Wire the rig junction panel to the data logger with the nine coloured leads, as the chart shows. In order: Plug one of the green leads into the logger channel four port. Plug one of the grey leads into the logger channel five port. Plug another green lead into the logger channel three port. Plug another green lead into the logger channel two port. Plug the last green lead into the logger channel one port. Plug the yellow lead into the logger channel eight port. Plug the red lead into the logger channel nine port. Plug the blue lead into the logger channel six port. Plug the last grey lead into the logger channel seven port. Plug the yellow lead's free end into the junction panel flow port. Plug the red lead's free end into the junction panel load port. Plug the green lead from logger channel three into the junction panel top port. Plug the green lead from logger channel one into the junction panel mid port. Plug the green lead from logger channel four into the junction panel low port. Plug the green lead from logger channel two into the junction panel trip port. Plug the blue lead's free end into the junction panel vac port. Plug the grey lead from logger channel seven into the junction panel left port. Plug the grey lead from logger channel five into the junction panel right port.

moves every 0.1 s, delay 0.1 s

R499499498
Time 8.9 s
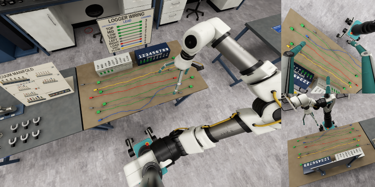C568 R551636331500600500411500455175t500404700i583548700m417548700e613580268

B504499496
B515496486
R500499500 B529491472
B542486460
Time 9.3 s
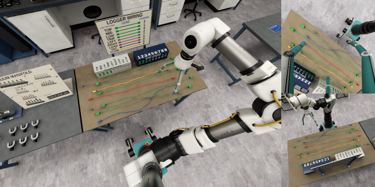C568 R551636332500600500411500455175t500404700i583548700m417548700e613580269

B551482451
B557480446
B557480446
B553483450
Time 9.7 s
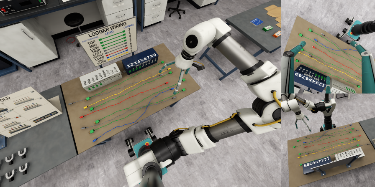C568 R552636332500600500411500455175t500404700i583548700m417548700e615581269

B544486457
B533490468
B519495482
hold
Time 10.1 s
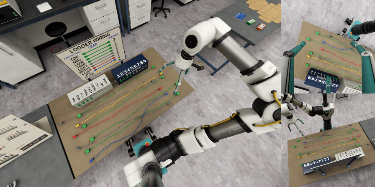C568 R551636331500600500411499455175t500404700i583548700m417548700e612580267

hold
hold
hold
hold
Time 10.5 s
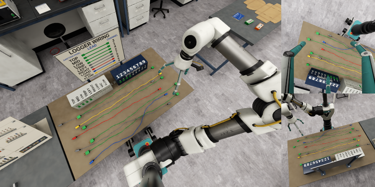C568 R550635331500600500411500455175t500404700i583548700m417548700e612580268

hold
hold
hold
hold
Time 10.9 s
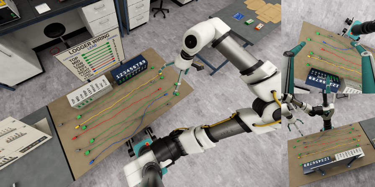C568 R551636331500600500411500455175t500404700i583548700m417548700e613580268

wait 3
R499500499e502498503
Re503496503
Re503494502
Re504493502
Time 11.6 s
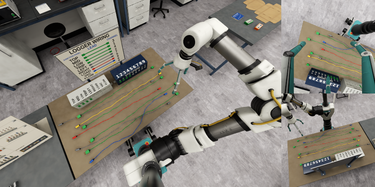C568 R550638333500600500411500455175t500404700i583548700m417548700e612581270

Re504491502
Re505490503
Re505488503
Re505487503
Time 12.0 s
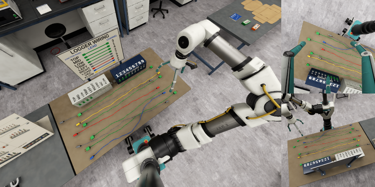C568 R548642338500600500411500455175t500404700i583548700m417548700e610582275

Re505485503
Re505484503
Re505483503
R500500498e505482504
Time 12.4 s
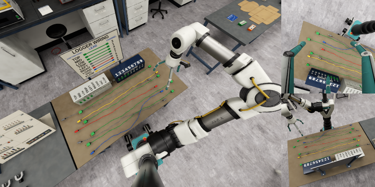C568 R544650345500600500411500455175t500404700i583548700m417548700e607584283

Re505481504
Re505480504
Re505480505
Re505480505
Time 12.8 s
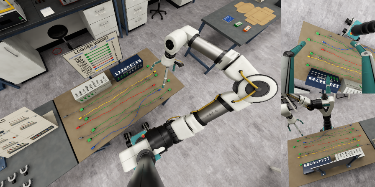C568 R540659353500600500411500455175t500404700i583548700m417548700e604586291

Re505480506
Re504480506
Re504480506
Re504480506
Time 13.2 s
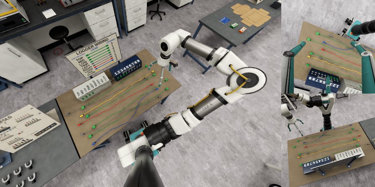C568 R536668360500600499411500455175t500404700i583548700m417548700e602587300

Re504480507
Re503480507
Re503481507
Re503482507
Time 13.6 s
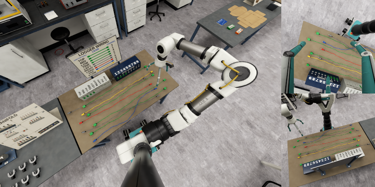C568 R534678366500600500411500455175t500404700i583548700m417548700e599589307

Re503483508
Re503482508
R499498498e502482508
Re502482508
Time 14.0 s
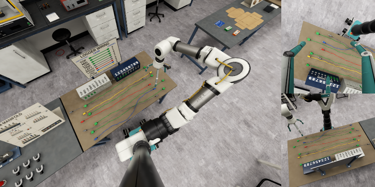C568 R532686369500600500411500455175t500404700i583548700m417548700e597591313

Re502483508
Re502483509
Re502483509
Re501483509
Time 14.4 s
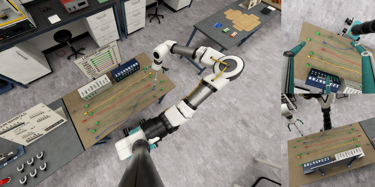C568 R530695371500600500411500455175t500404700i583548700m417548700e596593318

Re501484509
Re501486509
Re502488508
R500498498e502490507
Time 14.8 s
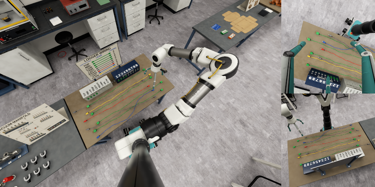C568 R530703372500600500411500455175t500404700i583548700m417548700e594595322

Re502492505
Re502494504
hold
Re502497503
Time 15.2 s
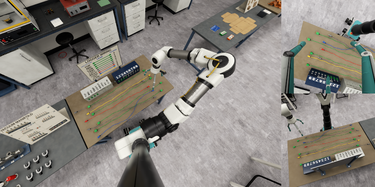C568 R530708373500600500411500455175t500404700i583548700m417548700e593596324

hold
hold
hold
hold
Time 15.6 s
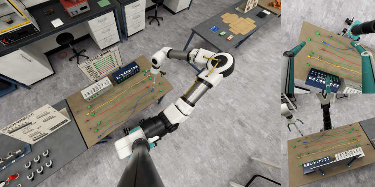C568 R530710373500600500411500455175t500404700i583548700m417548700e593596325

R504505503t500501500i499500500m501500500
R508511506t500507500i494497500m506497500
R508512506t500512500i490494500m510494500
Rt500511500i490494500m510494500
Rt500511500i491494500m509494500
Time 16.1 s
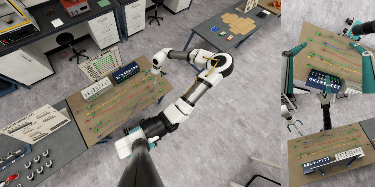C568 R532713374500600500411500455164t500412700i576544700m424544700e594598326

Rt500511500i491494500m509494500
Rt500511500i491495500m509495500
Rt500511500i490495500m510495500
Rt500511500i490495500m510495500
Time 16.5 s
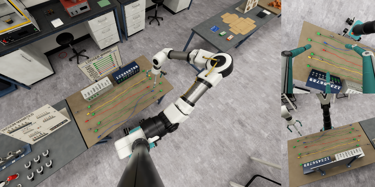C568 R532713375500600500411500455135t500427700i564537700m436537700e594598326

Rt500511500i490495500m510495500
R499497498t500511500i490494500m510494500
Rt500511500i490494500m510494500
R499497498t500511500i490494500m510494500
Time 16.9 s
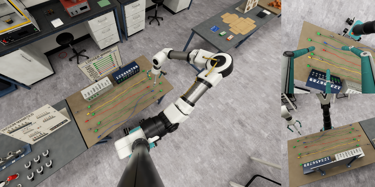C568 R532713375500600500411500455106t500442700i551530700m449530700e594598326

Rt500512500i490494500m510494500
R499498498t500512500i490494500m510494500
Rt500512500i490494500m510494500
Rt500512500i489494500m511494500
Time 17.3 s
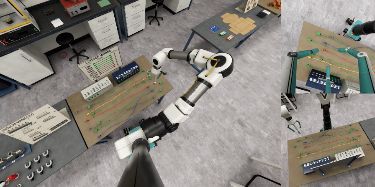C568 R532713375500600500411500455079t500455700i540523700m460523700e594598326

Rt500513500i489494500m511494500
Rt500513500i489494500m511494500
Rt500513500i489493500m511493500
R498499499500500501500t500512500i489493500m511493500
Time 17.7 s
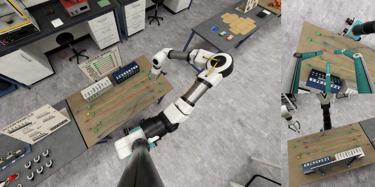C568 R532713375500600500411500455043t500474700i525515700m475515700e594598326

R496500500501499503500t500506500i495497500m505497500e506504500
R494501501502497506500t500504500i495497500m505497500e509506498
R491503503503496509500t500505498i495497498m505497498e513508496
R487504505504494513500t500501500i499499500m501499500e517512493
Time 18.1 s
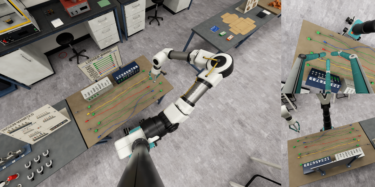C568 R531714375497600500411498454021t500485700i515509700m485509700e595599326

R484503508506494516500t500499500i499500500m501500500e520515492
R481502511508493519500m500500501e524519490
R479501515511492521500e527522489
R478500519514492523500e529526487
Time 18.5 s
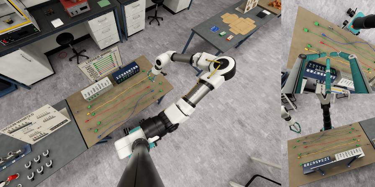C568 R525715378481598505416486448016t500486699i512507699m488507700e600602324

R478497524518493524500e530530486
R480495528521495524500e531534486
R483492533525496523500e532539486
R488491537528499521500e530542487
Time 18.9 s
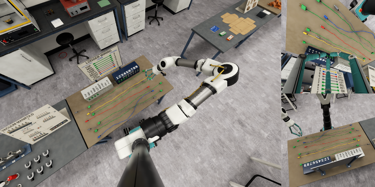C568 R516714387455587519426475437015t500486699i512507699m488507700e608609320

R494491541531502517500e529547488
R502493543532506513500e528551488
R509497543533509508500e524554490
R516503541531513503500e520557493
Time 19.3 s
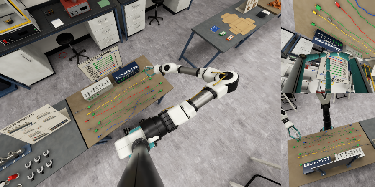C568 R512711400439569540431480430015t500486699i512507699m488507700e616622316

R524511537529516497500e517558494
R529520531526518491500e512560497
R532530524522520485500e506558502
R531538515517520480500e500557506
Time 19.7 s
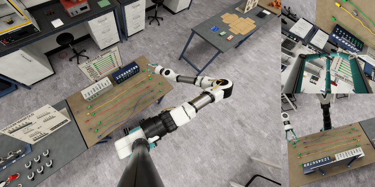C568 R520712417447547571421504439015t500486699i512507699m488507700e622639315

R531545506512519475500e496554508
R531550497506518471500e492550511
R532553490501518469500e488547513
R535554487497519468500
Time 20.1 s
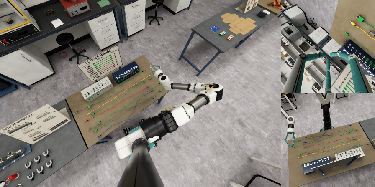C568 R531723422470543585415529456015t500486699i512507699m488507700e621656316

R536554483493519467500
R536548481491518469500e481538515
R532542477489517471500e480533516
R527534475489515472500e479530516
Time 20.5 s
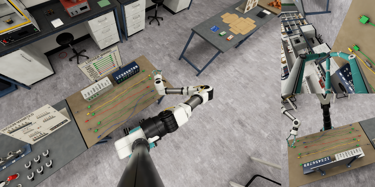C568 R546744418508551586424559472015t500486699i512507699m488507700e616671321

R520527475488512473500e478526517
R514519477487510475500e477523517
R509512479487508477500e477519517
R505507481488507479500e478517516
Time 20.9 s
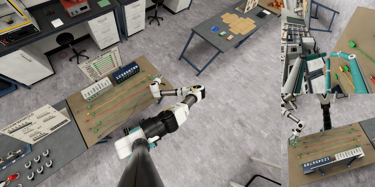C568 R556755409536555576442576472015t500486699i512507699m488507700e609680327

R502504483489505482500e481514513
R501501485490504485500e483510512
R500499488492503488500e487507509
R500499490494502491500e490504507
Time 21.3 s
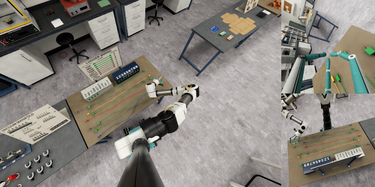C568 R559757403552554566457583465015t500486699i512507699m488507700e602685331

R499498494497502494500
hold
hold
hold
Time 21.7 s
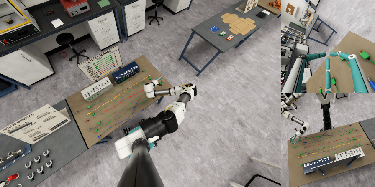C568 R560757401558553562463585462015t500486699i512507699m488507700e599687334

R499499498500500500500
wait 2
R500498499
R499499499
R498505498
R496514497
R493528496
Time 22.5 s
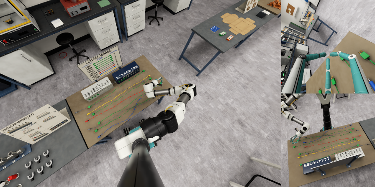C568 R559757401558553561463585462015t500486699i512507699m488507700e599687334

R492540496500499500500
R493549496
R494550497
R497545498
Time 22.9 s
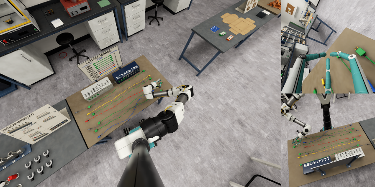C568 R557769400558553562464585461015t500486699i512507699m488507700e595693334

R499537499
R501527500
R501518500
hold
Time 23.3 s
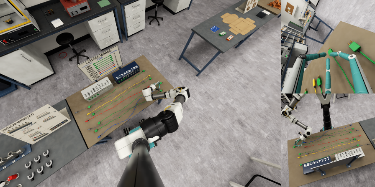C568 R557783400558553562464585461015t500486699i512507699m488507700e590700333

R499503499
hold
hold
hold
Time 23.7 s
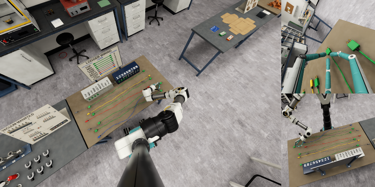C568 R557785400558553562464585461015t500486699i512507699m488507700e590701332

R502500501
R504503504500501500500
R507506509
R508508511500502500500
R508509510
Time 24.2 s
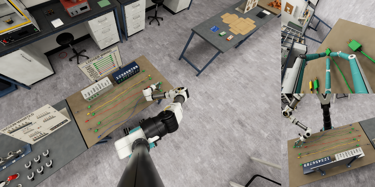C568 R558787402559553561463585461015t500486699i512507699m488507700e589701333

R506509507
R504508503
hold
R500503499
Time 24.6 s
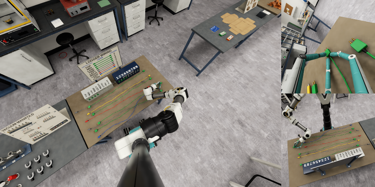C568 R561790405559553561463585462015t500486699i512506699m488506700e588702333

hold
Rm500502500
hold
Ri500503501m499504500
Ri500504501
Ri479491491m521491491
hold
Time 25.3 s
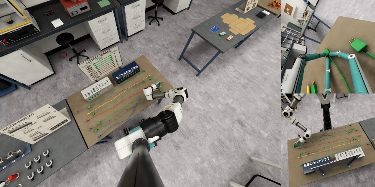C568 R561790405559553561463585462013t500486699i512505699m488505699e588703333

Ri483492492
Ri485499495m514498495
Rm514500495
hold
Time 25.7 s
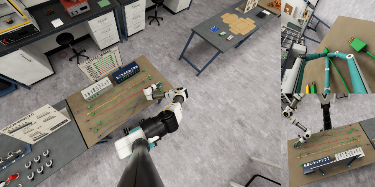C568 R561791405559553561463585462005t500486699i506499696m494499696e588703333

hold
hold
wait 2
R500495499e501495503
R500492499
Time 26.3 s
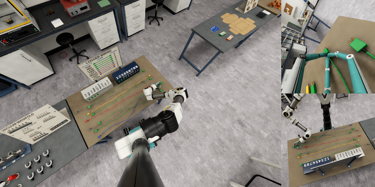C568 R561791405559553561463585462005t500486699i506500697m494500696e588703333

R500487499
R499484499
R500482499
R499481499
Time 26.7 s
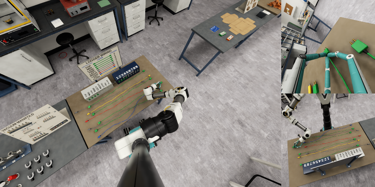C568 R561788405559553561463585462005t500486699i506500697m494500696e589701333

R500483499
R500487499
R500492499
R499495499
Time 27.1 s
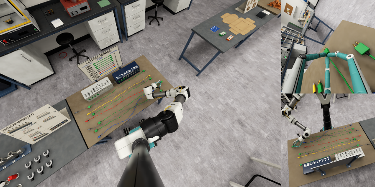C568 R561783405559553561463585462005t500486699i506500697m494500696e591698334

hold
hold
hold
R495498498500498498500
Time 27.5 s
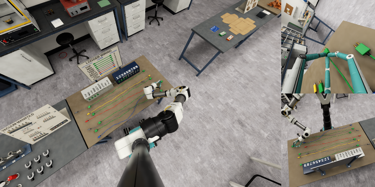C568 R561782405559553561463585462005t500486699i506500697m494500696e591698334

R489497498500496495500
R480495498499492491500
R472493498499489487500
R466492498498486484500
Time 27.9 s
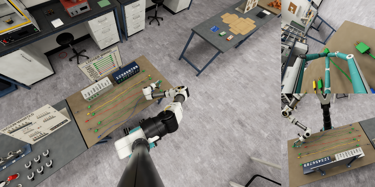C568 R557781405559550563470586459005t500486699i506500697m494500696e589699334

R463493497498484482500
R461492497498484482500
R461492497498484482500
R461491497498484482500
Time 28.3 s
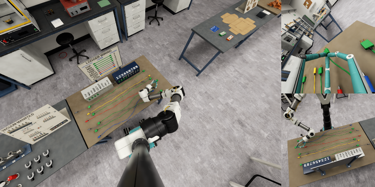C568 R545778405556540572495589454005t500486699i506500697m494500696e582703337

R461491497498483481500
R461491497498483481500e478502510
R462492497498483481500e478500511
R462491498498483482500
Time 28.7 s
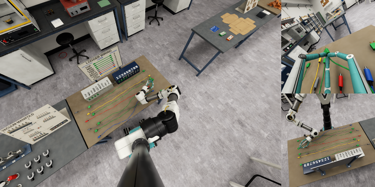C568 R532775405549531582523586454005t500486699i506500697m494500696e574706339

R462491497498483482500
R462491497498484482500
R462492497498484481500
R462494498498484481500
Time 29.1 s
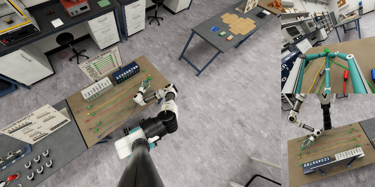C568 R520773405540525588545578458005t500486699i506500697m494500696e567705342

R462495498498483481500
R463497498498483482500
R463498498498483482500
R463498498498483482500
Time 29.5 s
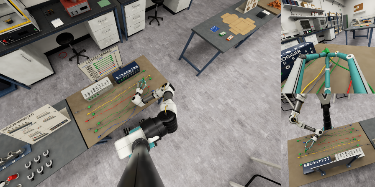C568 R506771405526519595570563468005t500486699i506500697m494500696e560705345

R462498498497483482500
R463498499498483482500e490497504
R463499499497483482500e490497504
R463498499498483481500e492498503
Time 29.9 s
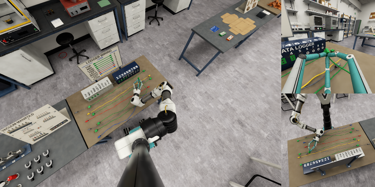C568 R493771405511518598587546482004t500486699i506500697m494500696e555703347

R463497499498483481500e495498503
R463498498498483481500e494496504
R463498499498484482500e492493506
R463499499498484483500
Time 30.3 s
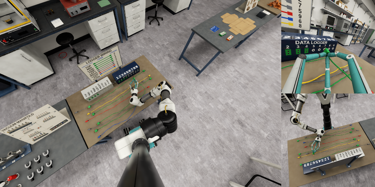C568 R480771405497519598597526498004t500486699i506500697m494500696e553703348

R465501501498485484500
R470508503498487486500
R475514506498491490500
R481521508e488509496
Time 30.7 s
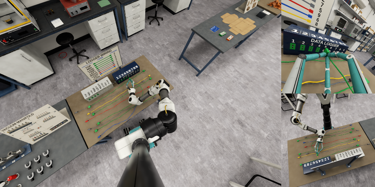C568 R468772406485523596599509514004t500486699i506500697m494500696e548700350

R487522509e492517490
R492519508500499499500
R496513505
R497506503
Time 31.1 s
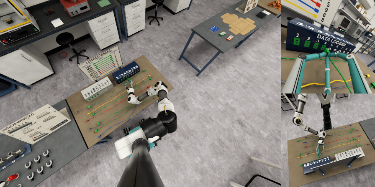C568 R464780409483524596599505516004t500486699i506500697m494500696e545704348

R498502500
hold
hold
hold
R498499500501500500500
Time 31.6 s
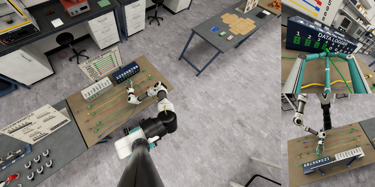C568 R463781409483524595598505517004t500486699i506500696m494500696e544705347

R497499501502501500500
R495499502503502500500
R494499503503502500500
R494499504
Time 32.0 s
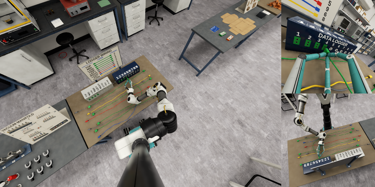C568 R462781410484522596599505516004t500486699i506500696m494500696e542706347

R495499504
R496498504501501500500
R496498504
R496498504
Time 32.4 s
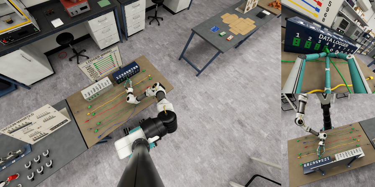C568 R461781412485521597599505515004t500486699i506501696m494501696e540707346

R496498503
R496498502
hold
hold
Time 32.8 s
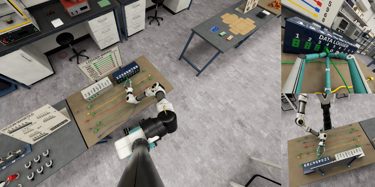C568 R460781413485521597599505514005t500486699i505501697m494502696e539707346

hold
R498498501
R497497502
R496497503
R494497504
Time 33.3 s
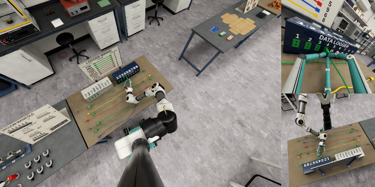C568 R460781413485521597599505514005t500486699i505501696m494502696e538707346

R493497505
R493497506
R493497508
R493497509
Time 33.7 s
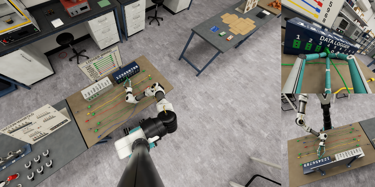C568 R459781414485521597599505514006t500486699i505503696m493503696e537707347

R494495508i487495495m517495494
R495495507i488494495
R497495505m517497494
Ri489492495
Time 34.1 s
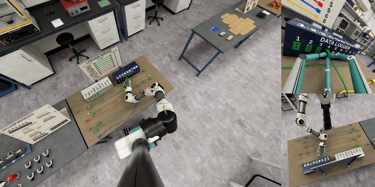C568 R457780415485521597599505514006t500486699i503504696m492502696e536707347

hold
R497497504
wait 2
R497498505
R496499505
R496499506
R495499506
R495498506
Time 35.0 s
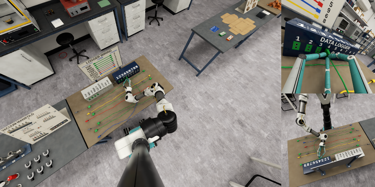C568 R457780415486521597599505514006t500486699i504504695m492502696e536707347

R496497506
R496497507
R497499507
R497500507
R497501507
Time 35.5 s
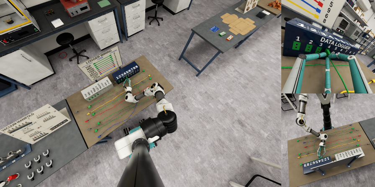C568 R457780415486521597599504514006t500486699i504505695m492502696e536707347

R496501506
R495500506
R495499505
R495498505
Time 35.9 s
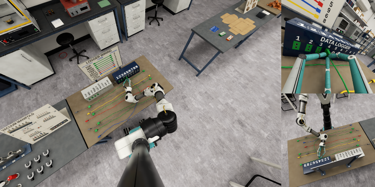C568 R457781416486520597599505514006t500486699i505505695m493502696e535708347

R495498506
R496497506
R496498506500499500500
hold
R496498506
hold
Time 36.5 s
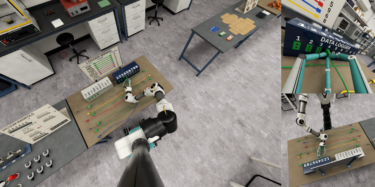C568 R457781415485521597599504514006t500486699i505505695m493502696e536707347

hold
R498498502i508502505m495505504
R500499498500500500500i510502505m493506504
R501499498i511502506m493506504
Ri512501505
Ri511501505m500499500
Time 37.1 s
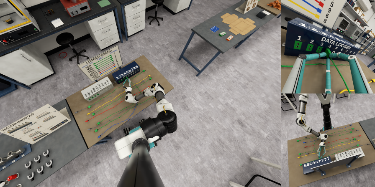C568 R457781414485521597599504514014t500486699i508507698m487508700e537707346

Ri510500504m502499499
R499497500i510500503
R498495498m501499500
R496492494i510499502
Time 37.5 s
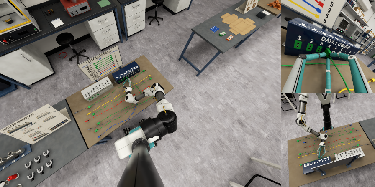C568 R458781413485521597599504514016t500486699i511509700m488508700e537707346

R494489489i503499500
R494482482i495499498
R494475478i493500498
R496467476
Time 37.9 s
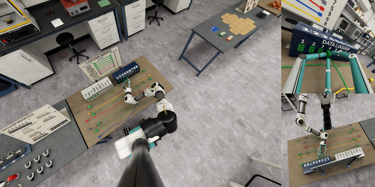C568 R456777410485521597599504514018t500486699i516507701m488507700e537707346

R497463475e508487509
R498466479
R499474484
R499485490
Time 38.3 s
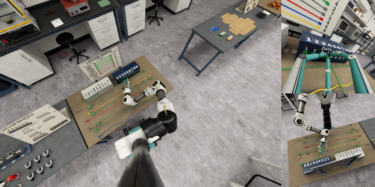C568 R455766403485521597599504514016t500486699i513507700m488507700e540703349

hold
R500497497
hold
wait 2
R501499499500502502500
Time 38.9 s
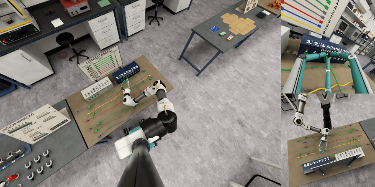C568 R455764401485521597599504514016t500486699i513507700m488507700e541702350

R503499500501504504500
R505499500501508508500
R508499501501512511500
R510499501501515514500
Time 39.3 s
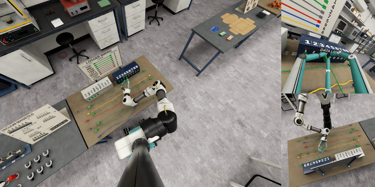C568 R456764401488520597599508510016t500486699i513507700m488507700e540703349

R512499501502517516500
R513499502502518517500
R512499501502518517500
R512499502502518517500
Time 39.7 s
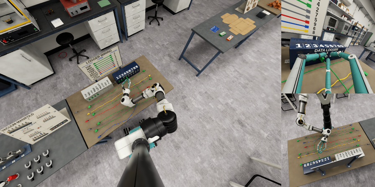C568 R461764402503518598597525493016t500486699i513507700m488507700e537709345

R512499502502518517500
R513498502502518517500
R513498502502518516500
R513498502501518516500
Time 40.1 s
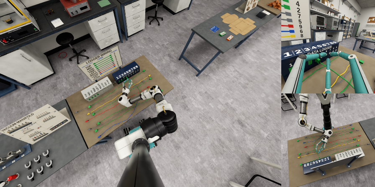C568 R466764403517519597588541477016t500486699i513507700m488507700e534713341

R513498502501518517500
R513498503502518517500
R513498503502518517500
R513498503502518517500
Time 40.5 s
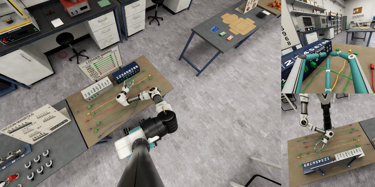C568 R472763404534523591570559459016t500486699i513507700m488507700e532716338

R513498503502518517500
R514500503501518516500
R513501503501517516500
R513501504502517516500
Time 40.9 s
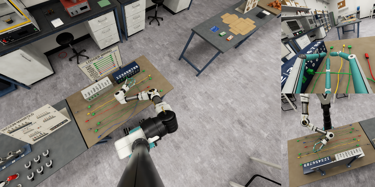C568 R477764405547529583547571448016t500486699i513507700m488507700e530718336

R513503504502518517500
R514504504502518517500
R514504503501518517500
R515504504502518517500
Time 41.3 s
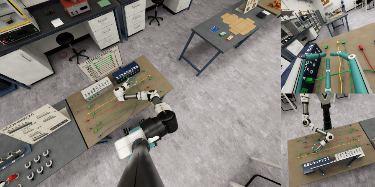C568 R483766406557538573522579442016t500486699i513507700m488507700e528720334

R515503504502518517500
R515504504502518516500
R515504504501517516500
R515504503501517516500
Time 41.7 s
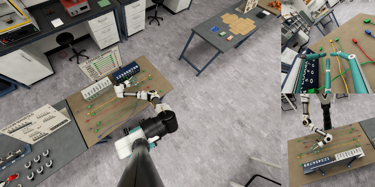C568 R488768407562548562494581442016t500486699i513507700m488507700e528721333

R515503504502517517500
R516503504502518517500
R516503504502518517500
R516504504502518517500e509499501
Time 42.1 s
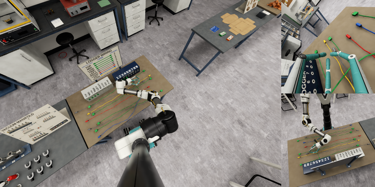C568 R493771408563560550468578447016t500486699i513507700m488507700e529722333

R516505504501517516500
R514508503501515514500
R512513503501512512500
R509519501501508508500
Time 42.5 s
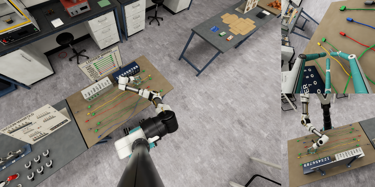C568 R498773409560569540447572455016t500486699i513507700m488507700e532722333

R506523501
R503521500
R501516500
R500509499
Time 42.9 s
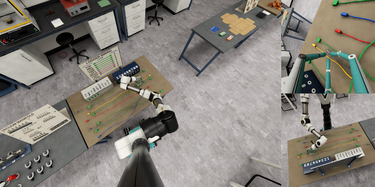C568 R500781410557574535437567461016t500486699i513507700m488507700e533723331

R500504499
hold
hold
hold
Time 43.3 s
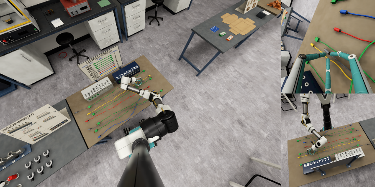C568 R501784410557574535437567461016t500486699i513507700m488507700e533724331

R503501500500501500500
R505504502
R509508505
R511511507
R511513506
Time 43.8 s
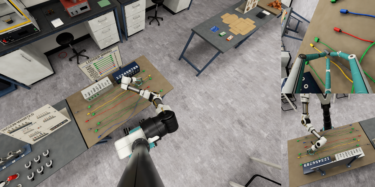C568 R502785411557574534436567462016t500486699i513507700m488507700e533724331

R508512504
R504509501
R501506500
hold
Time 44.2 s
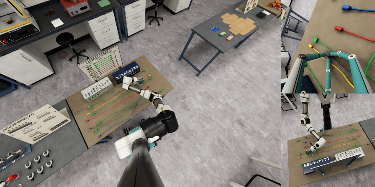C568 R505789413557574534436567462016t500486699i513507700m488507700e533724331

Ri499501500m500501500
R500501499m500502500
hold
Ri499503500m499503500
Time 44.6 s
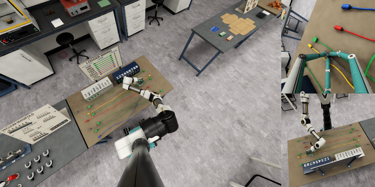C568 R505790413557574535436567462014t500486699i512505699m488505699e533724331

hold
Ri479491491m521490491
hold
Rt500501500i485492494m517492493
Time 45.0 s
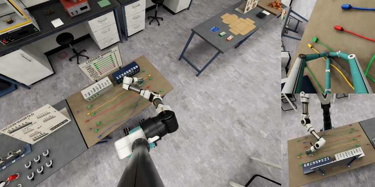C568 R505791413557574534436567462009t500486699i508504698m492504698e533724331

Rt500505499i487496495m516497494
Rm515498494
hold
hold
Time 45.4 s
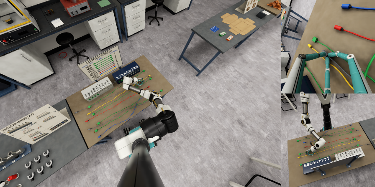C568 R505791413557574535436567462008t500484700i508501697m493501697e533724331

hold
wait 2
R500496499
R500493499
R500488499
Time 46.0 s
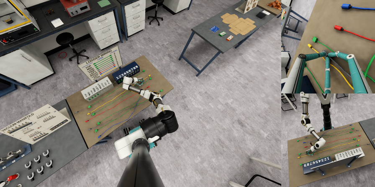C568 R505790413557574534436567462007t500485700i508501697m493501697e533724331

R500484499
R499481498
R500481498
R499483499
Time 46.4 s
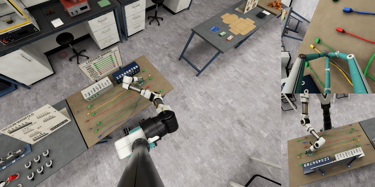C568 R505786413557574535436567462007t500486700i508501697m493501697e535723331

R500487499
R500491499
R500495499
hold
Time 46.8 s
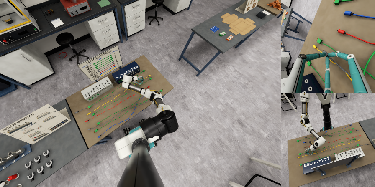C568 R505782413557574535436567462007t500486700i508501697m493501697e535723332

hold
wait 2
R498497498501498500500
R496496497501494500500
R493493497502488501500
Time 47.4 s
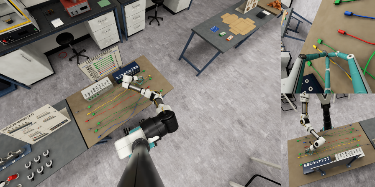C568 R505782413557574535436567462007t500486700i508501697m493501697e535723332

R490491496502483501500
R487489496503479501500
R486488496503476501500
R485488496503475501500
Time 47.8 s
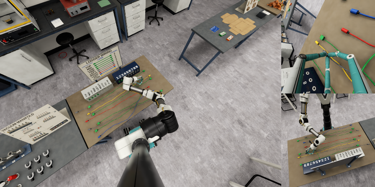C568 R502780413550574545443567453007t500486700i508501697m493501697e542724331

R486487496503475501500
R486487496503475501500
R486488496503475501500
R486488497503475501500
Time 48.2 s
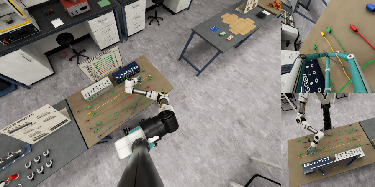C568 R496776413534573560457569441007t500486700i508501697m493501697e553723330

R486487497504475502500
R487489497504475502500
R487491497503475502500
R487494498503475501500
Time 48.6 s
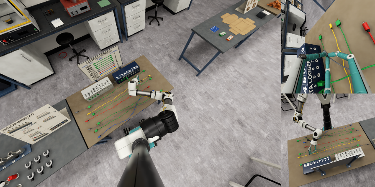C568 R490772413514570570474570434007t500486700i508501697m493501697e564720330

R486496499503474501500
R486497499503474501500
R487498499503474502500
R487498498503475502500
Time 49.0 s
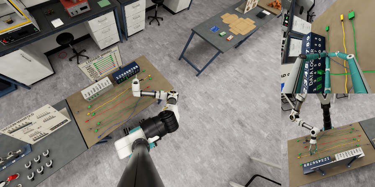C568 R484771413493568573493573432007t500486700i508501697m493501697e574716330

R487498499504475502500
R487498499504475502500
R487499500503475501500
R487499501503475501500
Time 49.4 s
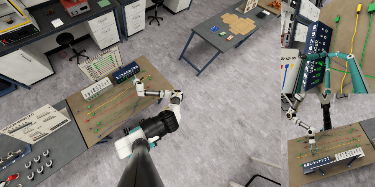C568 R479771413474565571508575434007t500486700i508501697m493501697e582710331

R487502502503477501500
R487508504502481502500
R488515506502486501500
R489521508501491501500
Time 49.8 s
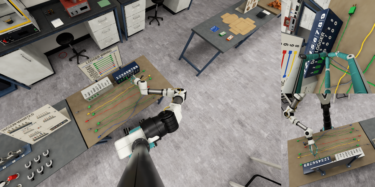C568 R472771413453562563526577442007t500486700i508501697m493501697e586705332

R489523509
R492519508
R494513506
hold
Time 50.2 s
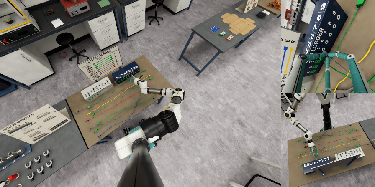C568 R469779416448562559530578445007t500486700i508501697m493501697e583708332

hold
hold
hold
R499499500499500499500
R498499502498499499500
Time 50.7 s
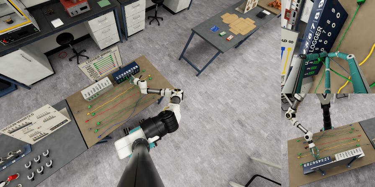C568 R468781417448562559530578445007t500486700i508501697m493501697e581709332

R497498504497499498500
R496498505497498498500
R496498504
R496498504
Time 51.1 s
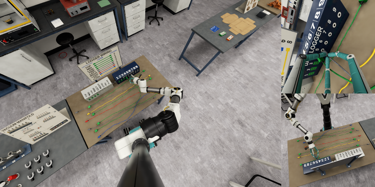C568 R467781419448564557532576443007t500486700i508501697m493501697e580707335

R496497504
R496496504
R495496504
hold
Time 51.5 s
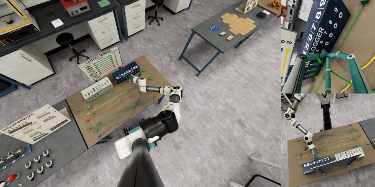C568 R466781420448565556533575443007t500487699i508502697m494503697e579706337

R496497503
hold
hold
hold
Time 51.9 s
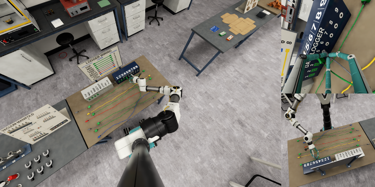C568 R466780421449565556533575443007t500488699i508503697m494504697e578705337

R496496502
R495496502
R494495503
R493495504
R493494505
R493495507
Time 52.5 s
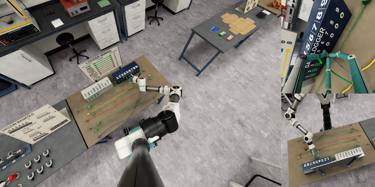C568 R465780421449565556533575443007t500488699i508505697m494505697e577705338

R493495507i486491494
R493496508501500500500m514492494
R493497506
R495498505
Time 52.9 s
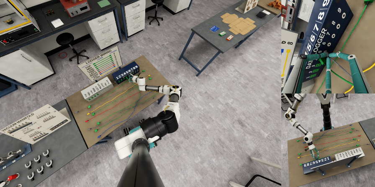C568 R464779422449565556533575442007t500489699i508505697m494505697e576705339

hold
hold
hold
R498498501t500497501i505502503m493502503
R500499499500500500500m492503504
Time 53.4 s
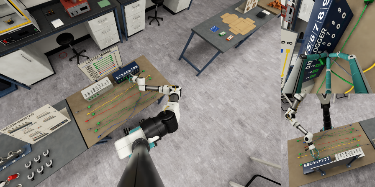C568 R464780422449566556533575442007t500489699i508505697m494505697e576705339

R500499498t500497501i506502504m491503504
Rt500499500m496501502
Ri500500501m500499500
Rt500501500i498499499
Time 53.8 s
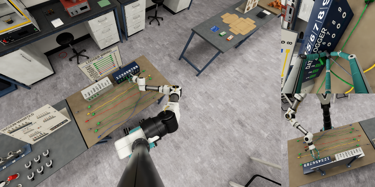C568 R465780421449566555533575442019t500485700i514508701m486508701e577705338

R501497498t500501500m502500499
R502495498
R503490496i499500499
R504486495
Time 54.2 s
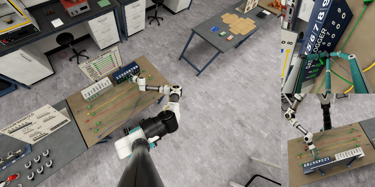C568 R465779421449566556533575442016t500486700i513507700m488507700e578704338

R505480492
R508474489
R510469486
R511468484
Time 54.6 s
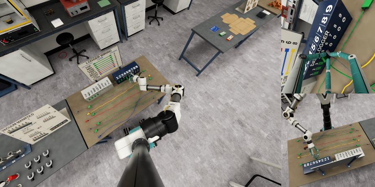C568 R468773419449566556533575442015t500486700i512507699m488507700e581701338

R510472486
R508478489
R504486493
hold
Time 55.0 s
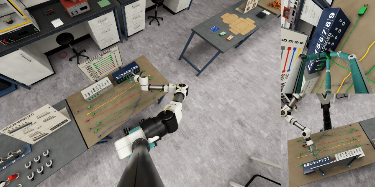C568 R471764415449566556533575442015t500486700i512507699m488507700e587696338

hold
hold
R502499501501503499500
R505499504501507499500
R509500508502513499500
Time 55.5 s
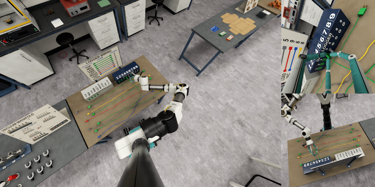C568 R471763415449566556533575442015t500486700i512507699m488507700e588695338

R512500513503518499500
R515501515504521498500
R518500518504524498500
R518500519504525497500
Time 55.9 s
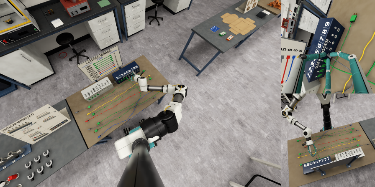C568 R475764419461565565524576439015t500486700i512507699m488507700e585699337

R518501520504526497500
R518503520505526497500
R518505520505525497500
R518508520505525498500
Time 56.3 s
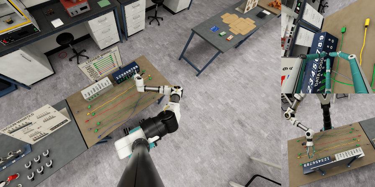C568 R483765427483563576509578438015t500486700i512507699m488507700e578705337

R518511521505525498500
R517513521504526498500
R517515522504526497500
R517515522504526497500
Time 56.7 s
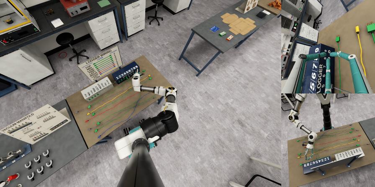C568 R491768435506559581493581442015t500486700i512507699m488507700e567712337

R518517522504525497500
R516518520504522498500
R514521517504519498500
R511524512503513498500
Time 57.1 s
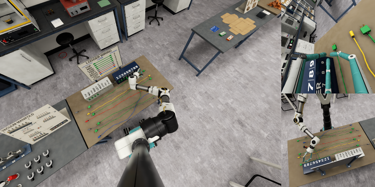C568 R498773442528556578481583448015t500486700i512507699m488507700e551716338

R507526508502508499500
R504522504
R502518502
hold
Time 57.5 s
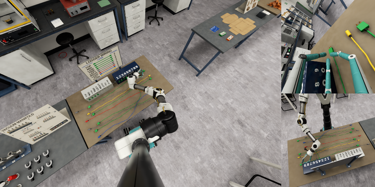C568 R503782446541553575475585454015t500486700i512507699m488507700e541718337

hold
hold
R500499498
hold
hold
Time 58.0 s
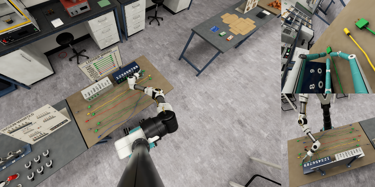C568 R503785446541553575475585454015t500486700i512507699m488507700e539718337

hold
R501500502
R503502506500499500500
R506505511500498500500
R508508513500497500500
R508510512
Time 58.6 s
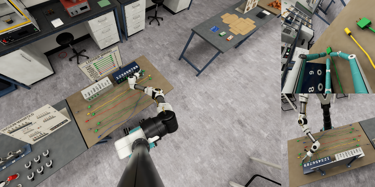C568 R504786448540553575475585454015t500486700i512507699m488507700e539718337

R506510508500498500500
R503508504
R502505501
R501502500
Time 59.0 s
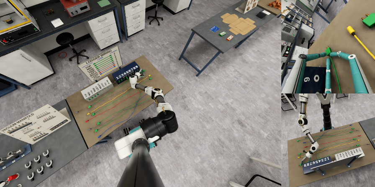C568 R506790452538553576476585453015t500486700i512507699m488507700e538718337

hold
hold
Ri501502501
Rm500503501
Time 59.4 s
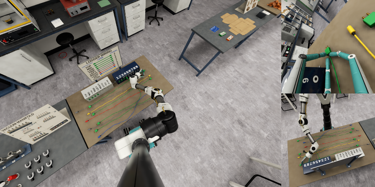C568 R506790453538553576476585453014t500486700i512505699m488505699e537718337

Ri501503502
Ri479490491m521490491
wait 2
R500498498500500500500i485498494m515497494
hold
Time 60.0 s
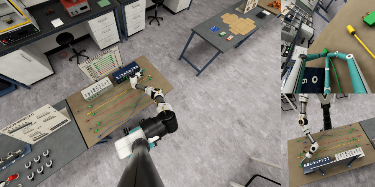C568 R506791452538553576476585453004t500486700i506499696m495499696e537718337

Ri484498494m516497494
Ri484496493m516495493
hold
Ri483495493
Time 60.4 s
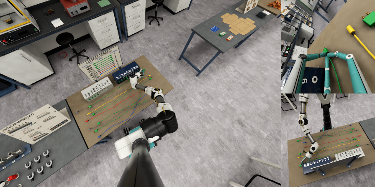C568 R506791452538553576476585453004t500486700i506498696m495498696e537718337

hold
hold
hold
R499495499
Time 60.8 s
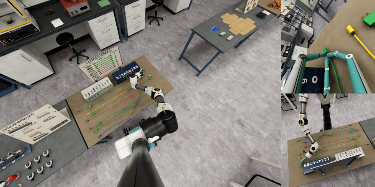C568 R506791452538553576476585453005t500486700i505497696m495497696e537718337

R499492499
R500487499
R500483499
R501481499
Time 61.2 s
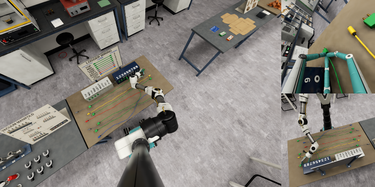C568 R506789452538553576476585453005t500486700i505497696m495497696e538718337

R499481498
R499483498
R500487498
R500491499
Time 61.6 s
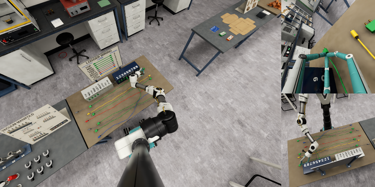C568 R506783452538553576476585453005t500486700i505497696m495497696e541716338

hold
hold
hold
hold
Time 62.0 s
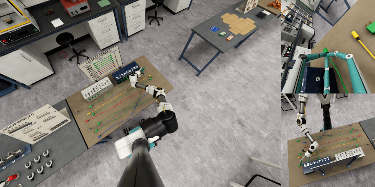C568 R506782452538553576476585453005t500486700i505497696m495497696e542716339

R500498495499501500500
R502498490499503501500
R504498482497507502500
R506499474496510503500
R508499468494512504500
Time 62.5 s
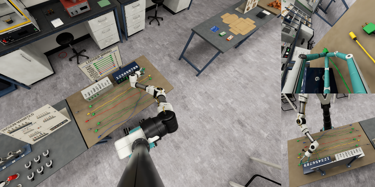C568 R507782450540554574474584452005t500486700i505497696m495497696e543717338

R508499465494513504500
R508501467494513504500
R507506472495511503500
R505510480496508502500
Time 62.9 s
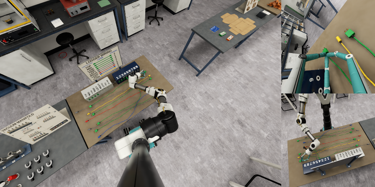C568 R510783439547561564464579451005t500486700i505497696m495497696e545719336

R503513487498505501500
R501513493
R500511496
R500507498
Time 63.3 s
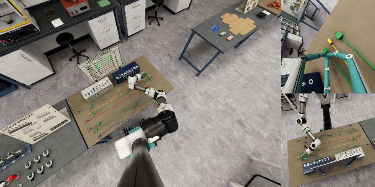C568 R512787434550564559459577451005t500486700i505497696m495497696e544720334

R500504499
R500501499
hold
hold
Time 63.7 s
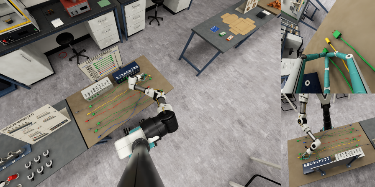C568 R512790433550564558458577451005t500486700i505497696m495497696e543721334

Ri507511504m492511505
Ri509513505m491513505
Ri509513504m490513505
Ri504504501m496504501
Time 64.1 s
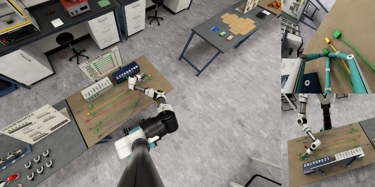C568 R512790433550564558458577451012t500486700i510506699m490506699e543721334

Ri501500500m499500500
hold
R498497497
R496494495i499499500m501499500
R494489491i499499499m501499499
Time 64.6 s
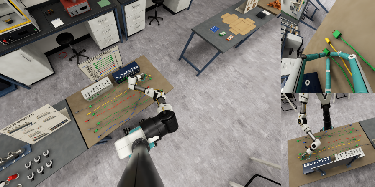C568 R511789433550564558458577451017t500486700i513508700m487508700e543721334

R492485489
R492485489
R494488491
R496492495
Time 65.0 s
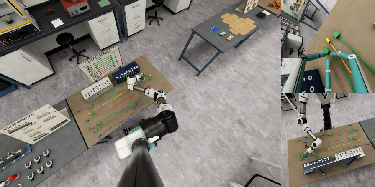C568 R509786430550564559458577451015t500486700i512507699m488507699e544721334

R498495497
hold
hold
hold
R503501501500497500500
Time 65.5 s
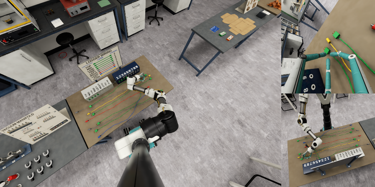C568 R509784430550564558458577451015t500486700i512507699m488507699e544721334

R506503504500494500500
R512507508500489500500e527496502
R514510511500486500500
R513512510500487500500
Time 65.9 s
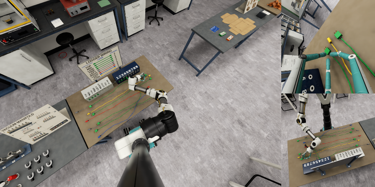C568 R511786432545564562462577448015t500486700i512507699m488507699e548721334

R510511507500490501500
R504509503
R501506501
R500503500500499500500
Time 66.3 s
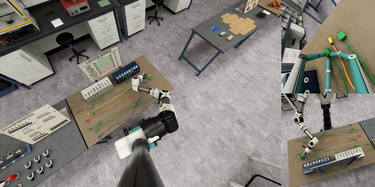C568 R513790435538564566467577444015t500486700i512507699m488507699e555720334

Ri500501501m500501501
hold
hold
Ri500503501m499503501
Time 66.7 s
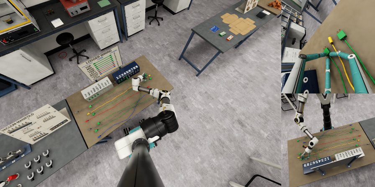C568 R513790435538564567468577444013t500486700i512505699m489505699e555720334

hold
Ri479491491m521490491
hold
hold
Ri485498494m514497494
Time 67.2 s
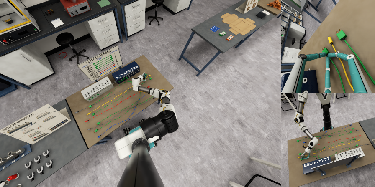C568 R513791435538564566468576444005t500486700i506500697m494500697e555720333

Ri485499495m514499495
Rm513499495
Ri486499495
hold
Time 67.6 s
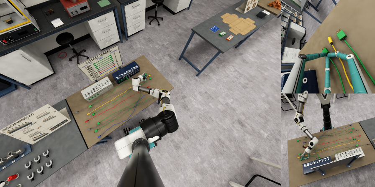C568 R513791435538564566468576444005t500485700i506500697m495500696e555720333

Rm512499496
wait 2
R500496499
R500492499
R500487499
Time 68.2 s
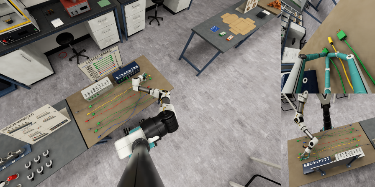C568 R513790435538564566468576444005t500486700i506501697m495500697e555720333

R500484498
R500482498
R499481499
R499483499
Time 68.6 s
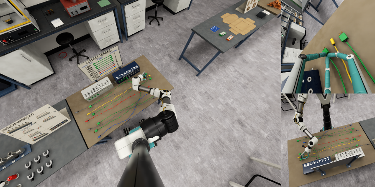C568 R513786435538564566468576444004t500486700i506501697m495501697e557719334

R499486499
hold
hold
hold
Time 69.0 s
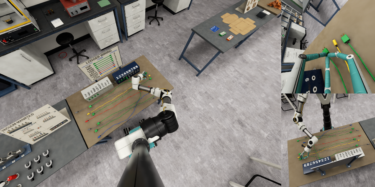C568 R513782435538564566468576444004t500486700i506501697m495501697e558718335

hold
R497497497500499498500
R494496495500497495500
R488494491500493490500
R483493488500491486500
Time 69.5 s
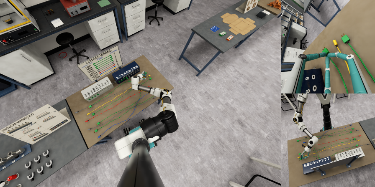C568 R512781434539563567471577444004t500486700i506501697m495501697e557718335

R479492485501488483500
R477491483501487481500
R476491483501487480500
R476491483500487480500
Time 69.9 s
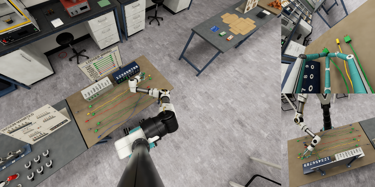C568 R507779431540557572490581442004t500486700i506501697m495501697e554718335

R477491483500487480500
R477491483500486480500
R477491482501486480500
R478490483501486480500
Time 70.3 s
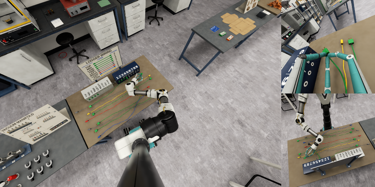C568 R498776425540546579521579443004t500486700i506501697m495500697e550719336

R477490483501487480500
R477490483501487480500
R477492483500487480500
R478493483500486480500
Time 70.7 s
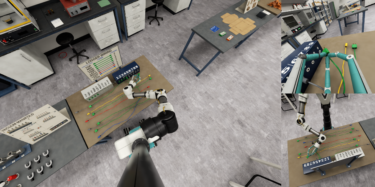C568 R491772421537536586547572449004t500486700i506501697m495500697e547719336

R478494483500486480500
R478495483501486480500
R478497483501487481500
R478498483501487481500
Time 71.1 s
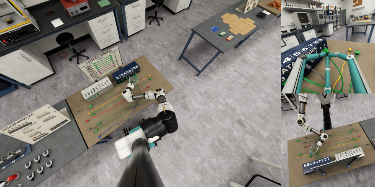C568 R483770416530528591570559459004t500486700i505501697m495500697e545718337

R478499483500486480500
R478499483500486480500
R478498483500486480500
R479498483501486480500
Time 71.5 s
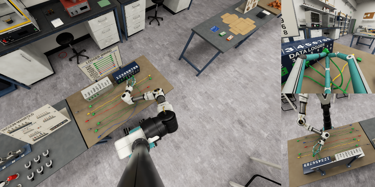C568 R476770411522522595586541471004t500486700i505502697m495500697e542718337

R479498483501486480500e494493506
R479498484501486480500
R479498484500487480500
R479499484500487481500
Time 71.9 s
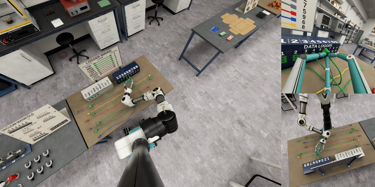C568 R468769406511517598597520486004t500486700i505502697m495500697e540716339

R479500485500487481500
R480502488501488483500
R482509493500490486500
R485516499500493490500
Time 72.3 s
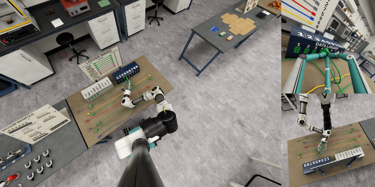C568 R461770402500515599600500500004t500486700i505502697m495500697e538715340

R487521504
R490523507
R493518507
R495512505
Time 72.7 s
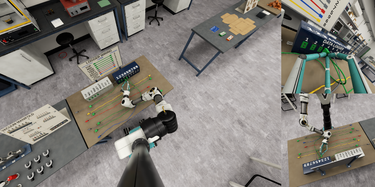C568 R456777403497515599600493504004t500486700i505502697m495500697e534716339

R498506502
hold
R499500499
hold
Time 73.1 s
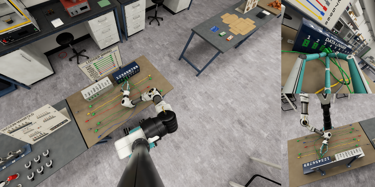C568 R456779404497516599600493505004t500486700i505502697m495500697e532717338

hold
R499499500501501499500
R498501500501501497500
R496502501501502496500
R495502502501502496500
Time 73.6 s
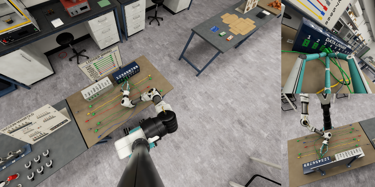C568 R455780405498515599600491504004t500486700i505502697m495500697e531717337

R495501503
R495501504
R496500504
R495500504
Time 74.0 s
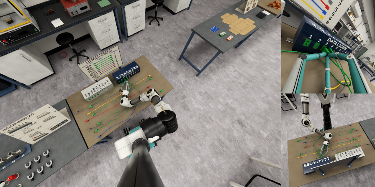C568 R454781406500514599599488502004t500486700i505502697m495501697e528718336

R495499503
R495499503
R496498503
hold
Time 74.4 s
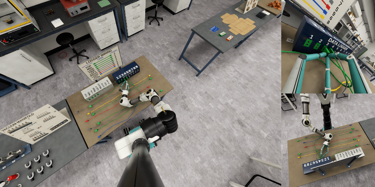C568 R453781407500515599599488502004t500486700i505503697m494502697e526718336

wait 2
R498498501
R497498502
R496498503
R495498505
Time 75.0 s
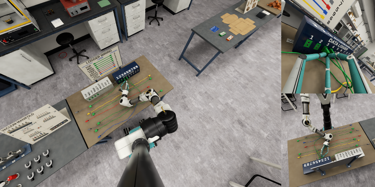C568 R452781408500515599599488502004t500486700i505503697m494502697e526718336

R494498506
R493497507
R493497508
R493496509m514495495
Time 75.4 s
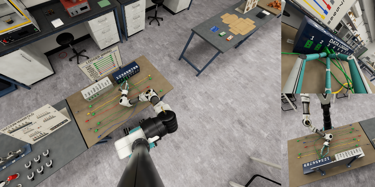C568 R451781409500515599599488502007t500486700i504506697m493504697e525718336

R493495509i489492495m515493495
R494494508
hold
Rm515494495
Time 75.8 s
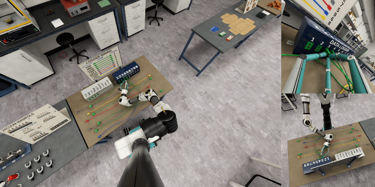C568 R450781410500515599599488502007t500486700i504506697m492504697e524718336

hold
R498498504
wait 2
R499498501i510502504m496506503
R500498499i512503504m495507503
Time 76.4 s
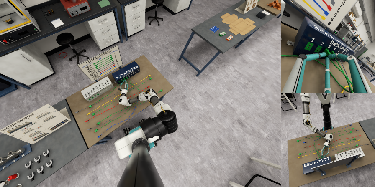C568 R450781410500515599599488502006t500486700i503505696m492502697e524718336

R501498499500500500500i513503505m494507504
R501498499i513502504m496505502
Rm500499500
Ri501499500m502498499
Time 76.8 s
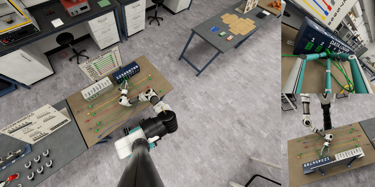C568 R451781409500515599599488502016t500486700i511509699m487509701e525718336

R499498496i496499499
R498497494i495499499
R496494490i496499499
R493491486
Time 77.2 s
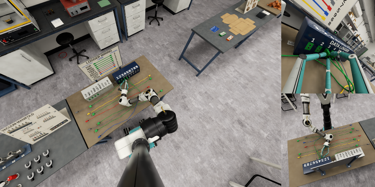C568 R451780409500515599599488502017t500486700i514508700m488507700e525718336

R492483481
R492476477
R494467475
R495464474
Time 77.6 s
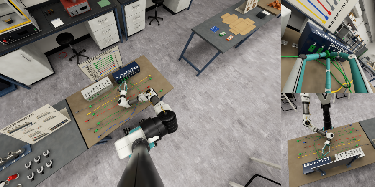C568 R448776403500515599599489502015t500486700i512507700m488507700e525718336

R496467478e504491509
R497474483
R498484490
hold
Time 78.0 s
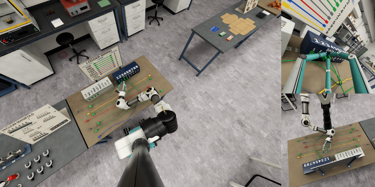C568 R447766396499515599599489502015t500486700i512507700m488507700e527715339

hold
hold
hold
R505499497501502502500
R511499496501504505500
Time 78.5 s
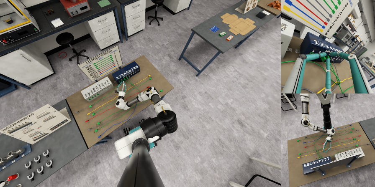C568 R447764395500515599599488502015t500486700i512507700m488507700e527715339

R522499493502507510500
R531499492503510515500
R539500490504512518500
R542500489504513520500
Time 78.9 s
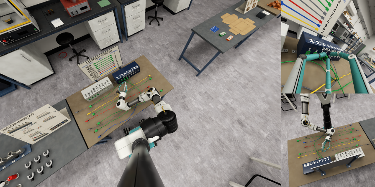C568 R453764394505514599600498495015t500486700i512507700m488507700e530717338

R544500489504514521500
R544500489504514521500e529519481
R544499489504514521500e532524474
R545499488504514521500e534527468
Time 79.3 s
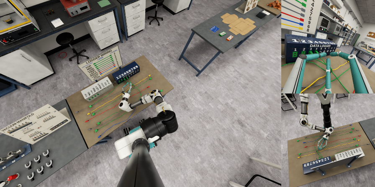C568 R468764391517513598596521481015t500486700i512507700m488507700e538721334

R545499489504514521500e533525466
R545499489505514520500e532523464
R545499490505514520500e530522462
R545499489505515520500e529520460
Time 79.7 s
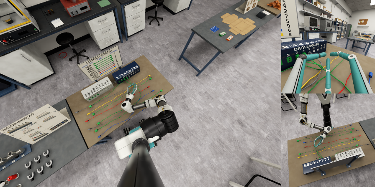C568 R483765387528515595584544468015t500486700i512507700m488507700e549729324

R545499489504515521500e528519458
R546500490504514521500e527517457
R546502490504514521500e525516455
R546504490505514520500e523514453
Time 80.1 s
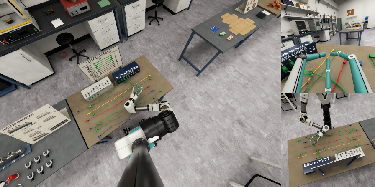C568 R499765384539520590564564457015t500486700i512507700m488507700e558736310

R545505489505514520500e520512451
R545506489505514520500e518511449
R545506490504514521500e516509448
R546507490504514520500e517505454
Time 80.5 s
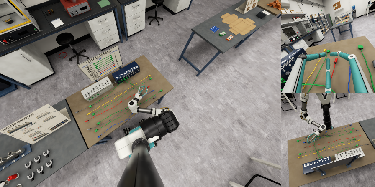C568 R514767381548527584540578452015t500486700i512507700m488507700e565740294

R547506490504514520500
R547507490504514520500
R547506490504515521500
R547506490504515521500
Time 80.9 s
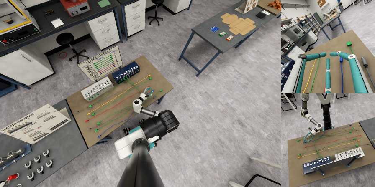C568 R530771378553536577513586451015t500486700i512507700m488507700e571741281

R546506490504514521500
R545507490504514520500
R542509491504513518500
R536513492503511515500
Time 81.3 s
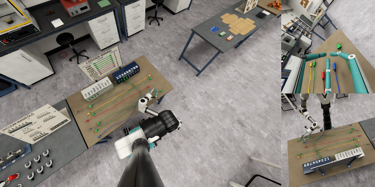C568 R546774375555546570484588455015t500486700i512507700m488507700e580739274

R525519495502507510500
R515524498501504506500
R507523500
R503518500
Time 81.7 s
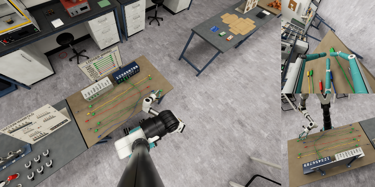C568 R555780373555552566467585460015t500486700i512507700m488507700e584736268

R501510500
hold
hold
hold
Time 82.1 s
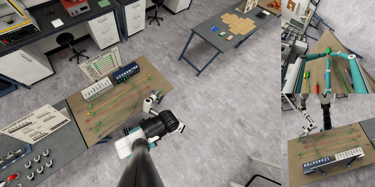C568 R556785373555552565466585460015t500486700i512507700m488507700e584736268

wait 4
R500499500
hold
hold
R501501502
R504503505500501501500
R507506510
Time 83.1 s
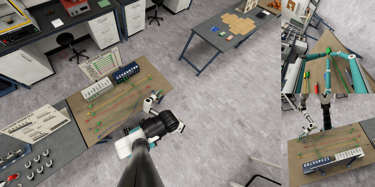C568 R556785374555552565466585460015t500486700i512507700m488507700e584736268

R509508513
R509510512
R506510508
R504508504
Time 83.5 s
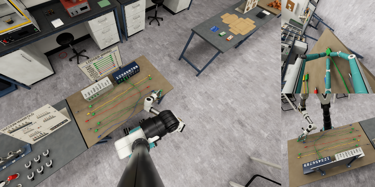C568 R559788377555553565465585460015t500486700i512507700m488507700e584736270

R501506502
hold
R500502500499500500500
Ri500503501
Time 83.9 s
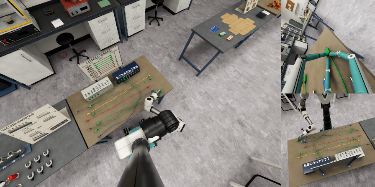C568 R560790379555553565465585460013t500486700i512504699m489504699e584736271

Ri500504501m499504501
Ri501505501m499505501
Ri501506501
Ri479492491m521492491
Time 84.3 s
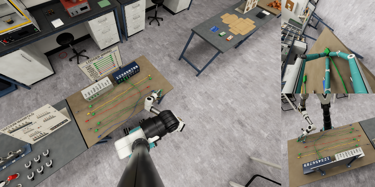C568 R560791379555553565465585460013t500486700i512504699m489504699e584736271

hold
Ri484493494m515494494
R499498499i486499496m513499496
Ri487500496
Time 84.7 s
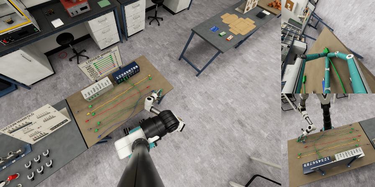C568 R560791379555554564465584459005t500486700i506500697m494500697e584736271

Rm513499496
hold
hold
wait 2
R499496499
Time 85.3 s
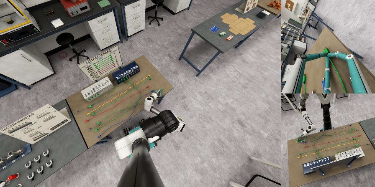C568 R560791379555553564465585459005t500486700i506500697m493501697e584736271

R499493499
R499488499
R500484499
R500482499
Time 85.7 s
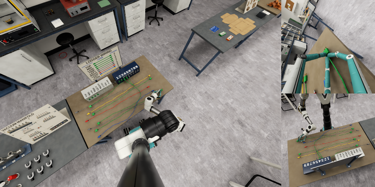C568 R560789379555554564465584459005t500486700i506501697m493501697e584736271

R500482499
R500484499
R499487499
hold
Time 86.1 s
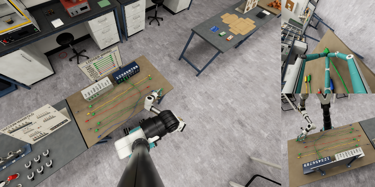C568 R560784379555554564465584459005t500486700i506501697m493501697e586736271

hold
hold
R500498499
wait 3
R494498500500499498500
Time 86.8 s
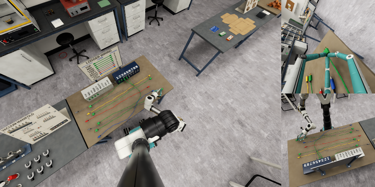C568 R560782379555553564465585459005t500486700i506501697m493501697e586735271

R488497501500496495500
R477496502499493491500
R468494504498489487500
R460493504497487484500
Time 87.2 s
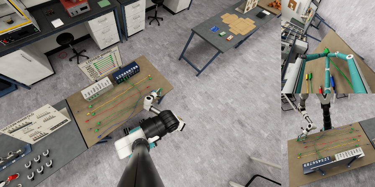C568 R558782379555552565469585458005t500486700i506501697m493501697e584736272

R456491505497485482500
R455492505497484481500
R455492505498484481500
R455492505497484481500
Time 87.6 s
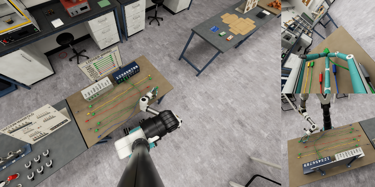C568 R544779381553543573494588452005t500486700i506501697m493501697e579738278

R454491505497484481500
R454491505497484481500
R455491505497484481500
R456491505497484482500
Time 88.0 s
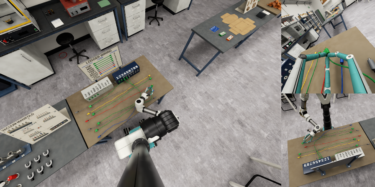C568 R529776384548534581522584451005t500486700i506501697m494501697e573740284

R456491505497484482500
R456491505497484481500
R455492505498484481500
R455494505498484481500
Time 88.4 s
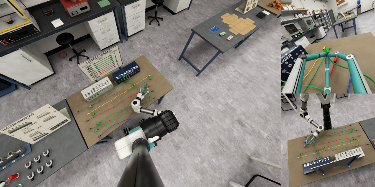C568 R514773386539528588548575455005t500486700i506501697m494501697e567741290

R456496505497484481500
R456497506497484481500
R456497506497484481500
R456498506497484481500
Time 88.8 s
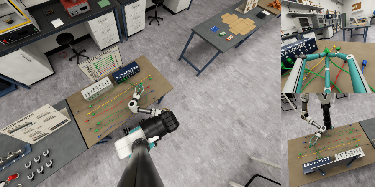C568 R499771388529523593570561463005t500486700i506501697m494501697e562741295

R456498506497484482500
R456499505497484482500
R456498505497484481500
R457498506497484481500
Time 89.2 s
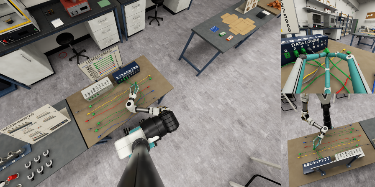C568 R483771391516521596587543476005t500486700i506501697m494501697e557740300

R456498506497484481500
R456498506496484481500
R456498507497484481500
R457498507497484482500
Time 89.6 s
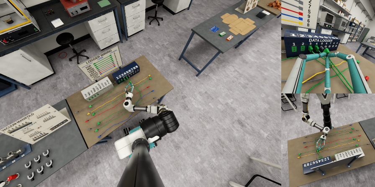C568 R468771393504522597597522491005t500486700i506501697m494501697e551739306

R460501507497485483500
R466508508497488487500
R472515509498491490500
R480522510
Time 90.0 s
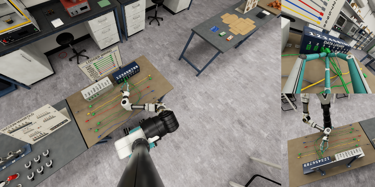C568 R454772396493526596600502507005t500486700i506501697m494501697e546737311

R486523511
R491519508
R495512505
R498506503
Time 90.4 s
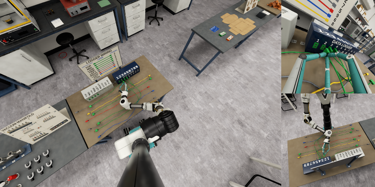C568 R449780399490527596599497511005t500486700i506501697m493501697e540737312

R499502501
hold
hold
hold
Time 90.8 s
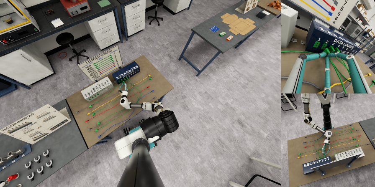C568 R448781400490527596599498511005t500486700i506501697m493501697e539737312

R499499498502500498500
R497499498505500497500
R496499499506500496500
R495498500507500497500
R496499502
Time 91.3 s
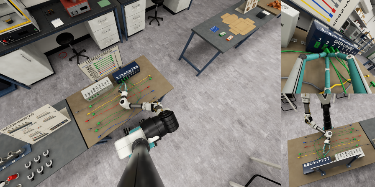C568 R447781400491523597599494511005t500486700i506501697m493501697e538737312

R495499503
R495498503501500499500
R495498503
R496497503
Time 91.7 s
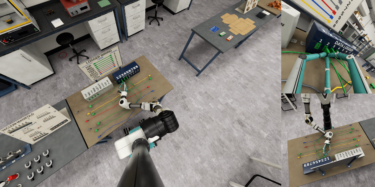C568 R446781401491520598599492511005t500486700i505501697m493501697e535737312

R497498504
R497498503
Rm514497495
hold
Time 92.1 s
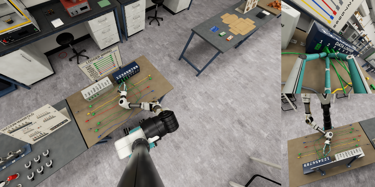C568 R445781402491520598599492511005t500486700i505502697m493502697e534736313

hold
R499498502
R498498503
R497498504
R496498505
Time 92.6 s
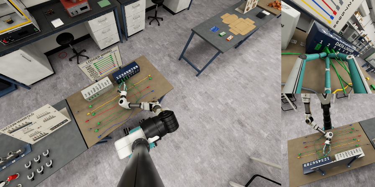C568 R445781403491520598599492511005t500486700i505502697m493502697e534736313

R495498506
R494498507
R493498508
R493497508
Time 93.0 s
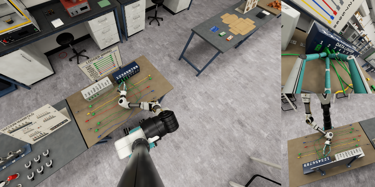C568 R444781404491520598599492510006t500486700i503505696m492502697e532736314

R494496508i491493497m515498495
R495495508i492492497
Ri491493497m516496495
hold
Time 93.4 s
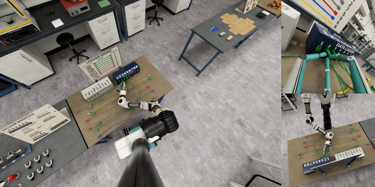C568 R443781405492520598599492510008t500486700i502507696m490502697e531736314

hold
Rm516497495
R498498505
hold
hold
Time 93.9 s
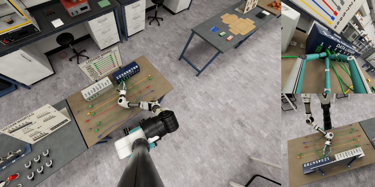C568 R443780405491520598599492510007t500486700i502506696m491502697e531736314

R497499505
R496499505
R495500506
hold
R496498507
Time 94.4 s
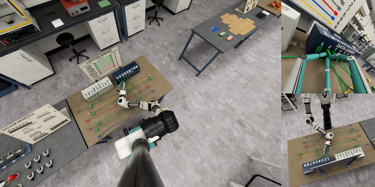C568 R442780405492520598599492510007t500486700i502507696m491502697e530736314

R496497507
R497498507
R497499507
R498500507
R497501507
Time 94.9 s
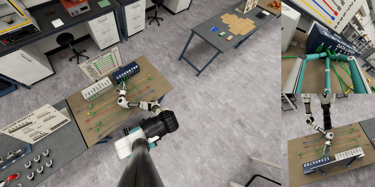C568 R442780405492520598599492510008t500486700i502507696m491503697e530736315

hold
R496501506
R495500506
R495499506
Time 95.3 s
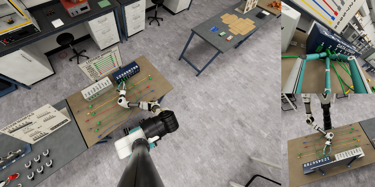C568 R442781406492520598599492510008t500486700i503507696m492503697e529736315

R496498506
R497498507
hold
hold
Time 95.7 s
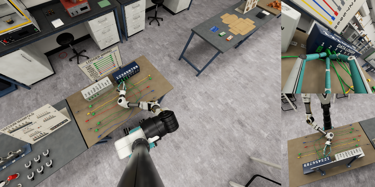C568 R442781405492520598599491510008t500486700i503508696m492503697e529736314

hold
R497499506
hold
R496498506
R497498507
R497499507
R497500507
R497501507
R497502507
R496502506
R495500506
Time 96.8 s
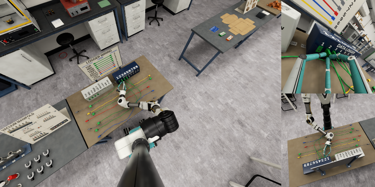C568 R442781405492520598599492510008t500486700i503508696m492503697e529736315

hold
R496499506
R497498507
hold
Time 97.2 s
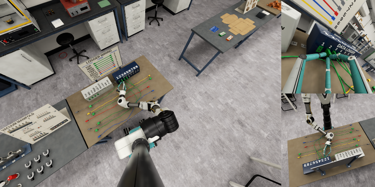C568 R442781405492520598599491510008t500486700i503508696m492504697e529736314

hold
hold
R498499502i511499504m495504503
R500499498500500500500i512499505m494505503
Ri514499505m494505503
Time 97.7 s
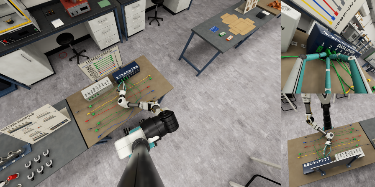C568 R442781405492520598599492510010t500486700i504509697m491505698e529736314

Ri514497505m497502501
R500498500i513497504m501499500
Ri513497503m502499499
R498497499
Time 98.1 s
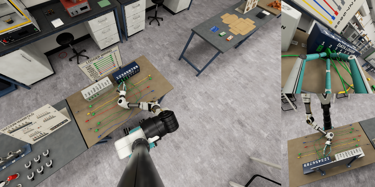C568 R443781403492520598599492510015t500486700i510508699m487508700e530736313

R497495497i512497503
R495492493i512496502
R494489489i502499500
R494483482i493502498
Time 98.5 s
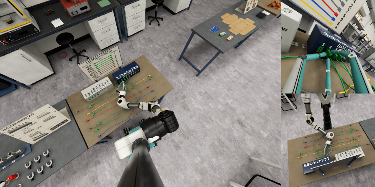C568 R442780403492520598599492510020t500486700i521505702m488507699e531736313

R494475478i491502498
R495468475
R496464475
R498467478e507501501
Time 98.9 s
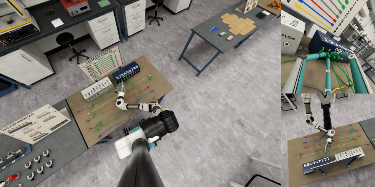C568 R440772395491520598599492510016t500486700i513507700m488507699e532737311

R498474483e504499504
R499485490e502498505
R499492495
hold
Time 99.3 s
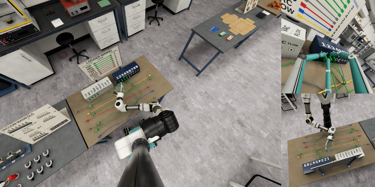C568 R440764391491520598599492510015t500486700i513507700m488507699e534737312

hold
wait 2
Re500492515
Re499484528
Re498477539
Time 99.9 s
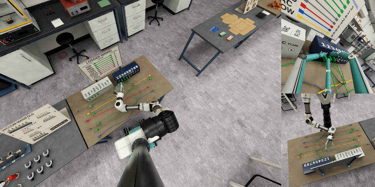C568 R440764391492520598599492510015t500486700i513507700m488507699e534737313

Re495473540
Re493471540
Re490470538
Re488469536
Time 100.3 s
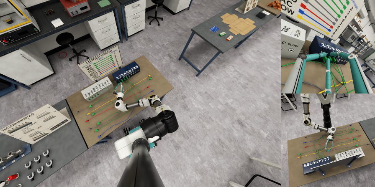C568 R440764390491519598599492510015t500486700i513507700m488507699e533729325

Re486468534
Re484466532
Re481465529
Re480466526
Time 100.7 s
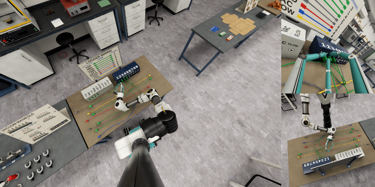C568 R440764390491519598599492511015t500486700i513507700m488507699e528718336

hold
hold
hold
hold
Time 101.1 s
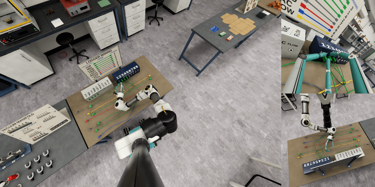C568 R440764390492520598599492510015t500486700i513507700m488507699e524710343

R503499500500502502500
R507499501501504505500
R515500504502507509500
R521500506503510513500
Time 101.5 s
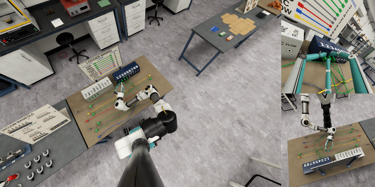C568 R442764391494519598600495508015t500486700i513507700m488507699e524710342

R527500508503513516500
R529500509503514518500e509509494
R530500509504515519500e510508495
R531500510504515519500
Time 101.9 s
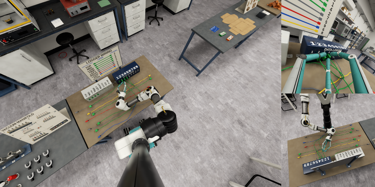C568 R451764394504516599599513494015t500486700i513507700m488507699e527713340

R531500510504515519500
R531499510504515519500
R531499509504515519500
R531499510504515519500
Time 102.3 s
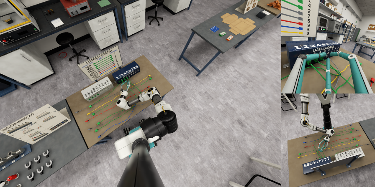C568 R462764397517515597591534478015t500486700i513507700m488507699e530716339

R531499510504515519500
R531499511504515520500
R531499510504515520500
R531500510504515519500
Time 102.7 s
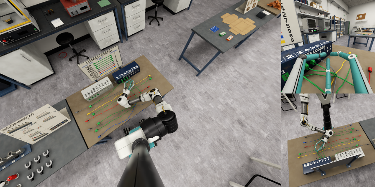C568 R473764401530516594577554466015t500486700i513507700m488507699e534718337

R532501511504515519500
R532502511503515519500
R531504511503515519500
R531505510504515519500
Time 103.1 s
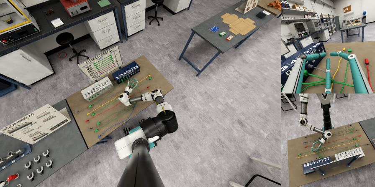C568 R484765405542521588556571457015t500486700i513507700m488507699e538720335

R532506510504515519500
R532506511504515519500
R532505511503515519500
R532505511504515520500
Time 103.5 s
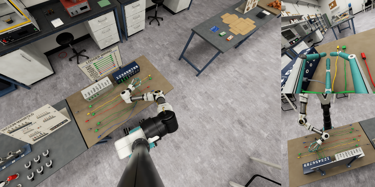C568 R494768408550527582534581453015t500486700i513507700m488507699e543721334

R532505511504515520500
R532506511504515519500
R533505511503515519500e518498499
R533506511503515519500e519497499
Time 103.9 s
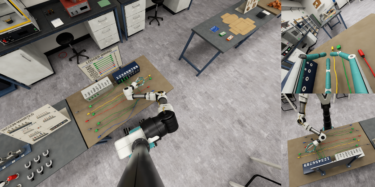C568 R506771412557537573504588453015t500486700i513507700m488507699e548722333

R533505511504515519500
R532506511504515519500
R529509509503513517500
R525513508503511514500
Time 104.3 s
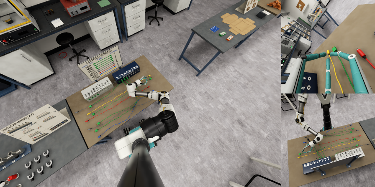C568 R517775415560547565477587458015t500486700i513507700m488507699e554722332

R517519506502507509500
R511523504501504505500
R506522502
R502517501
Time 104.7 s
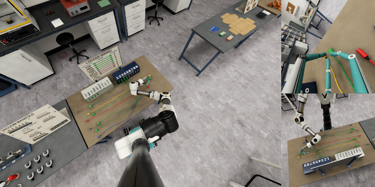C568 R523782417559553561464585462015t500486700i513507700m488507699e557722330

hold
R500504499
hold
hold
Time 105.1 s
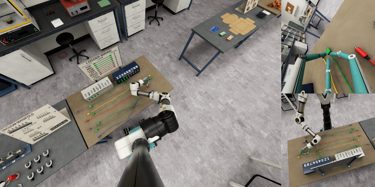C568 R524785418559553561464585462015t500486700i513507700m488507699e556723329

hold
R502500501
R505502504500499501500
R509505508
R512507510501498501500
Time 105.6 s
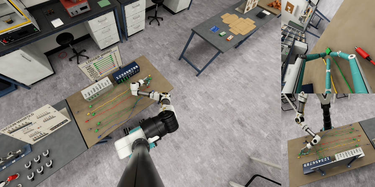C568 R524786419559553561464585461015t500486700i513507700m488507699e556723329

R511509509
R508510506
R504508503
R502505500
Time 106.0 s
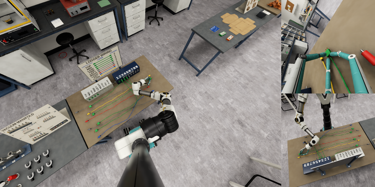C568 R528789422558553562464585462015t500486700i513507700m488507699e558723329

R500502499
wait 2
Ri500503501
Rm499503501
Ri499504500
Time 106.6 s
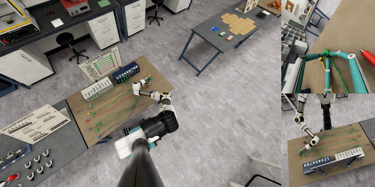C568 R528790422557553562464585462014t500486700i512505699m488505699e558723330

Ri499505500m499504501
Ri483493493m518492493
Ri479491491m521491491
hold
Ri485497495m514497495
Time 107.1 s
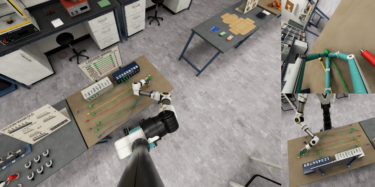C568 R528791422557553562464585461006t500486700i507501697m494501697e558723329

Ri486500496m514500496
hold
Rm514499495
hold
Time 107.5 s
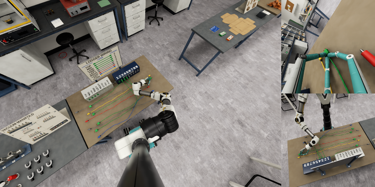C568 R528791422557553562464585461005t500486700i506501697m493501697e558723329

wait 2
R500496499
R500492499
R500488499
R499484499
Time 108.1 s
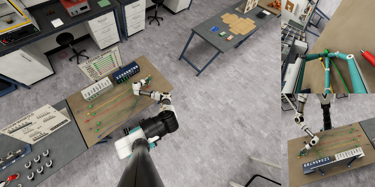C568 R528790422558553562464585461005t500486700i506501697m493501697e558723329

R499482499
R499481499
R500483499
R500487499
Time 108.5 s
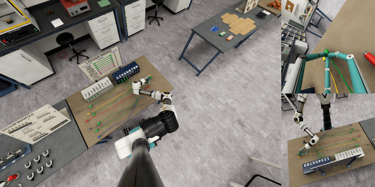C568 R528784422557553562463585461005t500486700i506501697m493501697e560722330

R500491499
hold
hold
hold
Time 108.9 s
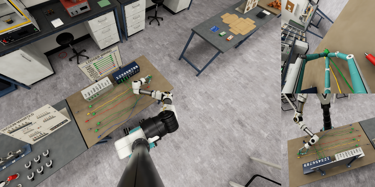C568 R528782422557553562464585461005t500486700i506501697m493501697e561721330

hold
R496498497500498498500
R491497495500496495500
R482495491499493491500
R475493488499490487500
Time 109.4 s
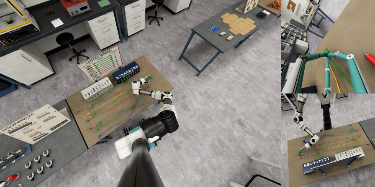C568 R526782421557552564467586460005t500486700i506501697m493501697e560721330

R469492485498487483500
R466492484498486481500
R465492483498485481500
R465491484499485481500
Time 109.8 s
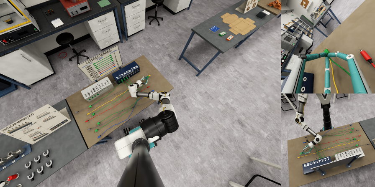C568 R517779418557542571489589455005t500486700i506501697m493501697e555722331

R465491484499485481500e484499504
R465491484498485480500
R465491483498485480500
R466491483498485481500
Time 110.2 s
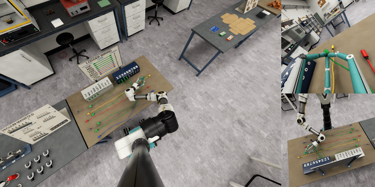C568 R505776413552532579517587454005t500486700i506501697m493501697e550723332

R466491483498485481500
R466491484498485481500
R466491484499485481500
R466492484498485481500
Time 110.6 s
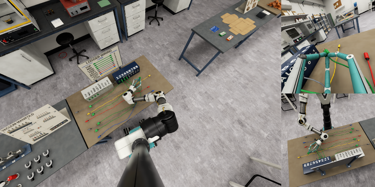C568 R493773409543523587543580457005t500486700i506501697m493501697e545722332

R466494484498485481500
R466495484498485481500
R466497484499485481500
R466498484498485481500
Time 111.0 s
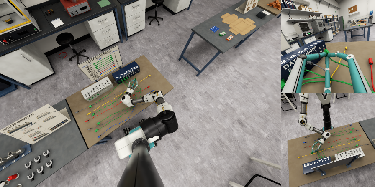C568 R483771405534517592563569464005t500486700i506501697m493501697e541722333

R467499484498485480500
R467498485498484480500
R467498485498484481500e489493508
R467498485498485481500
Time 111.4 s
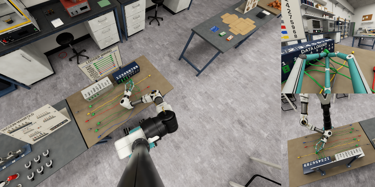C568 R470770400519513597584549477005t500486700i506501697m493501697e537721334

R466498485498485481500
R467498485498485481500
R467497485498485481500
R467498485498485481500
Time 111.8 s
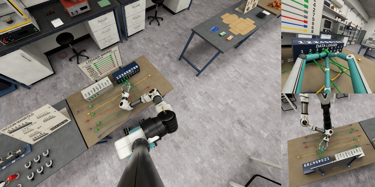C568 R458770395505512599595530492005t500486700i506501697m493501697e533719336

R467499486498485481500
R469502488499486483500
R474508493499489486500
R478515499499492490500
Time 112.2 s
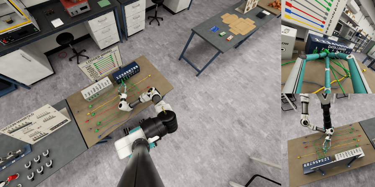C568 R447770391491514599599509507005t500486700i506501697m493501697e530716338

R484521504
R488523508
R492519507
R495513505
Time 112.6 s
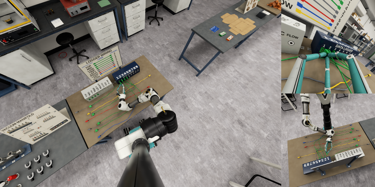C568 R442776392487516598599503512005t500486700i506501697m493501697e525717337

R497506502
hold
hold
hold
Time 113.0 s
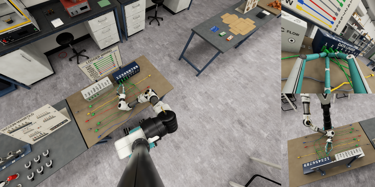C568 R440780394487516598599503513005t500486700i506501697m493501697e523718335

hold
R498499500501502499500
R497499502501505499500
R495499503501507498500
R494499504501507498500
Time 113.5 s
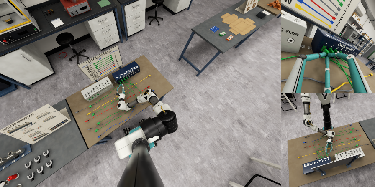C568 R440780395490515598600502510005t500486700i506501697m493501697e522718335

R494499504501505498500
R495500504
R495500503
R496500503
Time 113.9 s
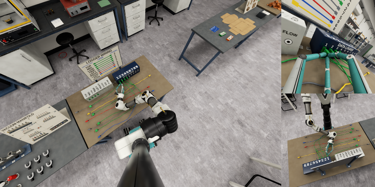C568 R439780396496515599600500504005t500486700i506501697m493501697e517719332

R495500503
R496499503
hold
hold
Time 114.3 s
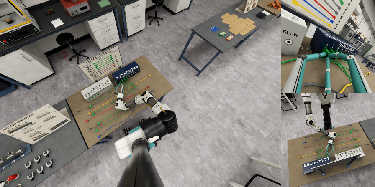C568 R438781397496515599600500504006t500486700i505502697m493502697e515720332

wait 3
R498499501
R497499502
R496499503
R495499504
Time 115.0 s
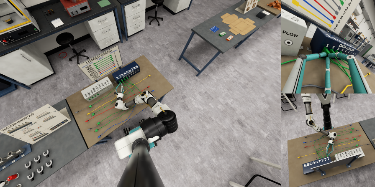C568 R438781398496515599600500504006t500486700i505503697m493502697e515719331

R494498505
R493498506
R493498507i488494495
R493497508
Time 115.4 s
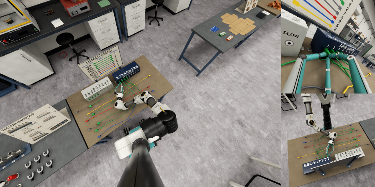C568 R436781398496515599600500504007t500486700i504506697m492503697e514720331

R494496508i490491495
R495495507
Ri489491496m514496495
hold
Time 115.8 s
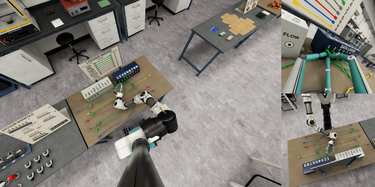C568 R435780399496515599600500504007t500486700i504506696m492503697e513719331

hold
R497497505
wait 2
R496498505
R495499506
hold
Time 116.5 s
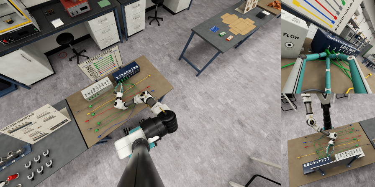C568 R435780399496515599600500504007t500486700i504506696m492504697e512719331

R495498507
R495497507
hold
R496497508
R497498508
R497500508
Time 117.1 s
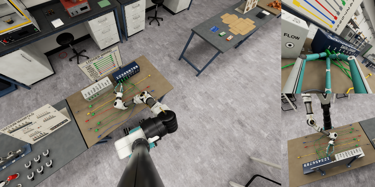C568 R435780400497515599600500503008t500486700i504507696m492505697e512719331

hold
R496501507
R495500506
R494499506
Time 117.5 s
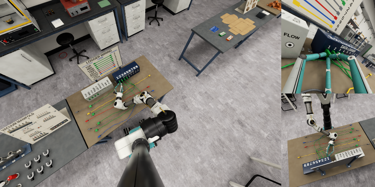C568 R435781400497515599600500503008t500486700i504507696m493505697e511719331

R495498506
hold
R496497507
hold
hold
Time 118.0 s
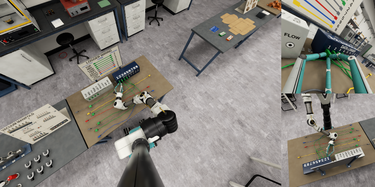C568 R434781400497515599600500503009t500486700i504508696m493506697e511720331

R496498507
R496499507
R496498507
R496497507
hold
R496498507
R497499507
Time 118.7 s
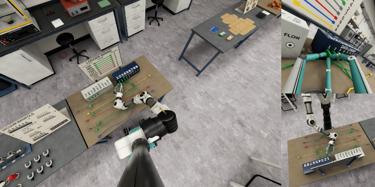C568 R434780400497515599600500503009t500486700i504508696m492506697e511719331

R497501507
R496501507
R495501506
R494500506
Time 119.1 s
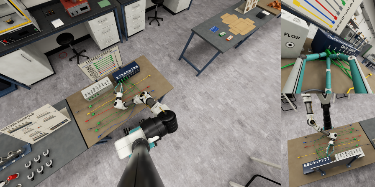C568 R434781400497515599600500503008t500486700i505508696m493505697e511720331

R494499506
R495498506
R496498507
hold
hold
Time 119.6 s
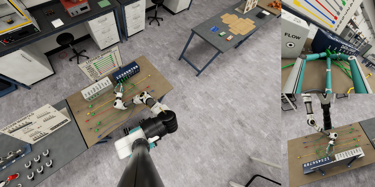C568 R434781400497515599600500503009t500486700i505508696m493506697e511720331

R498498503i509498504m494501503
R500499499500500500500i510498504m493501503e501497504
R501499498i512498504m492501503
Ri512497503m494501502
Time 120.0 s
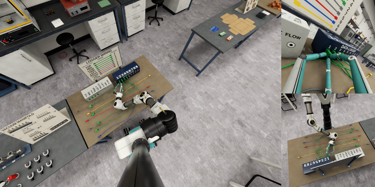C568 R435781399497515599600500503014t500486700i507509698m488507699e512719330

Ri511496503m500501500
Rm503500500
R498497499m503499499
R497496497i500499500
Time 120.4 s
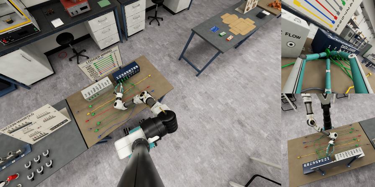C568 R435781398497515599600500503019t500486700i518505701m487507700e512719331

R495494491i495501499
R494491486i494502499
R493484481i496501499
R493476477
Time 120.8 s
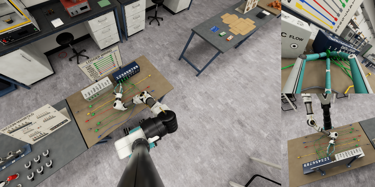C568 R434779395497515599600500503016t500486700i513507700m488507700e512719330

R493467474i499500499
R495463474
R496467478
R497475483
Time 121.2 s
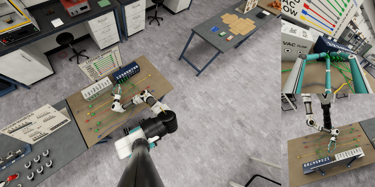C568 R432769388496515599600500504015t500486700i512507699m488507700e513717333

R498485489
hold
hold
R500498499
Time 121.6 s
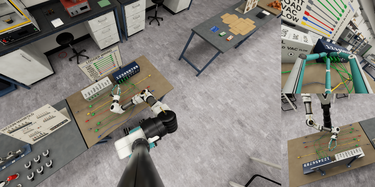C568 R432764385497515599600500503015t500486700i512507699m488507700e513716334

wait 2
R503499501501502502500
R508499503502504504500
R516500507503507509500
R522500511503510513500
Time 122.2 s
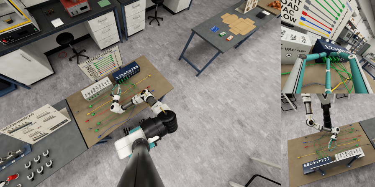C568 R433764385499514599600502501015t500486700i512507699m488507700e513716334

R528500515504513516500
R530500516505514518500
R532500517505515518500
R532500517505515518500
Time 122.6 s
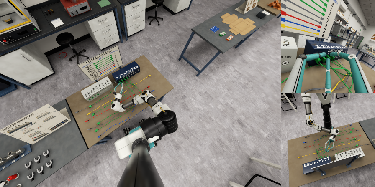C568 R443764391511511599597521487015t500486700i512507699m488507700e516719332

R533499518505516518500
R533499518505516519500
R533500517505516519500
R533499518505515519500
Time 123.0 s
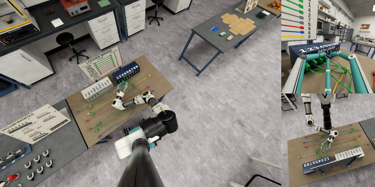C568 R455765397526510596587541473015t500486700i512507699m488507700e518721331

R533499518505515518500
R533499518505515518500
R533498518505516519500
R533498518505516519500e506498503
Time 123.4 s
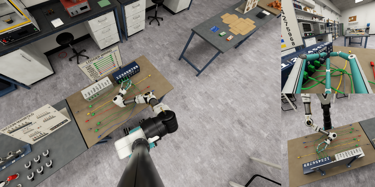C568 R467765403540512591570560462015t500486700i512507699m488507700e521722330

R533500518505516519500
R533502518505515518500
R533504518505515518500
R534504519505515518500
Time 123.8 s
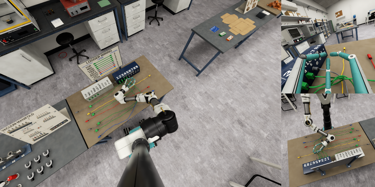C568 R479766409552517583548575455015t500486700i512507699m488507700e523722331

R534505519505516519500
R534505519505516519500
R534505519505515519500
R534505519505515518500
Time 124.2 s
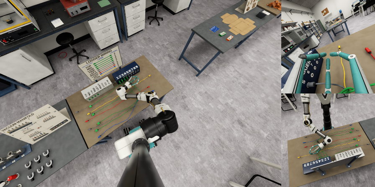C568 R489768414561524575526584453015t500486700i512507699m488507700e526722331

R534505519505515518500
R534505519505515518500
R535505518505515519500
R535504518505515519500
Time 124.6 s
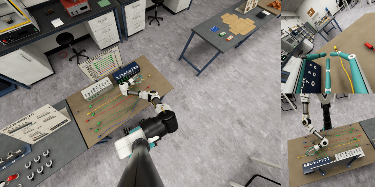C568 R502771421568535565496590456015t500486700i512507699m488507700e529722332

R535505518505515519500
R534505518505515518500
R531509517504513516500
R527512514504511513500
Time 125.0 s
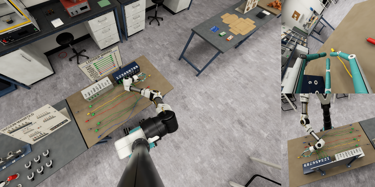C568 R514774426570547555470588464015t500486700i512507699m488507700e534721334

R519519510503507509500
R512523505502504506500
R506521502501502503500
R502516500
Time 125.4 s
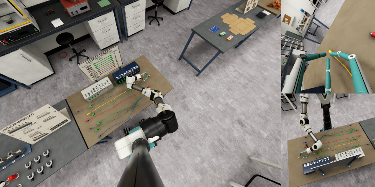C568 R520780430569552550458585469015t500486700i512507699m488507700e535721334

R500509500
R500503499
hold
hold
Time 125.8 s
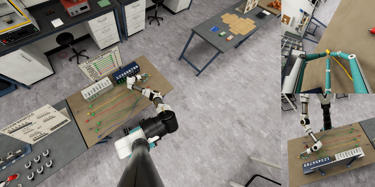C568 R520785430569553550457585469015t500486700i512507699m488507700e533721333

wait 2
R503500501
R506503504
R511506507499501500500
R513508509
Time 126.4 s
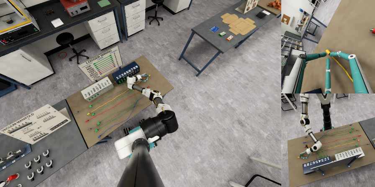C568 R521786431569553550457585469015t500486700i512507699m488507700e534721333

R512509508
R509510505
R505508502
R502506500
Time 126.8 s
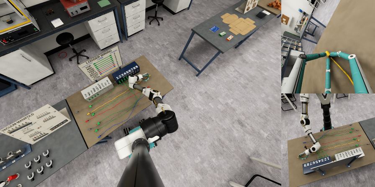C568 R525789434569553549457585469015t500486700i512507699m488507700e532721334

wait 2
Rm499503501
Ri500503501
Rm499504501
Ri499504501
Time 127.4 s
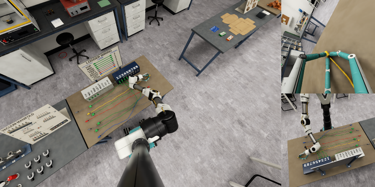C568 R525790434569553549457585469014t500486700i512505699m489505699e532721334

Ri479491491m521491491
hold
Ri484493494m517493493
Ri485499495m515498494
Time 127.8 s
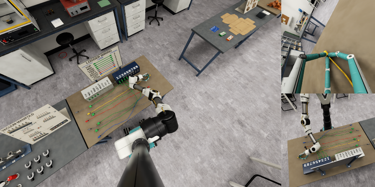C568 R526791434569553549457585469007t500486700i508501697m493501697e532721334

Ri486500495m515499495
Ri486500495
hold
hold
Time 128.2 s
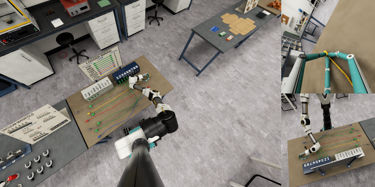C568 R526791434569553549457585469007t500486700i508501697m493501697e532721334

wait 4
R500498498
hold
hold
hold
R500495498
R500492498
R500487498
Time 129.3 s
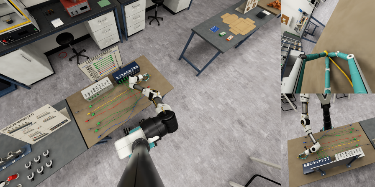C568 R526791434569553549457585469007t500486700i508501697m493501697e532721334

R499483499
R500481499
R500481499
R500483499
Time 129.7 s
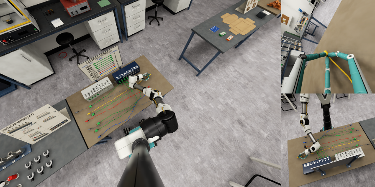C568 R526787434569553549457585469007t500486700i508501697m493501697e535720334

R500487499
R500491499
hold
hold
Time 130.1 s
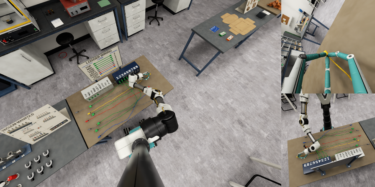C568 R526782434569553549457585469007t500486700i508501697m493501697e537720335

hold
hold
R498497498500497499500e506498502
R496495497500494500500
R493493496501489500500
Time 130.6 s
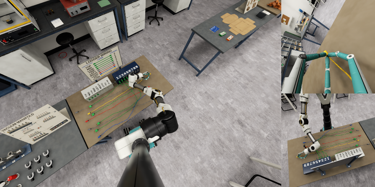C568 R526782434569553549457585469007t500486700i508501697m493501697e537720335

R491491494501484500500
R489489493501480500500
R488488492501477500500
R486487493501476500500
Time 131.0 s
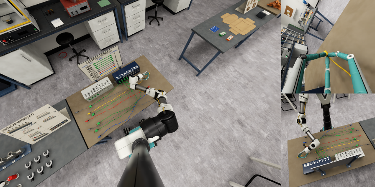C568 R522780433560553560463585463007t500486700i508501697m493501697e547721334

R486487493501476500500
R486487493501476500500
R487487494501476500500
R487487493501476500500
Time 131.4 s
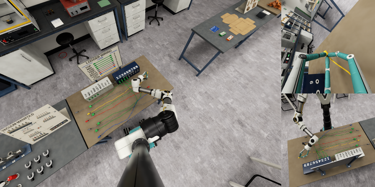C568 R517776433542552574474585455007t500486700i508501697m493501697e562719332

R487487494501476500500
R487489494501475501500
R487492495501475501500
R488494495501475501500
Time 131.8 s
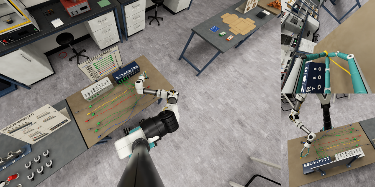C568 R511772432520551583487586450007t500486700i508501697m493501697e575714331

R487495495501476500500
R487496495501476500500
R488497496501476500500
R488498496501475500500
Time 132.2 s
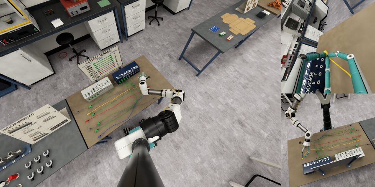C568 R505771431496551586500586449007t500486700i508501697m493501697e585708330

R488499496500475500500
R488498497500475501500
R487498498501475501500
R487499498501476501500
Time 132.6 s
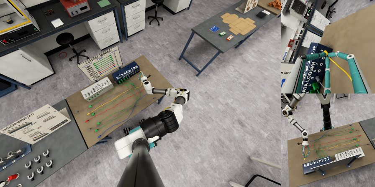C568 R500771430476550583512587451007t500486700i508501697m493501697e592702330

R488503499501478500500
R488509502500483500500
R489516505500488500500
R489521507500493500500
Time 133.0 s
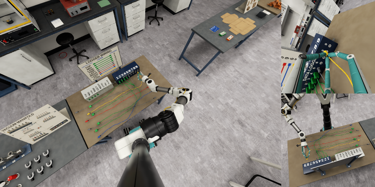C568 R494772429453549574525587458007t500486700i508501697m493501697e595700329

R491522509
R493518507
R495512505
hold
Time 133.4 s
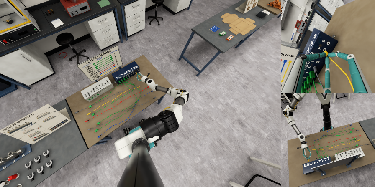C568 R490779432449549570527587459007t500486700i508502697m493501697e590706328

R498501500
hold
hold
hold
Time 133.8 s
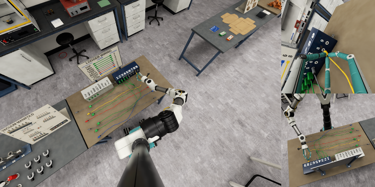C568 R490781433449549570527587459007t500486700i508502697m493501697e588708328

hold
hold
hold
R499497499
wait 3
R498497500
R498496501500499501500
R497496503
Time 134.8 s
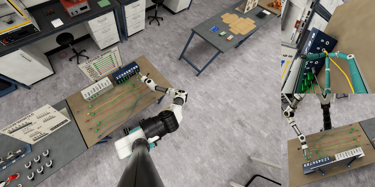C568 R489781433449549571527587459007t500486700i508502697m493501697e588707328

R496496504
R495496505
R494495505
R495496504
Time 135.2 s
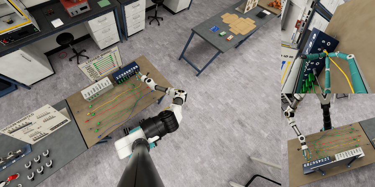C568 R488780434448549570527587459007t500486700i508502697m493502697e587708329

R496495504
hold
hold
hold
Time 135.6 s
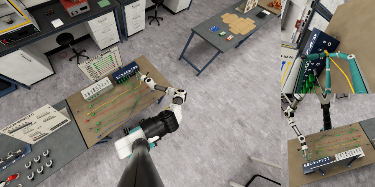C568 R487780435448549570527587459007t500486700i508504697m494503697e586707330

hold
R497496502
R497495503
R496494505
R495494507
R493494508
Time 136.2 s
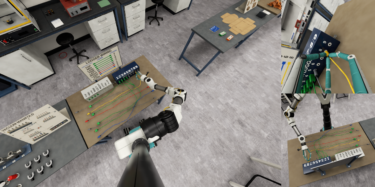C568 R487779436448549570527587459008t500486700i508505697m494504697e586707331

R493495508m515494494
R493496507i486494495m515493494
hold
hold
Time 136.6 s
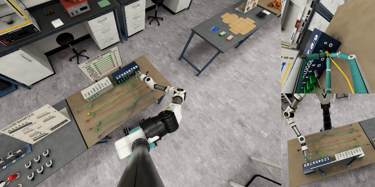C568 R486779437448549570527587459009t500486700i508506697m493505698e585706332

R496496504
hold
hold
hold
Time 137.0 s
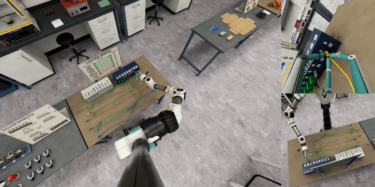C568 R486779437448549570527587459009t500486700i508506697m493505697e584706332

R498497501i504501503m494502503
R500498498500500500500i505502503m493502503
Ri506501503m492502503
R500499497m495501501
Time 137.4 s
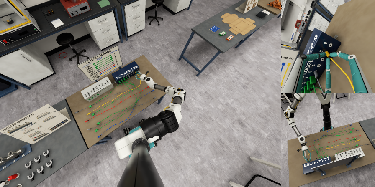C568 R486779437448549570527587459015t500486700i512507700m488507700e585707331

Ri501500500m500500499
Ri499500499m502499499
R500496498i498500499
R501494498
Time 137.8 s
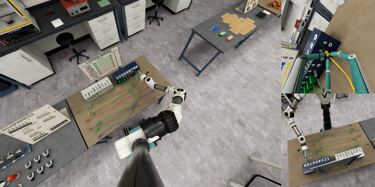C568 R487779436448550570527587459017t500486700i513507700m487507700e586706331

R501489496m501500500
R503485495
R504479491
R507474489
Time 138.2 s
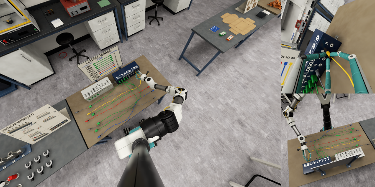C568 R488776436448549570527587459015t500486700i512507700m488507699e587704332

R509469486
R510467484
R509472485
R507477488
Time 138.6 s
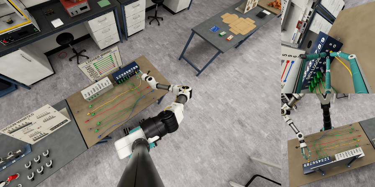C568 R491767432448549570527587459015t500486700i512507700m488507699e594696332

R504487492
hold
hold
hold
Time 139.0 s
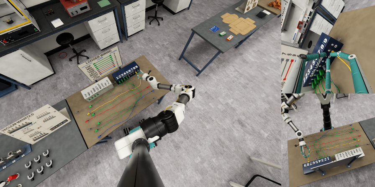C568 R492763429448550570527587459015t500486700i512507700m488507699e598691332

R500498496500502500500
R501498493500506500500
R502498487500511500500
R503499483500516500500
R504499479500520500500
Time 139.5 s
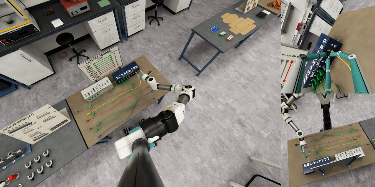C568 R493763428452550572525587457015t500486700i512507700m488507699e598691332

R505500476500523500500
R505500475499524499500
R506500475499525499500
R506500476499525499500
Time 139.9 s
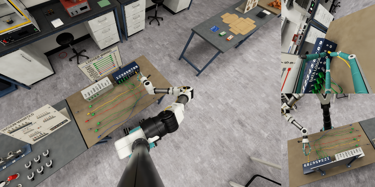C568 R496763422470550581514587452015t500486700i512507700m488507699e596696331

R506500476500525499500
R505499477500525499500
R505500477500525499500e471525501
R505501477499525499500
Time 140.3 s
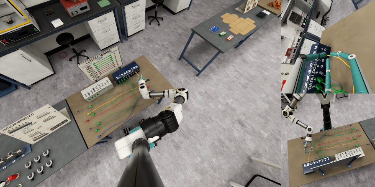C568 R500764415493551586501586449015t500486700i512507700m488507699e588704331

R505503478499525499500
R506505478499525500500
R506507478500524499500
R506509478500524499500
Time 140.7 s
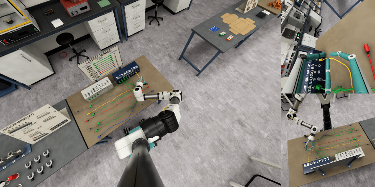C568 R503765408517552584487585450015t500486700i512507700m488507699e578713331

R506509479500525499500
R505510480499525500500
R505510480499525500500
R505509480499524500500
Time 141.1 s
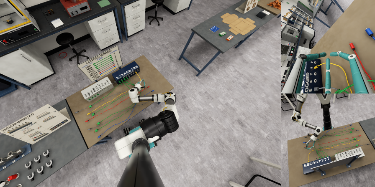C568 R507769401539552576474585455015t500486700i512507700m488507699e566721328

R504508481500523500500e460535468
R505508482500522499500e452545448
R507511480499523499500e445547437
R510515481499521498500e449534447
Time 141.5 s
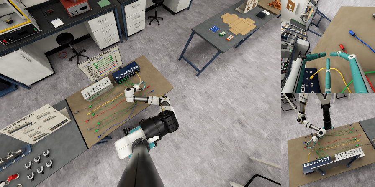C568 R510772394557553562462585463015t500486700i512507700m488507699e553731320

R509519484499518499500e458521462
R507523490500512499500e470512473
R505525495501507499500e478508479
R504522498501503499500e485506483
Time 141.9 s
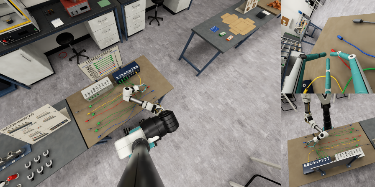C568 R514778389570554547455584470015t500486700i512507700m488507699e539740305

R502518499e490504487
R501511499e494503492
hold
hold
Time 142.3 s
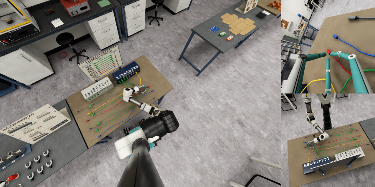C568 R516784389572553546455585472015t500486700i512507700m488507699e535742300

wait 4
R500499499
hold
hold
R503501500
R506503502500501500500e499501497
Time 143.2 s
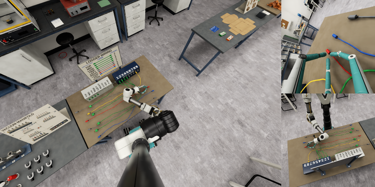C568 R516785389571553546455585472015t500486700i512507700m488507699e534742300

R511506506e498501495
R513508507e499501496
R512509507
R510510505500500500500
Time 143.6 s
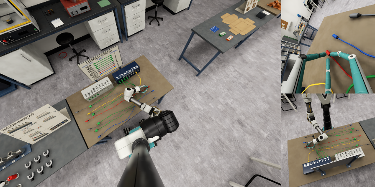C568 R519787391572553545455585472015t500486700i512507700m488507699e534743299

R506508503
R502506501
hold
hold
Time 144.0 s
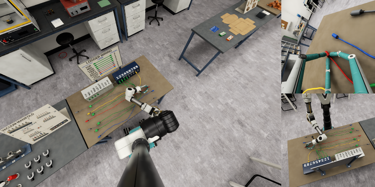C568 R521790392572553545455585472014t500486700i512505699m488505699e535743299

hold
R500500499i485494495m514494495
Ri479491491m521491491
Ri482492492
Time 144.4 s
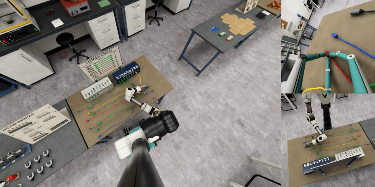C568 R521791392572553545455585472010t500486700i509504698m491504698e535743299

Ri484496493m517496493
Ri484498494m516498494
hold
Ri484499494
hold
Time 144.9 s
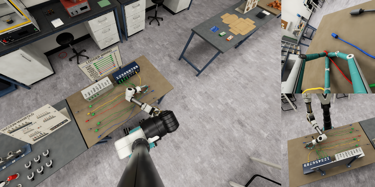C568 R521791392572553545455585472007t500485700i507500697m493500697e535743299

hold
R500496499
R500493499
R500488499
R500484498
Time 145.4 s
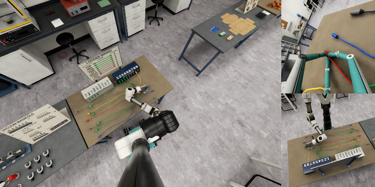C568 R521790392572553545455585472007t500486700i507501697m493501697e535743299

R499482499
R499481499e497501498
R499484499e494502496
R499487498e493502494
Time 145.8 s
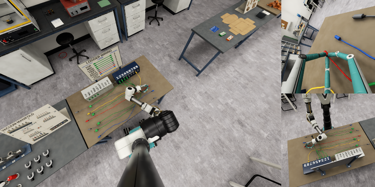C568 R521785392572553545455585472007t500486700i507501697m493501697e535743299

Re495501496
R500495499
hold
hold
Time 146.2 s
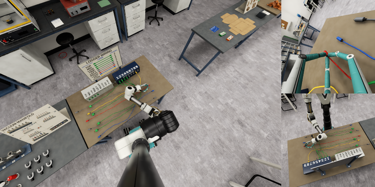C568 R521782392572553545455585472007t500486700i507501697m493501697e534743297

hold
R499497500500498500500
R497496503500494500500
R496493508500488500500
R495491512500483500500
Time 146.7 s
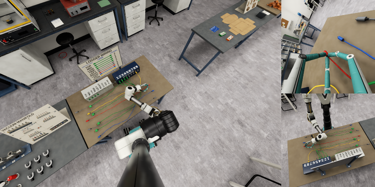C568 R521781393570553548456585470007t500486700i507501697m493501697e535743297

R494488515501479500500
R493487517501476500500
R493487517501475499500
R494487518501475500500
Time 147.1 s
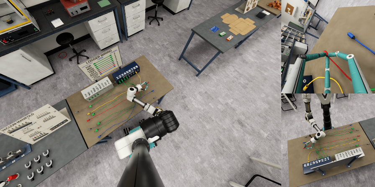C568 R518779398559553561463585462007t500486700i507501697m493501697e544743296

R494488518501475500500
R494487519501475500500
R493487519501475500500
R493487519501475500500
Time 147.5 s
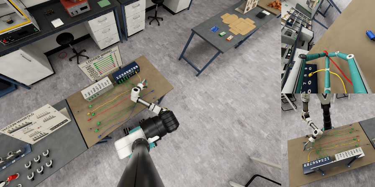C568 R514774407537552577477585453007t500486700i507501697m493501697e557742297

R494489519501475500500
R494491520501475500500
R494493520501474500500
R494495521501474500500
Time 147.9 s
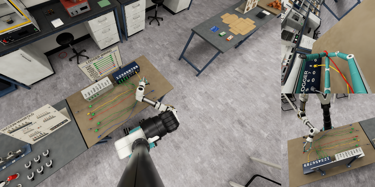C568 R511772413518552584489586450007t500486700i507501697m493501697e571737300

R494496521500474500500
R495497521500475500500
R495497521500475500500
R495497522501475500500
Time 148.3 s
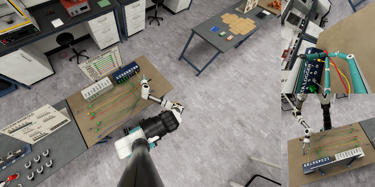C568 R507771421490551585506586449007t500486700i507501697m493501697e584728305

R494497522501475501500
R494498522500475500500
R494499522500475500500
R494501522500477500500
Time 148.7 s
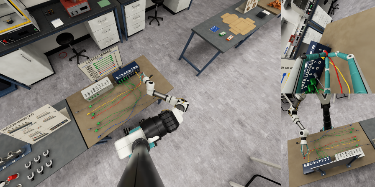C568 R503771429467551580520586453007t500486700i507501697m493501697e592719311

R493507520500481501500
R493514518500487501500
R492520515500492500500
R491523512
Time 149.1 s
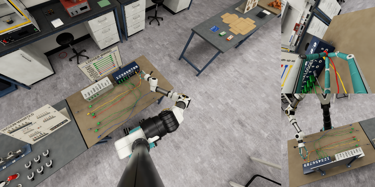C568 R499774435451550572528586458007t500486700i507501697m493501697e594712318

R492519508
R494513505
hold
hold
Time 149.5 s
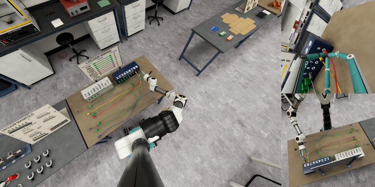C568 R497780438450551570529586459007t500486700i507501697m493501697e588715320

hold
R500499499
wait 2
R499498500501499500500
R498498502501498501500
R497498504
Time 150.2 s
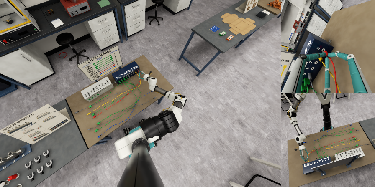C568 R497781438450550570529586459007t500486700i507501697m493501697e587716320

R497498505
R496497504
R496496504
R496496504
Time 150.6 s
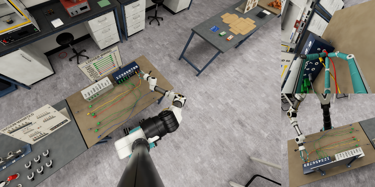C568 R496781440448550570529587460007t500486700i507501697m493501697e586716321

R496496504
Ri484497494m516496494
Ri484496494
R498497502m516495494
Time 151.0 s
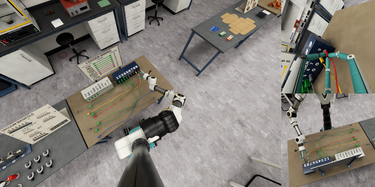C568 R495780441448550570529587460007t500486700i507503697m493503697e586715323

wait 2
R498496503
R497495503
R496494505
R495494506
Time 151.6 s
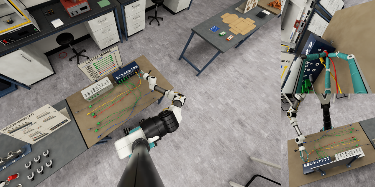C568 R495780441448550570530587460007t500486700i507503697m492503697e585715323

R494495508
R494496508
hold
R494497506
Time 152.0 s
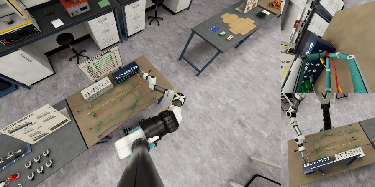C568 R494779442449550570530587460008t500486700i507504697m492504697e585714325

R495497504
hold
hold
R498498501i506503503m495503503
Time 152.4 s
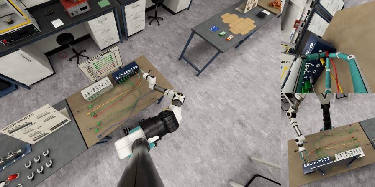C568 R494779443449550569530586460008t500486700i507504697m492504697e584714325

R500498499i507504503m494504503
R501499498i508504503m494504503
Rm496502502
Ri500499500
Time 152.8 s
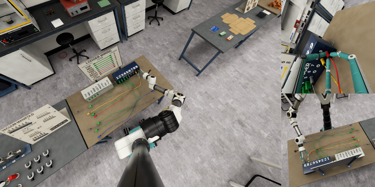C568 R494779442448550570529587460017t500486700i513508700m487507700e585714324

Ri498498499m499501500
R500497497
R500494497m500500499
R502490496
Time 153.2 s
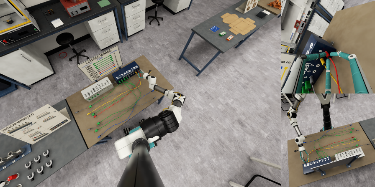C568 R495779442448550570529587460017t500486700i513507700m486508700e585715323

R503486494m501499500
R506480492m501499500
R507474488m502499500
R510469486
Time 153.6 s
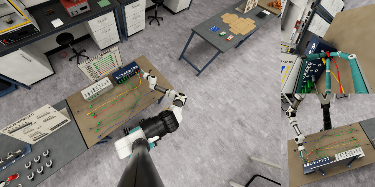C568 R496776441448550570529587460016t500486700i513507699m487508700e588712323

R510468484e526478497
R509472485e522481496
R506478488e517485497
R503486492e510491498
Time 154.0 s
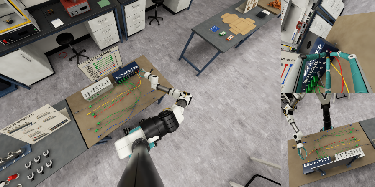C568 R499766436449550570529587460015t500486700i513507699m488507700e596705323

Re505495499
hold
hold
hold
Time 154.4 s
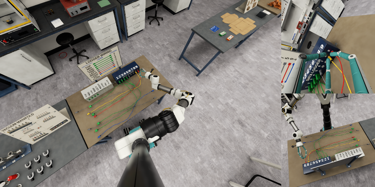C568 R500763435448550570529587460015t500486700i513507699m488507700e599703322

R501498495499503500500
R502498490499506500500
R504498482499512500500
R506499476498517500500e500520479
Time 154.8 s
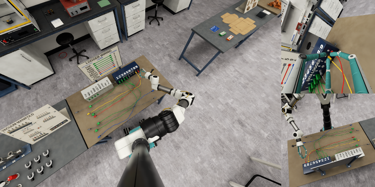C568 R501763433451550571528586458015t500486700i513507699m488507700e599703321

R508498471498522500500e497524477
R509498469498524500500e494526477
R509498468498525500500
R509498467498525501500
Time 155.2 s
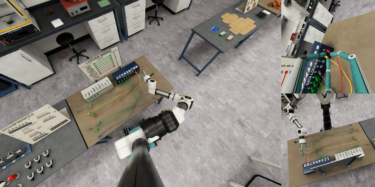C568 R504763425469552579517585451015t500486700i513507699m488507700e599710315

R509498467497526501500
R509499468497526500500
R509499468497526500500
R508499469498525500500
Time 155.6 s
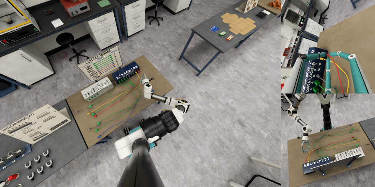C568 R509763415492555583501584445015t500486700i513507699m488507700e593719309

R509500469498525500500
R509501469497526500500
R509503469497526500500
R508505470497526500500
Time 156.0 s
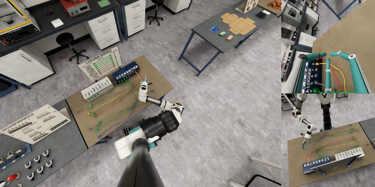C568 R514764405515557581485582445015t500486700i513507699m488507700e584728305

R509508470497526500500
R509508471497526500500
R510509471497525500500
R509509471497525500500
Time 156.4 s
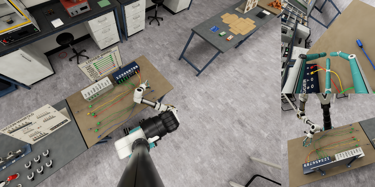C568 R519767396536560571468580449015t500486700i513507699m488507700e572736301

R509509471497525500500e462516485
R509509471497525500500e455518477
R510509471497526500500e449518471
R510510472497525500500e447516468
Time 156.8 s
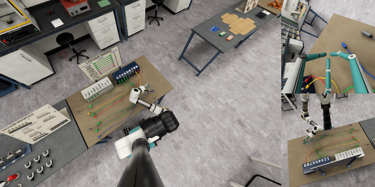C568 R524771386554563556455578457015t500486700i513507699m488507700e559741296

R510513475498522500500e452512471
R509517479498518500500e459508474
R508522486499513499500e469505477
R506525492e476503480
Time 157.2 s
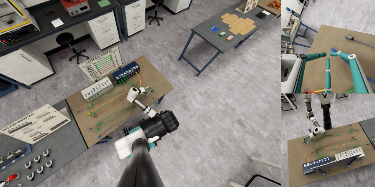C568 R528776377565565540445576467015t500486700i513507699m488507700e543746286

R504523496500504499500e483502484
R502517498500501500500e488502488
R501510499
R500504499
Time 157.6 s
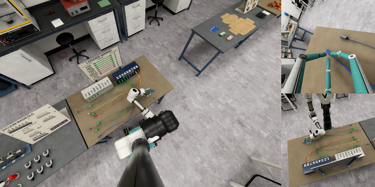C568 R530783376568564536444577469015t500486700i513507699m488507700e537747280

hold
hold
R502501500e499500498
R505504502e497500496
R509508505e495500494
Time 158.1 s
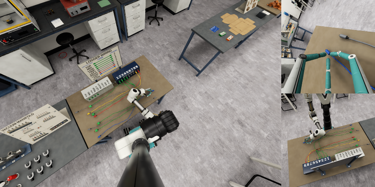C568 R530784376568564536444577469015t500486700i513507699m488507700e536747279

R512511506501501500500e498500496
R511513505e501500498
R508512504
R504509502
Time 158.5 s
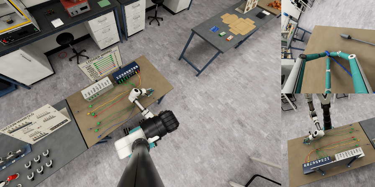C568 R534787378568564536443577470015t500486700i513507699m488507700e535747278

R502506500
hold
hold
R500500499
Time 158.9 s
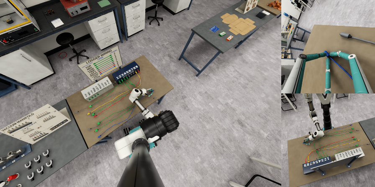C568 R535790379568564536443577470014t500486700i512506699m488505700e535747278

hold
Ri500502501m499502500
Rm499503500
Ri480490491m521490491
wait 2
Rt500502499i484498494m515497494
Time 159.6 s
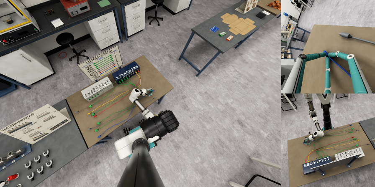C568 R535790379568564536443577470007t500485700i508500697m493501697e535747278

Rm514499495
Ri484499495
hold
Rm515498495
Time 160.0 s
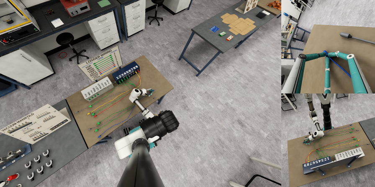C568 R535790379568564536443577470007t500485700i508501697m493501697e535747278

Rt500501500
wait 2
R500496499
R500493499
R500488499
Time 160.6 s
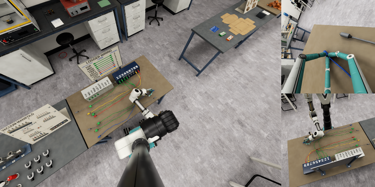C568 R535790379568564536443577470007t500485700i508501697m493501697e535747278

R500484499
R499482499
R499482498
R499484499
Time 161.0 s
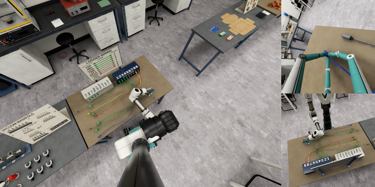C568 R535786379568564536443577470007t500485700i508501697m493501697e535747278

R500487498
R500491499
hold
hold
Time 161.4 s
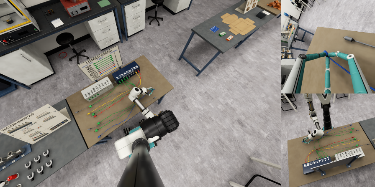C568 R535782379568564536443577470007t500485700i508501697m493501697e535747278

hold
R496497501500497500500
R492496503501493500500
R487493507501487501500
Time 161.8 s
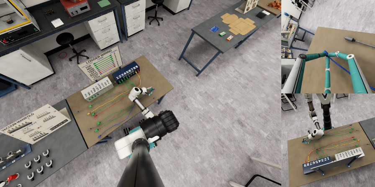C568 R535781379567564537444577469007t500485700i508501697m493501697e535747278

R482491510502482501500
R477488513502478501500
R475487515503476501500
R474488516503475501500
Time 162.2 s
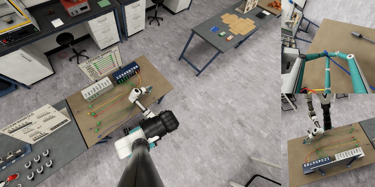C568 R528779384558564551450577460007t500485700i508501697m493501697e539747277

R474488516503474501500
R474487517503474501500
R474487517502474501500
R475487517502474500500
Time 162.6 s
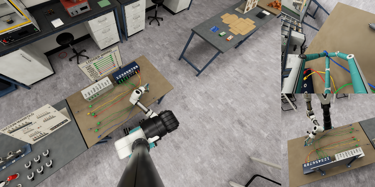C568 R518775391540563567462578450007t500485700i508501697m493501697e548747277

R475488517502474500500
R476489518503474501500
R475491518503474501500
R476493518503475501500
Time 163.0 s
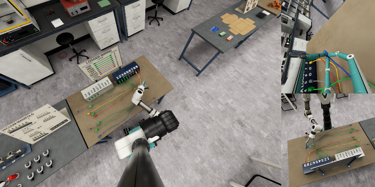C568 R509772398519561577478579443007t500485700i508501697m493502697e557745280

R475495519503475501500
R475496519502474501500
R475497520502474501500
R476497520502474502500e532483524
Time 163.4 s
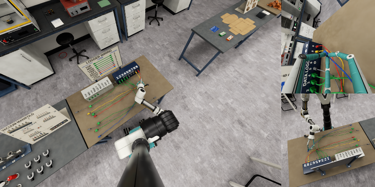C568 R499770404496559581495580441007t500485700i508501697m493502697e567742286

R476498520502474502500e530481526
R476498520502474501500
R475498520502474501500
R475499521502475501500
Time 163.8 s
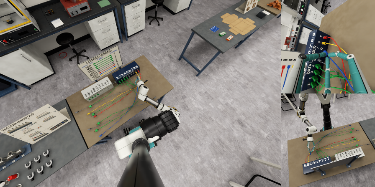C568 R489770411472557577510582443007t500485700i508501697m493502697e576736295

R477501521502476501500
R480507520502480501500
R483514518502485501500
R486521515
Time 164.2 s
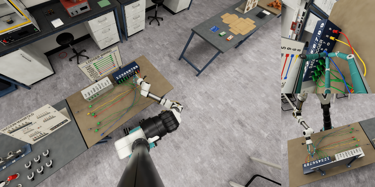C568 R481771417454555570522583449007t500485700i508501697m493502697e582728307

R488523512
R491519508
R494513505500499500500
R497506503
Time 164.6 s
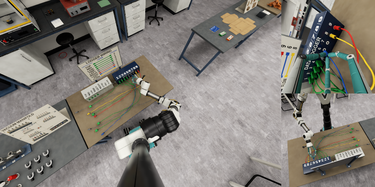C568 R476779421449554567525584452007t500485700i508501697m493502697e578728310

R498502501
hold
hold
hold
R499498500499499499500
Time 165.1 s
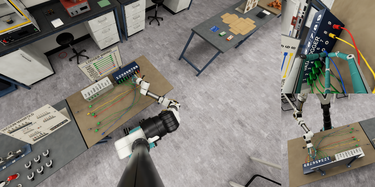C568 R475780422449554566526584452007t500485700i508501697m493502697e577729311

R499499502
R498498504498498499500
R497499505
R495497506e497497508
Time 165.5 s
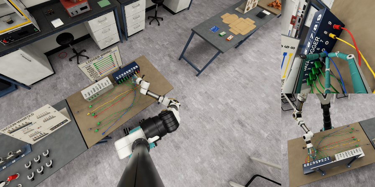C568 R475780423448555565527583451007t500485700i508501697m493502697e577727313

R495497505
R495496504
R496496504
hold
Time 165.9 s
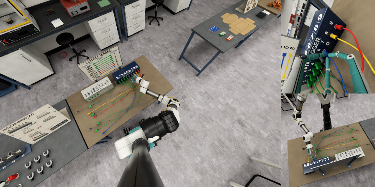C568 R474780425448556564528582450007t500486700i507502697m493502698e576727315

hold
hold
R498497502
R497497503
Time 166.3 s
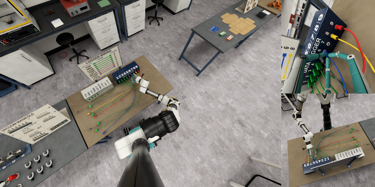C568 R473780425448556564528582450007t500486700i507503697m493503698e575726316

R496497505
R495496506
R494496507
R494496507
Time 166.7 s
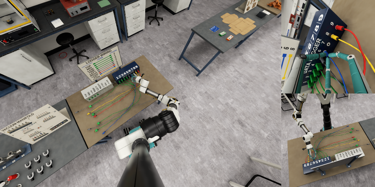C568 R473779426448557564528582450008t500486700i507504697m493504698e575726317

R494497507
R494498506
hold
hold
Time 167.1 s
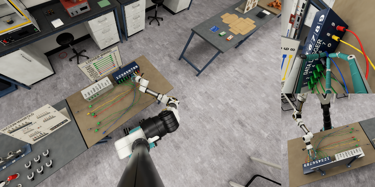C568 R472779427448557564528582450009t500486700i507505697m493506698e574726318

hold
R499498500i505502502m495501502
R500498498500500500500i506502503m494502502
R501499497i507502503m493502502
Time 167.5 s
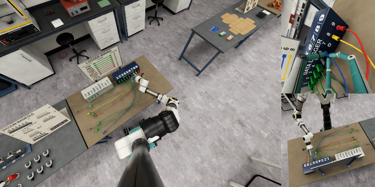C568 R472779427448557564528582450011t500486700i509506698m491507699e574726318

hold
Ri500500499m499500500
Ri498500499m502499500
R500496498
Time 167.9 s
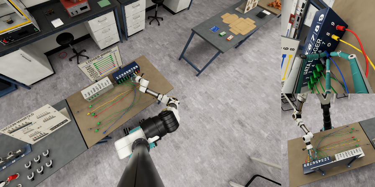C568 R473779426448557564528582450017t500486700i513507700m486508700e575726317

R500494498i499500500
R502490496
R503487495
R506480492
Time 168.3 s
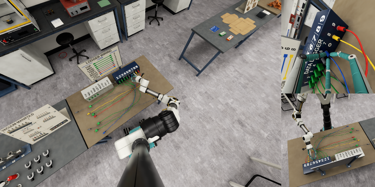C568 R473778426448557564528582450015t500486700i512507699m488507700e576725317

R508474489
R510469486
R511468484e523487498
R509472486
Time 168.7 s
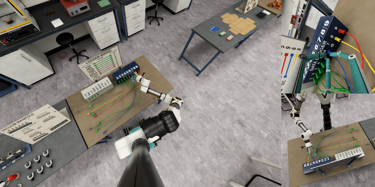C568 R476770423448557564528582450015t500486700i512507699m488507700e581722317

R507478489
R504486493
hold
hold
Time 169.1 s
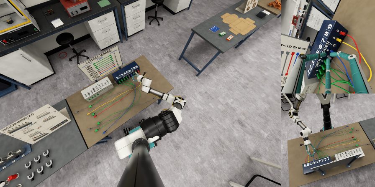C568 R478763420448557564528582450015t500486700i512507699m488507700e587719316

hold
hold
R502499494500503500500
R506499488499506499500
R512499478499511499500
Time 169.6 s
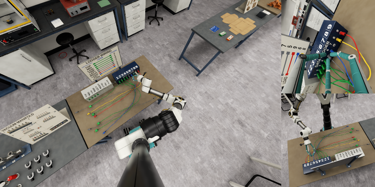C568 R479763419449557564527582449015t500486700i512507699m488507700e587719316

R517498471499516499500
R522499464499521499500e495526459
R525498461499524499500e491528456
R526498459499525498500e487527455
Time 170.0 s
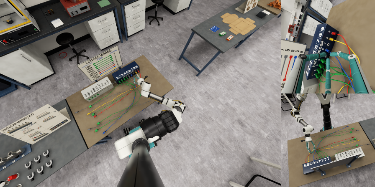C568 R485764410462559571519581444015t500486700i512507699m488507700e587725307

R527498459499525498500e486525458
R527499460499525498500e483523460
R527500460499525498500e481521462
R526500460498525498500
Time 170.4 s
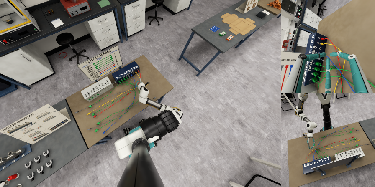C568 R496763398483560578504579439015t500486700i512507699m488507700e583733294

R526500459498525499500
R525502460498525499500
R525505460499525498500
R525508461499525498500
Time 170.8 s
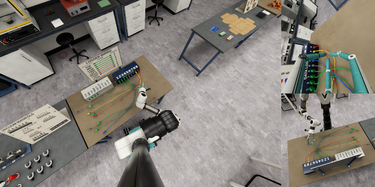C568 R507764386506562578487578439015t500486700i512507699m488507700e576739282

R526509461499525498500
R526510461498525498500
R526510462498525498500
R526511462498525498500
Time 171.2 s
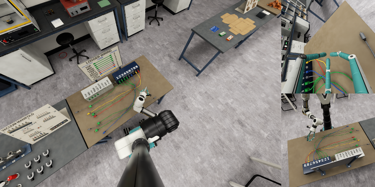C568 R517768373528563572472577443015t500486700i512507699m488507700e569743272

R526511462498525498500e475506471
R526511463498525498500e468505463
R526511464498525498500e460504456
R524514468498522498500e460502456
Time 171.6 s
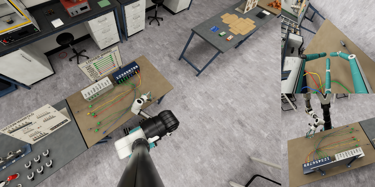C568 R527772360548564560458577451015t500486700i512507699m488507700e561745262

R520518474499518498500e464499461
R514523483499512499500e473498469
R509525491e484498480
R505522496
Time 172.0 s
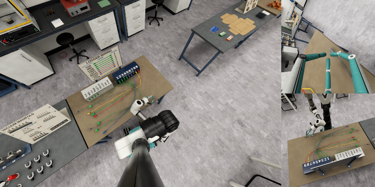C568 R535778352559564549451576459015t500486700i512507699m488507700e549745249

R503518498
R501510499
hold
hold
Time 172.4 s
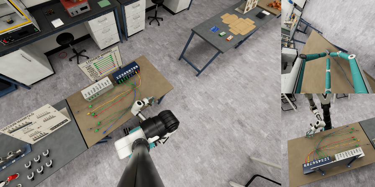C568 R536784351560564548450577459015t500486700i512507699m488507700e548745247

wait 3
R501502502
R504504504
R508508508501500500500
R510511510
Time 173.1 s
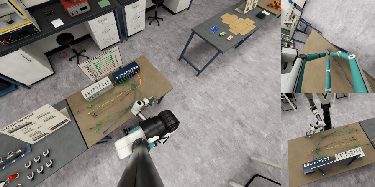C568 R537785353560564548450576459015t500486700i512507699m488507700e548745247

R510513509
R507512506
R504510503
R501506500
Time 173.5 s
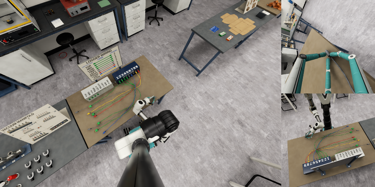C568 R540789355560564548450577460015t500486700i512507699m488507700e550745249

R500503500
hold
hold
Rm499502500
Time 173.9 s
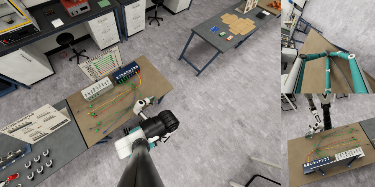C568 R540790356560564548450577460014t500486700i512505699m488505699e550745249

Rm499503500
Ri500503501
Ri479490491m520490491
hold
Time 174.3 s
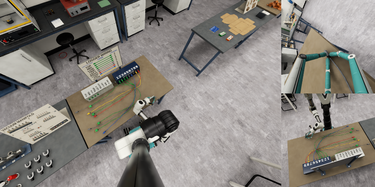C568 R540790356560564548450577460013t500486700i511505699m489505699e550745249

hold
Rt500502499i485497494m516498494
Rt500503499i485499495m516499495
hold
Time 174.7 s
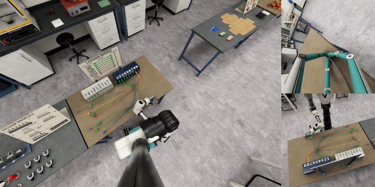C568 R540791356560564548450577460007t500485700i507500697m493501697e550745249

hold
hold
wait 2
R499496499
R499493499
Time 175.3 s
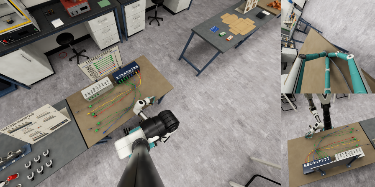C568 R540791356560564548450577460007t500485700i507501697m493502697e550745249

R499488499
R500485499
R500482499
R500482499
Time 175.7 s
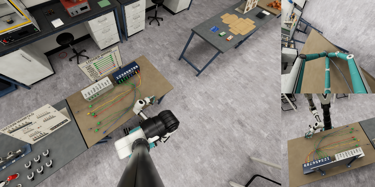C568 R540787356559564548450577460007t500486700i507501697m493502697e550745249

R499484499
R499487499
Rt500501500
R500495499
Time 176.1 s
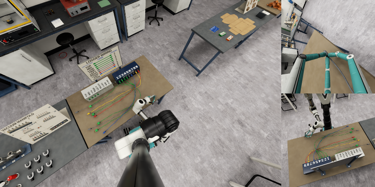C568 R540783356559564548450577460007t500486700i507501697m493502697e550745249

hold
hold
hold
R496498503500497500500
R493496507501494500500
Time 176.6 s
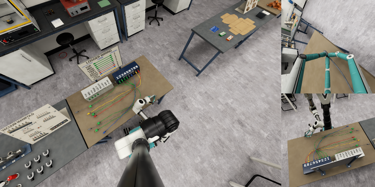C568 R540782356559564548450577460007t500486700i507501697m493501697e550745249

R487493515501489500500
R483491522502484500500
R479489528502480500500
R476488531502478501500
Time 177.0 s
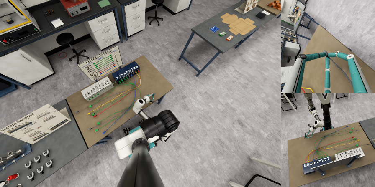C568 R537780360554564555454577455007t500486700i507501697m493501697e552745251

R475487533502477501500
R475487533502476501500
R475487533502475500500
R475487533502475500500
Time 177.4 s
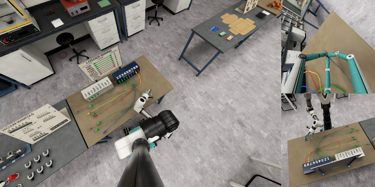C568 R526776373536563569468578446007t500486700i507501697m493501697e559745257

R475488534502476501500
R475488535502476501500
R476489535502476501500
R476491535502476501500
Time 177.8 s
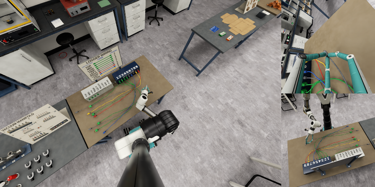C568 R517773385516561577484579441007t500486700i507501697m493501697e568743266

R476493535502476501500
R476496535502476501500e528486535
R476497536502475501500e527484537
R476497536502475501500
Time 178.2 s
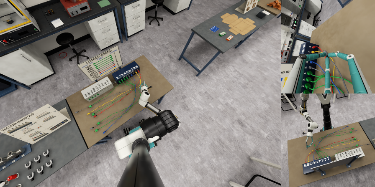C568 R507771397494560580499580440007t500486700i507501697m493501697e576740277

R476497537502475501500
R476498536502476501500
R476498536502476501500
R475498536502476501500
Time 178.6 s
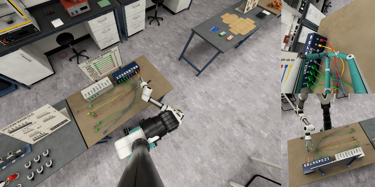C568 R497770409472558576515581444007t500486700i507501697m493501697e584734291

R476499536501477501500e514469550
R478502535501479501500e508471548
R482509530501483500500
R485516524501488500500
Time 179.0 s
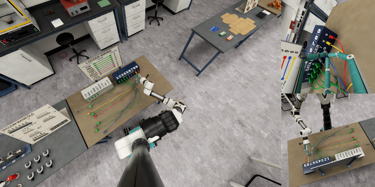C568 R488771421453556568528583451007t500486700i507502697m493501697e587725307

R488521518
R489521513
R492517508
R495512505
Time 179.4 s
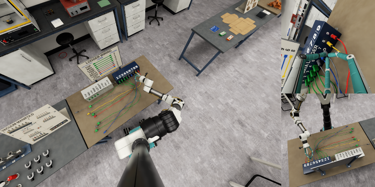C568 R484778427448556564531583454007t500486700i507502697m493501697e584723314

hold
R498501500
hold
hold
hold
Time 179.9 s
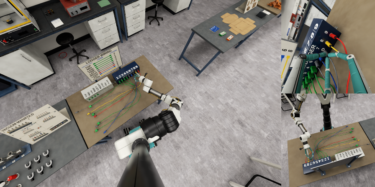C568 R483780428448556564531583454007t500486700i507501697m493501697e581724315

hold
R499499500500501500500
R498499500500502500500
R496499502499503500500
R495498503499503500500
R495497504
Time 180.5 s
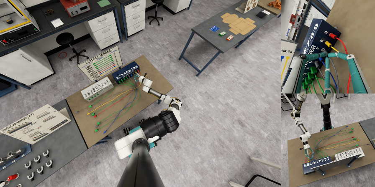C568 R482780428448556565531583453007t500486700i507502697m493501697e580725315

R496497504
R496497504
R496497503
R496497503
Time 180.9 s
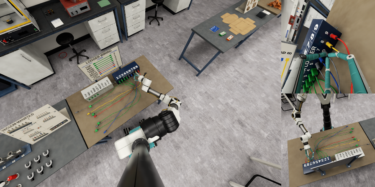C568 R481780430450557565530582451007t500486700i507502697m493502697e578725316

R496497503
hold
hold
hold
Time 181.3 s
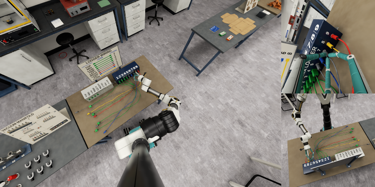C568 R480780431450557565530582451007t500486700i507503697m493503697e577725317

R498497502
R497496503
R496496505
R495495506
R494496508
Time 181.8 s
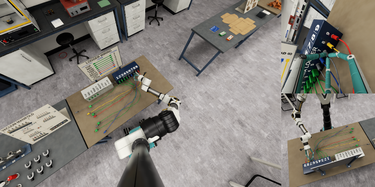C568 R480780431450557565530582451007t500486700i507503697m493503697e577725317

R493496508
hold
R494498506
hold
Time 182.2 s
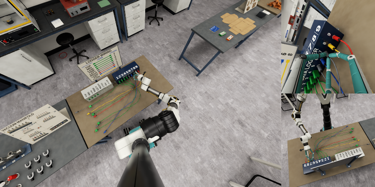C568 R479779433450557565530582451008t500487700i507505698m493506697e576724319

hold
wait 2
R498498501i506502503m494501503e498502497
R500499498500500500500i507502503m493502503
Ri507502503m493501503
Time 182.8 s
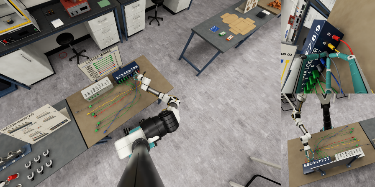C568 R479779433450557565530582451009t500487700i507506698m493506697e576724319

R501500497i505500501m495500501
Rm500499500
Rm501500500
R501497497i500501500m502500499
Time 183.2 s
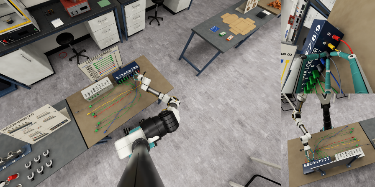C568 R480780432450557565530582451018t500487700i514507700m486507700e576725318

R501495497
R502491496i499501500
R503486495i498500499
R505479492
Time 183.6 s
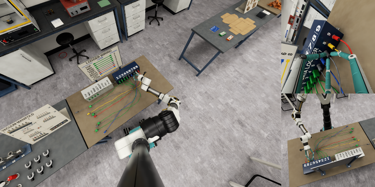C568 R480779431450557565530582451016t500487700i514508700m488507699e577724317

R507474489
R509469486
R510468484
R509472485e521489497
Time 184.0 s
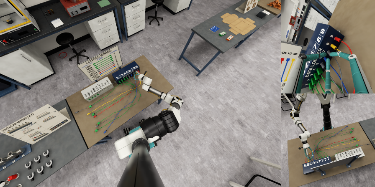C568 R483772429450557565530582451015t500487700i513507699m488507699e583721317

R507478488
R504486492
hold
hold
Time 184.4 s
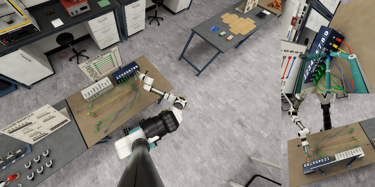C568 R485764425450557565530582451015t500487700i513507699m488507699e588718316

hold
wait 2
R497499498499501502500
R495499498496502504500
R491500497492505508500e498498505
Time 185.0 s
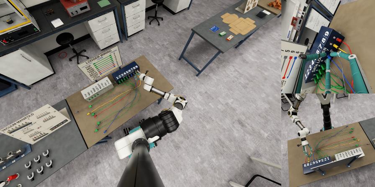C568 R485763424450557565529582450015t500487700i513507699m488507699e589718316

R487499496488507512500e497496508
R483500494484510516500e496495510
R480500492479512519500e495495511
R476500490475514522500e494494513
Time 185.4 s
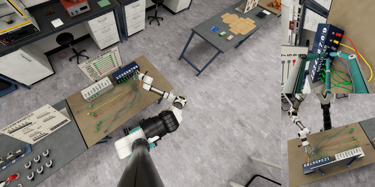C568 R481764423447559561513577437015t500487700i513507699m488507699e587718318

R472499488471516524500e493493515
R469498486467518526500e492492517
R466497483464519527500e491491518
R464495481460521527500e490489520
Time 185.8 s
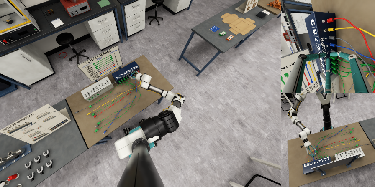C568 R471764419441562551481551416015t500487700i513508699m488507699e584716322

R462493478456522527500e489488521
R461492475453523526500e488487522
R460490472451524524500e488486522
R460488469449524522500e488485522
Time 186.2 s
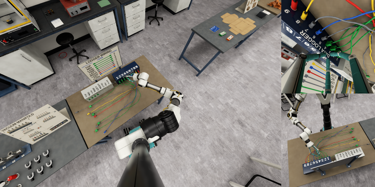C568 R459763411432564536451496413015t500487700i513508699m488507699e581714328

R461486467447524520500e488483523
R462484466446524517500e488483522
R464482465445523514500e488482522
R467480464446522511500e488483520
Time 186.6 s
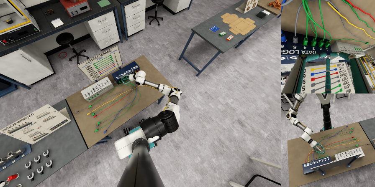C568 R446759399425564517438441449015t500487700i513508699m488507699e576709335

R470479463447521509500e489482519
R472478464449520506500e490482518
R475478465451518504500e491482517
R478479466454516501500e491484515
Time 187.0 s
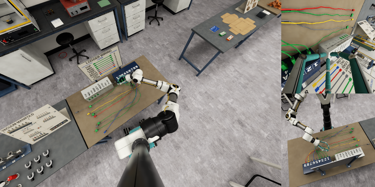C568 R435752387421561498439421508015t500487700i513508699m488507699e573704341

R482479469458514500500e492485513
R484480471462512498500e492487511
R487482474466510498500e493488510
R489484478471509497500e494490509
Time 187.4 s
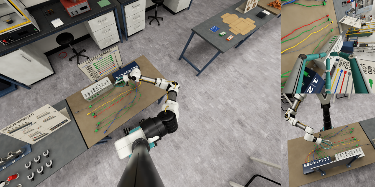C568 R430746376419557483444436552015t500487700i513507699m488507699e570699345

R492487482477507497500e496491507
R494488486482505497500e497493505
R496492489488503498500e498495503
R497495493493502499500
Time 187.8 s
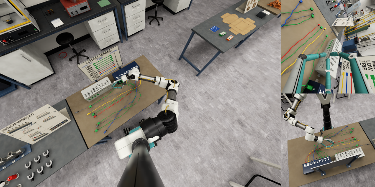C568 R427741370419554475447454572015t500487700i513507699m488507699e568696348

hold
hold
hold
B500500501
B499504508
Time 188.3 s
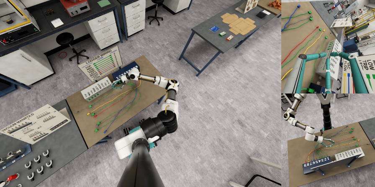C568 R427741369419553474448458574015t500487700i513507699m488507699e568695348

B498511522
B496519539
B494526553
B492531563
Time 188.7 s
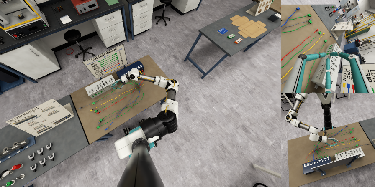C568 R424741368419553473448457574015t500487700i513507699m488507699e567695346

B491534570
B491534572
B491532570
B492529564
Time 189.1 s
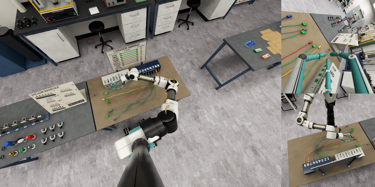C568 R426741368420553474448458574015t500487700i513507699m488507699e571695347

B494524554
B496518540
B497511524
hold
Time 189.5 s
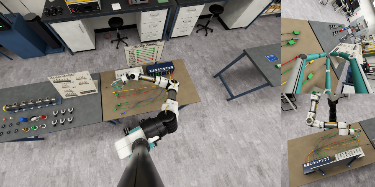C568 R428741369420553474448458574015t500487700i513507699m488507699e572695349

hold
hold
hold
hold
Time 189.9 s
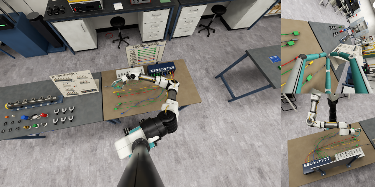C568 R428741369419553474448457574015t500487700i513507699m488507699e569695349

hold
hold
hold
hold
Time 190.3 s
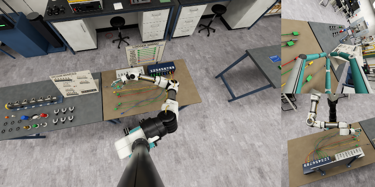C568 R427741369419553474448458574015t500487700i513507699m488507699e568695348

hold
R499500498e500505498
R499506498e498520494
R499515498e496537489
R500525499e495549486
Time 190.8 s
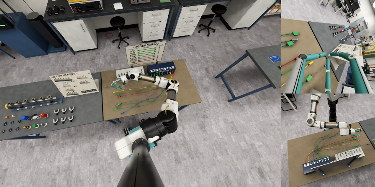C568 R427741369419553474448457574015t500487700i513507699m488507699e568696348

R500531499e494553486
R500533499e494552487
R500530498e494549488
R499523498e494544490
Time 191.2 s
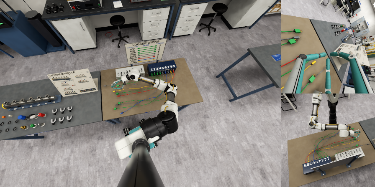C568 R427742368419553474448458574015t500487700i513507699m488507699e566705343

R499513498e495534493
R499505499e496521496
hold
hold
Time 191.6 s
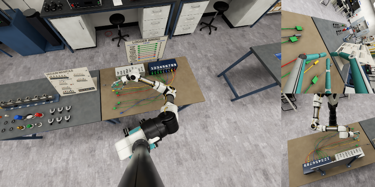C568 R428741367419553474448458574015t500487700i513507699m488507699e565710339

hold
R499499499501500497500
R499500500502500494500
R499500502503499489500
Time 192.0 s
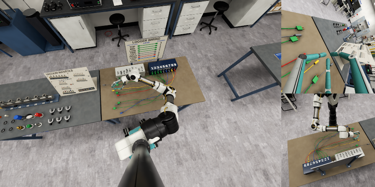C568 R428741367420554474447458574015t500487700i513507699m488507699e564710339

R499502503504499484500
R498502505506499480500
R498503506507500478500
R498504506507500478500
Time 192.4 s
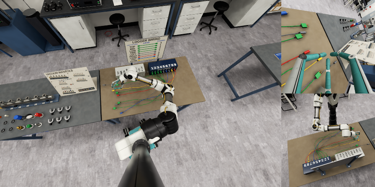C568 R428743369431568476440464571015t500487700i513507699m488507699e560706343

R498505506506500481500
R500510507
R502514507501500498500
R504521507497500509500
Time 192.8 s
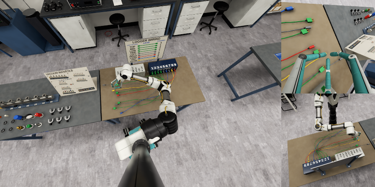C568 R429746371445581480433472569015t500487700i513507699m488507699e552701348

R505524507495501517500
R506527508494501521500
R506528508494502523500
R504529507495502521500
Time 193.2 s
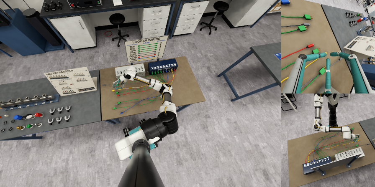C568 R429753374432570476439465571015t500487700i513507699m488507699e556706344

R503531505496502517500
R500531503497501512500
R498530500
R497524499
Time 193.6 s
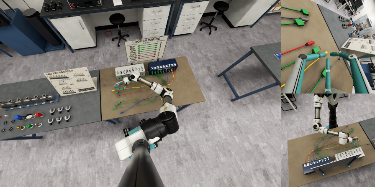C568 R430761376421555474447459574015t500487700i513507699m488507699e559714337

R498518498
R499510498
hold
hold
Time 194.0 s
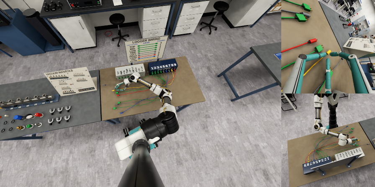C568 R429769376419553474448458574015t500487700i513507699m488507699e557717335

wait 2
R496501498
R492503497
R487506496500500501500
R484508495
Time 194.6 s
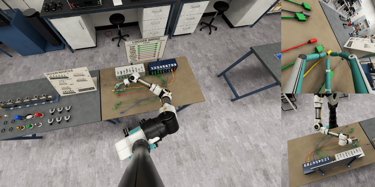C568 R428769375419553474448458574015t500487700i513507699m488507699e556717335

R485509495
R489510496
R494508498
R497505498
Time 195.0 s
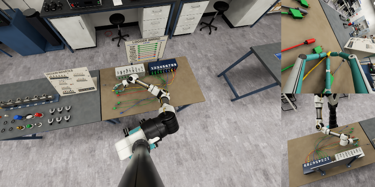C568 R423772374419552474448457574015t500487700i513507699m488507699e552719334

R499503498t500499500
hold
hold
Rt500513498m511493497
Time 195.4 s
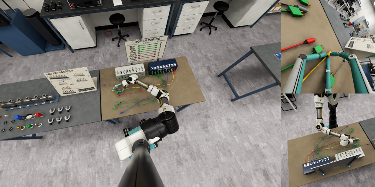C568 R423774374419552474449457574014t500488699i513507699m489507699e551719334

Rt500517496m519488491
hold
Rt500509497m514486492
Rm509485494
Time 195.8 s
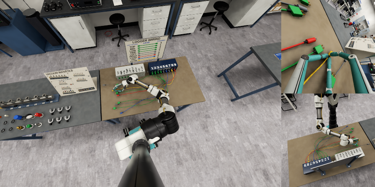C568 R423774374419553474449457574007t500495699i513507699m496508697e551719334

R500498499m506486495
Rm505487496
hold
hold
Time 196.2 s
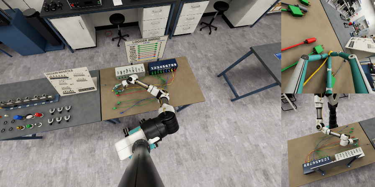C568 R423774374419553474449457574007t500494699i513507699m497507697e551719334

R500496499
R500493499
R500488499
R499484498
R499482498e505492506
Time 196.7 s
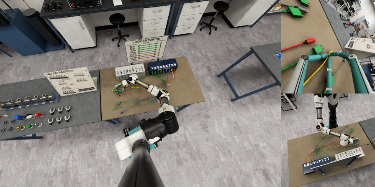C568 R423773374419553474449457574007t500494699i513507699m497507697e551719334

R499481498e505492506
R500484499
R500487499
R500492499
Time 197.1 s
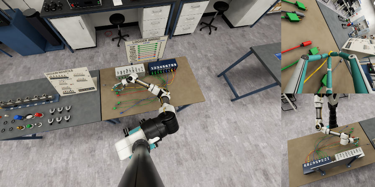C568 R423767374419553474449457574007t500494699i513507699m497507697e553717336

hold
hold
hold
R503498499500502499500
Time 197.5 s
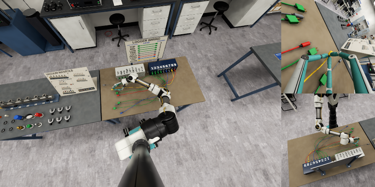C568 R423766374419553474449457574007t500494699i513507699m497507697e554716336

R508496501500506497500
R517494503500511495500
R525491505500516493500
R531489506499520492500
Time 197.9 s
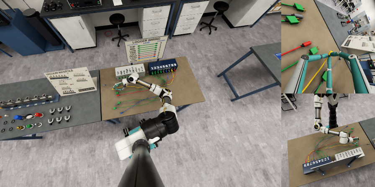C568 R425765375419555478451459577006t500494699i513507699m497507697e557716336

R533488506499522492500
R534487506499523492500
R533488506499523492500
R533487507499524492500
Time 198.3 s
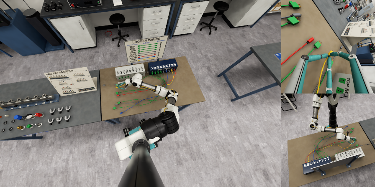C568 R437762380423563499469464588006t500494699i513508699m497507697e570715332

R533487508499524491500
R533487508499524491500
R533488508499524491500
R532489508499524491500
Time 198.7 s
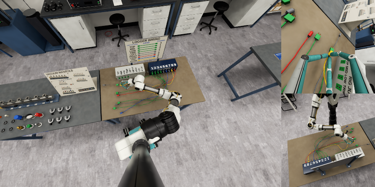C568 R449759384432571518491467594006t500494699i513508699m497507697e578715328

R532488508500524491500
R533489509500524492500
R534490509501523494500
R535492510502522499500
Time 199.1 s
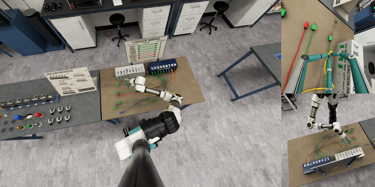C568 R461756388446577534513468594006t500494699i513507699m497507697e580717324

R537495509503522503500
R539497510505521508500
R541499509507521510500
R541500510508521512500e527509457
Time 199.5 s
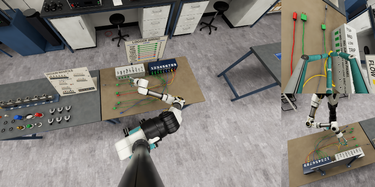C568 R473755393453573549537466587006t500494699i513507699m497507696e585720317

R541500510508521512500e522512454
R540499510508521512500e515514453
R539500510508521512500
R539500510508521512500
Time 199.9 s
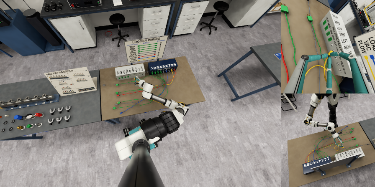C568 R487754398457563565560467572006t500494699i513507699m497507696e592723303

R539501510508521513500
R539501511508520512500
R536504511508519511500e482522452
R529510512507516509500
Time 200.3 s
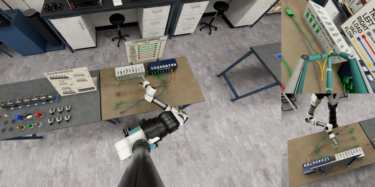C568 R499754402464552577578471556006t500494699i513508699m497507696e591730287

R520517513505512506500
R510522514503507504500
R503524513
R499520510
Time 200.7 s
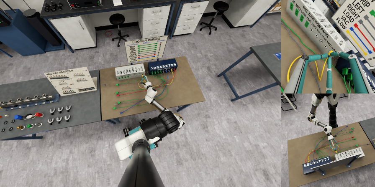C568 R507759408472545585587476542006t500494699i513507699m497507696e584736277

R498514507
hold
hold
hold
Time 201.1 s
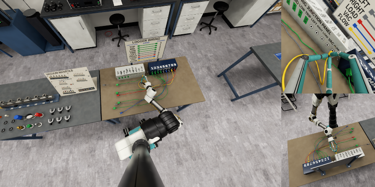C568 R507764411472544585588476541006t500494699i513507699m497507696e580738276

hold
R500499501
R500499503501501500500
R500499505
R499499505e498501506
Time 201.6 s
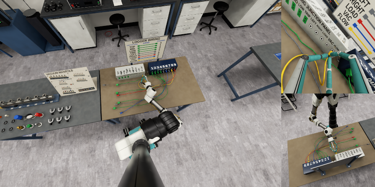C568 R507764412472544586588476541007t500494699i513507699m497507696e580739276

R499498506e500499508
R499498506e501499508
R499497505e501498507
R499497505e501499507
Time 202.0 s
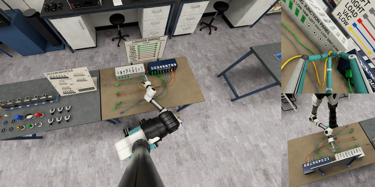C568 R507764414473544586588476540007t500494699i513507699m497507696e579739278

R499497504e501499505
Re501499504
hold
hold
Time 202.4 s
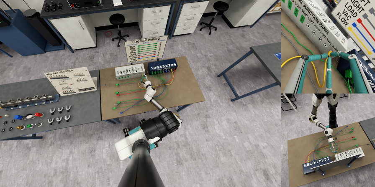C568 R507764415473544586588476540007t500493699i513507699m497507696e579739279

hold
R498498503
R498498504
R498498506
R498497508
R498497509
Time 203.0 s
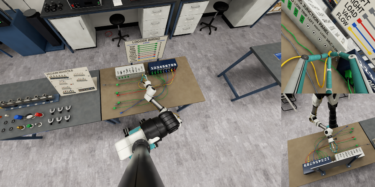C568 R507764415473544586588476540007t500493699i513507699m496506696e579739280

R498497510
R498499509
hold
hold
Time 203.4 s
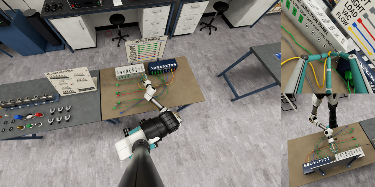C568 R507764417473544586588476541007t500492699i513507699m496505695e579738281

hold
R499498502t500493500m490502505
R500498499500500500500t500492500m489502505
R500499498t500492500m488503505
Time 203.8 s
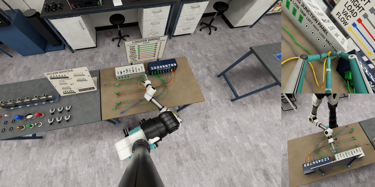C568 R507763417473544586588476540011t500489699i513507699m492505698e579738281

R500499496t500497500m497501501
Rt500501500m502500499
Rt500503500
R500497498
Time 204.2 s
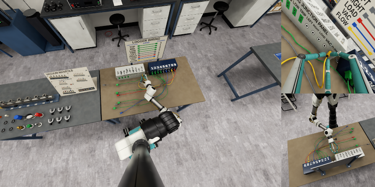C568 R507764416473544585588476541019t500484699i513507699m485507700e579738280

R500495497
R502490495
R502486494e511494501
R504480490e515492501
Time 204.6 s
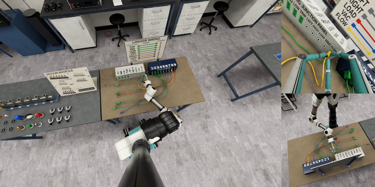C568 R508763415473544586588476541016t500486699i513507699m487507700e579738280

R505475487e518491500
R505470483
R505467482
R504471483
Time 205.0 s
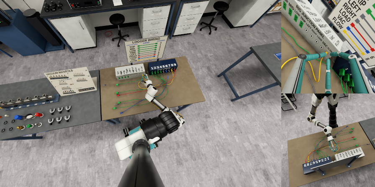C568 R509754411473544585588476541016t500486699i513507699m487507700e584736280

R503477487
R502486491
hold
hold
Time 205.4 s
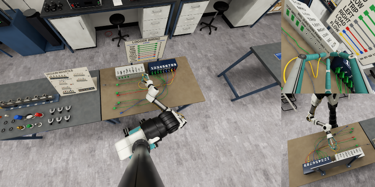C568 R511748407473544585588476541016t500486699i513507699m487507700e588734278

R499498499
hold
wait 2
R496498496499498498500
R492498493498495496500e513490511
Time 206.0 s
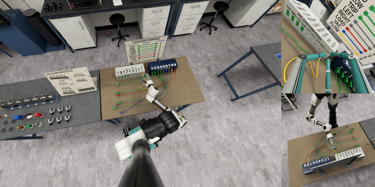C568 R511747407473544585588476541016t500486699i513507699m487507700e588734278

R484498489496491494500e520483520
R478498485495487491500e525478528
R473498481493483489500
R470497479492481488500
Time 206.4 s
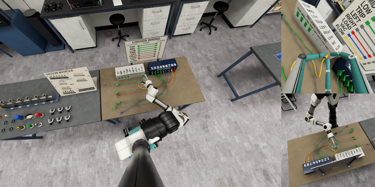C568 R505748404468550581581471550016t500486699i513507699m487507700e592730284

R469498477491481487500
R467498477491480487500
R467498477492480487500
R468498478492480487500
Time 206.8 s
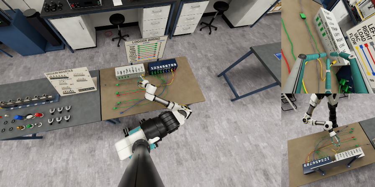C568 R494748396460562568564466569016t500486699i513507699m487507700e597722297

R467497477491480487500
R467497478491480487500e490481543
R467499478493480489500e490483537
R469501478494479492500e492486528
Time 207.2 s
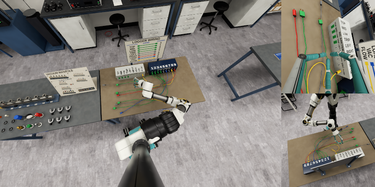C568 R483749388456573552542465584016t500486699i513507699m487507700e595717310

R471504479497478498500e499489516
R473506480499477503500e506490507
R474508481500477506500e511490502
R474508481501477508500e512489500
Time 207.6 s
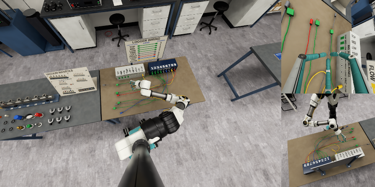C568 R473750380448576538519467592016t500486699i513507699m487507700e593713317

R474509482502477509500e510489501
R474510482502477510500
R474510482502477510500
R474510482502477510500
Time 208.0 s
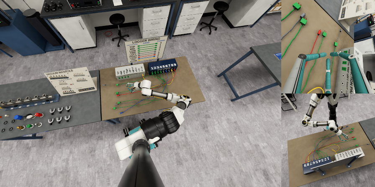C568 R464754373432570523497466594016t500486699i513507699m487507700e595711318

R473510482502477509500
R473509483502477509500
R473510483502477509500
R474511483501477509500
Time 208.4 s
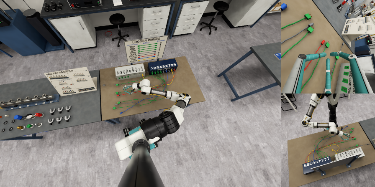C568 R455756367423563508479463591016t500486699i513508699m487507700e594709322

R476513484501480508500
R479516486501483507500
R483521489501488505500
R489524493
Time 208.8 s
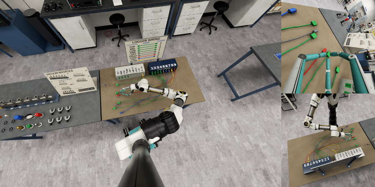C568 R447761361417554488461459582016t500486699i513508699m487507700e588708327

R493522496
R497517497
R498510498
hold
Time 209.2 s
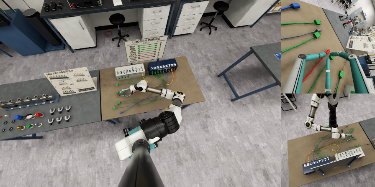C568 R444768359416553485459458581016t500486699i513508699m487507700e584712327

hold
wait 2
R496501498
R493503497
R487506496
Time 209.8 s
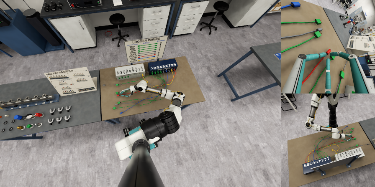C568 R444769359417553485459458581016t500486699i513508699m487507700e584712327

R484508496
R485510496500501500500
R489510497
R493508497
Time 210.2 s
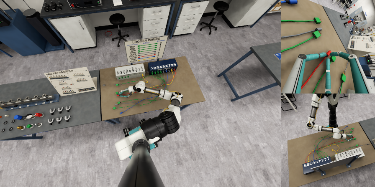C568 R440772359417553485459458581016t500486699i513508699m487507700e580715327

R497505498
hold
R499502498
Rt500499501
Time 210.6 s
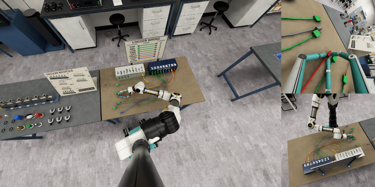C568 R438774358416553486460458581015t500487699i513508699m489508699e578716326

Rm499499501
Rt500498501m499498501
Rt500497501
Rt500517496m519487491
hold
Rm515490493
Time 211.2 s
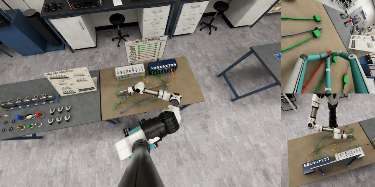C568 R438775358416553486459458581007t500493699i513507699m494506698e578717326

Rt500509497m511485494
Rm509484494
Rm509485494
hold
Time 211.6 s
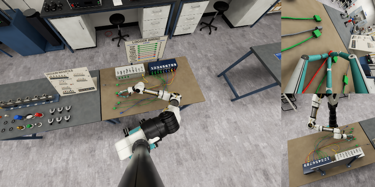C568 R438775358416553486460458581007t500494699i513508699m496507698e578717326

Rt500510496m508486494
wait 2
R500496499
R500493499
R500488499
R499484499
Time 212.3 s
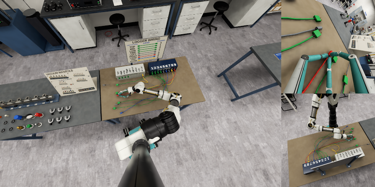C568 R438774358416553486459458581007t500494699i513508699m496507697e578716326

R499482499
R499481499
R500483499
R500487499
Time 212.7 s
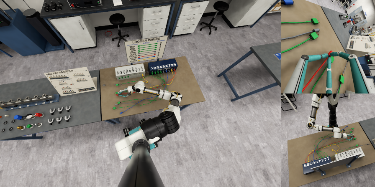C568 R438769358416553486459458581007t500494699i513508699m496507697e580715327

R499492499
R499495498
hold
hold
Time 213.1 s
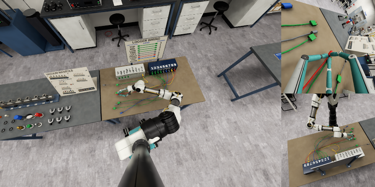C568 R438766358417553486459458581007t500494699i513508699m496507697e580714327

hold
R502498500500502499500
R505497502500505498500
R510494505499511496500
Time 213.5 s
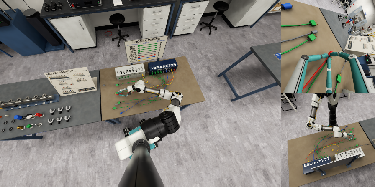C568 R439766358417554487460458582007t500494699i513508699m496507697e580714327

R514492508498515494500
R517490510498519493500
R518488512498521492500
R519488512498522492500
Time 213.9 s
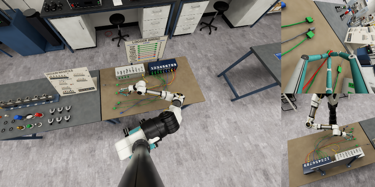C568 R444764362419559499471462588007t500494699i513508699m496507697e584714324

R519487513497523491500
R519488513497523491500
R519488514498523491500
R519488514498523491500
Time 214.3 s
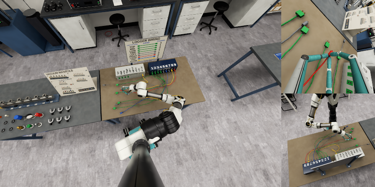C568 R449761368426566514489467594007t500494699i513508699m496507697e586718319

R519488514498523491500e493508496
R519488515498523491500e490507499
R519488515498523492500
R519488515498522493500
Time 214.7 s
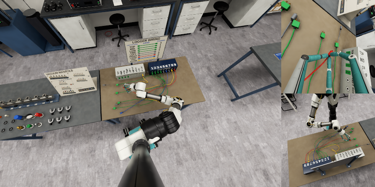C568 R458758374441574532512470594007t500494699i513508699m496507697e583721317

R520489515498522494500
R521492515500522498500
R522495516502521502500
R524497516504521507500
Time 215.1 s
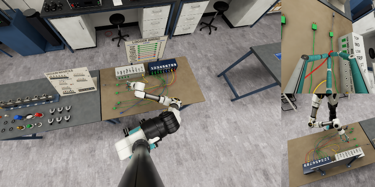C568 R466755381454578543534470589007t500494699i513508699m496507697e579724316

R525498517505520510500
R526499517506520512500
R526500518507520512500e511512466
R525500517507520512500
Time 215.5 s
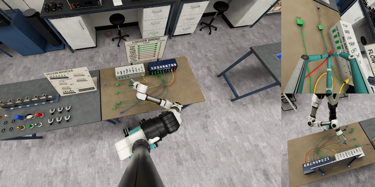C568 R473755387457571555554471579007t500494699i513508699m496507697e582728308

R525499517507520512500
R525499517507520513500
R525500518507520513500
R523502518507519512500
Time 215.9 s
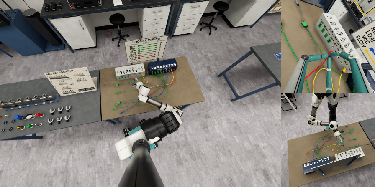C568 R483754395462560571576476561007t500494699i513508699m496507697e582733296

R521505518506517510500e486515470
R516511517505514508500e486512477
R511517516504510506500
R504522515
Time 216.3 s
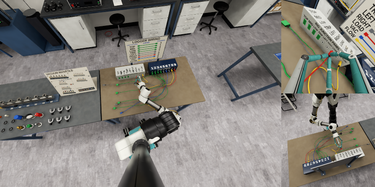C568 R490756402470552580588483544007t500494699i513508699m496507697e578738286

R500523514
R498518510
R498512507
hold
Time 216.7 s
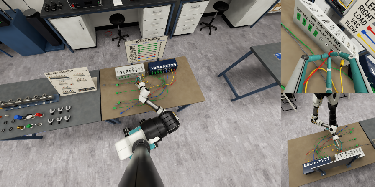C568 R490763407471550582590484541007t500494699i513508699m496507697e574740284

hold
hold
R500499499
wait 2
R499499500
R498498502499499499500
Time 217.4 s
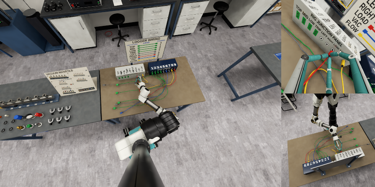C568 R490764408471550582590484541007t500494699i513508699m496507697e573740284

R498498504
R498498506499498499500
R499498506499499500500
R499497506
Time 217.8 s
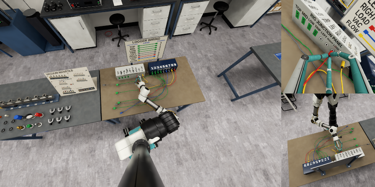C568 R490764409471551581589484542007t500494699i513507699m496507697e573740286

R499497505e503497508
R499497505
hold
hold
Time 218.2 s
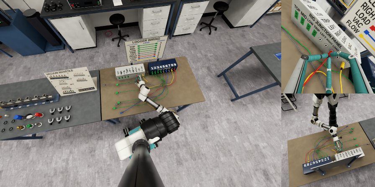C568 R490764411470551581589484543007t500494699i513508699m495507697e573739288

hold
R500498502
hold
hold
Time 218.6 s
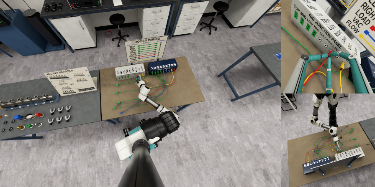C568 R490763411470551581589484543007t500493699i513507699m495506697e573739289

R500498503
R500498504
R500497506
R500496507
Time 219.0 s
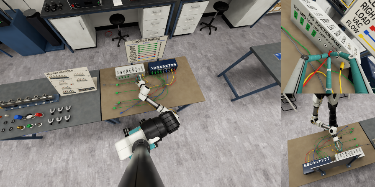C568 R490763412470551581589484543007t500493699i513508699m495506697e574739289

R500496509
R499497509
R499498509
R499499508m511489495
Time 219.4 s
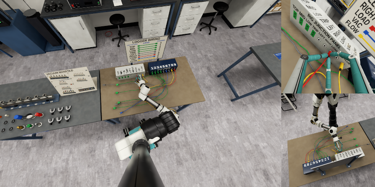C568 R490763413470552580589484543008t500492699i513508699m494505697e574739291

Rm510488495
R499499508
hold
hold
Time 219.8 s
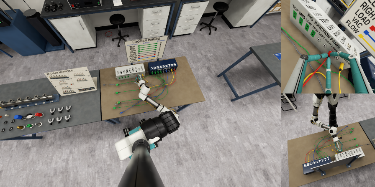C568 R490763413470552580589484543008t500492699i513508699m494505697e574739291

hold
hold
R500498501t500493501m493502503
R500499498t500491501m492503504
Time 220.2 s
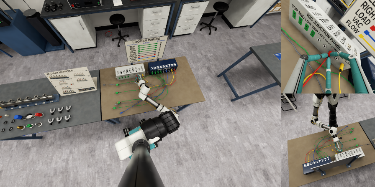C568 R490763413470552580589484543008t500492699i513508699m493505697e574739291

R500500497500500500500t500492501m492503504
R499500496t500496500m498502501
Rt500501500m501500499
Rt500503500m502499499
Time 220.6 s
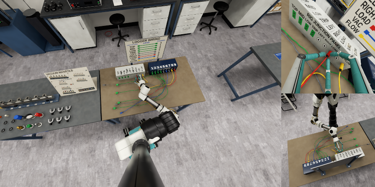C568 R490763412470551580589484543019t500483700i513508699m486508700e573739290

R500497498
R501494497
R502490495
R503486494
R504480490e511495501
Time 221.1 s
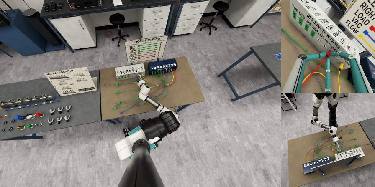C568 R490762412470552580589484543016t500486700i513508699m488507700e574739289

R505475487e514494501
R506470483e515493500
R506468481e514494500
R505471483e512495499
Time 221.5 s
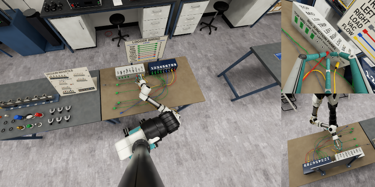C568 R492755408470551580589484543016t500486700i513508699m488507700e577737289

R503477487e509496500
R502486492e506497500
Re503498500
hold
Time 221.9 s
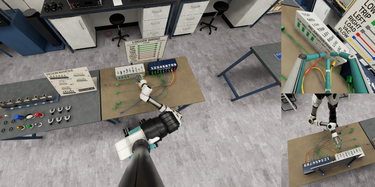C568 R493747404470551580589484543016t500486700i513508699m488507700e580736289

hold
hold
R496499498500498498500
R493499498499496496500
R487498498497491494500
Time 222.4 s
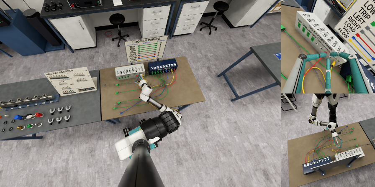C568 R493747404470552580588483544016t500486700i513508699m488507700e580736289

R482498498496487491500
R477497498495483489500
R475498497494482488500e509476544
R473498497493481487500
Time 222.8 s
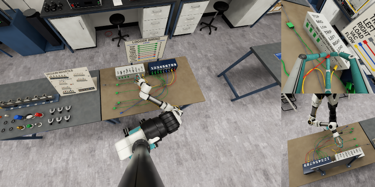C568 R487747403464558573579477557016t500486700i513508699m488507700e582732297

R473498497493481487500
R473498497493480487500
R473498498493480487500
R473498498493480487500
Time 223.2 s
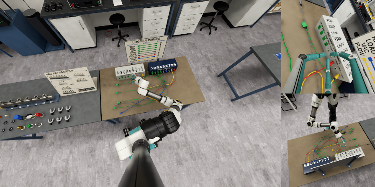C568 R477748401460569560561471574016t500486700i513507699m488507700e582725312

R472498497494480488500
R473499497495480491500
R475501497497479494500
R477504497499479499500
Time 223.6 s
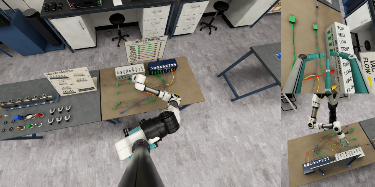C568 R469749400457578546539470587016t500486700i513507699m488507700e577720324

R479507497501478504500
R480509497502478507500
R480509498503478509500e513490503
R480509498503478509500
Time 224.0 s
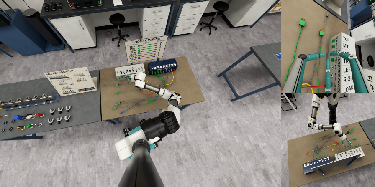C568 R461751398445576535517470594016t500486700i513508699m488507700e577716327

R480509499504478510500
R480509498504478510500
R480510498504478510500
R480510499503478509500
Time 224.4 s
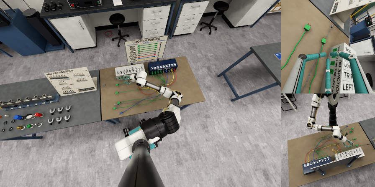C568 R453754397430568522497467594016t500486700i513508699m488507700e579713329

R479510500503478509500
R479510500503478509500
R479510499504478509500
R480512499503481508500
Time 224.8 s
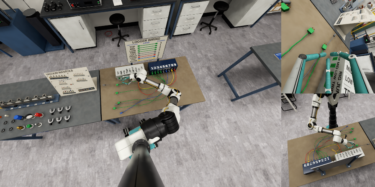C568 R446758396420560505478463590016t500486700i513508699m488507700e575711333

R483515498503484507500
R487520498502489505500
R491523497
R495521498
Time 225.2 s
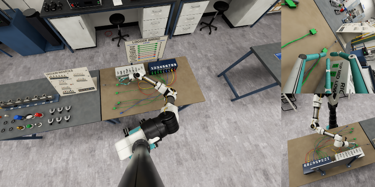C568 R440763395416553492466458584016t500486700i513508699m488507700e567713336

R497517498
hold
R499504498
hold
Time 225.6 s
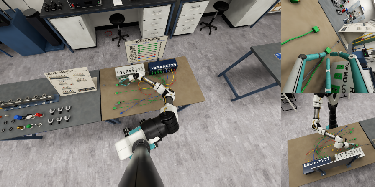C568 R439769395416553491465458583016t500486700i513508699m488507700e563715335

hold
hold
R496500498
R492502497
R486505496500501500500
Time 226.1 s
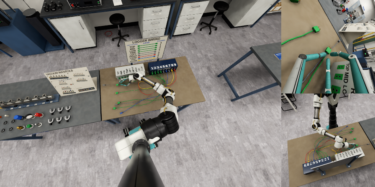C568 R439769395416553491465458583016t500486700i513508699m488507700e563715335

R483508496
R485509497
R489509497500501500500
R494508498
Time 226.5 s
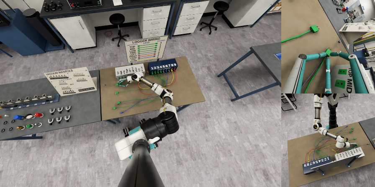C568 R434772394416553492466458584016t500486700i513508699m488507700e559716335

R497505498
hold
hold
Rt500499500
hold
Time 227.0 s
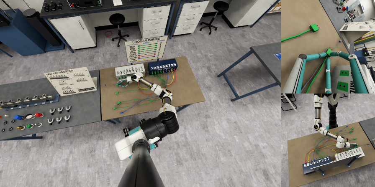C568 R433774394415553493466458584015t500487700i513508699m489507699e558717334

hold
Rt500517496m519488491
hold
R499500498t500514496
Rt500510497m514488493
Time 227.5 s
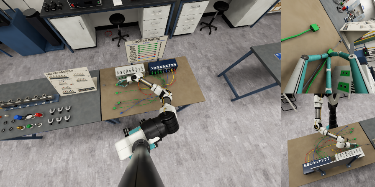C568 R433774394416553492466458584006t500494699i513508699m494506697e558717334

Rt500509497
hold
hold
Rm513488493
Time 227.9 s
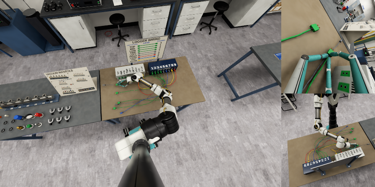C568 R433774394415553493466458584006t500494699i513508699m494506697e558718334

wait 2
R500496499
R500492499
R500487499
R499484499
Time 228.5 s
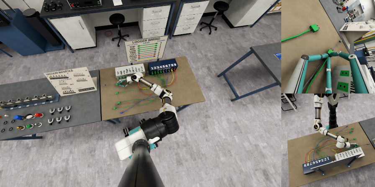C568 R433773394416553493466458584006t500494699i513508699m494506697e558717334

R499482499
R500482499
R500483499
R500487499
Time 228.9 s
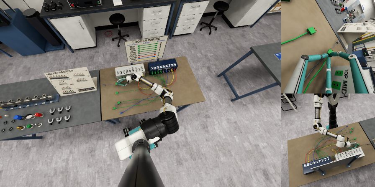C568 R433768394416553493466458584006t500494699i513508699m494506697e559716335

R499491498
R499495498
hold
hold
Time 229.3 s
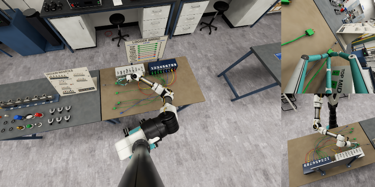C568 R433766394416553493466458584006t500494699i513508699m494506697e560715335

R500498498499502500500
R500497498497505500500
R501495497493509500500e510500497
R501493496490513501500e513500495
R502492496488516501500
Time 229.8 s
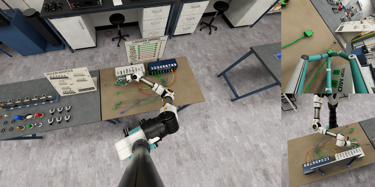C568 R433765394415553495472462588006t500494699i513508699m494506697e562715335

R502492495486518501500
R502492495485519501500
R502491495485520501500
R502491495485520501500
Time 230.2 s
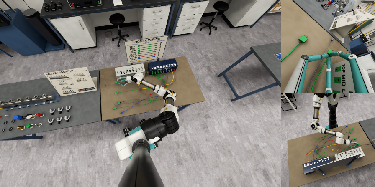C568 R434763393415552504490477597006t500494699i513508699m494506697e566716332

R501490495486520501500
R501490494485519501500
R501490494485519502500
R501490495485519502500
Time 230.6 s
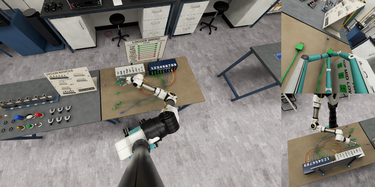C568 R435760393416553514512493599006t500494699i513508699m494506697e569720328

R501491495485520501500
R501490495486520501500
R501490496486520501500
R501490496486519501500
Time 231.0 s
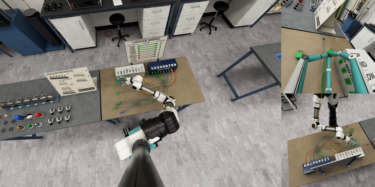C568 R435758392420555523534510594006t500494699i513508699m494506697e567726321

R501491496485519502500
R502492497486518505500
R502495496487517508500
R502496496489516512500
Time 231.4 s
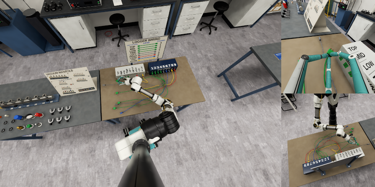C568 R436755392423557530552527581006t500494699i513508699m494506697e562732315

R502499496490515515500
R502500495491514517500e497517466
R502500495491514518500
R503500496491514518500
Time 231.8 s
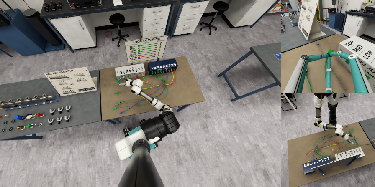C568 R437754392421550536558543569006t500494699i513508699m494506697e560738305

R502500496491514518500
R502501496491513518500
R502501495491513518500
R502501495491514518500
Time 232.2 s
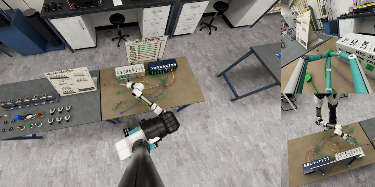C568 R438754391418536544556563553006t500494699i513508699m495506697e557743292

R502500495492514518500
R501500496492514518500
R501501496492514518500
R501501496491514518500
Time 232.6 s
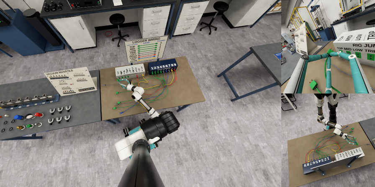C568 R439753391419524554549579538006t500494699i513507699m495506697e549747279

R501500495491514518500
R501500495491514518500
R501501495491514518500
R500502497491513517500
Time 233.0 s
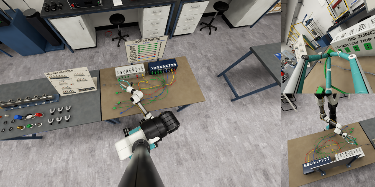C568 R439753391423515563537590524006t500494699i513507699m495506697e539748265

R499504498492512516500
R499510502494510513500
R499517505496508509500
R499523509
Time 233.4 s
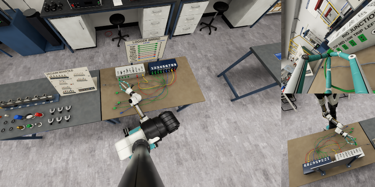C568 R440755392431508572521597510006t500494699i513507699m495506697e529746256

R498523511
R498518510
R498512507500500500500
R499506503
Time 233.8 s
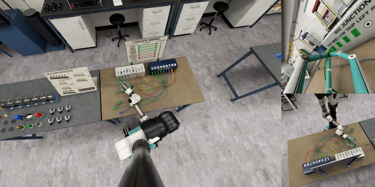C568 R440762395433506574519598508006t500494699i513507699m495506697e529747259

hold
hold
hold
R498498500498500501500
R497497502497500503500
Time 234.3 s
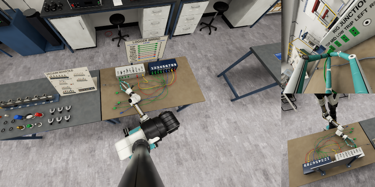C568 R440764396433507574519598508006t500494699i513507699m495506697e530747261

R497496504496500504500
R497497505496499504500
R497499506
R498501505
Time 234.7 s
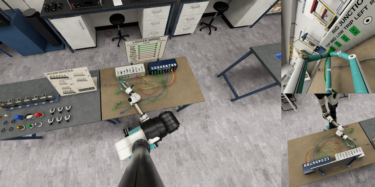C568 R439763397433507573514599504006t500494699i513507699m495506697e528747262

R499502505
R499502505
R499501505
R499500505
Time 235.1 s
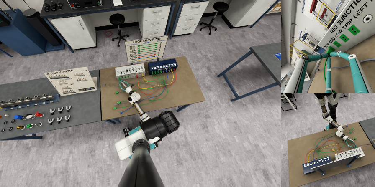C568 R438764399432507573514599503006t500494699i513507699m495506697e528747265

hold
hold
hold
R500499502
R501500503500501500500
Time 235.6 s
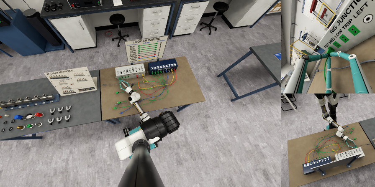C568 R438764400432507573514599503006t500494699i513508699m495506697e529747266

R501500505
R500499507
R500499509
R499499510
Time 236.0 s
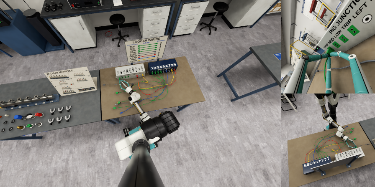C568 R438764401432507573514599503006t500494699i513508699m494506697e528747267

R499499511
R499499510
hold
hold
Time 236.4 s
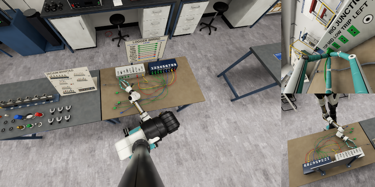C568 R438765402432507573514599503006t500495698i513508699m494506697e529747269

R500498502500500500500t500490501m492501503
R499499498t500488501m491501503
R499498497t500488502m490501504
Rt500490502m496500501
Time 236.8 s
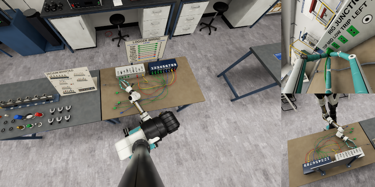C568 R439765402432508573514599502012t500490698i513508699m489507699e529747268

Rt500500501
Rt500504500
R501498497m500501500
R504497497
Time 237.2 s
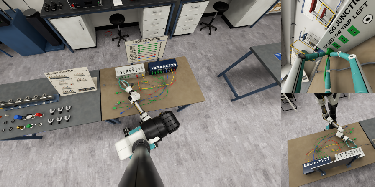C568 R438765401432507573514599503018t500484700i513508699m486507700e528747267

R509495496m501501500e511501498
R514492495
R519485492
R523477489m502498499
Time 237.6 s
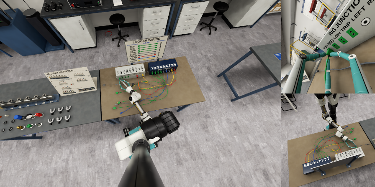C568 R440764400432508573514599502018t500486700i513508699m486509701e531747266

R525468486m505496497
R525463484m508492496
R522464485m509490496
R514474489m501498500
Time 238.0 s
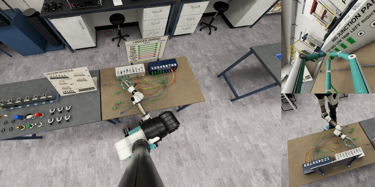C568 R448755397432508573514599502016t500486700i513508699m488508699e533747259

R507485494m499501501
Rm498502501
hold
hold
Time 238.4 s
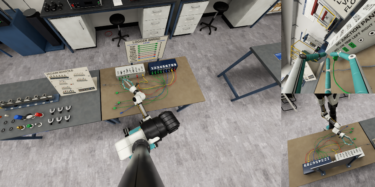C568 R451749395432508573514599502015t500486700i513508699m489506700e533747256

hold
R500499498501499498500
R499498497502497496500
R499498496505493492500
R499498495507490488500
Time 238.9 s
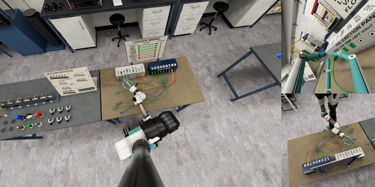C568 R452749394431508572515599503016t500486700i513508699m488507700e534747256

R499498494509488485500
R498497493509487484500
R498497493510487483500e544498533
R497497493510486482500e544495535
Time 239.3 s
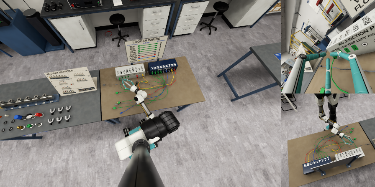C568 R451749392425513565529595515016t500486700i513508699m488507700e545748263

R498498493510486482500
R498497493510486482500
R497497492510486483500
R497497492510486482500
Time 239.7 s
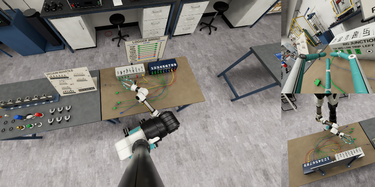C568 R450749390420521556542586528016t500486700i513508699m488507700e558746274

R497497493510486482500
R497496493510486482500
R497496493510486483500
R497496492510486483500
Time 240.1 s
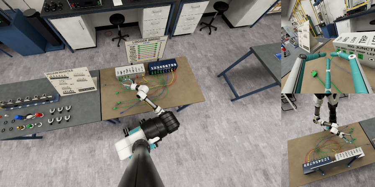C568 R448749387417533545553570547016t500486700i513508699m488507700e566742285

R496497492510486483500
R496497492510486482500
R496497492510486482500
R496496492510486482500e512479539
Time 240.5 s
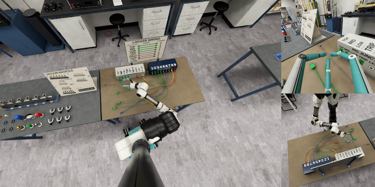C568 R447749384418544537557553563016t500486700i513508699m488507700e572737296

R496497492510485484500
R497499492511485486500
R497501492513484490500
R497503491514483494500
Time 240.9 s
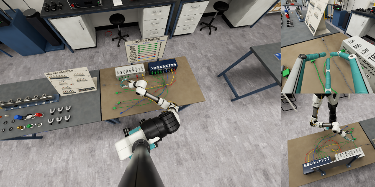C568 R446750381422555530554534577016t500486700i513508699m488507700e575731308

R497505491515482497500
R497506492515481498500
R497507491515481499500
R497506492515481499500
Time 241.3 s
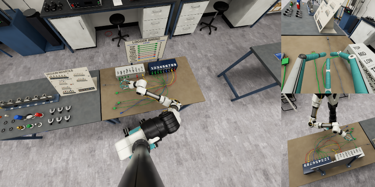C568 R445751378420555523539517591016t500486700i513508699m488507700e579726313

R497506491515481500500
R497506491515480500500
R497506492515481500500
R497506492515481499500
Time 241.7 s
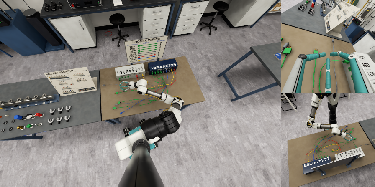C568 R444754375416552515518501598016t500486700i513508699m488507700e584720318

R497506492515481499500
R497506491515481499500
R497506492515481499500
R496505491516481499500
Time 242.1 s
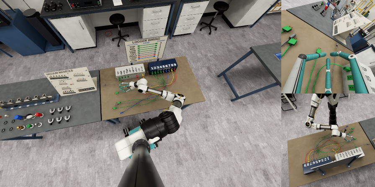C568 R443756373414551507499486599016t500486700i513508699m488507700e585714324

R496505492516481499500
R496507491515481499500
R496509492513483499500
R496514493511486500500
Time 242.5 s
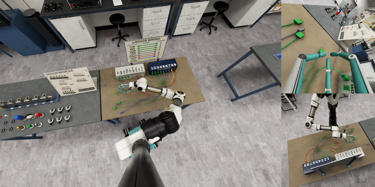C568 R442758370414552498478468592016t500486700i513508699m488507700e584710328

R495519494507490500500
R496524496
R497521497502498499500
R497517498
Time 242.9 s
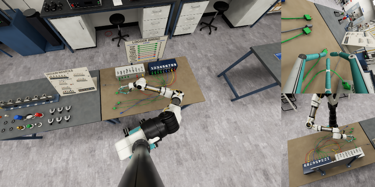C568 R441764367415552490464458584016t500486700i513508699m488507700e581711330

hold
R499504499
R500501499500500500500
hold
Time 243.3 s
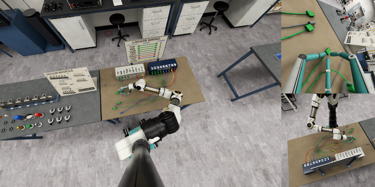C568 R440769367416553490464458583016t500486700i513508699m488507700e580713329

hold
hold
R496500498
R492502497
R486505496500501500500
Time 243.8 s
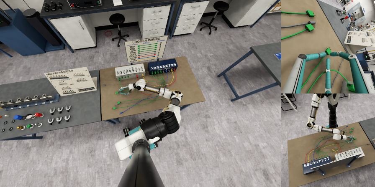C568 R440769367416553490464458583016t500486700i513508699m488507700e580713329

R483508496
R484510496
R488510497501501500500
R493508498
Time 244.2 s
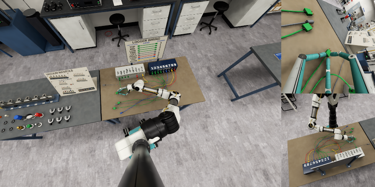C568 R436772366416553491464458583016t500486700i513508699m488507700e576715329

R497505498
hold
hold
R499501499t500507500m511493496
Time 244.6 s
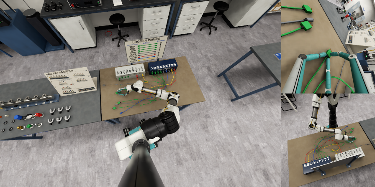C568 R434774366415553492465457583015t500487700i513508699m488507700e574717328

Rt500518495m519488491
Rm519488491
Rm518487490
Rm516484490
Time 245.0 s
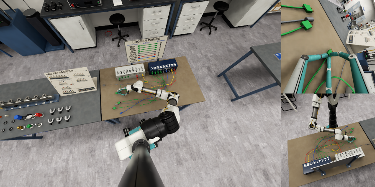C568 R434775366415553492465457583006t500494699i513508699m497506697e574717328

Rt500510497m514483491
Rm512483492
Rm511483492
hold
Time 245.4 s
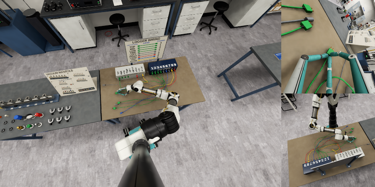C568 R434774366415553492465457583006t500494699i513507699m499507697e574717328

hold
hold
R500496499
R500493499
R500488499
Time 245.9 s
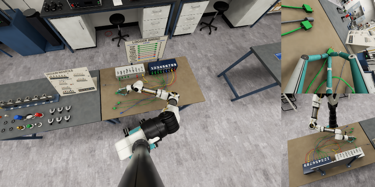C568 R434774366415553492465457583006t500494699i513507699m499507697e574717328

R499484498
R499482498
R499482498
R500484499
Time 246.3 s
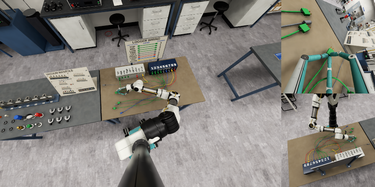C568 R434770366415553492465457583006t500494699i513507699m499507697e575716329

R500487499
hold
R499495498
hold
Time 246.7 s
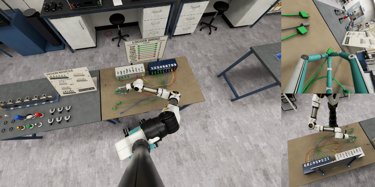C568 R434766366415553492465457583006t500494699i513507699m499507697e576715330

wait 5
R499499498
hold
hold
R500498499498502499500
R501497500496505499500
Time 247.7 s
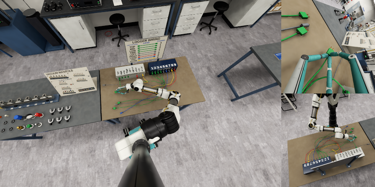C568 R434766366415553492465457583006t500494699i513507699m499507697e576715330

R502495503492509499500
R504494504489513499500e507500496
R505492506486516499500
R505491506485518498500
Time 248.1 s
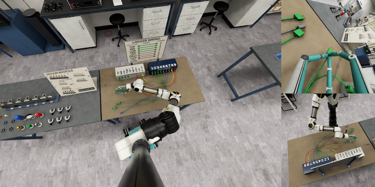C568 R435765367416553495472464589006t500494699i513507699m499507697e577715329

R505490507484518498500
R504490507484519498500
R504490507484519498500
R504491507484519498500
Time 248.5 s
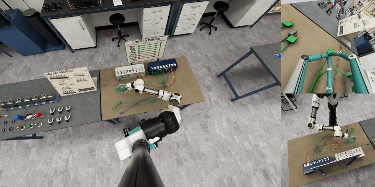C568 R436762370416555502490481598006t500494699i513507699m499507697e578717326

R505490507484519498500
R505491507484519498500
R505490507484519499500
R504490507484519499500
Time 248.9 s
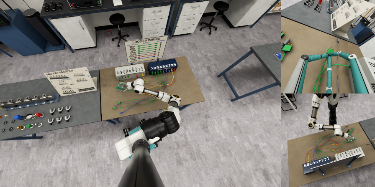C568 R438759374419558510514502599006t500494699i513507699m499507697e577720322

R504490507484519498500
R504490508484519498500
R505491508484518500500
R505493507485517502500
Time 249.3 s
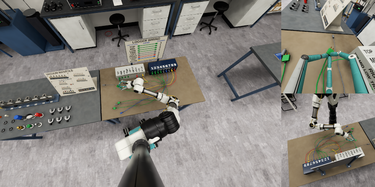C568 R440757377423562516535520592006t500494699i513507699m499507697e574724320

R506495507486516506500
R506497507486515510500
R505499506487514514500
R506500506488514516500
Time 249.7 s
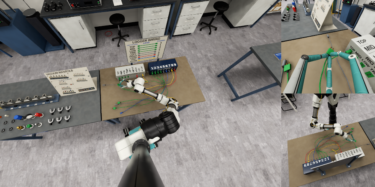C568 R442755380422560519548538579006t500494699i513507699m499507697e573727316

R506501506488514517500
R506501506488514517500
R505501506488514517500
R506501506489514517500
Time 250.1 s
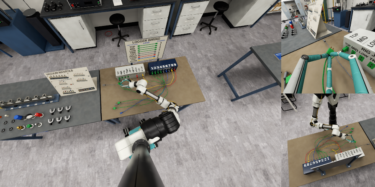C568 R444755383415547524550557565006t500494699i513507699m499507697e574732308

R505501505489514517500
R505501505488514517500
R505501505488514517500
R505501506488514517500
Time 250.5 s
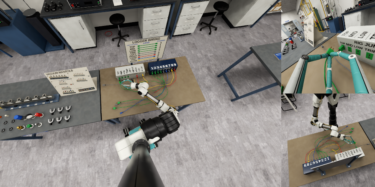C568 R445755386412534532546575548006t500494699i513507699m499507697e573736298

R505501505488514517500
R504501505488514517500
R504501505489514517500
R504501505489514517500
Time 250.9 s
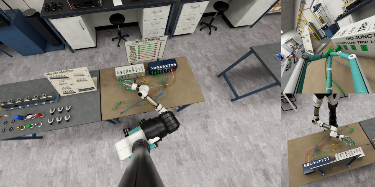C568 R447755389412522542537588530006t500494699i513507699m499507697e568741288

R503502505489513516500
R503504506489512515500
R501510508491510512500e488505490
R500517510494508509500e495501501
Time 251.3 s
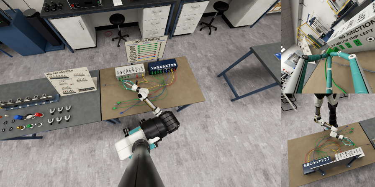C568 R448755392415513552523596513006t500494699i513507699m499507697e562745279

R499522512497505505500e504498514
R498523512e508495521
R498519510e509495522
R499513507e507495517
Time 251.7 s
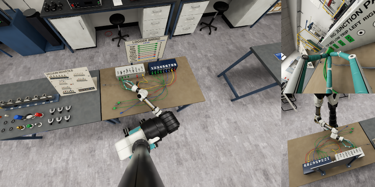C568 R448762396418510556517598508006t500494699i513507699m499507697e561744280

R500506504500500500500e505497511
Re503498506
hold
R499499499
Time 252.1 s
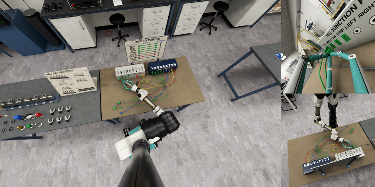C568 R448765398418510556517598508006t500494699i513507699m499507697e563743284

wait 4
R499497499
hold
hold
hold
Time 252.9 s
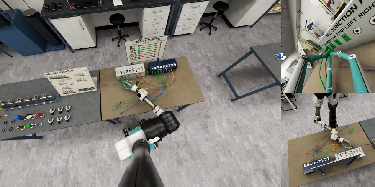C568 R448765398418510556517598508006t500494699i513507699m499507697e562743284

hold
R499498499499500501500
R498497500499501502500
R497496502498502503500
R497496503
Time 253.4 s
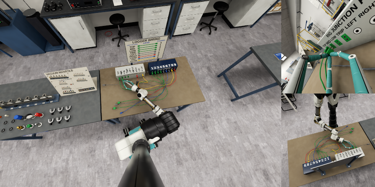C568 R448765398418509556516598507006t500494699i513507699m499507697e562744284

R497497504
R499499505500501501500
R499500505
R500500506
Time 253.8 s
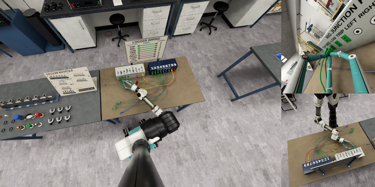C568 R447764400419508557514599506006t500494699i513507699m499507697e560744285

R499499505
hold
R499498504
hold
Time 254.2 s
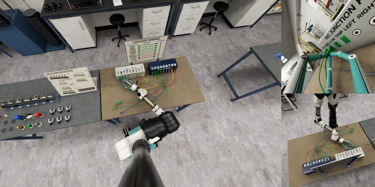C568 R447764402419508558514599506006t500494699i513508699m499507697e561743287

hold
hold
R500499502
R500499503
R500499505
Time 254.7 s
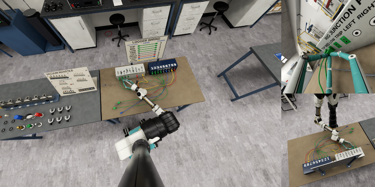C568 R447764402419508557514599506006t500494699i513508699m499507697e561743287

R500499507
R500499508
R500499510
R500499510
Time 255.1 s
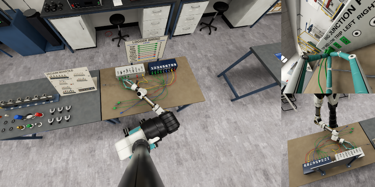C568 R447764403418508557514599506006t500494699i513508699m499507697e561743290

R500499511
hold
R500498507
hold
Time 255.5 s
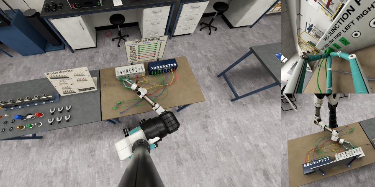C568 R447765404418508557514599506006t500494699i513508699m499507697e562742292

hold
R500498502500500500500t500491501m487500503
R500498498t500489501m485501504
R499498496t500489501m483501504
Rt500491502m488501503
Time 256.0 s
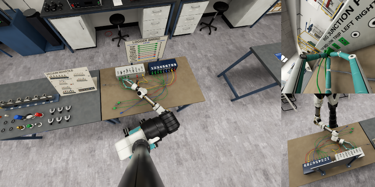C568 R447765403418508557514599506015t500486699i513508699m488507699e563742291

Rt500500501
Rt500504500
R501498497m500501500
R504497497m502501499
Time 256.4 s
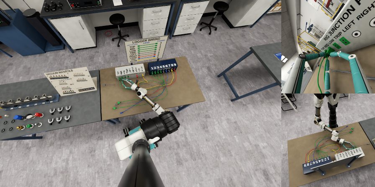C568 R447765403418508557514599506020t500485700i513508699m481507701e562743289

R509495496m503500499
R514492494m503500499
R519485492m503500499
R522476489500500500500m504499499
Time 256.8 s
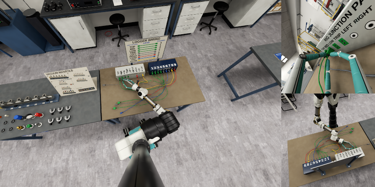C568 R450763401418508557514599505019t500486700i513508699m484509700e564742288

R524467487m504497499
R523463486m502499500
R519467487
R514475490
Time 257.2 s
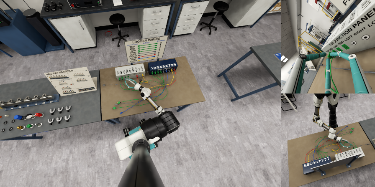C568 R458754398418509557514599505016t500486700i513508699m488507700e567743280

R508485494
hold
hold
R500498498
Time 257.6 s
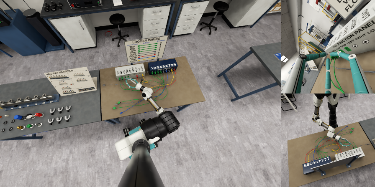C568 R461749396418508557514599505016t500486700i513508699m488507700e568743277

hold
hold
R499498497501498498500
R499498495503496496500
R498497492506493492500
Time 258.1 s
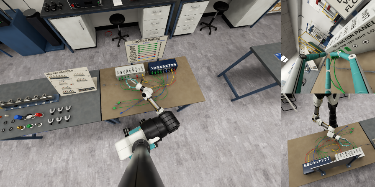C568 R461749396418509556514599506016t500486700i513508699m488507700e568743277

R498497488509490489500
R497497486511487486500
R497497484512485484500
R497497484512485483500
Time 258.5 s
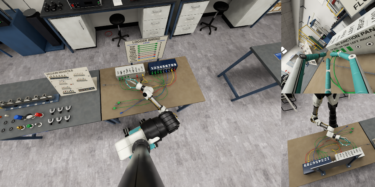C568 R460749393414513549524596516016t500486700i513508699m488507700e576740282

R496496483512485483500
R496496483512485483500
R496496483512485484500
R496496483512484484500
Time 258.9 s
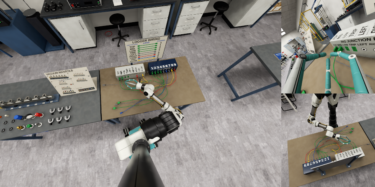C568 R459749387411523539536588531016t500486700i513508699m488507700e584733291

R496497483512484484500
R495496483513485483500e516477530
R495496482513485483500e512479529
R495496483513485483500
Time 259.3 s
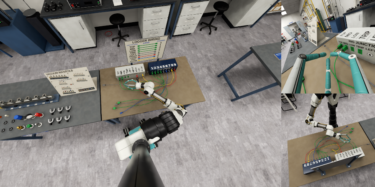C568 R457749381410536526544573552016t500486700i513508699m488507700e590727300

R495495483512485484500
R495496483512485483500
R494496482512485483500
R494496482512485483500
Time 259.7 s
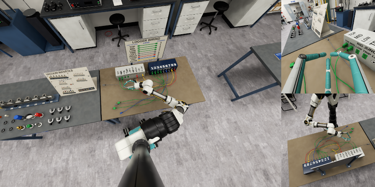C568 R456749375415550517546556569016t500486700i513508699m488507700e591721308

R494496482512485484500
R495497481513484486500
R495499481514483488500
R495501480514482493500
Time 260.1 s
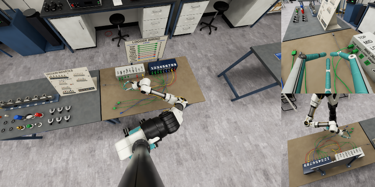C568 R455749369423562511542536583016t500486700i513508699m488507700e590717316

R495504479515482496500
R495506478515481499500
R495506478516480500500
R495506478515480501500
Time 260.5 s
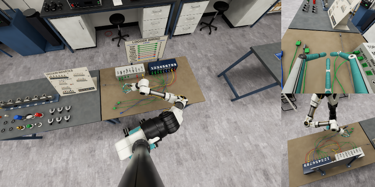C568 R454750363425566508528521594016t500486700i513508699m488507700e590715319

R495506478515480501500
R495506478515480502500
R495507478515479502500
R495507478515479501500
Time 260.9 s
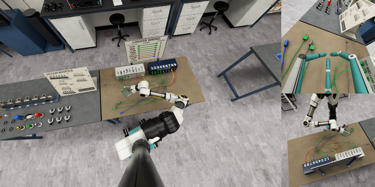C568 R452752355423564501503502600016t500486700i513508699m488507700e592713319

R495507479516480501500
R495506478516480501500
R495506478516480501500
R495506478515480501500
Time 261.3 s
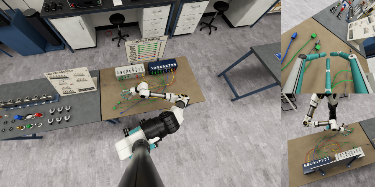C568 R451755349423563495483486598016t500486700i513508699m488507700e592711321

R495507479515480501500
R495509481513482501500
R495514483511485501500
R495520487508490501500
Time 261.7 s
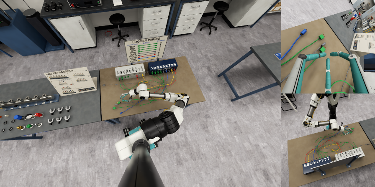C568 R449757342424564489462469587016t500486700i513508699m488507700e592710323

R495524492505494501500
R497523495502497500500
R497518498
R498511498
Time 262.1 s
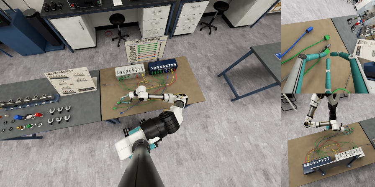C568 R448765338424564486452461579016t500486700i513508699m488507700e590712322

hold
hold
R500499499
hold
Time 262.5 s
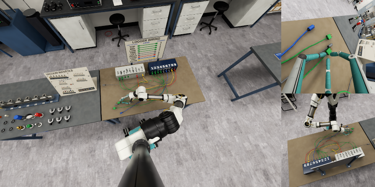C568 R448768338425564485452462579016t500486700i513508699m488507700e589713321

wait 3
R500499499
hold
hold
R497502499
R493504498
R488508497
R485511496
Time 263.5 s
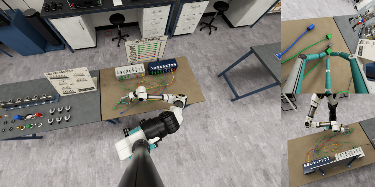C568 R447769338425564485452462579016t500486700i513508699m488507700e589714321

R486512496
R490512497
R494509498
R497507498
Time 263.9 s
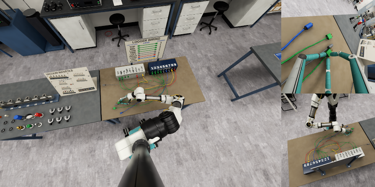C568 R443772337425564485452462579016t500486700i513508699m488507700e585717321

hold
hold
hold
Rt500517496m519488491
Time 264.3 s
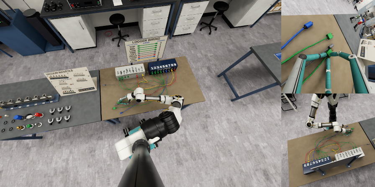C568 R442774337425564485452462579014t500488699i513508699m489507700e584718321

hold
Rm515490493
Rt500508497m511487494
hold
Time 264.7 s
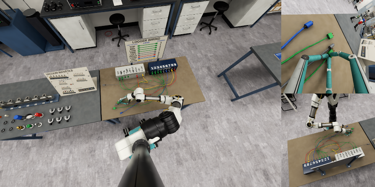C568 R442774337425564485452462579006t500496698i513508699m495507697e584718320

Rm510487494
hold
Rm510487495
Rm509487495
hold
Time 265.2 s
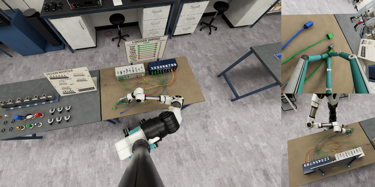C568 R442774337425564485452462579006t500495698i513508699m495507697e584718320

hold
R500496499
R500493499
R500488499
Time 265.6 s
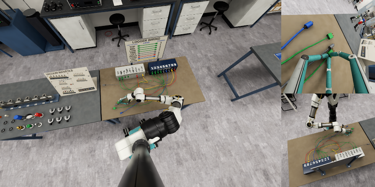C568 R442774337425564485452462579006t500495698i513508699m495506697e584718320

R499485499
R499482499
R500482499
R500484499
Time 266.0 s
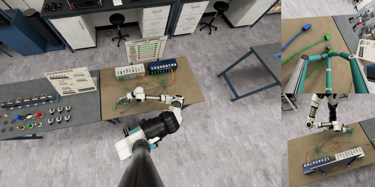C568 R442769337425564485452462579006t500495698i513508699m495506697e584717321

R500487499
hold
R499495498
hold
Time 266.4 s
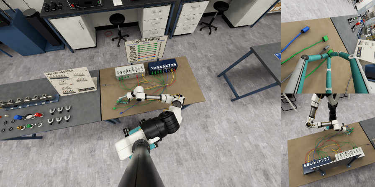C568 R442766337425564485452462579006t500495698i513508699m495506697e585716322

hold
hold
R500498501499502500500
R501497504497505500500
R503495509494510500500
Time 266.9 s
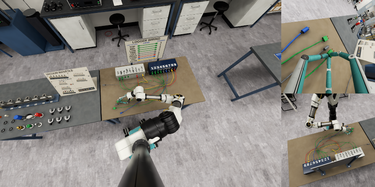C568 R442765337425564486453462580006t500495698i513508699m495506697e585716322

R504493513492514500500
R505492516489518499500
R506491518488520499500
R506490519487521499500
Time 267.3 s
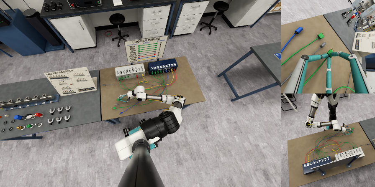C568 R444763342423563492466471589006t500495698i513508699m495506697e586717320

R506490519488521500500
R505490519488521500500
R505490519488521500500
R505490519487521500500
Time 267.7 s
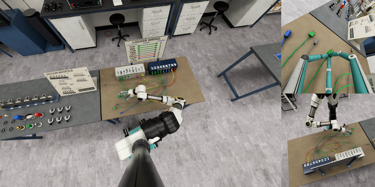C568 R446760349423563501488485598006t500495698i513508699m495506697e587719316

R505490519487521500500
R506490519487521499500
R505490519488521499500
R505489520488521499500e493507495
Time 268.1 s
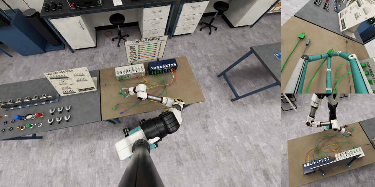C568 R448758357424564509512500599006t500495698i513508699m495506697e585723313

R505490520488521500500
R506492519488520503500
R506494518488519506500
R506496517489517510500
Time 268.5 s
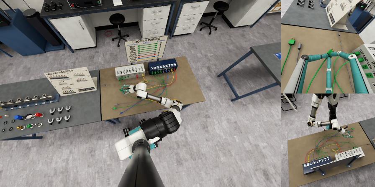C568 R449755363427566517532512594006t500495698i513508699m495506697e582726311

R506497516490516513500
R506499516492515515500
R506500515492515517500
R506501516492515518500
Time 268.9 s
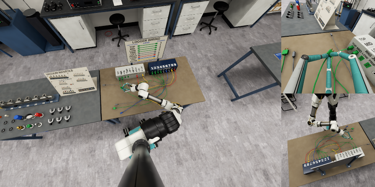C568 R451754370421557524547530583006t500495698i513508699m495506697e582729304

R506501516492515518500
R505501515492515518500
R505501515492515518500
R505501514492515518500
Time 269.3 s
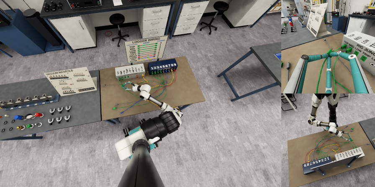C568 R453754376416543532552548571006t500495698i513508699m495506697e582734294

R505501514492515518500
R505500514492515518500
R505500515492515518500
R504500515492515518500
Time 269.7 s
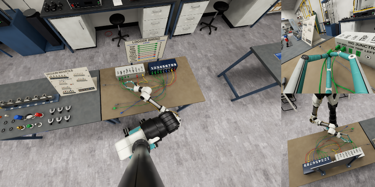C568 R454753382415529543551565556006t500495698i513508699m495506697e577739283

R503500515492515518500
R503500514492515518500
R503500514492514517500
R503502514492514517500
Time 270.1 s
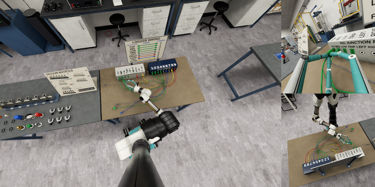C568 R456753389418517555544580541006t500495698i513508699m495506697e569743274

R503505515493513515500
R502511515494511513500
R500517515496508509500
R499522515
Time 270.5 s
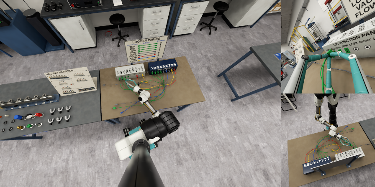C568 R458755395424508564534589529006t500495698i513508699m495506697e559746268

R497523513499502502500
R498518511
R499512507
R499506503
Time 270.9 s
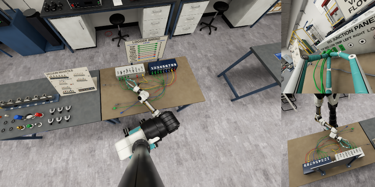C568 R457762399425507566532591527006t500495698i513508699m495506697e559746273

hold
R499500499
hold
hold
R499498500499500500500
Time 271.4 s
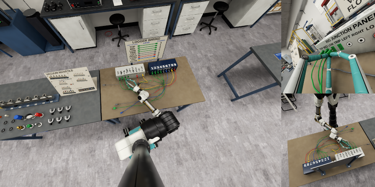C568 R457763400425507566532591527006t500495698i513508699m495506697e560745275

R499499501498500501500
R498499503
R498499504
R498499505
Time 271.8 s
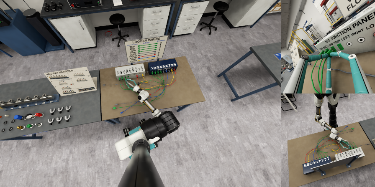C568 R457763401425508566532591525006t500495698i513508699m495506697e559745275

R499500505
R499500505
R499501505
R499500504
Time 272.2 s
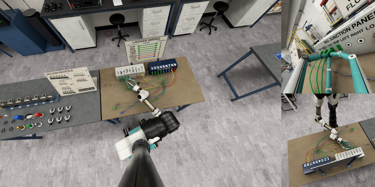C568 R456764403425508566532591525006t500494698i513508699m495506697e559745277

R499499504
R499499503
hold
hold
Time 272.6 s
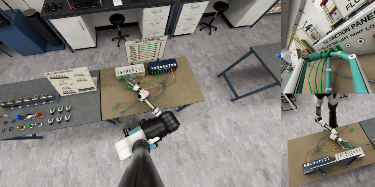C568 R456764404425507566532591525006t500494698i513508699m494505697e559745279

hold
R499499501
R500499502
R500499504
R499499507
R499499508
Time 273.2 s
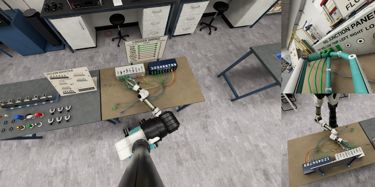C568 R456764404425508566532591525006t500494698i513508699m494505697e560745280

R499499510500501500500
R499499510
R499499510
R499499510
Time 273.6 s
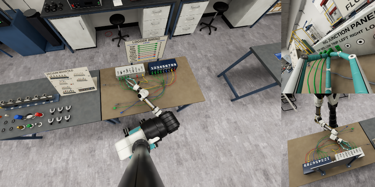C568 R456764406425507566531592525007t500493698i513508699m494504697e560745282

hold
R499498507
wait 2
R499498502500500500500t500491502m492503503
R500498498t500490502m491503503
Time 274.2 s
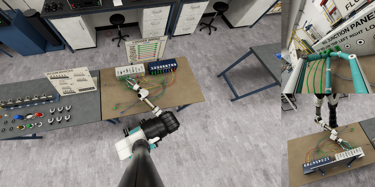C568 R456764407425508566531591525007t500493698i513508699m494505697e560744283

R499498497t500489502m491504503
Rt500495501m497501501
Rt500501500m501500500
Rt500503499m502499499
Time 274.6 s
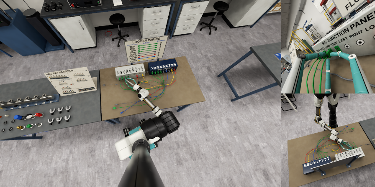C568 R456764405425508566531592525020t500482700i513508699m485508700e560745281

R502498498t500503499m502499499
R505497497
R509495496t500501500
R513492495
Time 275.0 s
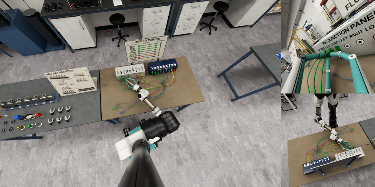C568 R457764405425508566531592525016t500486699i513508699m488507699e560745280

R518485492
R522477489
R524468486e518497482
R523464485e516497481
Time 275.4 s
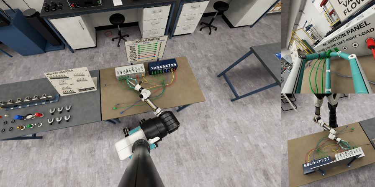C568 R462760403425508566531592525016t500486699i513508699m488507699e564744277

R519467487
R514475490
R507484494
hold
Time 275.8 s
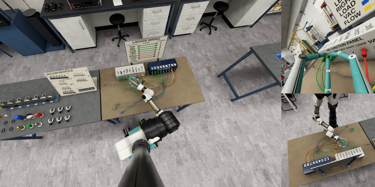C568 R469750399425508566532592525016t500486699i513508699m488507699e567744271

hold
hold
hold
R499499495501498498500
R497499492502496495500
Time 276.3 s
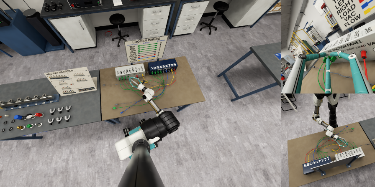C568 R470748399425508566531592525016t500486699i513508699m488507699e568744270

R495498486504493491500
R493497481506491487500
R492497477508488484500
R491497475509487481500
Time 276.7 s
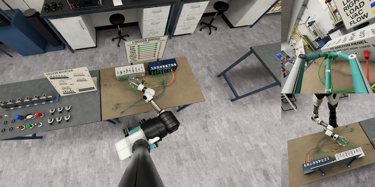C568 R468749395422512561537588531016t500486699i513508699m488507699e572742271

R490496474510486481500
R489496474509486481500
R489496473509486481500
R489496473509486480500
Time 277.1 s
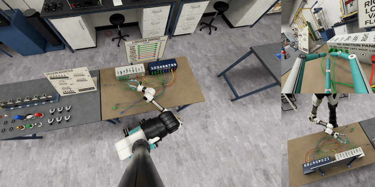C568 R464749385417524550550573547016t500486699i513508699m488507699e579739276

R489497473509486480500
R488497473509486480500
R488496473509486481500
R488496473509485481500
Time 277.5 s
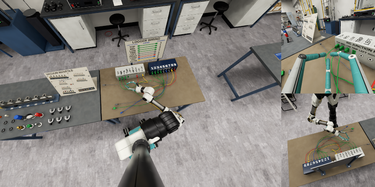C568 R461749376417539540556555562016t500486699i513508699m488507699e584736281

R488496473509486481500
R488496473509486480500
R488497473510486481500
R488497472510485482500e501489531
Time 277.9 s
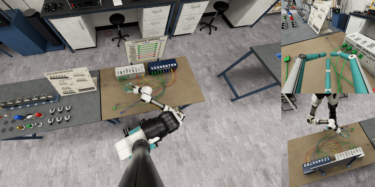C568 R458749368420551533555538574016t500486699i513508699m488507699e585733289

R488499471511484485500e503489526
R488501470512484488500e505490520
R488504469513482493500e509490510
R488506469514481497500e514490505
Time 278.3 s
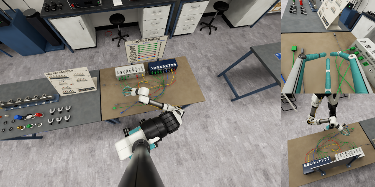C568 R454750357426562527545516588016t500486699i513508699m488507699e585731298

R488507469515480500500
R488508468515480501500
R488508468515479501500
R488508468515479501500
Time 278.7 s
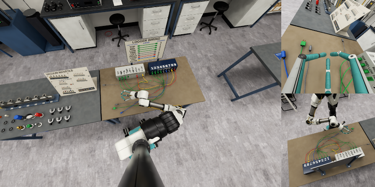C568 R450752347421559520524500597016t500486699i513508699m488507699e589728299

R488509468515479501500
R487508468515479501500
R487508468515479501500
R487508469515480501500
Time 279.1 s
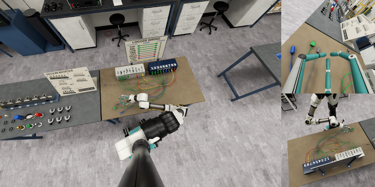C568 R446755336417555510501483598016t500486699i513508699m488507699e591725301

R488508469515480501500
R488509469515480501500
R489511472514481501500
R489515476511484501500
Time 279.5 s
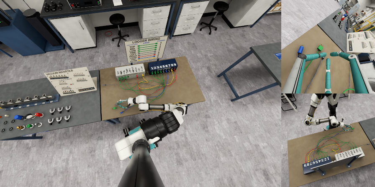C568 R442758326415553501479466592016t500486699i513508699m488507699e592723305

R491520483508489501500
R493524489
R495523493502497500500
R497518496
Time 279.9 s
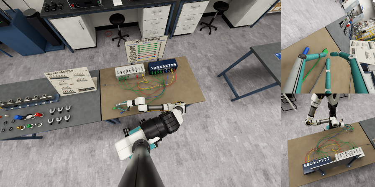C568 R439765320415553495469458585016t500486699i513508699m488507699e590723307

R498511498
hold
hold
hold
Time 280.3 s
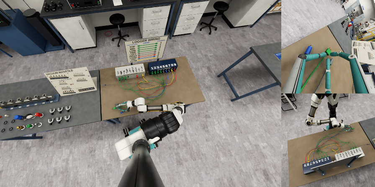C568 R438769320415553495468458585016t500486699i513508699m488507699e589724306

hold
R496501499
R492503499
R487506498
R483509498
R485510498
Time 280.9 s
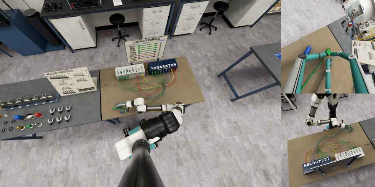C568 R437769320415553495468458585016t500486699i513508699m488507699e587726306

R488511499
R493508499
R497506499
hold
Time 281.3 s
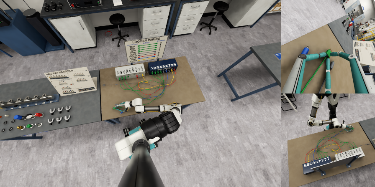C568 R432773320415553495468458585016t500486699i513508699m488507699e583729306

hold
hold
Rt500512499m511493497
Rt500516496m519488491
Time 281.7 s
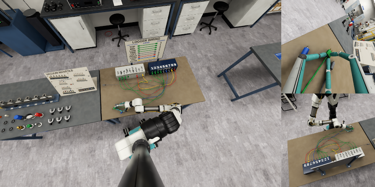C568 R432774320415553495468458585014t500487699i513508699m489507699e582729306

R499500498
Rt500509497m513488493
Rm508488495
Rm507487495
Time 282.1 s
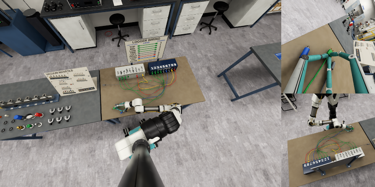C568 R432774320415553495468458585006t500494699i513508699m497507697e582729305

hold
hold
hold
R500496499
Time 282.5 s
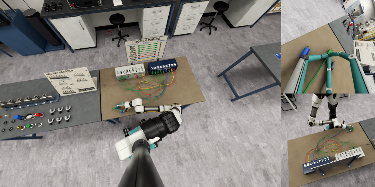C568 R432774319415553495468458585006t500494699i513508699m496506697e582729305

R500493499
R500488499
R499485499
R499483499
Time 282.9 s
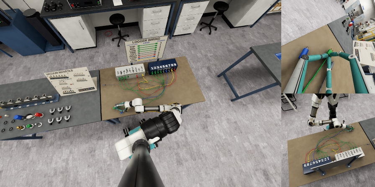C568 R432772319415553495468458585006t500494699i513508699m496506697e583729305

R499482499
R500484499
R500488499
R500492499
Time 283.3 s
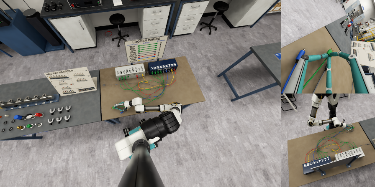C568 R432767320415553495468458585006t500494699i513508699m496506697e583728307

hold
hold
hold
R501498502499503500500
R503497506497506500500
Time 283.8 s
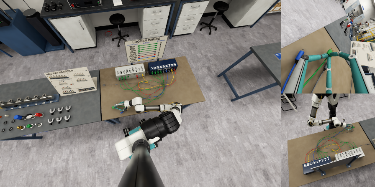C568 R432766320415553495468458585006t500494699i513508699m496506697e583728307

R506495512494510500500
R509493517491514500500
R511491522488518500500e507504482
R512490524487520500500
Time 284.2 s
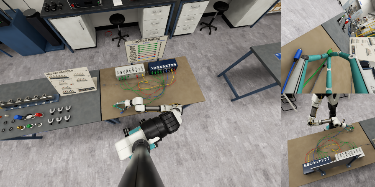C568 R434765324415553499476463590006t500494699i513508699m496506697e584729304

R512490525486521500500
R512490526486521500500
R513491526486521500500
R513490526486521500500
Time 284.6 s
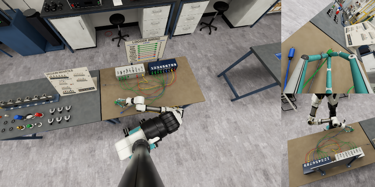C568 R438762333416554510498478598006t500494699i513508699m496506697e585731297

R513490527487521500500
R512489527487521500500
R512490527486521500500
R512490526486521500500
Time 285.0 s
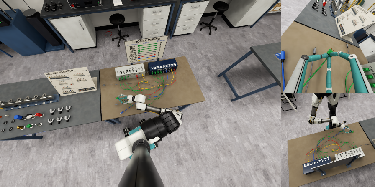C568 R443759343420556521521494598006t500494699i513508699m496506697e582735291

R512490526486521500500
R512490526487521500500
R512491526487520503500
R512493526488519506500
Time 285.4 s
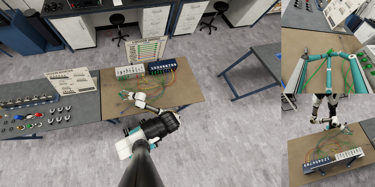C568 R447756352426560529543509590006t500494699i513508699m496506697e576739287

R513496525489517511500
R513498524491516514500e502503479
R513500524492515517500e504502475
R513500524493515519500
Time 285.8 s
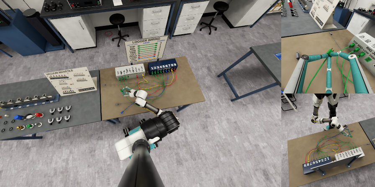C568 R451755362426557536558526577006t500494699i513508699m496506697e573741282

R513500524493514520500
R512501523494514520500
R512501523494515519500
R512501523493515519500
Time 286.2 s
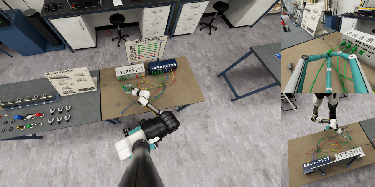C568 R455754371422544544562545564006t500494699i513508699m496506697e573742274

R512500523493515519500
R512500523493515519500
R511500523493514519500
R511501523493514519500
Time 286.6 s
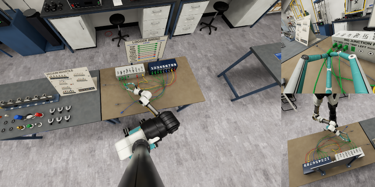C568 R459754379422531554559563550006t500494699i513508699m496506697e567744266

R511501523493515519500
R511501523493515519500
R510501522493514519500
R509503523494513518500
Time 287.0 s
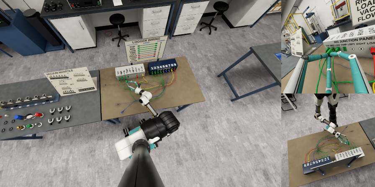C568 R463754387425521563552577536006t500494699i513508699m496506697e559746260

R507509522495511514500
R504517520496508510500
R501522517498505506500
R499523515499503503500
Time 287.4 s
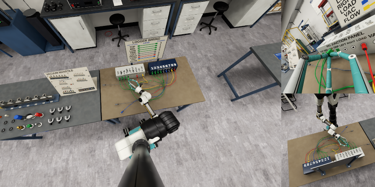C568 R466756396432511572539589523006t500494699i513508699m496506697e552747260

R499519511
R498513507
R499506504
R499502501
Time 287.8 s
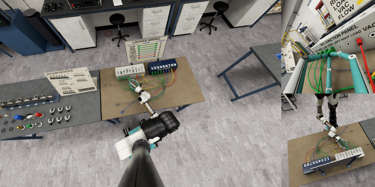C568 R466763401433510574537590521006t500494699i513508699m496506697e553747264

hold
hold
hold
R499499500500496499500
R499499502500493497500
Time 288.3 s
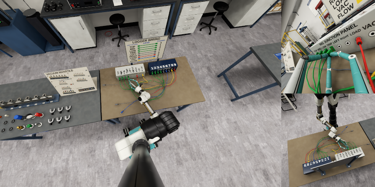C568 R466764401433510574537590521006t500494699i513508699m496506697e553747265

R500499505500489496500
R500500507500488496500
R500500508500490497500
R500500507
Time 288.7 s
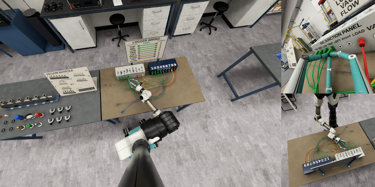C568 R465764403427512567538589525006t500494699i513508699m496506697e564745274

R499499506
R499499505
R499498505
R499498505
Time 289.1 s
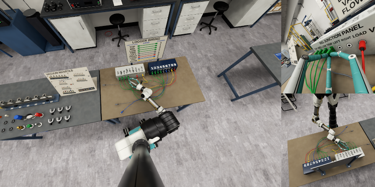C568 R465765404424514563538588527006t500494699i513508699m496506697e569742282

hold
hold
hold
R499498502
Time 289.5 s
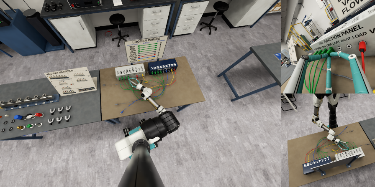C568 R465765406424514563538588527006t500494699i513508699m496506697e569742283

R499499503
R499499505501500500500
R499499507
R500499509e506496514
R499498510e504497513
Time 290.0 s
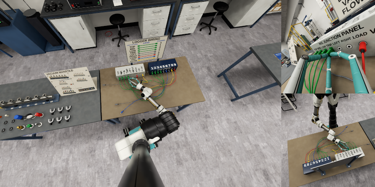C568 R465765406423513563538588528006t500494699i513508699m496505697e570741285

R499498511e501497511
Re498498509
hold
R499498507
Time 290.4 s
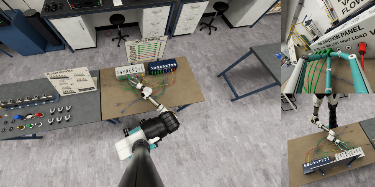C568 R465765408423513562538588528006t500494699i513508699m496505697e572740288

hold
hold
R499498502500500500500t500492501m491502503
R499499498t500491501m490502504
R499498497t500490501m489503504
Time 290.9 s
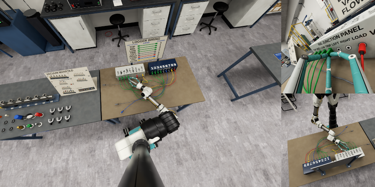C568 R465765408423513562538588528007t500493698i513508699m495505697e572740289

R498498496500500500500t500493501m495502501
Rt500500501m501500499
R500498497t500503500
R502498498
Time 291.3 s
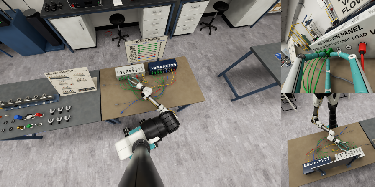C568 R464765407423513562538588528019t500483700i513508699m486508700e572740287

R504497497
R509494496m501500500
R513491494
R518484492
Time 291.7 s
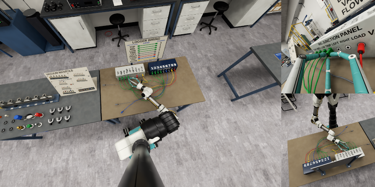C568 R466764406423513562538588528016t500486700i513508699m487507699e573740286

R520476489
R522467487
R522463485
R518467487
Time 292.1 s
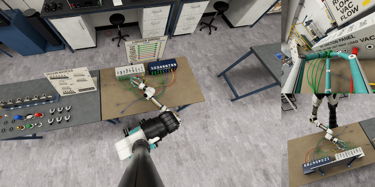C568 R472758403423514562538588528016t500486700i513508699m488507699e578739281

R513474490
R507484494
hold
hold
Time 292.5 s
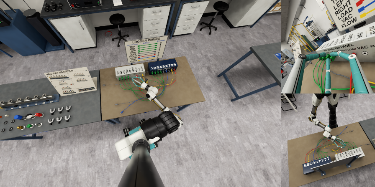C568 R477749400423514562538588528016t500486700i513508699m488507699e581738276

hold
hold
R498498496501498499500
R498498493503495497500
R497498488506491494500
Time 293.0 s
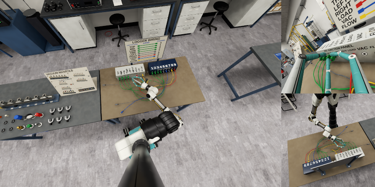C568 R477749400423514562538588528016t500486700i513508699m488507699e581738277

R497498484508488492500
R495499480510485490500
R495498478511483489500
R494498477512482488500
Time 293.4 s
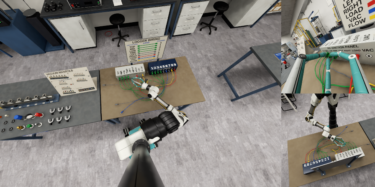C568 R476748396418515555540584537016t500486700i513508699m488507699e593729285

R495498476512481488500
R494498476512481487500
R496498477512482487500e526415571
R496498476512482487500e514422562
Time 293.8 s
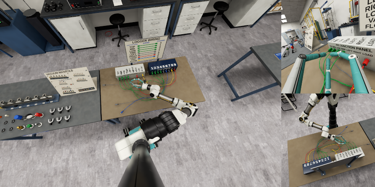C568 R473748387410520538540570559016t500486700i513508699m488507699e607709304

R495497475512482487500
R494496474512482488500
R493496474511482488500
R493496474511482488500
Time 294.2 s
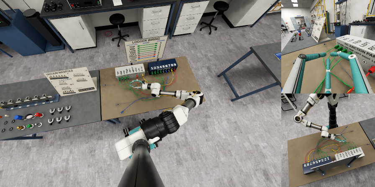C568 R472749379407529523536555575016t500486700i513508699m488507699e610688320

R493497474511481488500
R492498473512481488500
R492498473512481487500
R492498474512481487500
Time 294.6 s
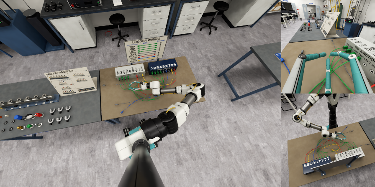C568 R470749371409539509526540588016t500486700i513508699m488507699e608674330

R492498474512481488500
R492499475512481489500
R493500475512481491500
R493502475512481495500
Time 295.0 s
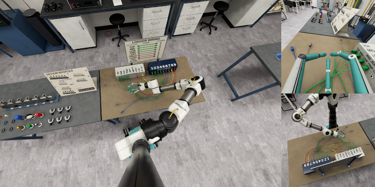C568 R468749362414551497511524596016t500486700i513508699m488507699e602663338

R493504474512480499500
R493506473511479502500
R492507472511479504500
R492507472511479506500e491509506
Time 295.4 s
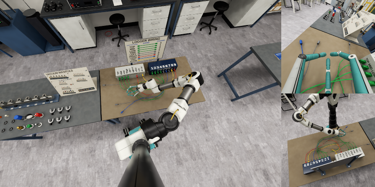C568 R466751353418555486490511599016t500486700i513508699m488507699e597658343

R492507472511479506500e492516504
R492506473511478507500e491518504
R492506472511478506500e489517505
R492507472511478506500e489516505
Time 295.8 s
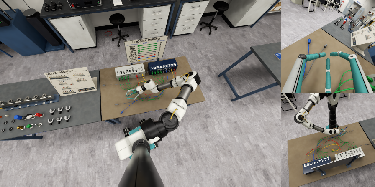C568 R464753343419552473467497594016t500486700i513508699m488507699e594662345

R492507473511479506500
R491506472511479507500
R491506473511479507500
R491506472511479506500
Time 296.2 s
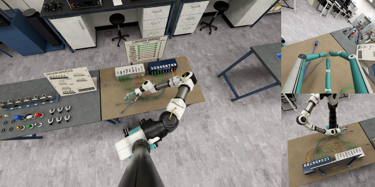C568 R461755334424551460446482582016t500486700i513508699m488507699e589666347

R491506472511479506500
R491506472511479506500
R491507473511479506500
R492510475510481505500
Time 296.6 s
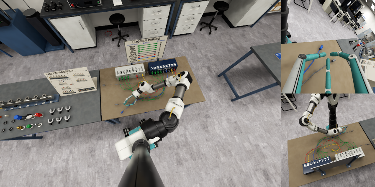C568 R459757324431551449430469564016t500486700i513508699m488507699e582669351

R492514478508484504500
R494520484506490503500
R495524490504494502500
R497522494
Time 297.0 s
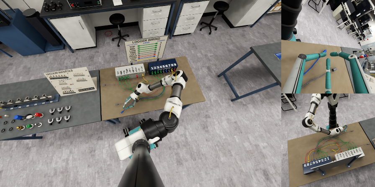C568 R457762316438553442421459546016t500486700i513508699m488507699e575671354

R498517496
R499509497500500500500
hold
hold
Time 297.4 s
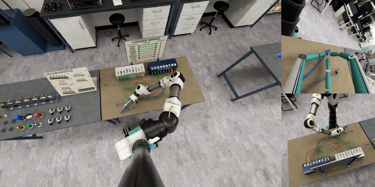C568 R457768315439553441421458544016t500486700i513508699m488507699e573676353

hold
R497501497
R494503495
R490507491500499500500
R487509489
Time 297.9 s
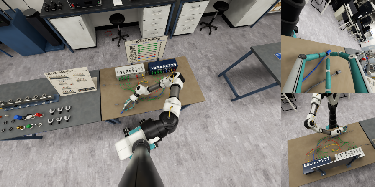C568 R456769314439553441421458544016t500486700i513508699m488507699e572676354

R488511489
R491511492500499500500
R495508495
R498506497
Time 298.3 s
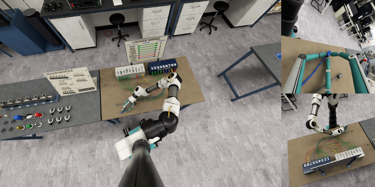C568 R453772312440553440420458543016t500486700i513508699m488507699e568680354

hold
hold
hold
Rt500513498m511492497
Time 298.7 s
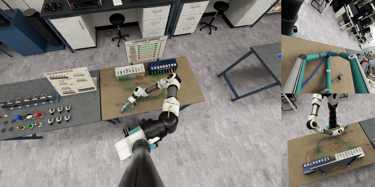C568 R452774311440552440420458543015t500488699i513508699m489508699e567681354

Rt500516496m519487491
hold
Rt500510497m514487492
Rt500509497m509486494
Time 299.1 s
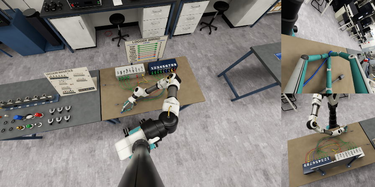C568 R452774311440553440420458543007t500494698i513508699m496507697e567681354

Rm506487496
Rt500510496m505488496
hold
hold
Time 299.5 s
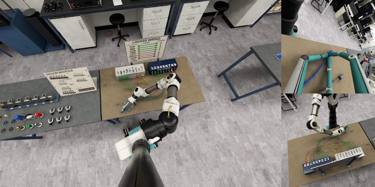C568 R452774311440553440420458543006t500494699i513508699m497507697e567681354

R500496499
R500493499
R500488499
R499485498
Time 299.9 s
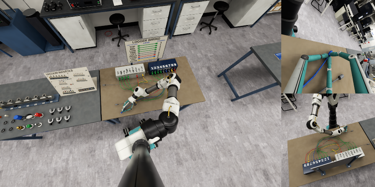C568 R452774311440553440420458543006t500494699i513508699m497507697e567681354

R499482499
R499482499
R500484499
R500487499
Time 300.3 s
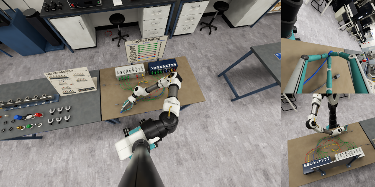C568 R452769311440553440420458543006t500494699i513508699m497507697e569677355

hold
hold
R499498498
hold
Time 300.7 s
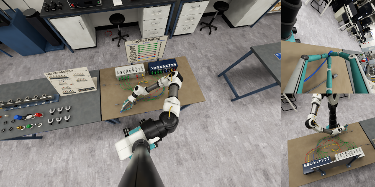C568 R452766311440553440420458543006t500494699i513508699m497507697e569675355

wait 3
Re499496501
Re496492503
R500499499
R502498502501502499500
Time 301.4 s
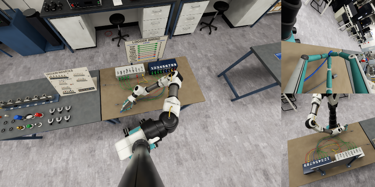C568 R452766311440553440420458543006t500494699i513508699m497507697e568674355

R504497506501506498500
R508495512501511496500
R512493516501516495500
R515492521501520493500
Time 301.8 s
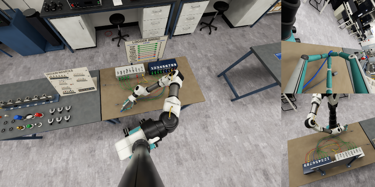C568 R453765313438554443422459547006t500494699i513508699m497507697e570672355

R517491524501522493500
R516490525501522493500
R516490525501523492500
R516490525501523492500
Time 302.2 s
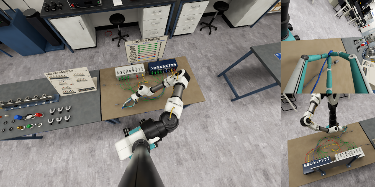C568 R458763322431560459432464563006t500494699i513508699m497507697e581667352

R516490525501523492500
R516490526501523492500
R514489526502523493500
R513489526502523493500e518485490
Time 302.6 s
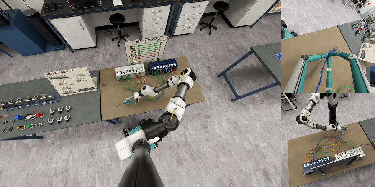C568 R463761332428566479447469579006t500494699i513508699m497507697e587659350

R514491524502522492500e520492488
R515493522501522492500e520498487
R516493523501522491500e517501488
R515492524501523492500e517504488
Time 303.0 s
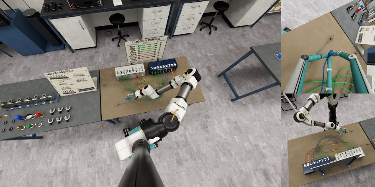C568 R468758342431572498467471590006t500494699i513508699m497507697e592655347

R515491525501523492500e514507489
R514491525502523493500e513509490
R514491526502523495500e511512490
R515493527502523498500e515515487
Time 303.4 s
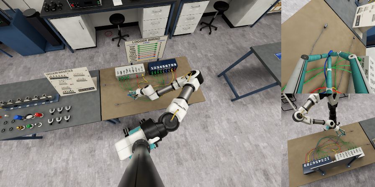C568 R473756352439578515488472595007t500494699i513508699m497507697e597657344

R516496527503523502500e519520483
R517498528504522506500
R517499529505522508500
R517499530505522509500
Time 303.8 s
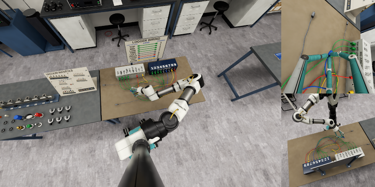C568 R479755363445577532513470595007t500494699i513508699m497507697e601663340

R517499529505522510500
R517499529505522510500e511516486
R516499529505522510500e507516489
R516499529505522510500
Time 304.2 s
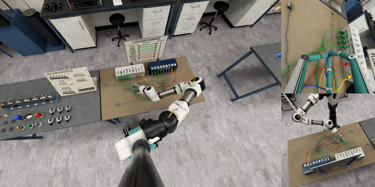C568 R484754374448570549539468587007t500494699i513508699m497507697e605667336

R515499529505522510500e503516493
R514500528505520510500e501518493
R512499525505519509500e501523491
R512499524504518508500e502531485
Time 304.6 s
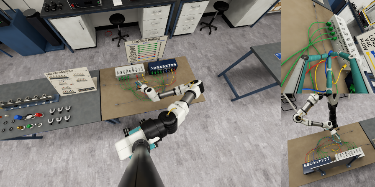C568 R490754385454562564562470573007t500494699i513508699m497507697e605673334

R512499524504518508500e503540479
R513500525504519508500e502546475
R513501526505519508500e498549473
R513503527505519508500e494549473
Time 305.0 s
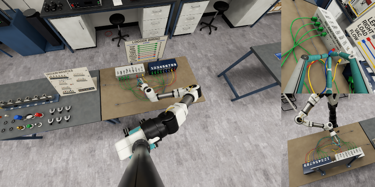C568 R494754394463555575578474557007t500494699i513508699m497507697e605685328

R511509526504516507500e491545475
R508516524503512505500e488540479
R504521520502507503500e488534482
R500523516502504501500e488530484
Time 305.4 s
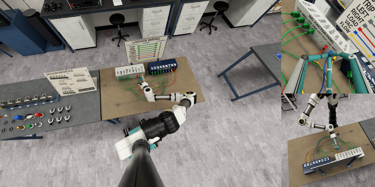C568 R499756404473549583589479541007t500494699i513508699m497507697e602700321

R498519510e490523487
R498513507e493517490
Re497509493
hold
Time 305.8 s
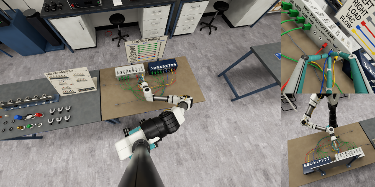C568 R499763409476548584590480538007t500494699i513508699m497507697e598709316

hold
hold
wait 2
R498499500500499500500
R498500501500498500500e501503496
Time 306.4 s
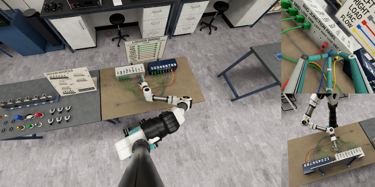C568 R499764409476548584590480538007t500494699i513508699m497507697e598711315

R497500503e500505494
R498500505e499507493
R498497506500499501500e498506494
R499498506e498506495
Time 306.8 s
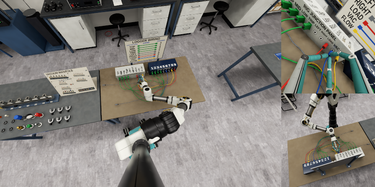C568 R498764410474548584590480539007t500494699i513508699m497507697e597712314

R499497505e498506494
R499496506e497506495
hold
hold
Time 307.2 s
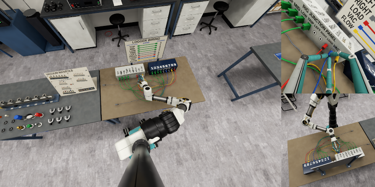C568 R498764412473548583590481540007t500493699i513508699m496507696e597714312

hold
hold
R500496505
Re498504497
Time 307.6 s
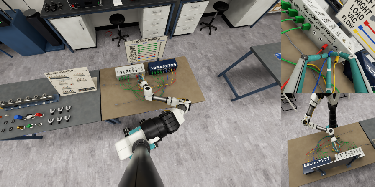C568 R498764412473549583590481540007t500493699i513508699m495506696e596715312

R501495507m508489496
R500494508e496508494
R500493510e495507495
R499494511e494509495
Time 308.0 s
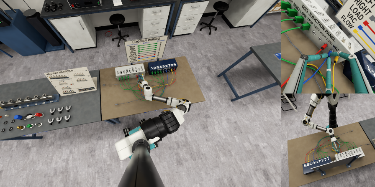C568 R498764413473549583589481540007t500493699i513508699m495506696e596716311

R499495512e493508496
R499498510e494508495
Re493509494
hold
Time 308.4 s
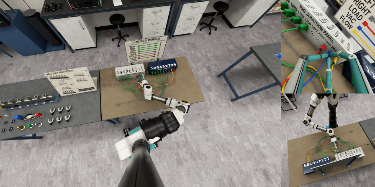C568 R498763415473549583590481540008t500493699i513508699m494506697e595719309

R500498505
hold
hold
hold
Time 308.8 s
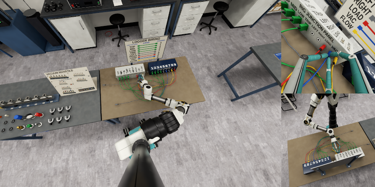C568 R498763415473549583589481540008t500493699i513508699m494506697e594720307

R499498501t500492501m493502503e498504495
R499499498500500500500t500491501m492502504e498506492
R499499497t500491501m491502504e499505492
Rt500497501m496501502
Rt500501500m501500499
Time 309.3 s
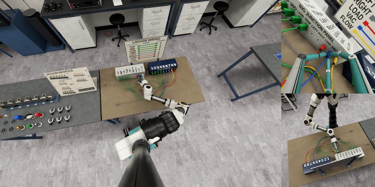C568 R498764414473549583590481540017t500485699i513508699m488507700e593722305

Rt500503500
R499497498m502500499e501501497
R500495497m501500500e501502495
R502490495e503500495
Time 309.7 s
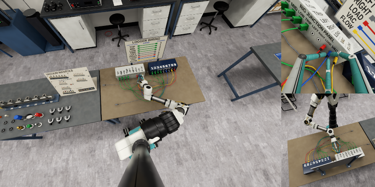C568 R498763414473549583589481540016t500486700i513508699m487507700e593722304

R503486493
R504480491
R505475487
R505469484
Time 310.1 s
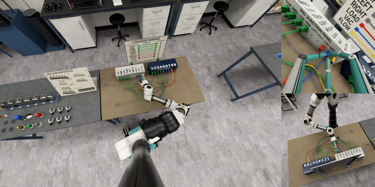C568 R499759412473549583589481540016t500486700i513508699m488507700e594722303

R505467482e519484501
R504471483
R503478486
R501486491
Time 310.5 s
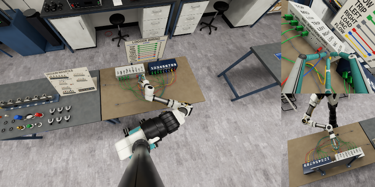C568 R501749407473549583589481541016t500486700i513508699m488507700e599718303

hold
R500497498
hold
hold
R496498495499498498500
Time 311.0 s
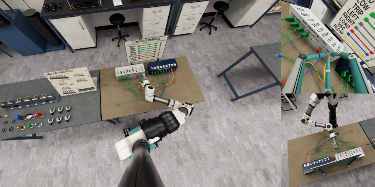C568 R501747405473549583589481540016t500486700i513508699m488507700e600717303

R492498490498495497500
R486498481497490494500
R480498474495486491500e510482514
R476498468494483489500e508479519
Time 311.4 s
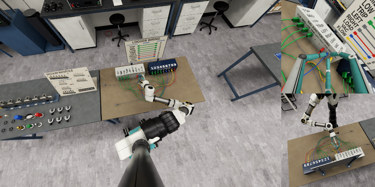C568 R499747402470552580586478547016t500486700i513508699m488507700e601715304

R473498466493482488500e505479522
R471498464493481487500e502482523
R470498463493480487500
R470498463493480487500
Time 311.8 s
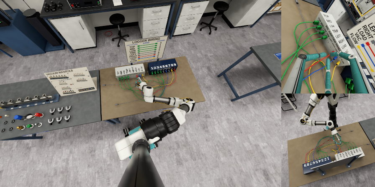C568 R489748390462562569571471564016t500486700i513508699m488507700e602710311

R470498463492480487500
R469498463492480487500
R469498463493479488500
R470499464494479490500e486495521
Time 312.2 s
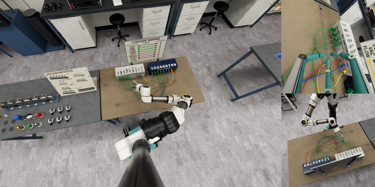C568 R479748377458573555550468580016t500486700i513508699m488507700e598709318

R472501465496479493500e491494516
R474504467498479498500
R476507468500478503500
R478509469501477507500
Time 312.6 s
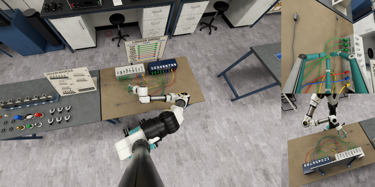C568 R470750365452578541527469591016t500486700i513508699m488507700e593708323

R478509469502477509500
R478509470503477509500
R477510470503477509500
R477510470503477510500
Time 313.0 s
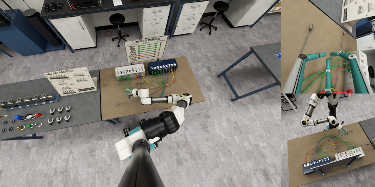C568 R462753355436572528506468595016t500486700i513508699m488507700e597707321

R477510470503477510500
R477510470502477510500
R477510471503477509500
R476510472503477509500
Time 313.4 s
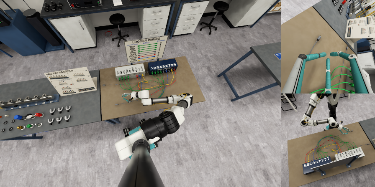C568 R453756344424564512485464592016t500486700i513508699m488507700e598706321

R477511472503478509500
R478513475502481508500
R481517479501484507500
R486522485501489504500
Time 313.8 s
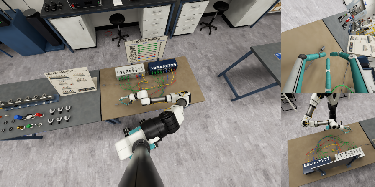C568 R446759334417556495467459585016t500486700i513508699m488507700e595705325

R490525491501493502500
R495522494e493501506
R497517497
hold
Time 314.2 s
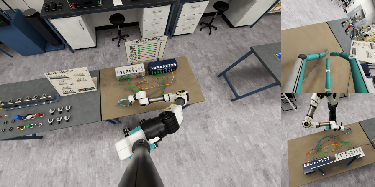C568 R443766331416553489462458582016t500486700i513508699m488507700e591706328

hold
R499501499500500500500
hold
hold
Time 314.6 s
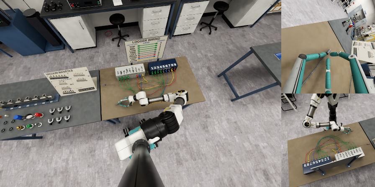C568 R442769331416553488462458582016t500486700i513508699m488507700e590706328

hold
R496500498
R492502497
R486505496
R483508496
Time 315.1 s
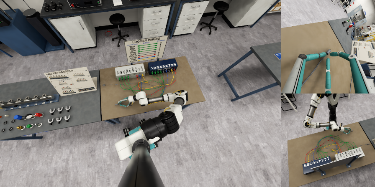C568 R441769331416553488462458582016t500486700i513508699m488507700e589707328

R484510497
R488510498
R493508498
R497506498
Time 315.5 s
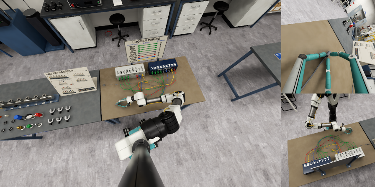C568 R437772330416553488462458582016t500486700i513508699m488507700e585711328

R499503498
hold
R500501499500500500500t500499500
Rm499499500
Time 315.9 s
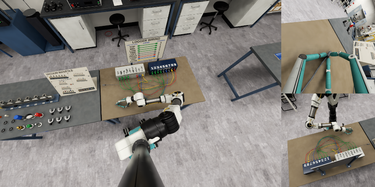C568 R436774330416553488462458582015t500487699i513508699m489508700e584712328

Rt500498500
hold
Rt500517496m519488491
hold
Rm515490493
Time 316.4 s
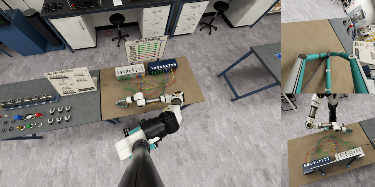C568 R436774330416553488462458582010t500490698i513508699m492505698e584712328

R499499498t500509497m509486494
Rt500508497m505485496
Rm503486497
Rt500509497m503487497
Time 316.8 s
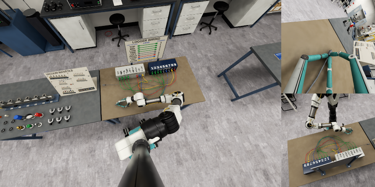C568 R436774330416553488462458582007t500494699i513508699m498507696e584712327

Rm502488497
Rt500510496
hold
hold
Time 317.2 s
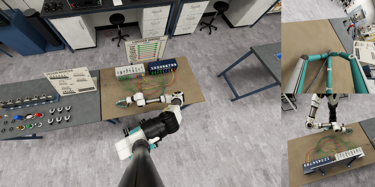C568 R436774330416553488462458582007t500493699i513508699m498507697e584712327

R500496499
R500493499
R500488499
R499485498
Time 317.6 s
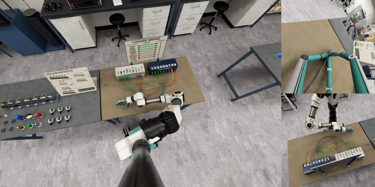C568 R436773330416553488462458582007t500493699i513508699m497507697e584711327

R499482498
R499482499
R500484499
R500488499
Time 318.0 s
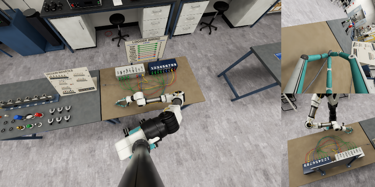C568 R436769330416553488462458582007t500493699i513508699m497507697e585710328

R500492498
R499495498
hold
hold
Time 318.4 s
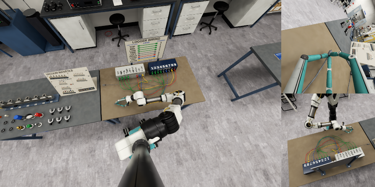C568 R436766330416553488462458582007t500493699i513508699m497507697e586709329

hold
R501498502500502499500
R503497505499505498500
R507494510498511496500
R510492514498516495500
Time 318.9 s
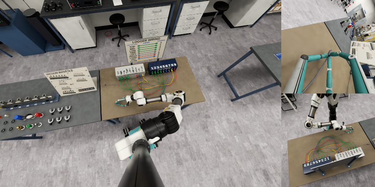C568 R436765331416554490463458583007t500493699i513508699m497507697e586710328

R512490519497520493500
R513489522497522492500
R513489524497523492500
R513488524497524492500
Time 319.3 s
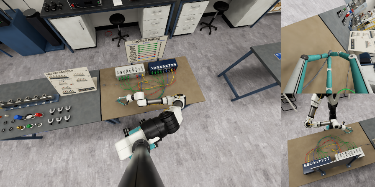C568 R439763337419558501475463589007t500493699i513508699m497507697e588714321

R513488524497524492500
R513488524497524492500
R513488524497523492500e486510498
R513489524496523491500e483509502
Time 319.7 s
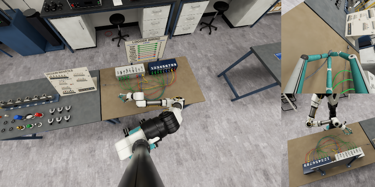C568 R445760347429567521499468595007t500493699i513508699m497507697e585720317

R513489524496523491500e479508505
R512488524496523491500
R512489525497523492500
R512489525498523494500
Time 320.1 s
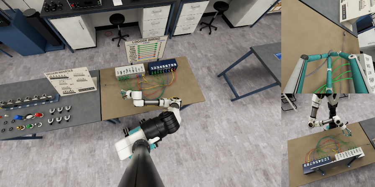C568 R450757357443574535520472594007t500493699i513508699m497507697e579723318

R513492526499523498500
R515494527501522502500
R517497528503522506500
R518498530504521509500e508507484
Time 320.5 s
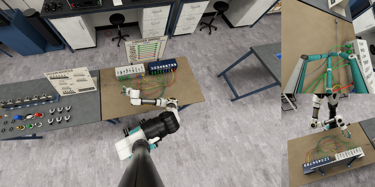C568 R456755366456577546543473586007t500493699i513508699m497507697e572727317

R518499530505521511500e510507481
R518500531506521512500e509508480
R517500530507521512500e505510478
R517500530507521512500e502511478
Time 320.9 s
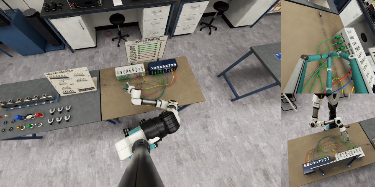C568 R461754376460571557562475574007t500493699i513508699m497507697e574729312

R517499530507521513500
R517500530506520513500
R516501530506520512500
R515503530506519511500
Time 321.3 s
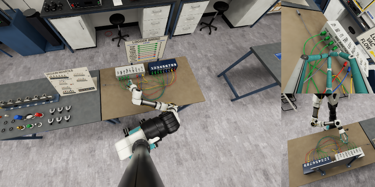C568 R468754389467561572583482553007t500493699i513508699m497507697e573733305

R511510527505515508500e489509489
R507517523504511506500e491506493
R502522519
R499524515501503502500
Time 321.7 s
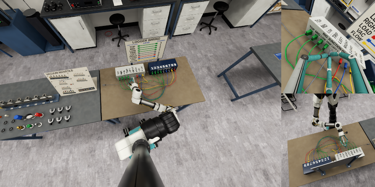C568 R473756399475553581593489536007t500493699i513508699m497507697e569737301

R498519511
R499512507
R499505503
R499502501
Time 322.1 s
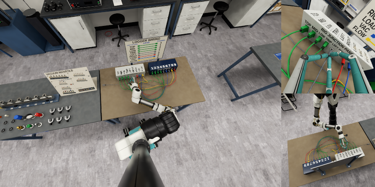C568 R473763404476552582594491534007t500493699i513508699m497507697e567738300

hold
hold
hold
R500498500499498500500
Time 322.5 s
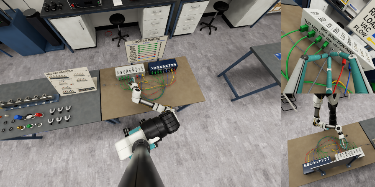C568 R473764405476552582594491534007t500493699i513508699m497507697e567738300

R500497502499496500500
R499497505499496500500
R499497506499497500500
R499497507499498499500
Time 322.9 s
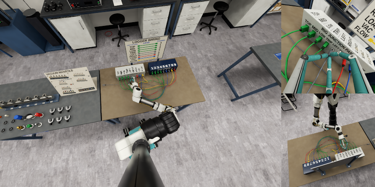C568 R472764405473553580593491537007t500493699i513508699m497507697e568737301

R499497507
R500497506
R499497505
hold
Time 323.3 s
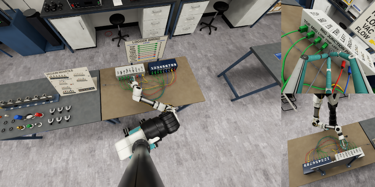C568 R472764408472554579592491539007t500493698i513508699m494506697e568736304

hold
R500498503
Re503498504
hold
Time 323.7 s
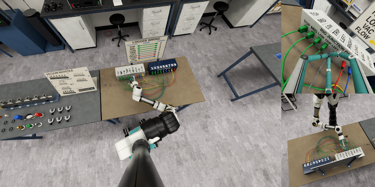C568 R472764408472555579592491539007t500494698i513508699m494506697e568736304

hold
hold
hold
hold
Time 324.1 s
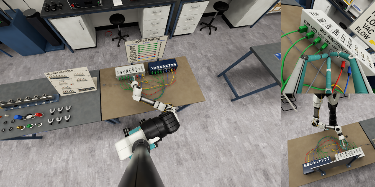C568 R472763408472555579592491539007t500494698i513508699m494506697e569735305

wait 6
R499497503
R499497504
R499496506
R499496508
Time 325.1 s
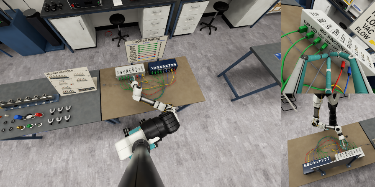C568 R472763408472555579592491539007t500494698i513508699m493506697e569735305

R499496509
R499497510m508490496
Rm510491496
R500500507
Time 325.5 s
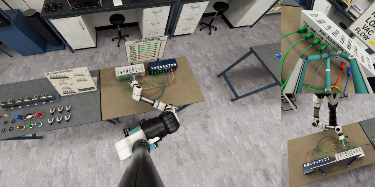C568 R472763409472555579592491539008t500493698i513508699m491504697e568735306

hold
R500499506
hold
hold
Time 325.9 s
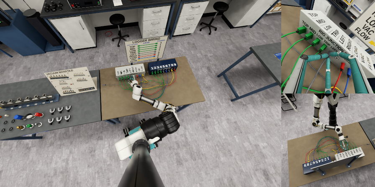C568 R472763410472555579592491539008t500493698i513508699m491505698e568735306

R500498502t500491502m496502502
R500498498500500500500t500490502m495503503
Rt500489502m495503503
R499500495t500496501
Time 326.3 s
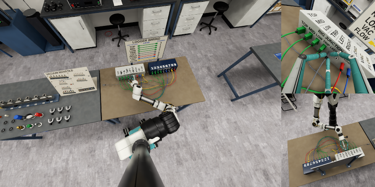C568 R472763410472555579592491539017t500485700i513508699m487507700e568735306

Rt500501500
Rt500503499m501499499
R500497498t500503499m502499499
R501494497
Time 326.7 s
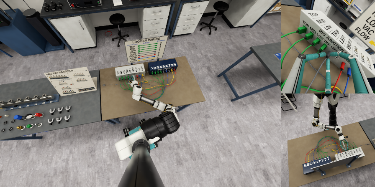C568 R472763409472555579592491539017t500485699i513508699m487507700e568735305

R502490496
R503486494e508496503
R504480491e510495503
R505474487e511494502
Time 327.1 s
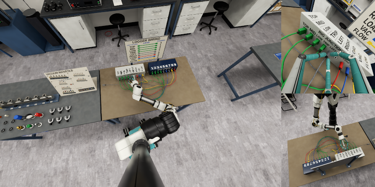C568 R473760408472555579592491539016t500486699i513508699m488507700e569735305

R505470483e511495501
R505468481
R504472483
R503477487
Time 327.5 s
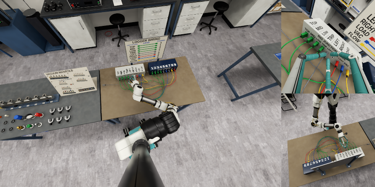C568 R474751403472555579592491539016t500486699i513508699m488507700e572734306

R502486492
hold
hold
hold
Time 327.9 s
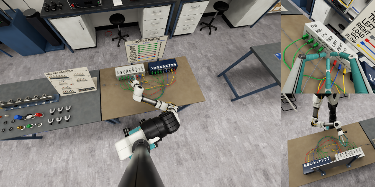C568 R475747400472555579592491539016t500486699i513508699m488507700e573733305

R495498498500498498500
R489498498499495496500
R479498497497491493500e494492520
R471498497495487490500
R464498497494484488500
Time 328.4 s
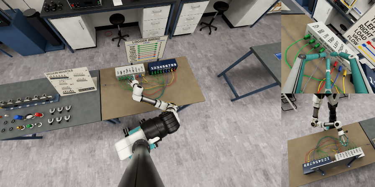C568 R472747400470557577589488543016t500486699i513508699m488507700e571733308

R461498497493482486500
R458497496493481486500
R458497496493481485500e472482538
R458497497493481486500
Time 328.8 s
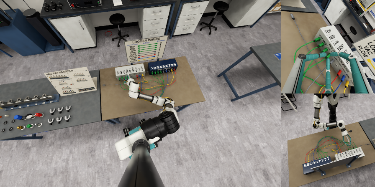C568 R460747399466566567577479560016t500486699i513508699m488507700e564729319

R458497497493481486500
R458498497493480486500
R458498496494480487500
R459500496496480490500
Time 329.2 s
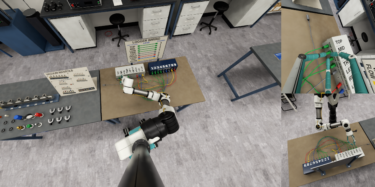C568 R446748397465577554559473576016t500486699i513508699m488507700e552723330

R461503496498479495500
R464506497500478500500e492489512
R465508496502477504500
R466509497503477506500
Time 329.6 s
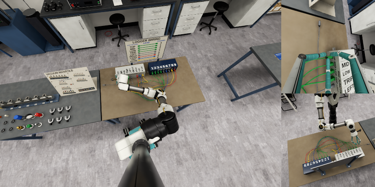C568 R433749395460581542537472589016t500486699i513508699m488507700e544718336

R466510497504476507500
R466510497504476508500
R466510497504476508500
R466510497504477508500
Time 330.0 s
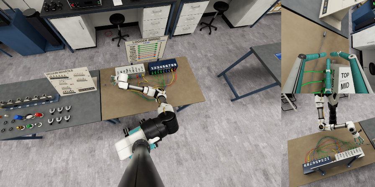C568 R422752394447578534517470594016t500486699i513508699m488507700e544716337

R466510498504477508500
R465510498504477508500
R466511498504477508500
R469514498503479507500
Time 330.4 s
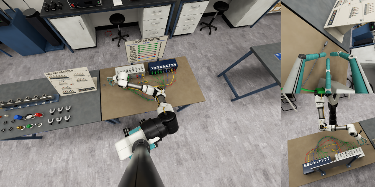C568 R409756392432570519492466594016t500486699i513508699m488507700e541714339

R474517498503483506500
R481521498502489504500
R488524499501494502500
R494522499501497501500e490500499
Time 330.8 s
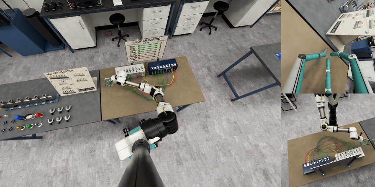C568 R399761391424565506475462589016t500486699i513508699m488507700e534712341

R497517499
R499510499
hold
hold
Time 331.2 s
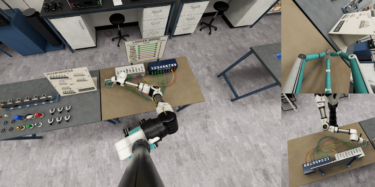C568 R398767391423564505473461588016t500486699i513508699m488507700e532712341

R499499498
hold
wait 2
R497501499
R493503499500501500500
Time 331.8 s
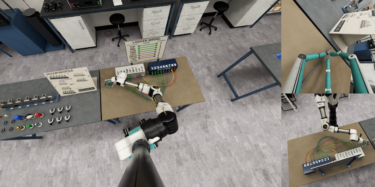C568 R397768391423564505473461588016t500486699i513508699m488507700e532712341

R488507500
R485510500
R487512500500501499500
R490512499
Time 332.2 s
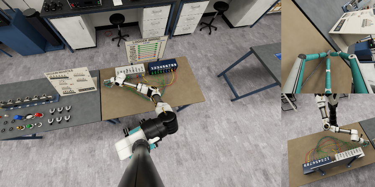C568 R394771392423564505474461588016t500486699i513508699m488507700e528712340

R495509500
R497506499
hold
hold
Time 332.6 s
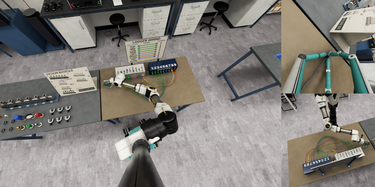C568 R392774392424564506474462589015t500487699i513508699m488507700e524713339

Rt500499501
hold
hold
R500501499500500500500t500498501m499500500
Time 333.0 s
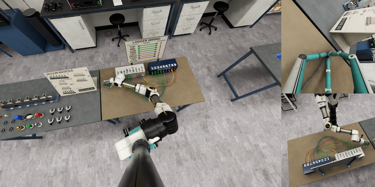C568 R392774392424564506474462589015t500488699i513508699m489507700e524713339

hold
Rt500497501
hold
Rt500506500m516490492
Rt500517496m516490493
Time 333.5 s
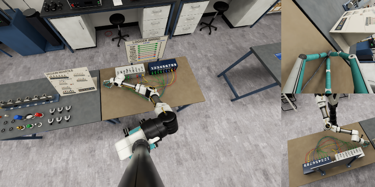C568 R392774392423564505474462589014t500488699i513508699m489507699e524713339

Rm514492494
Rm516487491
Rm514481490
Rm512477490
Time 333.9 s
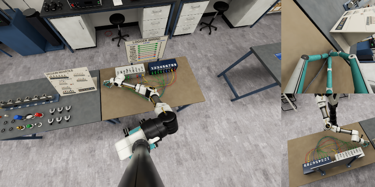C568 R392774392424564505474462589006t500494699i513507699m499507696e524713339

Rm511476490
Rm511476490
Rm511476489
hold
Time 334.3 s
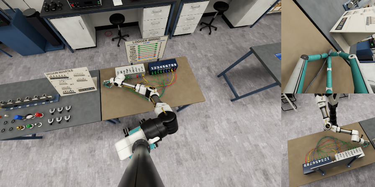C568 R392774392424564506474462589006t500492699i513507699m499506696e524713339

hold
hold
R500497498
R501494499
R502489499
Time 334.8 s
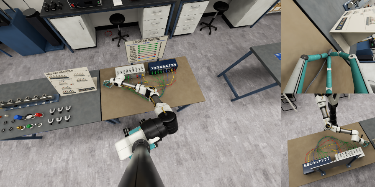C568 R392774392424564505474462589006t500492700i513508699m498505696e524713339

R503484500
R507482500
R512483501
R520485502
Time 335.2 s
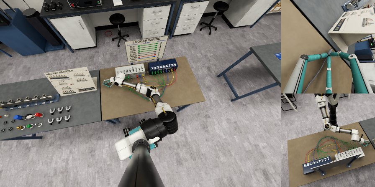C568 R394770392424564506474462589006t500491700i513508699m498505696e526712340

R527488504
R527491504
R523493503
R514496501
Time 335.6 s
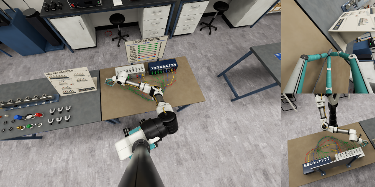C568 R401766394424564506474462589006t500491700i513508699m498504696e534712341

hold
R502498499
hold
hold
R503497497499503499500
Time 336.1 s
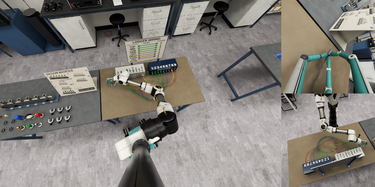C568 R404766394424564505474462589006t500491700i513508699m498504696e537712341

R508494495499506498500
R517490491498510496500e520505497
R524486488497515494500e525507494
R530483485496519493500
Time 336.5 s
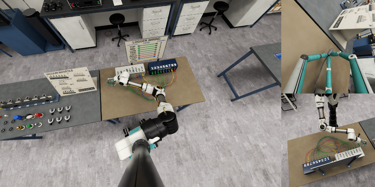C568 R408764393426567510480464591006t500491700i513508699m498504696e540713341

R533481484496521493500
R535480484496522492500
R535480484496522492500
R535480484496523492500
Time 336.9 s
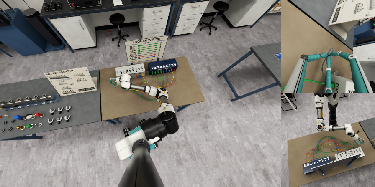C568 R419759389436573523499469595006t500491700i513508699m498504696e548716337

R534480484496523492500
R534480484496523492500
R534480485495522491500
R534480485495522491500
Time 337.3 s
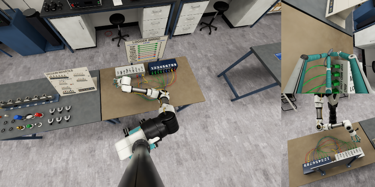C568 R432753385450580534521473594006t500491700i513508699m498504696e552719335

R534481486495522492500e497499501
R534484489496522494500e500500499
R535488495498522497500e506502497
R537495502500522501500e516506491
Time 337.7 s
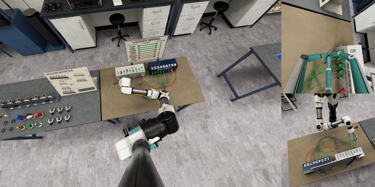C568 R444748382466585540541476588006t500491700i513508699m498504696e551719334

R539501509502522505500
R540505514503521508500
R540508517504521510500
R540508518504521511500
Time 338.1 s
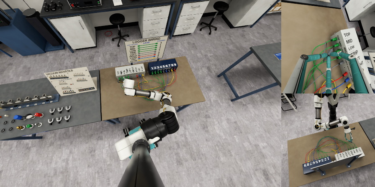C568 R457748386472583549563478574006t500491700i513508699m498503696e558722330

R540509519505521511500e534508476
R539508519505521511500e532506476
R539509519505520511500e529506476
R537510519505520511500e525506475
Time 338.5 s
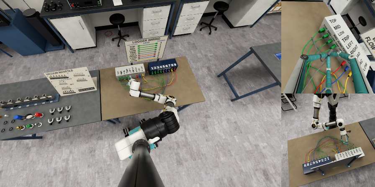C568 R470751393474576559581484556006t500491700i513508699m498503696e568725322

R534512518505518510500
R525517518504514508500
R517522517503510505500
R508524516502506503500
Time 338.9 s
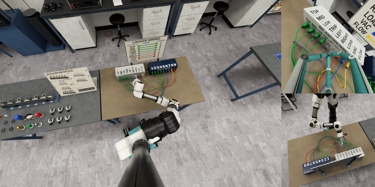C568 R481755401478571567592492539006t500491700i513508699m498503696e575727315

R502524513
R499518510e498502499
R498512506e499500501
R498506503e501499502
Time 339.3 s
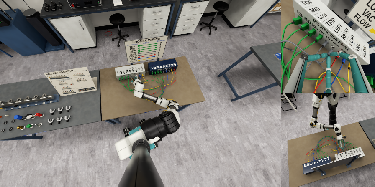C568 R482763405479570568593493536006t500491700i513508699m498503696e574729312

hold
hold
R500499499
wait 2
R500498500500498500500
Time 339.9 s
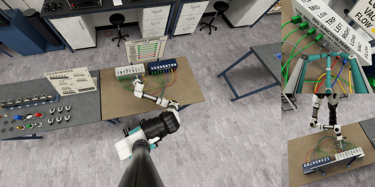C568 R482764406479570568593493536006t500491700i513508699m498503696e574729312

R500498502500497500500
R500498504500495500500
R500499505500495500500
R500498506
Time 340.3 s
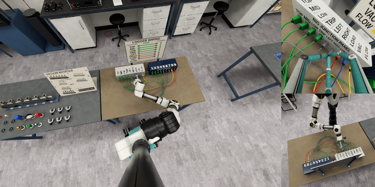C568 R482764407477570568592493538006t500491700i513508699m498503696e575728313

R500498506
R500497505500499500500
R499497505
R499497505
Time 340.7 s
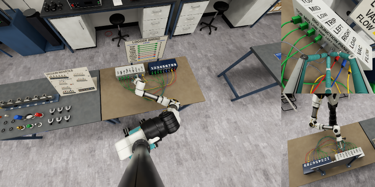C568 R482764409475570567591493541006t500490700i513508699m497502696e576727314

R499497505
hold
hold
R500497503
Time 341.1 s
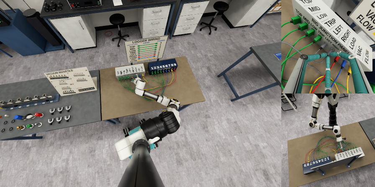C568 R482764410475570566591493542007t500489700i513508699m496501696e576727315

hold
hold
R501497504
R501496505
R501495507
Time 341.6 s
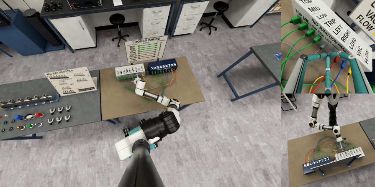C568 R482764410475571566591494542007t500489700i513508699m496501696e576726315

R501495508
R501495510
R501496511
Rm512496496
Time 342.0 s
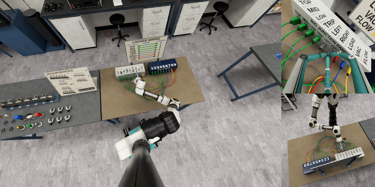C568 R482763411474571566590494542008t500488700i513508699m496500695e577726316

R500499508m520495492
Rm522495490
R501498507
Rm519490490
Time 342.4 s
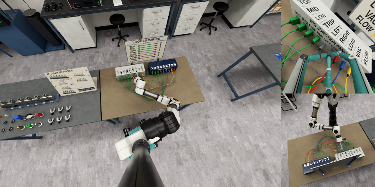C568 R482763412474571566590494542007t500490700i513508699m498504696e576726317

Rm518488490
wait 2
R500498502501500500500t500495500m488503505
R500498499500500500500m486504505
R500499497t500495500m484505506
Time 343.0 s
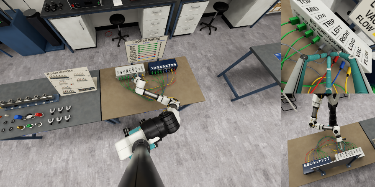C568 R482763412474571566590494542007t500489700i513508699m498504696e576726317

Rm494502502
Rm501500500
Rt500501500
R499497497t500502500m503500499
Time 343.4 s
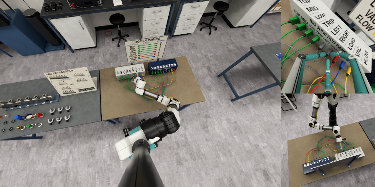C568 R482763411474571566590494542019t500484700i513508699m484508701e576726315

R500494497m502500499e504496503
R501490496
R502486494
R503480490
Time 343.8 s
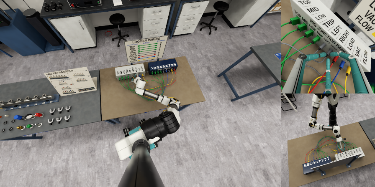C568 R482762410474571566591494542016t500486700i513508699m488507700e577725316

R505474487
R505469483
R505468481e510492503
R503472483e509492504
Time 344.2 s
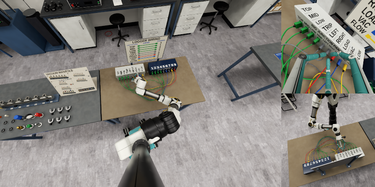C568 R484755407474571566591494542016t500486700i513508699m488507700e579724316

R503478487
R502486492
hold
hold
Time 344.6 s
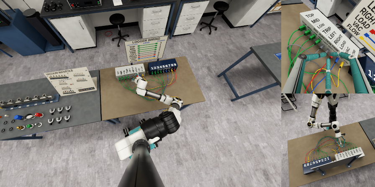C568 R485748402474571566590494542016t500486700i513508699m488507700e581722317

R499498498
hold
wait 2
R500493496t500497500i502501500m498501500
R500487492t500492500i507503500m493504500
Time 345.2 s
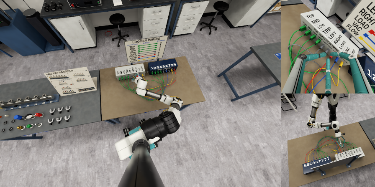C568 R485747402474571566590494542016t500486700i513508699m488507700e581722317

R499477486t500487500i511506500m488506500
R495471480t500484500i514508500m486508500
R484471474499500499500e484501510
R471475470498500499500e470506513
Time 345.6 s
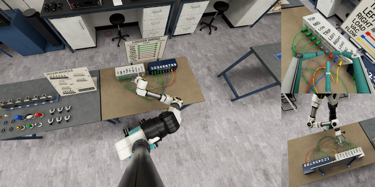C568 R485741399474571566590494542042t500472700i524514700m476513700e581722318

R458483468497500499500e455511514
R448489466496500499500e444514512
R442493466496500499500e437514510
R440494466496500499500e435511508
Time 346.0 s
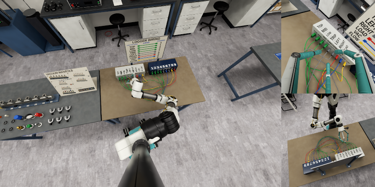C568 R473735389475573564590494542054t500466700i529517700m471517700e568725321

R439495465495500499500e434508506
R440495465495500499500e435505503
R440495465495500499500e435503501
R440495465496500499500e436500498
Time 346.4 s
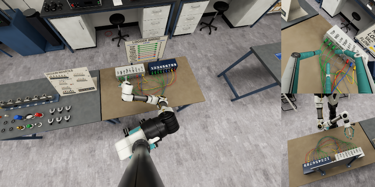C568 R454734377476576560590496542054t500466700i529517700m471517700e546729324

R440494466496500499500e437498495
R440494466496500499500e439495493
R443495467496500499500e443494491
R447496469496500500500e448492490
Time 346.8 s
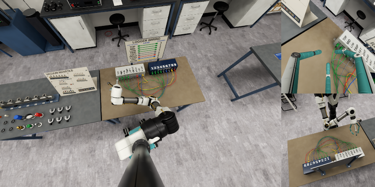C568 R435733366477580556591496542054t500466700i529517700m471517700e525728322

R457496475e460493491
R469497481498500500500
R483497489
R492498494
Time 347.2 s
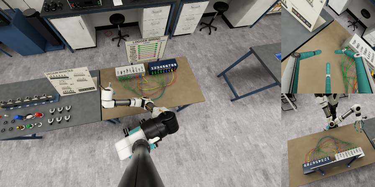C568 R420733358478582553591497542054t500466700i529517700m471517700e510726320

hold
hold
hold
hold
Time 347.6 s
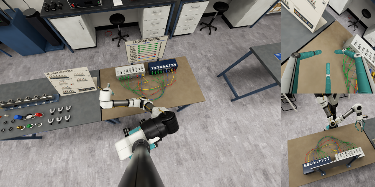C568 R418732357478582553591498542054t500466700i529517700m471517700e508726319

hold
hold
hold
hold
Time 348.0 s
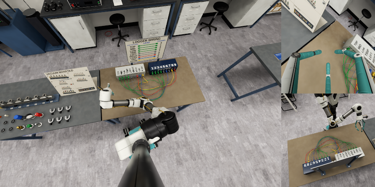C568 R418732357477582553591498542054t500466700i529517700m471517700e508726319

hold
hold
hold
hold
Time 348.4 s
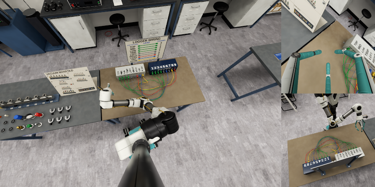C568 R418732357477582553591498542054t500466700i529517700m471517700e508726319

done
